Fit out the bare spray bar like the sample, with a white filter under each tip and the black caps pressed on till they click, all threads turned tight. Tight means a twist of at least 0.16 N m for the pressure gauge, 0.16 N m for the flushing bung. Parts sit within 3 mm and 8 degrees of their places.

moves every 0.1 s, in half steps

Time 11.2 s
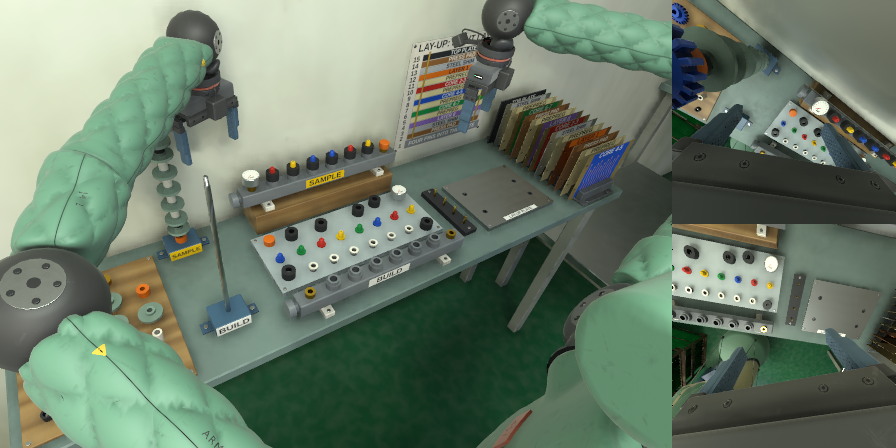C544 R582622461500600500560500580110e702580422 L446632435500600500560500580110e435593310

R501496496500500500460 L501496496
R493506502500502500460 L501482496
R480524510502506501460 L501462496
R465550522502512501460 L501432498
R452572530500516500472 L501404498
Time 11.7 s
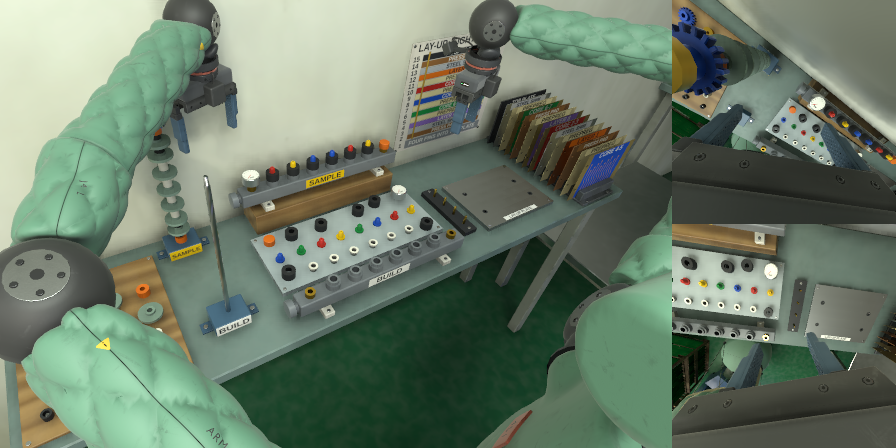C544 R577629464500600500565500576053e699580425 L446622435500600500560500580110e437590310

R446586534500518500500 L496388494
R444588533500518500500 L489390490500498500500
R446590532502518501500 L475398481500496500500
R450590529501518503500e436500545 L457412470502494501500
R452594528501518503500 L434434458500490500500
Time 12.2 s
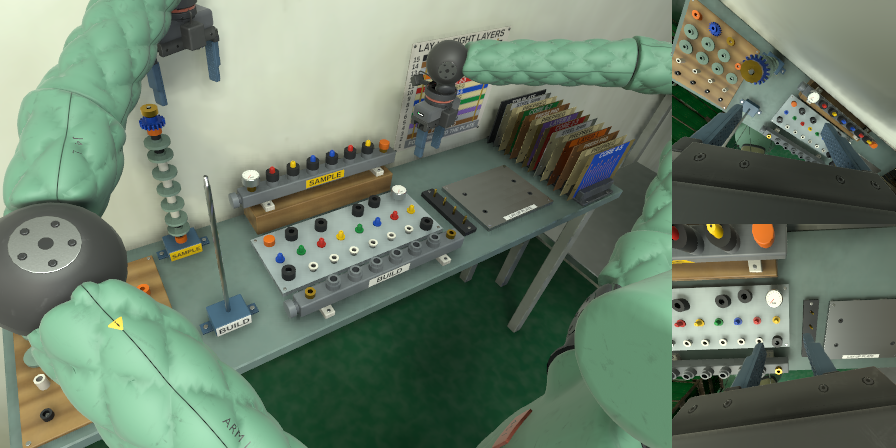C544 R563653474500600500576500564052e685580437 L439597432500600500558500582110e443579310

R455598525502518501500 L418454448500488500500
R462602523502518501500 L410478443500486500500e486498478
R471602517499518502500 L406490442500486500500
R479592512499516502500 L418494448500486500500
R487574506502514501500 L436494459500490500500
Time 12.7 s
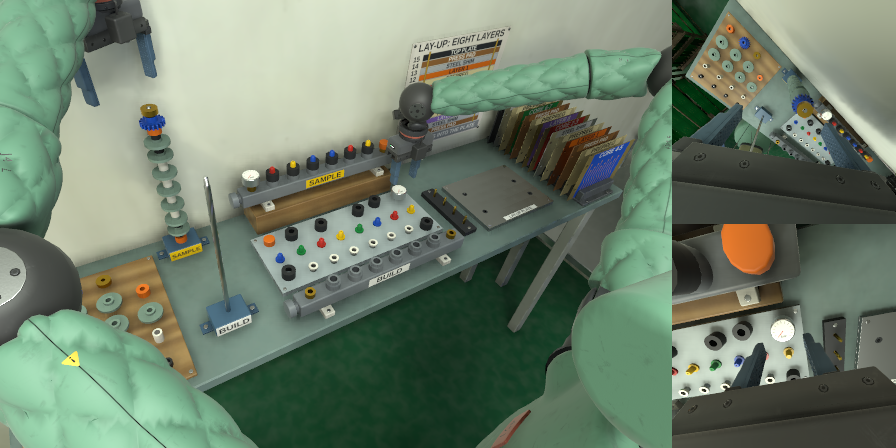C544 R555679479501600499585500552052e671582446 L417593419501600500547500588110e437577300

R495540502502508501500 L464498475499494502500
L484496484
R501498498
hold
hold
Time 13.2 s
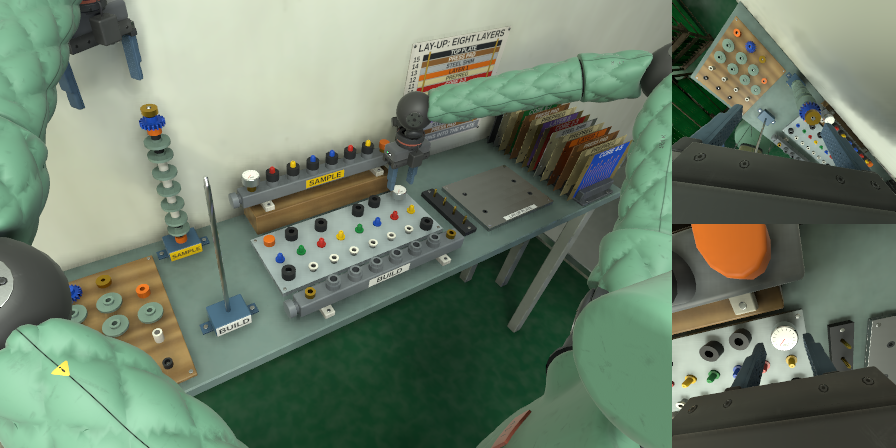C544 R554683479500600500587500550052e669583447 L413593416500600499546501589110e436578298

hold
hold
R502492494 L502496494
hold
hold
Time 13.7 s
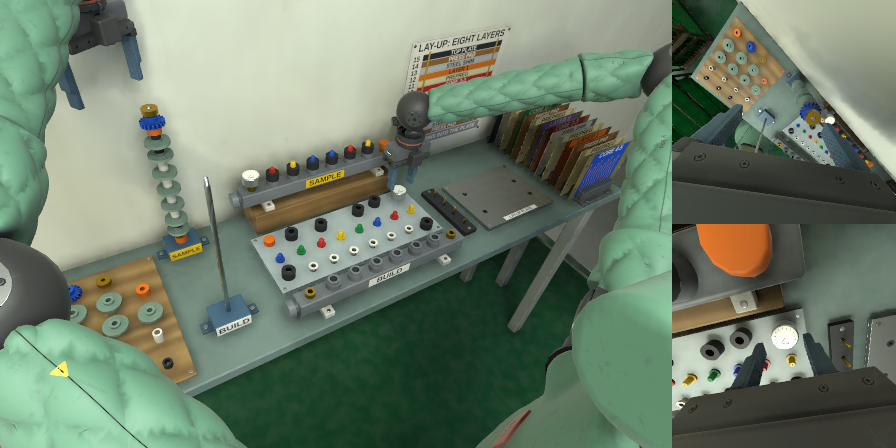C544 R554683479500600500587500550052e669583447 L413593416500600499546501589110e436578297

L499496496
hold
hold
hold
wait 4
R502508501
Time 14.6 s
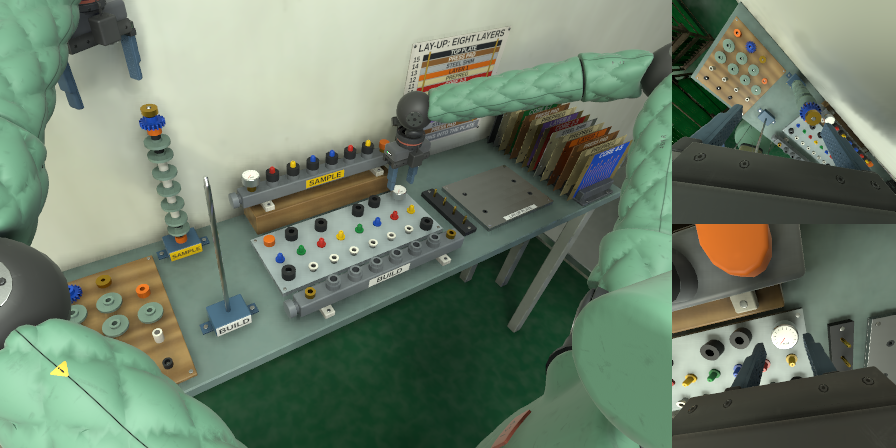C544 R554683479500600500587500550052e669583447 L413593416500600499546501589110e436577298

R503520503
R504530501
R501528498
R501518496
R501508496
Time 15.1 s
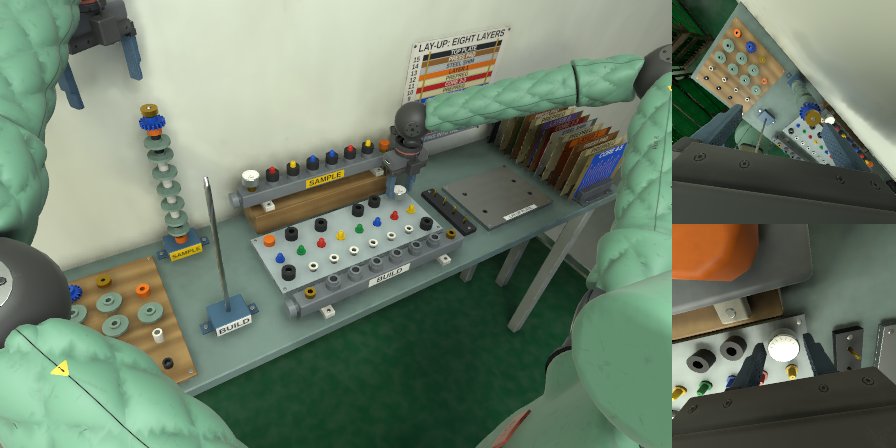C544 R554690480500600500587500550052e668585449 L413593416500600499546501589110e436577298

R501502498
R501498498
hold
R501496496500500500483
hold
hold
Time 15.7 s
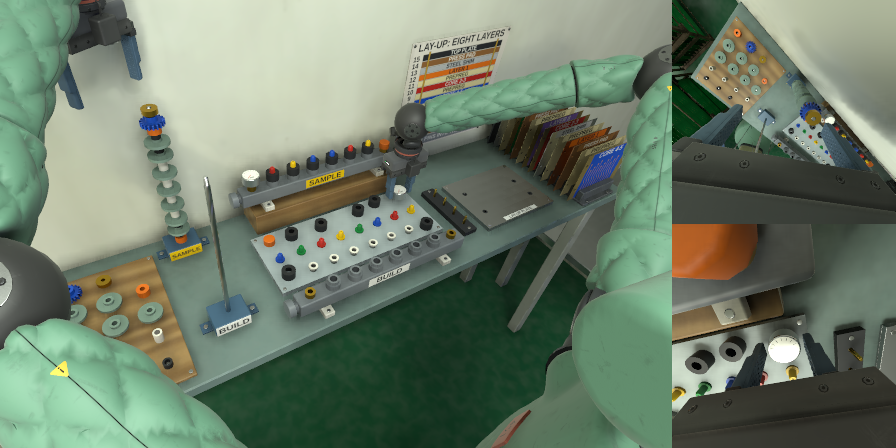C544 R554690480500600500587500550042e668586449 L413593416500600499546501589110e436577298

hold
R503492499
R503482499
R499470496502500501494
R489458477e480474497
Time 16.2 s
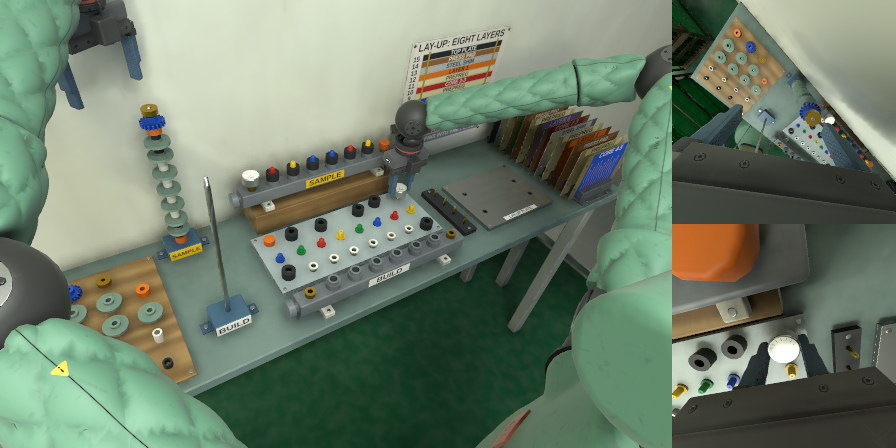C544 R554688480500600500587500550040e668585448 L413593416500600499546501589110e436577298

R475452455500500500500
R458452431
R448462412
R443470402
R440472399
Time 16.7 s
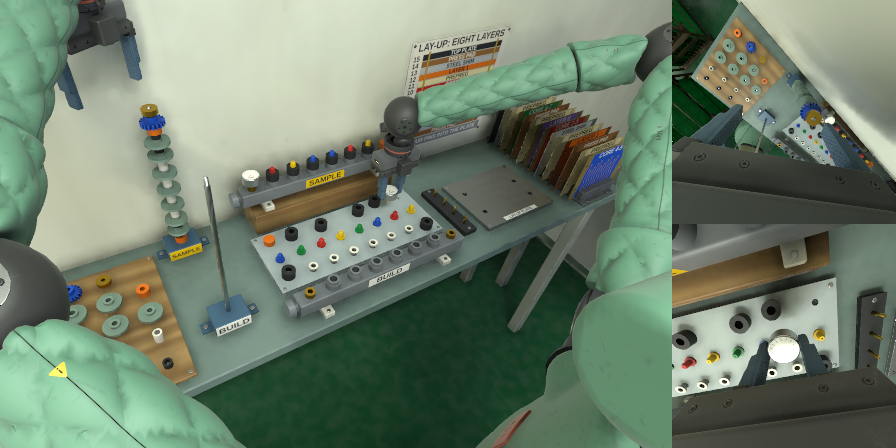C544 R544678462501600501587499550040e659573446 L413593416500600499546501589110e436577297

R439472396
R440476399
R440478399
R440478399
R439478396
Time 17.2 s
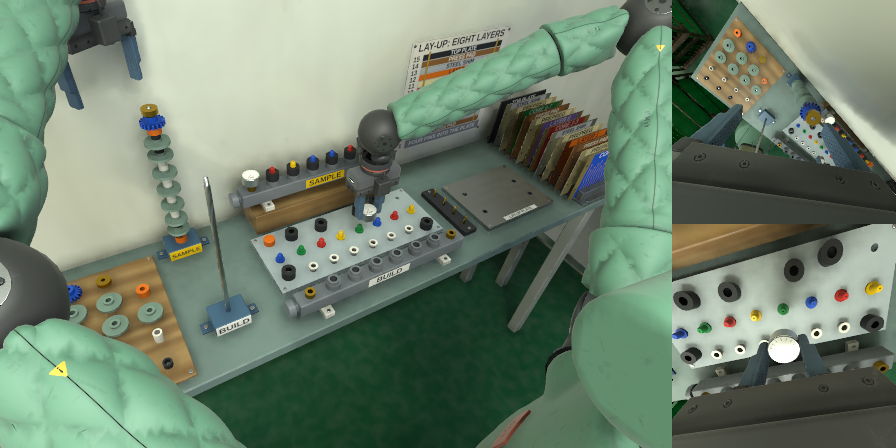C544 R528673436501600501587499550040e640559443 L413593416500600499546501589110e436577298

R439480396e405476499
R437482395e414512521
R439486396e416530530
R440490399e412540533
R438492398e402544532
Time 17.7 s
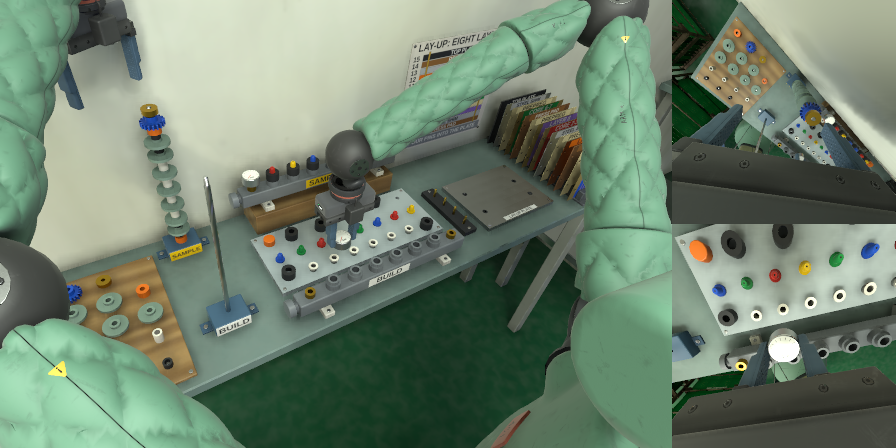C544 R512670410501600501587499550040e619559446 L413593416500600499546501589110e436577298

R438502398e395548529
R442512404e390538517
R455518423e403522505
R468516446e427510496
R485508471
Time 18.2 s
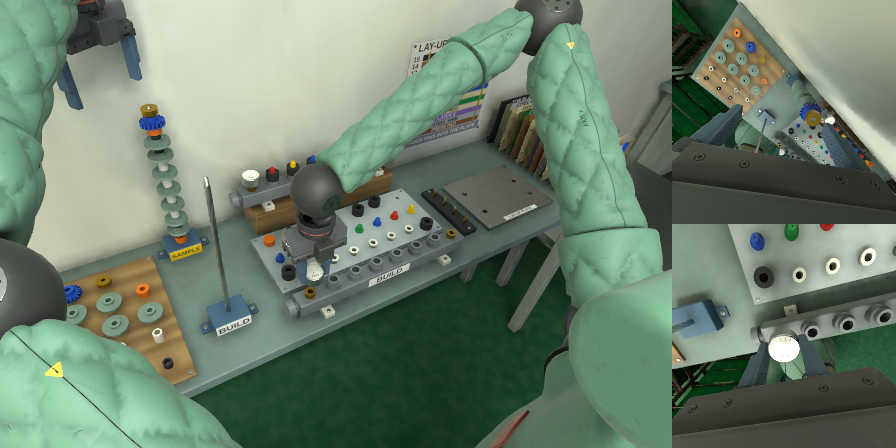C544 R499673389501600500587499550040e597564448 L413593416500600499546501589110e436577298

R496502488
hold
hold
hold
hold
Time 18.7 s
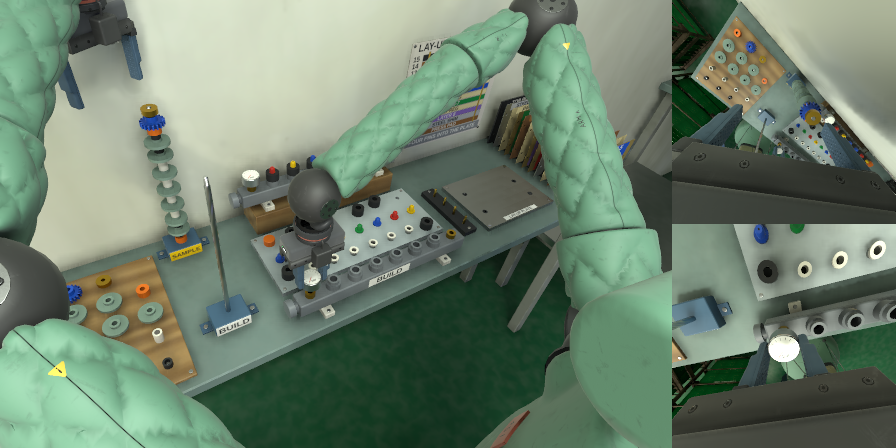C544 R498674388500600500587500550040e595564447 L413593416500600499546501589110e436577298

hold
hold
hold
R499498497
hold
hold
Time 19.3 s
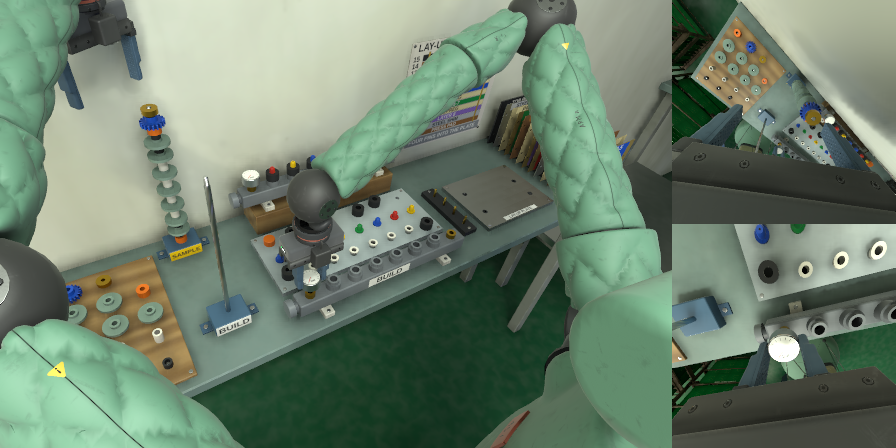C544 R498674388500600500587500550040e595564447 L413593416500600499546501589110e436577298

R501496498
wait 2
R501502498
R501508498
R501512498
R501510498
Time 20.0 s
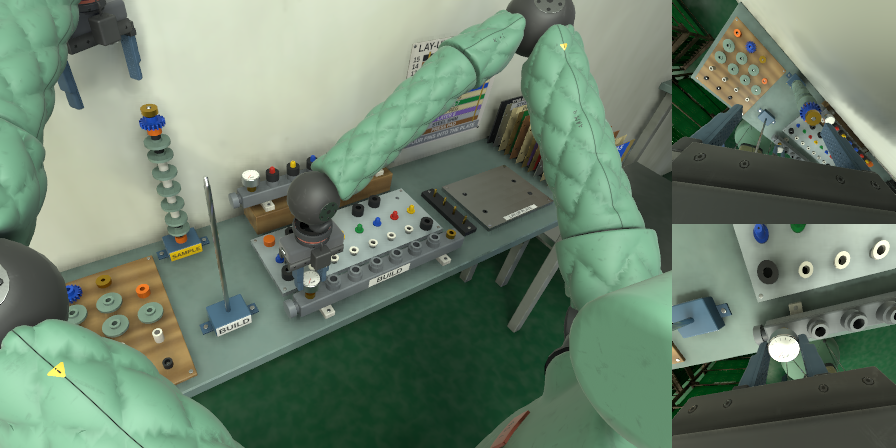C544 R498676388500600500587500550040e594564447 L413593416500600499546501589110e436577298

R501506496
R501504498502508501500
R501502498500544500500
R501502498500584500500e482480483
R501502498500606500500
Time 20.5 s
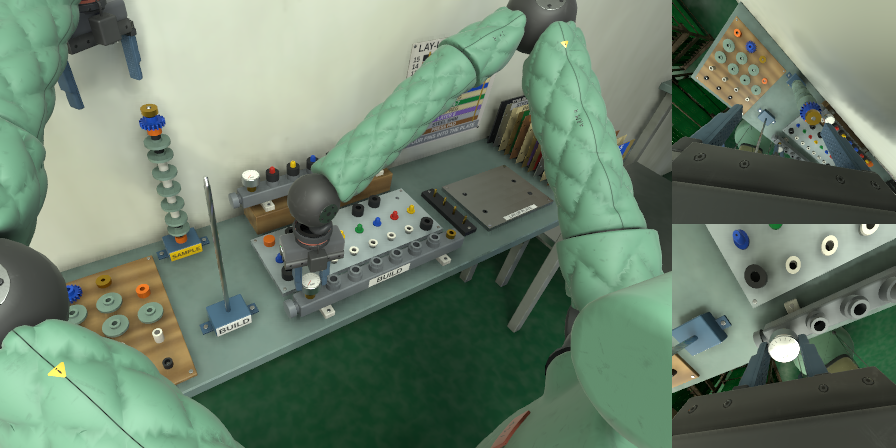C544 R498676388500600500597500522040e593561445 L413593416500600499546501589110e436577298

R501502498500610500500e480466472
R501502498500612500500e479474474
R501502498503602499500e482492490
R501502498501566498500
hold
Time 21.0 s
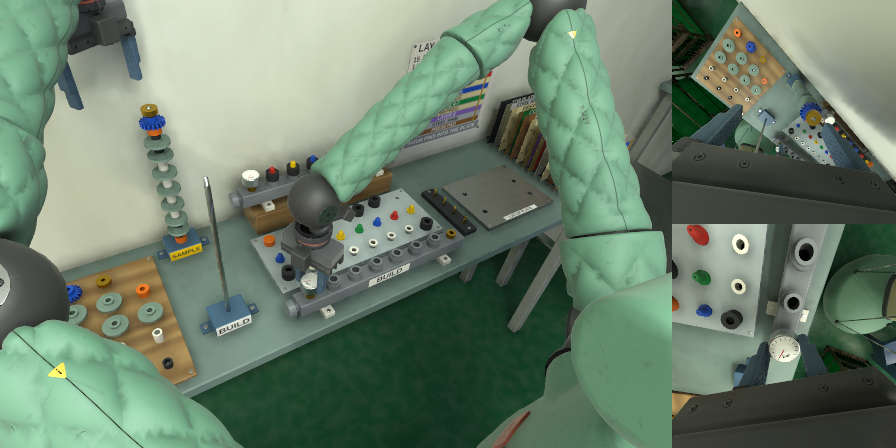C544 R498676388500600500581500441040e592554440 L413593416500600499546501589110e436577298

R501500498500506500500
hold
hold
R499502497500500500511
hold
hold
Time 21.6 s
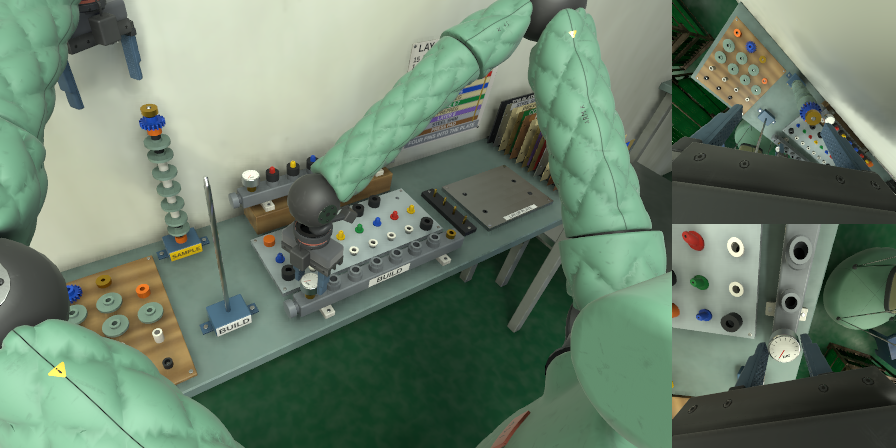C544 R498677388500600499579499439051e592554440 L413593416500600499546501589110e436577298

hold
R501496496502492501500
R501496496502454501500
R501496498500414500500e498550537
R501498498500390500500
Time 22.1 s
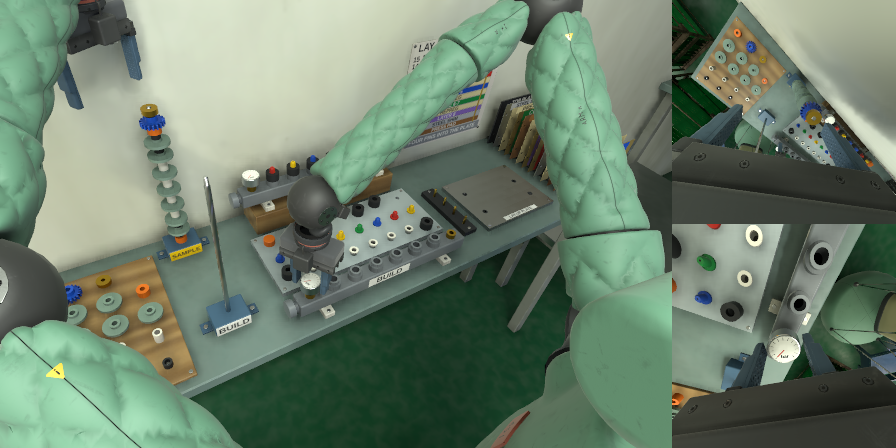C544 R498677388500600500594500466051e592558443 L413593416500600500546500589110e436577298

R503498499500386500500e501560540
R501498498500386500500 L501498496
R501496498500386500500e498552531
R499496496500382500500
R499498496500386500500e495548528
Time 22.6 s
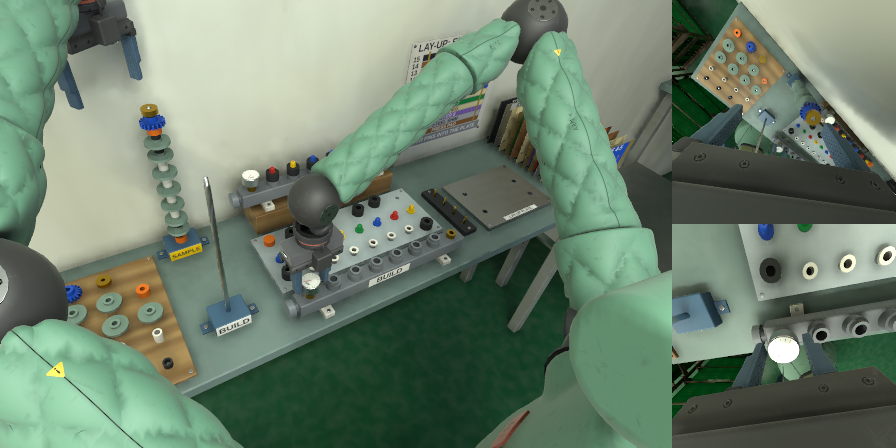C544 R498677388500600500577500563051e594569451 L413593416500600499546501589110e436577298

R501498498502386501500
R501498498500384500500e496546524
R501496498500386500500
R501498498500384500500e495546521
R501496498502384501500
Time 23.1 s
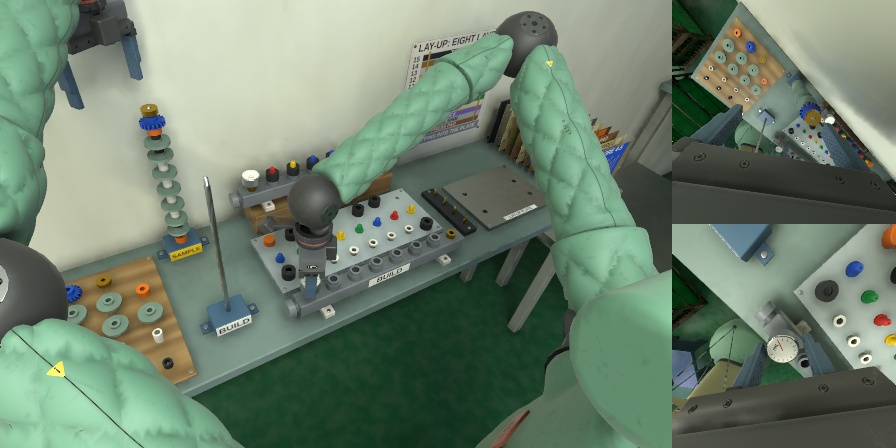C544 R498677388500600500487500599051e595579456 L413593416500600499546501589110e436577298

R501498496500384500500e494542517
R499498496500384500500
R499498496500386500500e493540514
R501496498502388501500
R501498498500386500500e495536515
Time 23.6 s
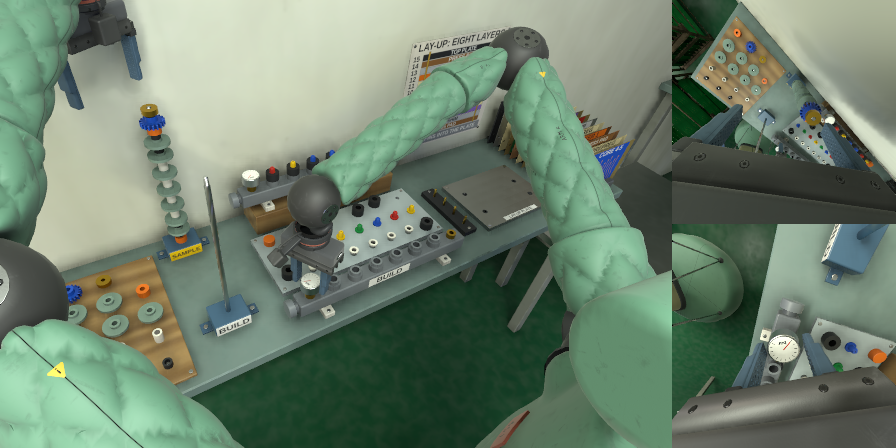C544 R498677388500600500413500549051e596586459 L413593416500600499546501589110e436577298

R501498498500384500500
R501498496500384500500e494536513
R501498496502386501500
R501498498500386500500e494534511
R499496497500386500500
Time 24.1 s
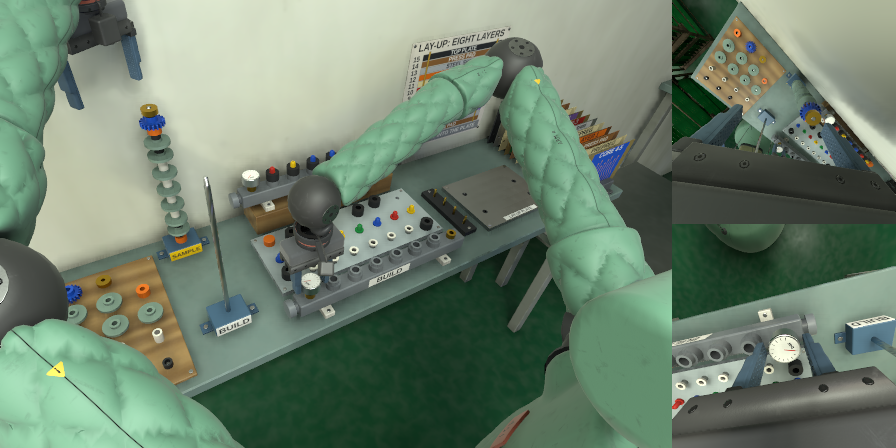C544 R498677388500600500419500441051e596592462 L413593416500600499546501589110e436577298

R499496497500390500500e494502500
R501498498500388500500
R501498496500386500500
R501496496499384502500
R501496498499390502500e495526507
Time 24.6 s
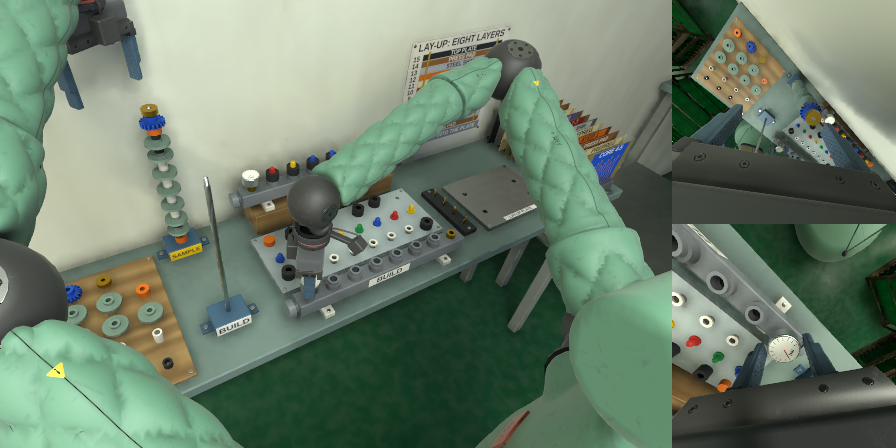C544 R498677388500600500495500400051e596593462 L413593416500600499546501589110e436577298

R501498498500426500500
R501498498500470500500
hold
R501496496500500500485
hold
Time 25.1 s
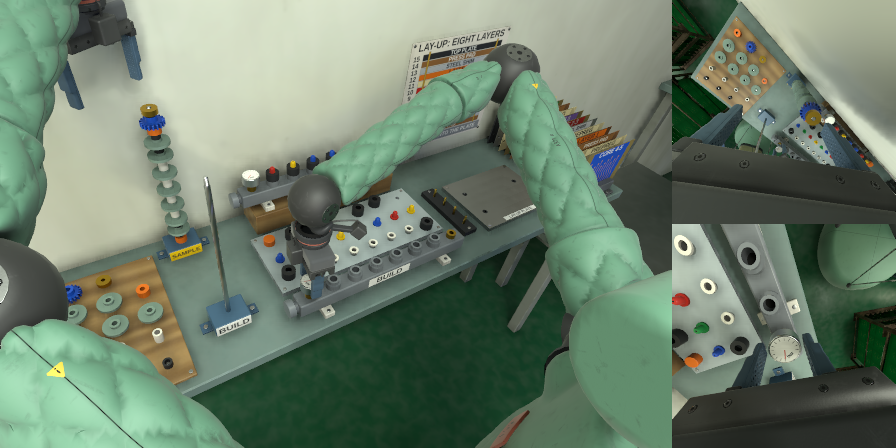C544 R498677388500600499538499408051e596595462 L413593416500600499546501589110e436577298

hold
hold
R499498497502506501500
R499498497502542501494e492502499
R499498497500584500500
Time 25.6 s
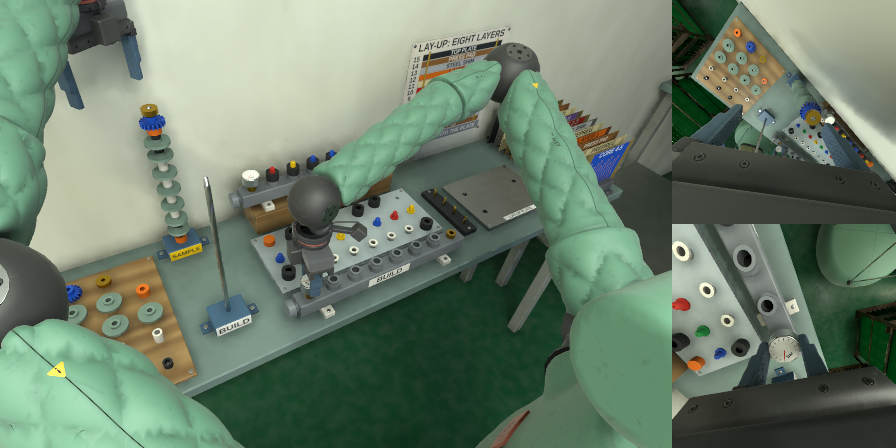C544 R498677388500600500528499404040e596594462 L413593416500600499546501589110e436577298

R501498498500608500500e494486494
R500498500500614500500e492488493
R500498500500614500500e492488493
R498498499500614500500e492486493
R498498499500616500500
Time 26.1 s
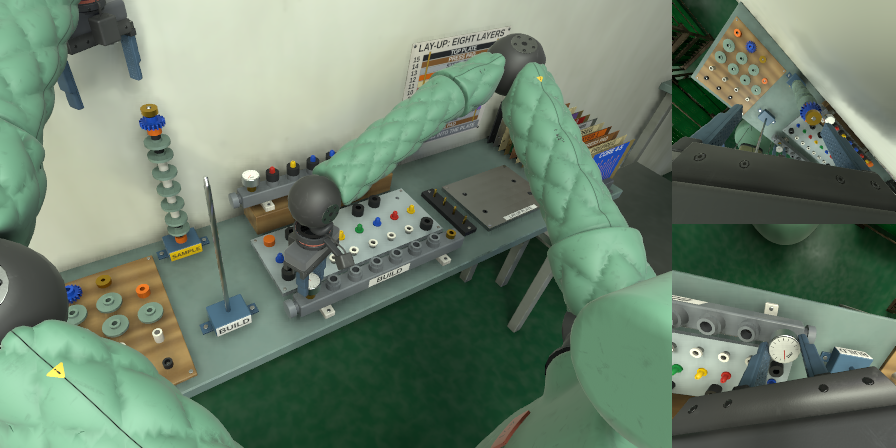C544 R498677388500600499434499424040e596589460 L413593416500600499546501589110e436577298

R498498499502616501500e489480490
R500498500502616501500
R500498500500616500500e493482491
R500498500500614500500
R500498500503614499500e489480490
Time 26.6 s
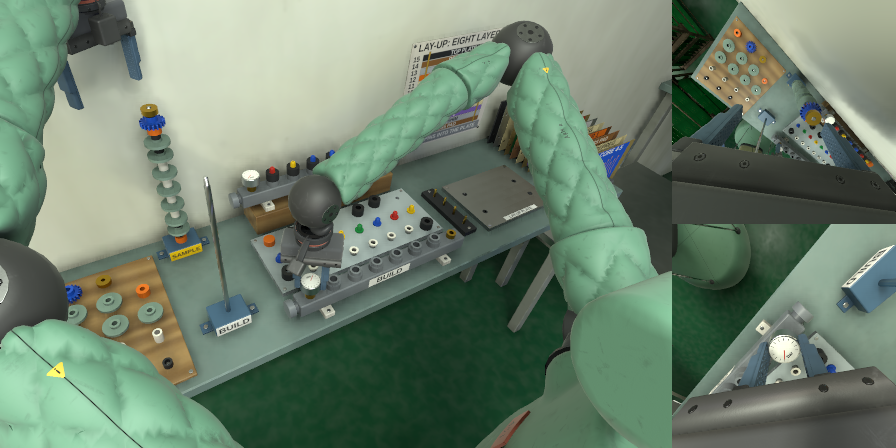C544 R498677388499600499401500517040e596582457 L413593416500600499546501589110e436577298

R500498500503616499500
R500498500501618498500e488478487
R500498500500616500500
R500498500500616500500e487472483
R500498500501618498500
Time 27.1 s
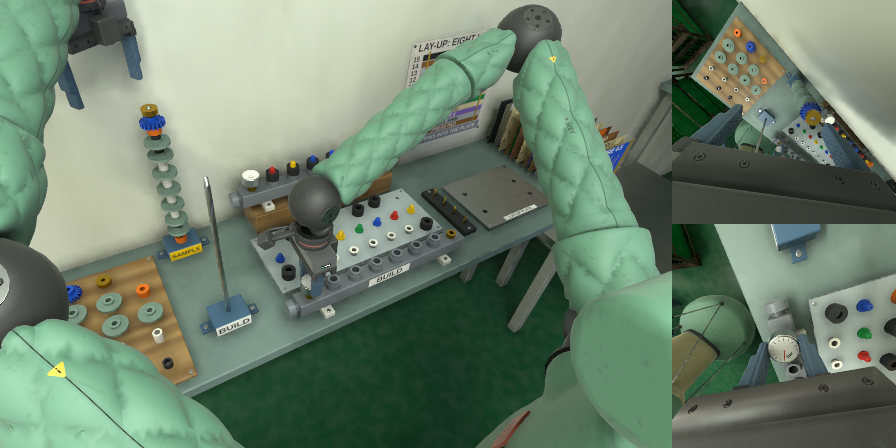C544 R498677388499600500465500594040e595573453 L413593416500600499546501589110e436577298

R501498498501614498500e485472482
R501498498500614500500
R501498498500614500500
R501498498500618500500e483466475
R501498498500616500500
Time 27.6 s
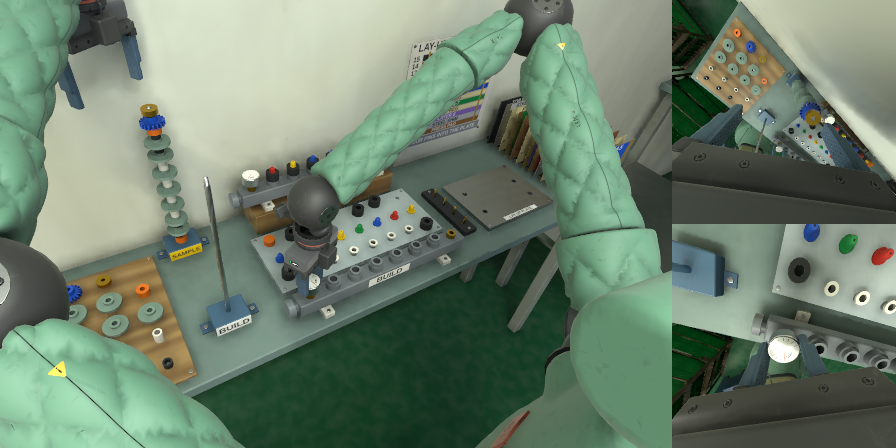C544 R498677388500600500561500579040e593563446 L413593416500600499546501589110e436577298

R501498498500616500500
R501498498500616500500e481464470
R501498498502616501500e484484484
R501498498500616500500e488500498
R501498498500616500500e489508502
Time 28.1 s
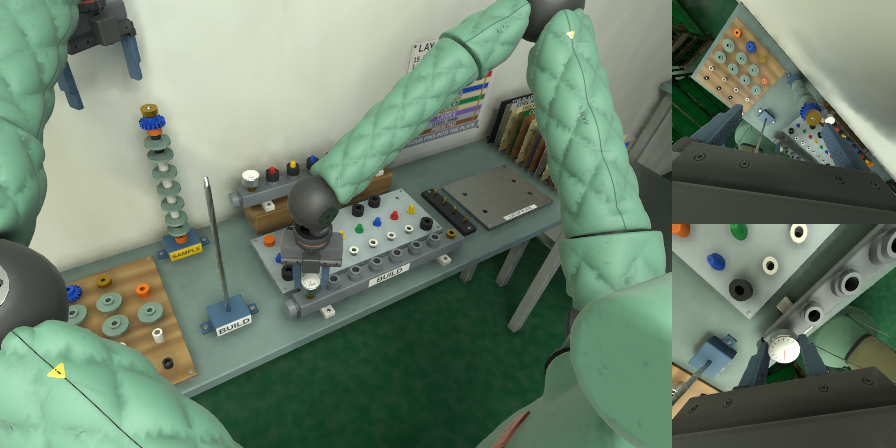C544 R498677388500600500600500499040e592555440 L413593416500600499546500589110e436577298

R501498498500612500500e488508504
R501498498500576500500e488510504
R501498498500530500500
hold
hold
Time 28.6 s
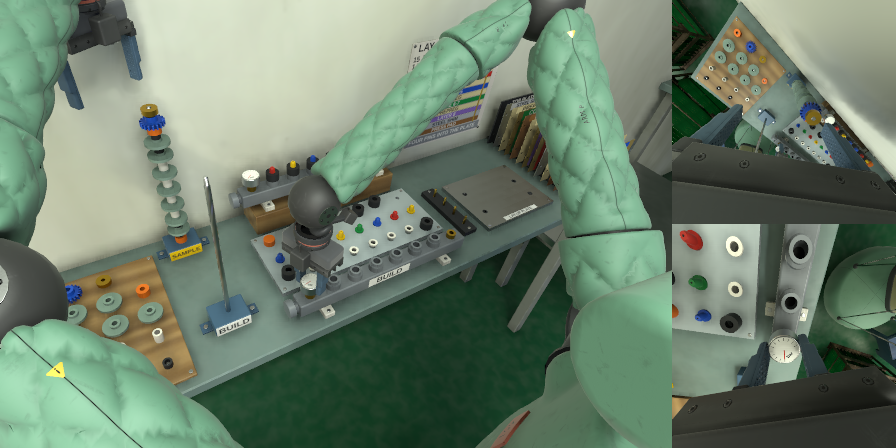C544 R498677388500600499579500439040e592554440 L413593416500600499546501589110e436577298

R501498498501500498511
hold
hold
hold
R499496497500494500500
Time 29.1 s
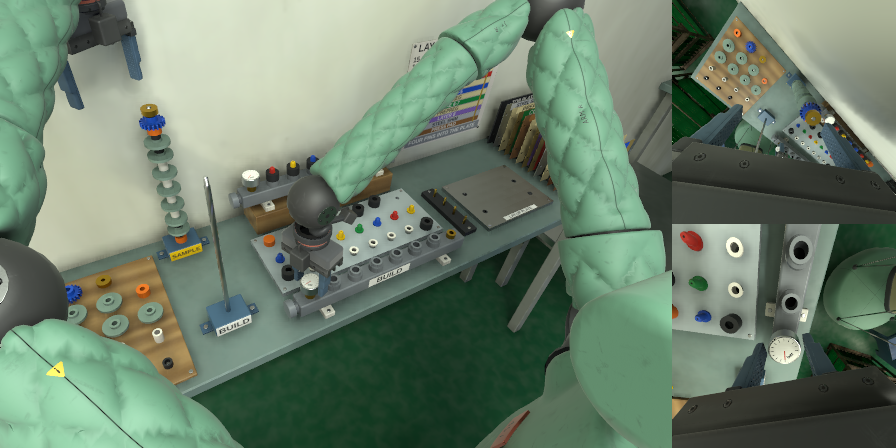C544 R498677388501600500579499439051e591554440 L413593416500600499546501589110e436577298

R499496497502458501500
R501496496502416501500e498548535
R501498496500390500500
R501500498498386499500
R501498498500386500500e498554535
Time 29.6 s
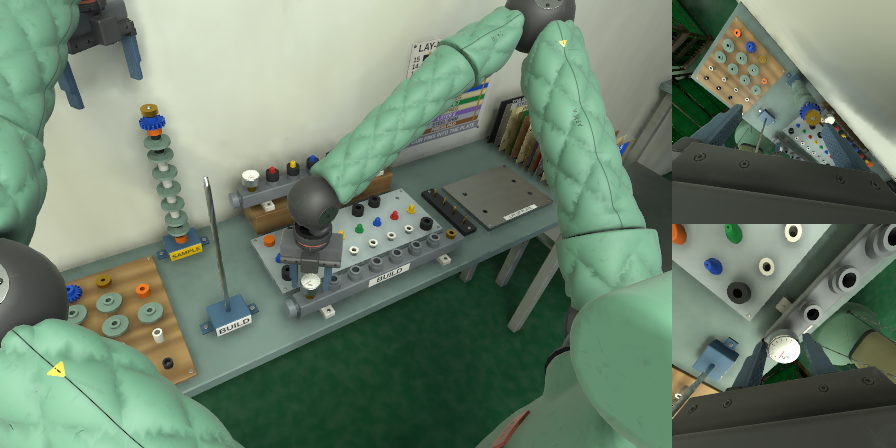C544 R498677388500600500600500493051e593563446 L413593416500600499546501589110e436577298

R501496498500384500500
R501496496500384500500e498552529
R499498496500384500500
R501498498500386500500e496546524
R501496498500384500500
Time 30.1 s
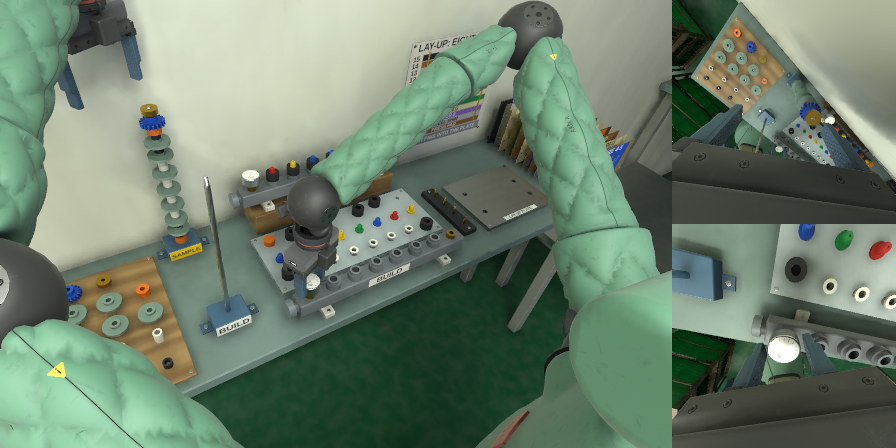C544 R498677388500600500548500588051e595573453 L413593416500600499546501589110e436577298

R501498498500386500500e497544522
R499498496500388500500
R499498497500386500500e495542520
R501498498502386501500
R503498499502386501500e496540518
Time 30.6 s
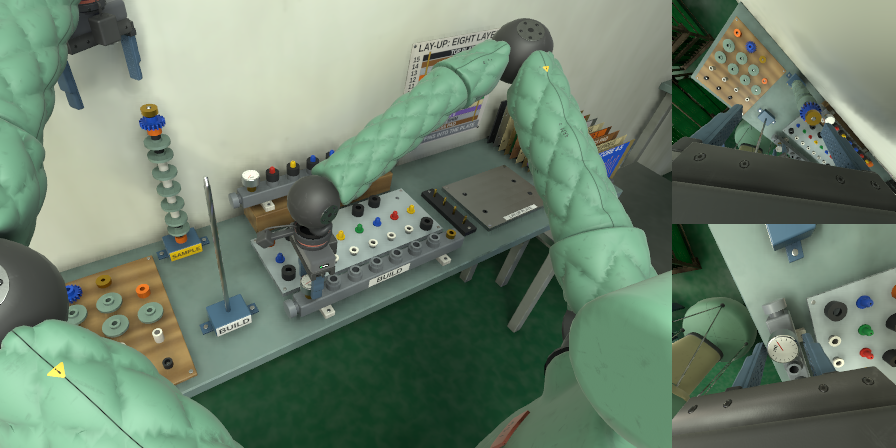C544 R498677388500600500450500587051e595582457 L413593416500600499546501589110e436577298

R501496496500384500500
R501498498500386500500e495538515
R499498497500386500500
R501498496500386500500e494536513
R501496496500386500500
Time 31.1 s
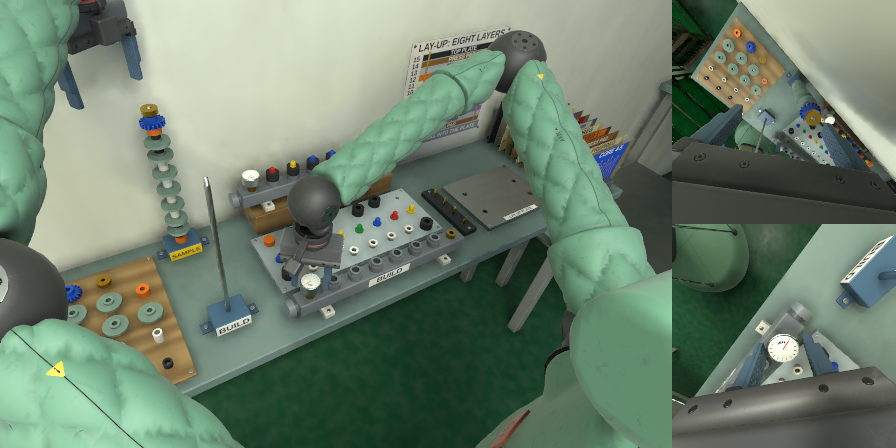C544 R498677388500600500400500502051e596589460 L413593416500600499546501589110e436577298

R501498498500384500500e494536511
R499496497502386501500
R501498498500386500500e494534511
R499496496500390500500e493504502
R501498496500390500500
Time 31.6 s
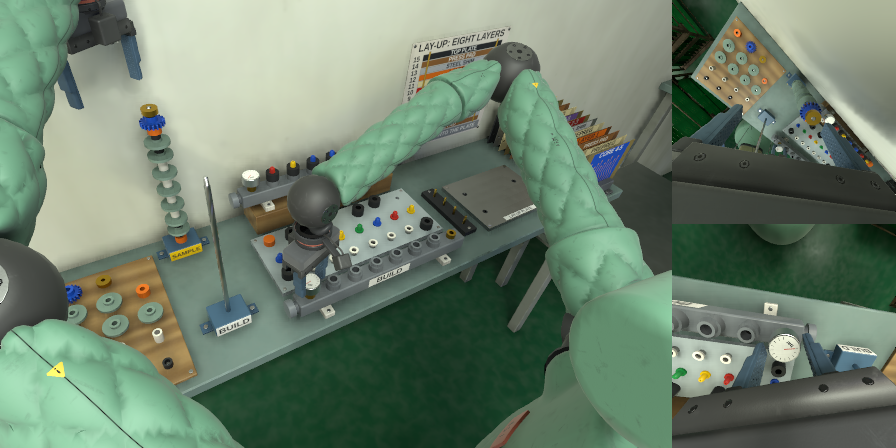C544 R498677388500600499447500416051e596593462 L413593416500600499546501589110e436577298

R501496496500388500500
R501498498500386500500
R500498500499388502500e495526507
R501498498500424500500
R501498498500466500500
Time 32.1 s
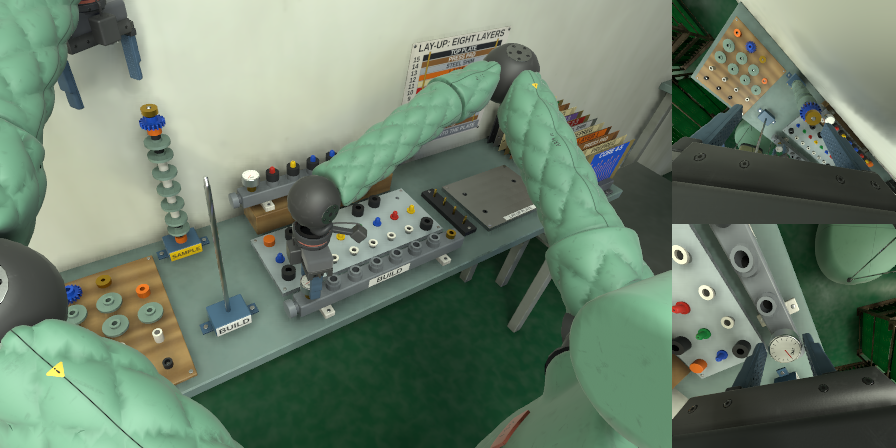C544 R498677388500600500535499406051e596595462 L413593416500600499546501589110e436577298

hold
R501496496500500500484
R501496496
hold
hold
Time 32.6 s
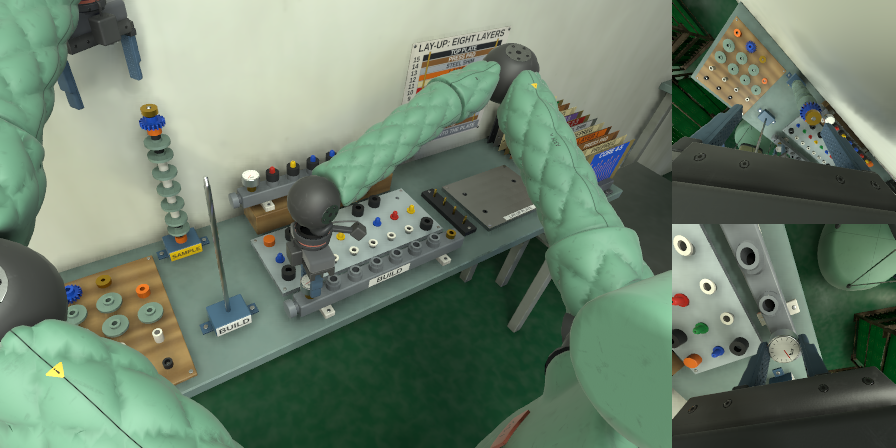C544 R498677388500600500538499408040e596595462 L413593416500600499546501589110e436577298

R501498498500504500500
R501498498500538500500e496504501
R501498498500580500500
R501498498500608500500e494488494
R499498497500614500500e493488495
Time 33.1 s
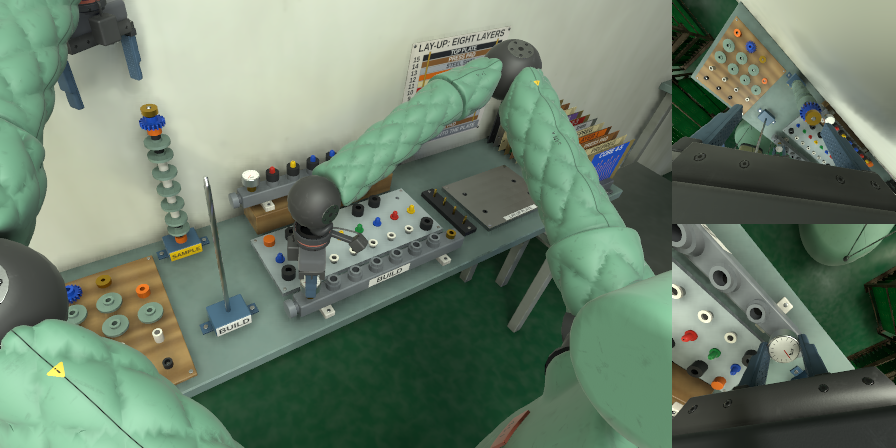C544 R498677388500600499492499400040e596592461 L413593416500600499546501589110e436577298

R499498497500616500500e493488495
R500498500500614500500
R500498500500616500500e494484492
R500498500502616501500
R500498500502616501500e491482490
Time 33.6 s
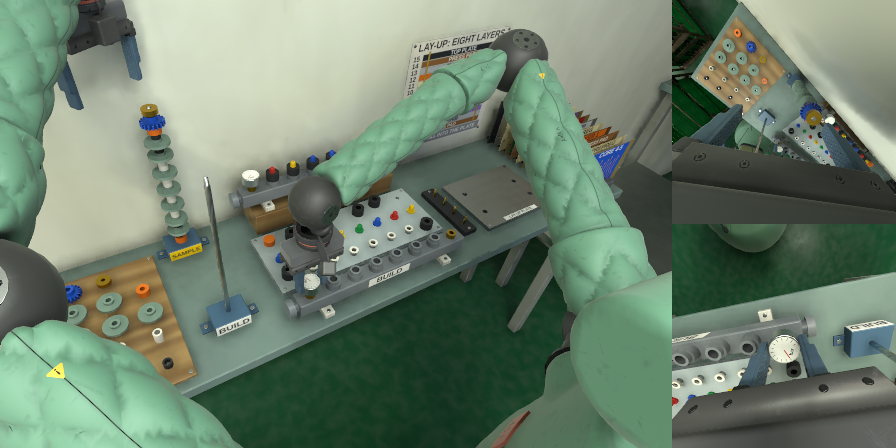C544 R498677388500600499410499456040e596586459 L413593416500600499546501589110e436577298

R500498500500614500500
R500498500500614500500e489482490
R500498500501614498500
R500498500501616498500e486476487
R500498500501614498500e486476485
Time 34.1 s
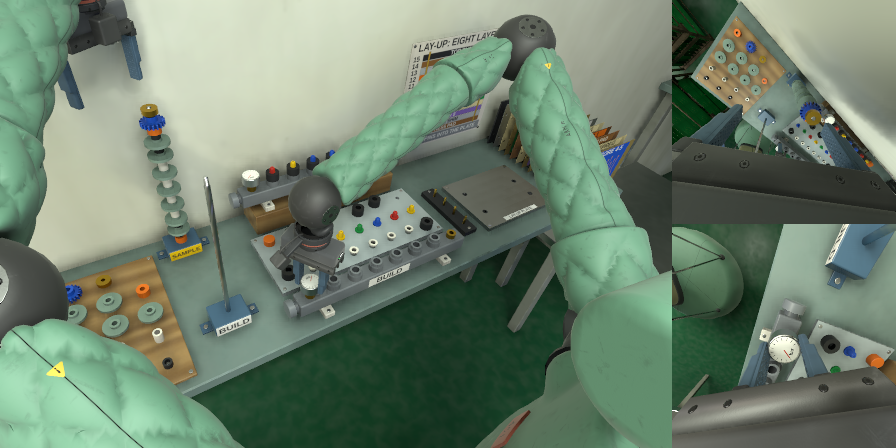C544 R498677388499600499415500553040e595579456 L413593416500600499546501589110e436577298

R500498500501616498500e486476485
R500498500501616498500
R500498500501616498500e485472482
R501498498501616498500
R501498498500614500500e486472480
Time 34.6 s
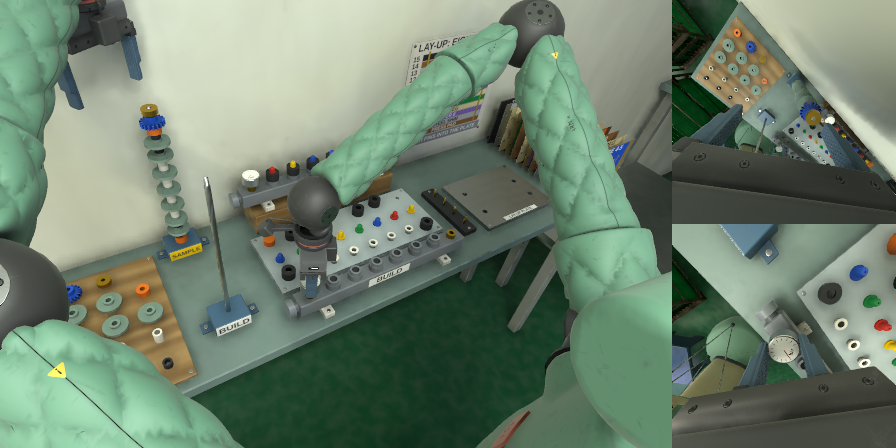C544 R498678388500600500502500600040e594570451 L413593416500600499546501589110e436577298

R501498498502618501500
R501498498500616500500e483468477
R501498498500616500500
R501498498500614500500e481464470
R501498498500614500500e481466470
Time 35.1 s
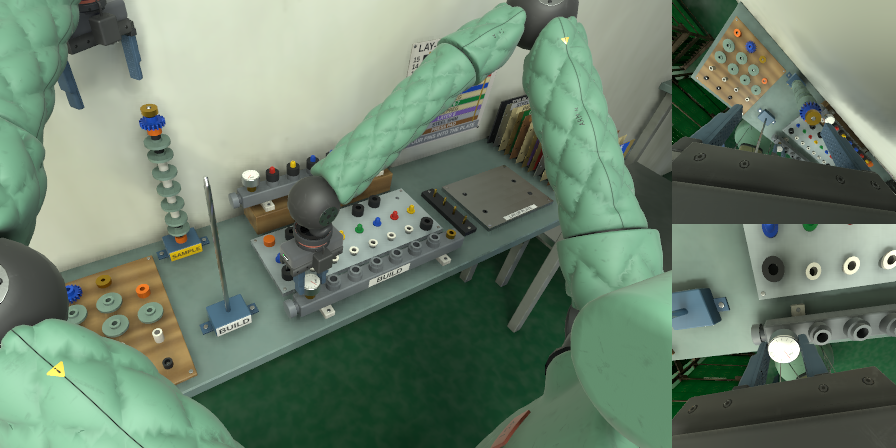C544 R498678388500600500587500550040e592558443 L413593416500600499546501589110e436577298

R501496498501616498500e483482481
R501496498501614498500e487498495
R501498498500616500500e489506502
R501498498500612500500e488508504
R501496498501578498500e488510504
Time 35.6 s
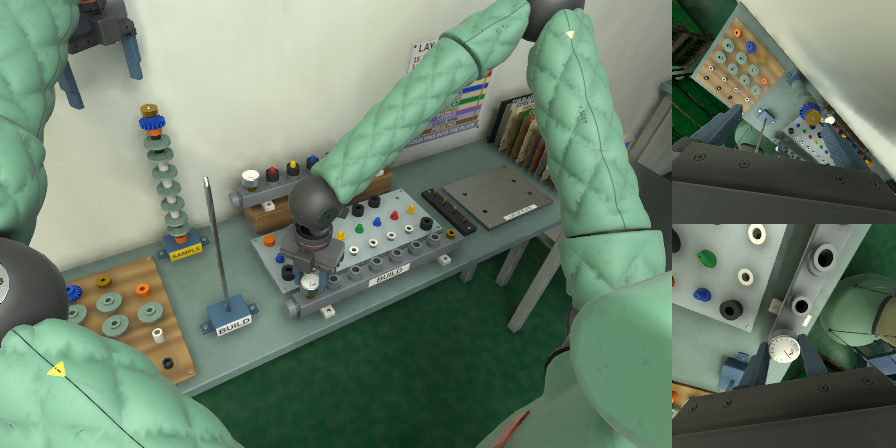C544 R498678388500600499588500452040e592555440 L413593416500600499546501589110e436577298

R501496498501536498500
hold
R501496498500500500500
R501496498500498500511
hold
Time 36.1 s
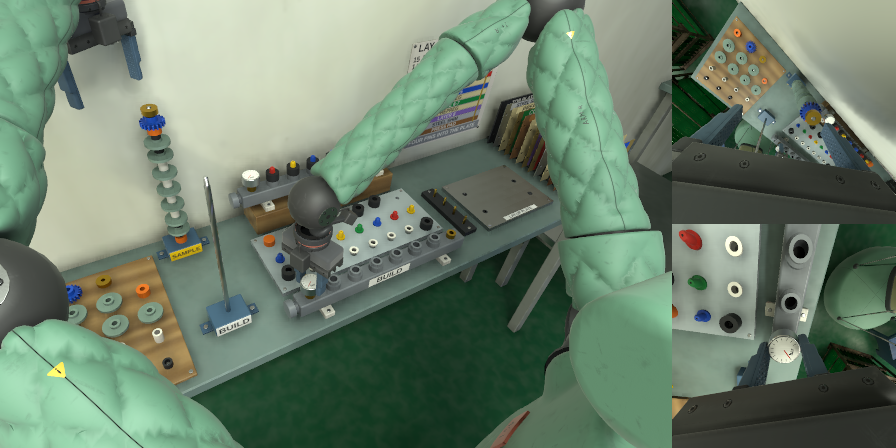C544 R498678388500600500579500439040e592555440 L413593416500600499546501589110e436577298

hold
hold
R499498497500496500500
R499498497500464500500
R501498498502420501500e496548535
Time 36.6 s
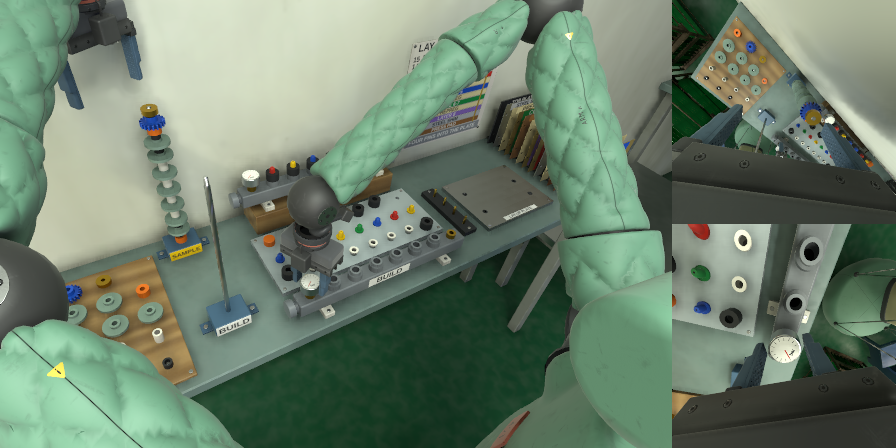C544 R498678388500600499585500447051e592556441 L413593416500600499546501589110e436577298

R501498498502394501500
R501498498500386500500
R501498496500386500500e497552533
R501496496500386500500
R501498496500384500500e496552530
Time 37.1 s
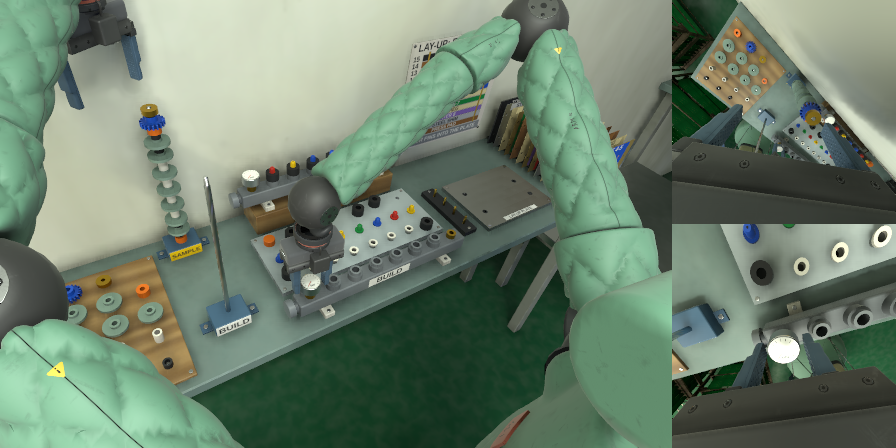C544 R498677388500600500586500552051e594567449 L413593416500600499546501589110e436577298

R501498498500386500500e495550528
R501498498502386501500e492548523
R499496497502386501500
R501496496500386500500e495542520
R501498496500384500500e495546521
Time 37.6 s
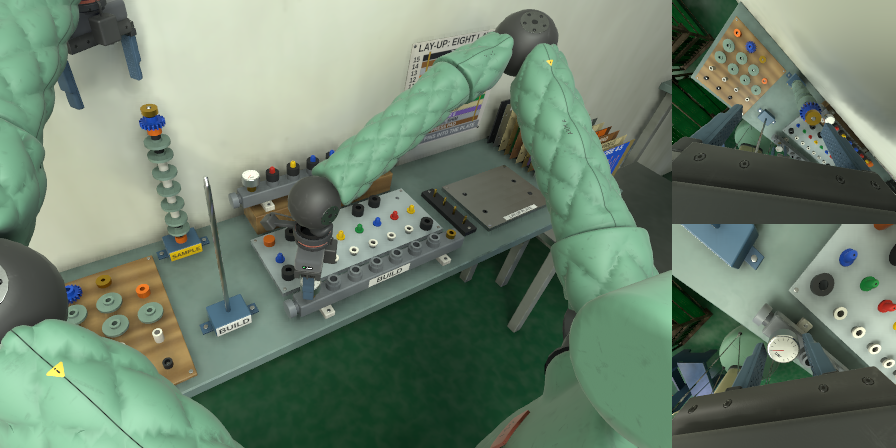C544 R498677388500600500501500600051e595577455 L413593416500600499546501589110e436577298

R501498498500384500500
R501498498500386500500e493538514
R499498497502384501500e492540516
R501498496502386501500
R501496498500384500500e494534513
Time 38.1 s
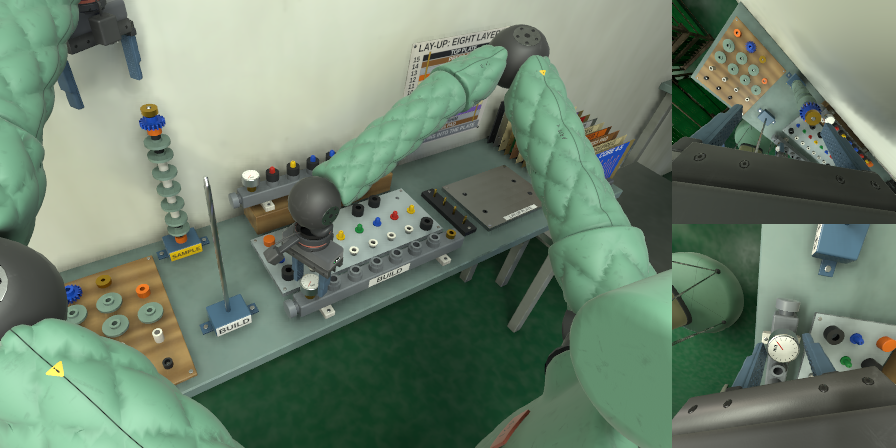C544 R498678388500600500421500561051e595585459 L413593416500600499546501589110e436577298

R501496496500384500500e495538513
R501498498500384500500
R501498498502386501500e492532510
R499498497502386501500
R499498496500388500500e492532510
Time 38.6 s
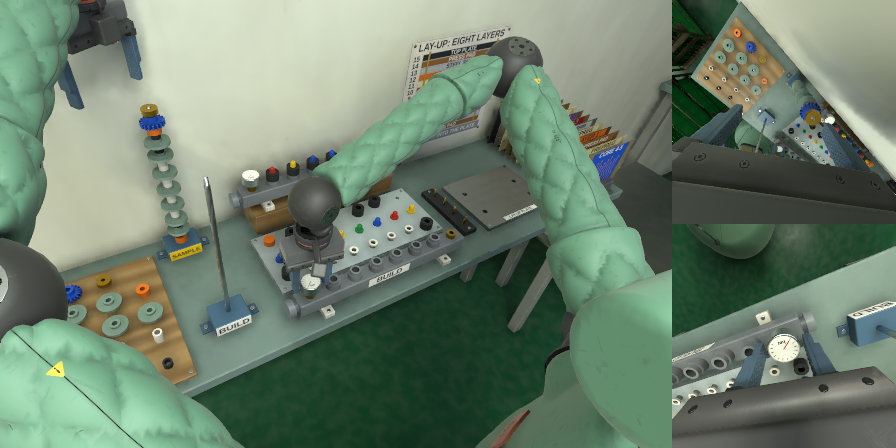C544 R498678388500600500407500462051e596591461 L413593416500600499546501589110e436577298

R501498496500388500500
R501498498500390500500e495508502
R501496498500388500500e494494498
R501496496500388500500
R501496496500386500500e495522507
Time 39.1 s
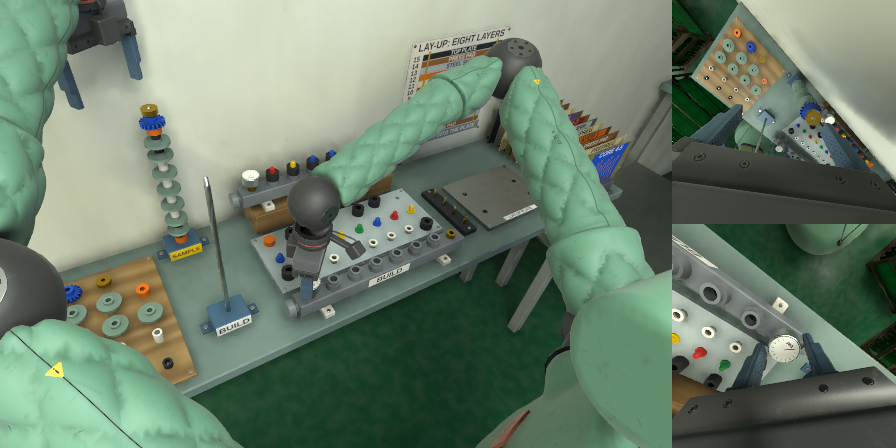C544 R498678388500600500492500400051e596592461 L413593416500600499546501589110e436577298

R501498498500386500500
R500498500500418500500
R501498498500462500500
hold
R499496496500500500485
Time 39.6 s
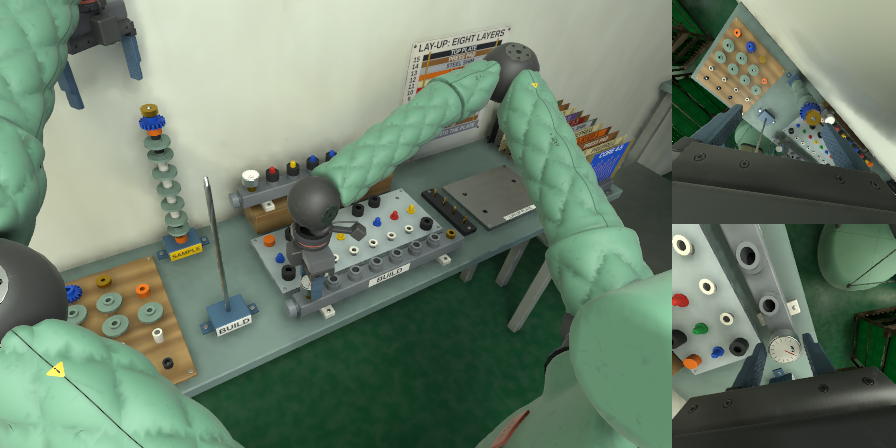C544 R498678388500600499538499408051e596594462 L413593416500600499546501589110e436577298

hold
hold
hold
R501498498502502501500e496514505
R501498498502532501494e495508502
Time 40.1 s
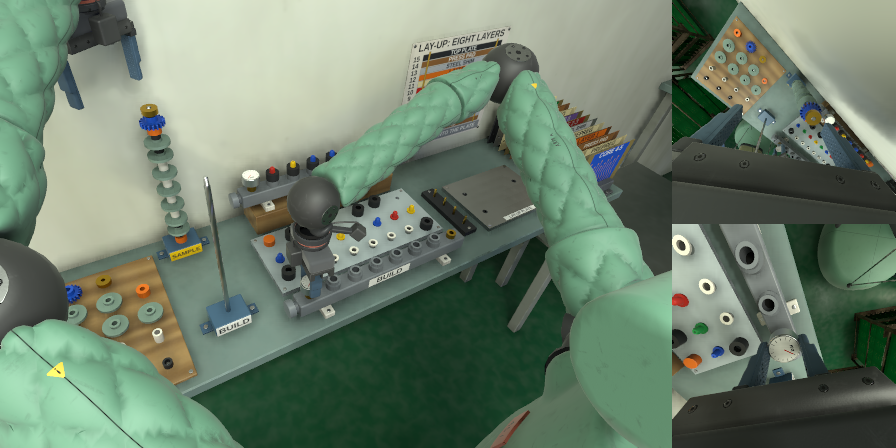C544 R498678388500600500536500407040e596595462 L413593416500600499546501589110e436577298

R501498498500576500500
R501498498500608500500e496484494
R501498498500616500500e494488494
R501498498500618500500
R501498498500616500500e492484493
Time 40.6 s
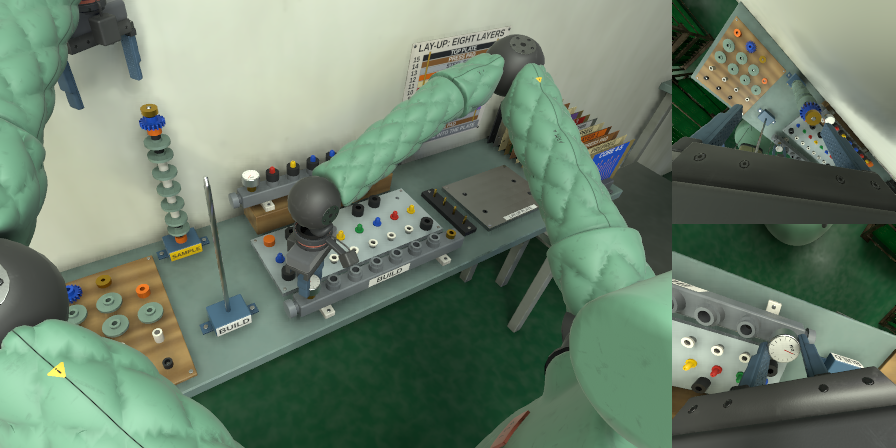C544 R498678388500600499445499416040e596590461 L413593416500600499546501589110e436577298

R501498498500614500500
R501498498500614500500e492484493
R501498498500614500500
R501498498500614500500e491484490
R501498498500614500500
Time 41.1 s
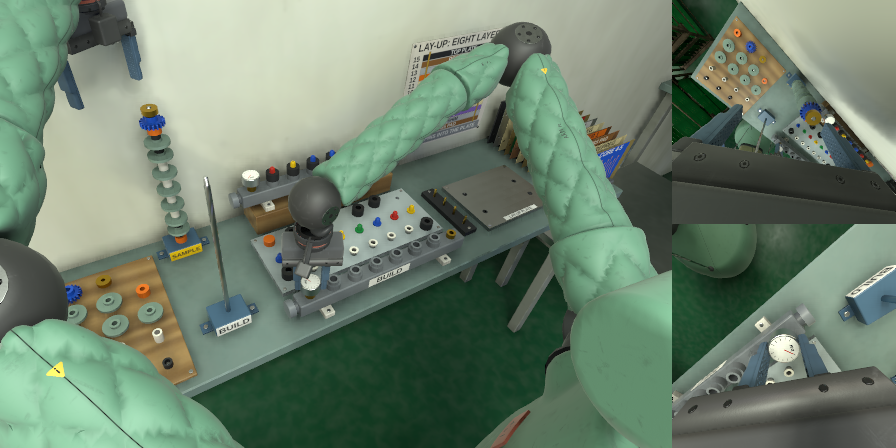C544 R498678388500600500400500503040e595583458 L413593416500600499546501589110e436577298

R501498498500616500500e489480488
R501498498501614498500e487480489
R501498498501618498500
R501498498500616500500e486476485
R501498498500614500500
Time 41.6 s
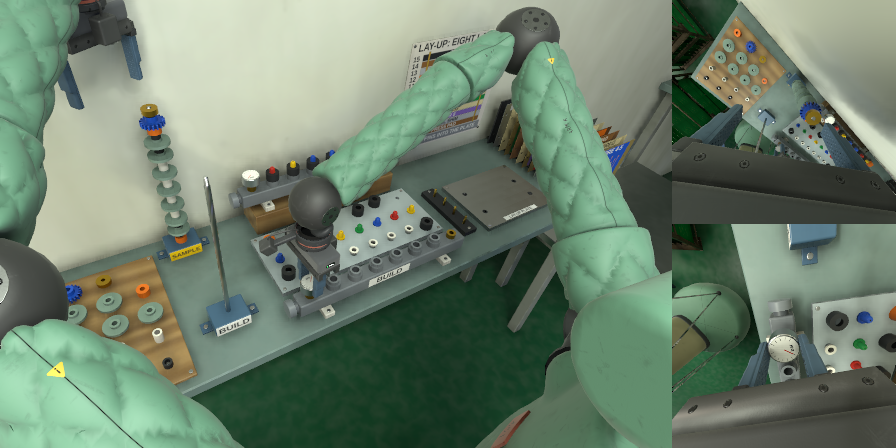C544 R498678388499600500451500587040e595575454 L413593416500600499546501589110e436577298

R501498498500616500500e487474483
R501498498501614498500
R500498500500618500500e484472480
R500498500500618500500
R500498500500618500500e484470478
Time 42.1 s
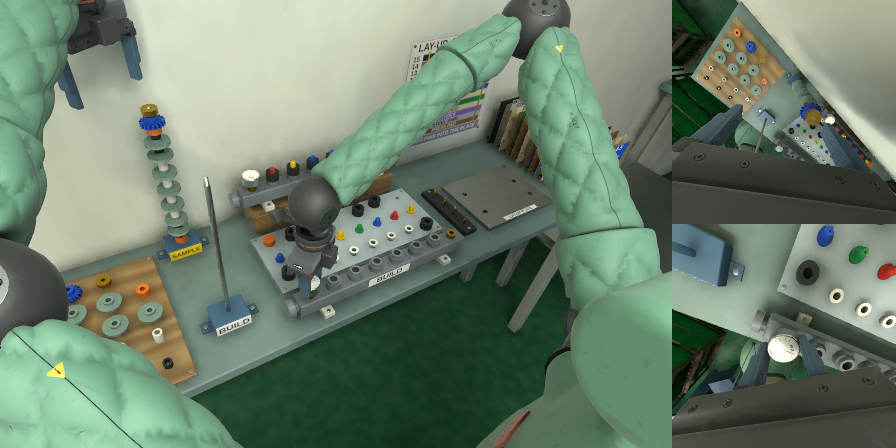C544 R498678388500600500549500587040e593566448 L413593416500600499546501589110e436577298

R500498500500616500500
R500498500500616500500
R500498500500614500500e481464470
R500498500502614501500e483480481
R500498500502616501500e486496493
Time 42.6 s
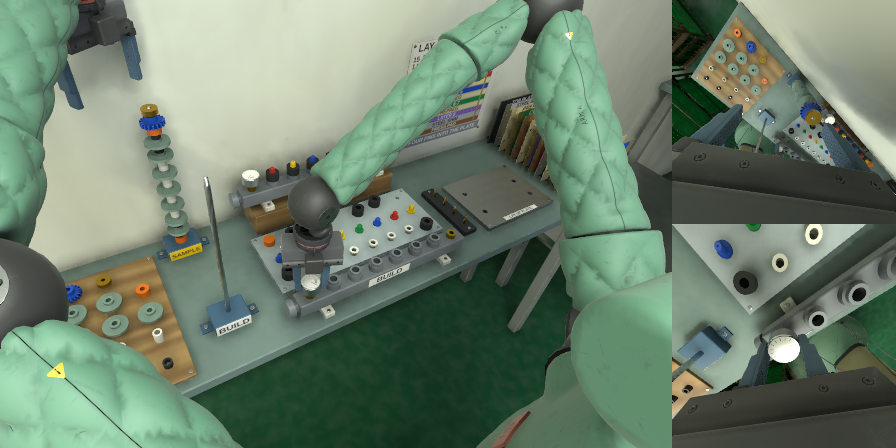C544 R498678388500600500600500503040e591556441 L413593416500600499546501589110e436577298

R500498500502616501500e487506500
R500498500500616500500e489508502
R500498500501582498500e488508504
R500498500503538499500
hold
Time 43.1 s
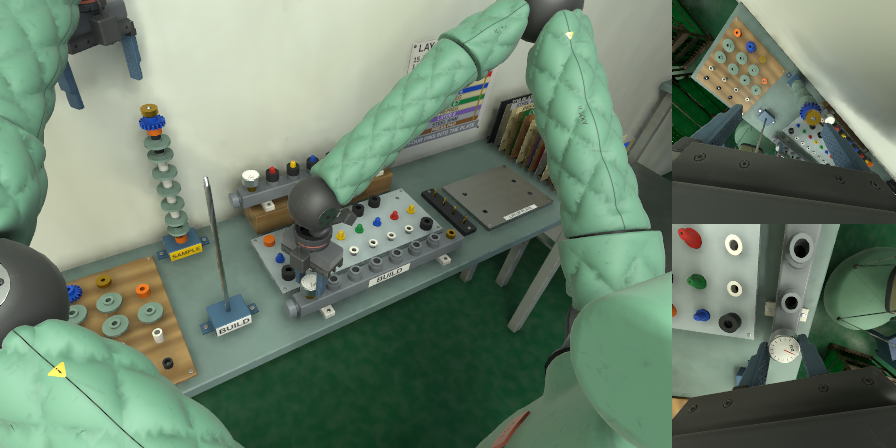C544 R498678388500600500579500439040e591555440 L413593416500600499546501589110e436577298

hold
R500498500500500500511
hold
hold
hold
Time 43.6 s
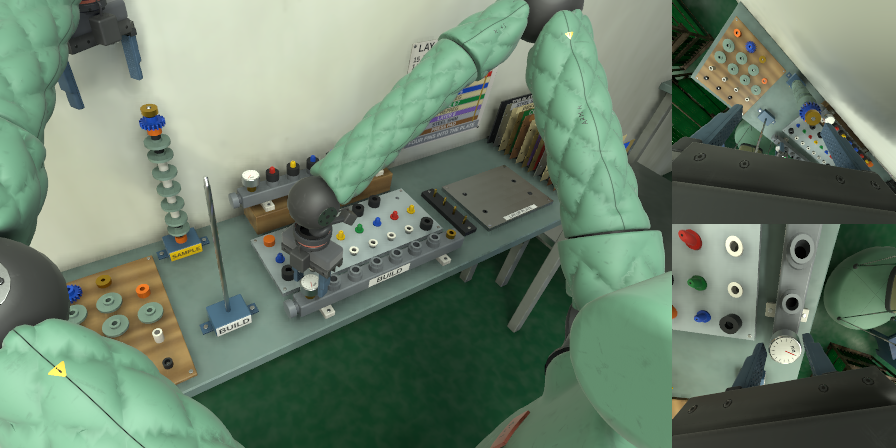C544 R498678388500600499579499439051e591555440 L413593416500600499546501589110e436577298

R501496496
R502496494502472501500e498550537
R501496496502434501500e503576554
R500500500500410500500
R500498500500404500500e496550530
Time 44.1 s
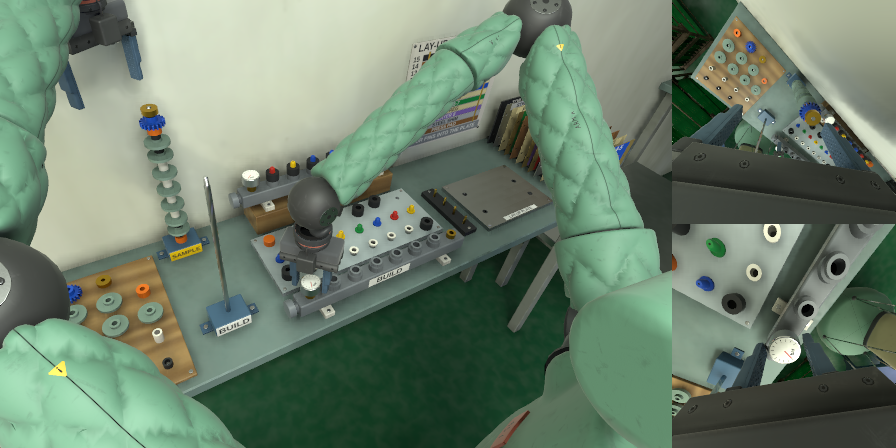C544 R498678388500600500598500482051e593564447 L413593417500600499546501589110e436577298

R499496496500404500500
R502496494500404500500e497546527
R499498496500404500500
R501498498500404500500e495542521
R501498498500402500500e494526513
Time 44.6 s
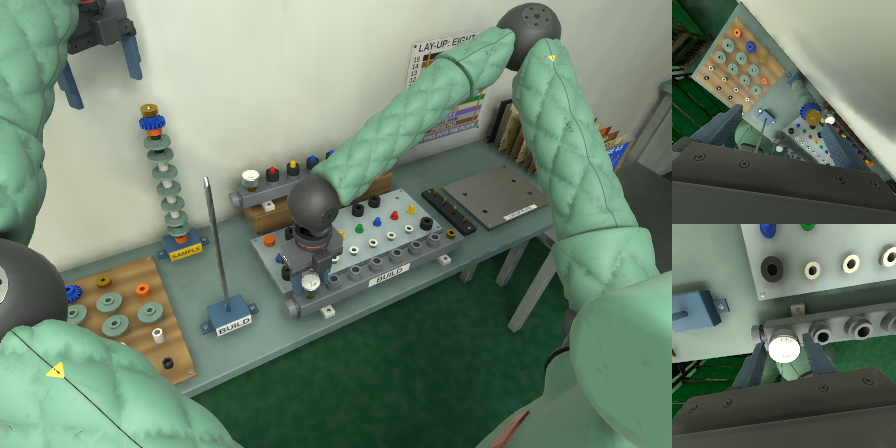C544 R498678388500600500577500564051e594573453 L413593416500600499546501589110e436577298

R501498498500404500500
R499496496502402501500
R501496498502402501500
R501498498500430500500e494528513
R501498498500468500500
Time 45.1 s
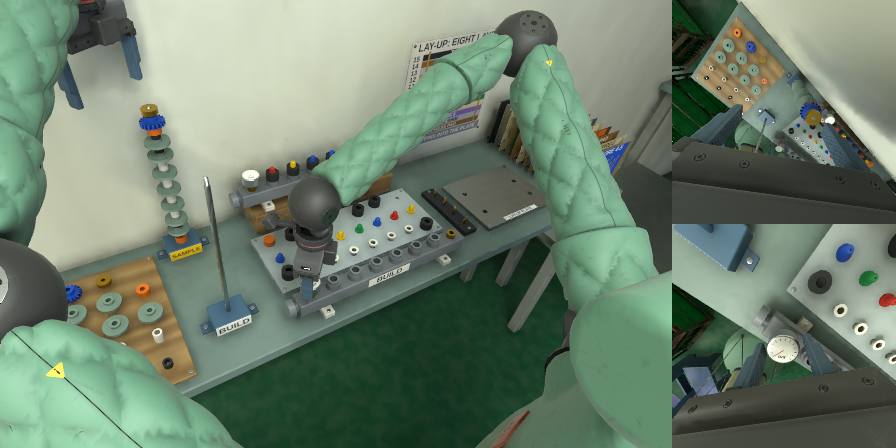C544 R498678388500600500514500599051e595577455 L413593416500600499546501589110e436577298

hold
R501498496500500500484
hold
hold
hold
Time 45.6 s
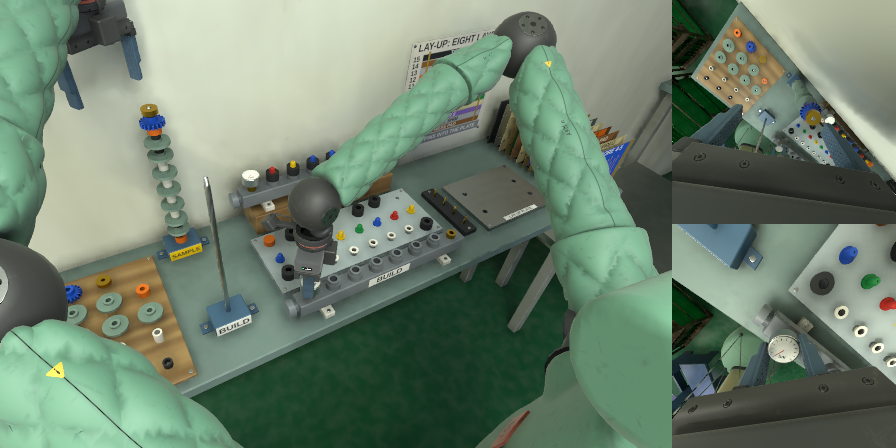C544 R498678388500600500513500599040e595578455 L413593416500600499546501589110e436577298

hold
R501496498500524500500
R501496498501556498500e489492494
R501496498501578498500
R501496498500584500500e489484490
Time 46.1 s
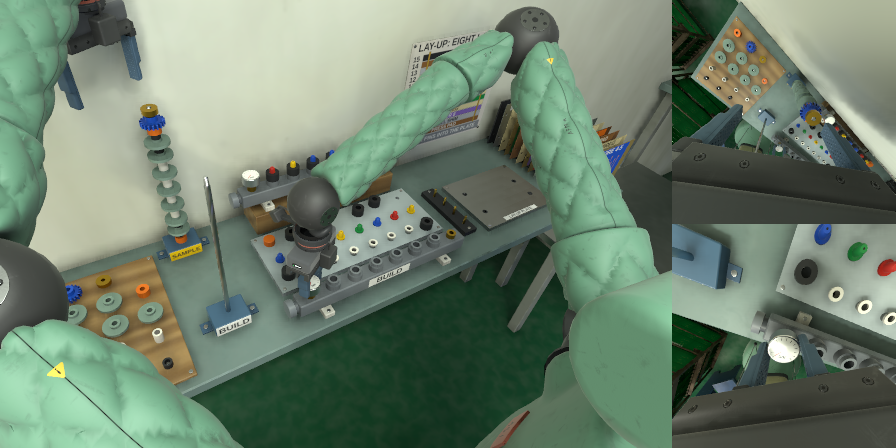C544 R498678388500600500550500587040e594575454 L413593416500600499546501589110e436577298

R501496498502572501500
R501496498502552501500
R501498498500530500500
hold
hold
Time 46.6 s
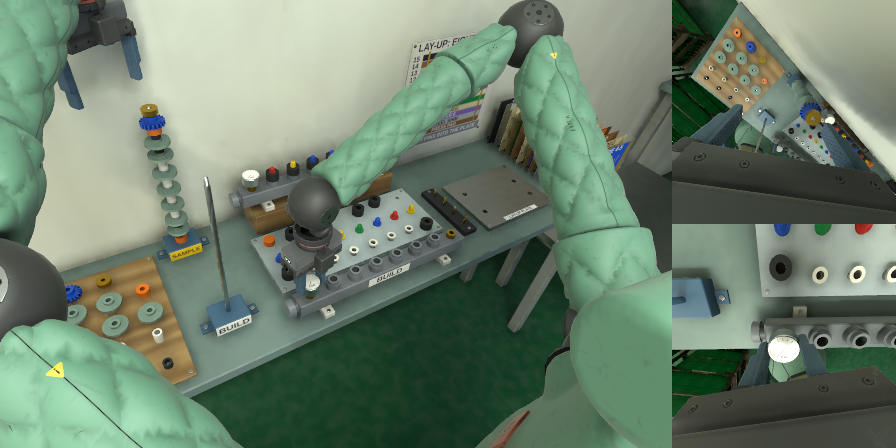C544 R498678388500600500574500567040e594571452 L413593416500600499546501589110e436577298

R501498498502502501511
hold
hold
hold
R501496498
R501484498e498512506
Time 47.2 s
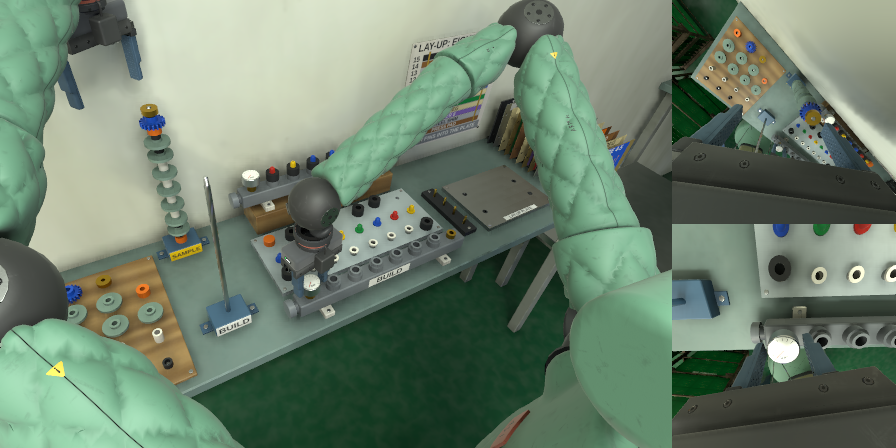C544 R498678388500600500575500566051e594571452 L413593416500600499546501589110e436577298

R501468498500500500486
R492462510500502500500
R482464528500504500500
R469478553500506500500
R458500572500510500500e491528514
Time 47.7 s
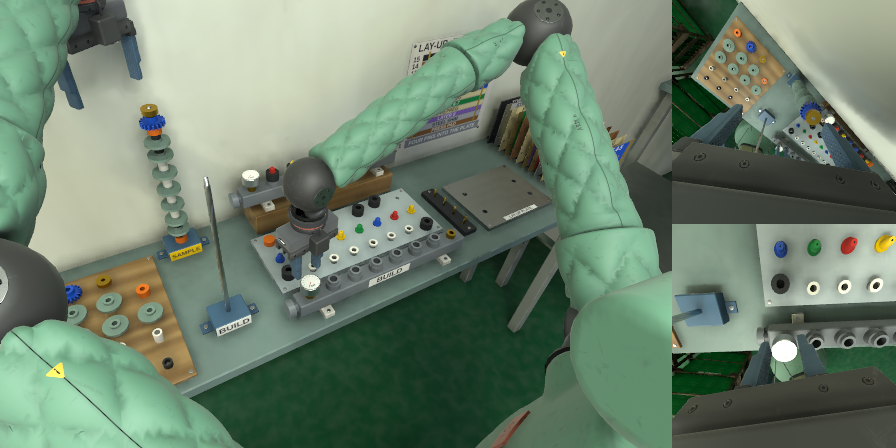C544 R495671394500600500576500565037e598570452 L413593416500600499546501589110e436577298

R450518584501512498500e480536516
R448524588500512500500e474536514
R449524586502510501500e471532511
R449522586502510501500e469530510
R452528583502512501500e463536510
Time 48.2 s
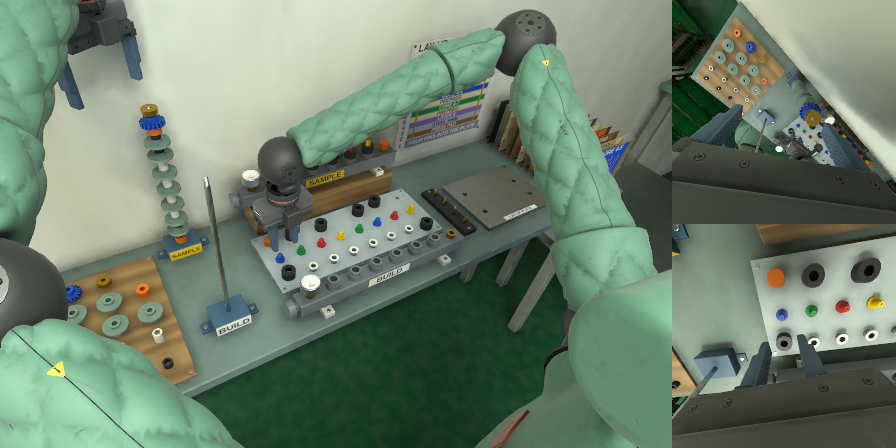C544 R482677417501600500582500557037e594577455 L413593416500600499546501589110e436577298

R453532579502512501500e461536510
R460534567502510501500e461538510
R470526549502508501500
R484516528
hold
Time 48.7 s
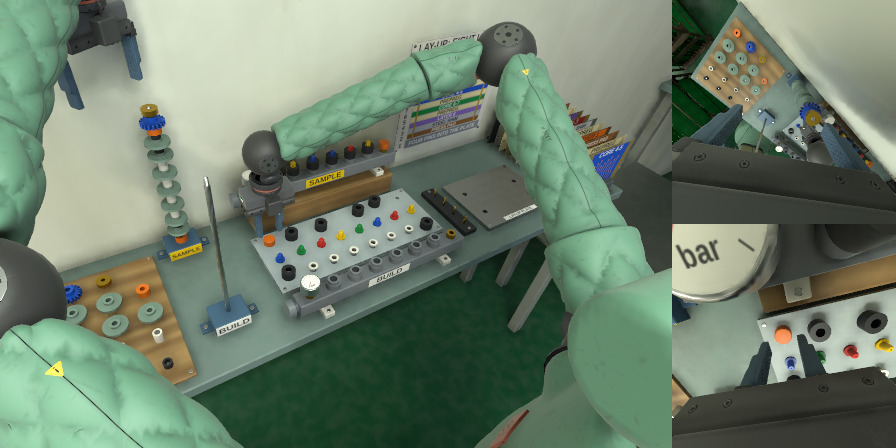C544 R473685433501600500587499550037e588583456 L413593416500600499546501589110e436577297

hold
hold
hold
hold
R499512497
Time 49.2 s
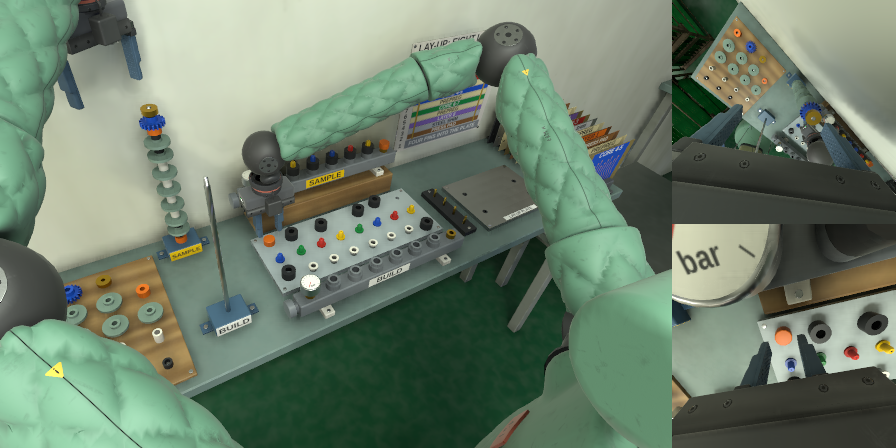C544 R473685433500600500587499550037e588583456 L413593416500600499546501589110e436577298

R499524497
R501532496
R501530498
R501522498
R499510497
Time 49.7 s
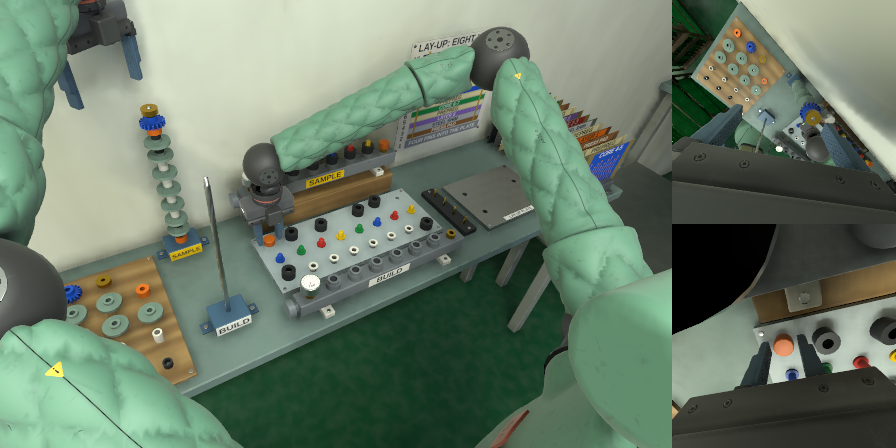C544 R472693433501600500587499550037e586586457 L413593416500600499546501589110e436577298

R499502496
hold
hold
R501496498500500500478
hold
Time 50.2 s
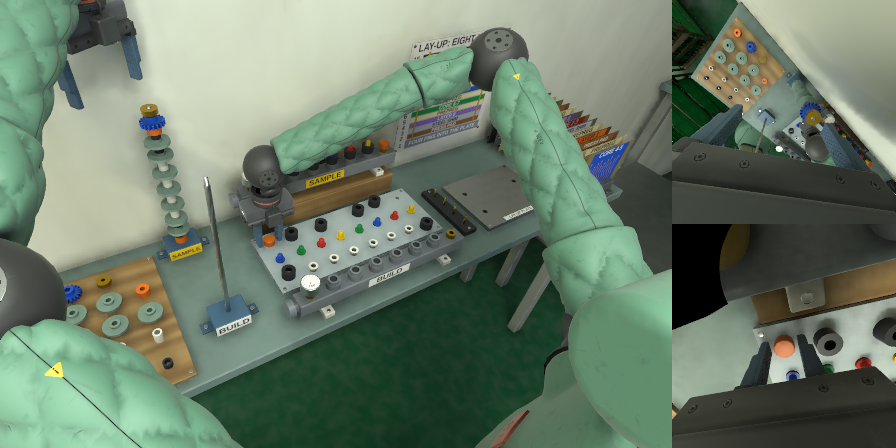C544 R472693432500600500587499550031e586586457 L413593416500600499546501589110e436577297

hold
hold
hold
R501484496
R505470498
R522454499
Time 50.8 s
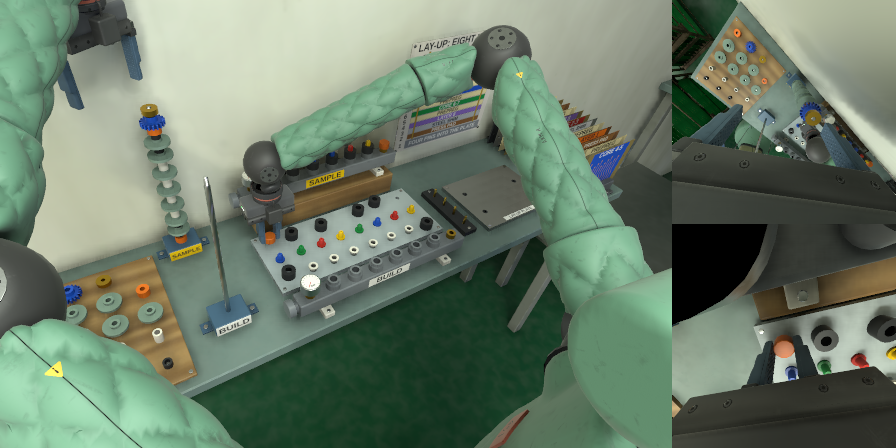C544 R473690432500600500587500550026e587585457 L413593416500600499546501589110e436577297

R543444498e542494506
R572444500
R597454502
R614464501
R616472500e610516513
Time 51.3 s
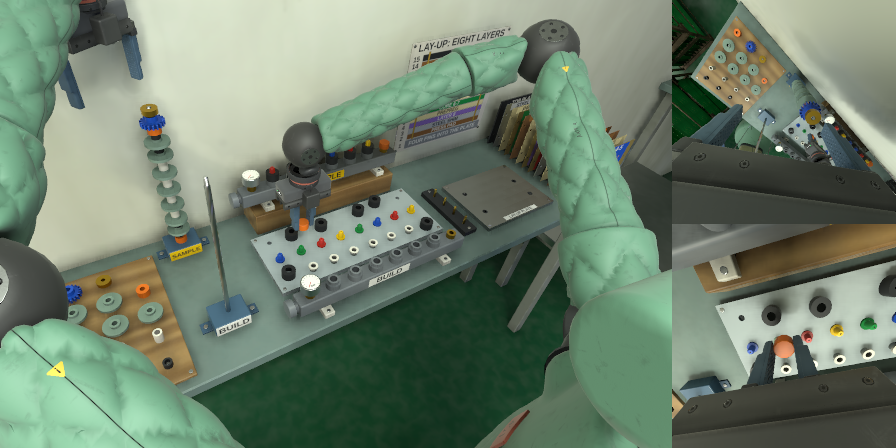C544 R495679433500600500587500550026e609581458 L413593416500600499546501589110e436577298

R618476501e614528512
R616480500
R620482501
R620484501
R620484501e625562495
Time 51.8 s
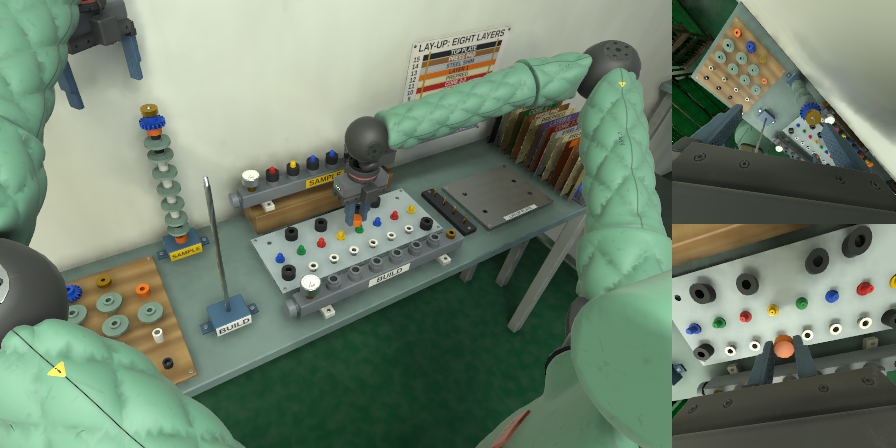C544 R526674434500600500587500550026e643589459 L413593416500600499546501589110e436577297

R623486500
R620490501
R620492501
R616496500
R610498500
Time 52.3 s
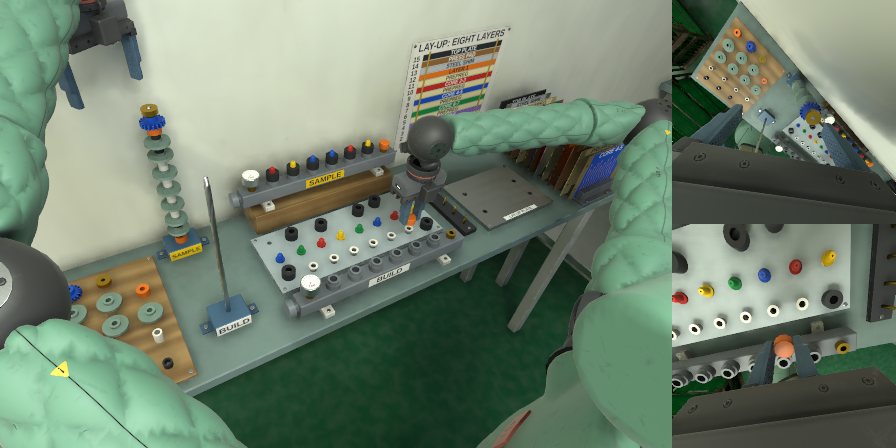C544 R556673434499600500587500550026e678615453 L413593416500600499546501589110e436577298

R604502500
R599510502e578648457
R590514502e568634451
R576516501e554602453
R553512499e538566464
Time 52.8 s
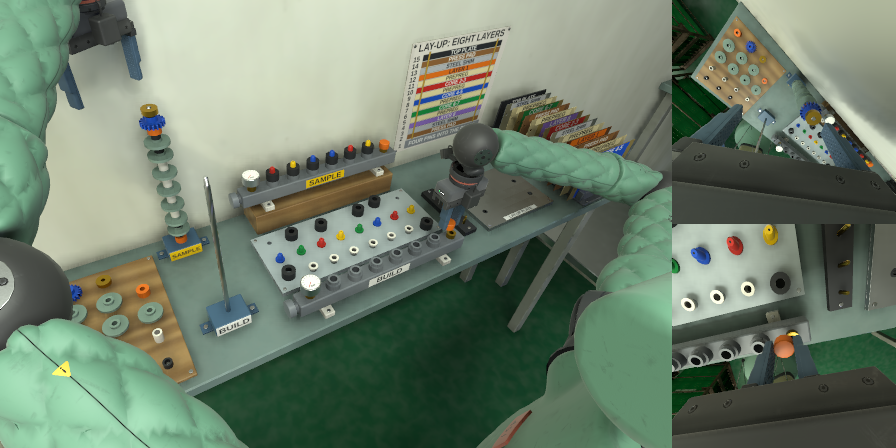C544 R578676435500600500587500550026e698652441 L413593416500600499546501589110e436578298

R526506498
hold
R501498498
hold
hold
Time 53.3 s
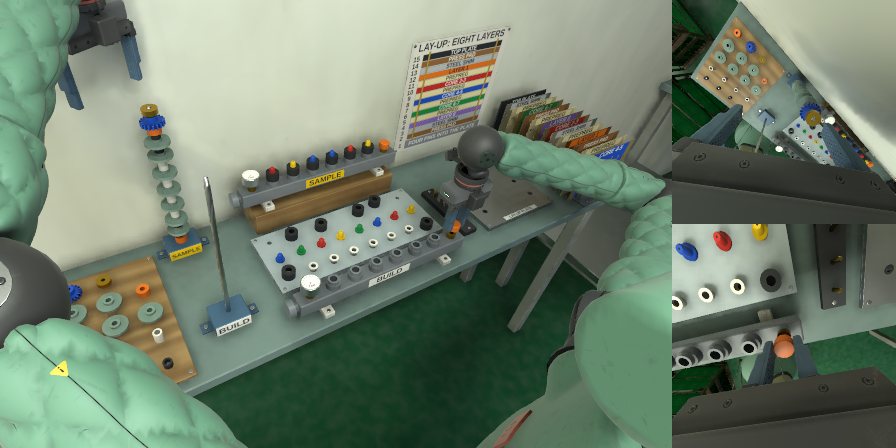C544 R580677435501600500587499550026e700656439 L413593416500600499546501589110e436577298

hold
R503494499
hold
hold
hold
R499502497
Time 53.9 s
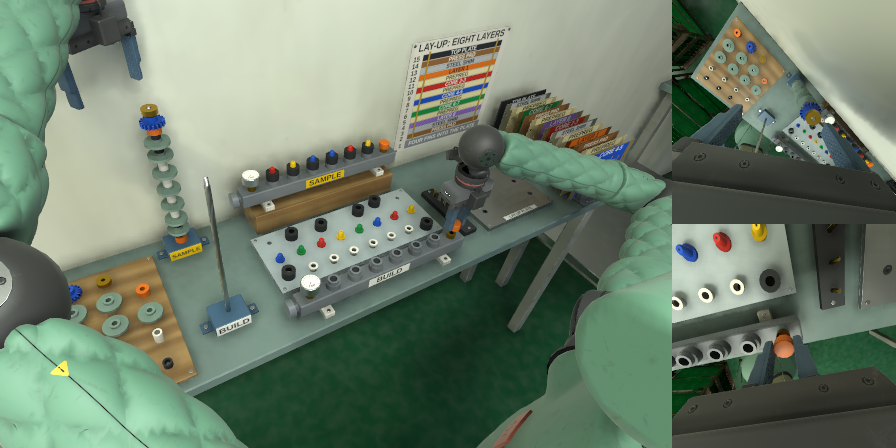C544 R580677435500600500587499550026e701656439 L413593416500600499546501589110e436577298

R499508497
R501512498
R501512498
R501508498
R501504498500506500500
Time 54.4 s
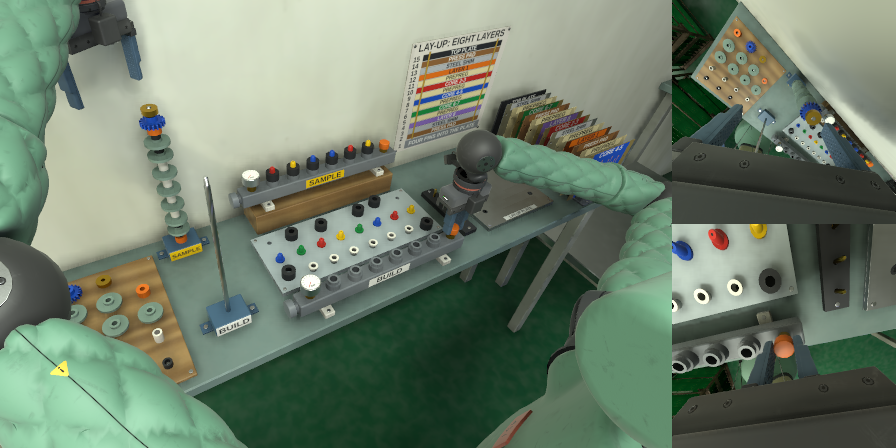C544 R580680435500600500587500550026e701657438 L413593416500600499546501589110e436577298

R501500498500538500500
R501500498500574500500
R501500496500594500500
R501500496500596500500e501490503
R501500496500598500500
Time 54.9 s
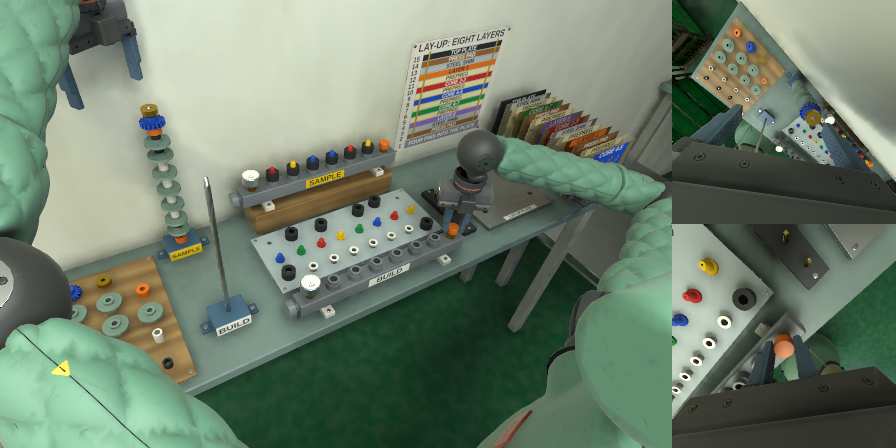C544 R580680435500600500600500492026e701658438 L413593416500600499546501589110e436578298

R501500496500596500500
R501500496500598500500
R501500496500596500500
R501500496500596500500e499490502
R501500496500590500500
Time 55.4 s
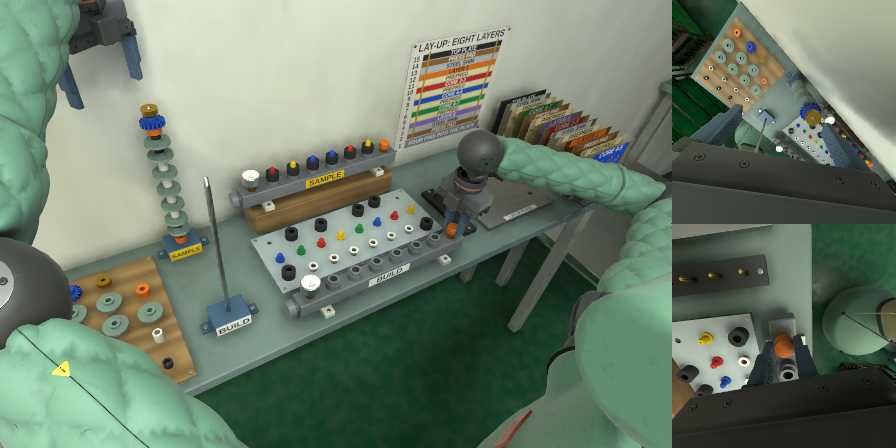C544 R580680435500600500560500420026e701658438 L413593416500600499546501589110e436578298

R499500496500558500500
hold
hold
hold
R501500498500502500510
hold
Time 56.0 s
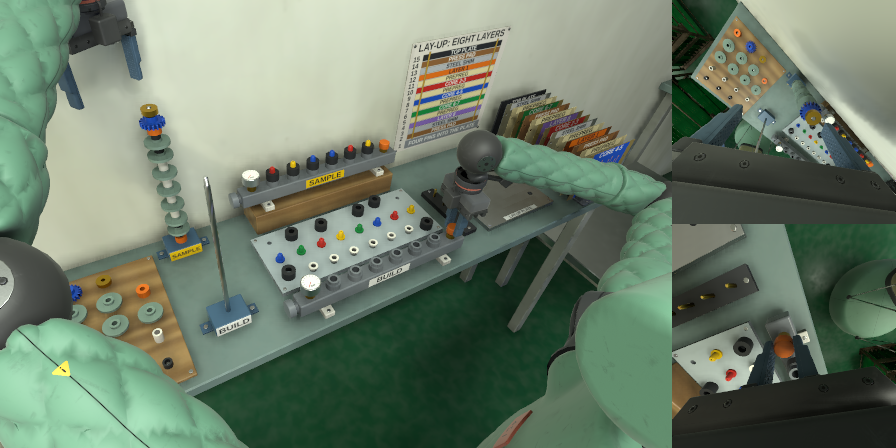C544 R580680435500600500537500407026e701657438 L413593416500600499546501589110e436578298

hold
hold
R501496496500492500500
R499496496500454500500
R499496496500412500500
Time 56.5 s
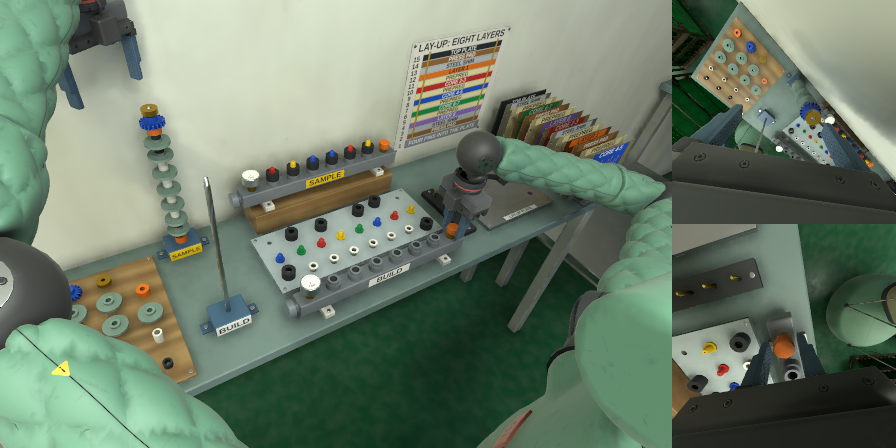C544 R580680435500600500556499417036e701658438 L413593416500600499546501589110e436578298

R501496498500390500500e499492504
R501496498500386500500
R501496498500386500500
R501496498500384500500
R501498498500384500500e499494504
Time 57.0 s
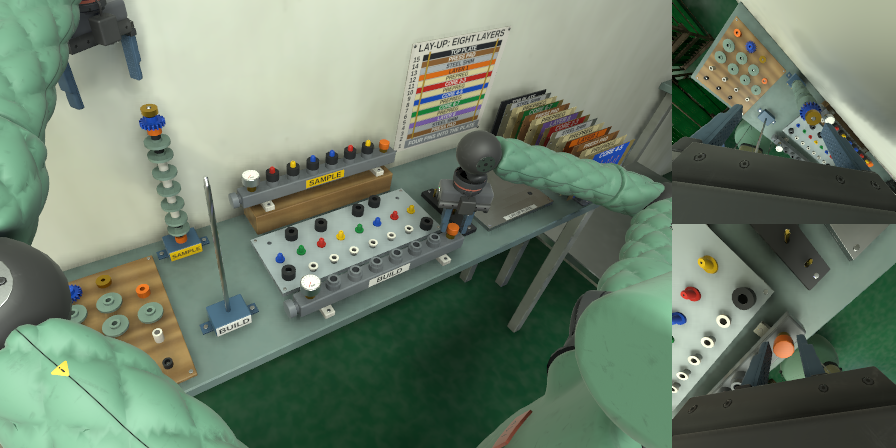C544 R580680435501600500600499505036e701658438 L413593416500600499546501589110e436577298

R501498498500384500500
R501496496500386500500
R501496496500386500500e497492503
R501496498500386500500
R501496498500388500500
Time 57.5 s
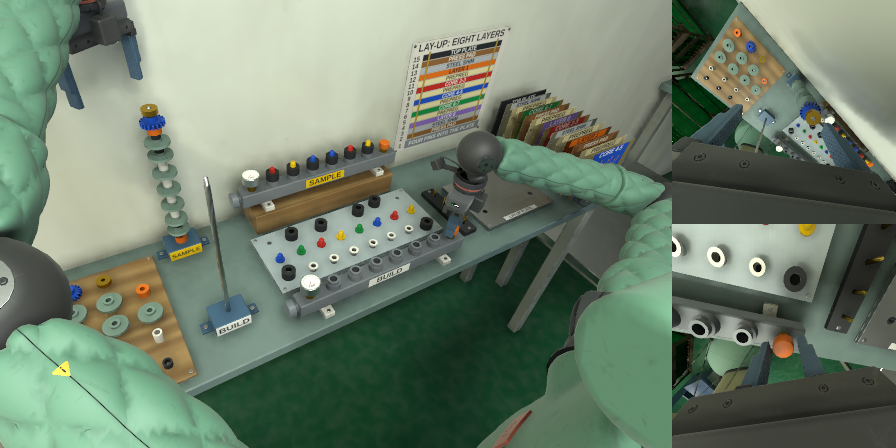C544 R580680435500600500557500582036e701658438 L413593416500600499546501589110e436578298

R499496497500384500500e501494504
R499498497500384500500
R501498498500384500500
R501496496500386500500e497494503
R501496496500386500500
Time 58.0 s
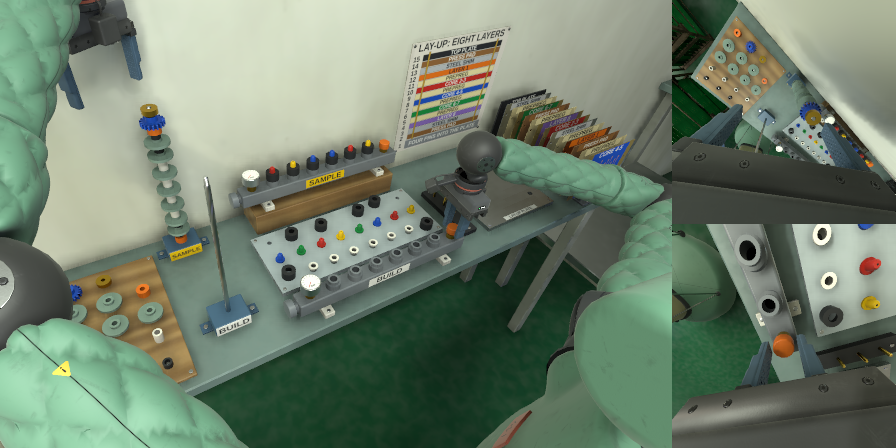C544 R580680435500600500449500586036e701659438 L413593416500600499546501589110e436578298

R501496498502386501500
R501496498500388500500e499494504
R501496498500384500500
R501496498500386500500e501490503
R501496496500384500500
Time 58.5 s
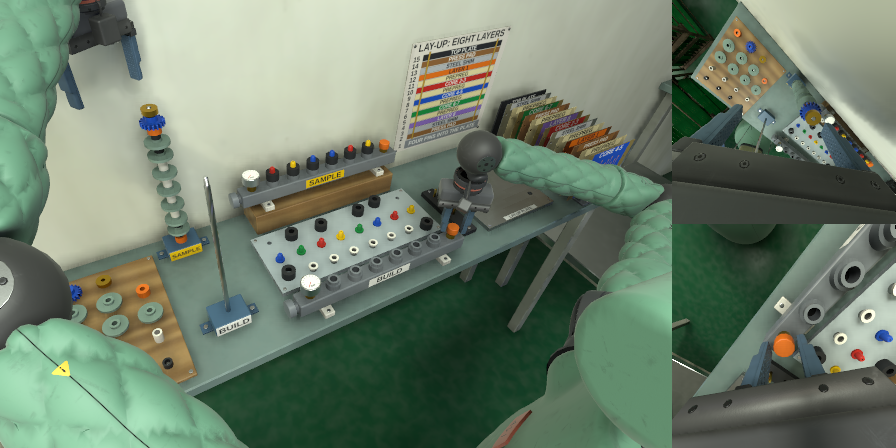C544 R580680435500600500400500502036e701659438 L413593416500600499546501589110e436578298

R499496496500386500500
R499498497500384500500
R501498498499386502500e502494501
R501496498499386502500
R501496496500386500500
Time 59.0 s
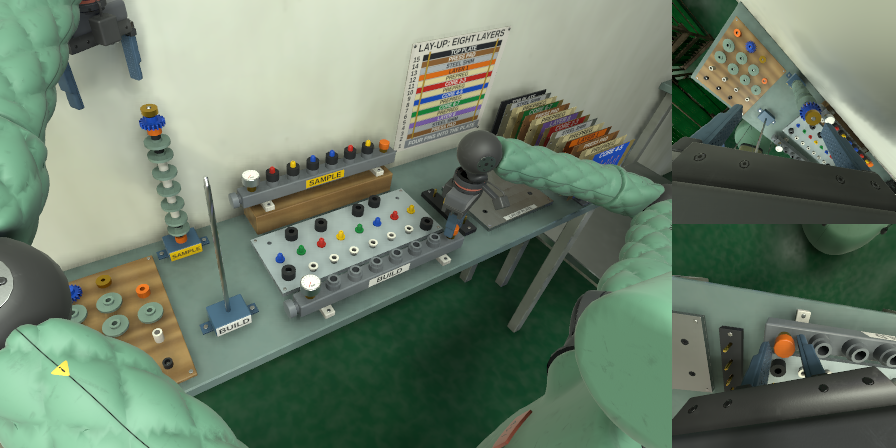C544 R580680435500600499447499415036e701659438 L413593416500600499546501589110e436578298

R501496498502392501500
R501496498502430501500
R501496498500472500500
hold
R501498496500500500479
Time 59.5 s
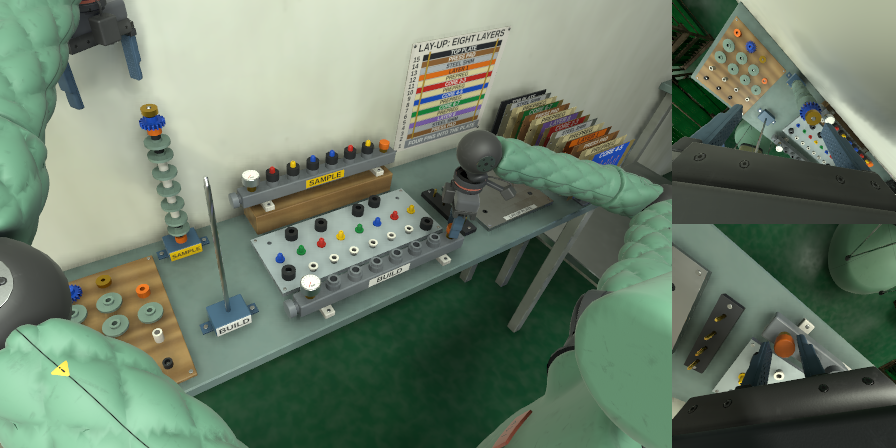C544 R580680435500600500486500401036e701659438 L413593416500600499546501589110e436577298

hold
hold
hold
R501496498500508500500
R501496498500546500500
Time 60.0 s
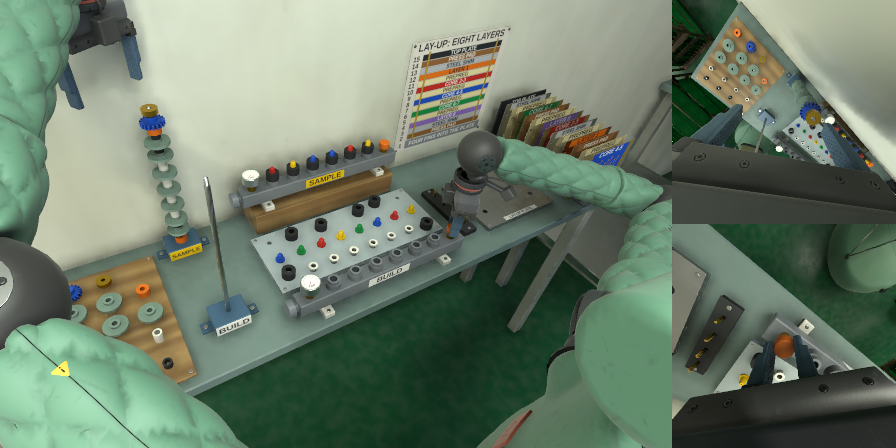C544 R580680435500600500480500402026e701660438 L413593416500600499546501589110e436577298

R501496498500586500500e499488504
R501496498500608500500
R501496498500614500500
R501496498500614500500
R500496500500616500500e499488504
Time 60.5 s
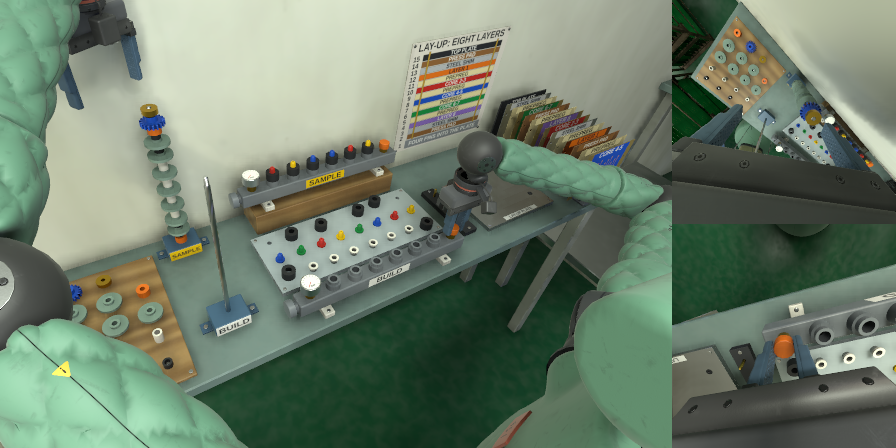C544 R580680435500600500408500460026e701660438 L413593416500600499546501589110e436578298

R500496500500614500500
R500496500500616500500
R500496500500614500500
R502496501500614500500e499488502
R503496499500616500500
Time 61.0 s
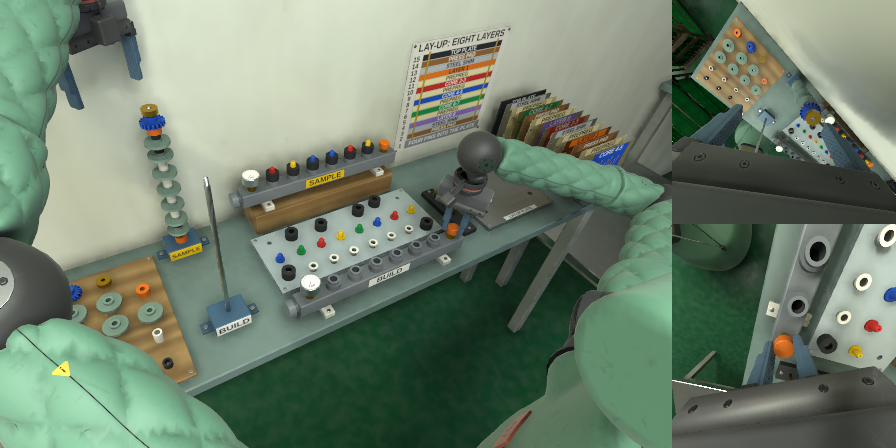C544 R580680435499600500419500559026e701659438 L413593416500600499546501589110e436578298

R503496499500616500500
R503496499501614498500
R503496499501614498500
R503496499500616500500e499486504
R503496499500616500500
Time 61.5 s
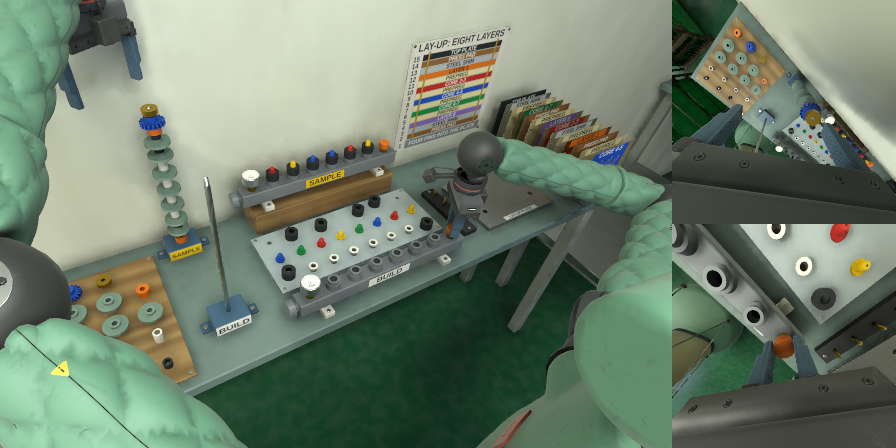C544 R580680435499600500498500600026e701659438 L413593416500600499546501589110e436577298

R503496499501614498500
R503496497501616498500
R503496497500616500500
R503496497498618499500e501486503
R503496497498616499500
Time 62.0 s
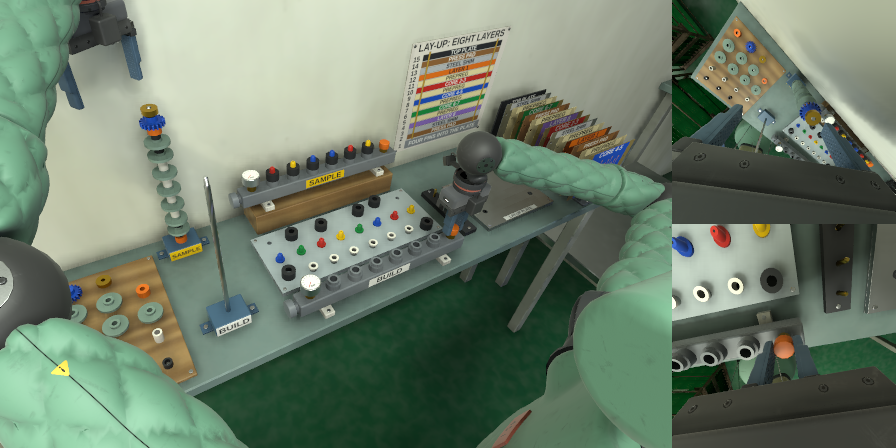C544 R580680435500600500590500544026e701658438 L413593416500600499546501589110e436578298

R503496497498614499500
R501496496500616500500
R501496496500616500500
R501496496500614500500e496490505
R501496496500614500500
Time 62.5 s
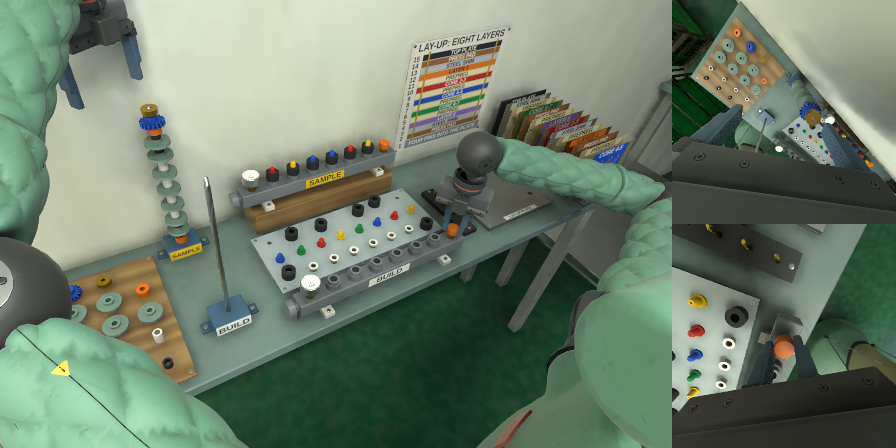C544 R580680435500600500584500446026e701658438 L413593416500600499546501589110e436577298

R501496496500616500500
R501496496500606500500e501490503
R501496496500570500500
R501496498500528500500
hold
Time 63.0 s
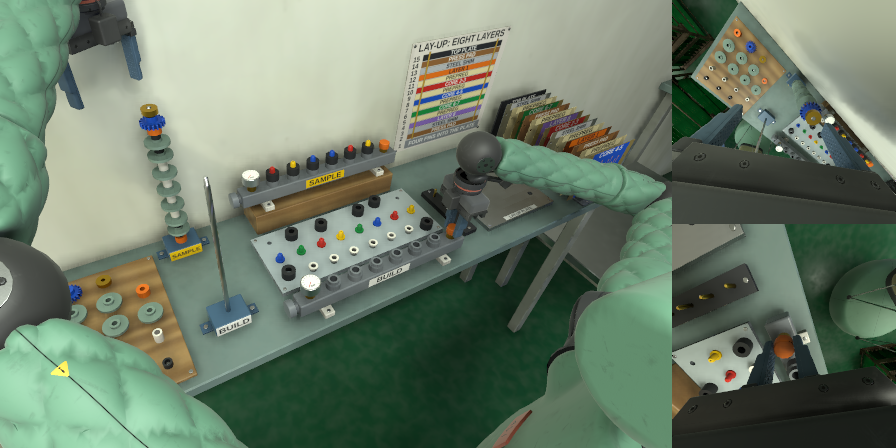C544 R580680435501600500537500407026e701657438 L413593416500600499546501589110e436577298

hold
R501496498500500500510
hold
hold
hold
R499496496500474500500
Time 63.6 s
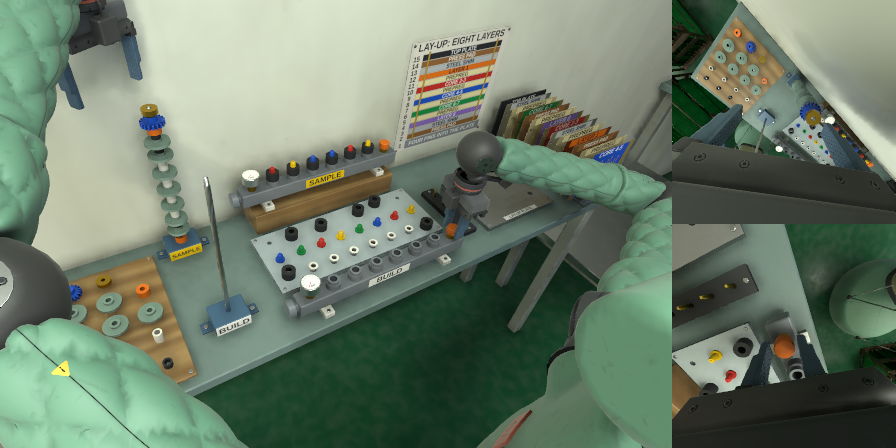C544 R580680435501600500537500407036e701657438 L413593416500600499546501589110e436578298

R499496496500432500500
R501496498500398500500
R501498498500386500500e499494504
R501498498500382500500
R501496496500384500500
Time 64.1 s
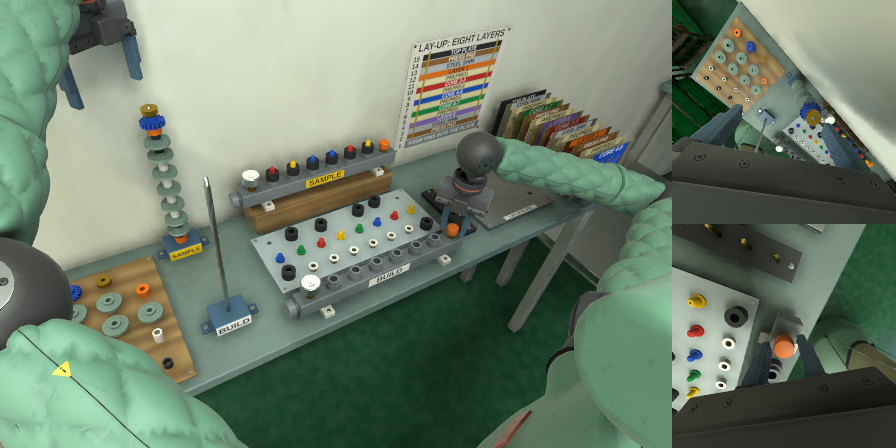C544 R580681435501600500594499465036e701658438 L413593416500600499546501589110e436578298

R501496498500388500500e497494503
R501496498500386500500
R501496498500386500500
R501498496500386500500e497492503
R501498496500384500500
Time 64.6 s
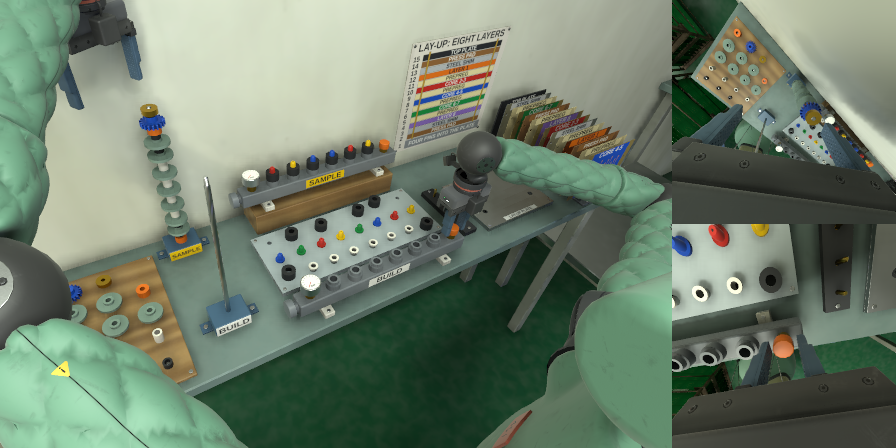C544 R580680435500600500579500561036e701658438 L413593416500600499546501589110e436578298

R501496498500384500500
R501496498500384500500
R499496497500384500500e496490505
R499496497500384500500
R501496498500384500500
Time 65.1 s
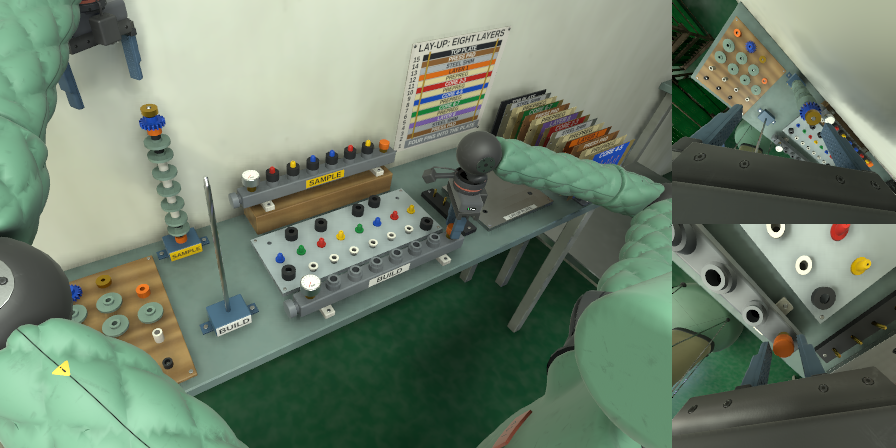C544 R580680435500600500488500599036e701658438 L413593416500600499546501589110e436578298

R501498496502386501500e499494502
R501498496502386501500
R501496498500386500500
R501496498500384500500
R501496498500386500500e497492503
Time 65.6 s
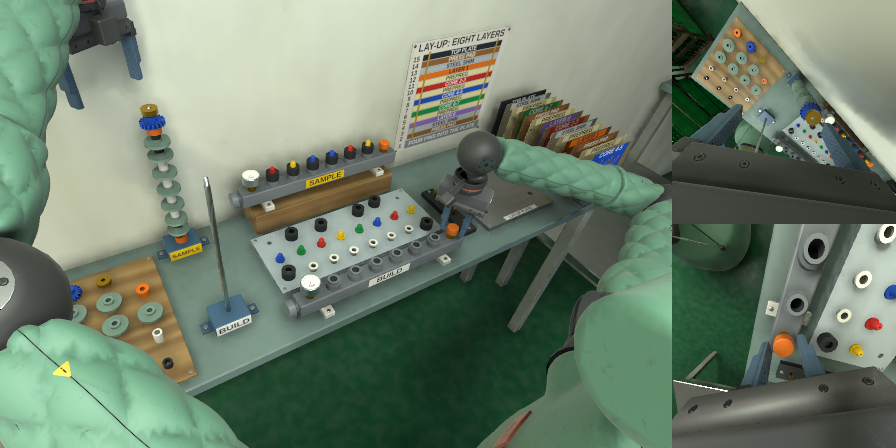C544 R580680435500600500409500541036e701659438 L413593416500600499546501589110e436578298

R501496496500384500500
R501496498500386500500
R501498496500384500500e499492504
R501496498500386500500
R499496497500386500500
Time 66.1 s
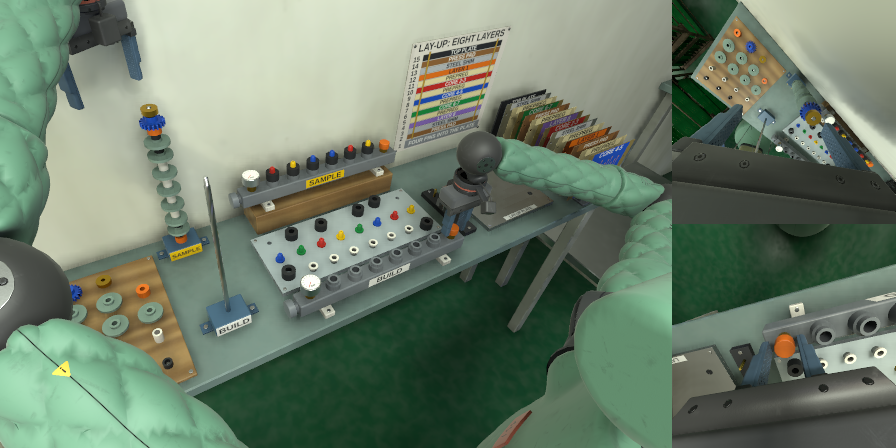C544 R580680435500600499417500444036e701659438 L413593416500600499546501589110e436578298

R499496497502384501500
R501496496501384503500e500494500
R501496496500410500500
R501498498500452500500
R501498498500486500500
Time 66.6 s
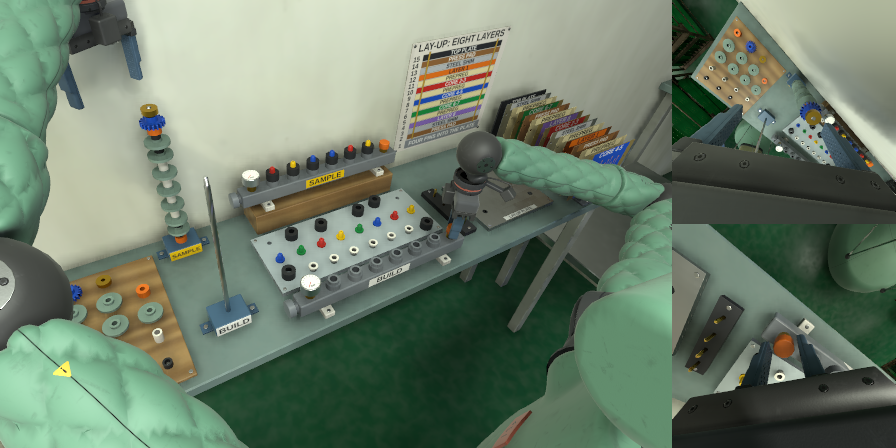C544 R580680435500600500485500401036e701659438 L413593416500600499546501589110e436578298

hold
R501496498500500500479
hold
hold
hold
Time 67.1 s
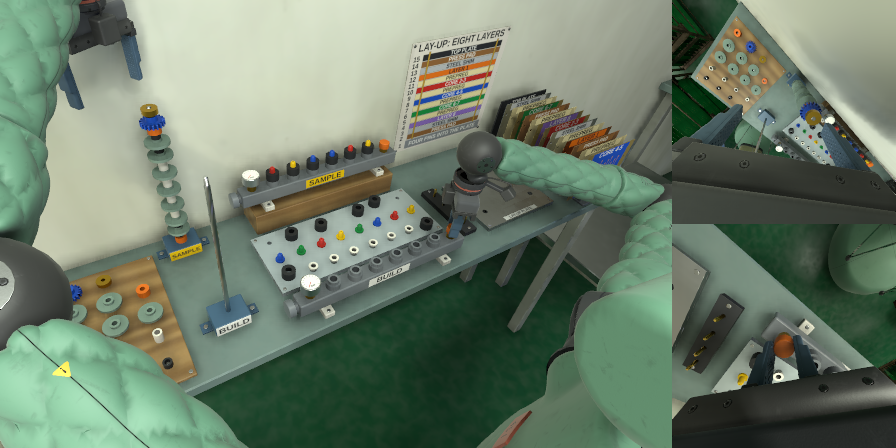C544 R580680435500600500486500401026e701659438 L413593416500600499546501589110e436578298

hold
hold
R501496498500526500500
R501496498500568500500
R501496498500600500500
R501496498500614500500
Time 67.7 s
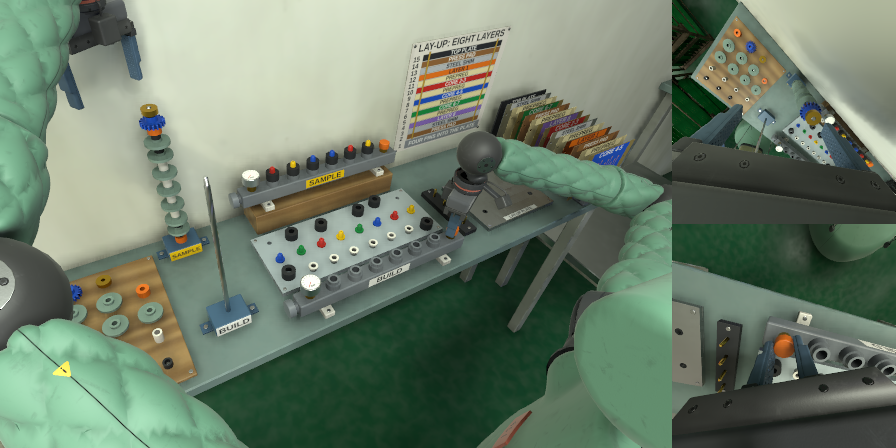C544 R580680435500600500440500420026e701659438 L413593416500600499546501589110e436578298

R501496498500616500500e497490503
R501496498500616500500
R501496498500614500500
R501496498500616500500e499490504
R501496498500614500500
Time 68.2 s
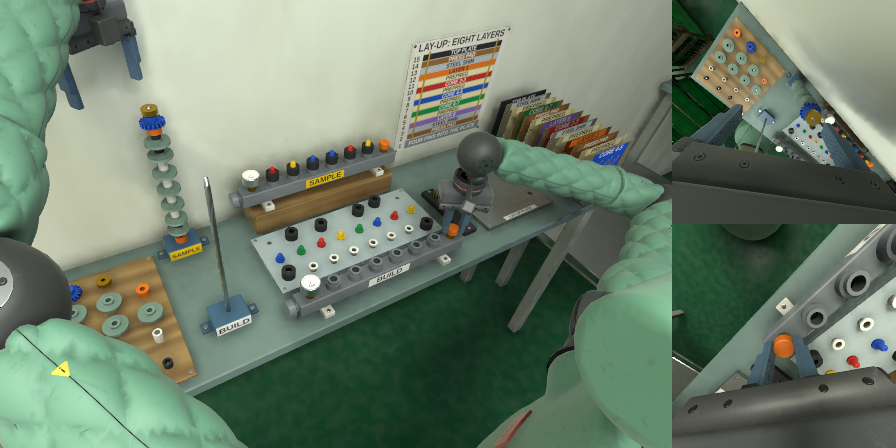C544 R580681435500600500401500511026e701659438 L413593416500600499546501589110e436578298

R501496498500614500500
R501496498500616500500
R503496499500614500500e497488503
R503496499500614500500
R503496499500614500500
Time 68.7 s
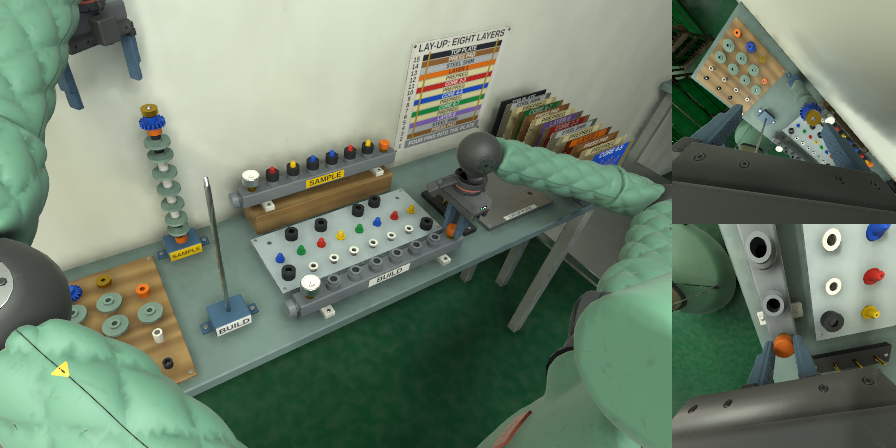C544 R580681435500600500459500591026e701659438 L413593416500600499546501589110e436578298

R503496499500614500500
R501496498500614500500e501486504
R501496498500614500500
R503496499500614500500
R503496499500616500500
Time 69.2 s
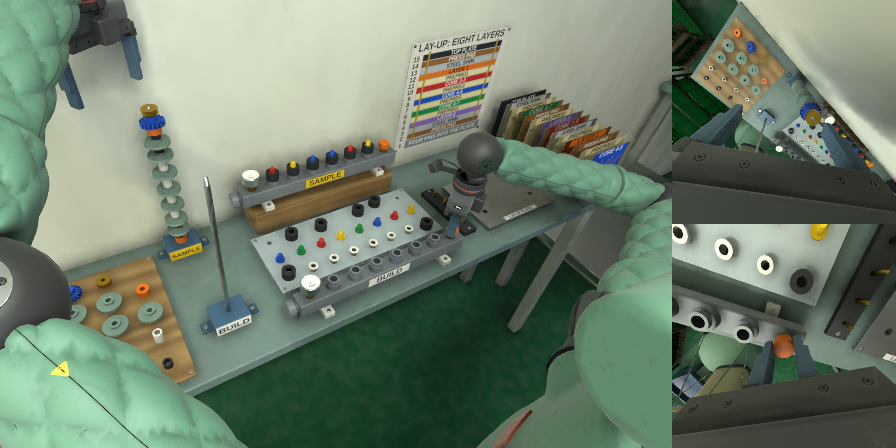C544 R580681435500600500556500583026e701658438 L413593416500600499546501589110e436577298

R503496499500614500500e499490504
R503496499500616500500
R501496496500614500500
R501496496500616500500
R501496496500616500500e499490504
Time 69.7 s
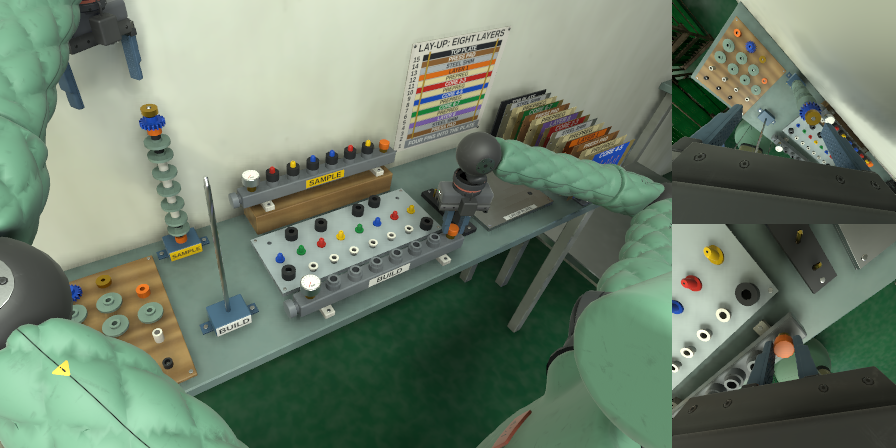C544 R580681435500600500600500495026e701658438 L413593416500600499546501589110e436578298

R501496496500616500500
R501496496500616500500
R501496498500614500500e499492504
R501496498500616500500
R501496498500590500500
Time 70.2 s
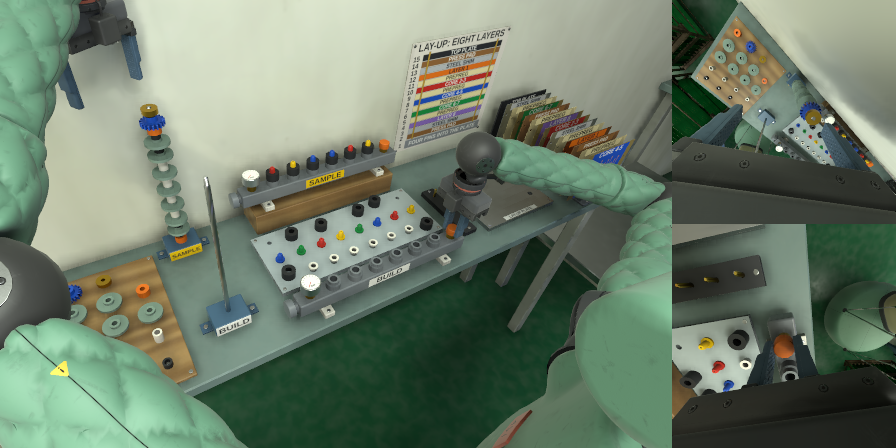C544 R580681435501600500547499412026e701658438 L413593416500600499546501589110e436577298

R501496498500546500500
hold
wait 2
R501496498500500500510
hold
hold
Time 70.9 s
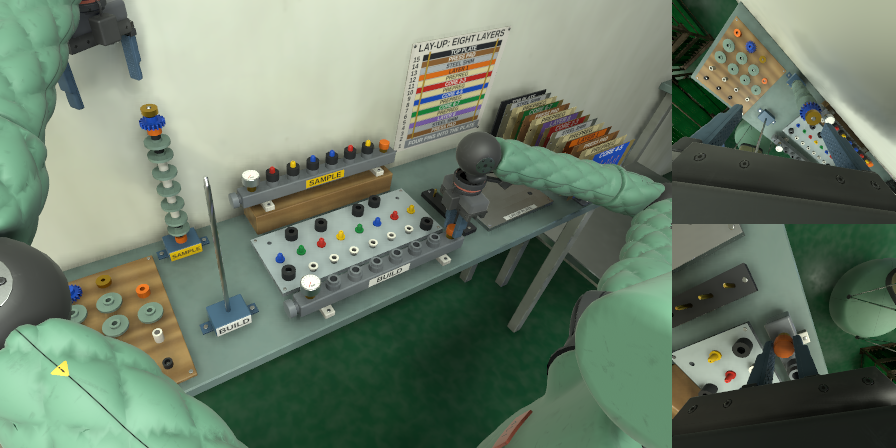C544 R580681435500600500537499407032e701658438 L413593416500600499546501589110e436577298

hold
R501496496500474500500e499490504
R501496496500430500500
R501498496500398500500
R501498498500388500500e499492504
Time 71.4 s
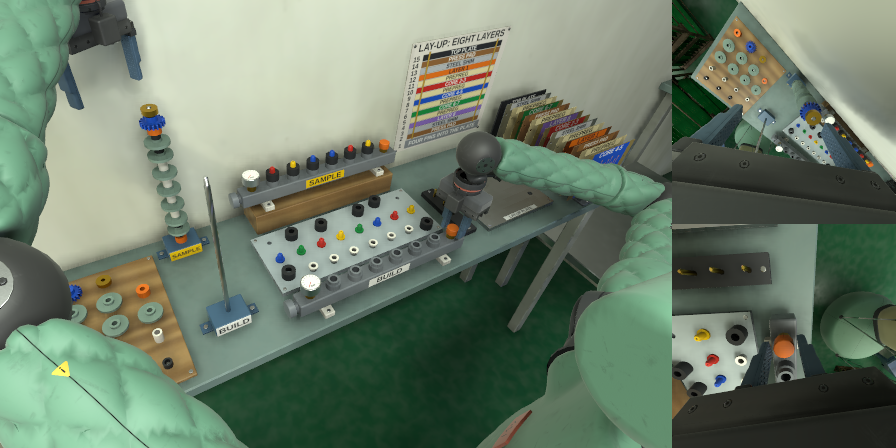C544 R580681435501600500572499430036e701658438 L413593416500600499546501589110e436578298

R501496498500386500500
R501496498500386500500
R501496498500384500500e499492504
R501496496500386500500
R499496496500384500500
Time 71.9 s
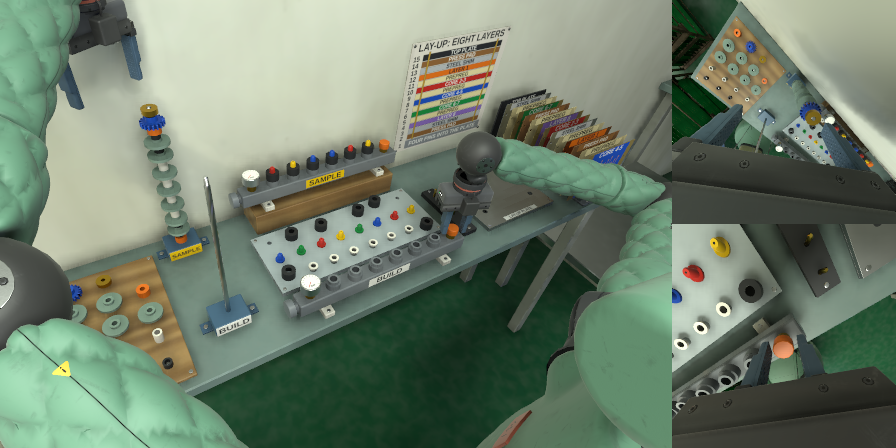C544 R580681435501600500597499525036e701658438 L413593416500600499546501589110e436578298

R499496497500386500500
R501498498500384500500e497492503
R501498498500386500500
R501496498500384500500
R501496498500386500500e499494504
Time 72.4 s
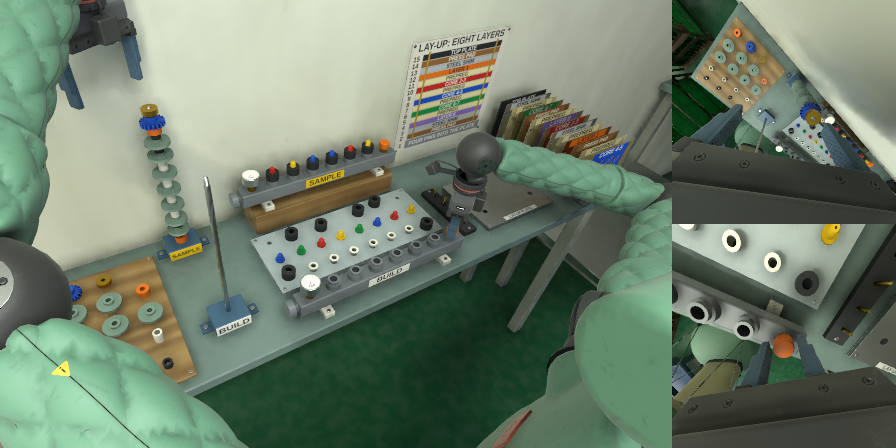C544 R580681435500600500529500596036e701659438 L413593416500600499546501589110e436578298

R501496498500384500500
R501496496500386500500
R501496496500386500500e497494503
R501498498500384500500
R501498498500384500500
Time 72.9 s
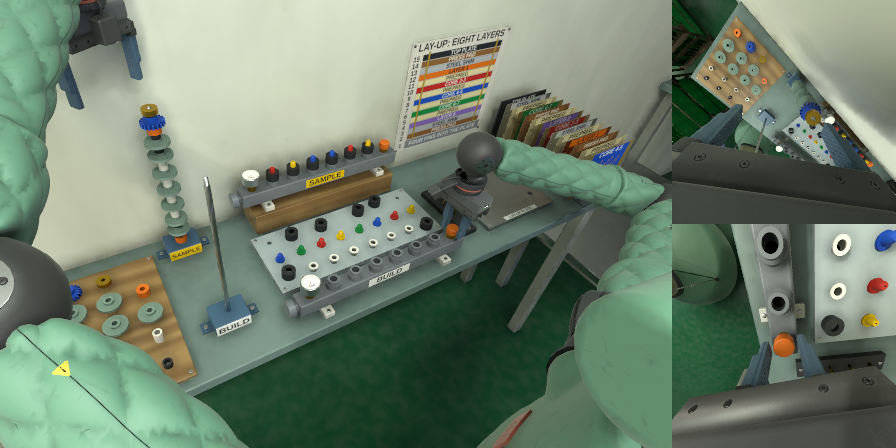C544 R580681435500600500433500574036e701659438 L413593416500600499546501589110e436578298

R501496498501386503500e500494500
R499496496501384503500
R501496496500386500500
R501496498501384498500
R501496498500384500500
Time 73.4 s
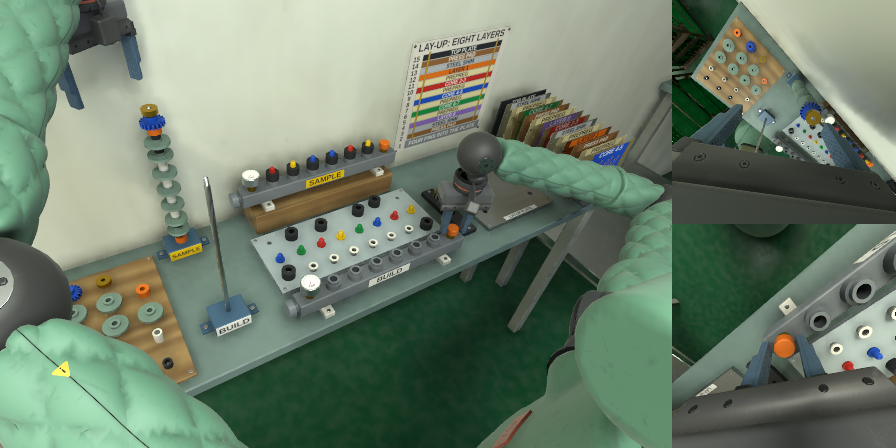C544 R580681435500600500402500481036e701659438 L413593416500600499546501589110e436578298

R501498498500384500500e499492504
R501498498500384500500
R501496498500386500500
R499494496500386500500
R501496496500410500500e501492503
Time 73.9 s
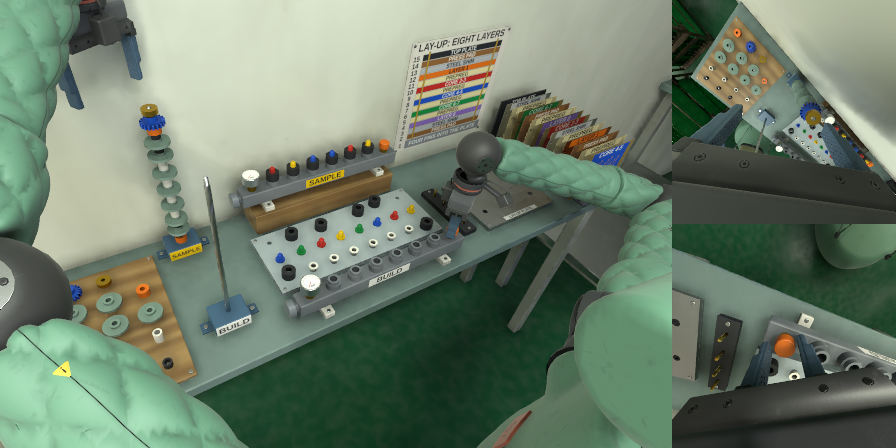C544 R580681435501600500465500406036e701659438 L413593416500600499546501589110e436578298

R501498498499452502500
R501498498
R501496498500498500500
R501496496502500501479
hold
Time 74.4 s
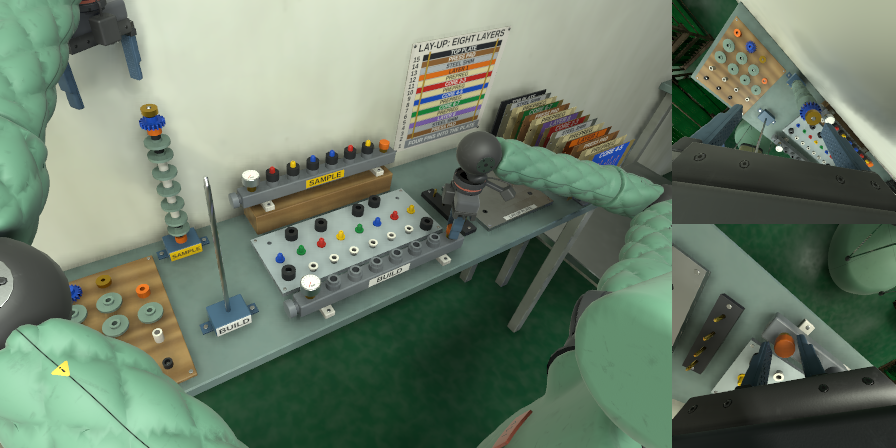C544 R580681435500600500486500401036e701659438 L413593416500600499546501589110e436577298

hold
R501496498
R501496498500524500500
R501496498500568500500
R501496498500602500500
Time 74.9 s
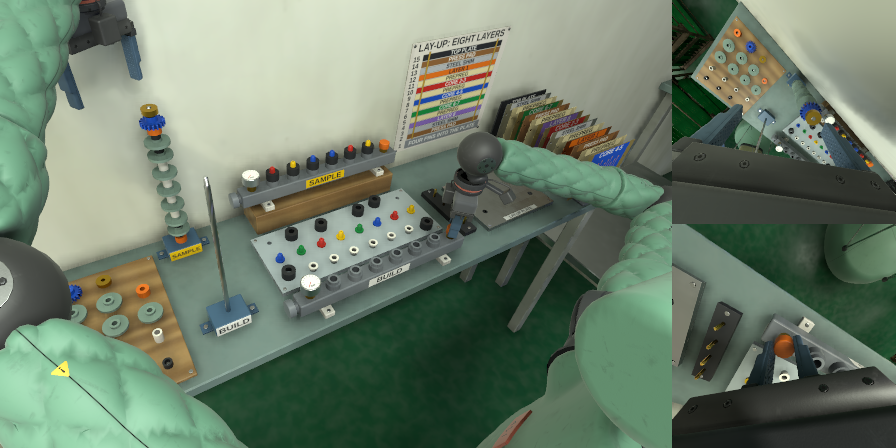C544 R580681435500600500466500406026e701660437 L413593416500600499546501589110e436578298

R501496498500614500500e499484504
R501496498500616500500
R501496498500616500500
R500496500500614500500
R500496500500618500500
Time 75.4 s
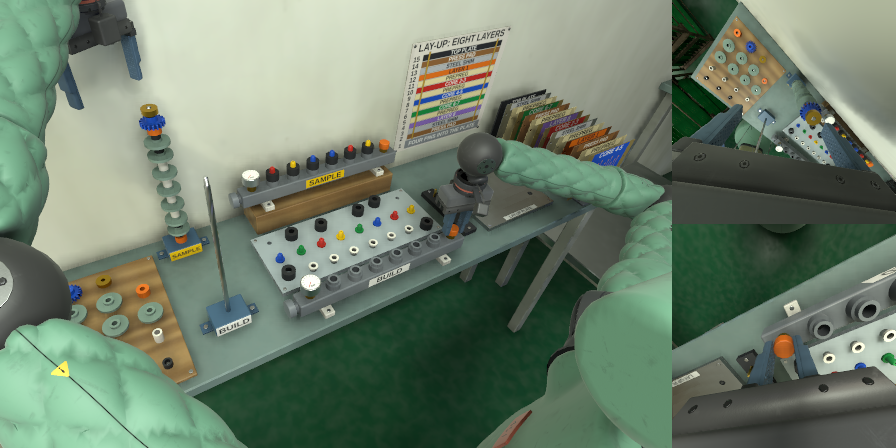C544 R580681435500600500402500480026e701659437 L413593416500600499546501589110e436578298

R500496500500616500500
R502496501500614500500e499488504
R502496501500616500500
R503496499500614500500
R503496499500616500500
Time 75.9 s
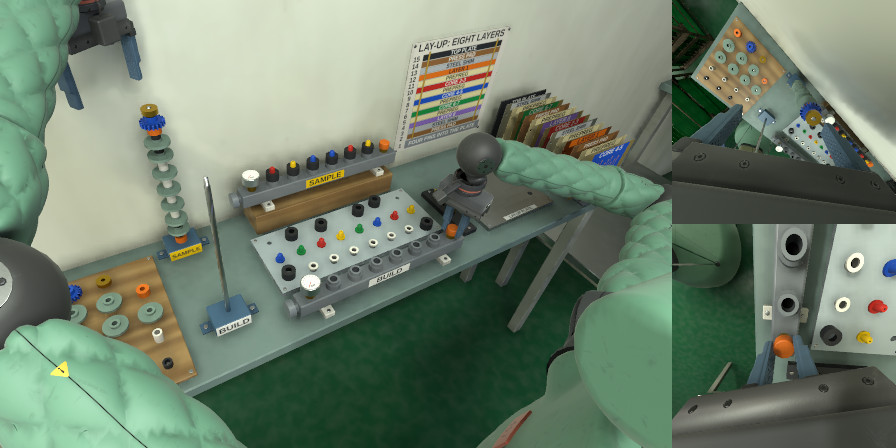C544 R580681435500600500433500574026e701659438 L413593416500600499546501589110e436578298

R503496499500614500500e499486504
R503496499500616500500
R503496499500614500500
R503496499500616500500
R503496499500616500500e499488504
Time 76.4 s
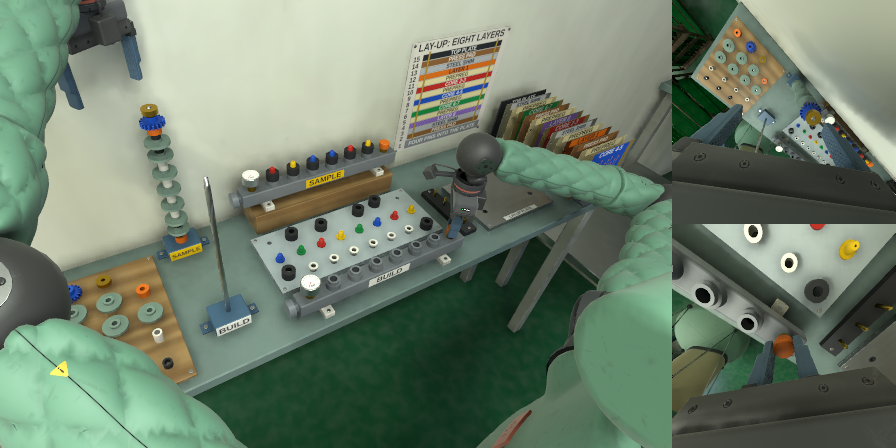C544 R580681435500600500528500596026e701659438 L413593416500600499546501589110e436577298

R503496497500616500500
R503496497500614500500
R503496497500616500500
R503496497500612500500e499490504
R501496496500616500500
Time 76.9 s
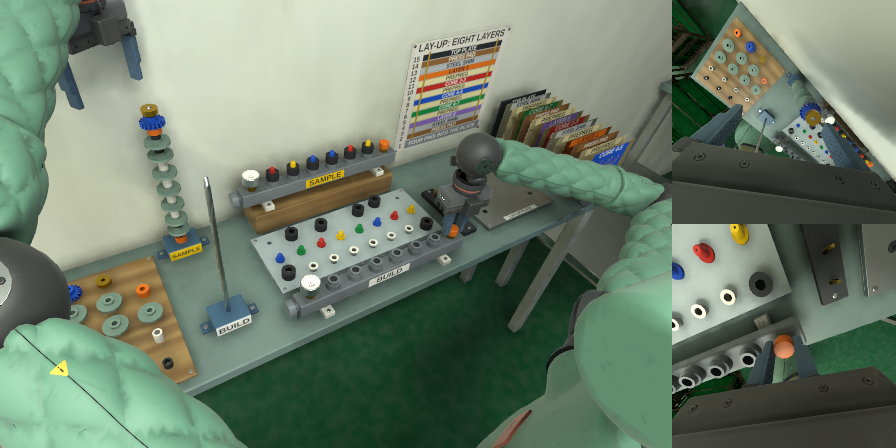C544 R580681435500600500597500525026e701658438 L413593416500600499546501589110e436577298

R501496496500616500500
R501496496499616502500
R501496496499614502500e502490501
R501496496500616500500
R501496496500616500500
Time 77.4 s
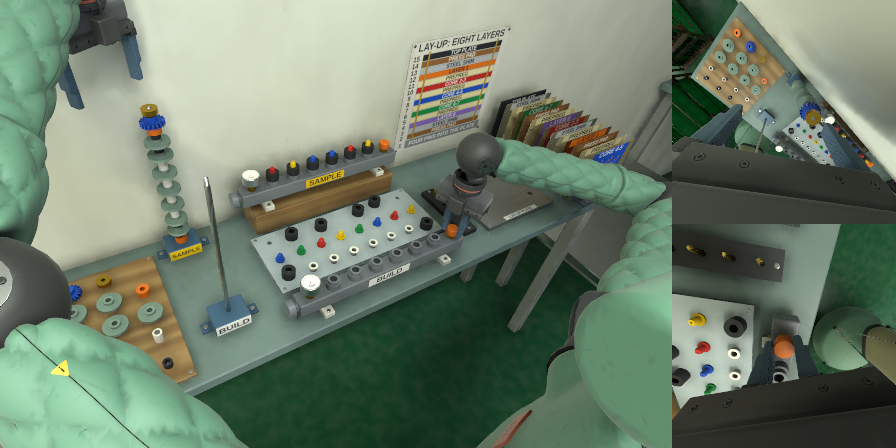C544 R580681435501600500571500430026e702657438 L413593416500600499546501589110e436577298

R501496496500590500500
R501496498500546500500
R501496498500516500500
hold
hold
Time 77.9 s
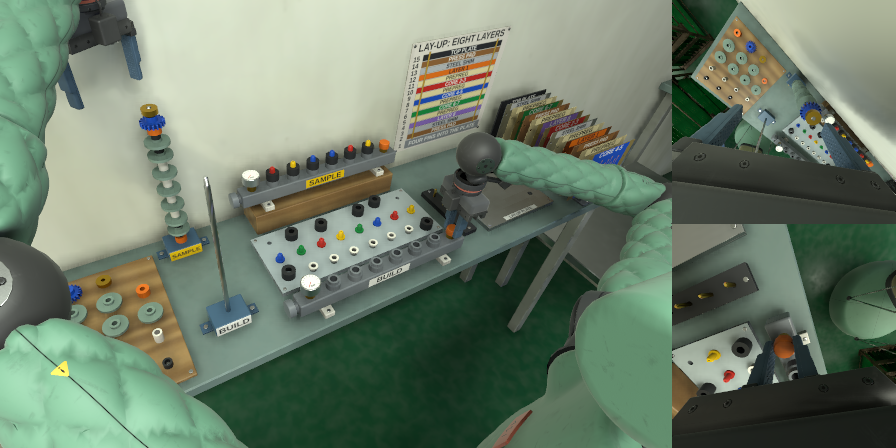C544 R580681435500600500539500408026e701658438 L413593416500600499546501589110e436577298

R501496498500504500511
hold
hold
hold
hold
hold
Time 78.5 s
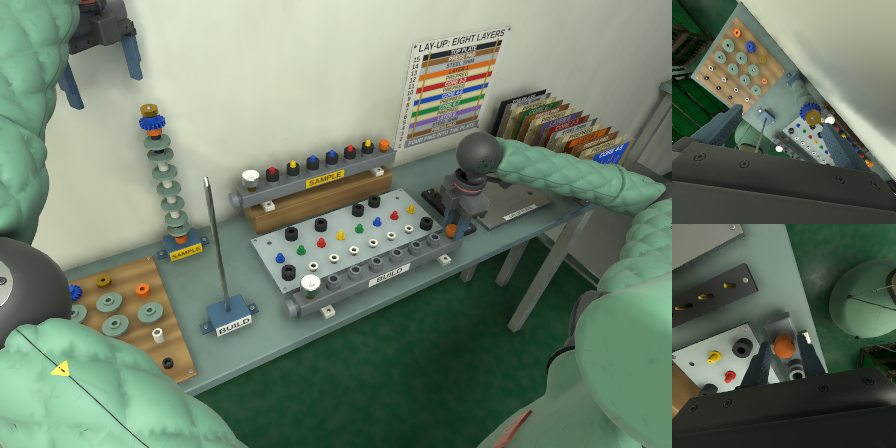C544 R580681435500600500537499407037e701658438 L413593416500600499546501589110e436577298

R499498496500478500500
R499498496500438500500
R501496498500406500500
R501496498500398500500e501492504
R501496498500396500500
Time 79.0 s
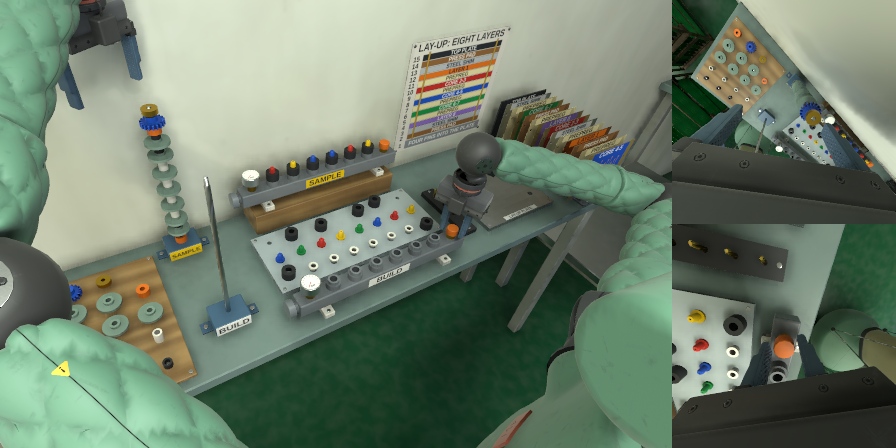C544 R580681435500600500586499449037e701658438 L413593416500600499546501589110e436578298

R501496496500394500500
R501496498500396500500e501494503
R501496498500396500500
R501496498500396500500
R501498496500394500500
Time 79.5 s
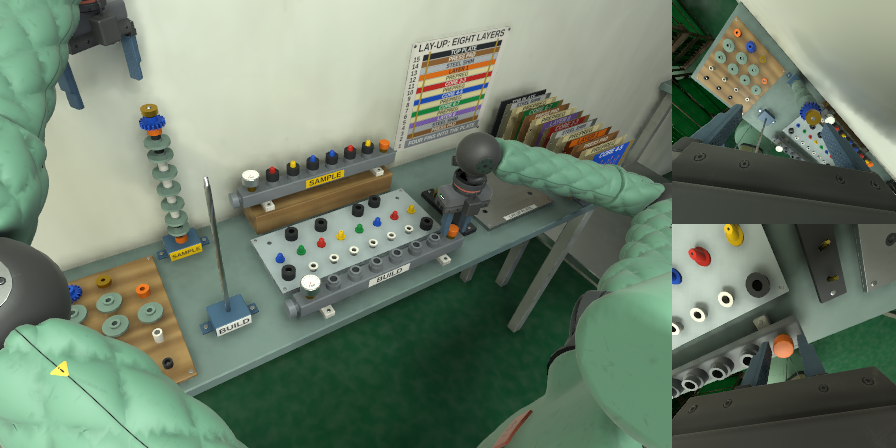C544 R580681435501600500592500539037e701658438 L413593416500600499546501589110e436577298

R501496498500396500500e499492504
R501496498500396500500
R499496497500396500500
R499496496500394500500e501494504
R501496498500416500500
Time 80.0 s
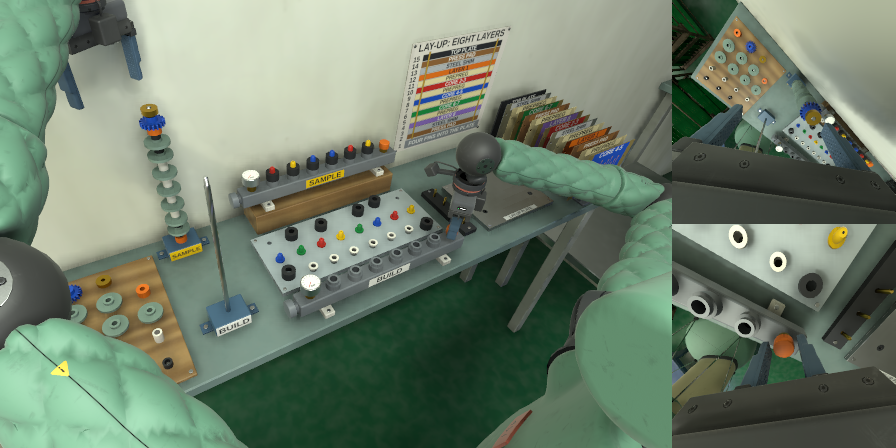C544 R580681435500600500524500597037e701658438 L413593416500600499546501589110e436577298

R501498498500458500500
hold
hold
R501496496502500501479
hold
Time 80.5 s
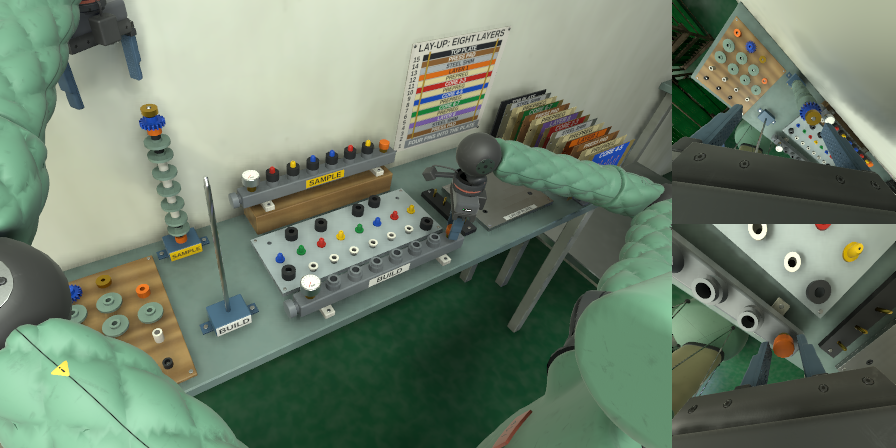C544 R580681435500600500514500599035e701659438 L413593416500600499546501589110e436577298

hold
R501496498
hold
hold
R501496498500520500500
R501496498500556500500
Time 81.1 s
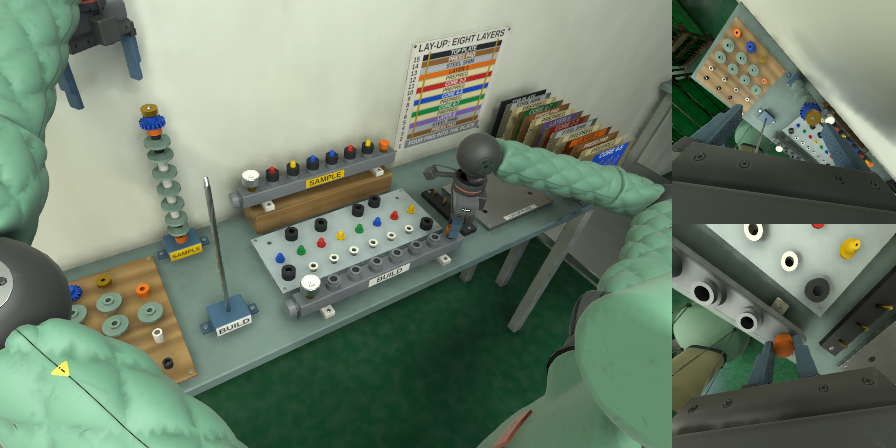C544 R580681435500600500522500598027e701659438 L413593416500600499546501589110e436577298

R501496498500586500500e496488505
R501496498500598500500
R501496498500582500500
R501496498502558501500
R501496498502534501500
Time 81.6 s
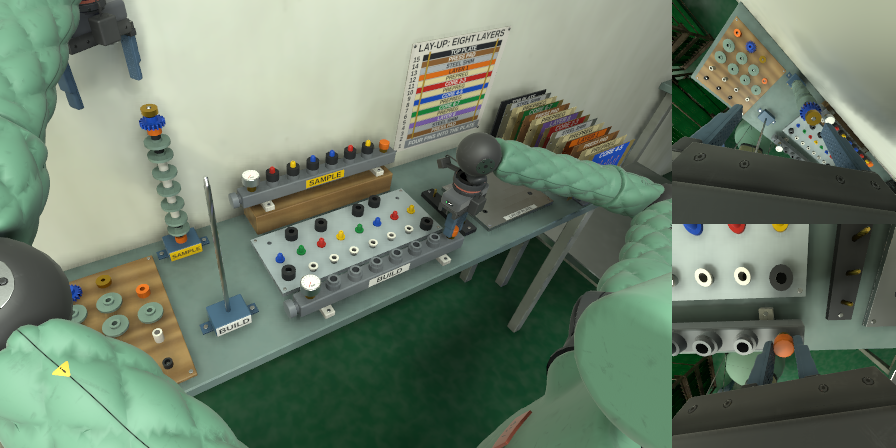C544 R580681435500600500577500564026e701659438 L413593416500600499546501589110e436578298

hold
hold
hold
R501498498500502500510
hold
hold
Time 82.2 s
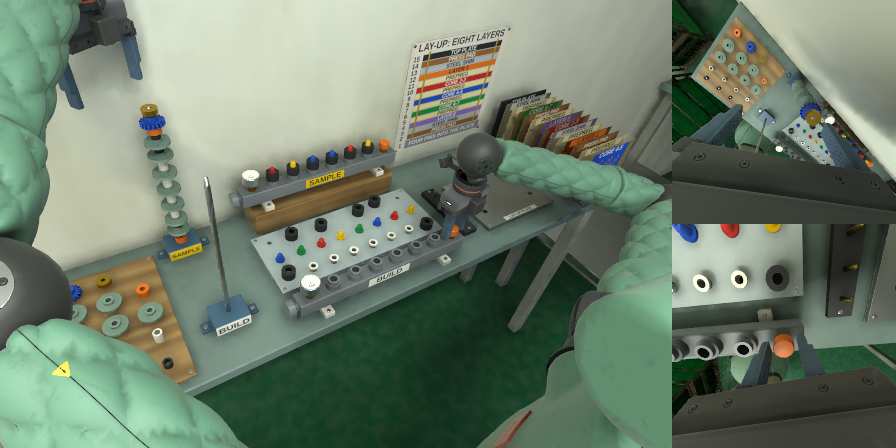C544 R580681435500600500579500561036e701659438 L413593416500600499546501589110e436578298

R501496498
R501486498
R501472498
R491462501500502500496
R476464509500504500500
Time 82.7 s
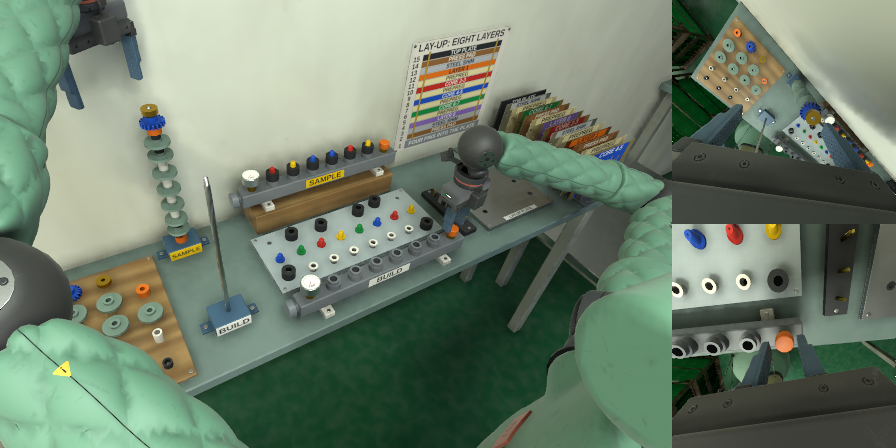C544 R579676436500600500580500560036e700657439 L413593416500600499546501589110e436578298

R457480521500506500500
R439506530500510500500
R429526535500512500500
R429536535500512500500
R439538530502510501500
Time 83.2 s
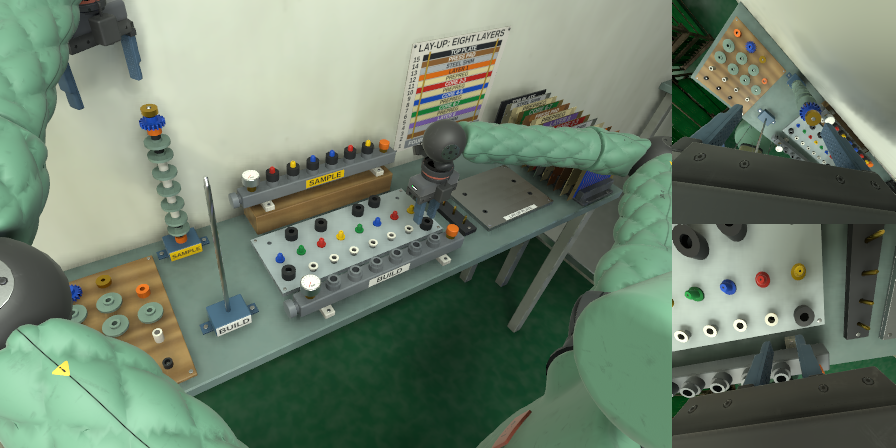C544 R562681444501600500585499553032e689635449 L413593416500600499546501589110e436578298

R457534521501508503500
R475522512501506503500
R490510505
hold
hold
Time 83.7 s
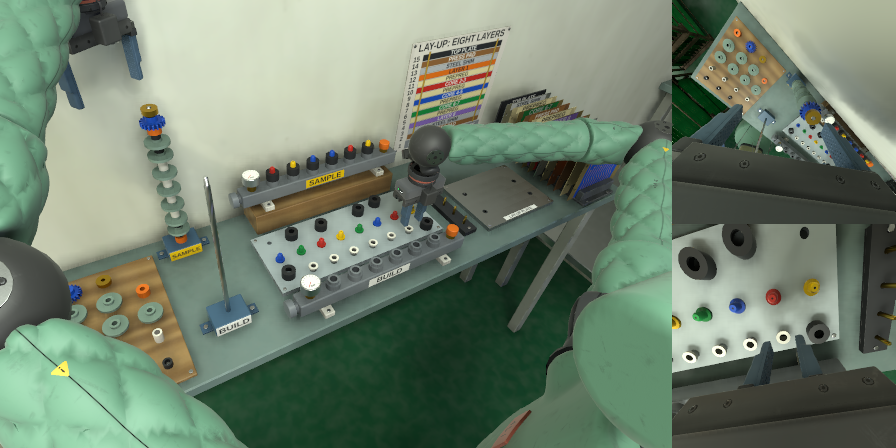C544 R558685447500600500587500550032e684627452 L413593416500600499546501589110e436577298

hold
hold
R501508496
R501518496
R501524496e492502506
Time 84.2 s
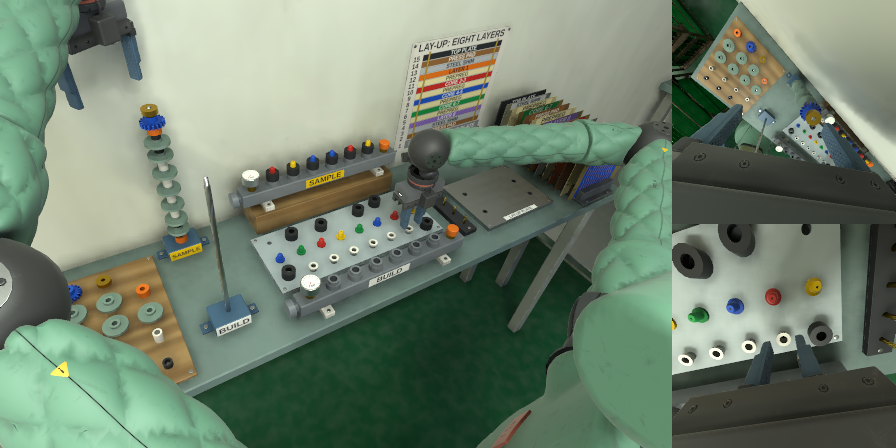C544 R558688447500600500587500550032e684627452 L413593416500600499546501589110e436578298

R501522498
R501518498
R501508498
hold
hold
R499498497500500500484
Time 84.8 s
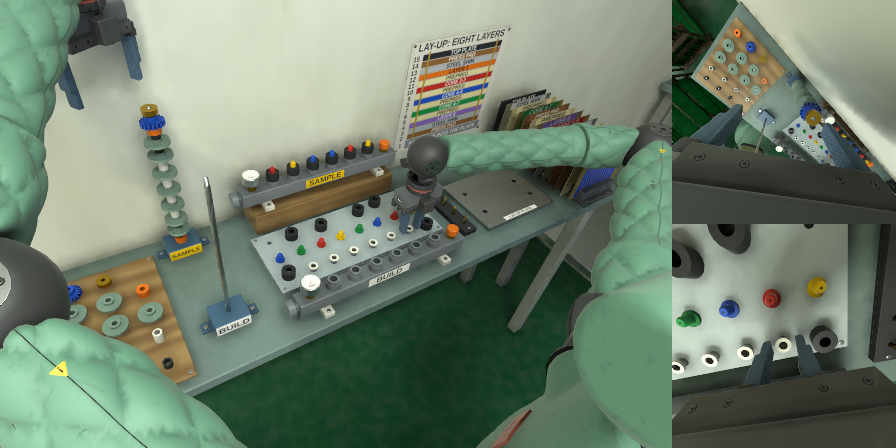C544 R558692447500600500587500550032e684629452 L413593416500600499546501589110e436577298

hold
R501496498
hold
R501492496
R501472496500500500494
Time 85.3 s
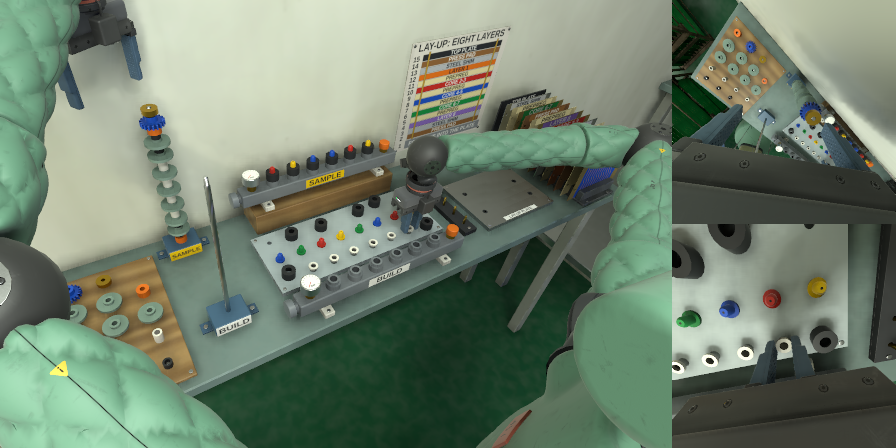C544 R558692447500600500587500550021e684628452 L413593416500600499546501589110e436577298

R502448494
R510426482
R519416464
R534428438
R545452420
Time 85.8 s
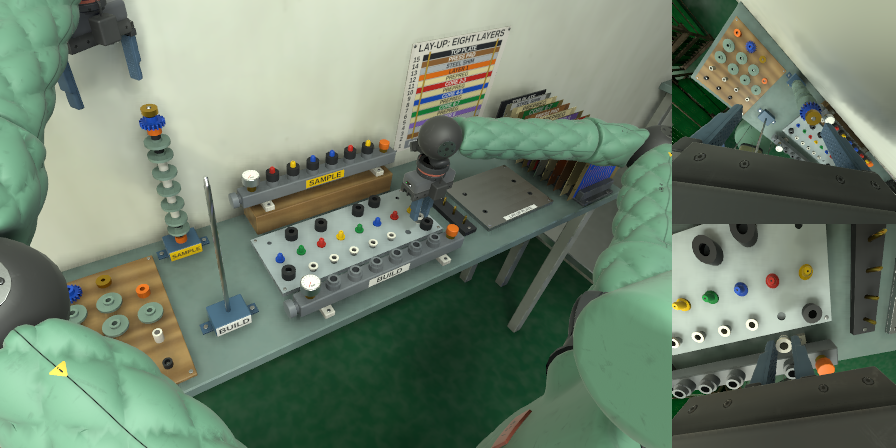C544 R561675440500600500587500550021e687630450 L413593416500600499546501589110e436577298

R543478426
R532492443
R517498468
hold
hold
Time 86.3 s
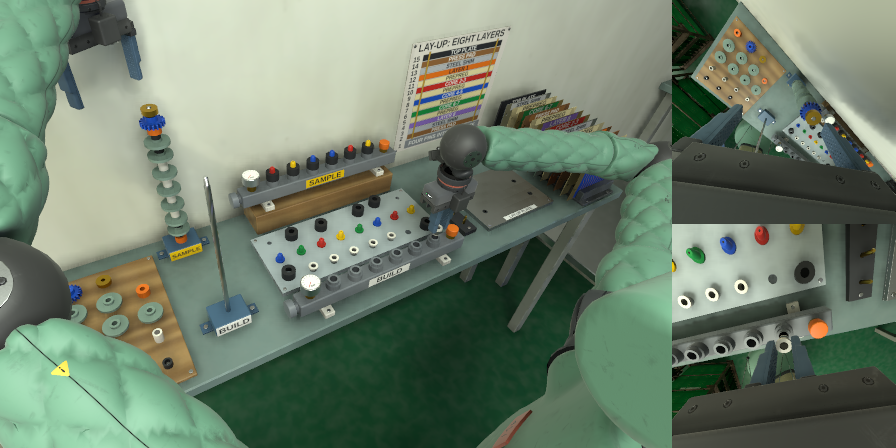C544 R568673428500600500587500550021e691637448 L413593416500600499546501589110e436577298

hold
R501502496
R501510496
R501514498
R501516498
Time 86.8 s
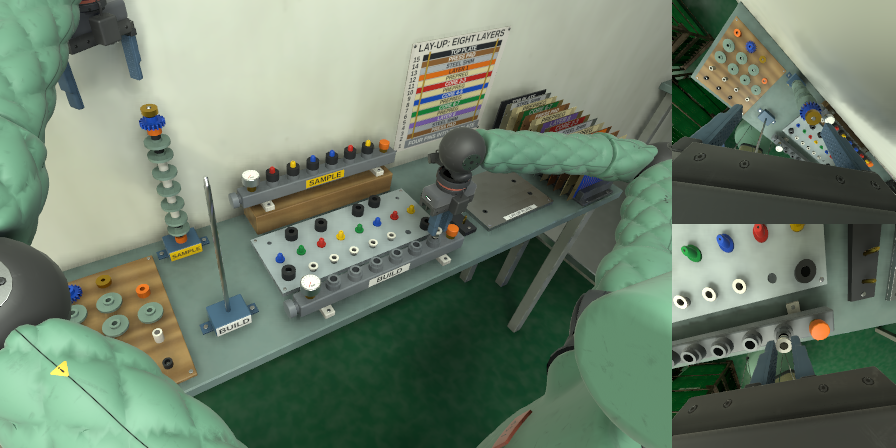C544 R568675428500600500587500550021e691638447 L413593416500600499546501589110e436577298

R501518498
R501518498
R501512498
R501506498500500500510
hold
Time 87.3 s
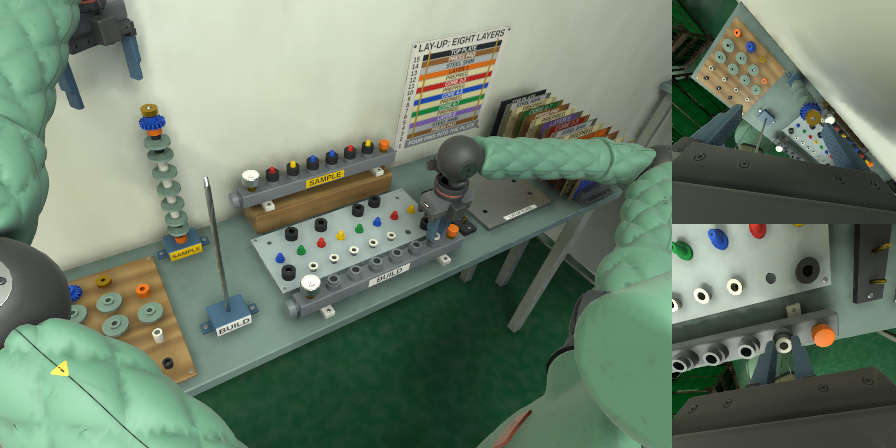C544 R568679429500600500587500550026e692639447 L413593416500600499546501589110e436577298

R499498496
hold
R501494498
R501484498
R498474499
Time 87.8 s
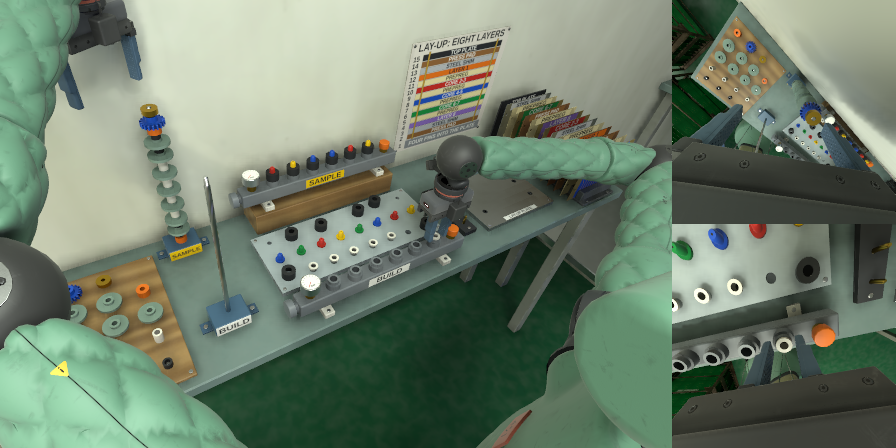C544 R568679428500600500587500550031e692639447 L413593416500600499546501589110e436577298

R485474506
R468480514
R445496525e447422530
R431514533e429412533
R426532536
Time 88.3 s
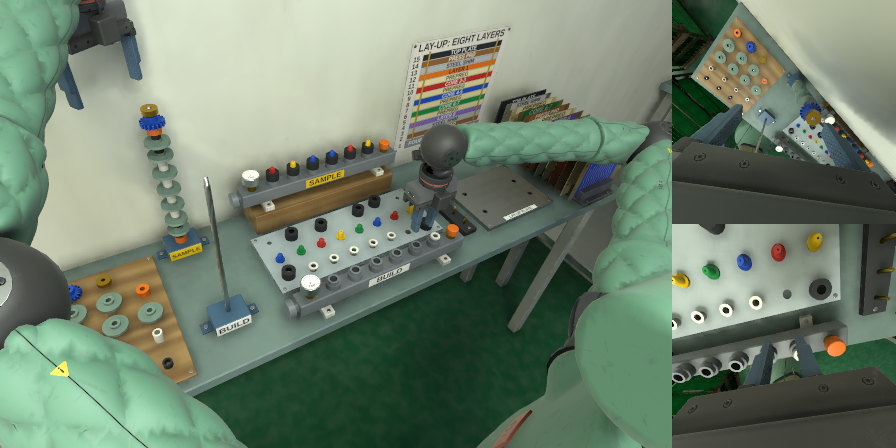C544 R558677434501600500587500550031e682625452 L413593416500600499546501589110e436578298

R431536535
R449534525
R465528515
R483512507
hold
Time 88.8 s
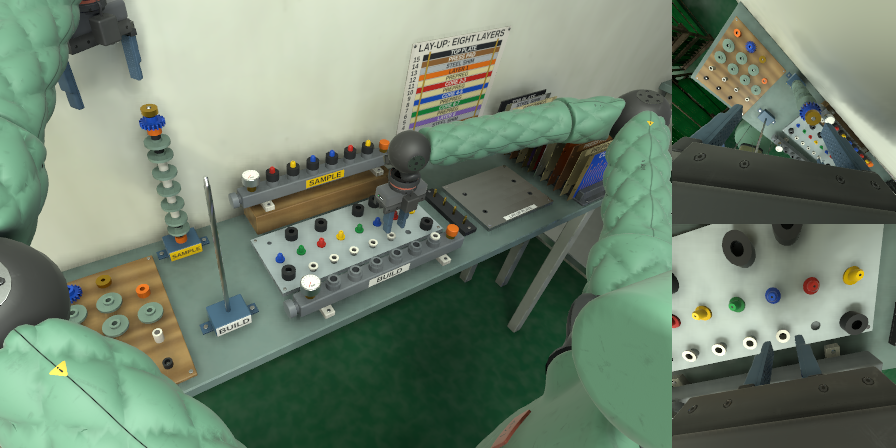C544 R546685440501600500587500550031e670612457 L413593416500600499546501589110e436577298

hold
hold
R501508496
R501518496
R501524498
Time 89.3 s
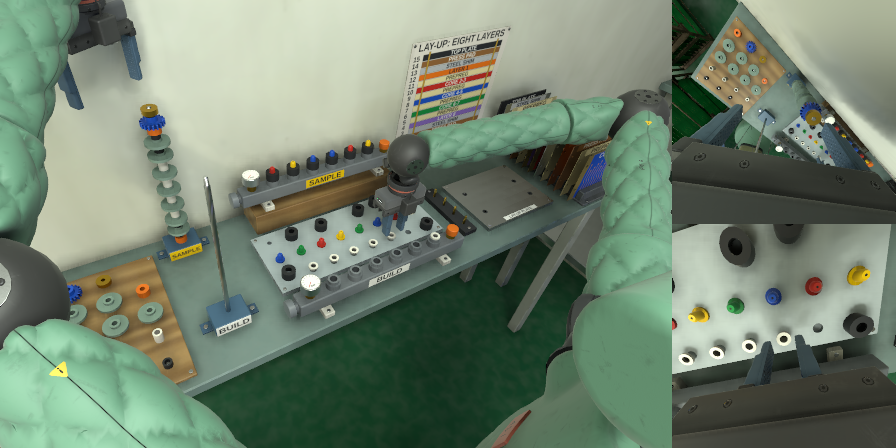C544 R546688440500600500587500550031e669612457 L413593416500600499546501589110e436577298

R501524498
R501518498
R501510498
hold
hold
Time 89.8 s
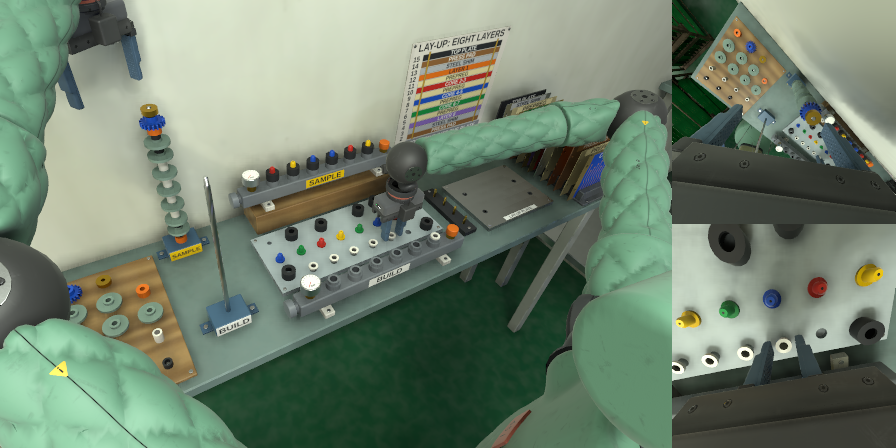C544 R546692440500600500587500550031e669613457 L413593416500600499546501589110e436577298

R501496496502500501485
hold
R501496498500500500500
hold
R501492498
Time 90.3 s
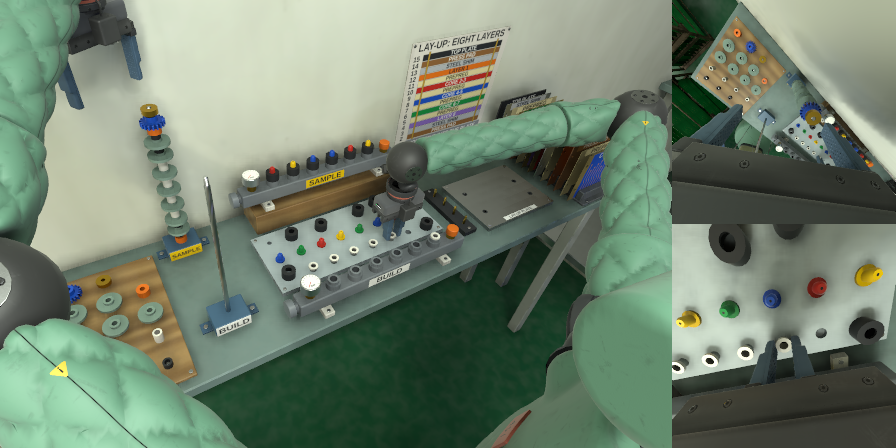C544 R546692440500600500587500550021e669613457 L413593416500600499546501589110e436577298

R501472496500500500494e493500502
R502448494
R508426482
R519416462
R534430438
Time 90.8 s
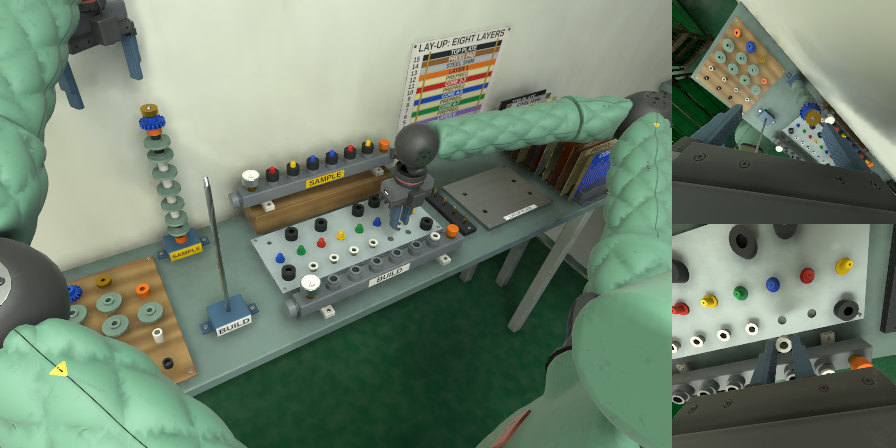C544 R549677435500600500587500550021e672613456 L413593416500600499546501589110e436577298

R544454422
R543476426
R532490443
R518498466e504514501
Re497506503
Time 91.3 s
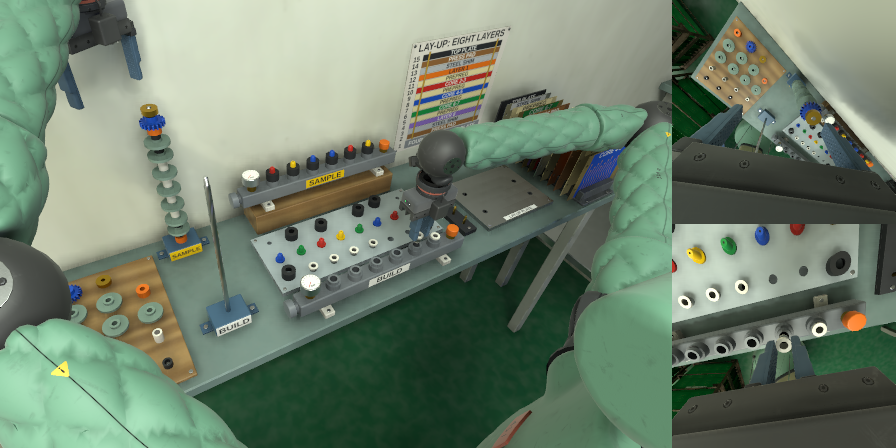C544 R557673422500600500587500550021e678617454 L413593416500600499546501589110e436577298

R501498496
hold
hold
R501504496
R501510498
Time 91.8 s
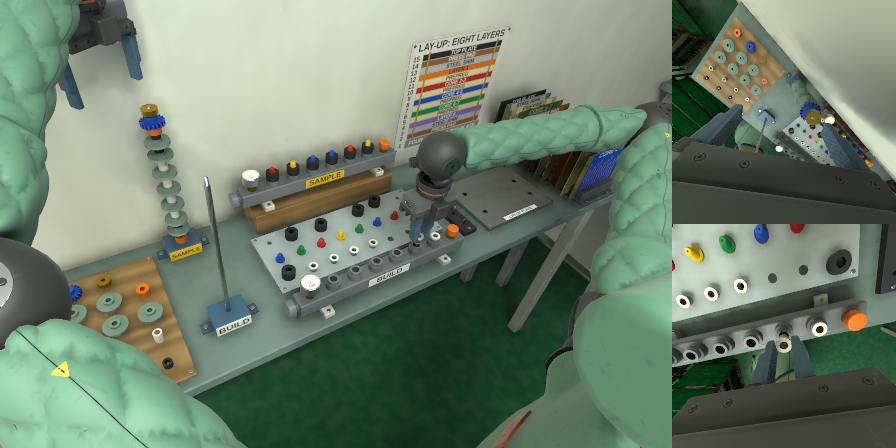C544 R557674421500600500587500550021e678617454 L413593416500600499546501589110e436578298

R501516498
R501516498
R501518496
R501516498
R501510498
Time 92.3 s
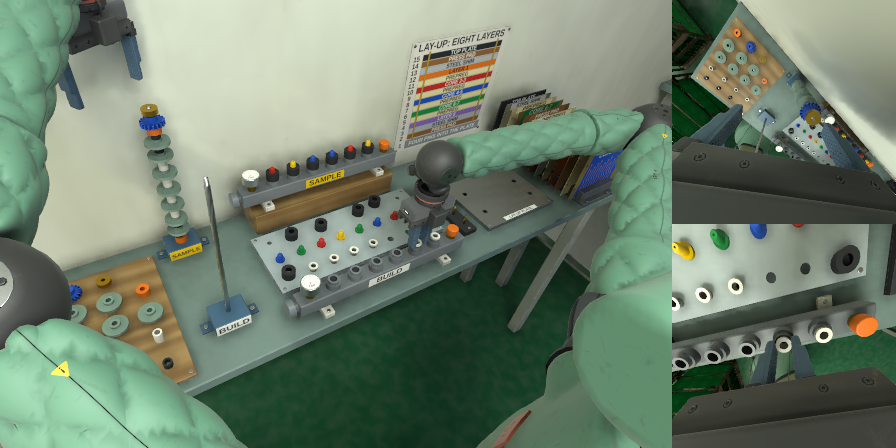C544 R557678422500600500587500550021e678618454 L413593416500600499546501589110e436578298

R501504498500500500510
hold
hold
hold
hold
R501486496
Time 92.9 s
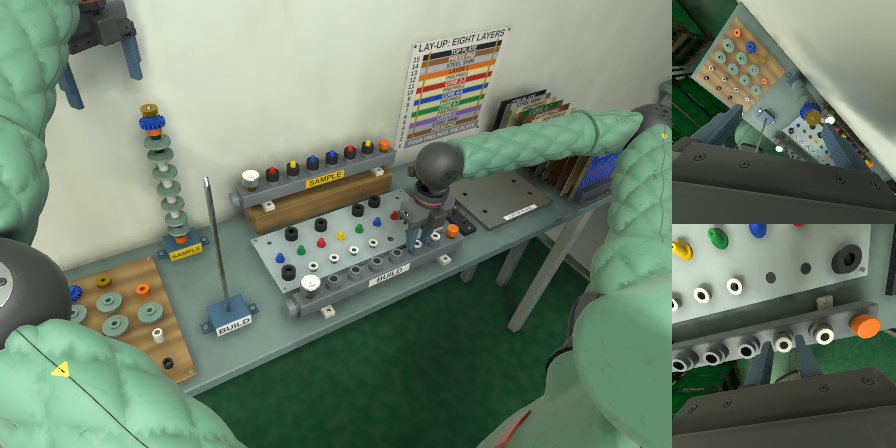C544 R557679422500600500587500550031e678618454 L413593416500600499546501589110e436578298

R499476497
R483472505
R465478515
R444496527e438444519
R431516533e424444522
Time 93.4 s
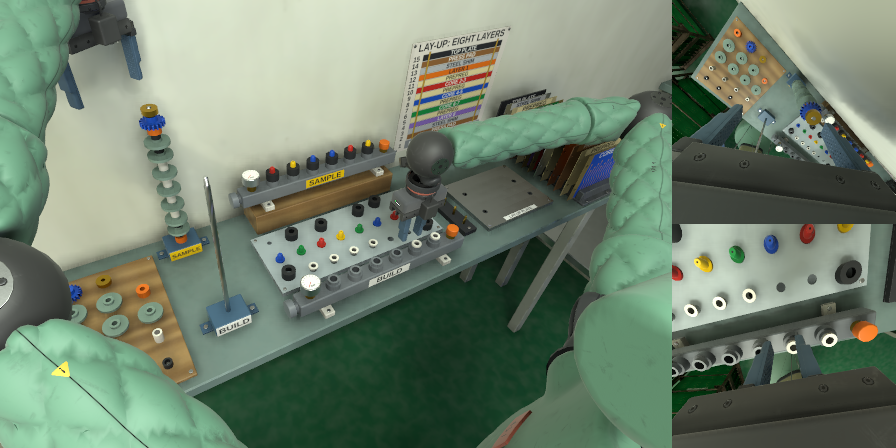C544 R550675425500600500587500550031e672611455 L413593416500600499546501589110e436578298

R428532536e414450523
R433538534
R449534525
R465526515
R483514507
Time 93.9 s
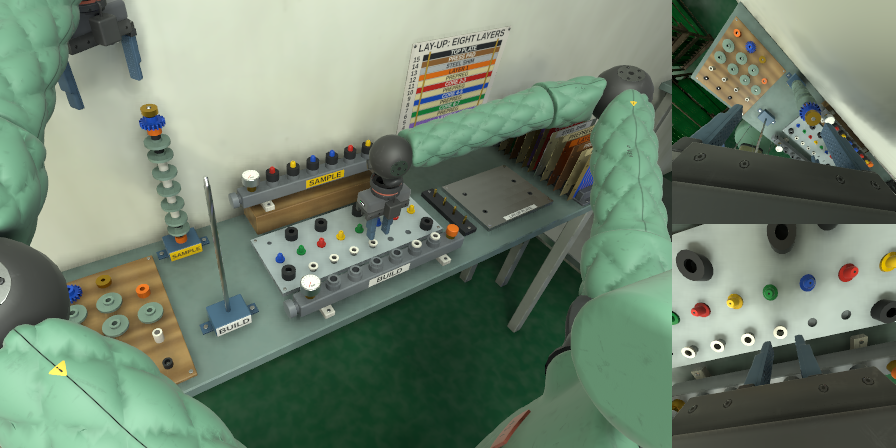C544 R535684433501600500587500550031e655601460 L413593416500600499546501589110e436577298

hold
hold
R501496498
R499498497
R499508497
R501518498
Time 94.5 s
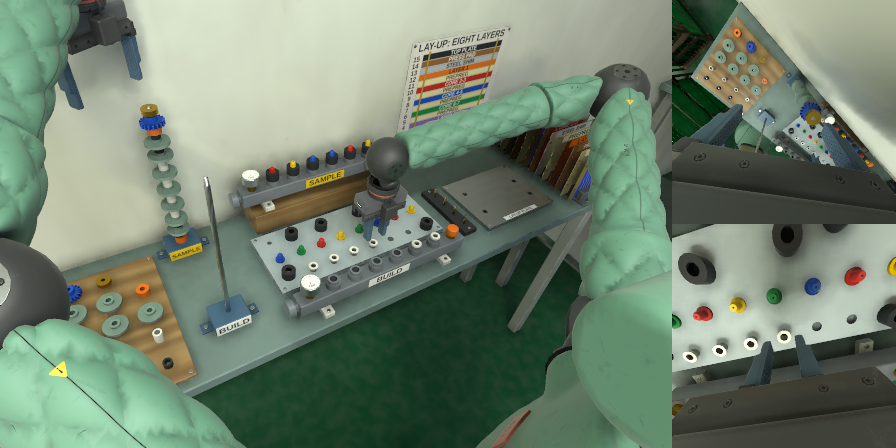C544 R534686433500600500587500550031e654601460 L413593416500600499546501589110e436577298

R501524498
R501524498
R501516498
R501508498
hold
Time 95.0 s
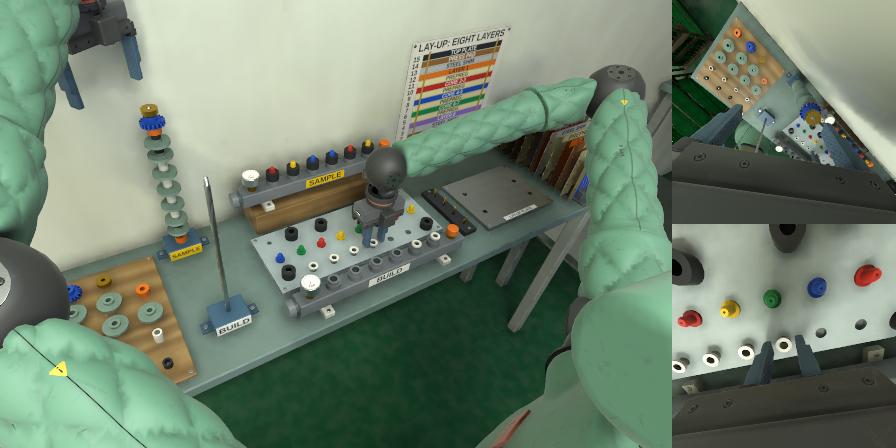C544 R534692433500600500587500550031e653602461 L413593416500600499546501589110e436577298

hold
R499496497502500501485
hold
R501498496500500500500
hold
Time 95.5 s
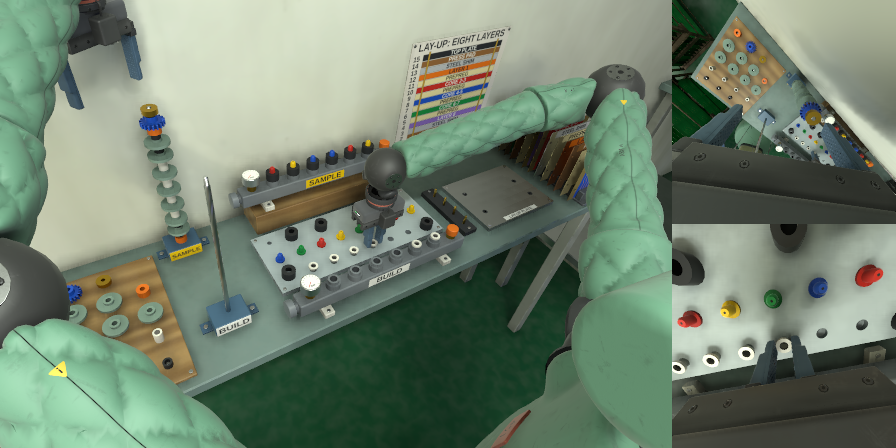C544 R534692433500600500587500550021e652601461 L413593416500600499546501589110e436577298

R501494498
R501474498500500500494e497500501
R502448494e505494498
R511424481e511490493
R521414463
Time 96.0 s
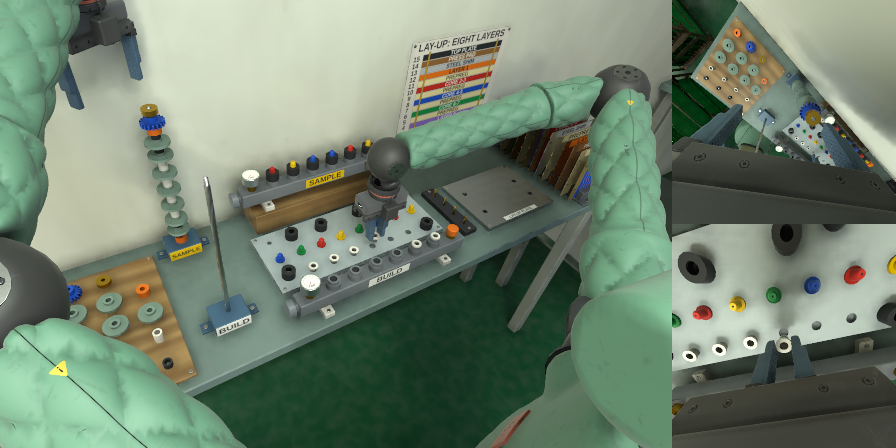C544 R535683432500600500587500550021e655601459 L413593416500600499546501589110e436577298

R534428438
R544456422
R543478426e515502494
R532490443e504510499
R517498468e499506502
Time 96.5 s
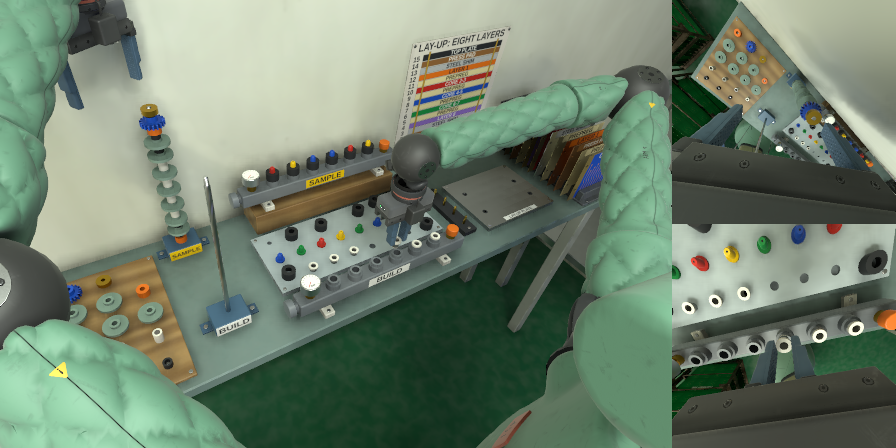C544 R544673416500600500587500550021e662600457 L413593416500600499546501589110e436577298

R506498487
R501498496
hold
hold
hold
R501502498
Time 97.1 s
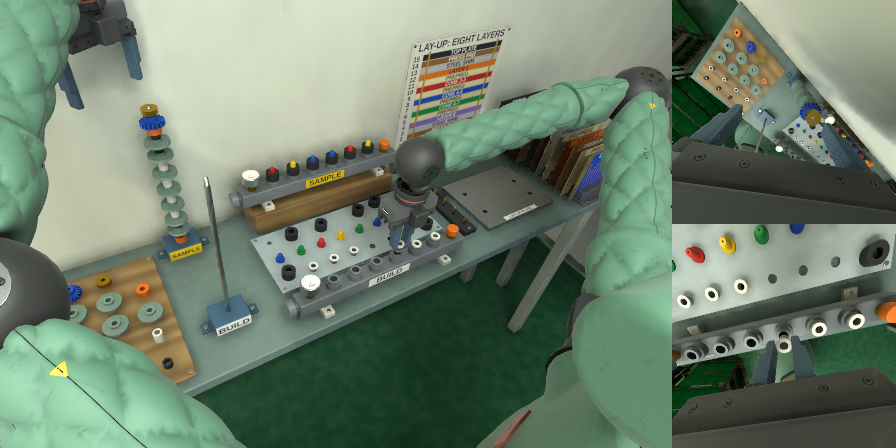C544 R545673415500600500587500550021e662600457 L413593416500600499546501589110e436577298

R501510498
R499514497
R499516497
R501518498
R501518498
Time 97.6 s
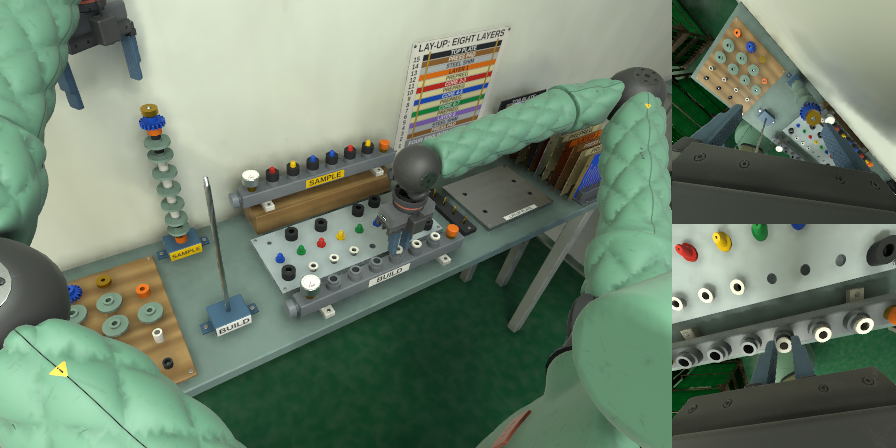C544 R545678415500600500587500550021e661601457 L413593416500600499546501589110e436577298

R501512498
R501504496500500500510
R501500496
hold
hold
R501494498
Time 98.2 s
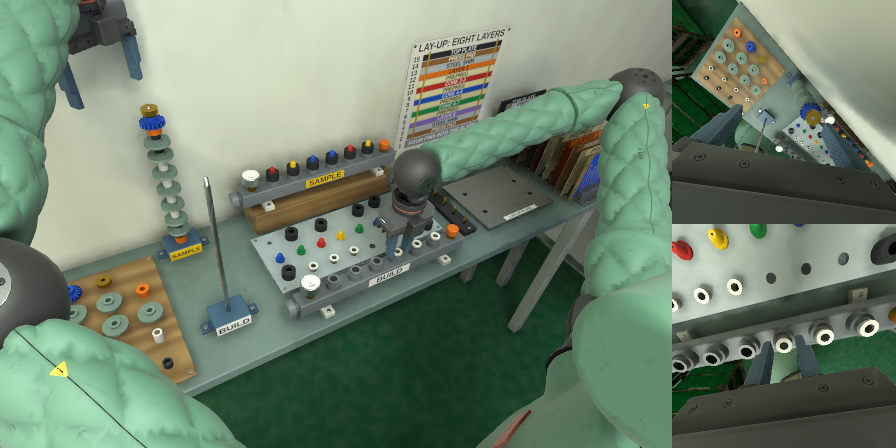C544 R545679415500600500587500550031e661602458 L413593416500600499546501589110e436577298

R501484498
R498474499
R483472505
R468480514e462476506
R447498526e437476512
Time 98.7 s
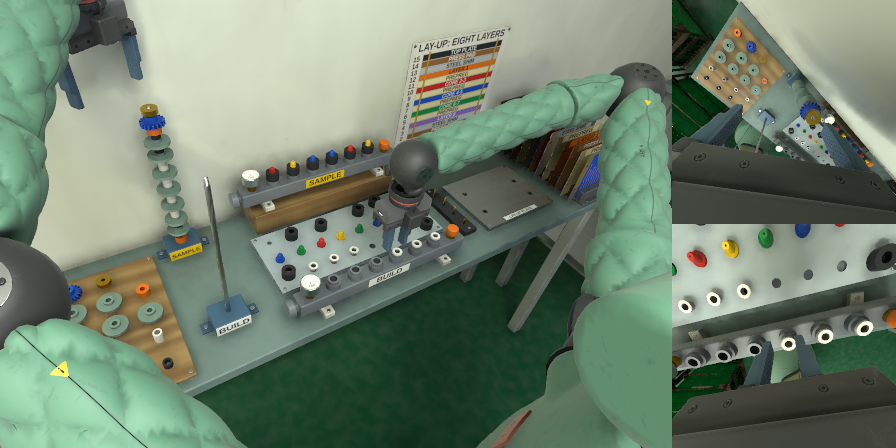C544 R542675417500600500587500550031e659598458 L413593416500600499546501589110e436577298

R431516533
R426532536
R434538532
R449536525
R465526515e450502510
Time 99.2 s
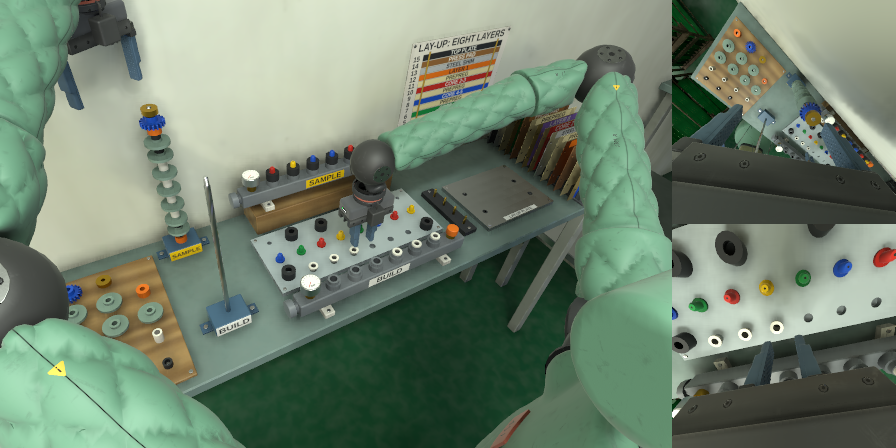C544 R525683425501600499587500550031e641592460 L413593416500600499546501589110e436577298

R482514509
hold
hold
hold
hold
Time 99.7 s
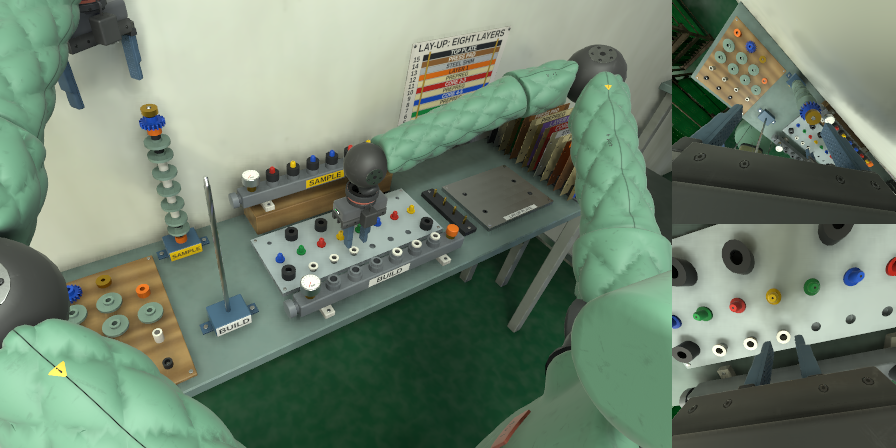C544 R523685427500600500587500550031e638592461 L413593416500600499546501589110e436577298

R499508497
R499518497
R501524498
R501522496
R501518496
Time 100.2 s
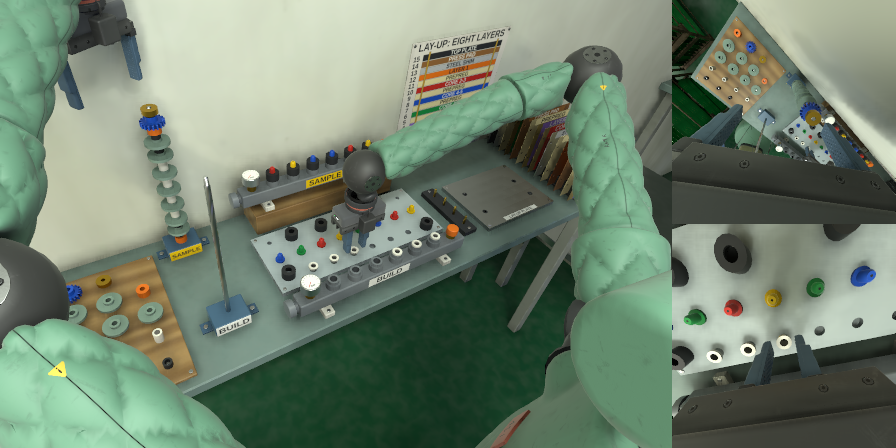C544 R522689427500600500587500550031e637593462 L413593416500600499546501589110e436577298

R501510496
R501502498
hold
R501498498500500500485
hold
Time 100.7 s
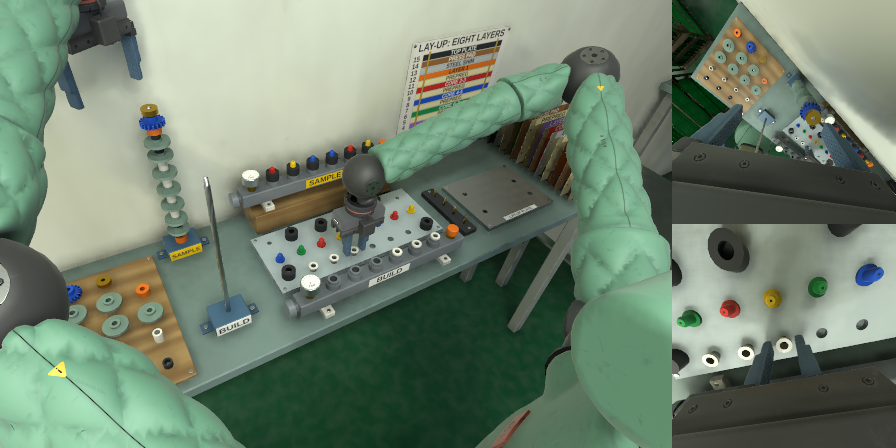C544 R523692427500600500587500550029e636594462 L413593416500600499546501589110e436577298

R501496498
hold
R501492498
R501474498502500501494
R502448494e503494497
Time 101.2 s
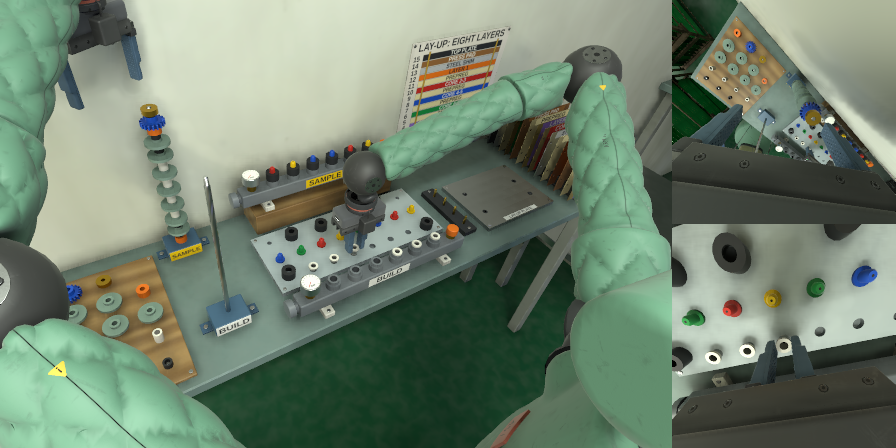C544 R523690427500600500587500550021e637593462 L413593416500600499546501589110e436577298

R509426480
R519416462
R534428438
R544452422e517492493
R543476426
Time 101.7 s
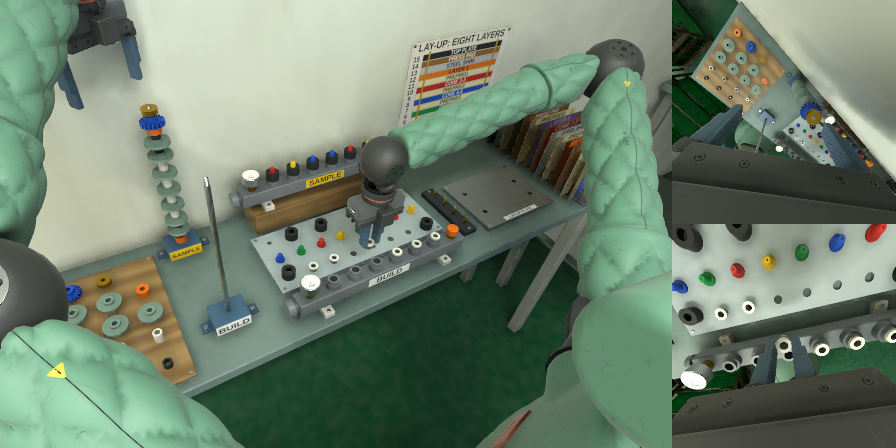C544 R529674416500600501587500550021e644589459 L413593416500600500546500589110e436577297

R533492442
R517498468
hold
hold
hold
hold
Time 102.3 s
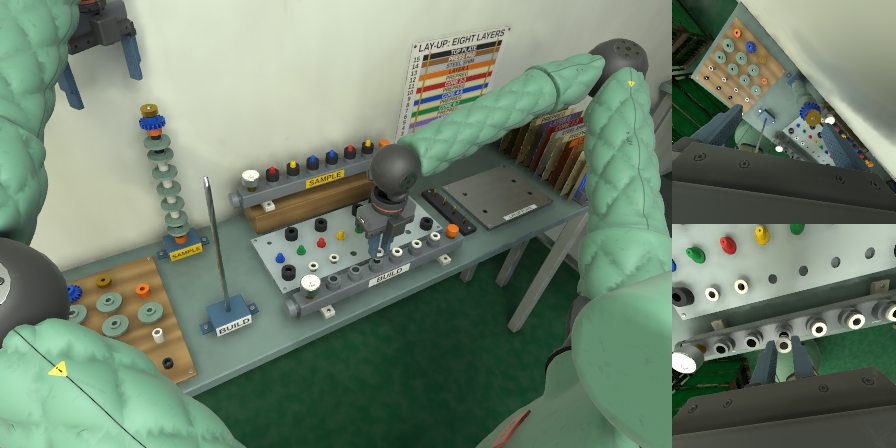C544 R533673408500600500587500550021e645588458 L413593416500600499546501589110e436577298

R501502498
R499510497
R499516496
R501516496
R501518498
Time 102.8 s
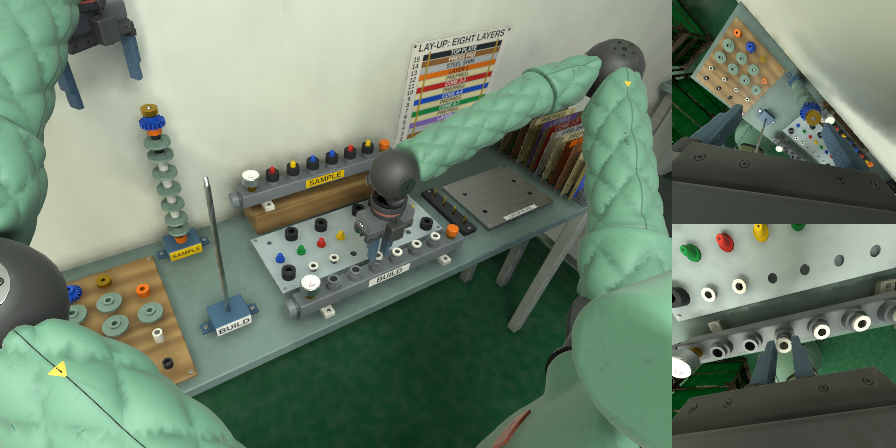C544 R533676408500600500587500550021e644588458 L413593416500600499546501589110e436577298

R501518498
R501512498
R501506498500500500510
hold
hold
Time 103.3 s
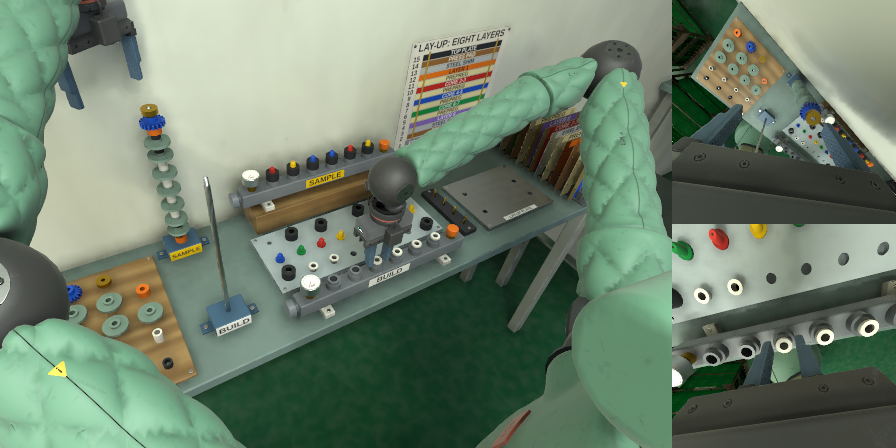C544 R533679408500600500587500550031e643589459 L413593416500600499546501589110e436577298

hold
R501494496
R501484496
R498476499
R483474505e485496501
R468478514e467492503
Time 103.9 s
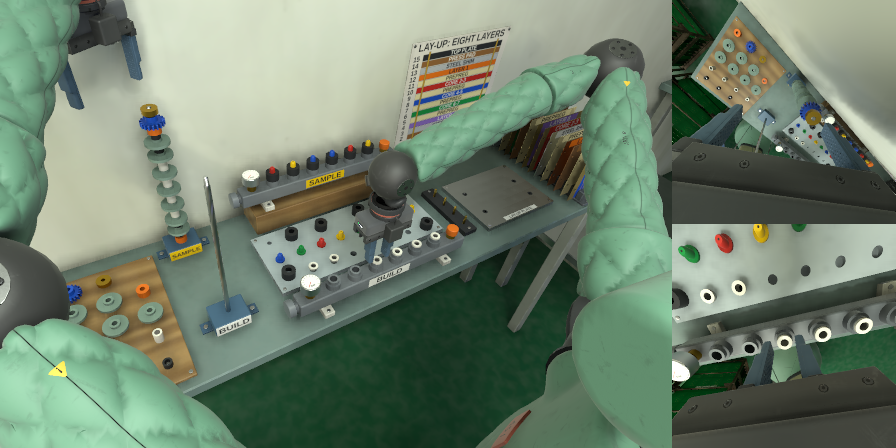C544 R533677408500600500587500550031e643588458 L413593416500600499546501589110e436577298

R447498526e445490506
R431516533e427490509
R426532538e418496510
R433536534e423502509
R449534525
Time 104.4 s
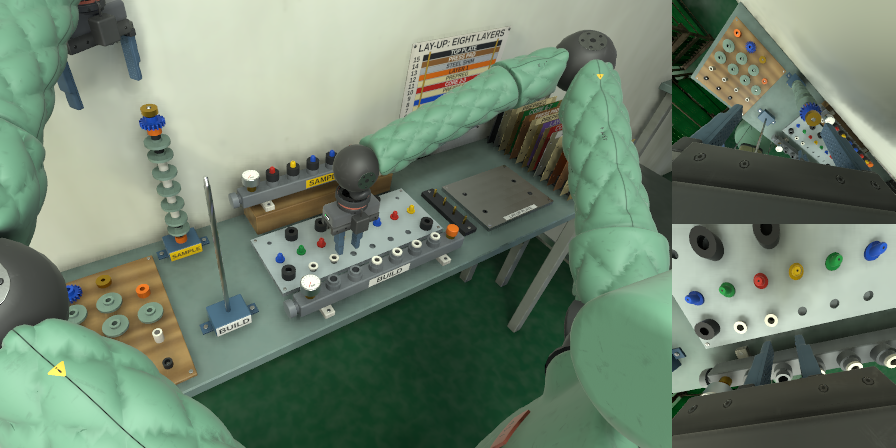C544 R516681417501600500587499550031e627586460 L413593416500600499546501589110e436577298

R465528515
R483514507
hold
R501496498
hold
R499498497
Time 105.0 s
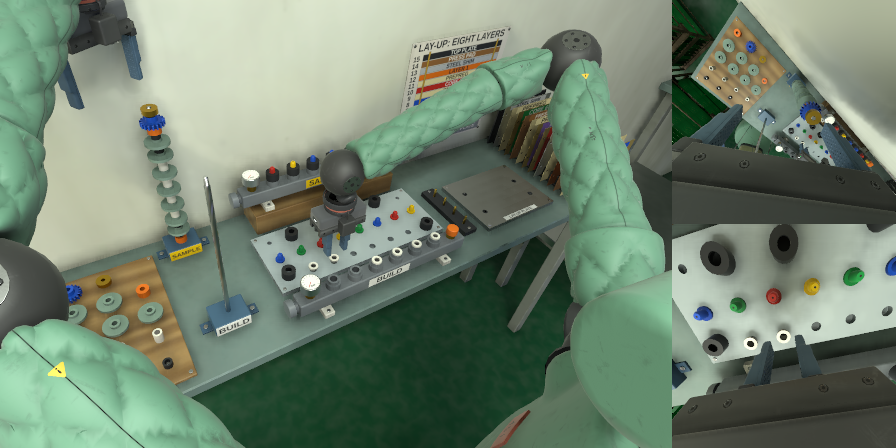C544 R511685420500600500587500550031e622586460 L413593416500600499546501589110e436577298

R499508497
R501518498
R501524498
R501524498e477498500
R501518498e474488495
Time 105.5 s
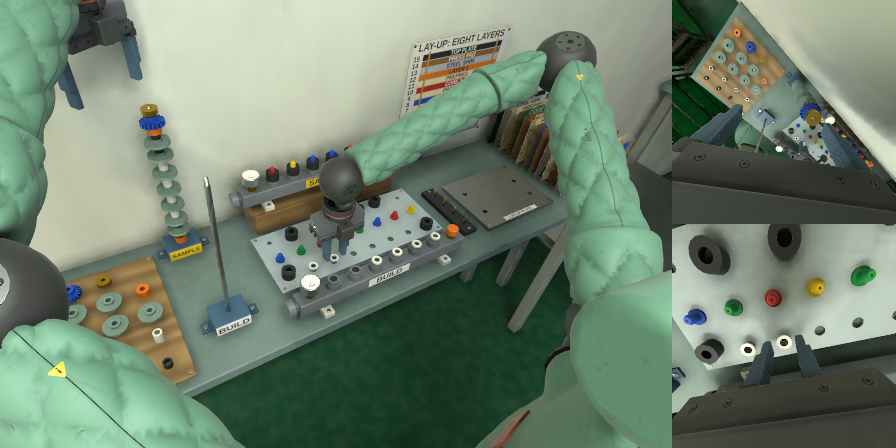C544 R511690420500600500587500550031e620586461 L413593416500600499546501589110e436577298

R499508497e477484494
Re482494498
R501498498
hold
R501498498500500500485
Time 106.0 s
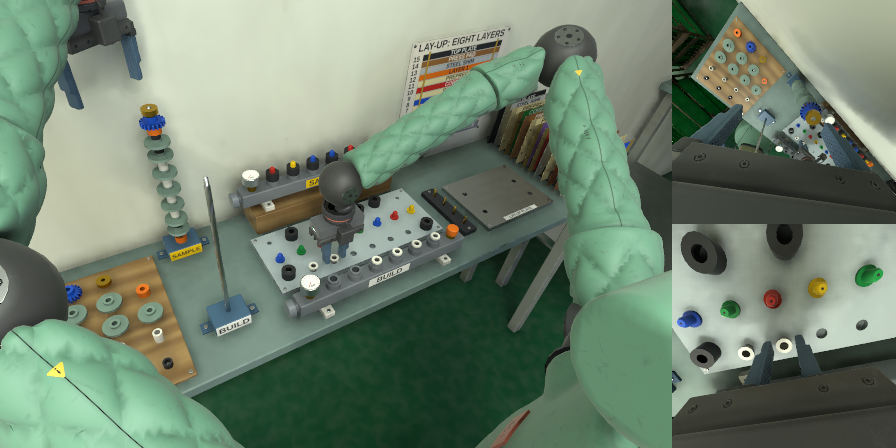C544 R511692420500600500587500550031e619584460 L413593416500600499546501589110e436577298

hold
hold
R501496496
hold
hold
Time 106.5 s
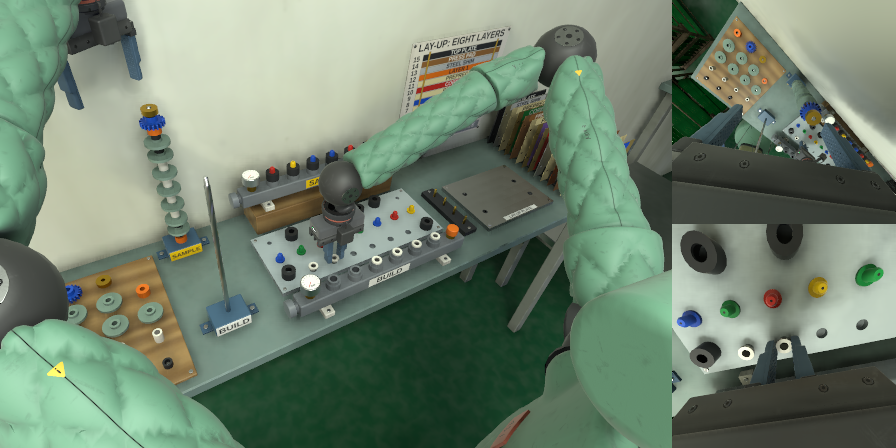C544 R511692420500600500587500550021e619584460 L413593416500600499546501589110e436577298

R501484498500500500494
R501460498
R506434489
R514418473
R528422450e519476488
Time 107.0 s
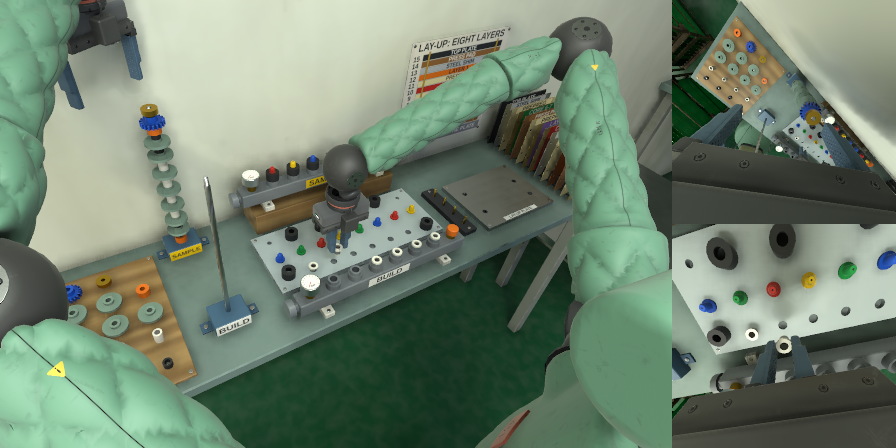C544 R513679417500600500587500550021e623579457 L413593416500600499546501589110e436577297

R540440427e517480489
R544466422e509486493
R538486433e499492496
R526494454
R512498477
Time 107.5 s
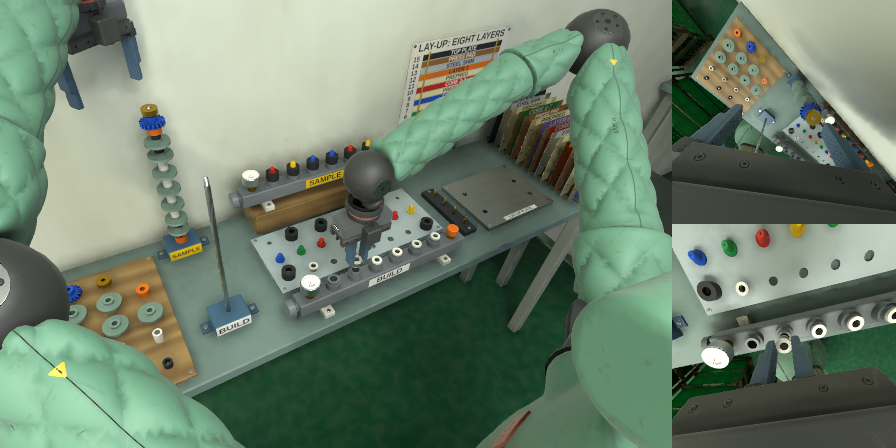C544 R521673402500600500587500550021e627575455 L413593416500600499546501589110e436577298

hold
hold
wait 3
R499498497
hold
hold
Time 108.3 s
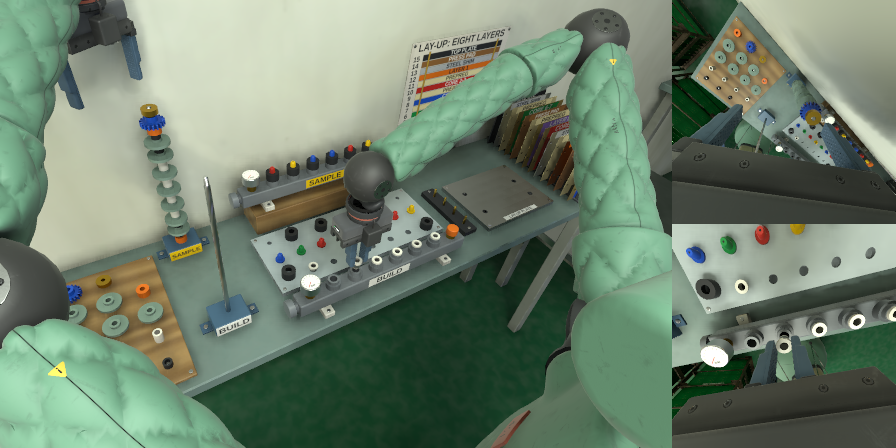C544 R521673401500600500587500550021e627574455 L413593416500600499546501589110e436577298

hold
R501502498
R501510498
R501516498
R499518497
R499518497
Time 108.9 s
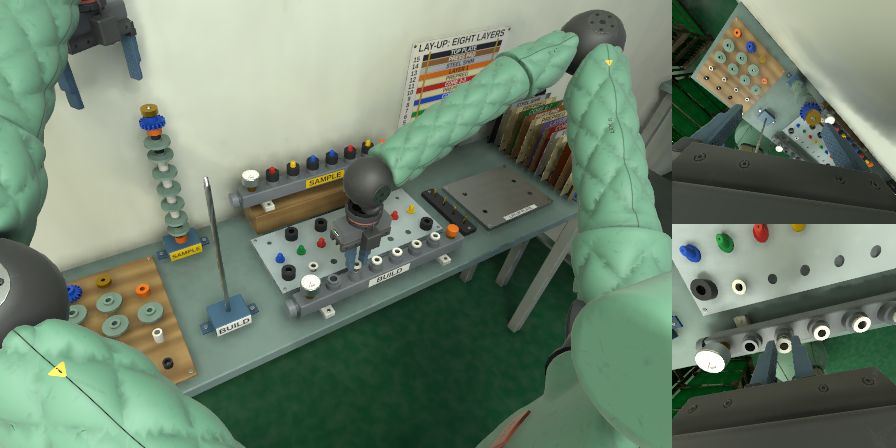C544 R521676402500600500587500550021e625575455 L413593416500600499546501589110e436577298

R501516498
R501512498
R501506498500500500510
hold
hold
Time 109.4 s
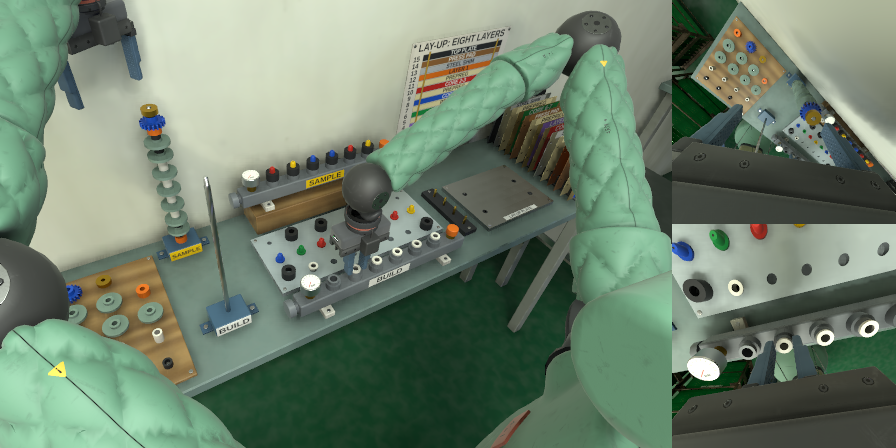C544 R521679402500600500587500550031e624576456 L413593416500600499546501589110e436577298

hold
R501496496
R501486496
R499474497
R483472505e489500501
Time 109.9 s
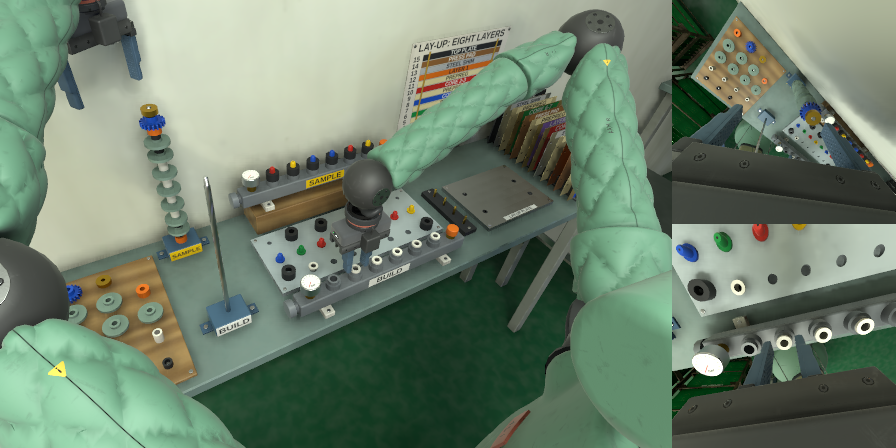C544 R521677402500600500587500550031e625575455 L413593416500600499546501589110e436577298

R468480514e472500503
R446498528e448502503
R431516533e430506505
R426532536e421516507
R434536532e429520509
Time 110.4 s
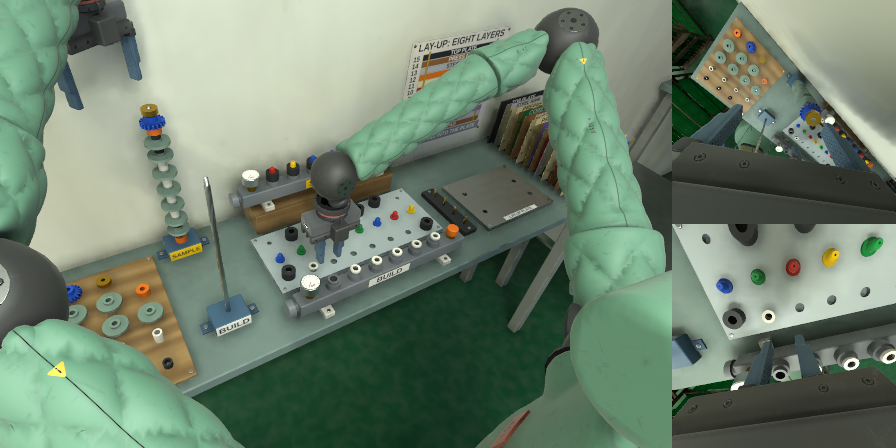C544 R505680410501600500587500550031e614575456 L413593416500600499546501589110e436577298

R450534523
R467526516
R483514507
hold
hold
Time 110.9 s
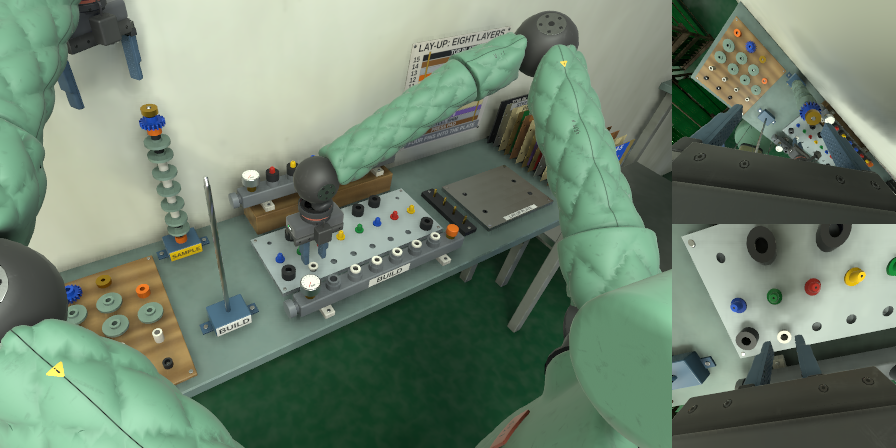C544 R499685413500600500587500550031e606577456 L413593416500600499546501589110e436577298

hold
R501508498
R501520498
R501526498
R501524498
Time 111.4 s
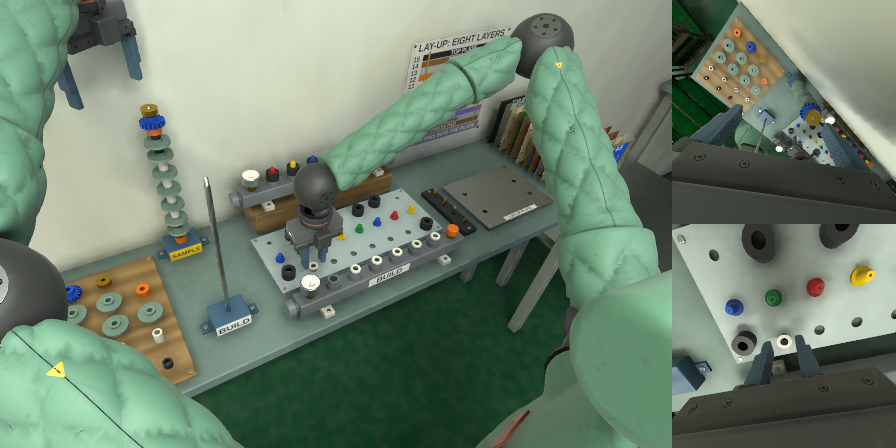C544 R499690413500600500587500550031e604578457 L413593416500600499546501589110e436577298

R501516498
R501508496
R501502496
hold
hold
R501498498500500500485
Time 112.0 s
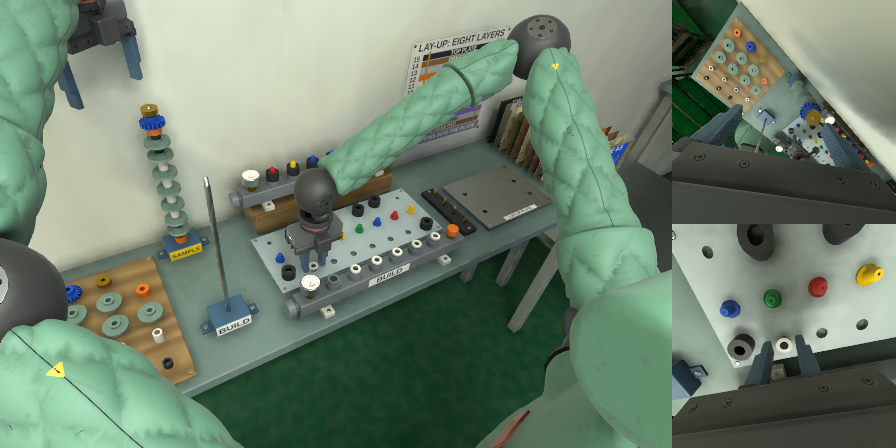C544 R499692413500600500587500550031e603579457 L413593416500600499546501589110e436577298

hold
R501496498
hold
R501492498
R501474498
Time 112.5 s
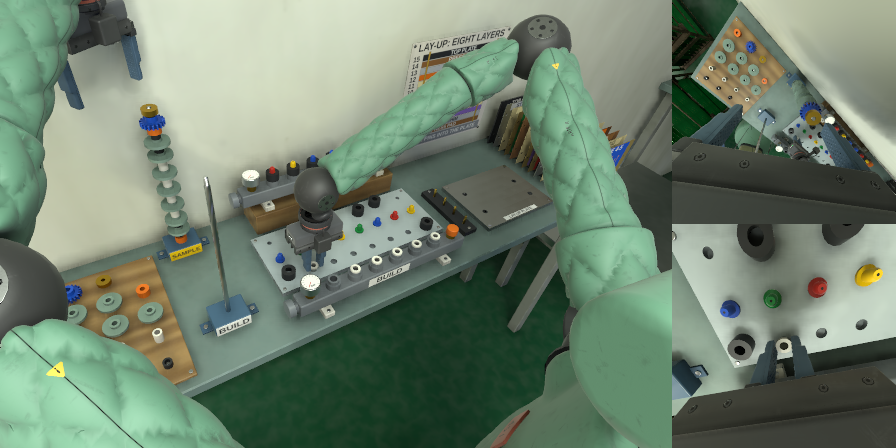C544 R499691413500600500587500550021e603579457 L413593416500600499546501589110e436577298

R502448494502500501494e508492496
R509424480e517482493
R519414462500500500500
R534432440
R543456424
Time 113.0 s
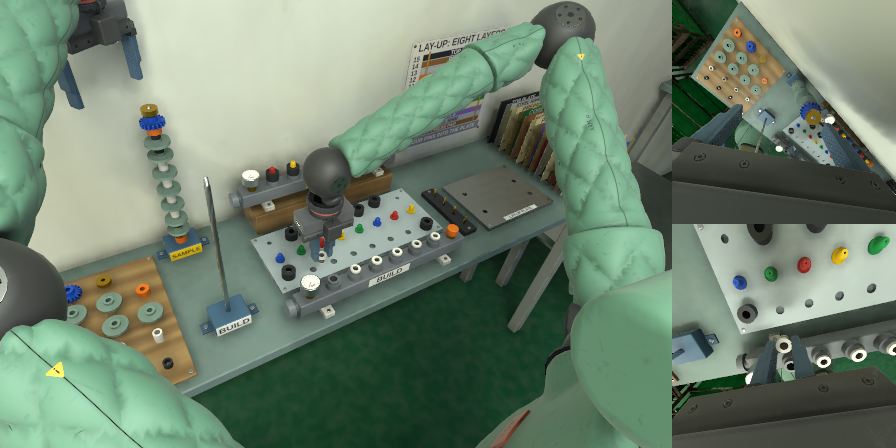C544 R504675404500600500587500550021e610572454 L413593416500600499546501589110e436577297

R540478427e499486491
R530490443e492496497
R518498466
hold
hold
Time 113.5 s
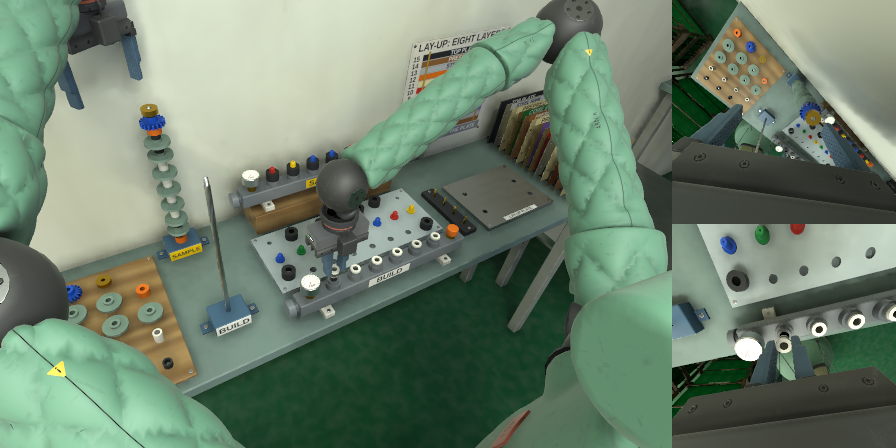C544 R510673395500600500587500550021e611569452 L413593416500600499546501589110e436577298

hold
R501502496
R501510496
R501516498
R501518498
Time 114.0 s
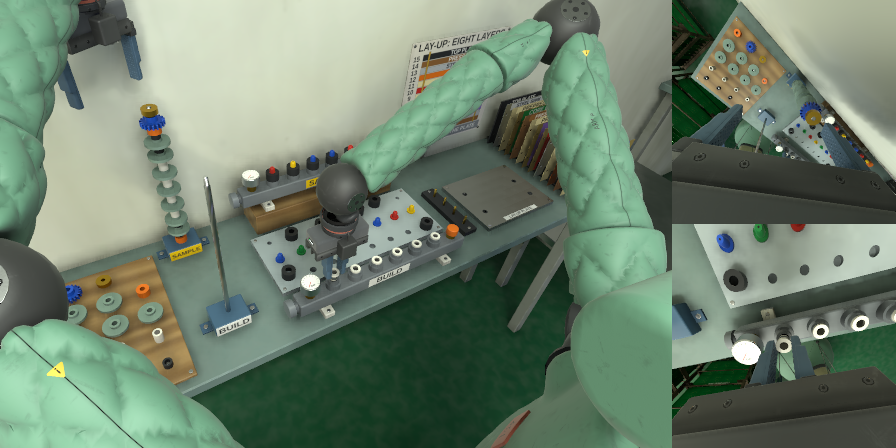C544 R510676395500600500587500550021e610569452 L413593416500600499546501589110e436577298

R501518498
R501518498
R501512498
R501506498500500500510
hold
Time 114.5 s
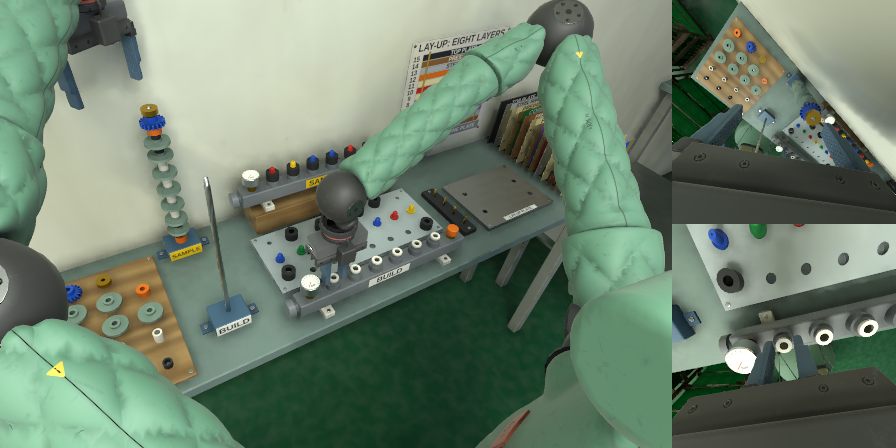C544 R510679395500600500587500550031e608570453 L413593416500600499546501589110e436577298

hold
hold
R499496496
R501486496
R500474500502500501492
R498470518e513508505
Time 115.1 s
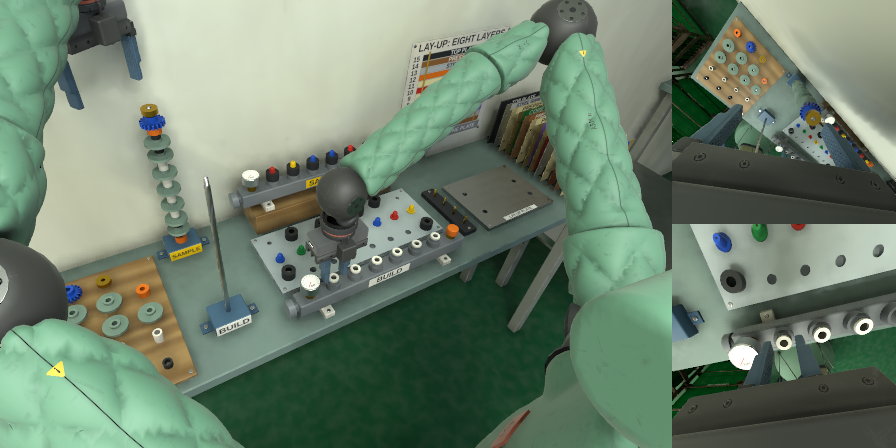C544 R510676395500600500587500550031e609569453 L413593416500600499546501589110e436577298

R493476538500500500500e518518510
R490494564e520528515
R486508584e517534519
R485516592e512538519
R485520592e508538520
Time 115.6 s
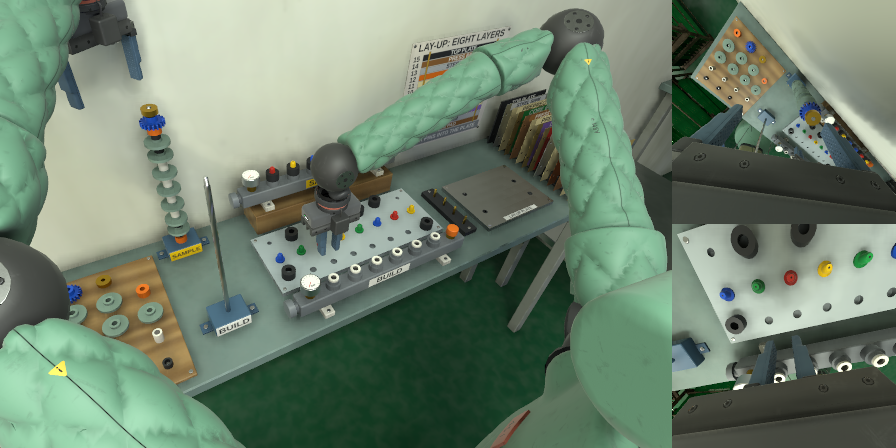C544 R506678415500600499587500550023e616575456 L413593416500600499546501589110e436577298

R484524590e502540520
R486530582
R489530568
R493524544
R497512520
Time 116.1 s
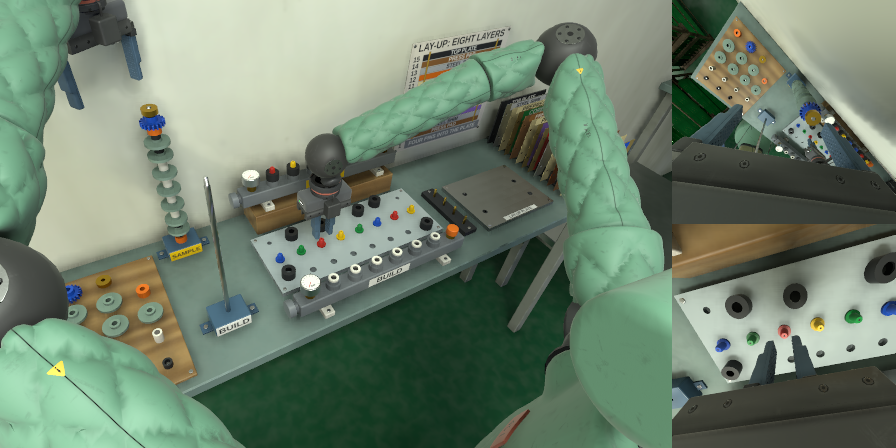C544 R503685432500600499587500550023e618582459 L413593416500600499546501589110e436577297

hold
hold
hold
R499508497
R498522499
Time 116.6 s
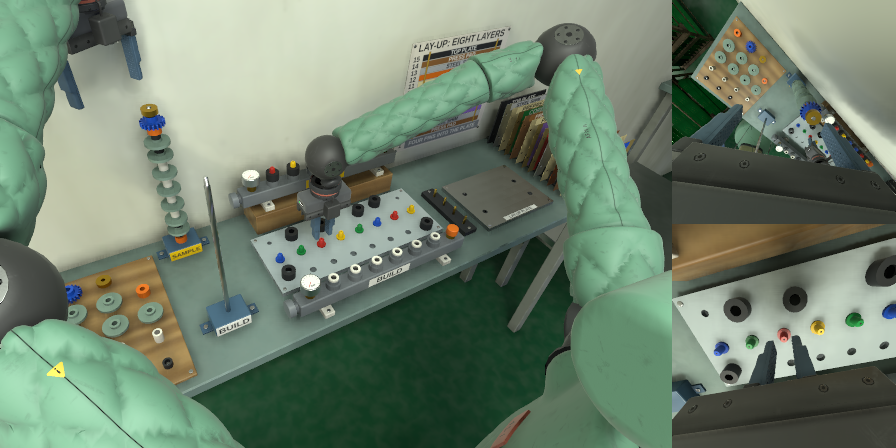C544 R503687433500600500587500550023e618583459 L413593416500600499546501589110e436577298

R500530500
R501528498
R501520496
R501510496
hold
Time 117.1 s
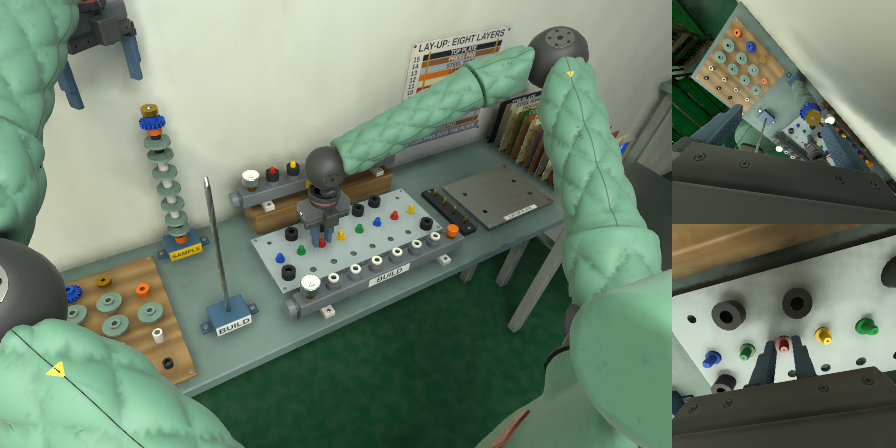C544 R503693433500600500587500550023e615585460 L413593416500600499546501589110e436577298

R501498498
R501496498500500500486
hold
hold
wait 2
R501486498
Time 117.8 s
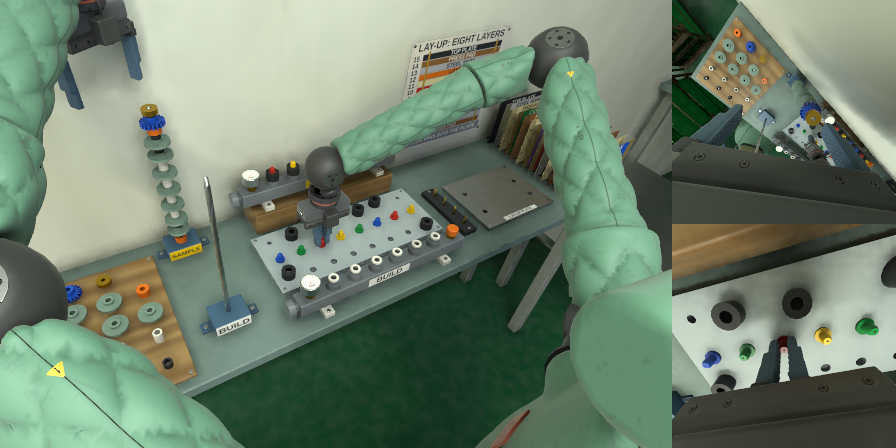C544 R503693433500600500587500550012e616585460 L413593416500600499546501589110e436577298

R500472494500500500496
R503456480e499494497
R507446462e498486493
R511444438e493478489
R514446418e486472487
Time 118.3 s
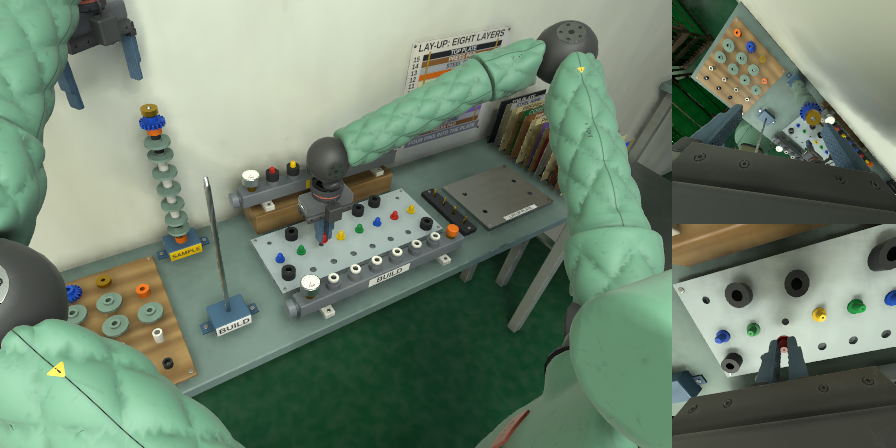C544 R504683426500600500587500550012e618580458 L413593416500600499546501589110e436577297

R516452406e479470486
R516460404e476468485
R517468402e469472485
R516476406e467478486
R512486422e465484490
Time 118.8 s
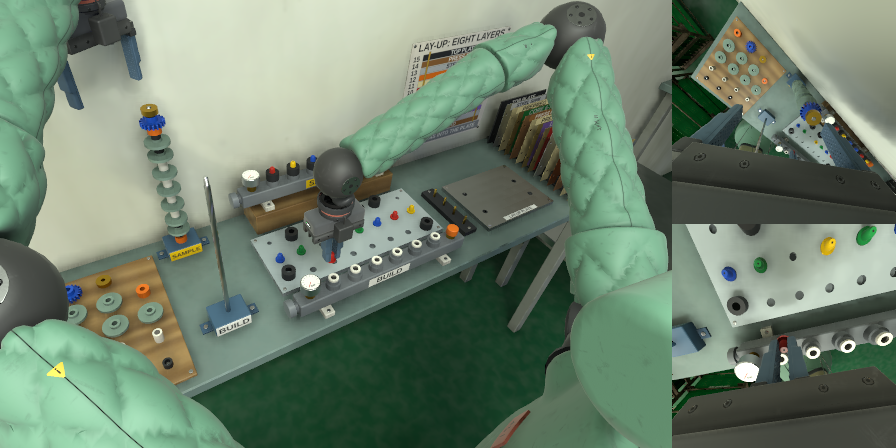C544 R509673402500600500587500550012e614571453 L413593416500600499546501589110e436577298

R509494444500500500500e468490493
R507498468
hold
hold
hold
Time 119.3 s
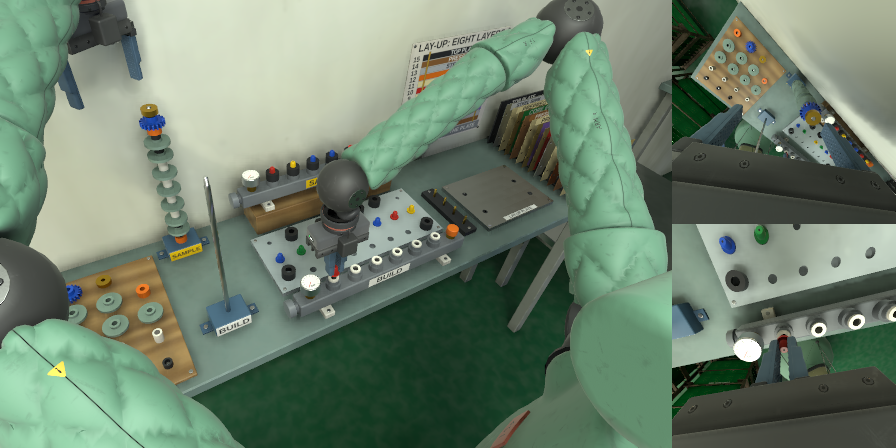C544 R510673395500600500587500550012e611569452 L413593416500600499546501589110e436577298

R499502497
R499508497
R501514498
R501514498
R501510496
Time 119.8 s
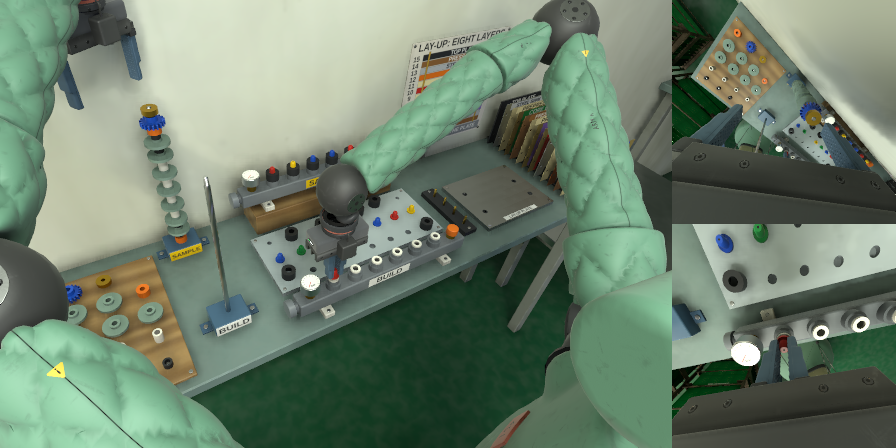C544 R510676395500600500587500550012e609569452 L413593416500600499546501589110e436577298

R501504496500500500510
hold
hold
hold
R499494497
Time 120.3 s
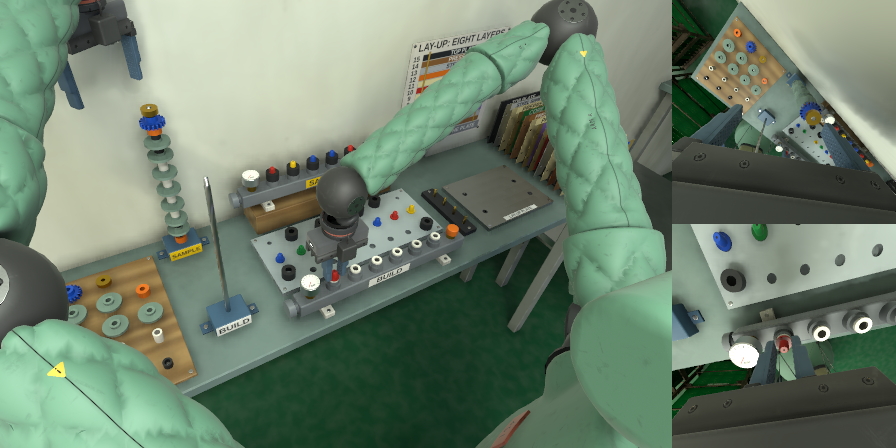C544 R510677395500600500587500550022e609570453 L413593416500600499546501589110e436577298

R499478497
R500462500
R503452516e526504505
R507456536
R509476560
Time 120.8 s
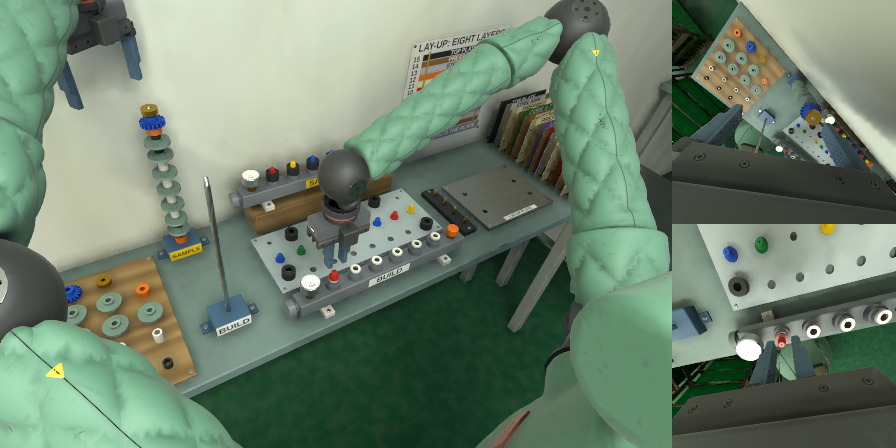C544 R510669399500600500587500550022e615569452 L413593416500600500546500589110e436577298

R509498577
R510518586e536544523
R511526591e534550524
R512534589e529546521
R512536587e523544519
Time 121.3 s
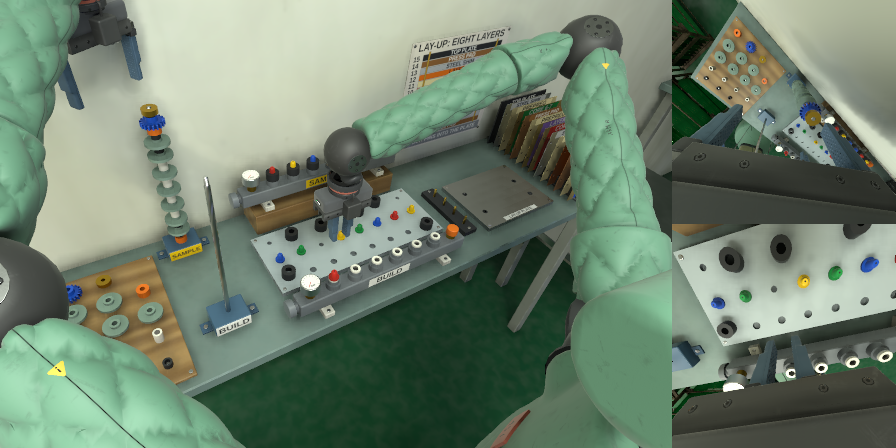C544 R513673421500600499587500550022e627579457 L413593416500600499546501589110e436577298

R511542584e517544519
R510544575e509540516
R507542560e500534513
R505530542
R502514520
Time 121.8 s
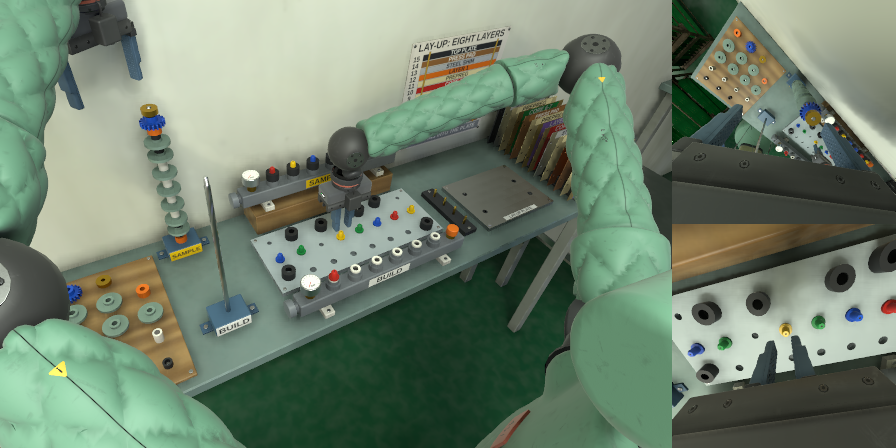C544 R515684439500600499587500550022e633588460 L413593416500600499546501589110e436577298

hold
hold
hold
R501510498
R501522498
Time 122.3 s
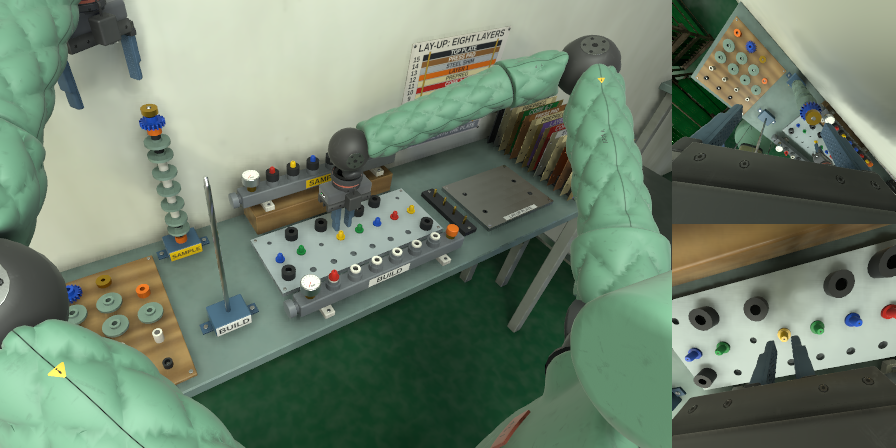C544 R515686440500600500587500550022e633588460 L413593416500600499546501589110e436577298

R501530498
R501526496
R501518496
R501510498
hold
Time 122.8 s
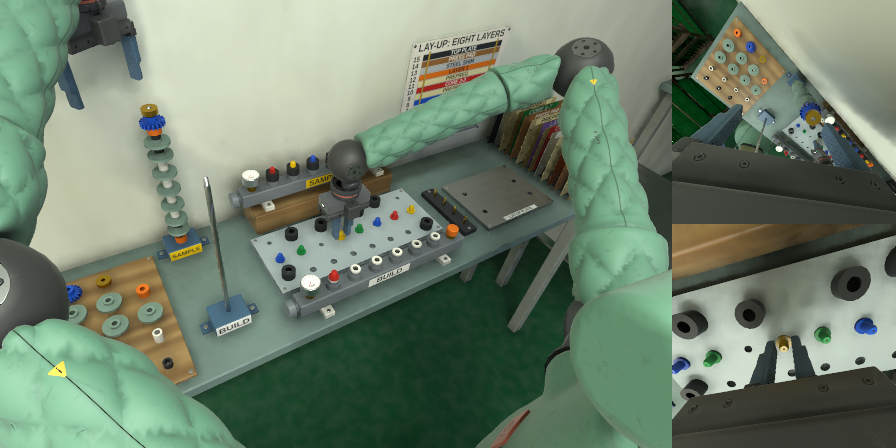C544 R515692440500600500587500550022e631590461 L413593416500600499546501589110e436577298

hold
R501496496500500500487
hold
hold
hold
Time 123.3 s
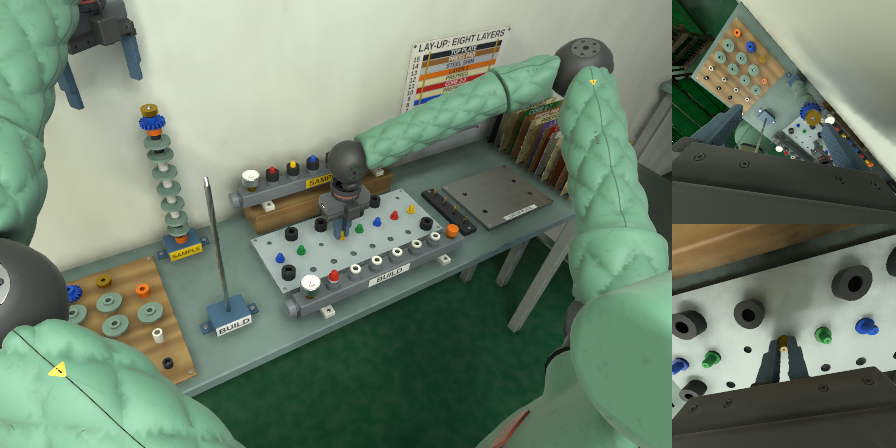C544 R515693440500600500587500550012e630590461 L413593416500600499546501589110e436577298

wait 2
R501496498500500500497
R501486498500500500497
R499472496502500501497
R503456480502500501497
R507446462500500500504e499488496
R512442436e496486494
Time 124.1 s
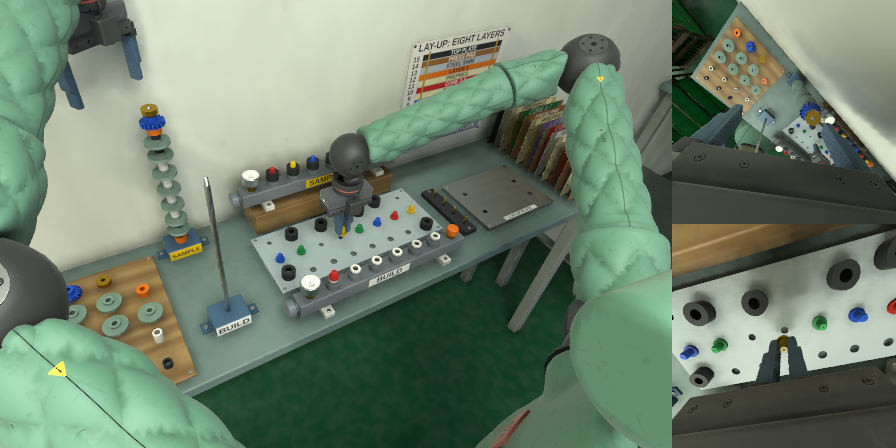C544 R516685436500600500587500550012e633587460 L413593416500600499546501589110e436577297

R513448420
R516452406
R516460404
R517466402
R516476406e469476491
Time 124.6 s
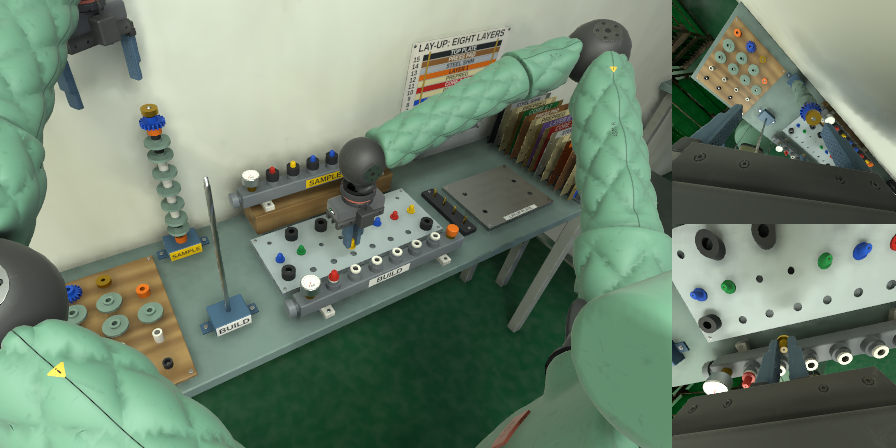C544 R519675414500600500587500550012e631578456 L413593416500600499546501589110e436577298

R512486422e468484495
R509496444e471492498
R505498468
hold
hold
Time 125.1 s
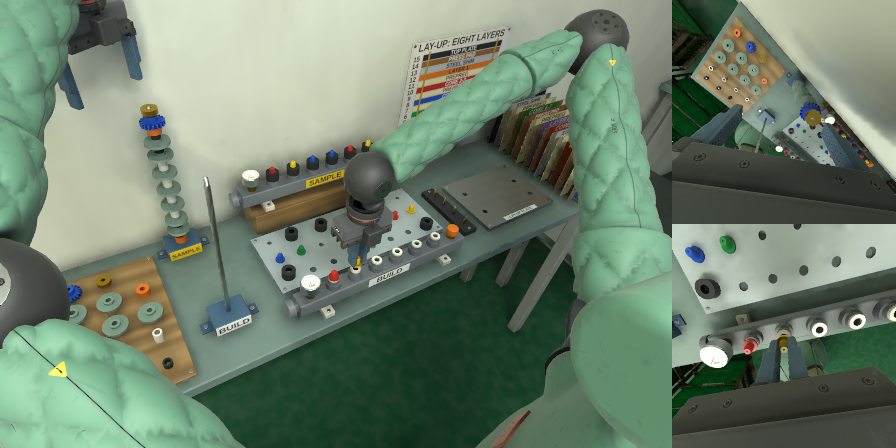C544 R521673401500600500587500550012e627575455 L413593416500600499546501589110e436577298

hold
R501502498
R501510498
R501514498
R501512498
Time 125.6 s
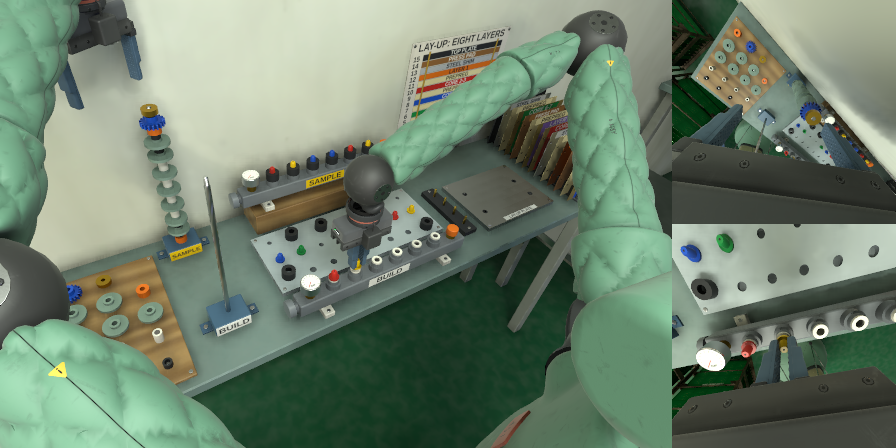C544 R521675401500600500587500550012e626575455 L413593416500600499546501589110e436577298

R501506498
R501502496500500500510
R501500496
hold
hold
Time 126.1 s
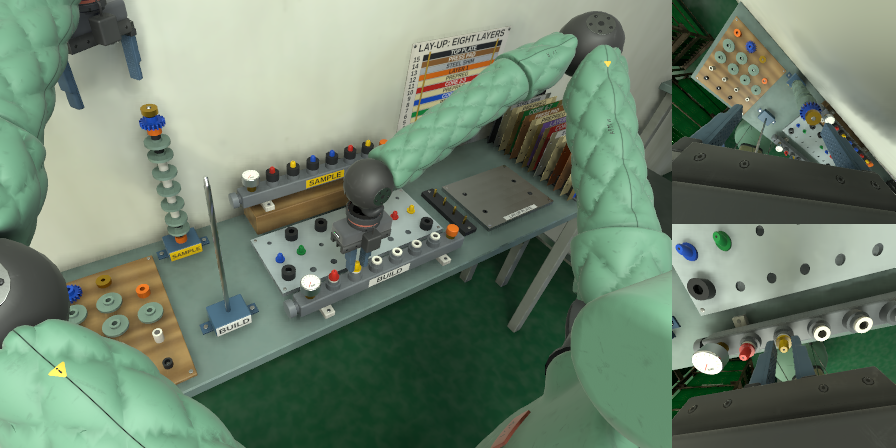C544 R522677401500600500587500550022e626576456 L413593416500600499546501589110e436577298

R501494498
R501480498
R496464499
R479458505
R456468517e463492498
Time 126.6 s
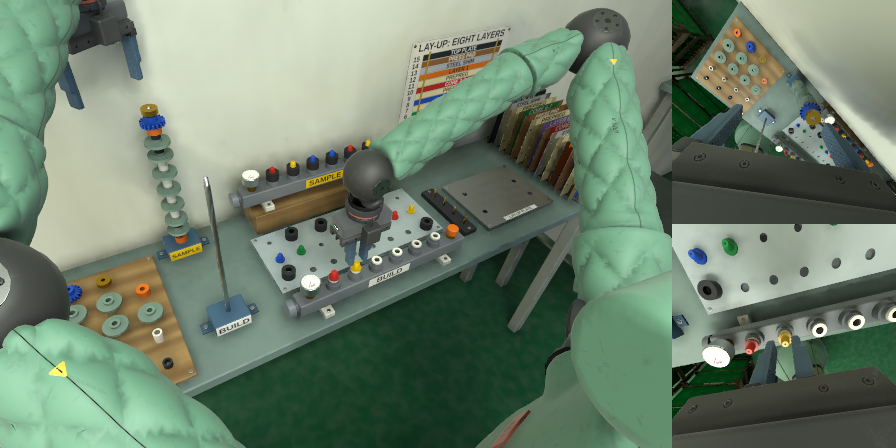C544 R520671402500600500587500550022e627574454 L413593416500600499546501589110e436577298

R426492529e431498504
R407518537e407506506
R397532540e397510504
R399534541e397518504
R401538542e398524503
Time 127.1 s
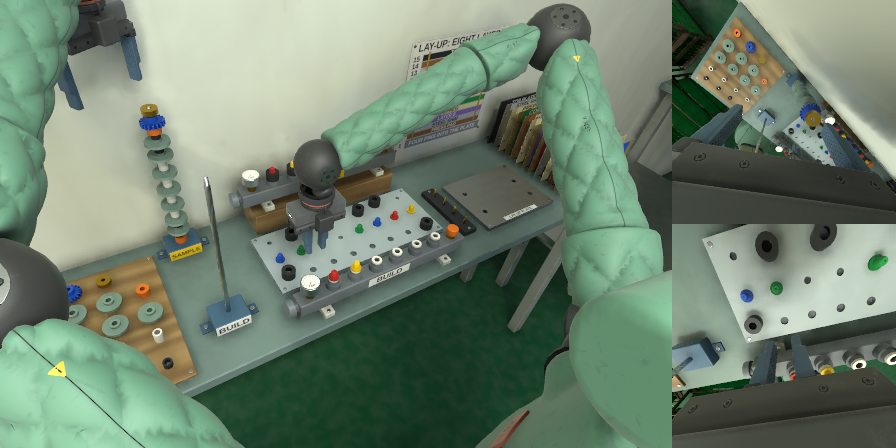C544 R497676412501600499587500550022e606574455 L413593416500600499546501589110e436577298

R408544538e402528502
R426542529e419530502
R449530520e438526502
R473516510e461520501
Re480514504
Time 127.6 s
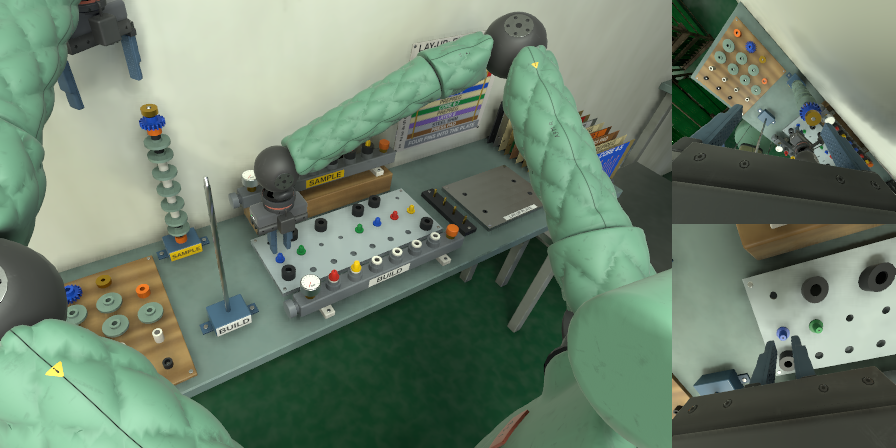C544 R480685419501600499587500550022e590578454 L413593416500600499546501589110e436577298

R501498498
hold
R501500498
R501510498
R501520498
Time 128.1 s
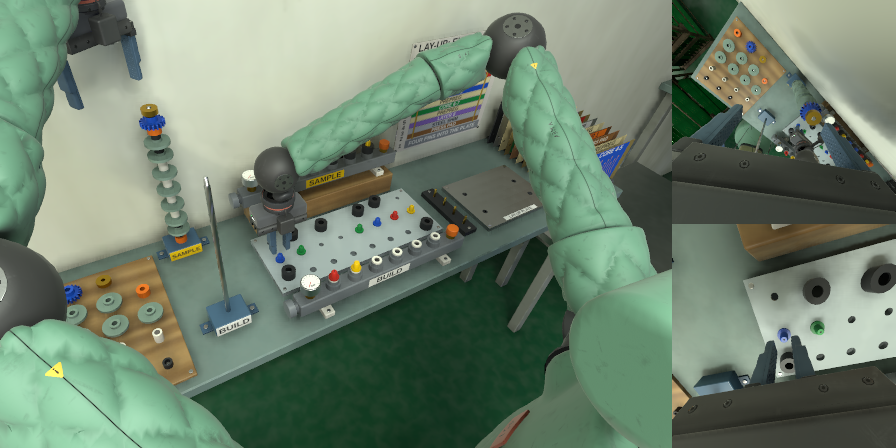C544 R480686419500600500587500550022e590578455 L413593416500600499546501589110e436577298

R501528498
R501528498
R501520496
R499510496
hold
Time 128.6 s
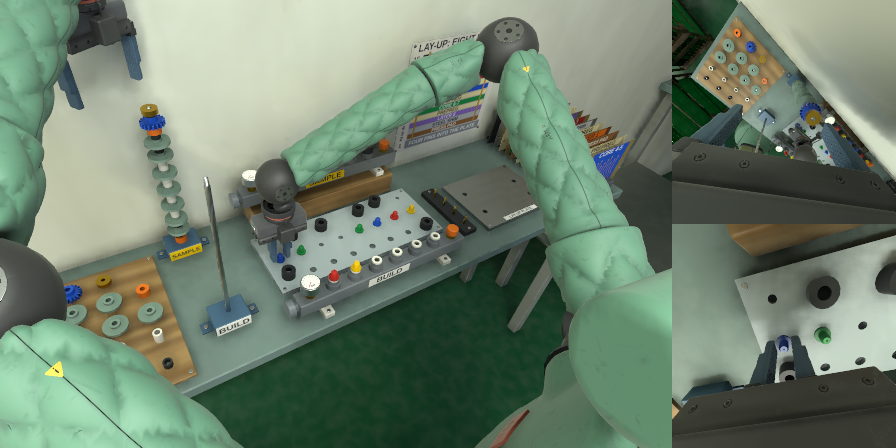C544 R480693419500600500587500550022e588581455 L413593416500600499546501589110e436577298

R501498498
R501498498502500501487
hold
hold
hold
R501494498
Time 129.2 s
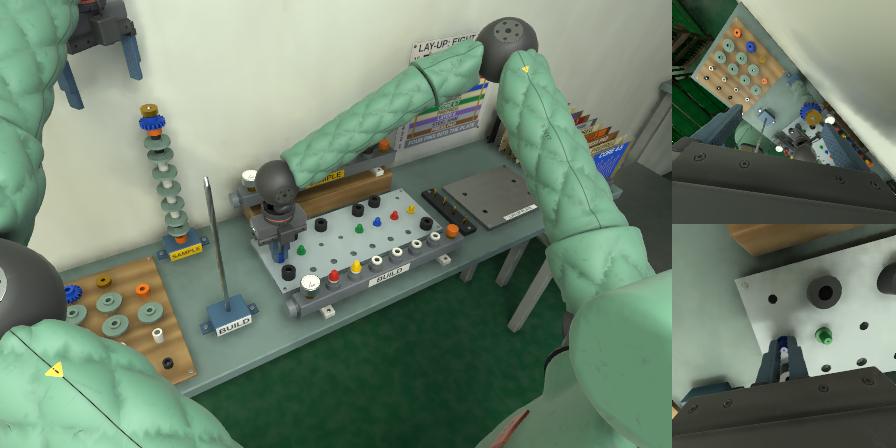C544 R480693419500600500587500550012e587580455 L413593416500600499546501589110e436577298

R501484498500500500497
R505474498500500500497
R522462493500500500497
R543454487500500500504e539496505
R572452483e563496507
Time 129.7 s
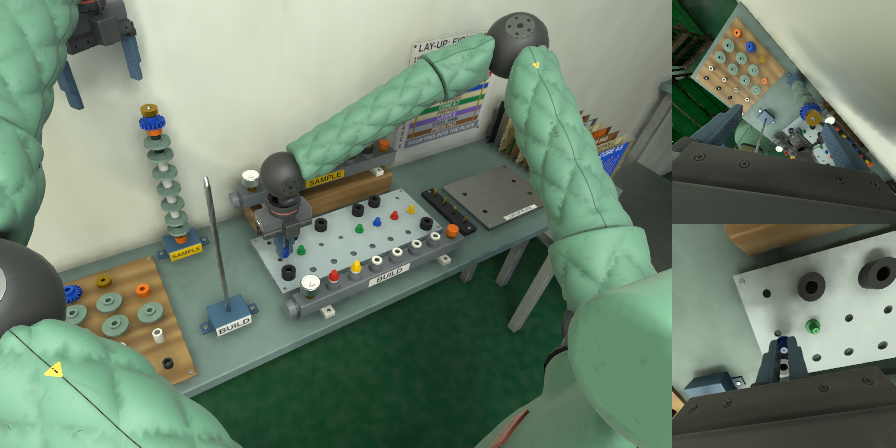C544 R484686419500600500587500550012e594578455 L413593416500600499546501589110e436577298

R594458480e580498509
R601462478e586498509
R601464476e588502507
R604466475e594508505
R604468475e596514504
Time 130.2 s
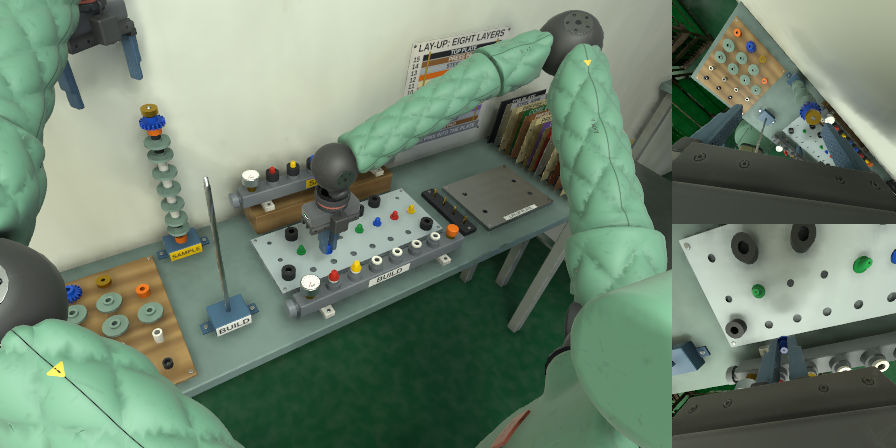C544 R509677413499600500587501550012e619576456 L413593416500600499546501589110e436577298

R606472475e597522502
R601480476e594528503
R582490482e573530502
R558494486e548526502
R533498490
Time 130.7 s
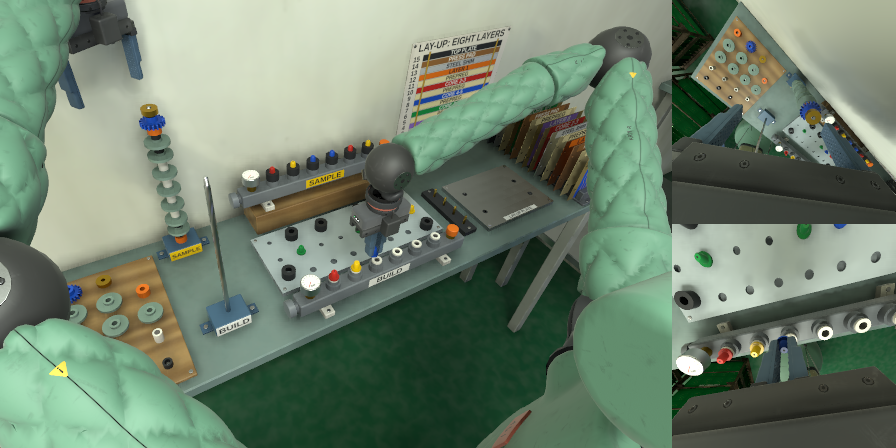C544 R532673409500600500587500550012e643582456 L413593416500600499546501589110e436577298

hold
hold
hold
R501504498
R501510498
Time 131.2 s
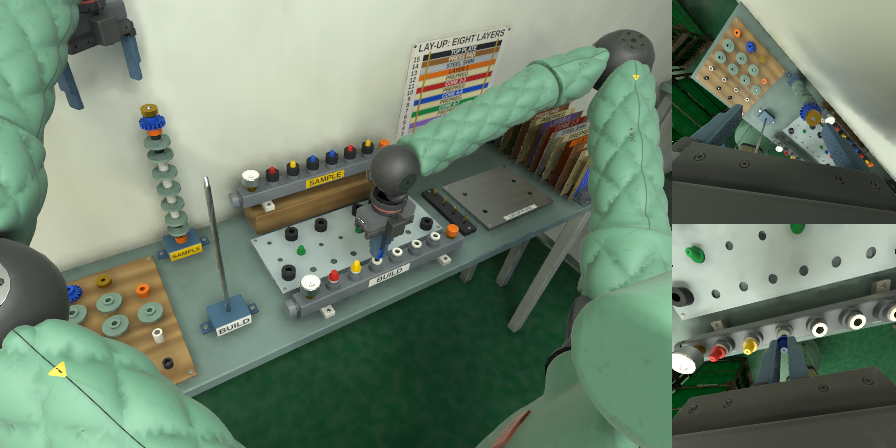C544 R533674408500600500587500550012e644583456 L413593416500600499546501589110e436577298

R501512498
R501512498
R501508498
R501504498500500500510
hold
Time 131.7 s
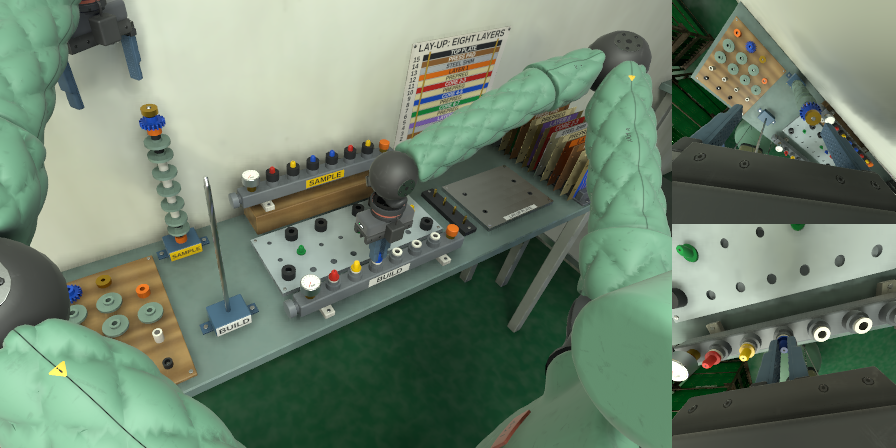C544 R533677408500600500587500550012e643584457 L413593416500600499546501589110e436577298

hold
hold
R499494496
R499478496
R500462500
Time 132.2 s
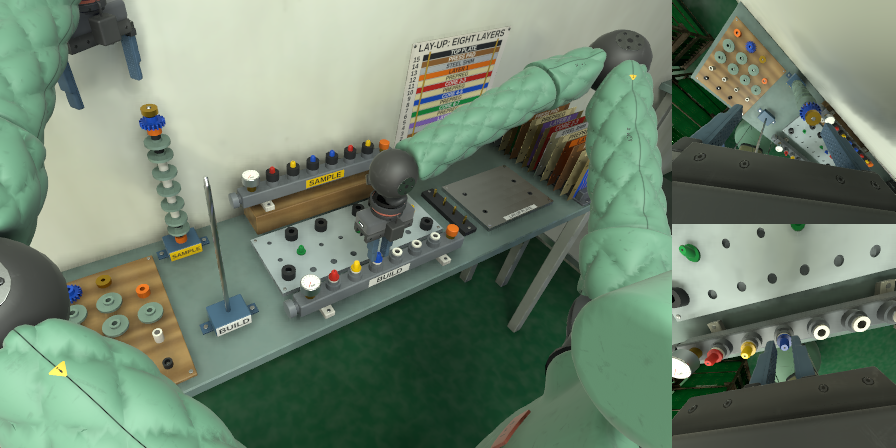C544 R533675408500600500587500550022e643583456 L413593416500600499546501589110e436577298

R503450516
R505448534e528512497
R509466560e533532503
R511492578
R511514591
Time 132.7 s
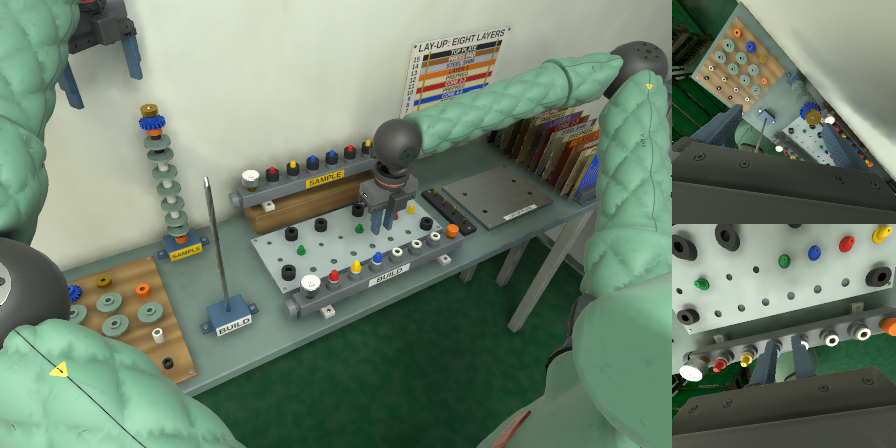C544 R535668422500600499587500550022e653588456 L413593416500600499546501589110e436577298

R511526591
R512536589
R512540589e516544510
R511548584e511542510
R509552577e505536510
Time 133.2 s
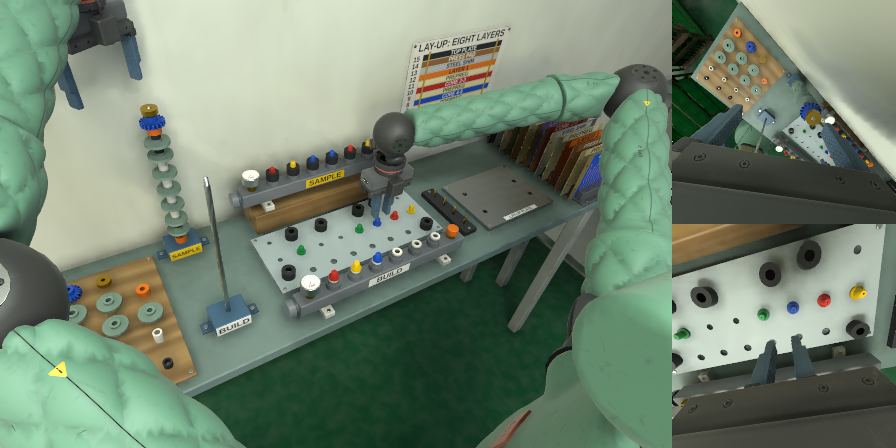C544 R537677443500600499587500550022e661599457 L413593416500600499546501589110e436577298

R507546560
R507534541
R504514518
R501504504
hold
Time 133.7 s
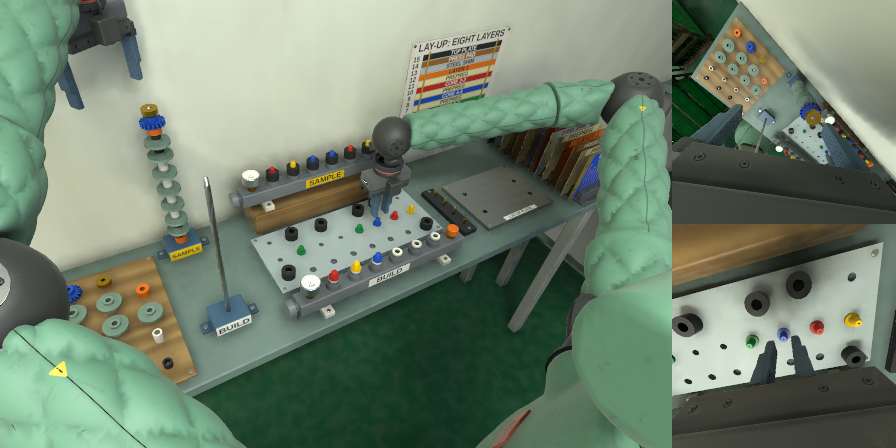C544 R538685453500600500587500550022e662604458 L413593416500600499546501589110e436577297

hold
R501508498
R501522498
R501530498
R501526498
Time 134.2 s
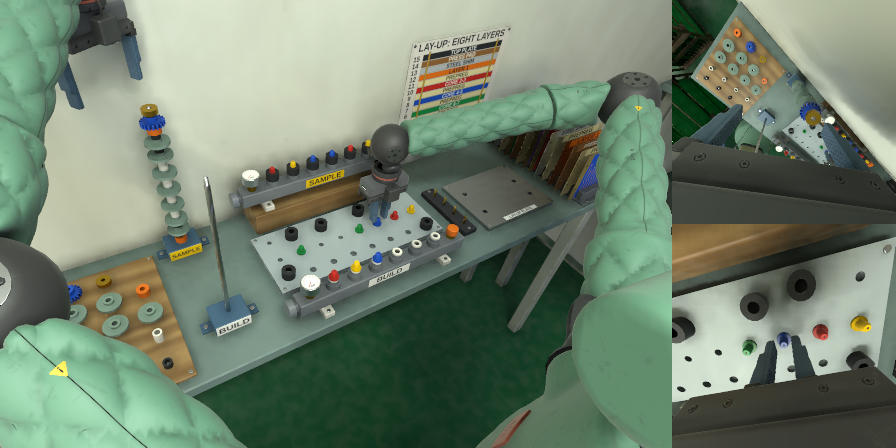C544 R538690453500600500587500550022e661604458 L413593416500600499546501589110e436577298

R501516498
R501510496
hold
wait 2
R501496498500500500487
hold
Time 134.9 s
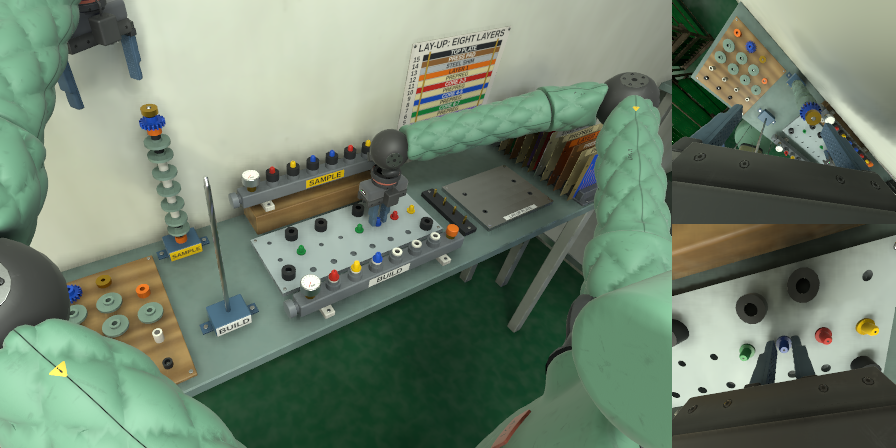C544 R538693453500600500587500550022e660604459 L413593416500600499546501589110e436577297

hold
hold
hold
hold
R501490498500500500497
R501480496500500500497
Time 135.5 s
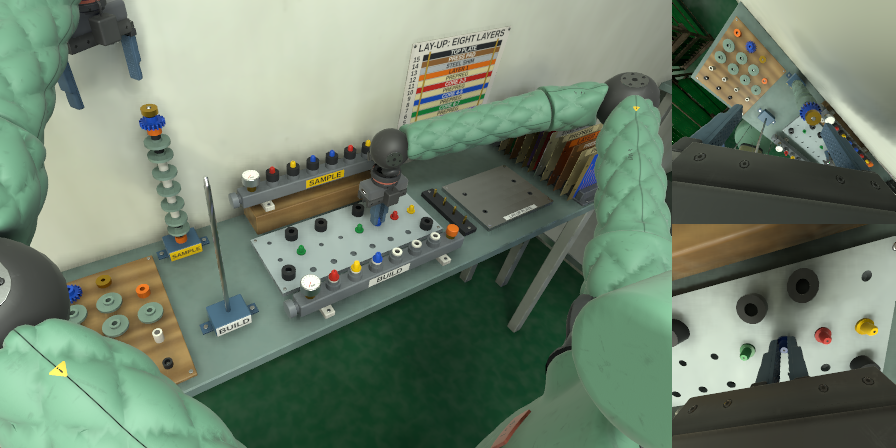C544 R538692453500600500587500550012e661604459 L413593416500600499546501589110e436577297

R502464488502500501497
R505450472502500501504
R509442450500500500500e503492497
R513444426
R514452412
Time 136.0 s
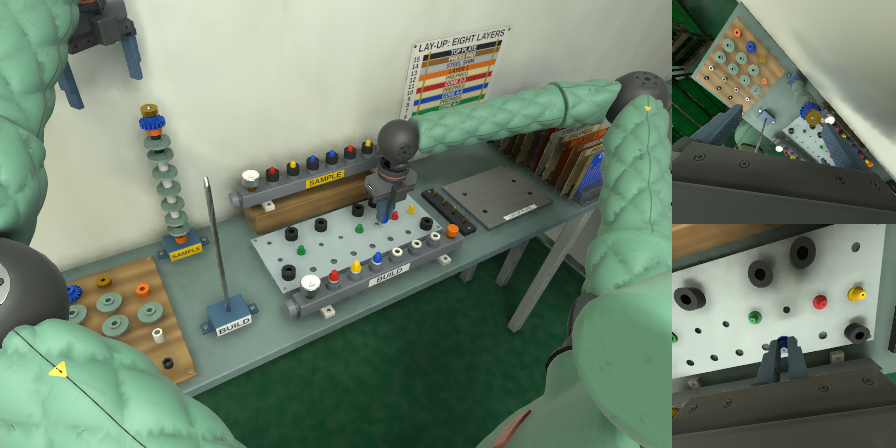C544 R540680442500600500587500550012e664603457 L413593416500600499546501589110e436577297

R516454404
R516462404
R517472402e485478499
R516482412e481478500
R512490430e480484502
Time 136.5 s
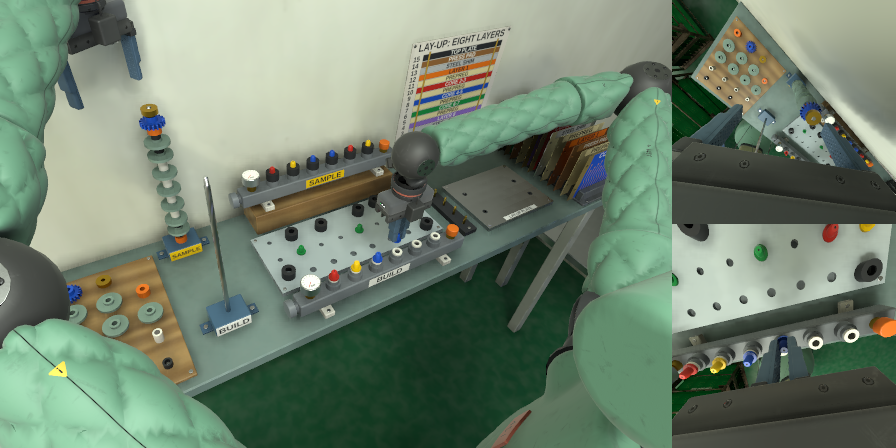C544 R544673419500600500587500550012e663597456 L413593416500600499546501589110e436577298

R507496456
hold
hold
R501496498
hold
R499500496
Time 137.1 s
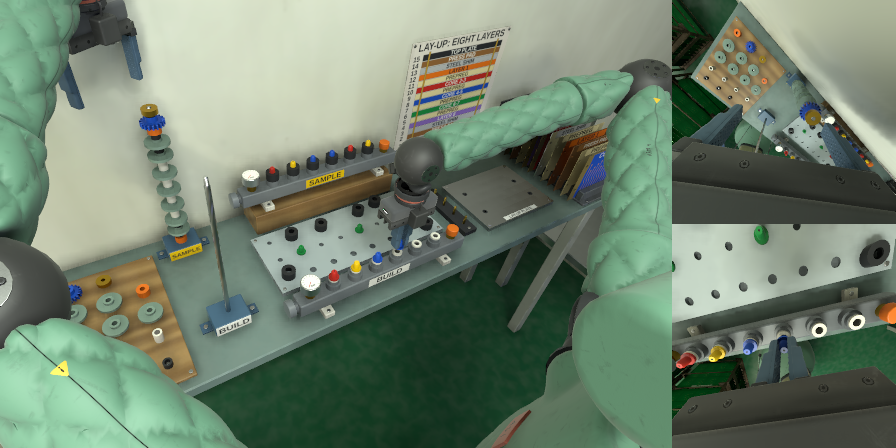C544 R545673415500600500587500550012e662596456 L413593416500600499546501589110e436577298

R499506496
R501512498
R501514498
R501510498
R501504498
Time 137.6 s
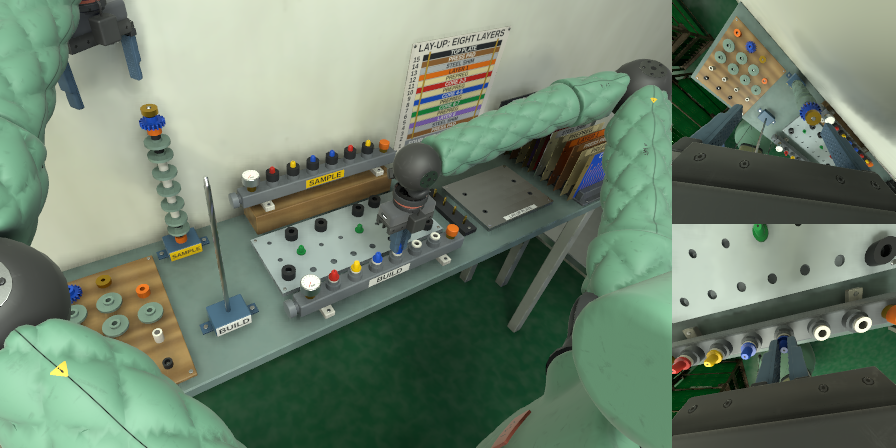C544 R545676415500600500587500550012e661596456 L413593416500600499546501589110e436577298

R501502498500500500510
hold
hold
hold
R501486496
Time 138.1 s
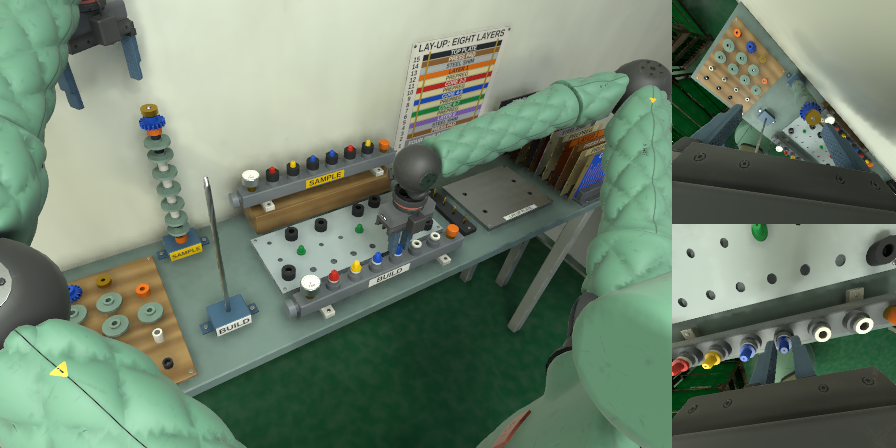C544 R545677415500600500587500550022e661597456 L413593416500600499546501589110e436577298

R501468496
R502454507
R502448524
R505456546e524518498
R510478569e527536501
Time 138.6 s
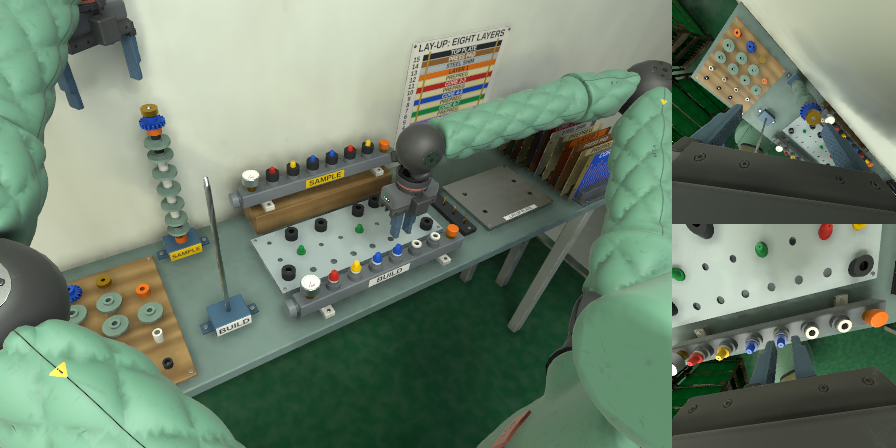C544 R545667420500600500587500550022e666597454 L413593416500600500546500589110e436577298

R513504585e525546502
R512522589e522544503
R512532589e514540503
R512538589e514536503
R511542584e508530503
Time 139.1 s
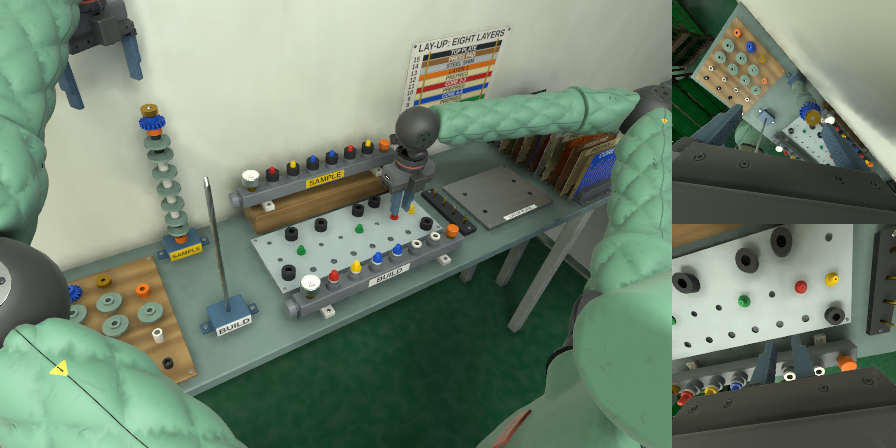C544 R548673443500600499587500550022e674610454 L413593416500600499546501589110e436577298

R510550580e505526504
R510550569e501520504
R506540551e494512506
R502524530e492500506
R503508510
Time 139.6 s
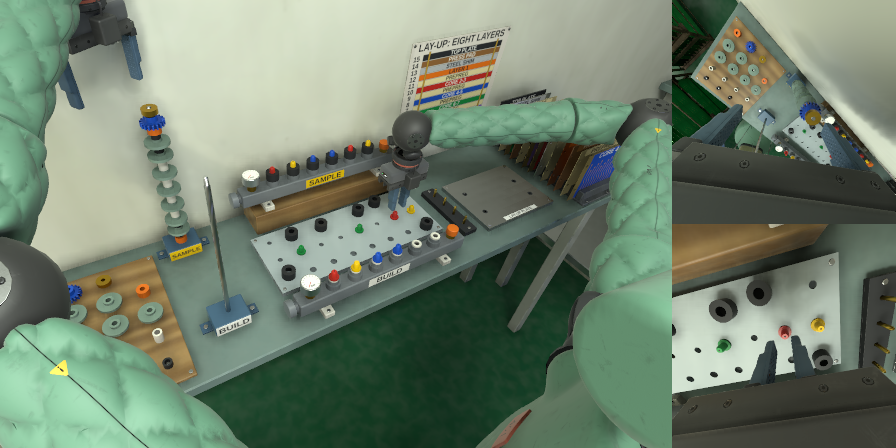C544 R550684459500600499587500550022e676616455 L413593416500600499546501589110e436577297

hold
R501496496
hold
R501504498
R501516498
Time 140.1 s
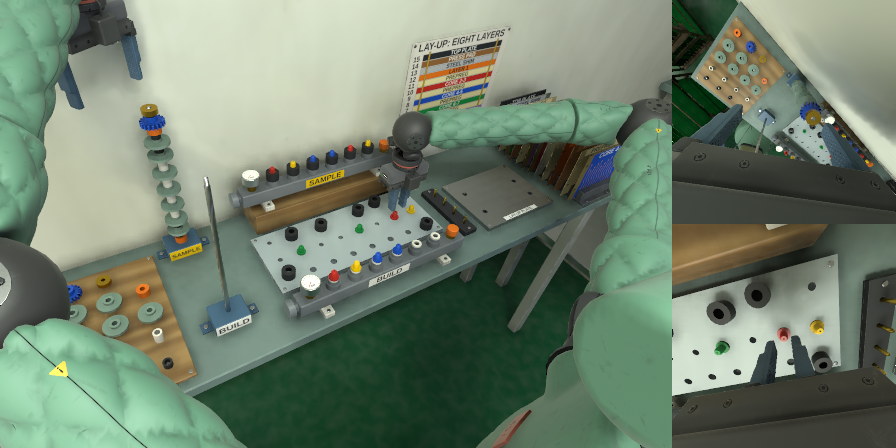C544 R550686460500600500587500550022e676616455 L413593416500600499546501589110e436577298

R501524498
R499528497
R501524498
R501516498
R501506498
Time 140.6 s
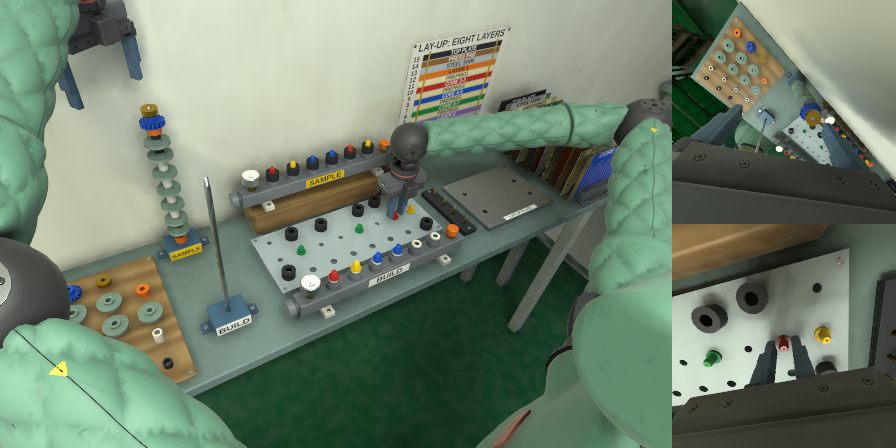C544 R550693460500600500587500550022e675616455 L413593416500600499546501589110e436577298

hold
hold
R501496496500500500487
hold
hold
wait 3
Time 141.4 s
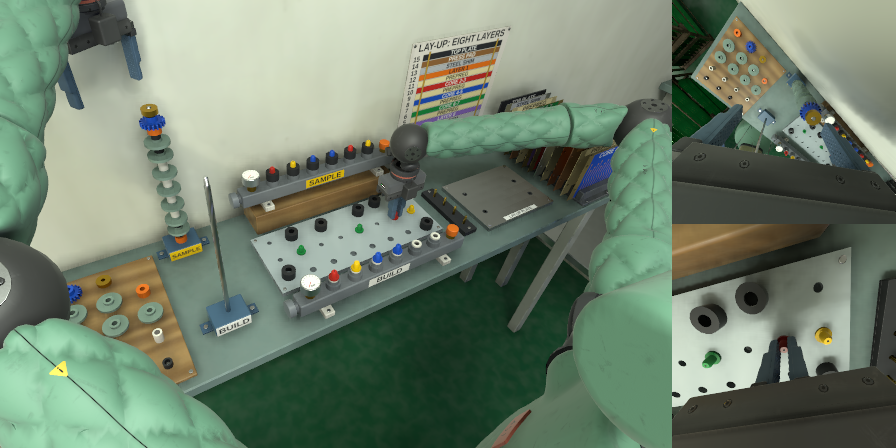C544 R550693460500600500587500550012e675616455 L413593416500600499546501589110e436577297

R501490498502500501497
R501480498502500501497
R502464488500500500497
R505450472500500500504
R509444450
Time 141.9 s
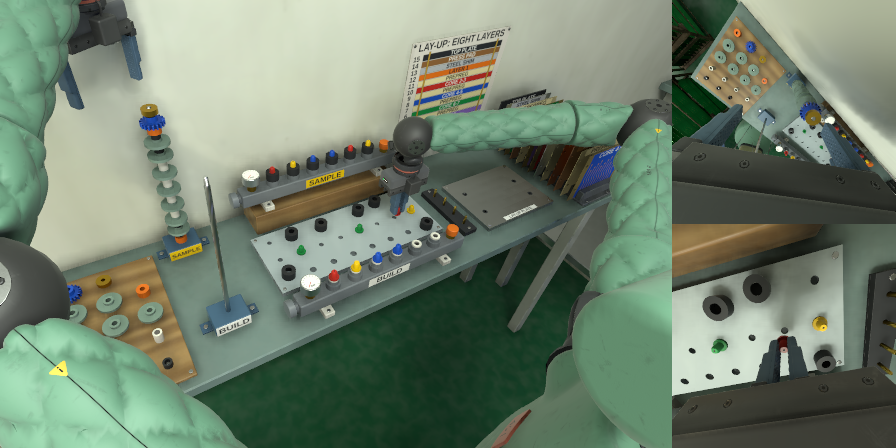C544 R551685456500600500587500550012e676616454 L413593416500600499546501589110e436577297

R513444426
R516450412
R516454404e501492498
R516464404e496492501
R517472402e491488501
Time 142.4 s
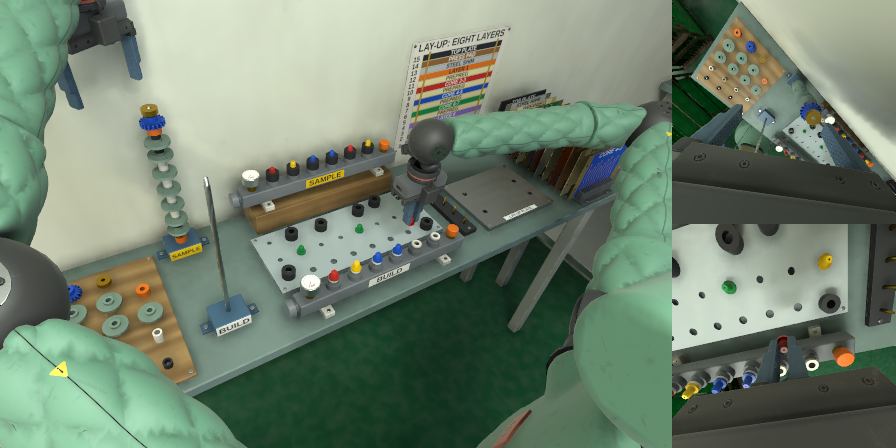C544 R555675434500600501587500550012e679616453 L413593416500600499546501589110e436577298

R516482412e491482501
R512490430e487482502
R507496456e490488503
R503498478
hold
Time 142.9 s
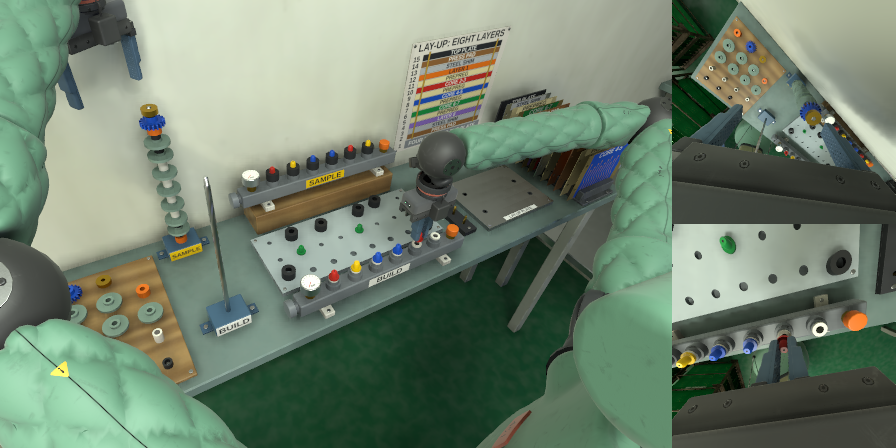C544 R557673421500600500587500550012e678614453 L413593416500600499546501589110e436578298

hold
hold
R501502498
R501510498
R501514498
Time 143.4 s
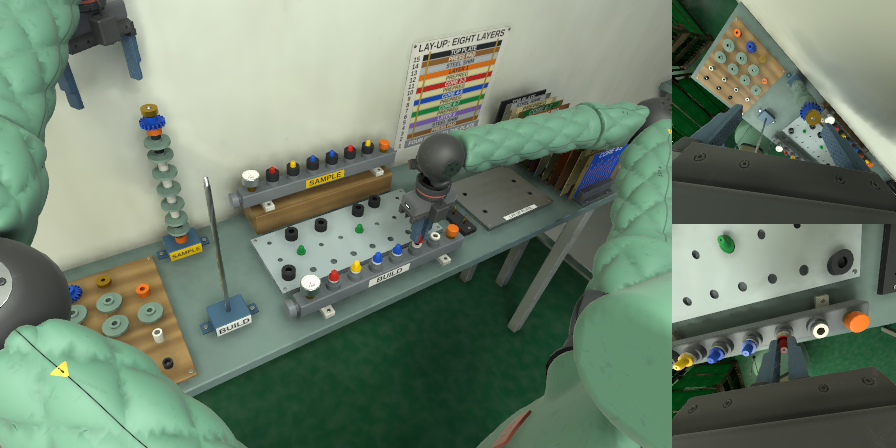C544 R557675422500600500587500550012e678614453 L413593416500600499546501589110e436577298

R501512498
R499506497
R499502497500500500510
hold
hold
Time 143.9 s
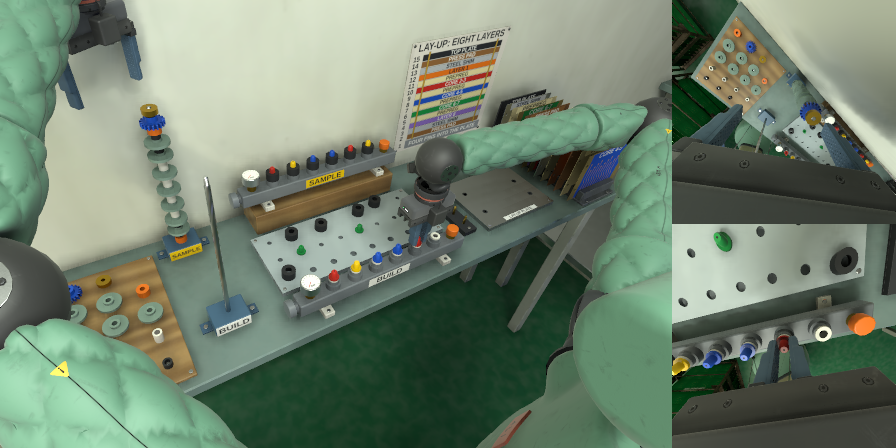C544 R556677422500600500587500550022e678614453 L413593416500600499546501589110e436577298

hold
R501494498
R501480496
R502462501
R504448514
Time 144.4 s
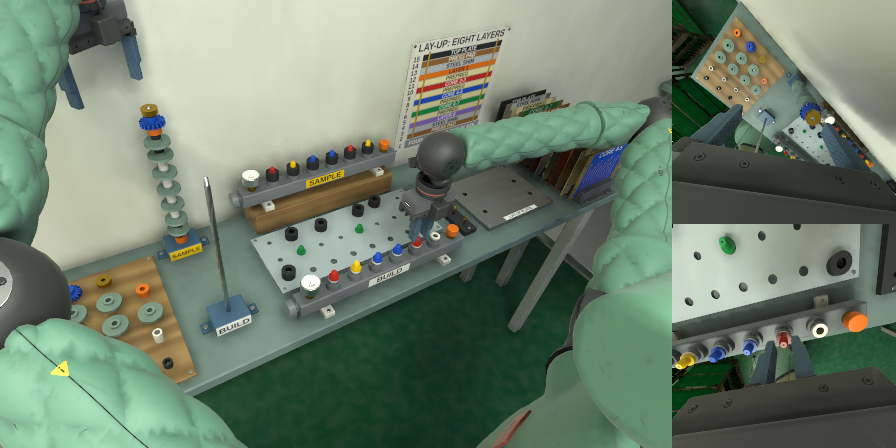C544 R557672422500600500587500550022e678614453 L413593416500600499546501589110e436577298

R505448534
R508468558
R510492580
R511514591
R511526591
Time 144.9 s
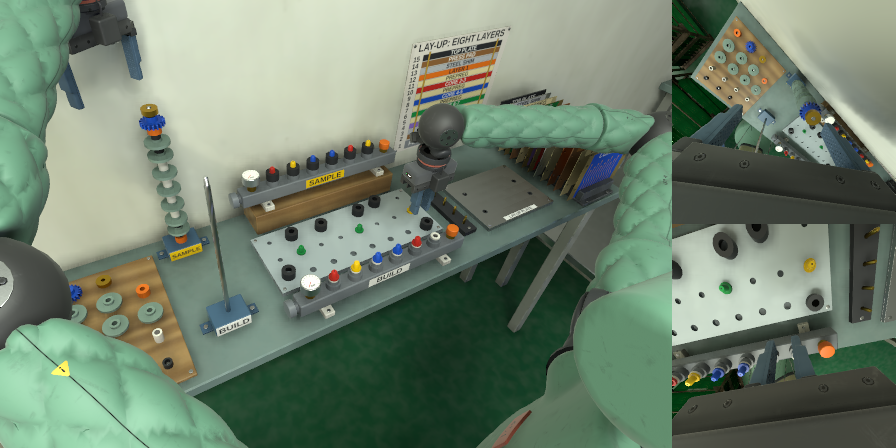C544 R559669441500600499587500550022e684621451 L413593416500600499546501589110e436578298

R512536587
R512542587
R512546582
R510548575
R509546560
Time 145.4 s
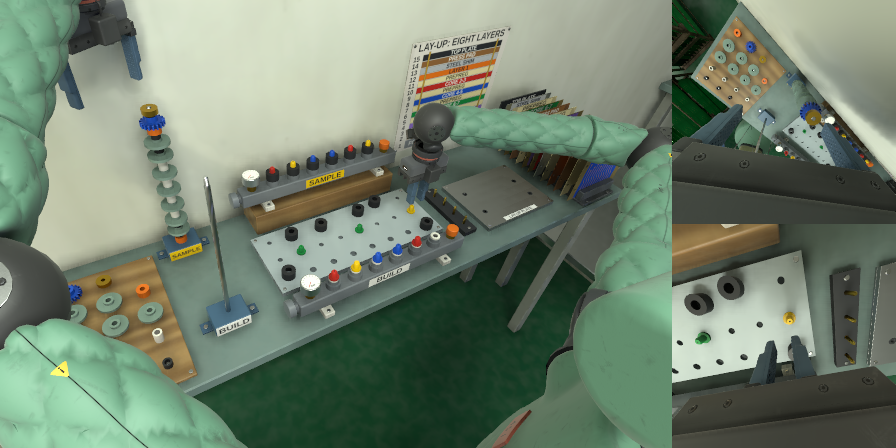C544 R561681462500600499587500550022e687630450 L413593416500600499546501589110e436577298

R505534540
R504518520
hold
hold
hold
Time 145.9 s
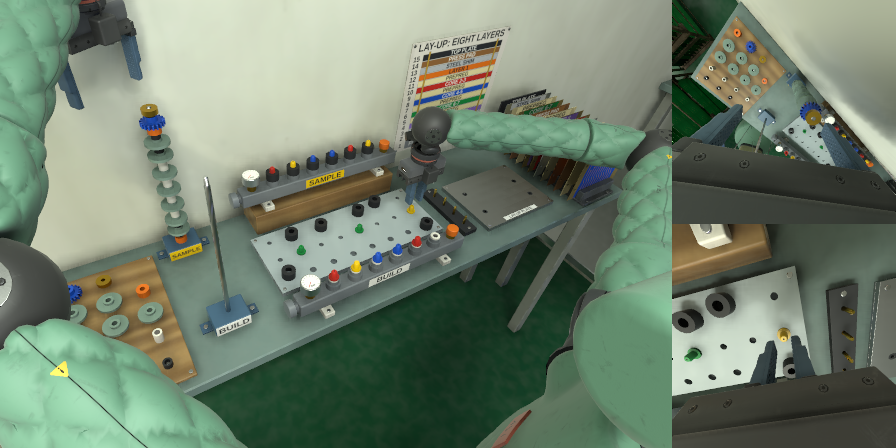C544 R562685467500600500587500550022e687631450 L413593416500600499546501589110e436577297

R501508498
R501522498
R501528498
R501526498
R501520496
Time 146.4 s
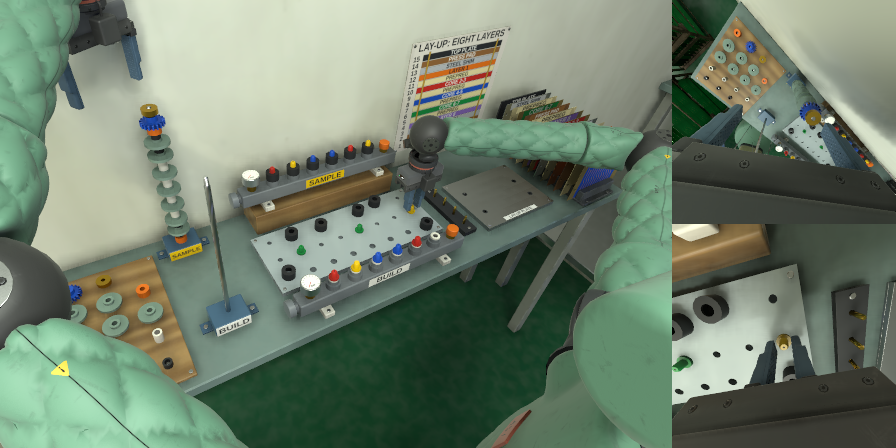C544 R562692467500600500587500550022e687631450 L413593416500600499546501589110e436577298

R501512496
Re489494507
hold
hold
R499494497500500500487
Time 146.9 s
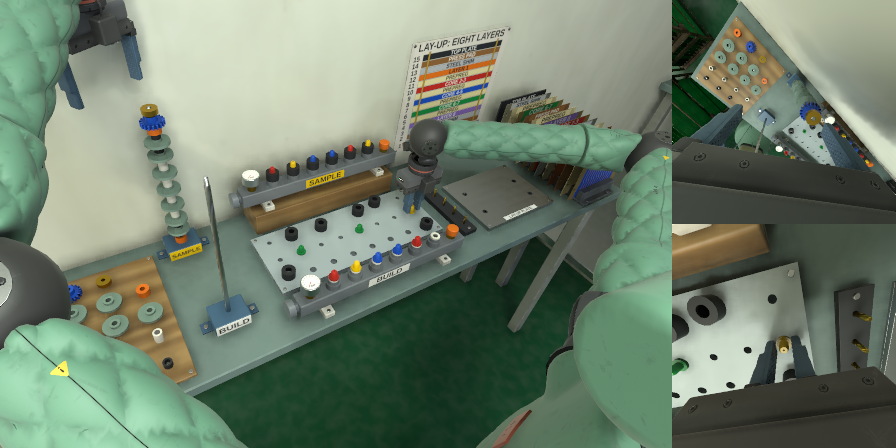C544 R562693467500600500587500550022e687632450 L413593416500600499546501589110e436577298

R501496498
hold
hold
R501494498
R501486498502500501497
R500472494502500501497
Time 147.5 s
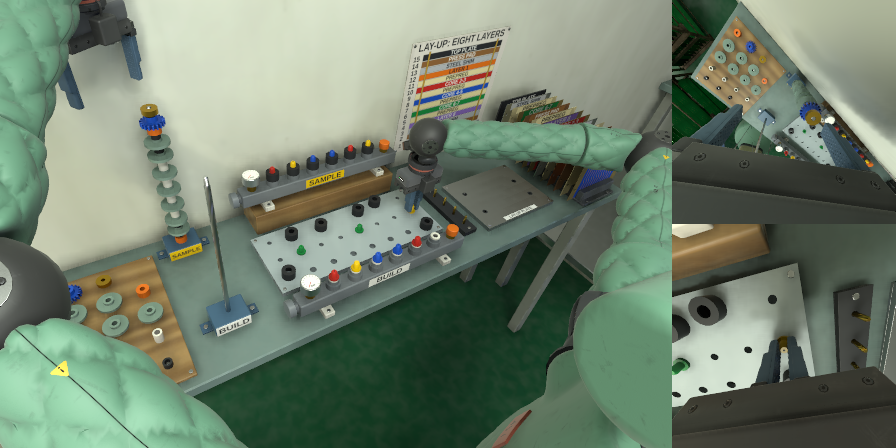C544 R562692467500600500587500550012e687632450 L413593416500600499546501589110e436577298

R503456480500500500497
R507446462500500500504
R512444436
R516448419
R516452406
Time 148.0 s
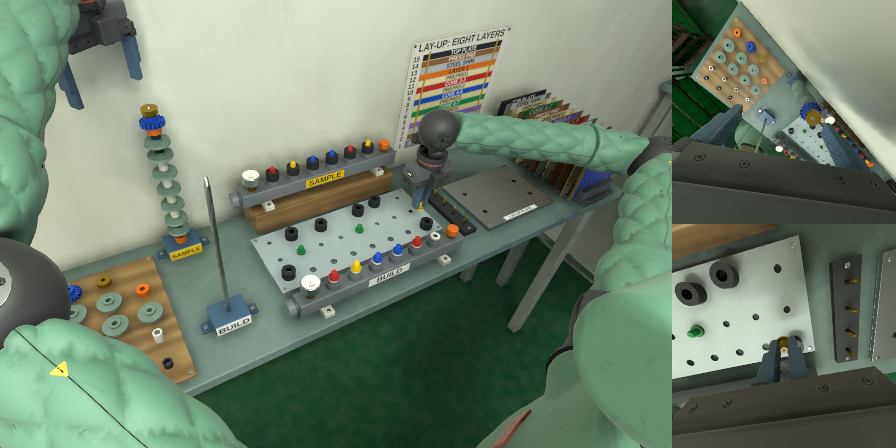C544 R564680455500600501587500550012e689635449 L413593416500600499546501589110e436577297

R516458404
R517466402
R516476404
R512488422
R510494442
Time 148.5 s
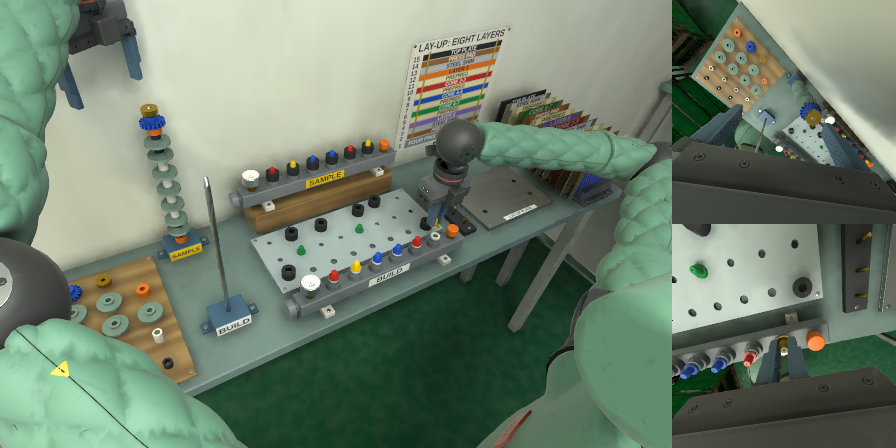C544 R567673434500600501587500550012e691637448 L413593416500600499546501589110e436577298

R507498468
hold
hold
hold
R499502497
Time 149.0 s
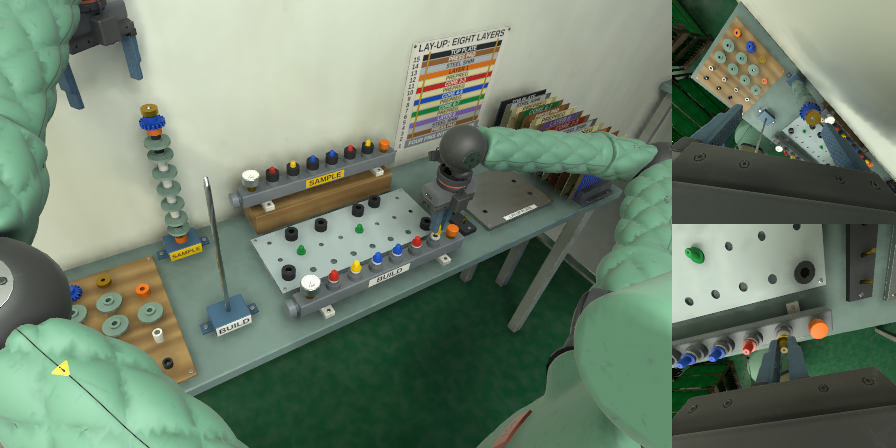C544 R568673429500600500587500550012e691637448 L413593416500600499546501589110e436578298

R499508497
R501512498
R501512498
R501508498
R501504498500500500510
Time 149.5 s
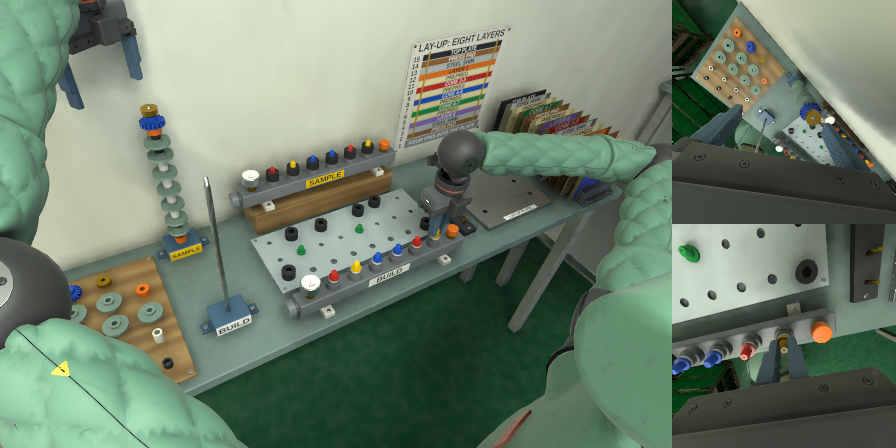C544 R568676429500600500587500550012e691638447 L413593416500600499546501589110e436577298

hold
hold
hold
R501494496
R501480496
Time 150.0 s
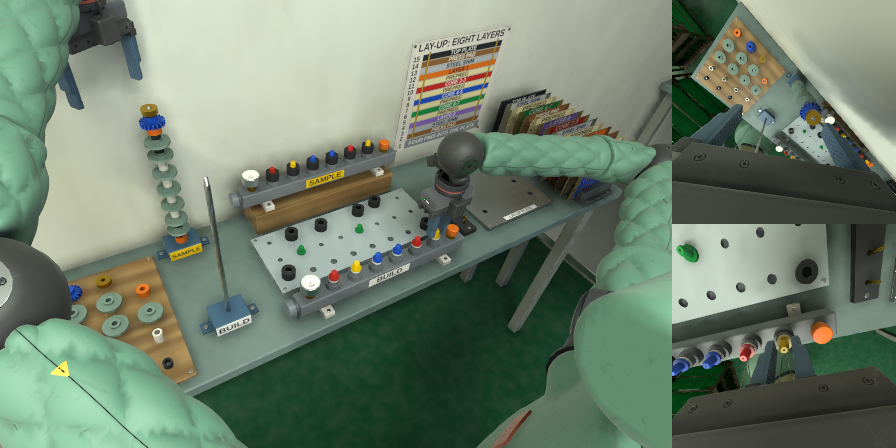C544 R568677429500600500587500550022e691638447 L413593416500600499546501589110e436577298

R500464500500500500520
R501460515
R503474533
R504504556
R504530573
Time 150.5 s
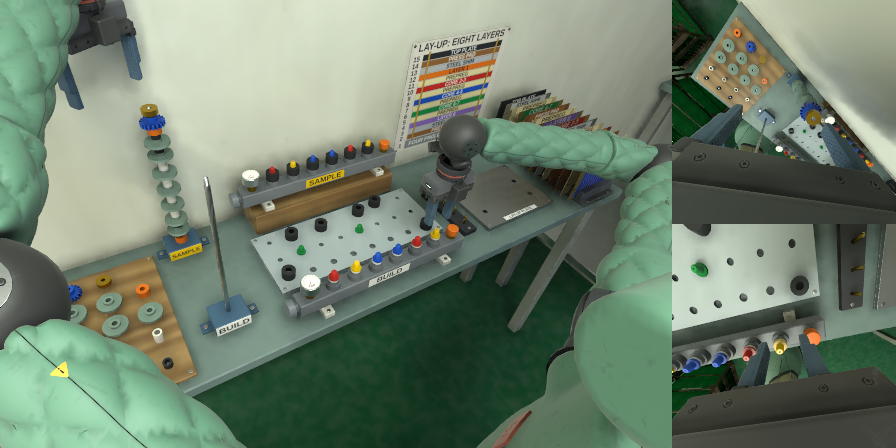C544 R568671436500600500587500550042e692639447 L413593416500600499546500589110e436577298

R505550576
R505554570
R506548551
R503534535
R502518518
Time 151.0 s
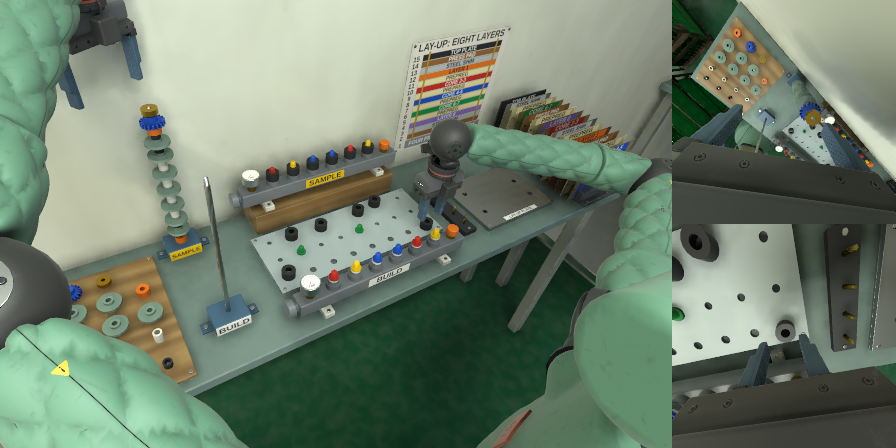C544 R569684452500600499587500550042e694647445 L413593416500600499546501589110e436577298

hold
hold
hold
hold
R501506498e499480504
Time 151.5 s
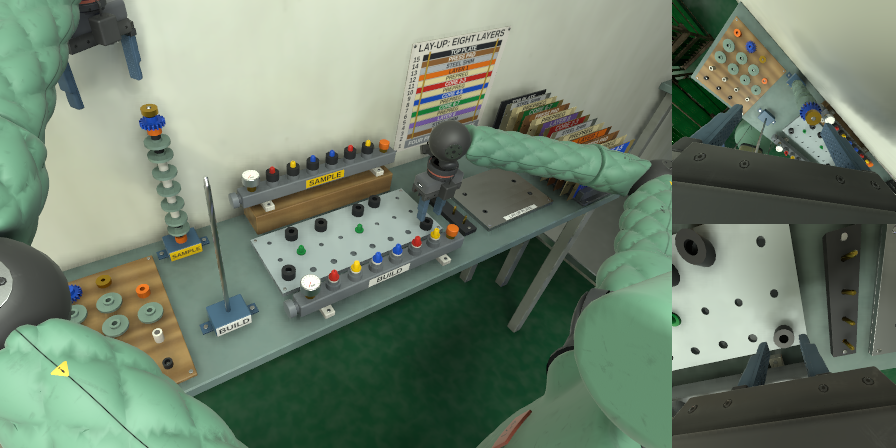C544 R570685453500600500587500550042e694647445 L413593416500600499546501589110e436577298

R501516498e497482503
R499524496
R499522496
R501516496
R501508498
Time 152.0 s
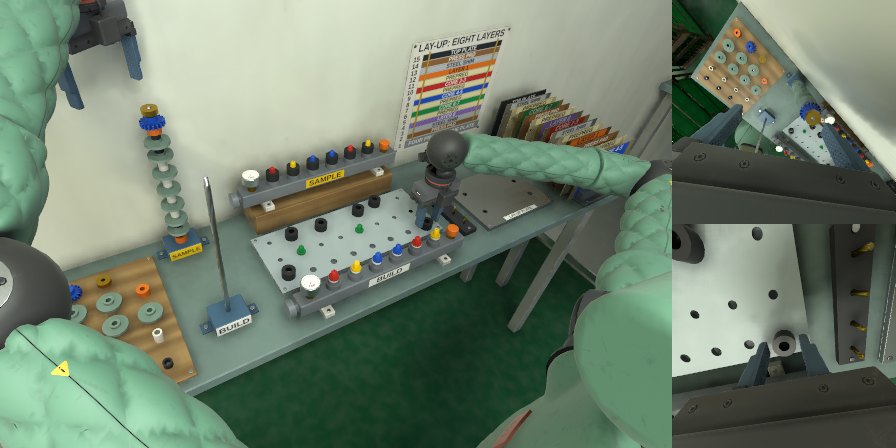C544 R570691453500600500587500550042e695647445 L413593416500600499546501589110e436577298

hold
R501498498
R501496496500500500487
hold
hold
R501498498
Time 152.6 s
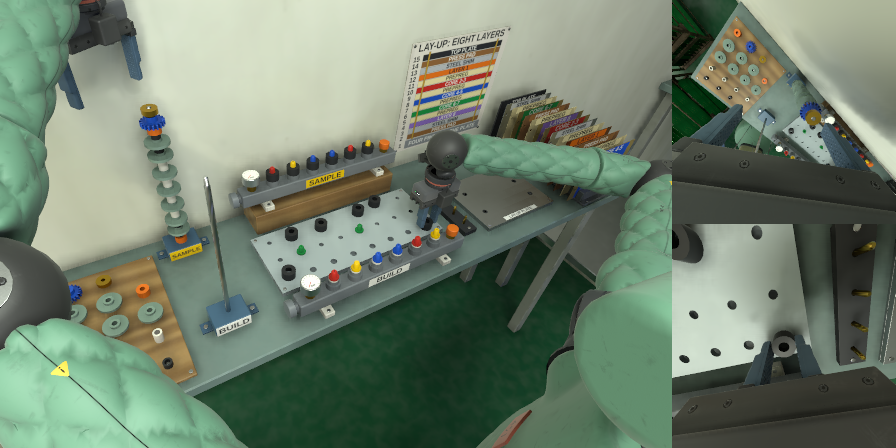C544 R569691452500600500587500550031e695647445 L413593416500600499546501589110e436577298

R501494498
R501480498
R501460496
R500436487
R498420474
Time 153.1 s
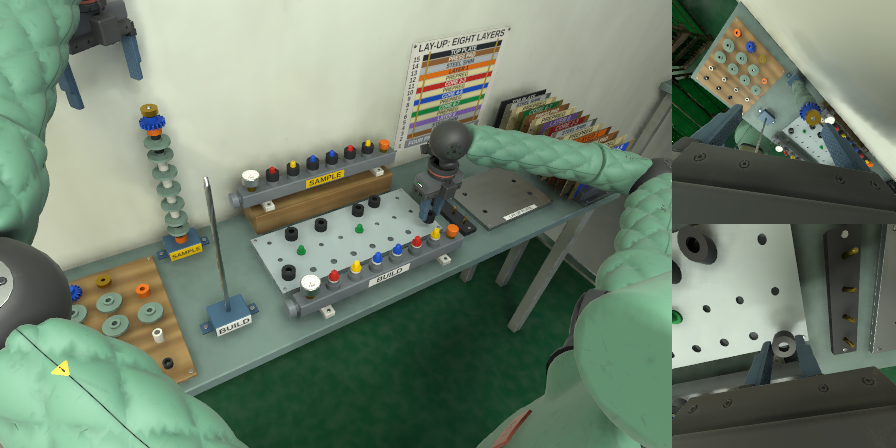C544 R569682451500600500587500550031e694646445 L413593416500600499546501589110e436578298

R497416453
R497424435
R498446421
R496464414
R496482425
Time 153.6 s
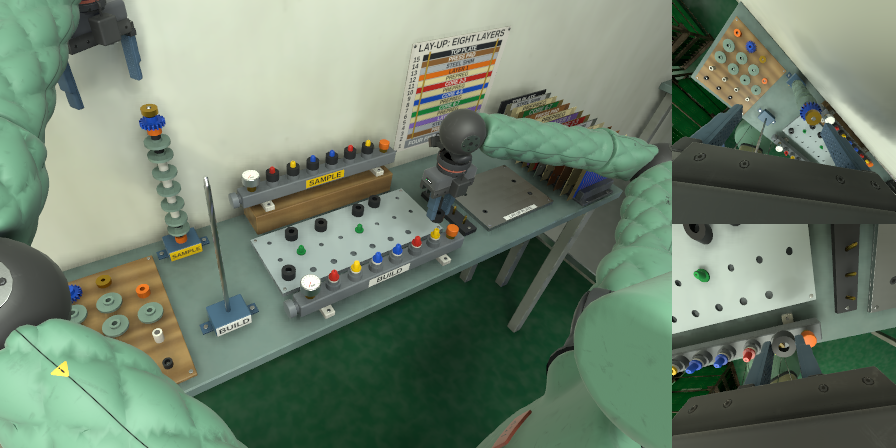C544 R569669436500600500587500550031e691638447 L413593416500600499546501589110e436578298

R498492444
R498498468
R500498487
hold
hold
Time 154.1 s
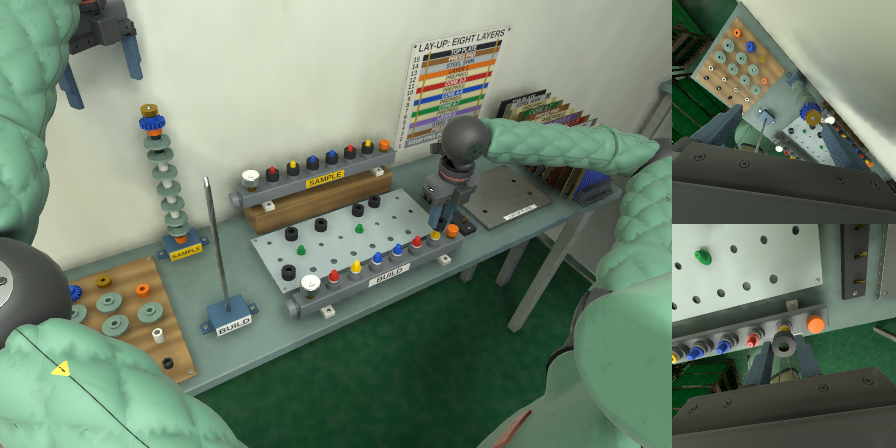C544 R568668428500600500587500550031e690635448 L413593416500600499546501589110e436578298

R501508498
R501518498
R501526498
R501526498
R501522498
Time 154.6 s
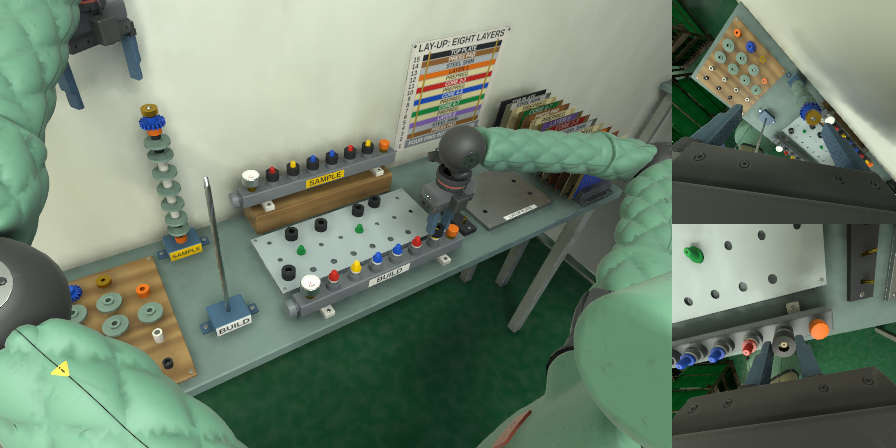C544 R568674429500600500587500550031e691637448 L413593416500600499546501589110e436577298

R501516496
R501514496
R501512498
R501508498
R501502498500500500508
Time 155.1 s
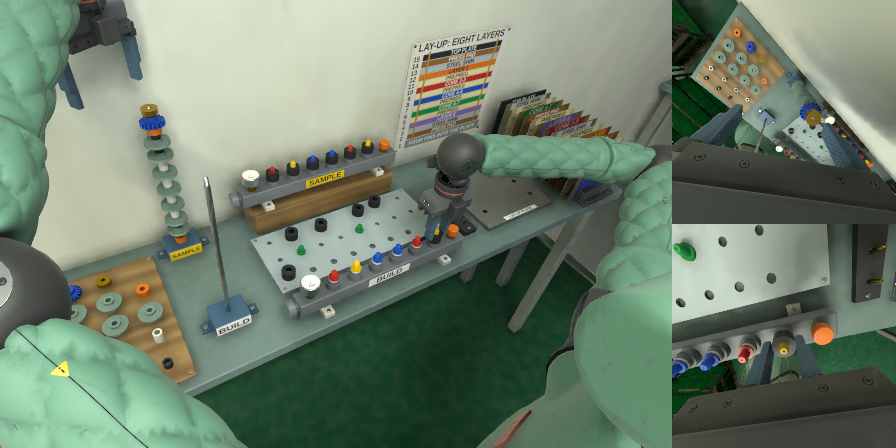C544 R568678428500600500587500550031e691639447 L413593416500600499546501589110e436577298

hold
hold
hold
hold
R501492498
R501488498
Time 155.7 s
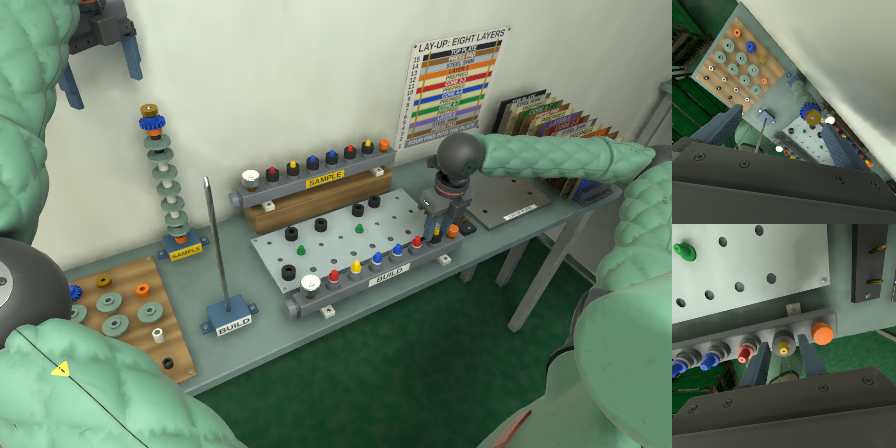C544 R568677429500600500587500550039e691639447 L413593416500600499546501589110e436578298

R499484496
R499484496
hold
hold
hold
R501496498500500500480
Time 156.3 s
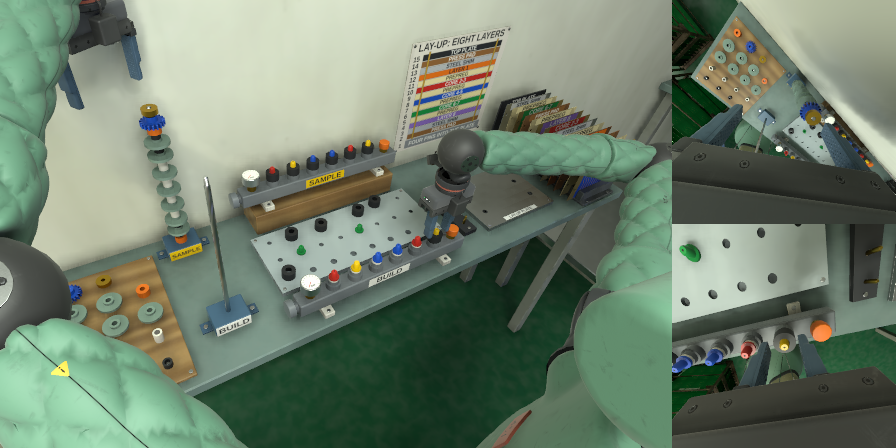C544 R568676428500600500587500550039e691638448 L413593416500600499546501589110e436578298

hold
hold
hold
R501500498
R503508499
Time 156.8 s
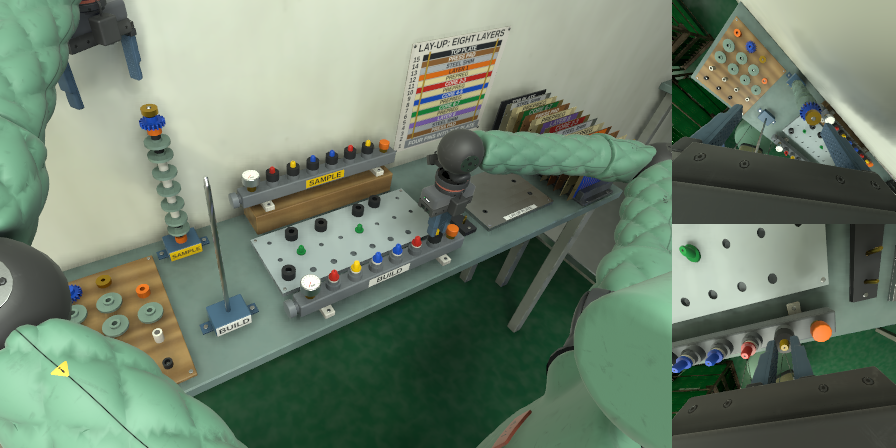C544 R568676428500600500587500550019e691638448 L413593416500600499546501589110e436577298

R503514497
R501518496
R501526496
R501528496
R501530496
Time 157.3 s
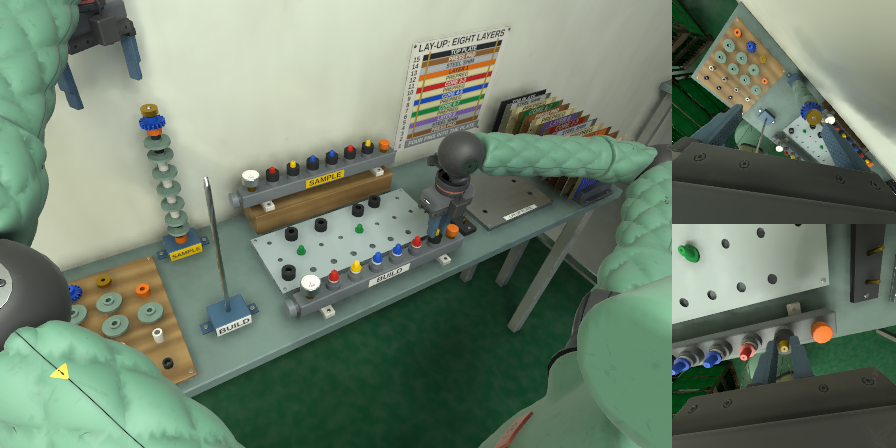C544 R568677428500600500587500550019e691639447 L413593416500600500546500589110e436578298

hold
hold
hold
hold
R503518497500500500500
R503504497
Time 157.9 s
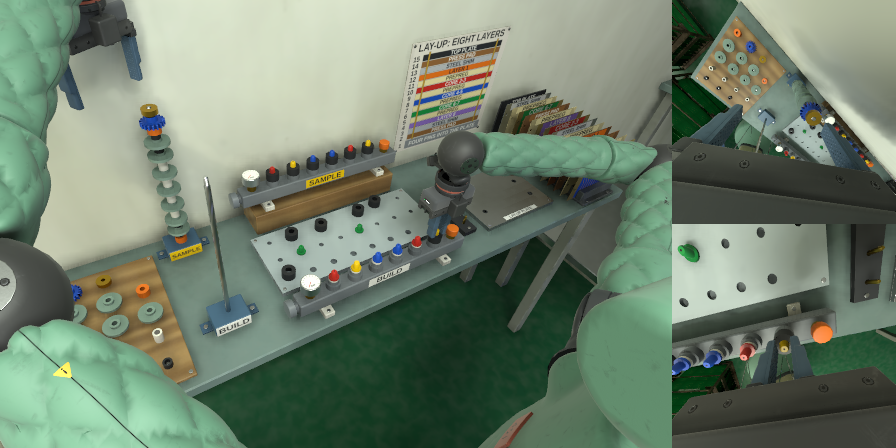C544 R568677429500600500587500550019e691639447 L413593416500600499546501589110e436578299

R501490496
R500476500500500500523
R489466513
R476468532
R458488555e464424519
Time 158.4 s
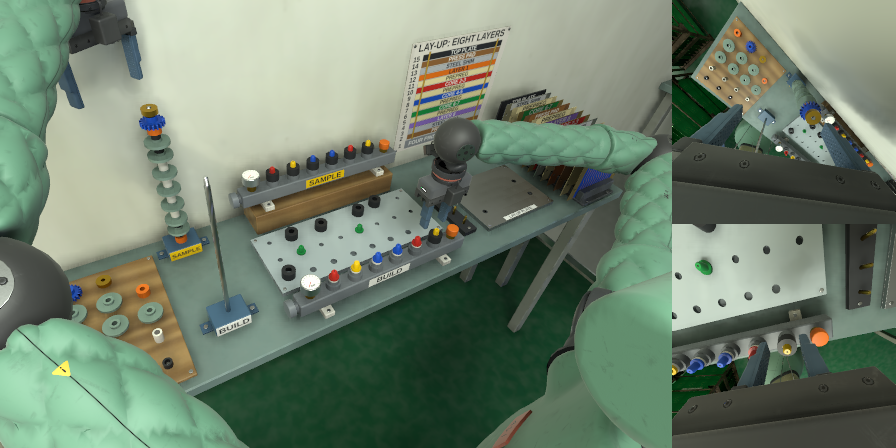C544 R566672432500600500587500550042e689633449 L413592416500600499546501589110e436577298

R445506574e454420522
R441518583e445424523
R441520583
R441522583
R440522583
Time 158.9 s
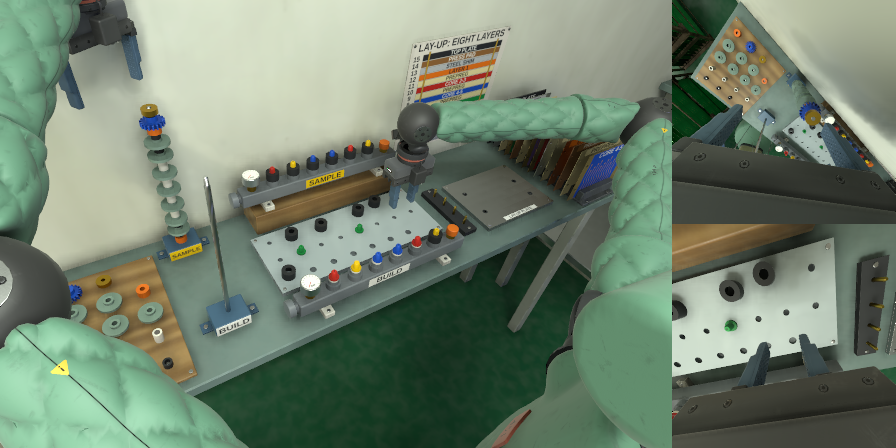C544 R549677455500600499587500550042e677615454 L413593416500600499546501589110e436577298

R442528582
R446534577e424454522
R456532561e434468519
R468526544e444480516
R484512522
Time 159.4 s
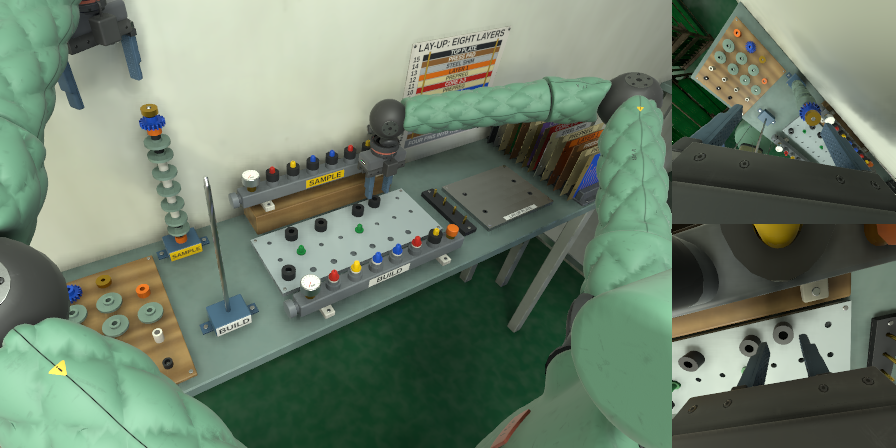C544 R538685472501600499587500550042e662604458 L413593416500600499546501589110e436577298

hold
hold
hold
R501508498
R501518498
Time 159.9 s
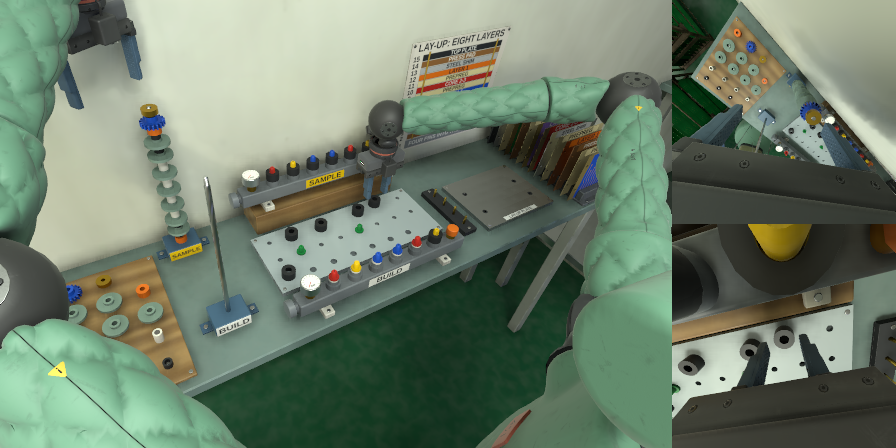C544 R538687472500600500587500550042e661604458 L413593416500600499546501589110e436577297

R501522498
R501520496
R501516496
R501508496
R501502498
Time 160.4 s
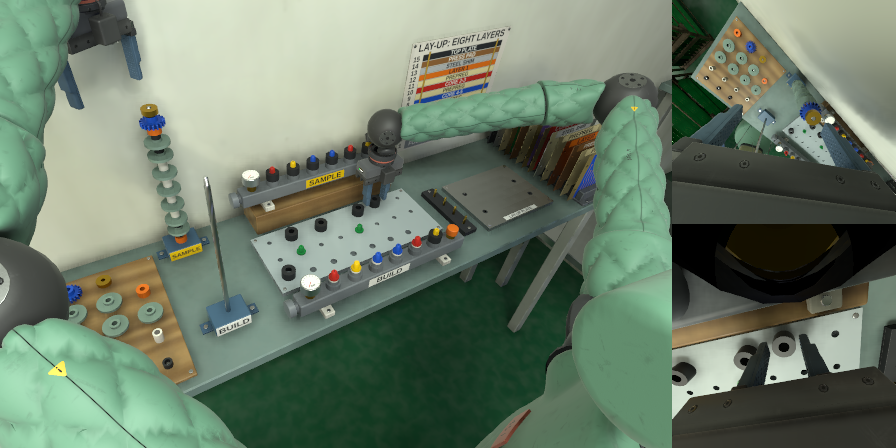C544 R538691472500600500587500550042e660605459 L413593416500600499546501589110e436577297

hold
hold
R501496496500500500487
hold
hold
R501496498
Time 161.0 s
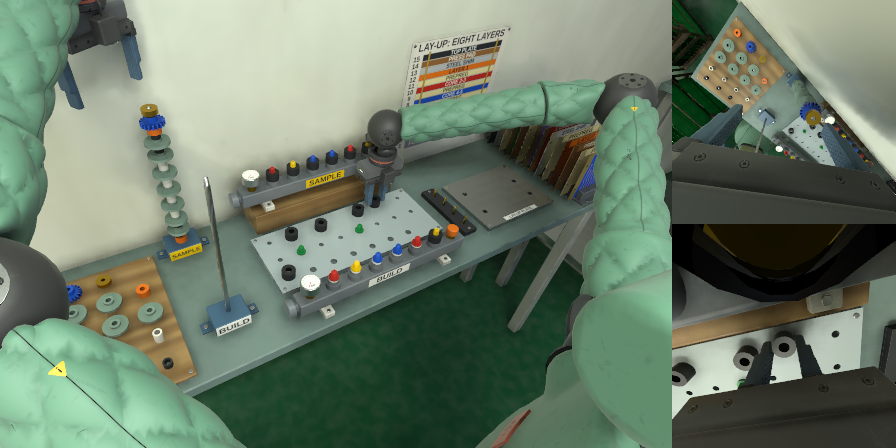C544 R538692472500600500587500550032e660605459 L413593416500600499546501589110e436577297

R501494498
R501484498
R502472494500500500497
R507456479
R514446458
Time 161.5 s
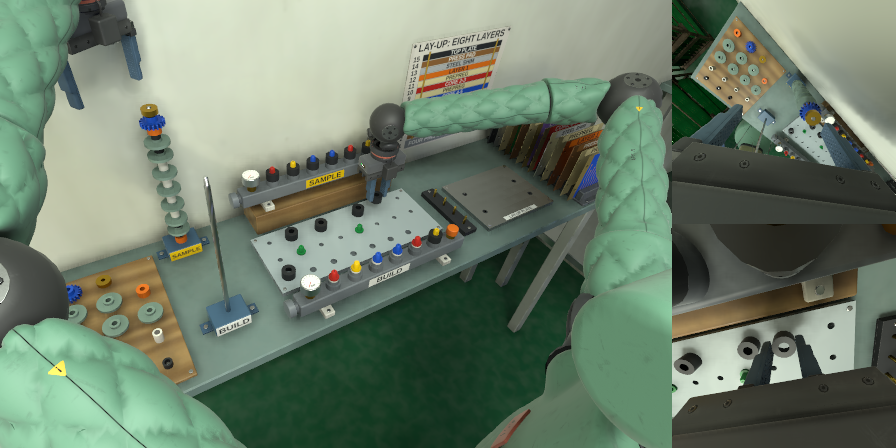C544 R539686469500600500587500550032e662604458 L413593416500600499546501589110e436577297

R525444435e522508493
R532448414
R538454403
R537456401
R537460399
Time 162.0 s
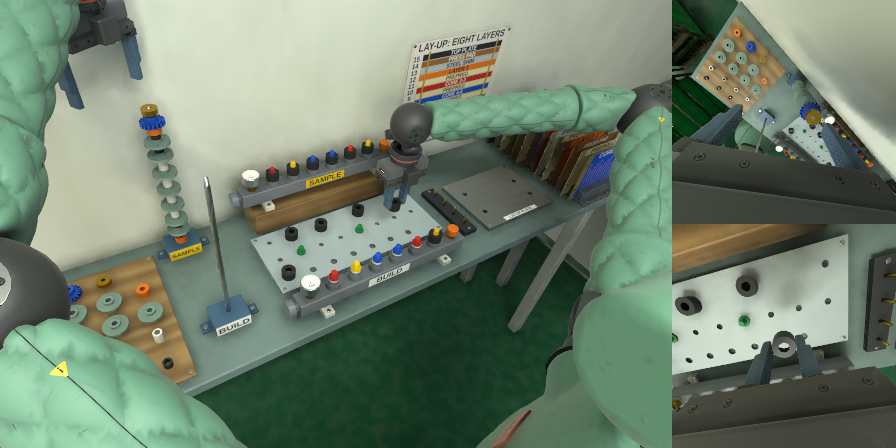C544 R547673447500600500587500550032e672608455 L413593416500600499546501589110e436577297

R537464399e517512493
R538470397e517514495
R537478401e512510496
R532486420e508504496
R523494440e503502499
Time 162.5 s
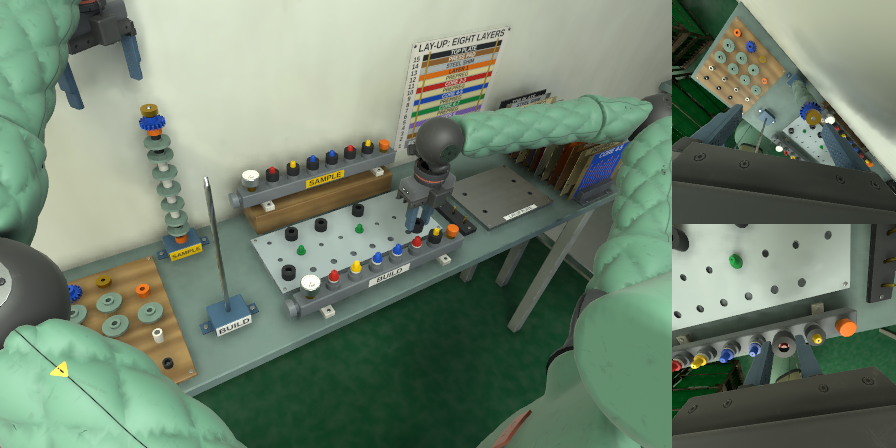C544 R556668424500600500587500550032e678612453 L413593416500600499546501589110e436577298

R512496464e496498501
hold
hold
hold
R501510498
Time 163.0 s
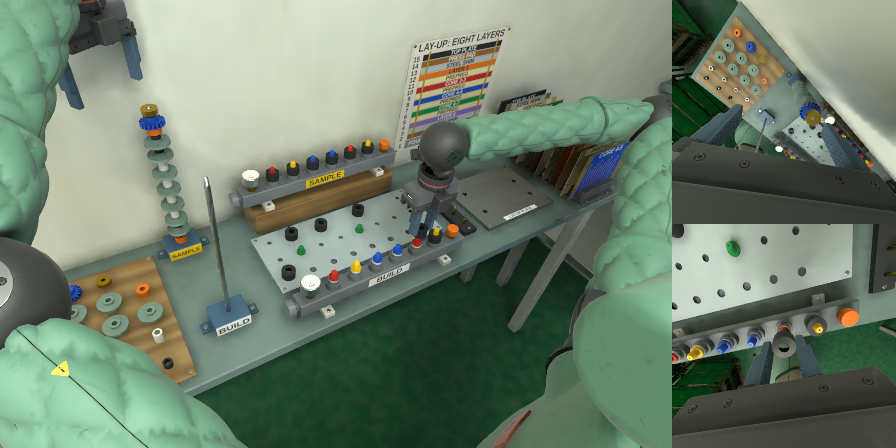C544 R557668422500600500587500550032e679613452 L413593416500600499546501589110e436578298

R501520496
R501526496
R499526497
R501522498
R501518498
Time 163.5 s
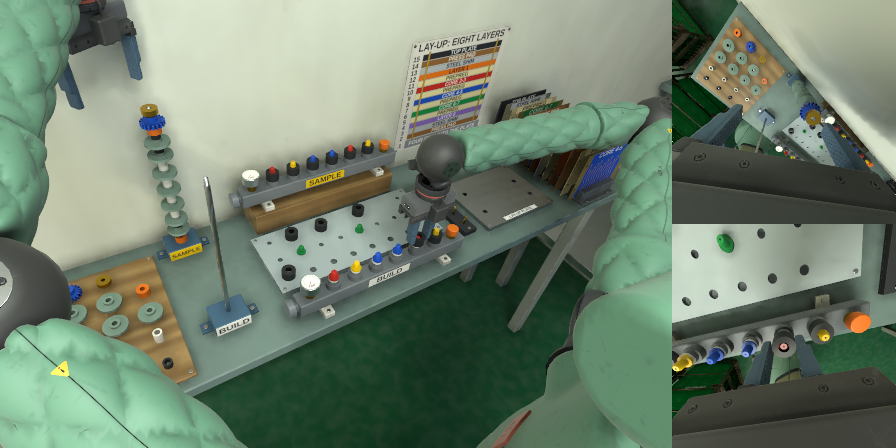C544 R557675422500600500587500550032e678614453 L413593416500600499546501589110e436577298

R501514496
R501512498
R501508498
R501504498502500501507
hold
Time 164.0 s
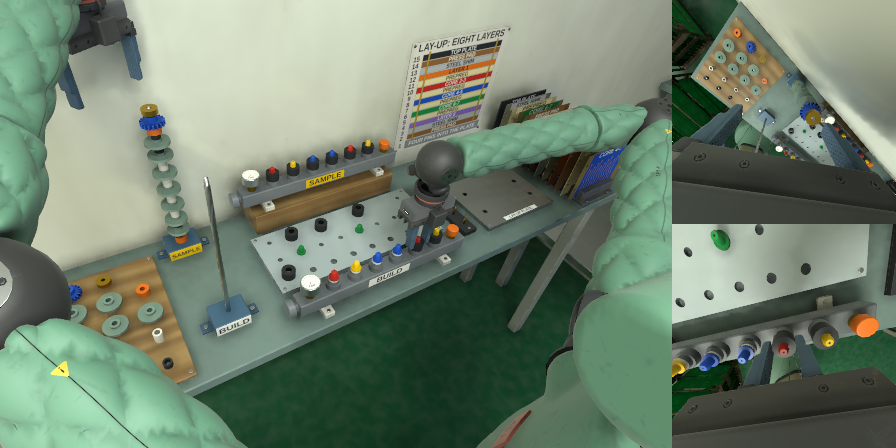C544 R557678422500600500587500550034e678615453 L413593416500600499546501589110e436577298

hold
hold
R501496498
R501490498
R501484498
R501482498
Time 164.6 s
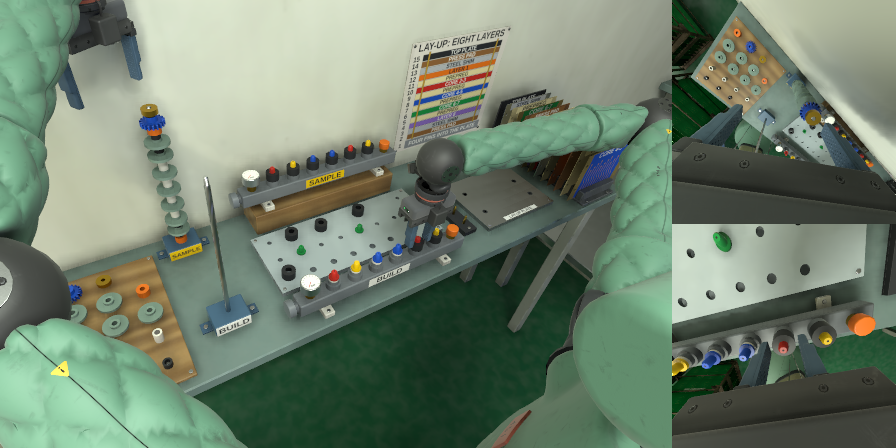C544 R557677422500600500587500550039e678615453 L413593416500600499546501589110e436577298

R501484498
hold
hold
hold
R501498496500500500480
hold
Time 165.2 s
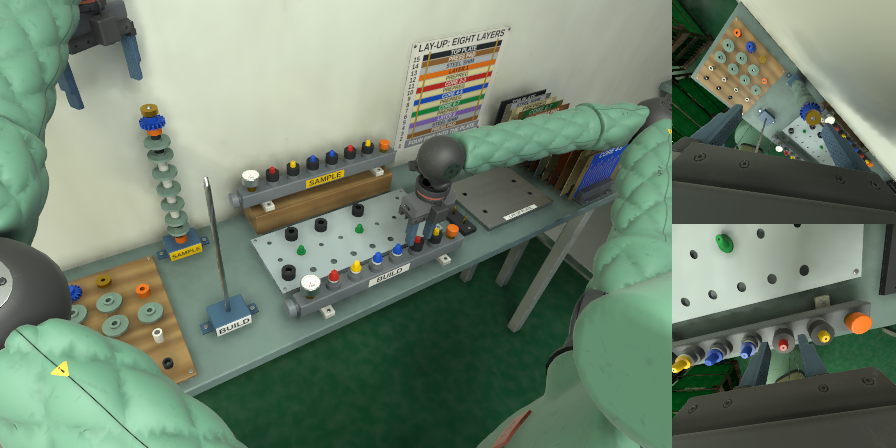C544 R557676422500600500587500550028e678614453 L413593416500600499546501589110e436577298

hold
R499496497
R499500497
R501506498
R501514496
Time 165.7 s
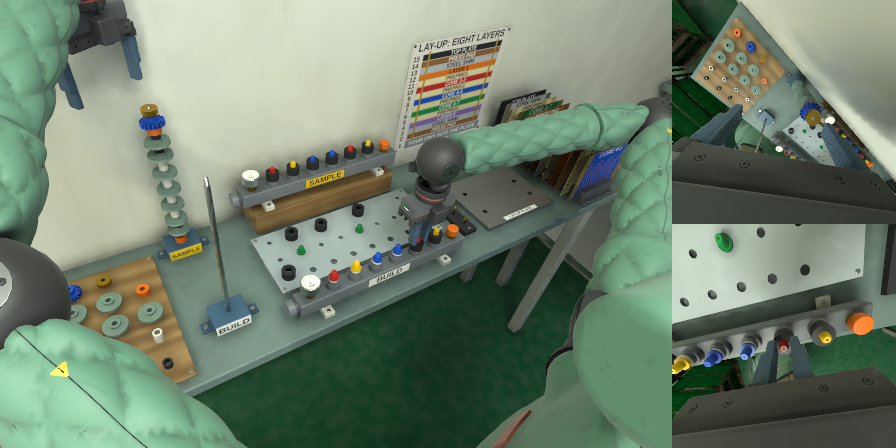C544 R556676422500600500587500550019e678614453 L413593416500600499546501589110e436577298

R501520498
R501526498
R501528498
R501530498
hold
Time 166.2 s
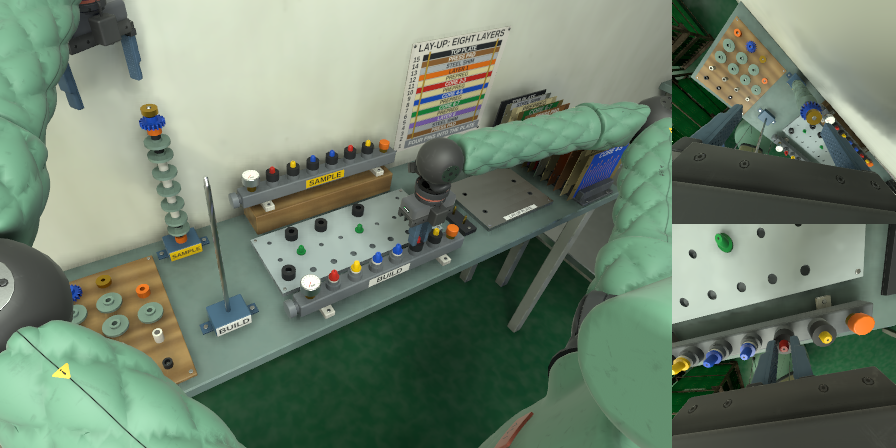C544 R556677422500600501587500550019e678614453 L413593416500600500546500589110e436578298

R501530498498500499500
hold
hold
R501518498e496508505
R501506498e492506504
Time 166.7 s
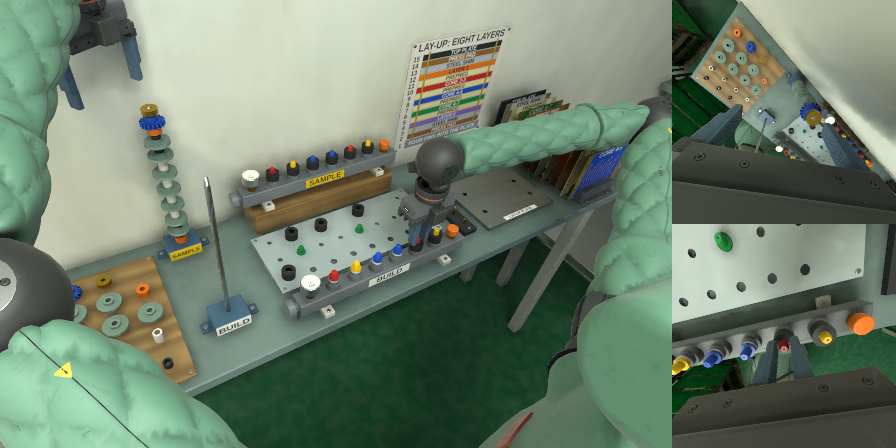C544 R556677422500600500587500550019e678614453 L413593416500600499546501589110e436578299

R501490498
R500476500502500501523
R490466511
R476468528
R458486553500500500500
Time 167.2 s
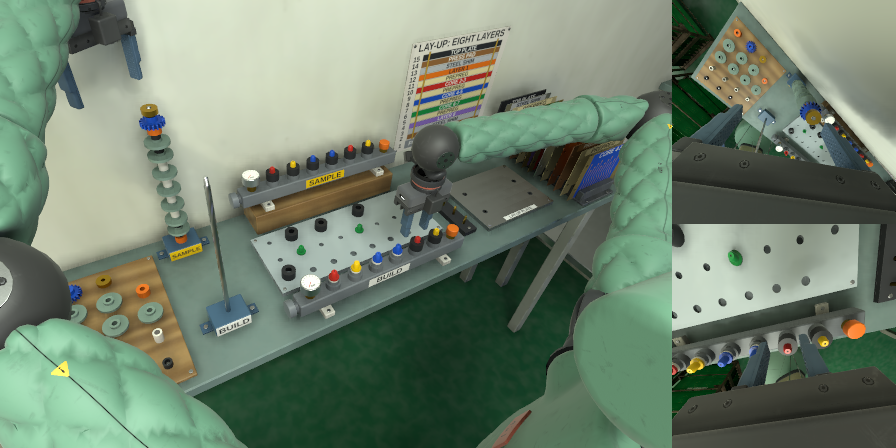C544 R553671426500600500587500550042e676611453 L413592416500600500546501589110e436577298

R446508570
R440520581e439458517
R440520581e437464518
R441520579e435466518
R441522577e428466517
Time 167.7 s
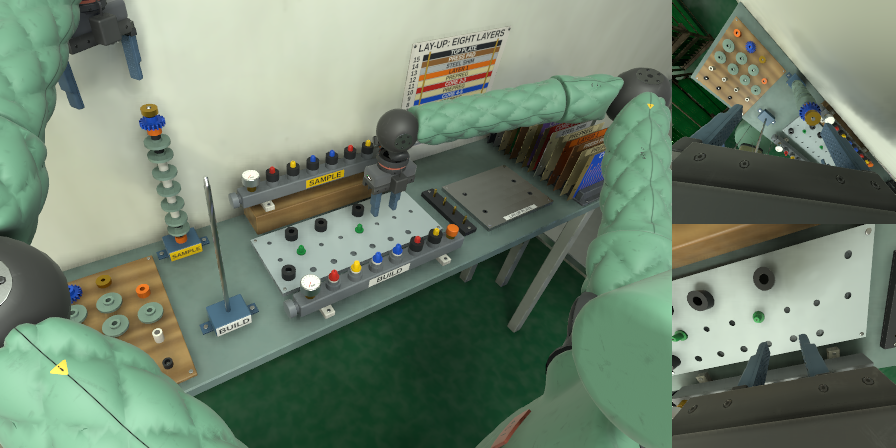C544 R539676445501600499587500550042e663601457 L413593417500600499546501589110e436577298

R443530573e428472517
R446534570e426478517
R457532557e435488516
R472524539
R485512520
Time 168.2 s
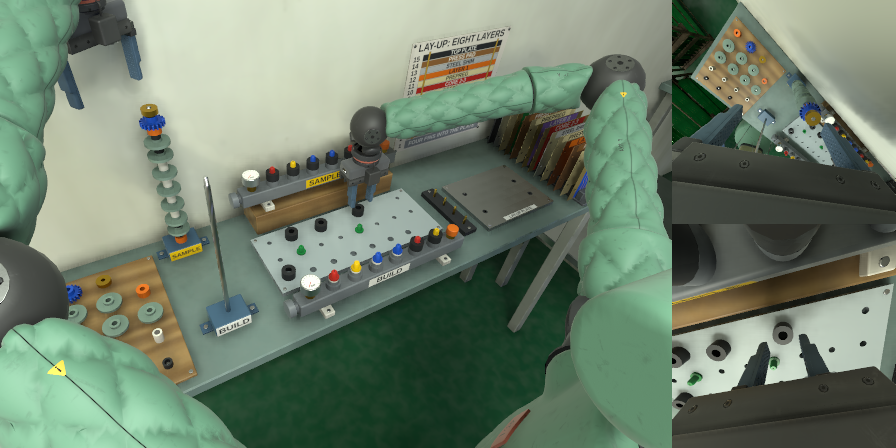C544 R527685462501600500587500550042e650596460 L413593416500600499546501589110e436577298

hold
hold
hold
R501508498
R501518498
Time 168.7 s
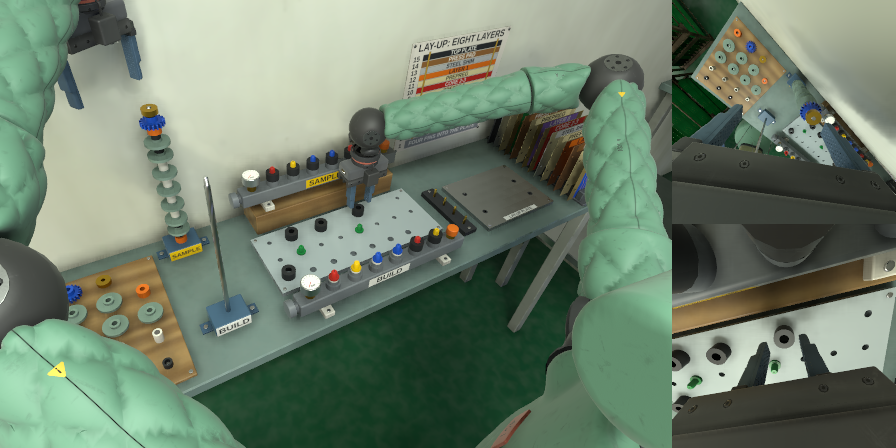C544 R526687462500600500587500550042e649596460 L413593416500600499546501589110e436577297

R501524498
R501522498
R501516498
R501508498
hold
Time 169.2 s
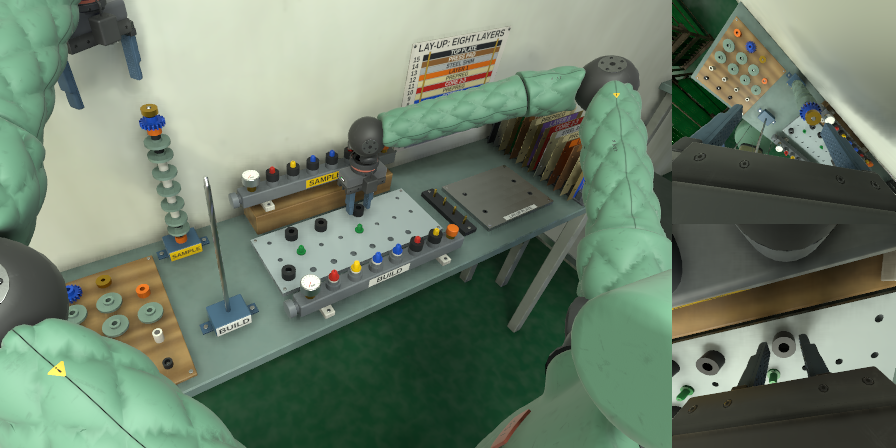C544 R526692463500600500587500550042e647597461 L413593416500600499546501589110e436577297

hold
R501496496500500500487
hold
hold
hold
R501494498
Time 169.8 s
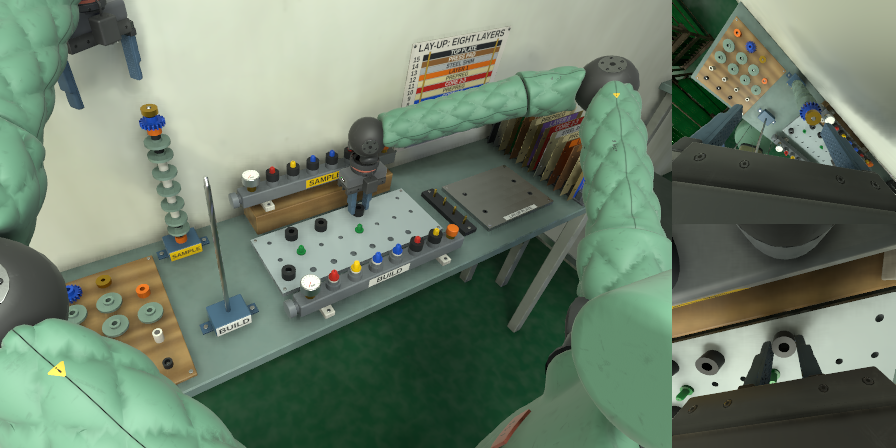C544 R526692462500600500587500550032e647597461 L413593416500600499546501589110e436577297

R501484498
R502472494
R507458481
R513448462
R524444438e517496493
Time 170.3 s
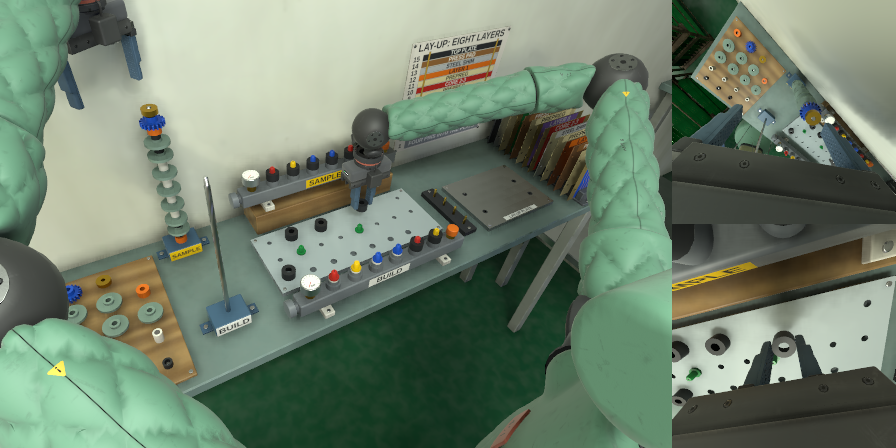C544 R528683458500600500587500550032e650595459 L413593416500600499546501589110e436577297

R533448418e526502492
R537452407e526500492
R537456407e520496492
R536460402e517494493
R536464402e513494494
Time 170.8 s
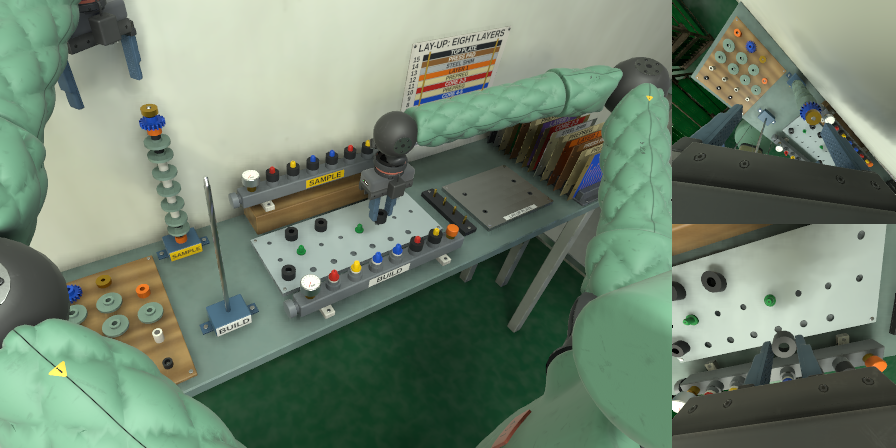C544 R537672434500600500587500550032e659596457 L413593416500600499546501589110e436577297

R537470401e513492494
R536478409e506494496
R531488424
R522492444
R511496468
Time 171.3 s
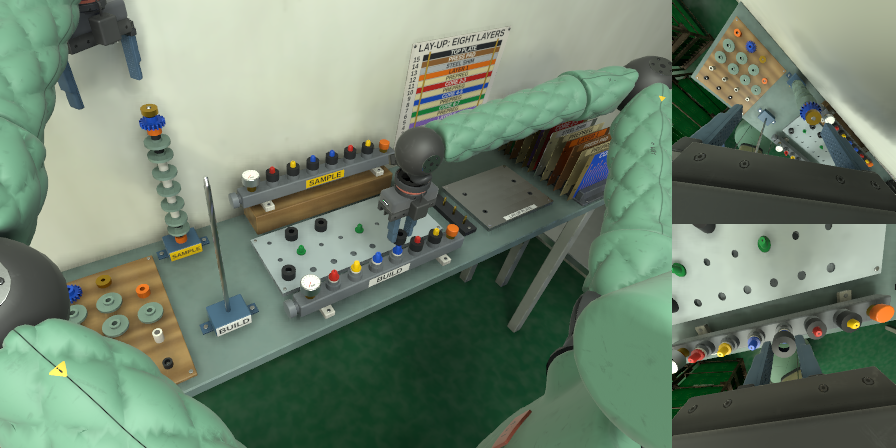C544 R545668415500600500587500550032e663594455 L413593416500600499546501589110e436577298

hold
R501498498
hold
R501498496
R501508496
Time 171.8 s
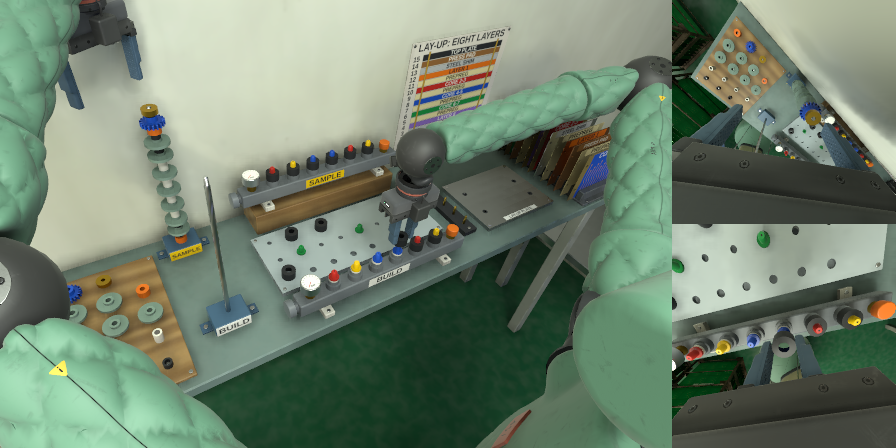C544 R545669415500600500587500550032e663594455 L413593416500600499546501589110e436577298

R501520496
R501526498
R501526498
R501522498
R501516496
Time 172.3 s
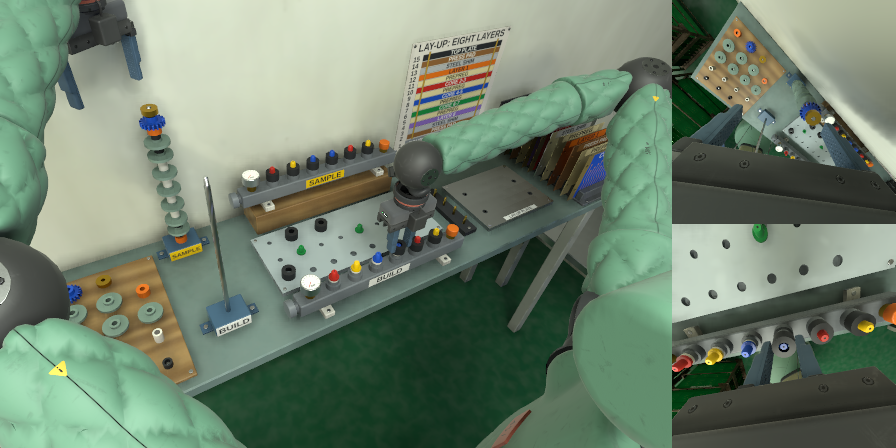C544 R545675415500600500587500550032e662595456 L413593416500600499546501589110e436577298

R499514496
R499512496
R501508498e490508505
R501502498500500500507e492508506
R501500498
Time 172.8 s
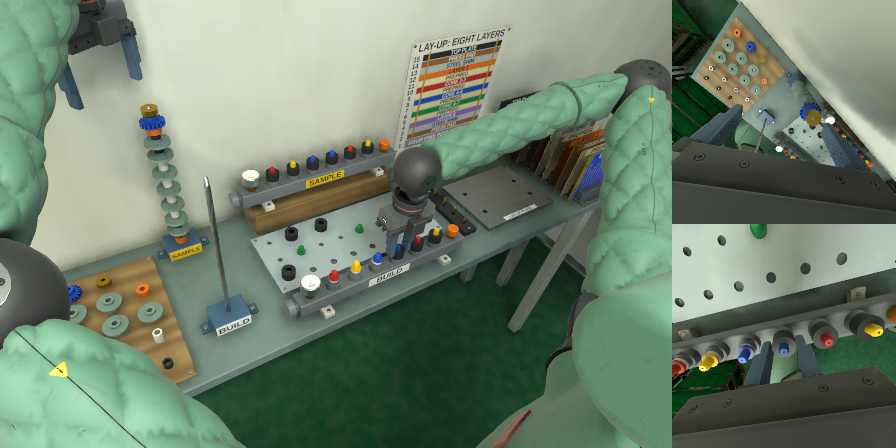C544 R545678415500600500587500550039e661597456 L413593416500600499546501589110e436577298

hold
hold
hold
R501490498
R501484498
R501482498
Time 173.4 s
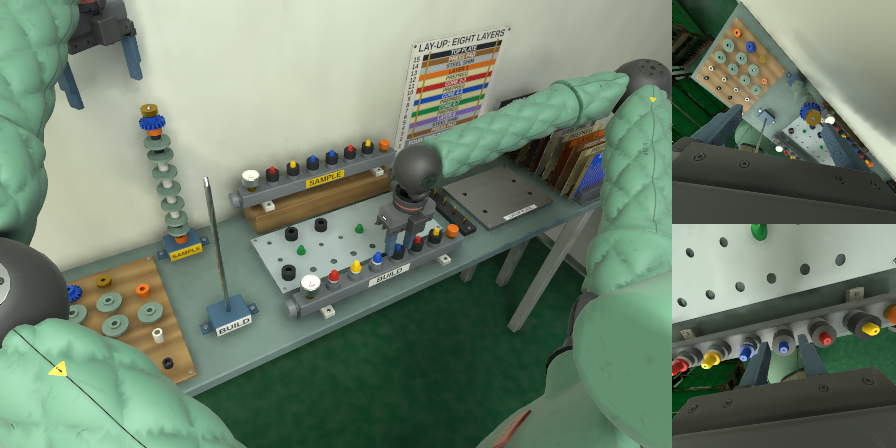C544 R545677415500600500587500550039e661596456 L413593416500600499546501589110e436577298

R501486498
R501490498
hold
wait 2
R501498496500500500480
hold
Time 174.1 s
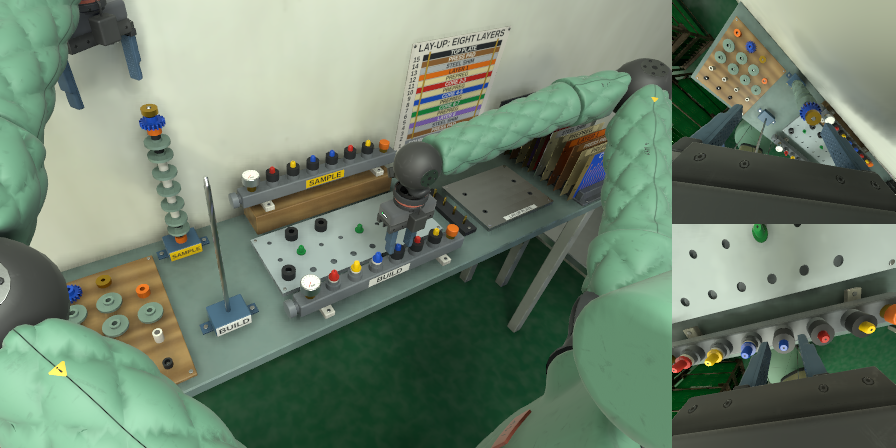C544 R545676415500600500587500550039e661596456 L413593416500600499546501589110e436577298

hold
R499496497
R499500497
R501506498
R501514496
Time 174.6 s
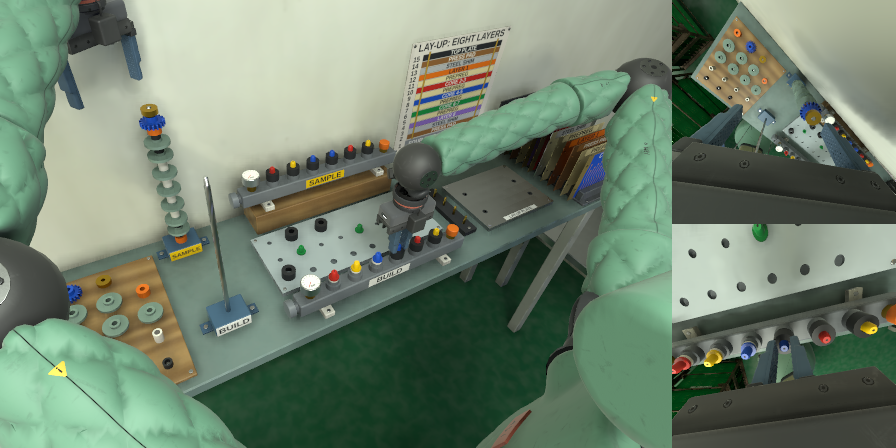C544 R545676415500600500587500550019e661596456 L413593416500600499546501589110e436577298

R501520496
R501526496
R501530496
R501530496
hold
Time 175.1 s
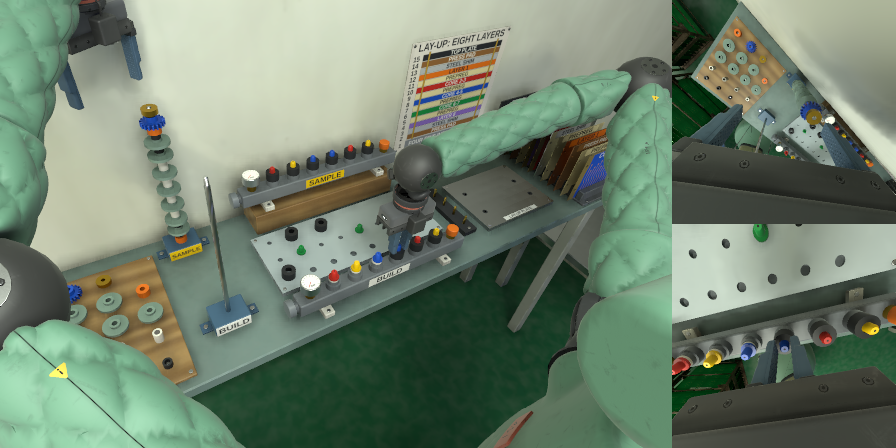C544 R545677415500600501587500550019e661595456 L413593416500600500546500589110e436577298

hold
hold
hold
R503518497
R503504497
R503488497500500500500e496504501
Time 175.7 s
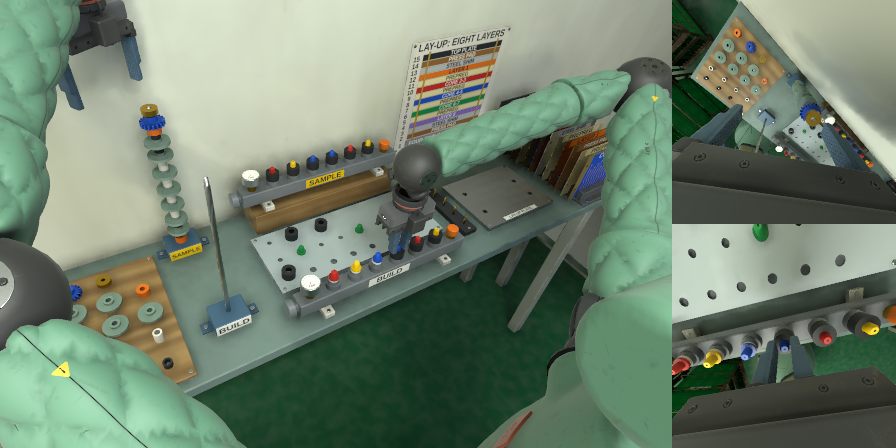C544 R545677415500600500587500550019e661596456 L413593416500600499546501589110e436578298

R500470500500500500523
R484458509
R465460522
R442484539
R426510555e421470513
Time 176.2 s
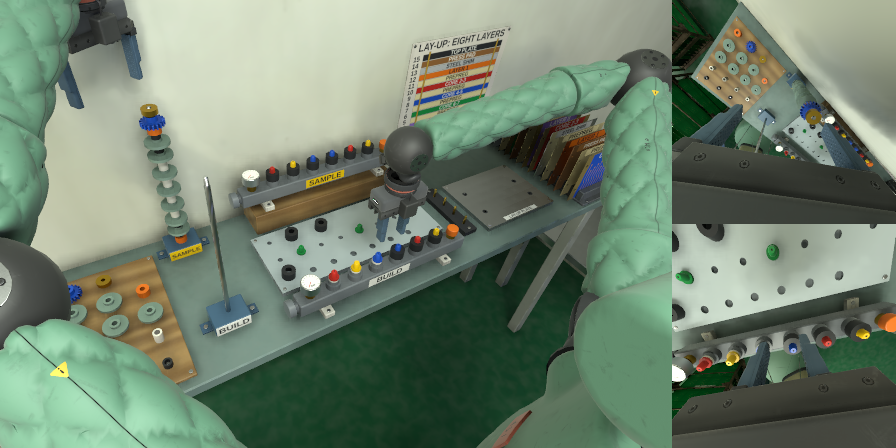C544 R538670420500600500587500550042e656590456 L413592416500600500546500589110e436577298

R417524562e412476516
R417524562e410482515
R417524562e409484513
R420526559e409490513
R420532559e406498514
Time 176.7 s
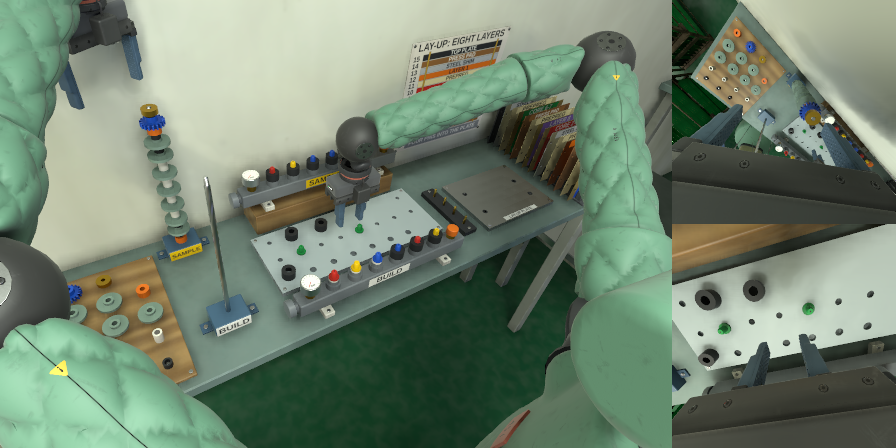C544 R516677437501600499587500550042e635585458 L413593416500600499546501589110e436577298

R426536555e411506513
R441534543
R458526530
R480514516
R494502504
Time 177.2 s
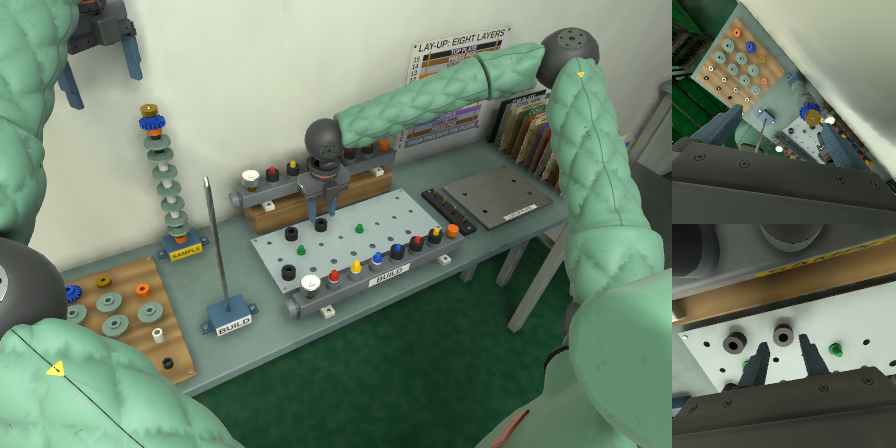C544 R503685447501600499587500550042e621585460 L413593416500600499546501589110e436577297

hold
hold
R501508498
R501518498
R501524498
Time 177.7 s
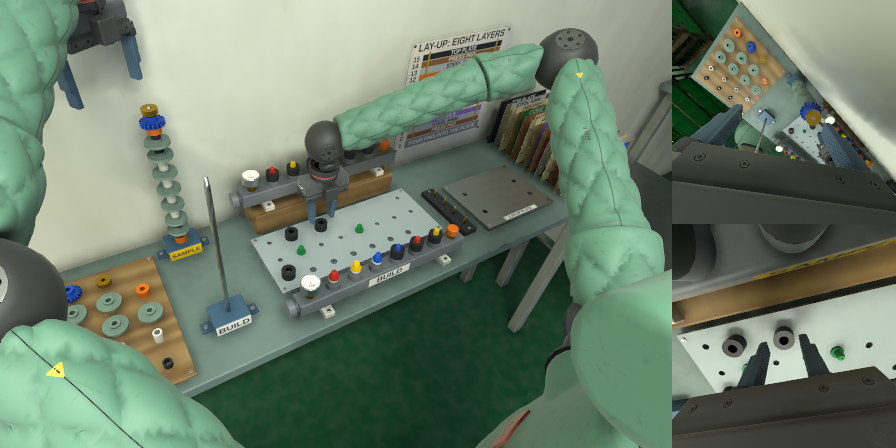C544 R503687447500600500587500550042e620586461 L413593416500600499546501589110e436577297

R501522496
R501516496
R501508498
R501502498
hold
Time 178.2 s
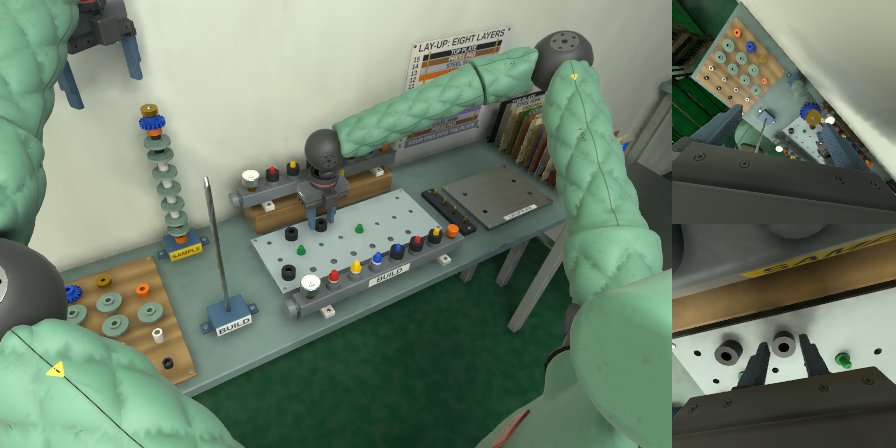C544 R503691447500600500587500550042e619587461 L413593416500600499546501589110e436577297

R501496498500500500487
hold
hold
hold
hold
R499486496
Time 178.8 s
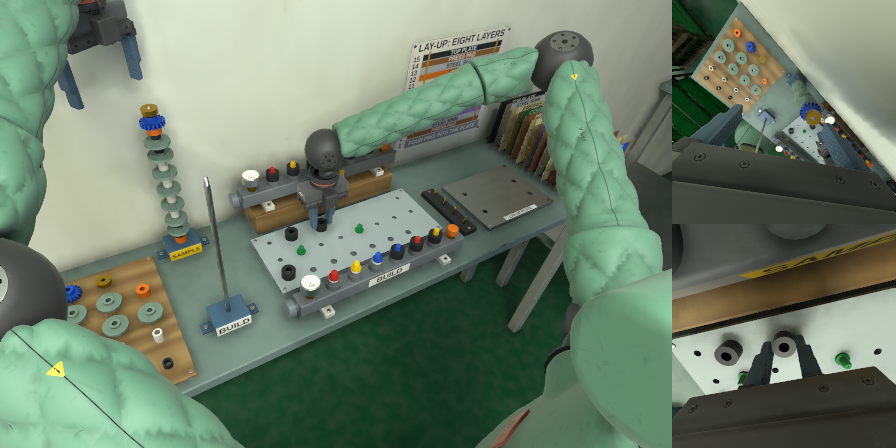C544 R503691447500600500587500550032e619587461 L413593416500600499546501589110e436577297

R502472494
R512456483e507496498
R524448468e520494496
R539446448e530490493
R551446433e537488492
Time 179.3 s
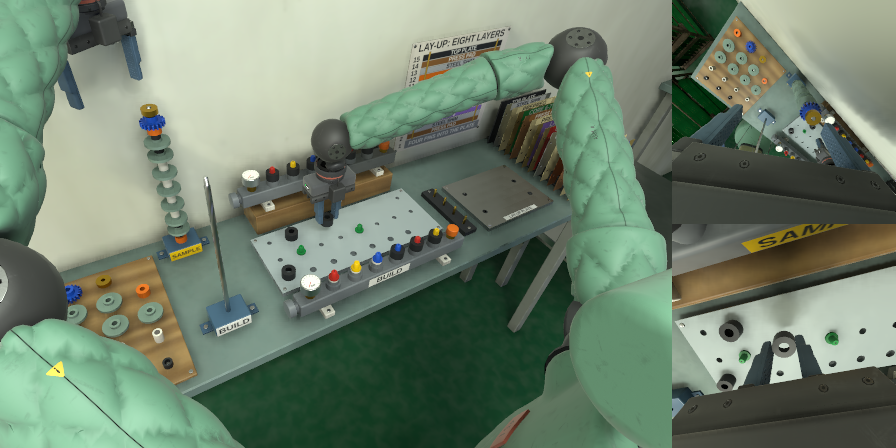C544 R507682441500600500587500550032e626584459 L413593416500600499546501589110e436577297

R558452425e539490492
R559456423e539494492
R559460421e537494492
R562464420e537496492
R560470419e532496492
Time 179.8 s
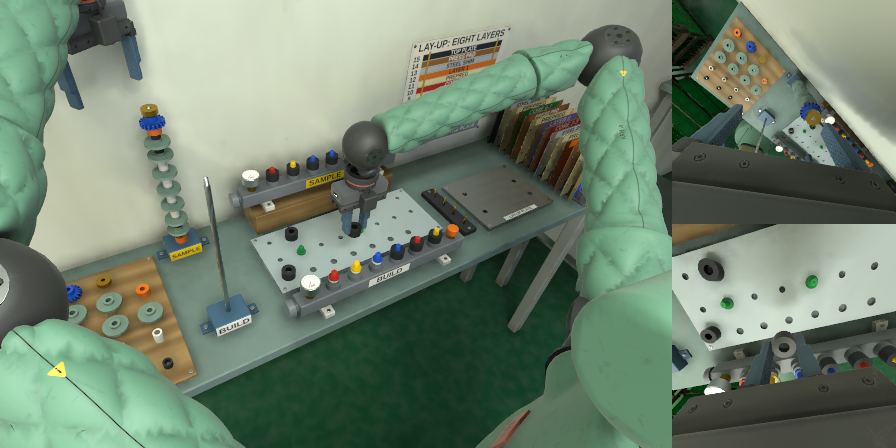C544 R521672424500600500587500550032e639581456 L413593416500600499546501589110e436577298

R559478421e527500495
R548488436e518502498
R535494453e509504499
R520496473
hold
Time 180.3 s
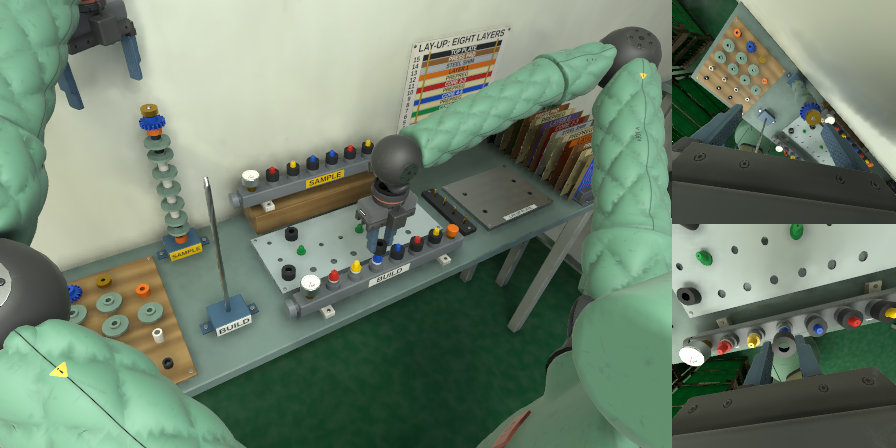C544 R533668408500600500587500550032e646581455 L413593416500600499546501589110e436578298

hold
hold
R501508498
R501520498
R501526498
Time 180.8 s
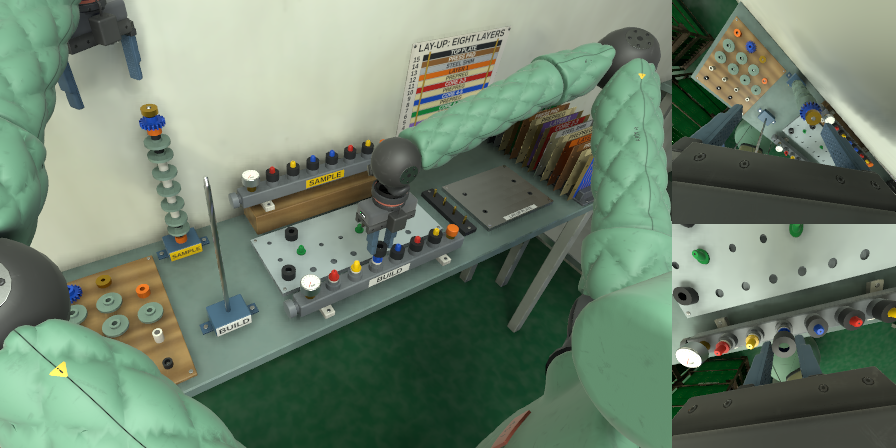C544 R533670408500600500587500550032e645582455 L413593416500600499546501589110e436577298

R501526498
R501522498
R501518498
R499514496
R499512496
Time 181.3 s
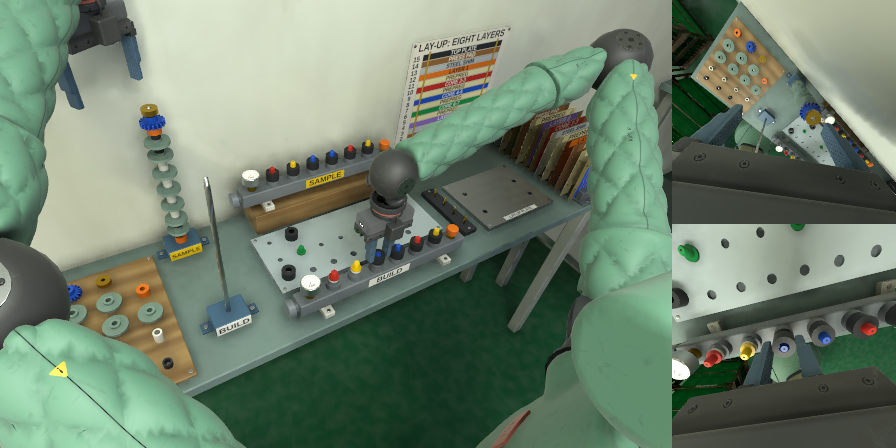C544 R533677408500600500587500550032e643583456 L413593416500600499546501589110e436577298

R501508498
R501502498502500501507
hold
hold
R501498498
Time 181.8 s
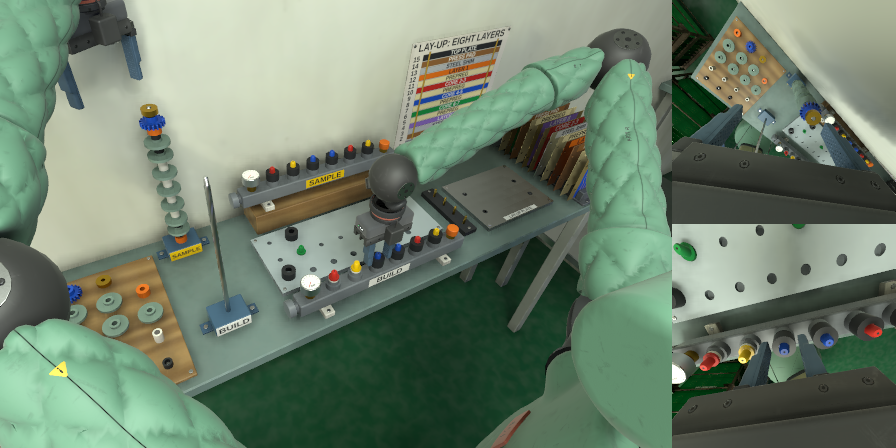C544 R533678408500600500587500550039e642583456 L413593416500600499546501589110e436577298

R501496498
R501492498e494506504
R501486496e496506505
R501486496
R501486496
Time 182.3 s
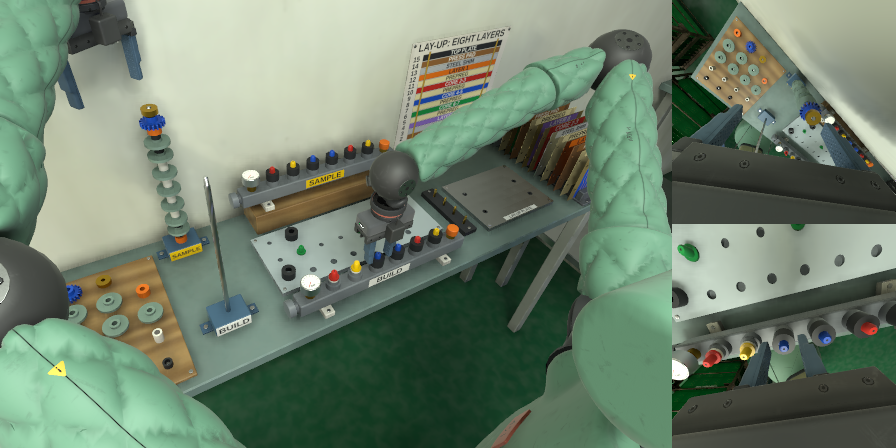C544 R533676408500600500587500550039e643583457 L413593416500600499546501589110e436577298

hold
R501494498
hold
hold
R499496497500500500481
hold
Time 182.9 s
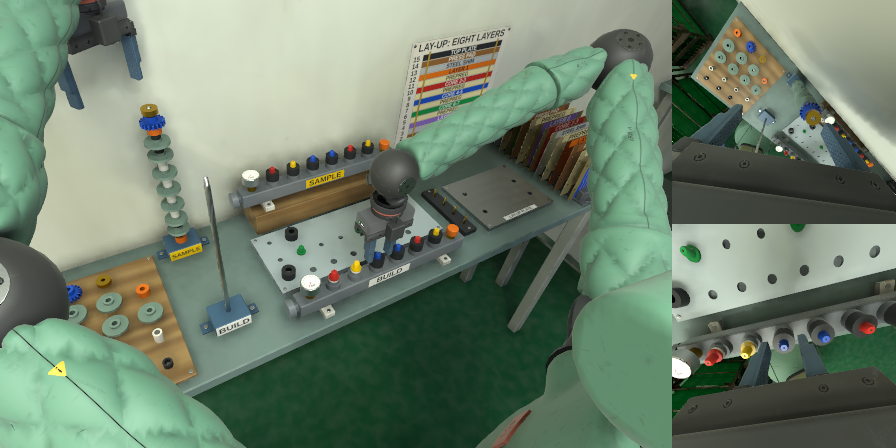C544 R533676408500600500587500550028e643583456 L413593416500600499546501589110e436577298

hold
R501498496
hold
R501504498
R501510498
R501516498
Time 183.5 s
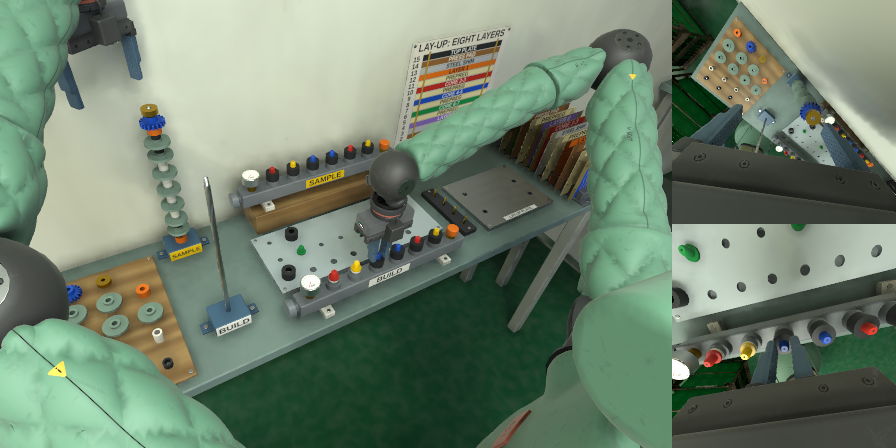C544 R533676408500600500587500550020e643583456 L413593416500600499546501589110e436577298

R501524498
R501528498
R501530498
hold
hold
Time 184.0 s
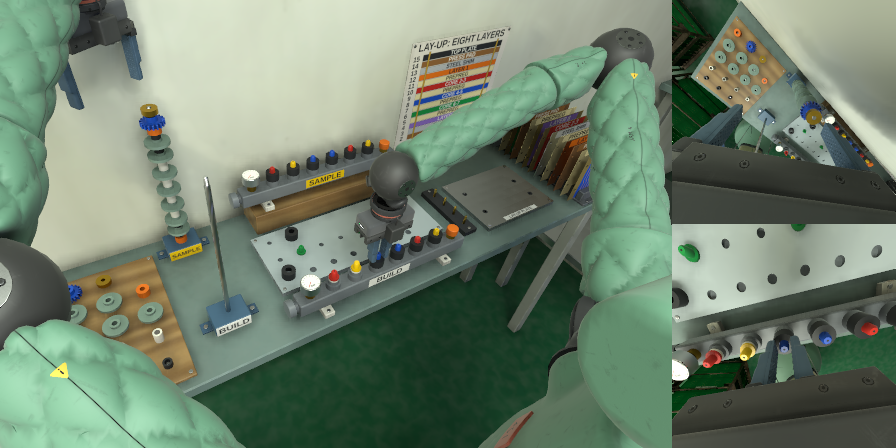C544 R533677408500600501587500550020e643583457 L413593416500600500546500589110e436577298

hold
hold
R501518498
R501504498
R501488496
R498470499500500500522e501498498
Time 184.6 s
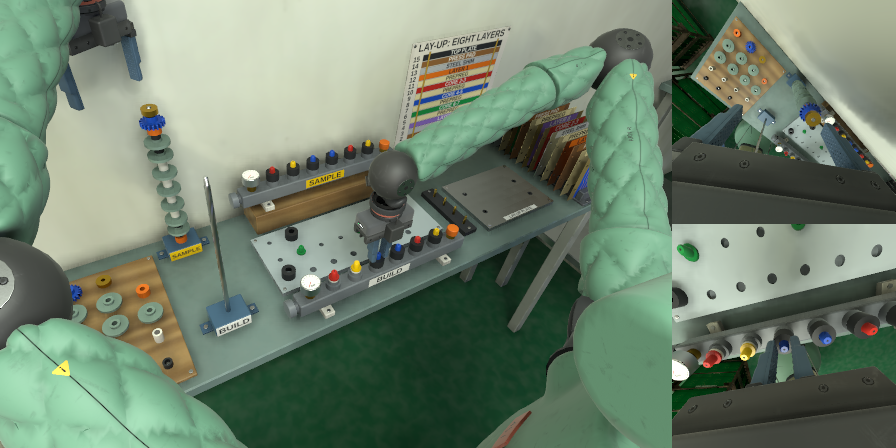C544 R533676408500600500587500550020e643583456 L413593417500600499546501589110e436578298

R482458509e490492499
R461462520e468484500
R434484537e437480504
R415508551e415486508
R403522560e403492511
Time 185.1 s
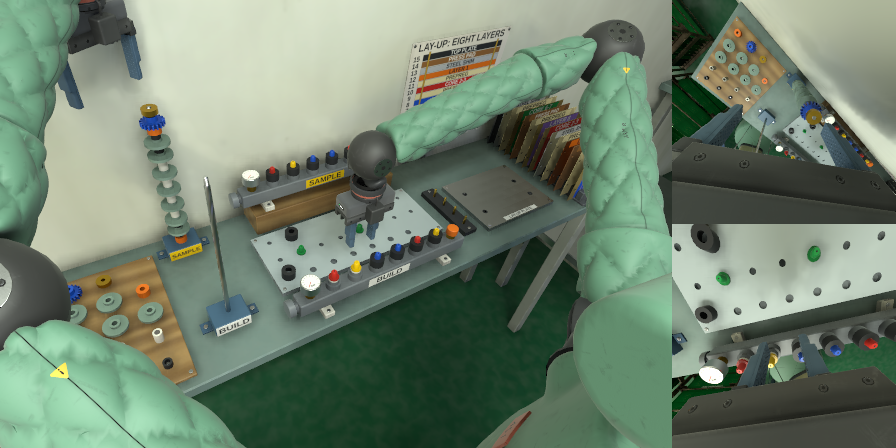C544 R521671416501600500587499550042e634579456 L413592416500600500546500589110e436577298

R403524560e401498510
R406526556e404504509
R409526555e404510507
R408532557e401516506
R412538552e404522507
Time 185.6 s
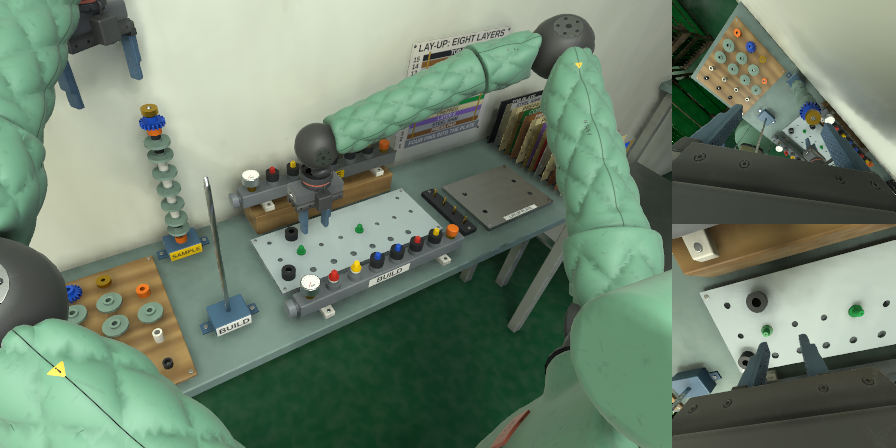C544 R496679431501600500587499550042e612578457 L413593416500600499546501589110e436577298

R429536541e420526506
R450528529
R476512515
hold
R501496496
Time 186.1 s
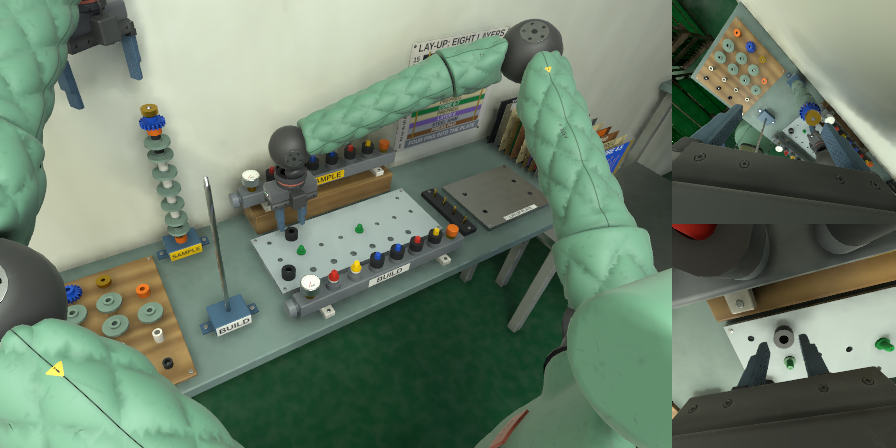C544 R485685438501600500587500550042e601581458 L413593416500600499546501589110e436577298

hold
R499500497
R499508497
R501516498
R503522499
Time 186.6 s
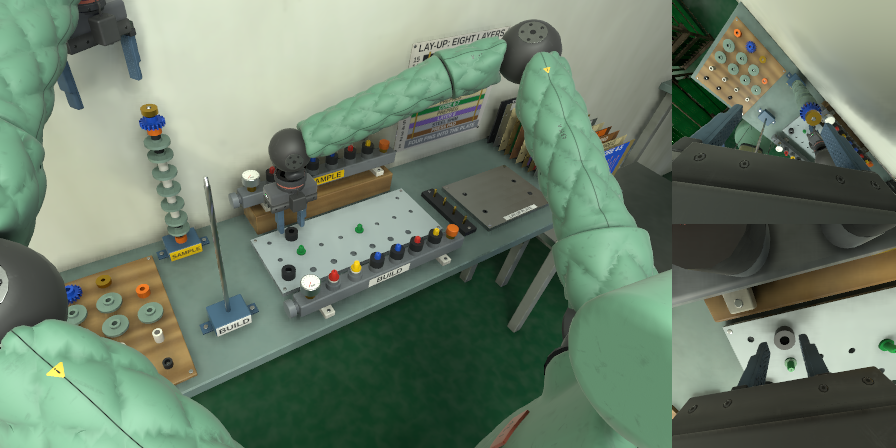C544 R485687438500600500587500550042e600582458 L413593416500600499546501589110e436577298

R501522498
R501518498
R501508498
R501502498
hold
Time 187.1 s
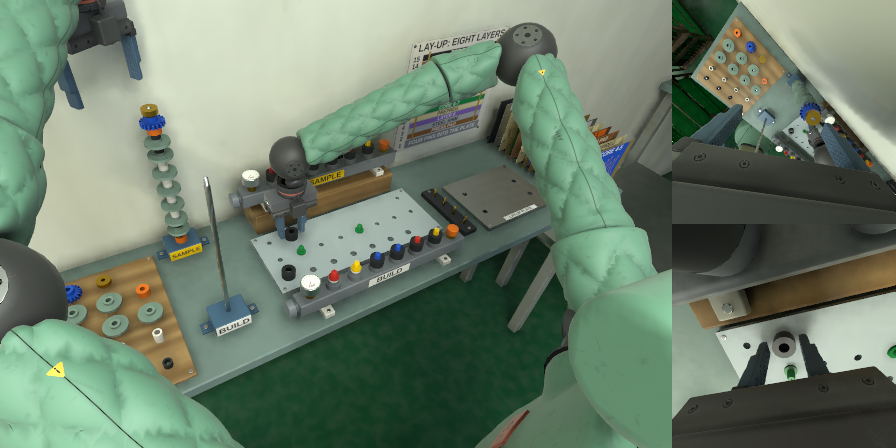C544 R485692438500600500587500550042e599583458 L413593416500600499546501589110e436577298

R501496496500500500487
hold
R501496498
hold
R501496498
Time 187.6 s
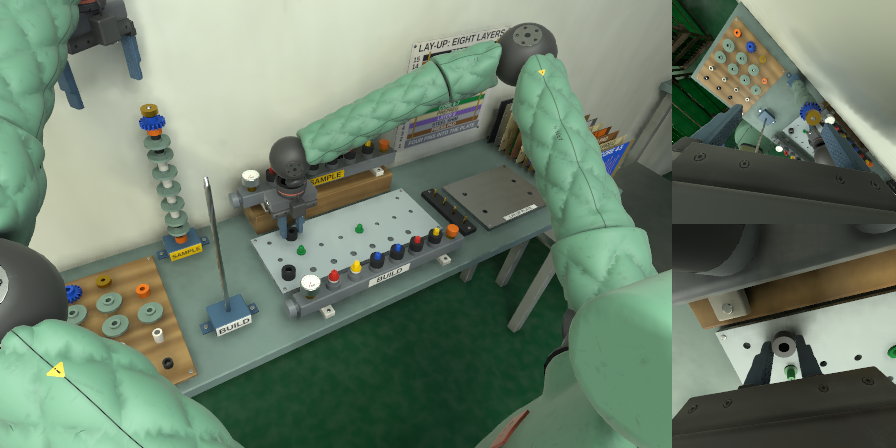C544 R485691438500600500587500550032e599583458 L413593416500600499546501589110e436577298

R501486498
R504472495
R514456484
R528446469
R544444452e533484497
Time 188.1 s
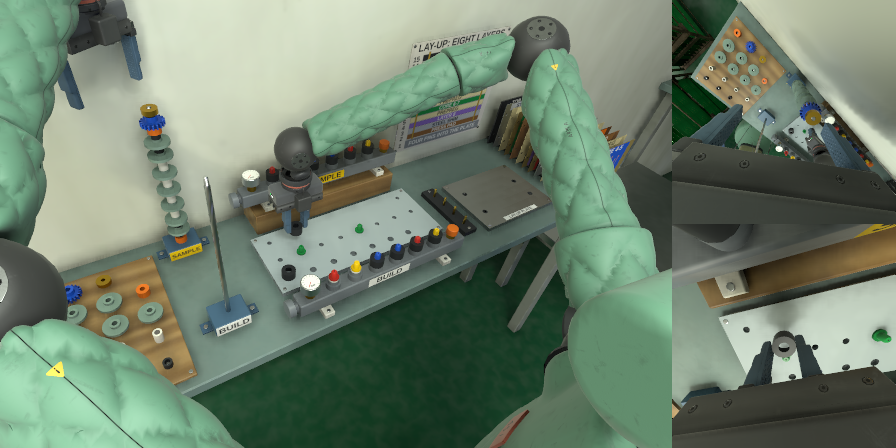C544 R489683434500600500587500550032e603580457 L413593416500600499546501589110e436577297

R560448436e541488497
R569454429e546488497
R572456426e544486494
R572460426e544488494
R571464423e542492495
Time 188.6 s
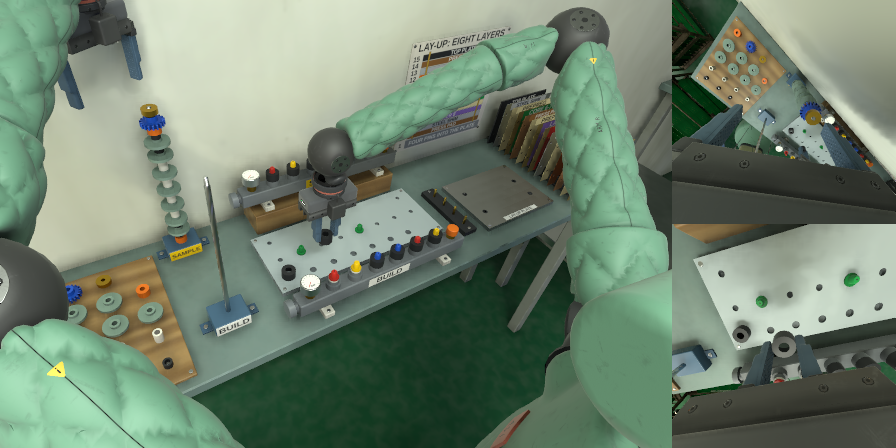C544 R505673418500600500587500550032e618575455 L413593416500600499546501589110e436577298

R571470423
R570476427
R559486440
R541494455e512504502
R521498476
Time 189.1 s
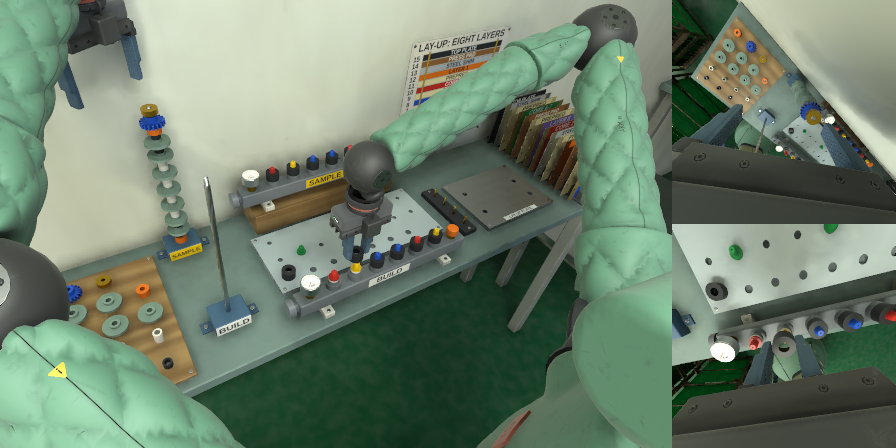C544 R520668402500600500587500550032e628572453 L413593416500600499546501589110e436577298

hold
hold
hold
R501508496
R501518496
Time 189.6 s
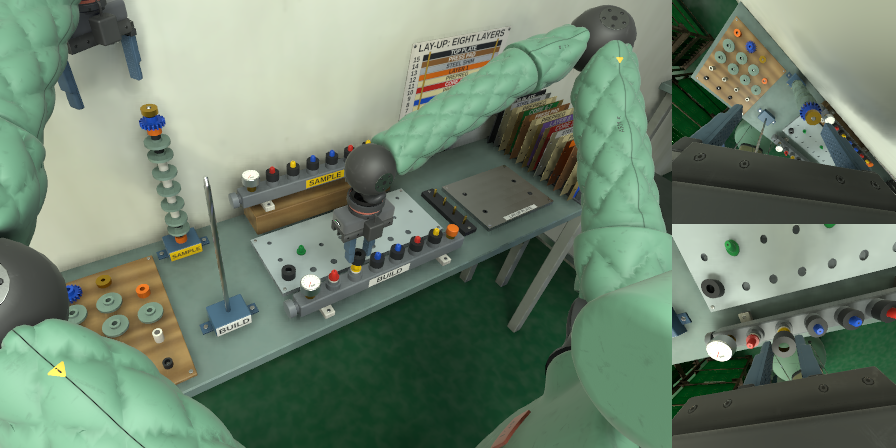C544 R522670401500600500587500550032e628573454 L413593416500600499546501589110e436577298

R501526498
R499524497
R499522497
R501518498
R501514498
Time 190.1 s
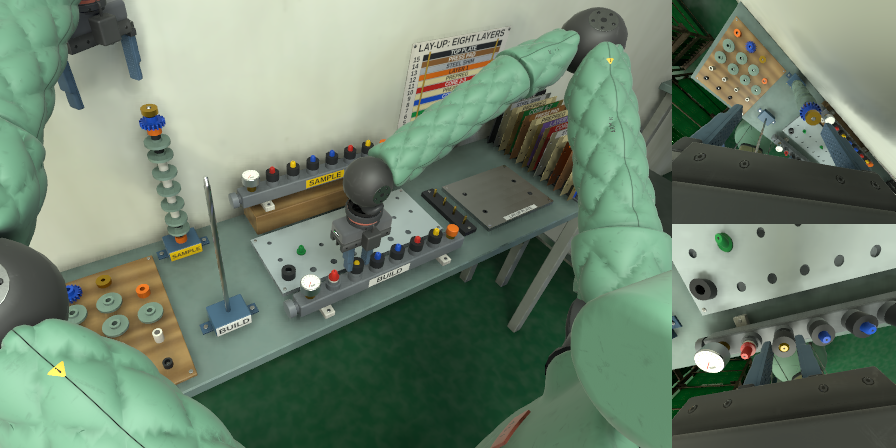C544 R521676402500600500587500550032e626574455 L413593416500600499546501589110e436577298

R501512496
R499508496
R499502497500500500507
R501498498
hold
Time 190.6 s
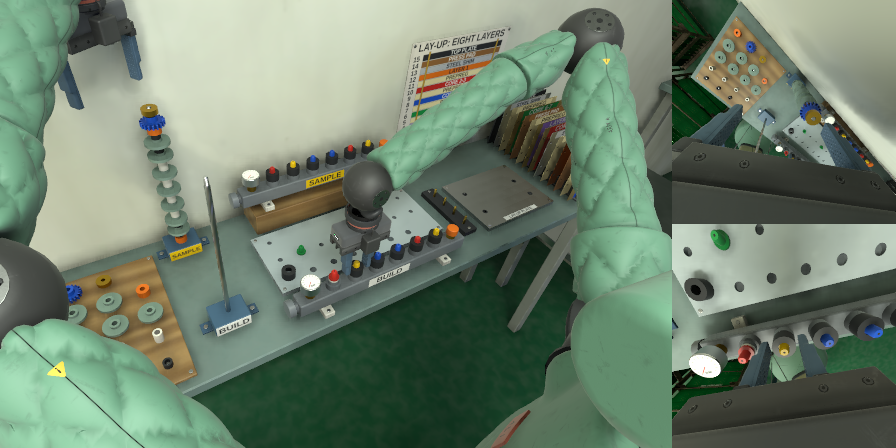C544 R521678401501600500587500550039e625574455 L413593416500600499546501589110e436577298

hold
hold
R499492497
R501486498e497508503
R501484498
R501486496
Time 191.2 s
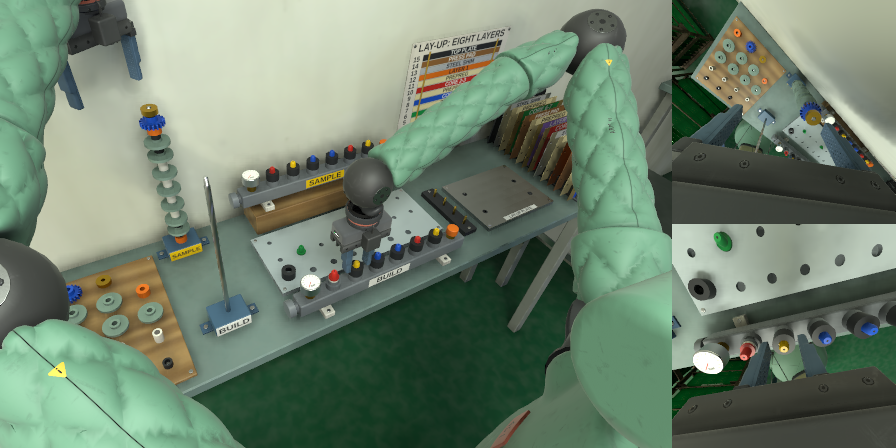C544 R521676402500600500587500550039e626575455 L413593416500600499546501589110e436577298

R501490498
R501494498
hold
hold
R501498496502500501481
hold
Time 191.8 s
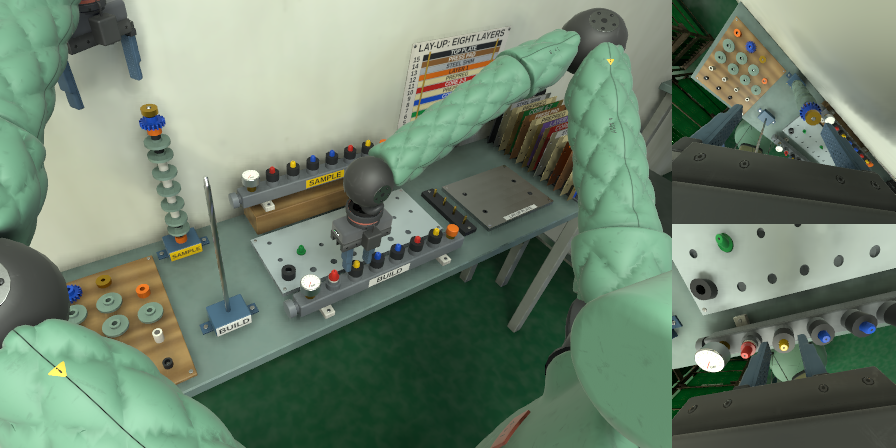C544 R522676401500600500587500550039e626574455 L413593416500600499546501589110e436577298

hold
hold
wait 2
R501500498
R501506498
R499514497
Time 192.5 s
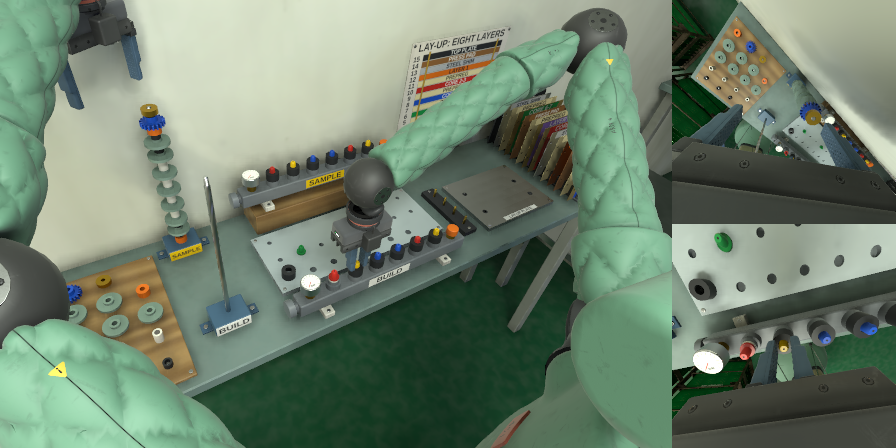C544 R522676401500600500587500550020e626574455 L413593416500600499546501589110e436577298

R499520497
R501526498
R499528497
R499530497
hold
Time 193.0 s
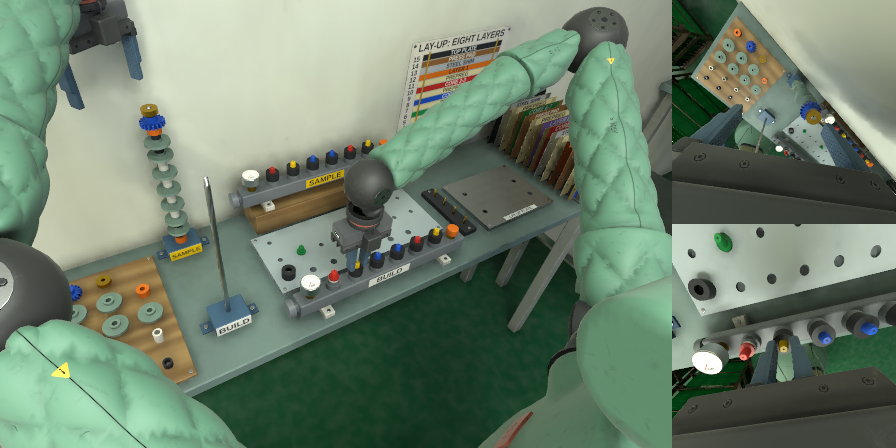C544 R522677401500600501587499550020e625574455 L413593416500600500546500589110e436578298

hold
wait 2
R499518497
R499504497
R499488497e501506504
R497470497499500502523
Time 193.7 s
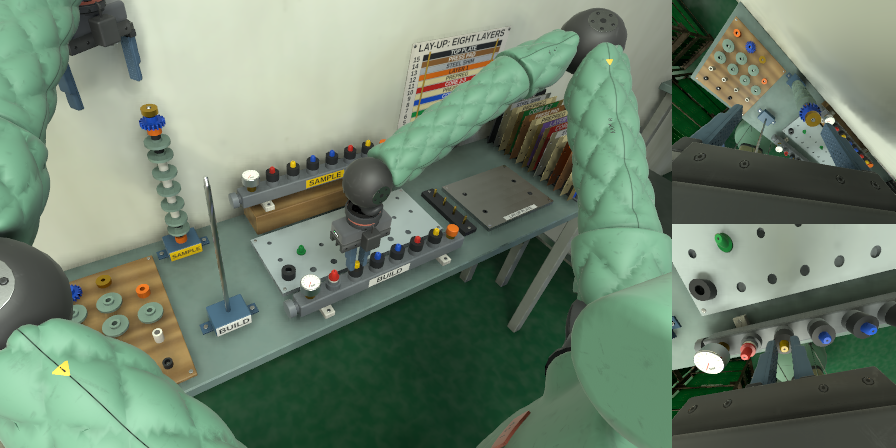C544 R521676402501600500587500550020e625574455 L413593417500600499546501589110e436578298

R484460499
R463464502
R436490507
R417514514e404498501
R410532515e395508504
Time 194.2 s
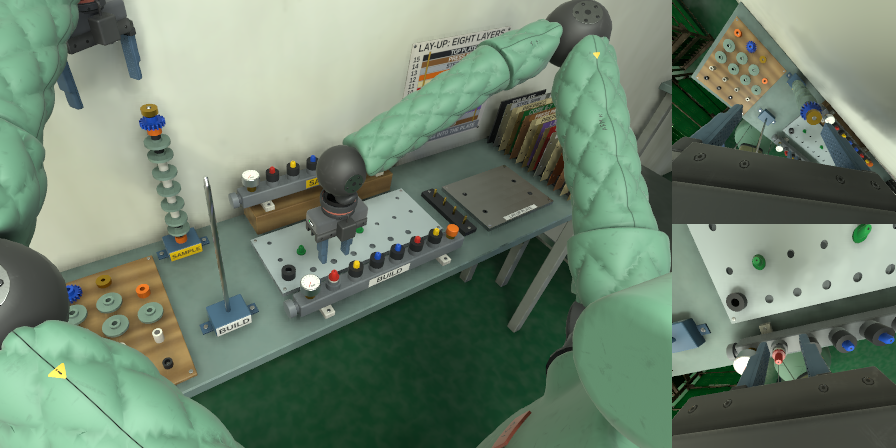C544 R507673404500600500587500550043e616570453 L413593416500600500546500589110e436577298

R410536515e396514502
R415538513e401518499
R425540510e407524499
R439538506e422526500
R456532506e439522500
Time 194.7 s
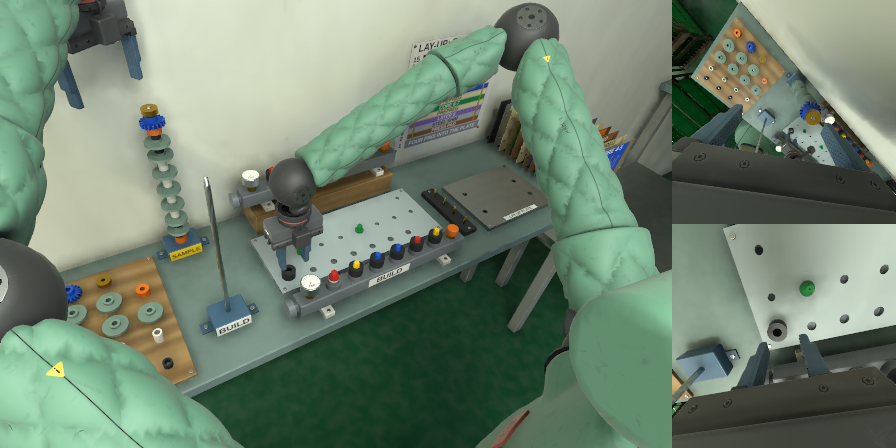C544 R487684408500600500587500550043e593573453 L413593416500600499546501589110e436577298

R478516503e463518502
Re480514504
hold
hold
R501508498
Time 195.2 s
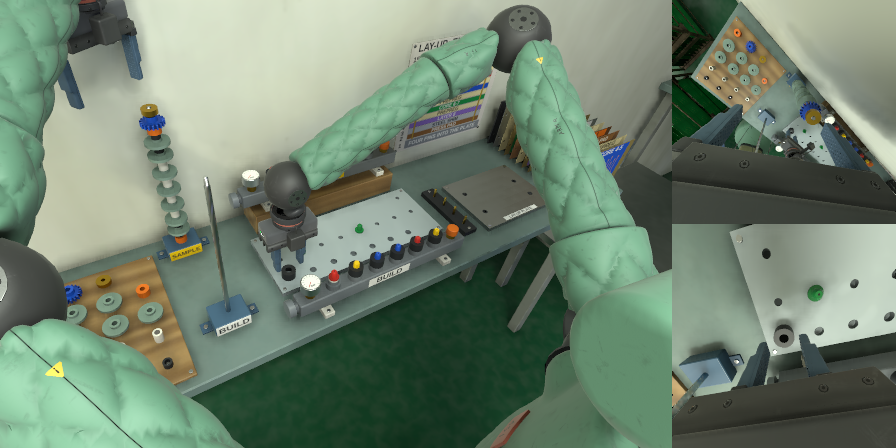C544 R486685408500600500587500550043e590574453 L413593416500600499546501589110e436577298

R501518498
R501524498
R501522498
R501516498
R501508498
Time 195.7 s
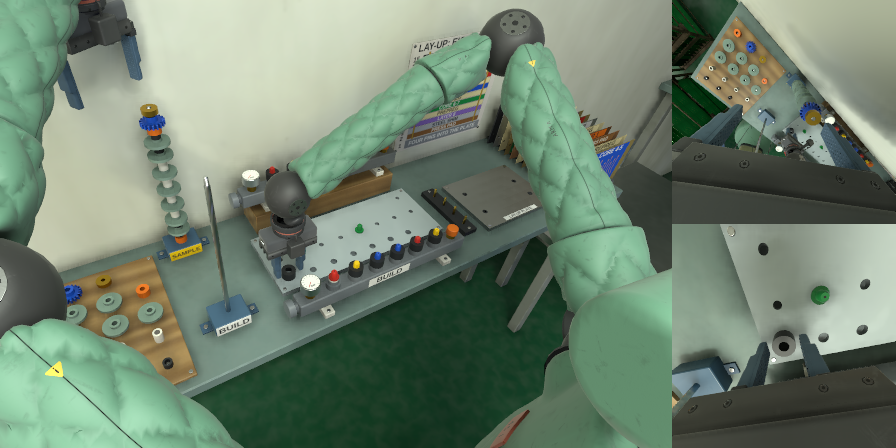C544 R486691408500600500587500550043e588576453 L413593416500600499546501589110e436577298

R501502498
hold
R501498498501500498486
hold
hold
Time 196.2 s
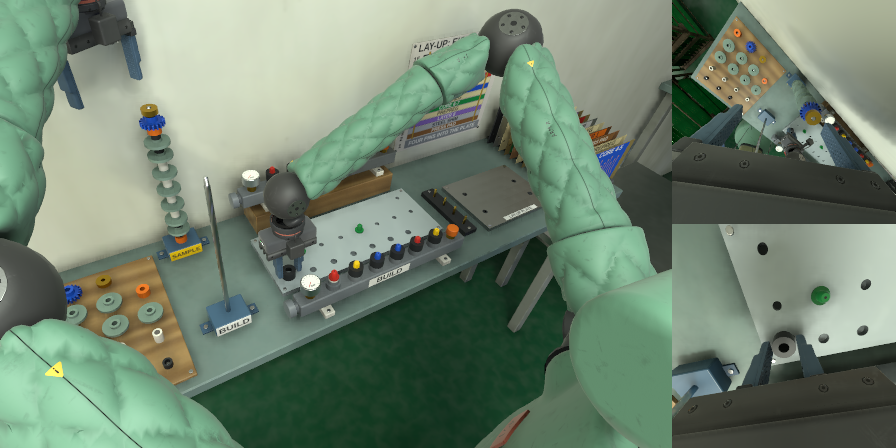C544 R486691408501600500587499550032e588576453 L413593416500600499546501589110e436577298

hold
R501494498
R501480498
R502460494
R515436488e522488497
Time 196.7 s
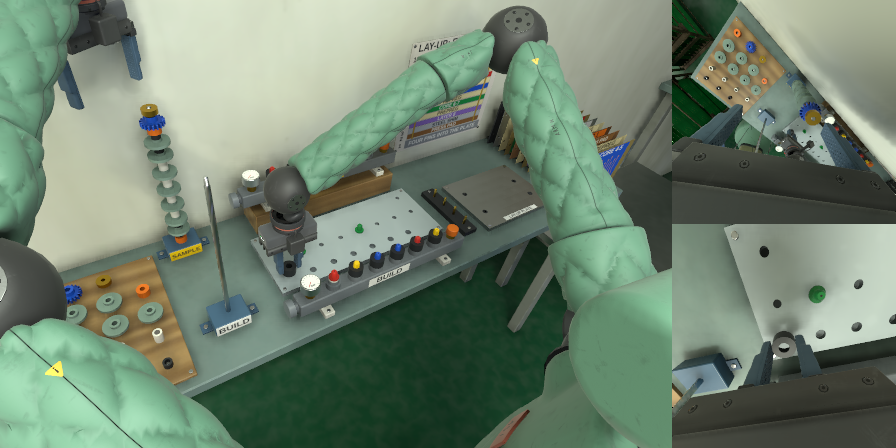C544 R486687408501600500587499550032e589575453 L413593416500600499546501589110e436577298

R530422481e537480496
R550420471e552478497
R569426460500500500500e558478497
R577446455e559486499
R578462453e553490499
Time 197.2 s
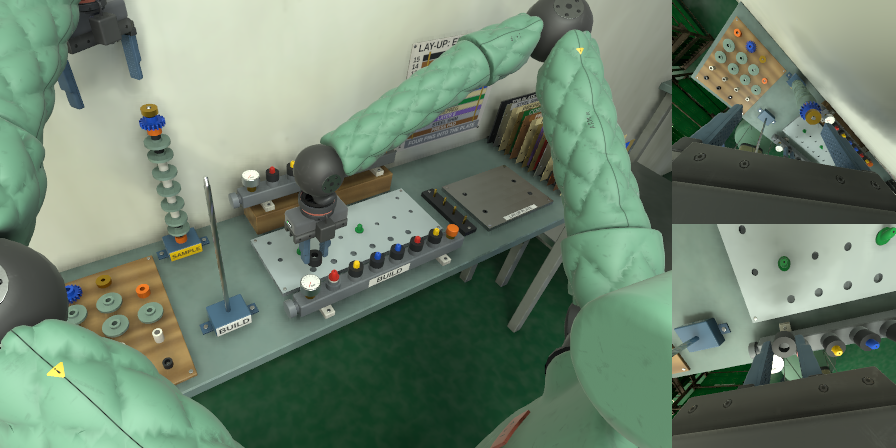C544 R501669399500600500587500550032e605568451 L413593416500600499546501589110e436577298

R564482461e537498502
R548492472e522504503
R525500483
hold
hold
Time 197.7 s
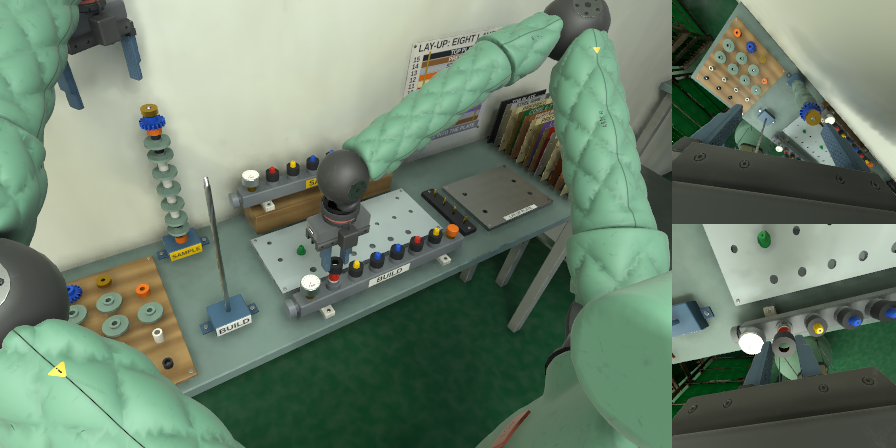C544 R510668395500600500587500550032e612567451 L413593416500600499546501589110e436577298

R501496498
hold
hold
R501508498
R499518497
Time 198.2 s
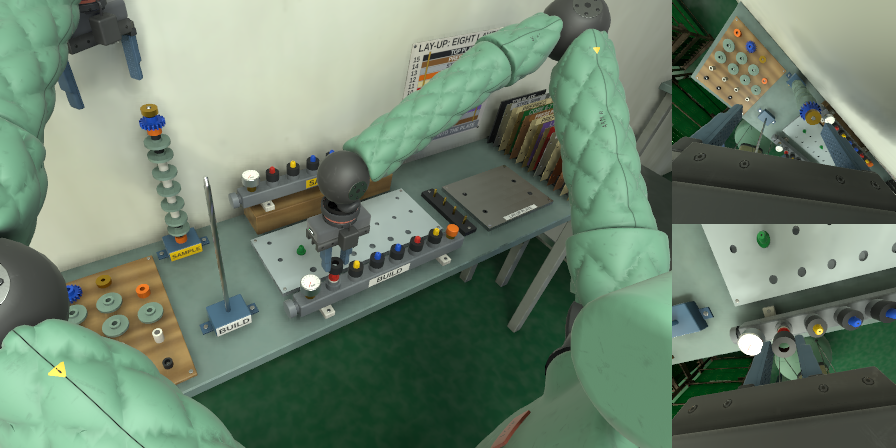C544 R510670395500600500587500550032e612567451 L413593416500600499546501589110e436577298

R499526497
R501526498
R503522499
R501518496
R499514496
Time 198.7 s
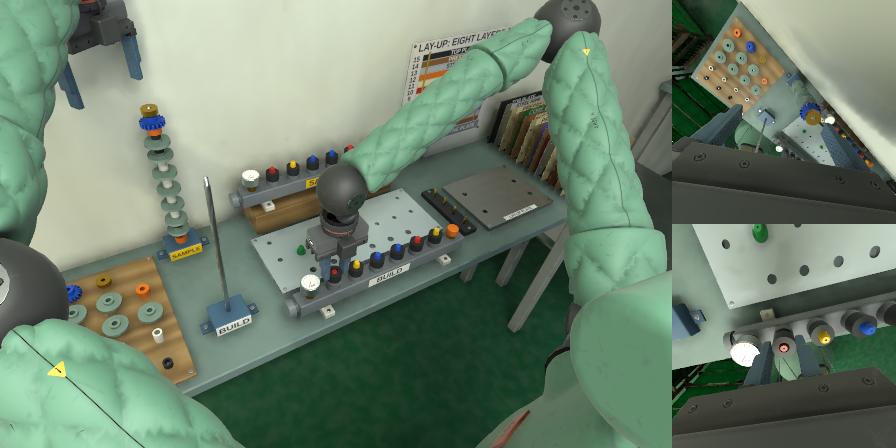C544 R510676395500600500587500550032e610568452 L413593416500600499546501589110e436577298

R499512496
R501508498
R501504498500500500510
R501500498500500500507
hold
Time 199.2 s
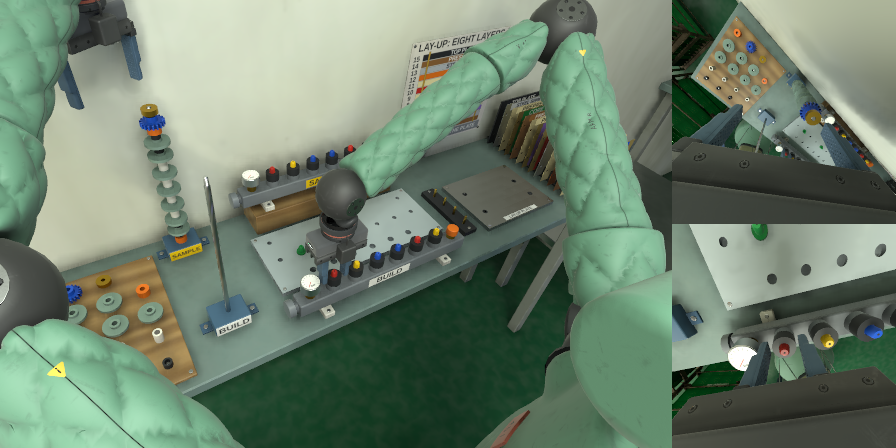C544 R510678395500600500587500550039e608569452 L413593416500600499546501589110e436577298

hold
R501496496
R501492496e495510507
R501486496e496510505
R501484496
R501484496
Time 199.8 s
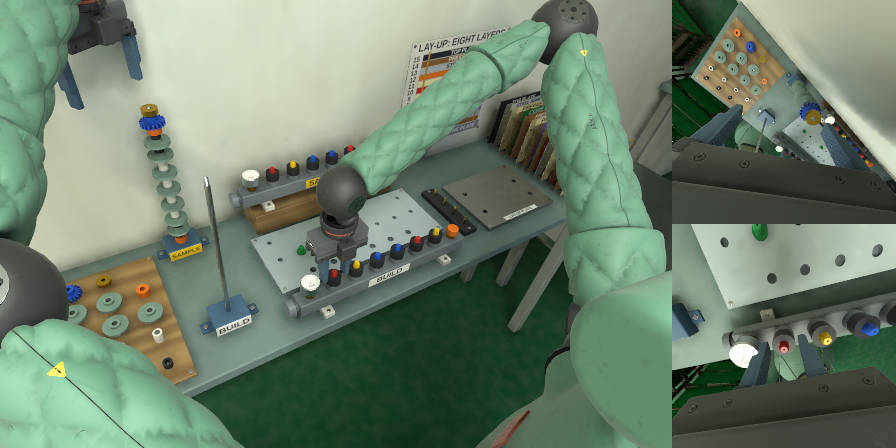C544 R510676395500600500587500550039e609569452 L413593416500600499546501589110e436577298

hold
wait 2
R501498498500500500480
hold
R501496498
hold
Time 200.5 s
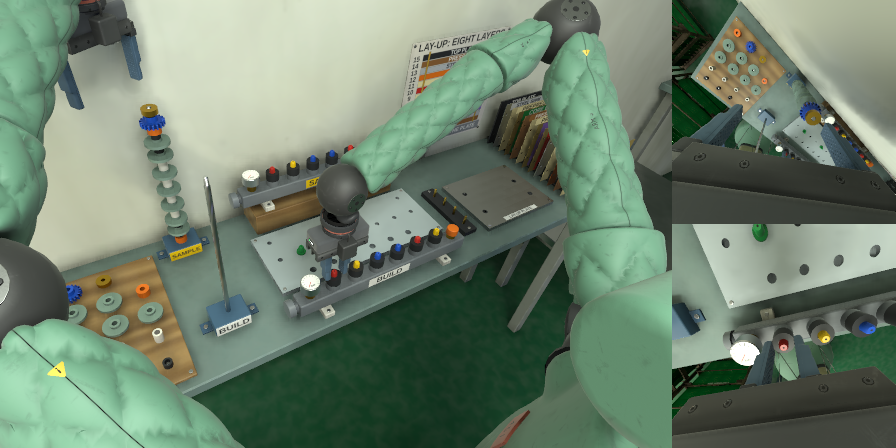C544 R510676395500600500587500550019e610569452 L413593416500600499546501589110e436577298

hold
hold
R499498497
R499504497
R501512498
R501518498
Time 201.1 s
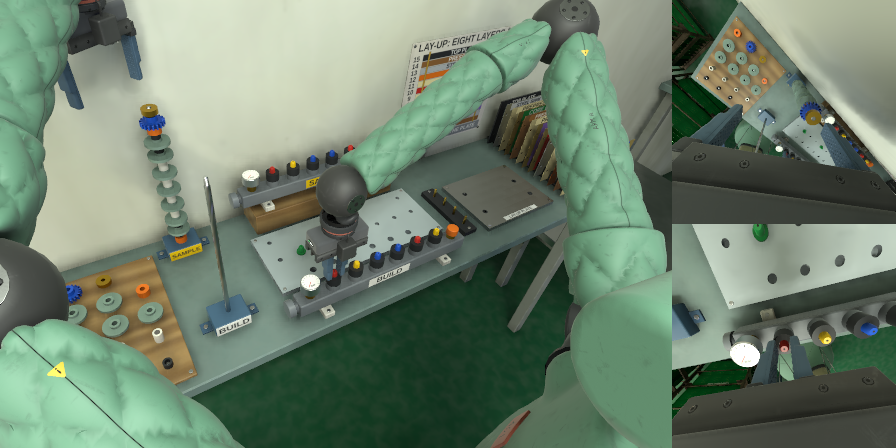C544 R510676395500600500587500550019e609569452 L413593416500600499546501589110e436577298

R501524498
R501528498
R501530498
hold
hold
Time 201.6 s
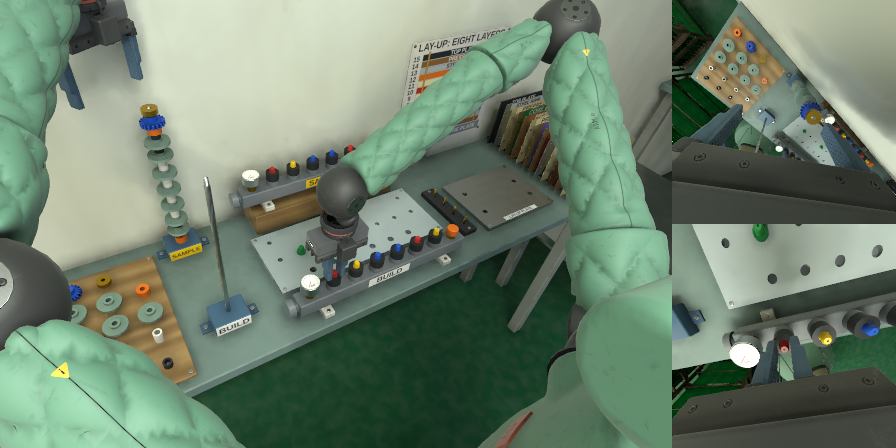C544 R510677395500600500587500550019e609569452 L413593416500600500546501589110e436577298

hold
hold
R501518498
R501504498
R501482498e503504503
R503454497e513496498
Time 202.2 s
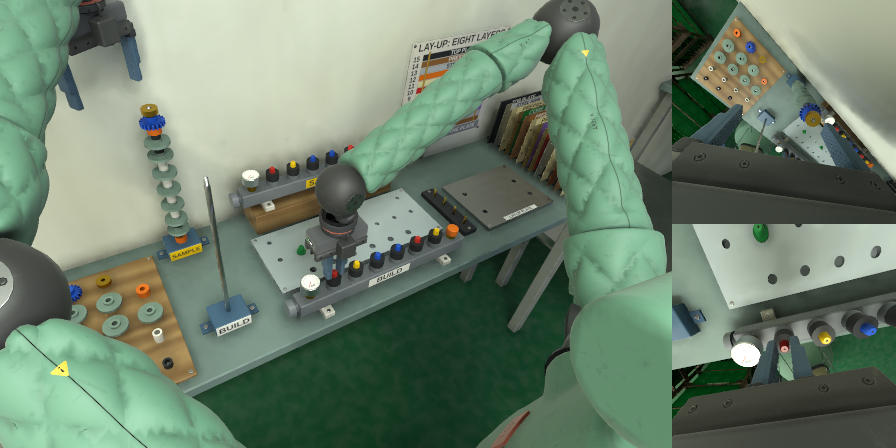C544 R509675395501600500587500550019e609569452 L413593417500600499546501589110e436578298

R509416493e530482492
R519390488502500501540e545472486
R536390481502500501540e556476486
R551396475500500500540e564482486
R568412469500500500539e572492489
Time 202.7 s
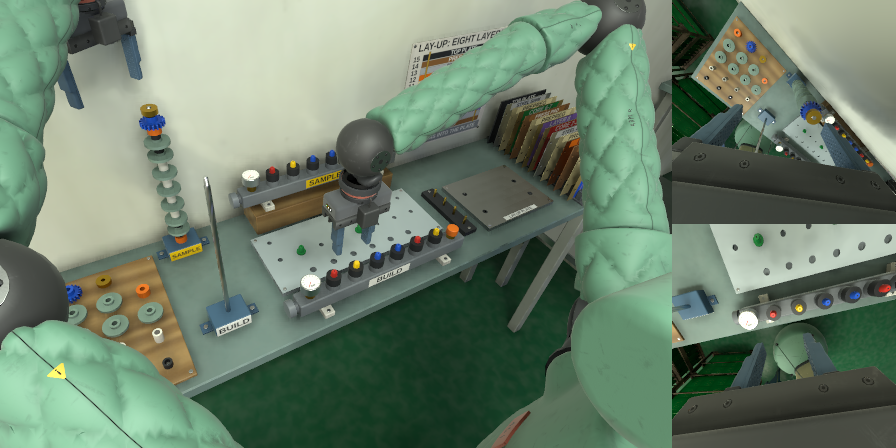C544 R518649391500600500587500550059e624562448 L413592416500600500546500589110e436577298

R576424465e573498491
R571442467
R553462476
R529480485
R509492493
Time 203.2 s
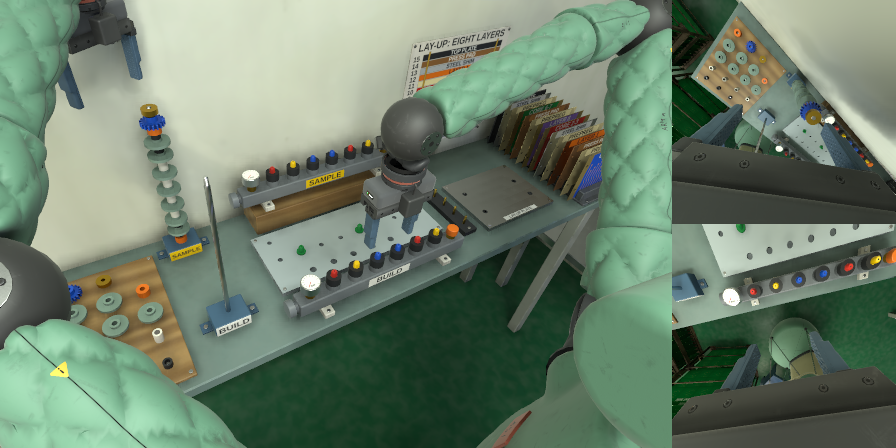C544 R531639386500600500587500550070e640562445 L413593416500600499546501589110e436577298

hold
hold
hold
hold
hold
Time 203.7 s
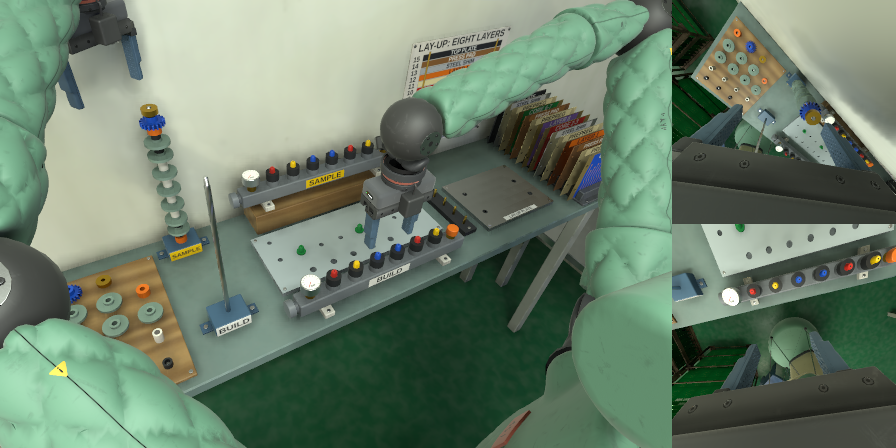C544 R531639386500600500587500550070e640562445 L413593416500600499546501589110e436577298

hold
hold
hold
hold
hold
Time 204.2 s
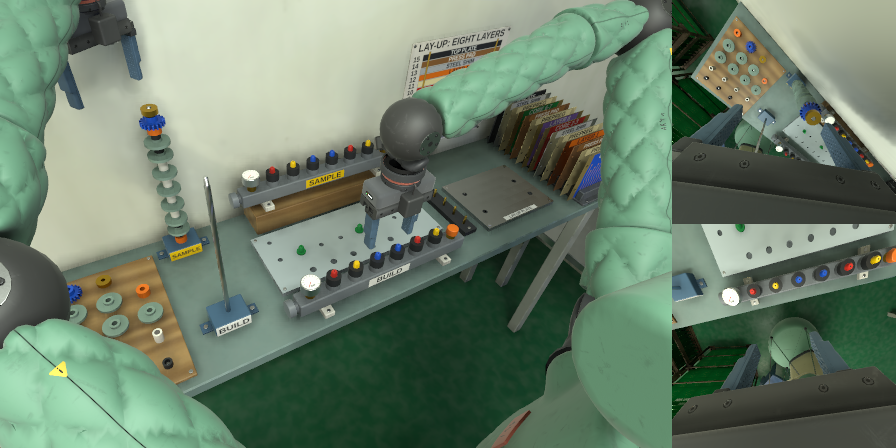C544 R531639386500600500587500550070e640562445 L413593416500600499546501589110e436577298

hold
hold
hold
hold
hold
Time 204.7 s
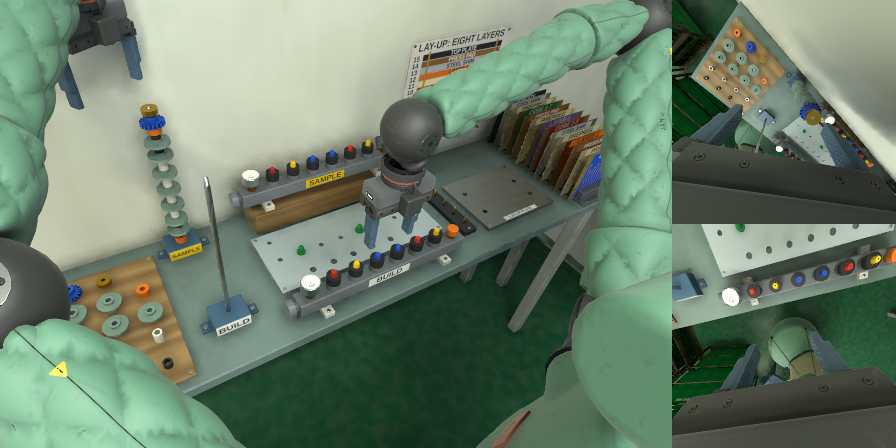C544 R531639386500600500587500550070e640562445 L413593416500600499546501589110e436577298

done
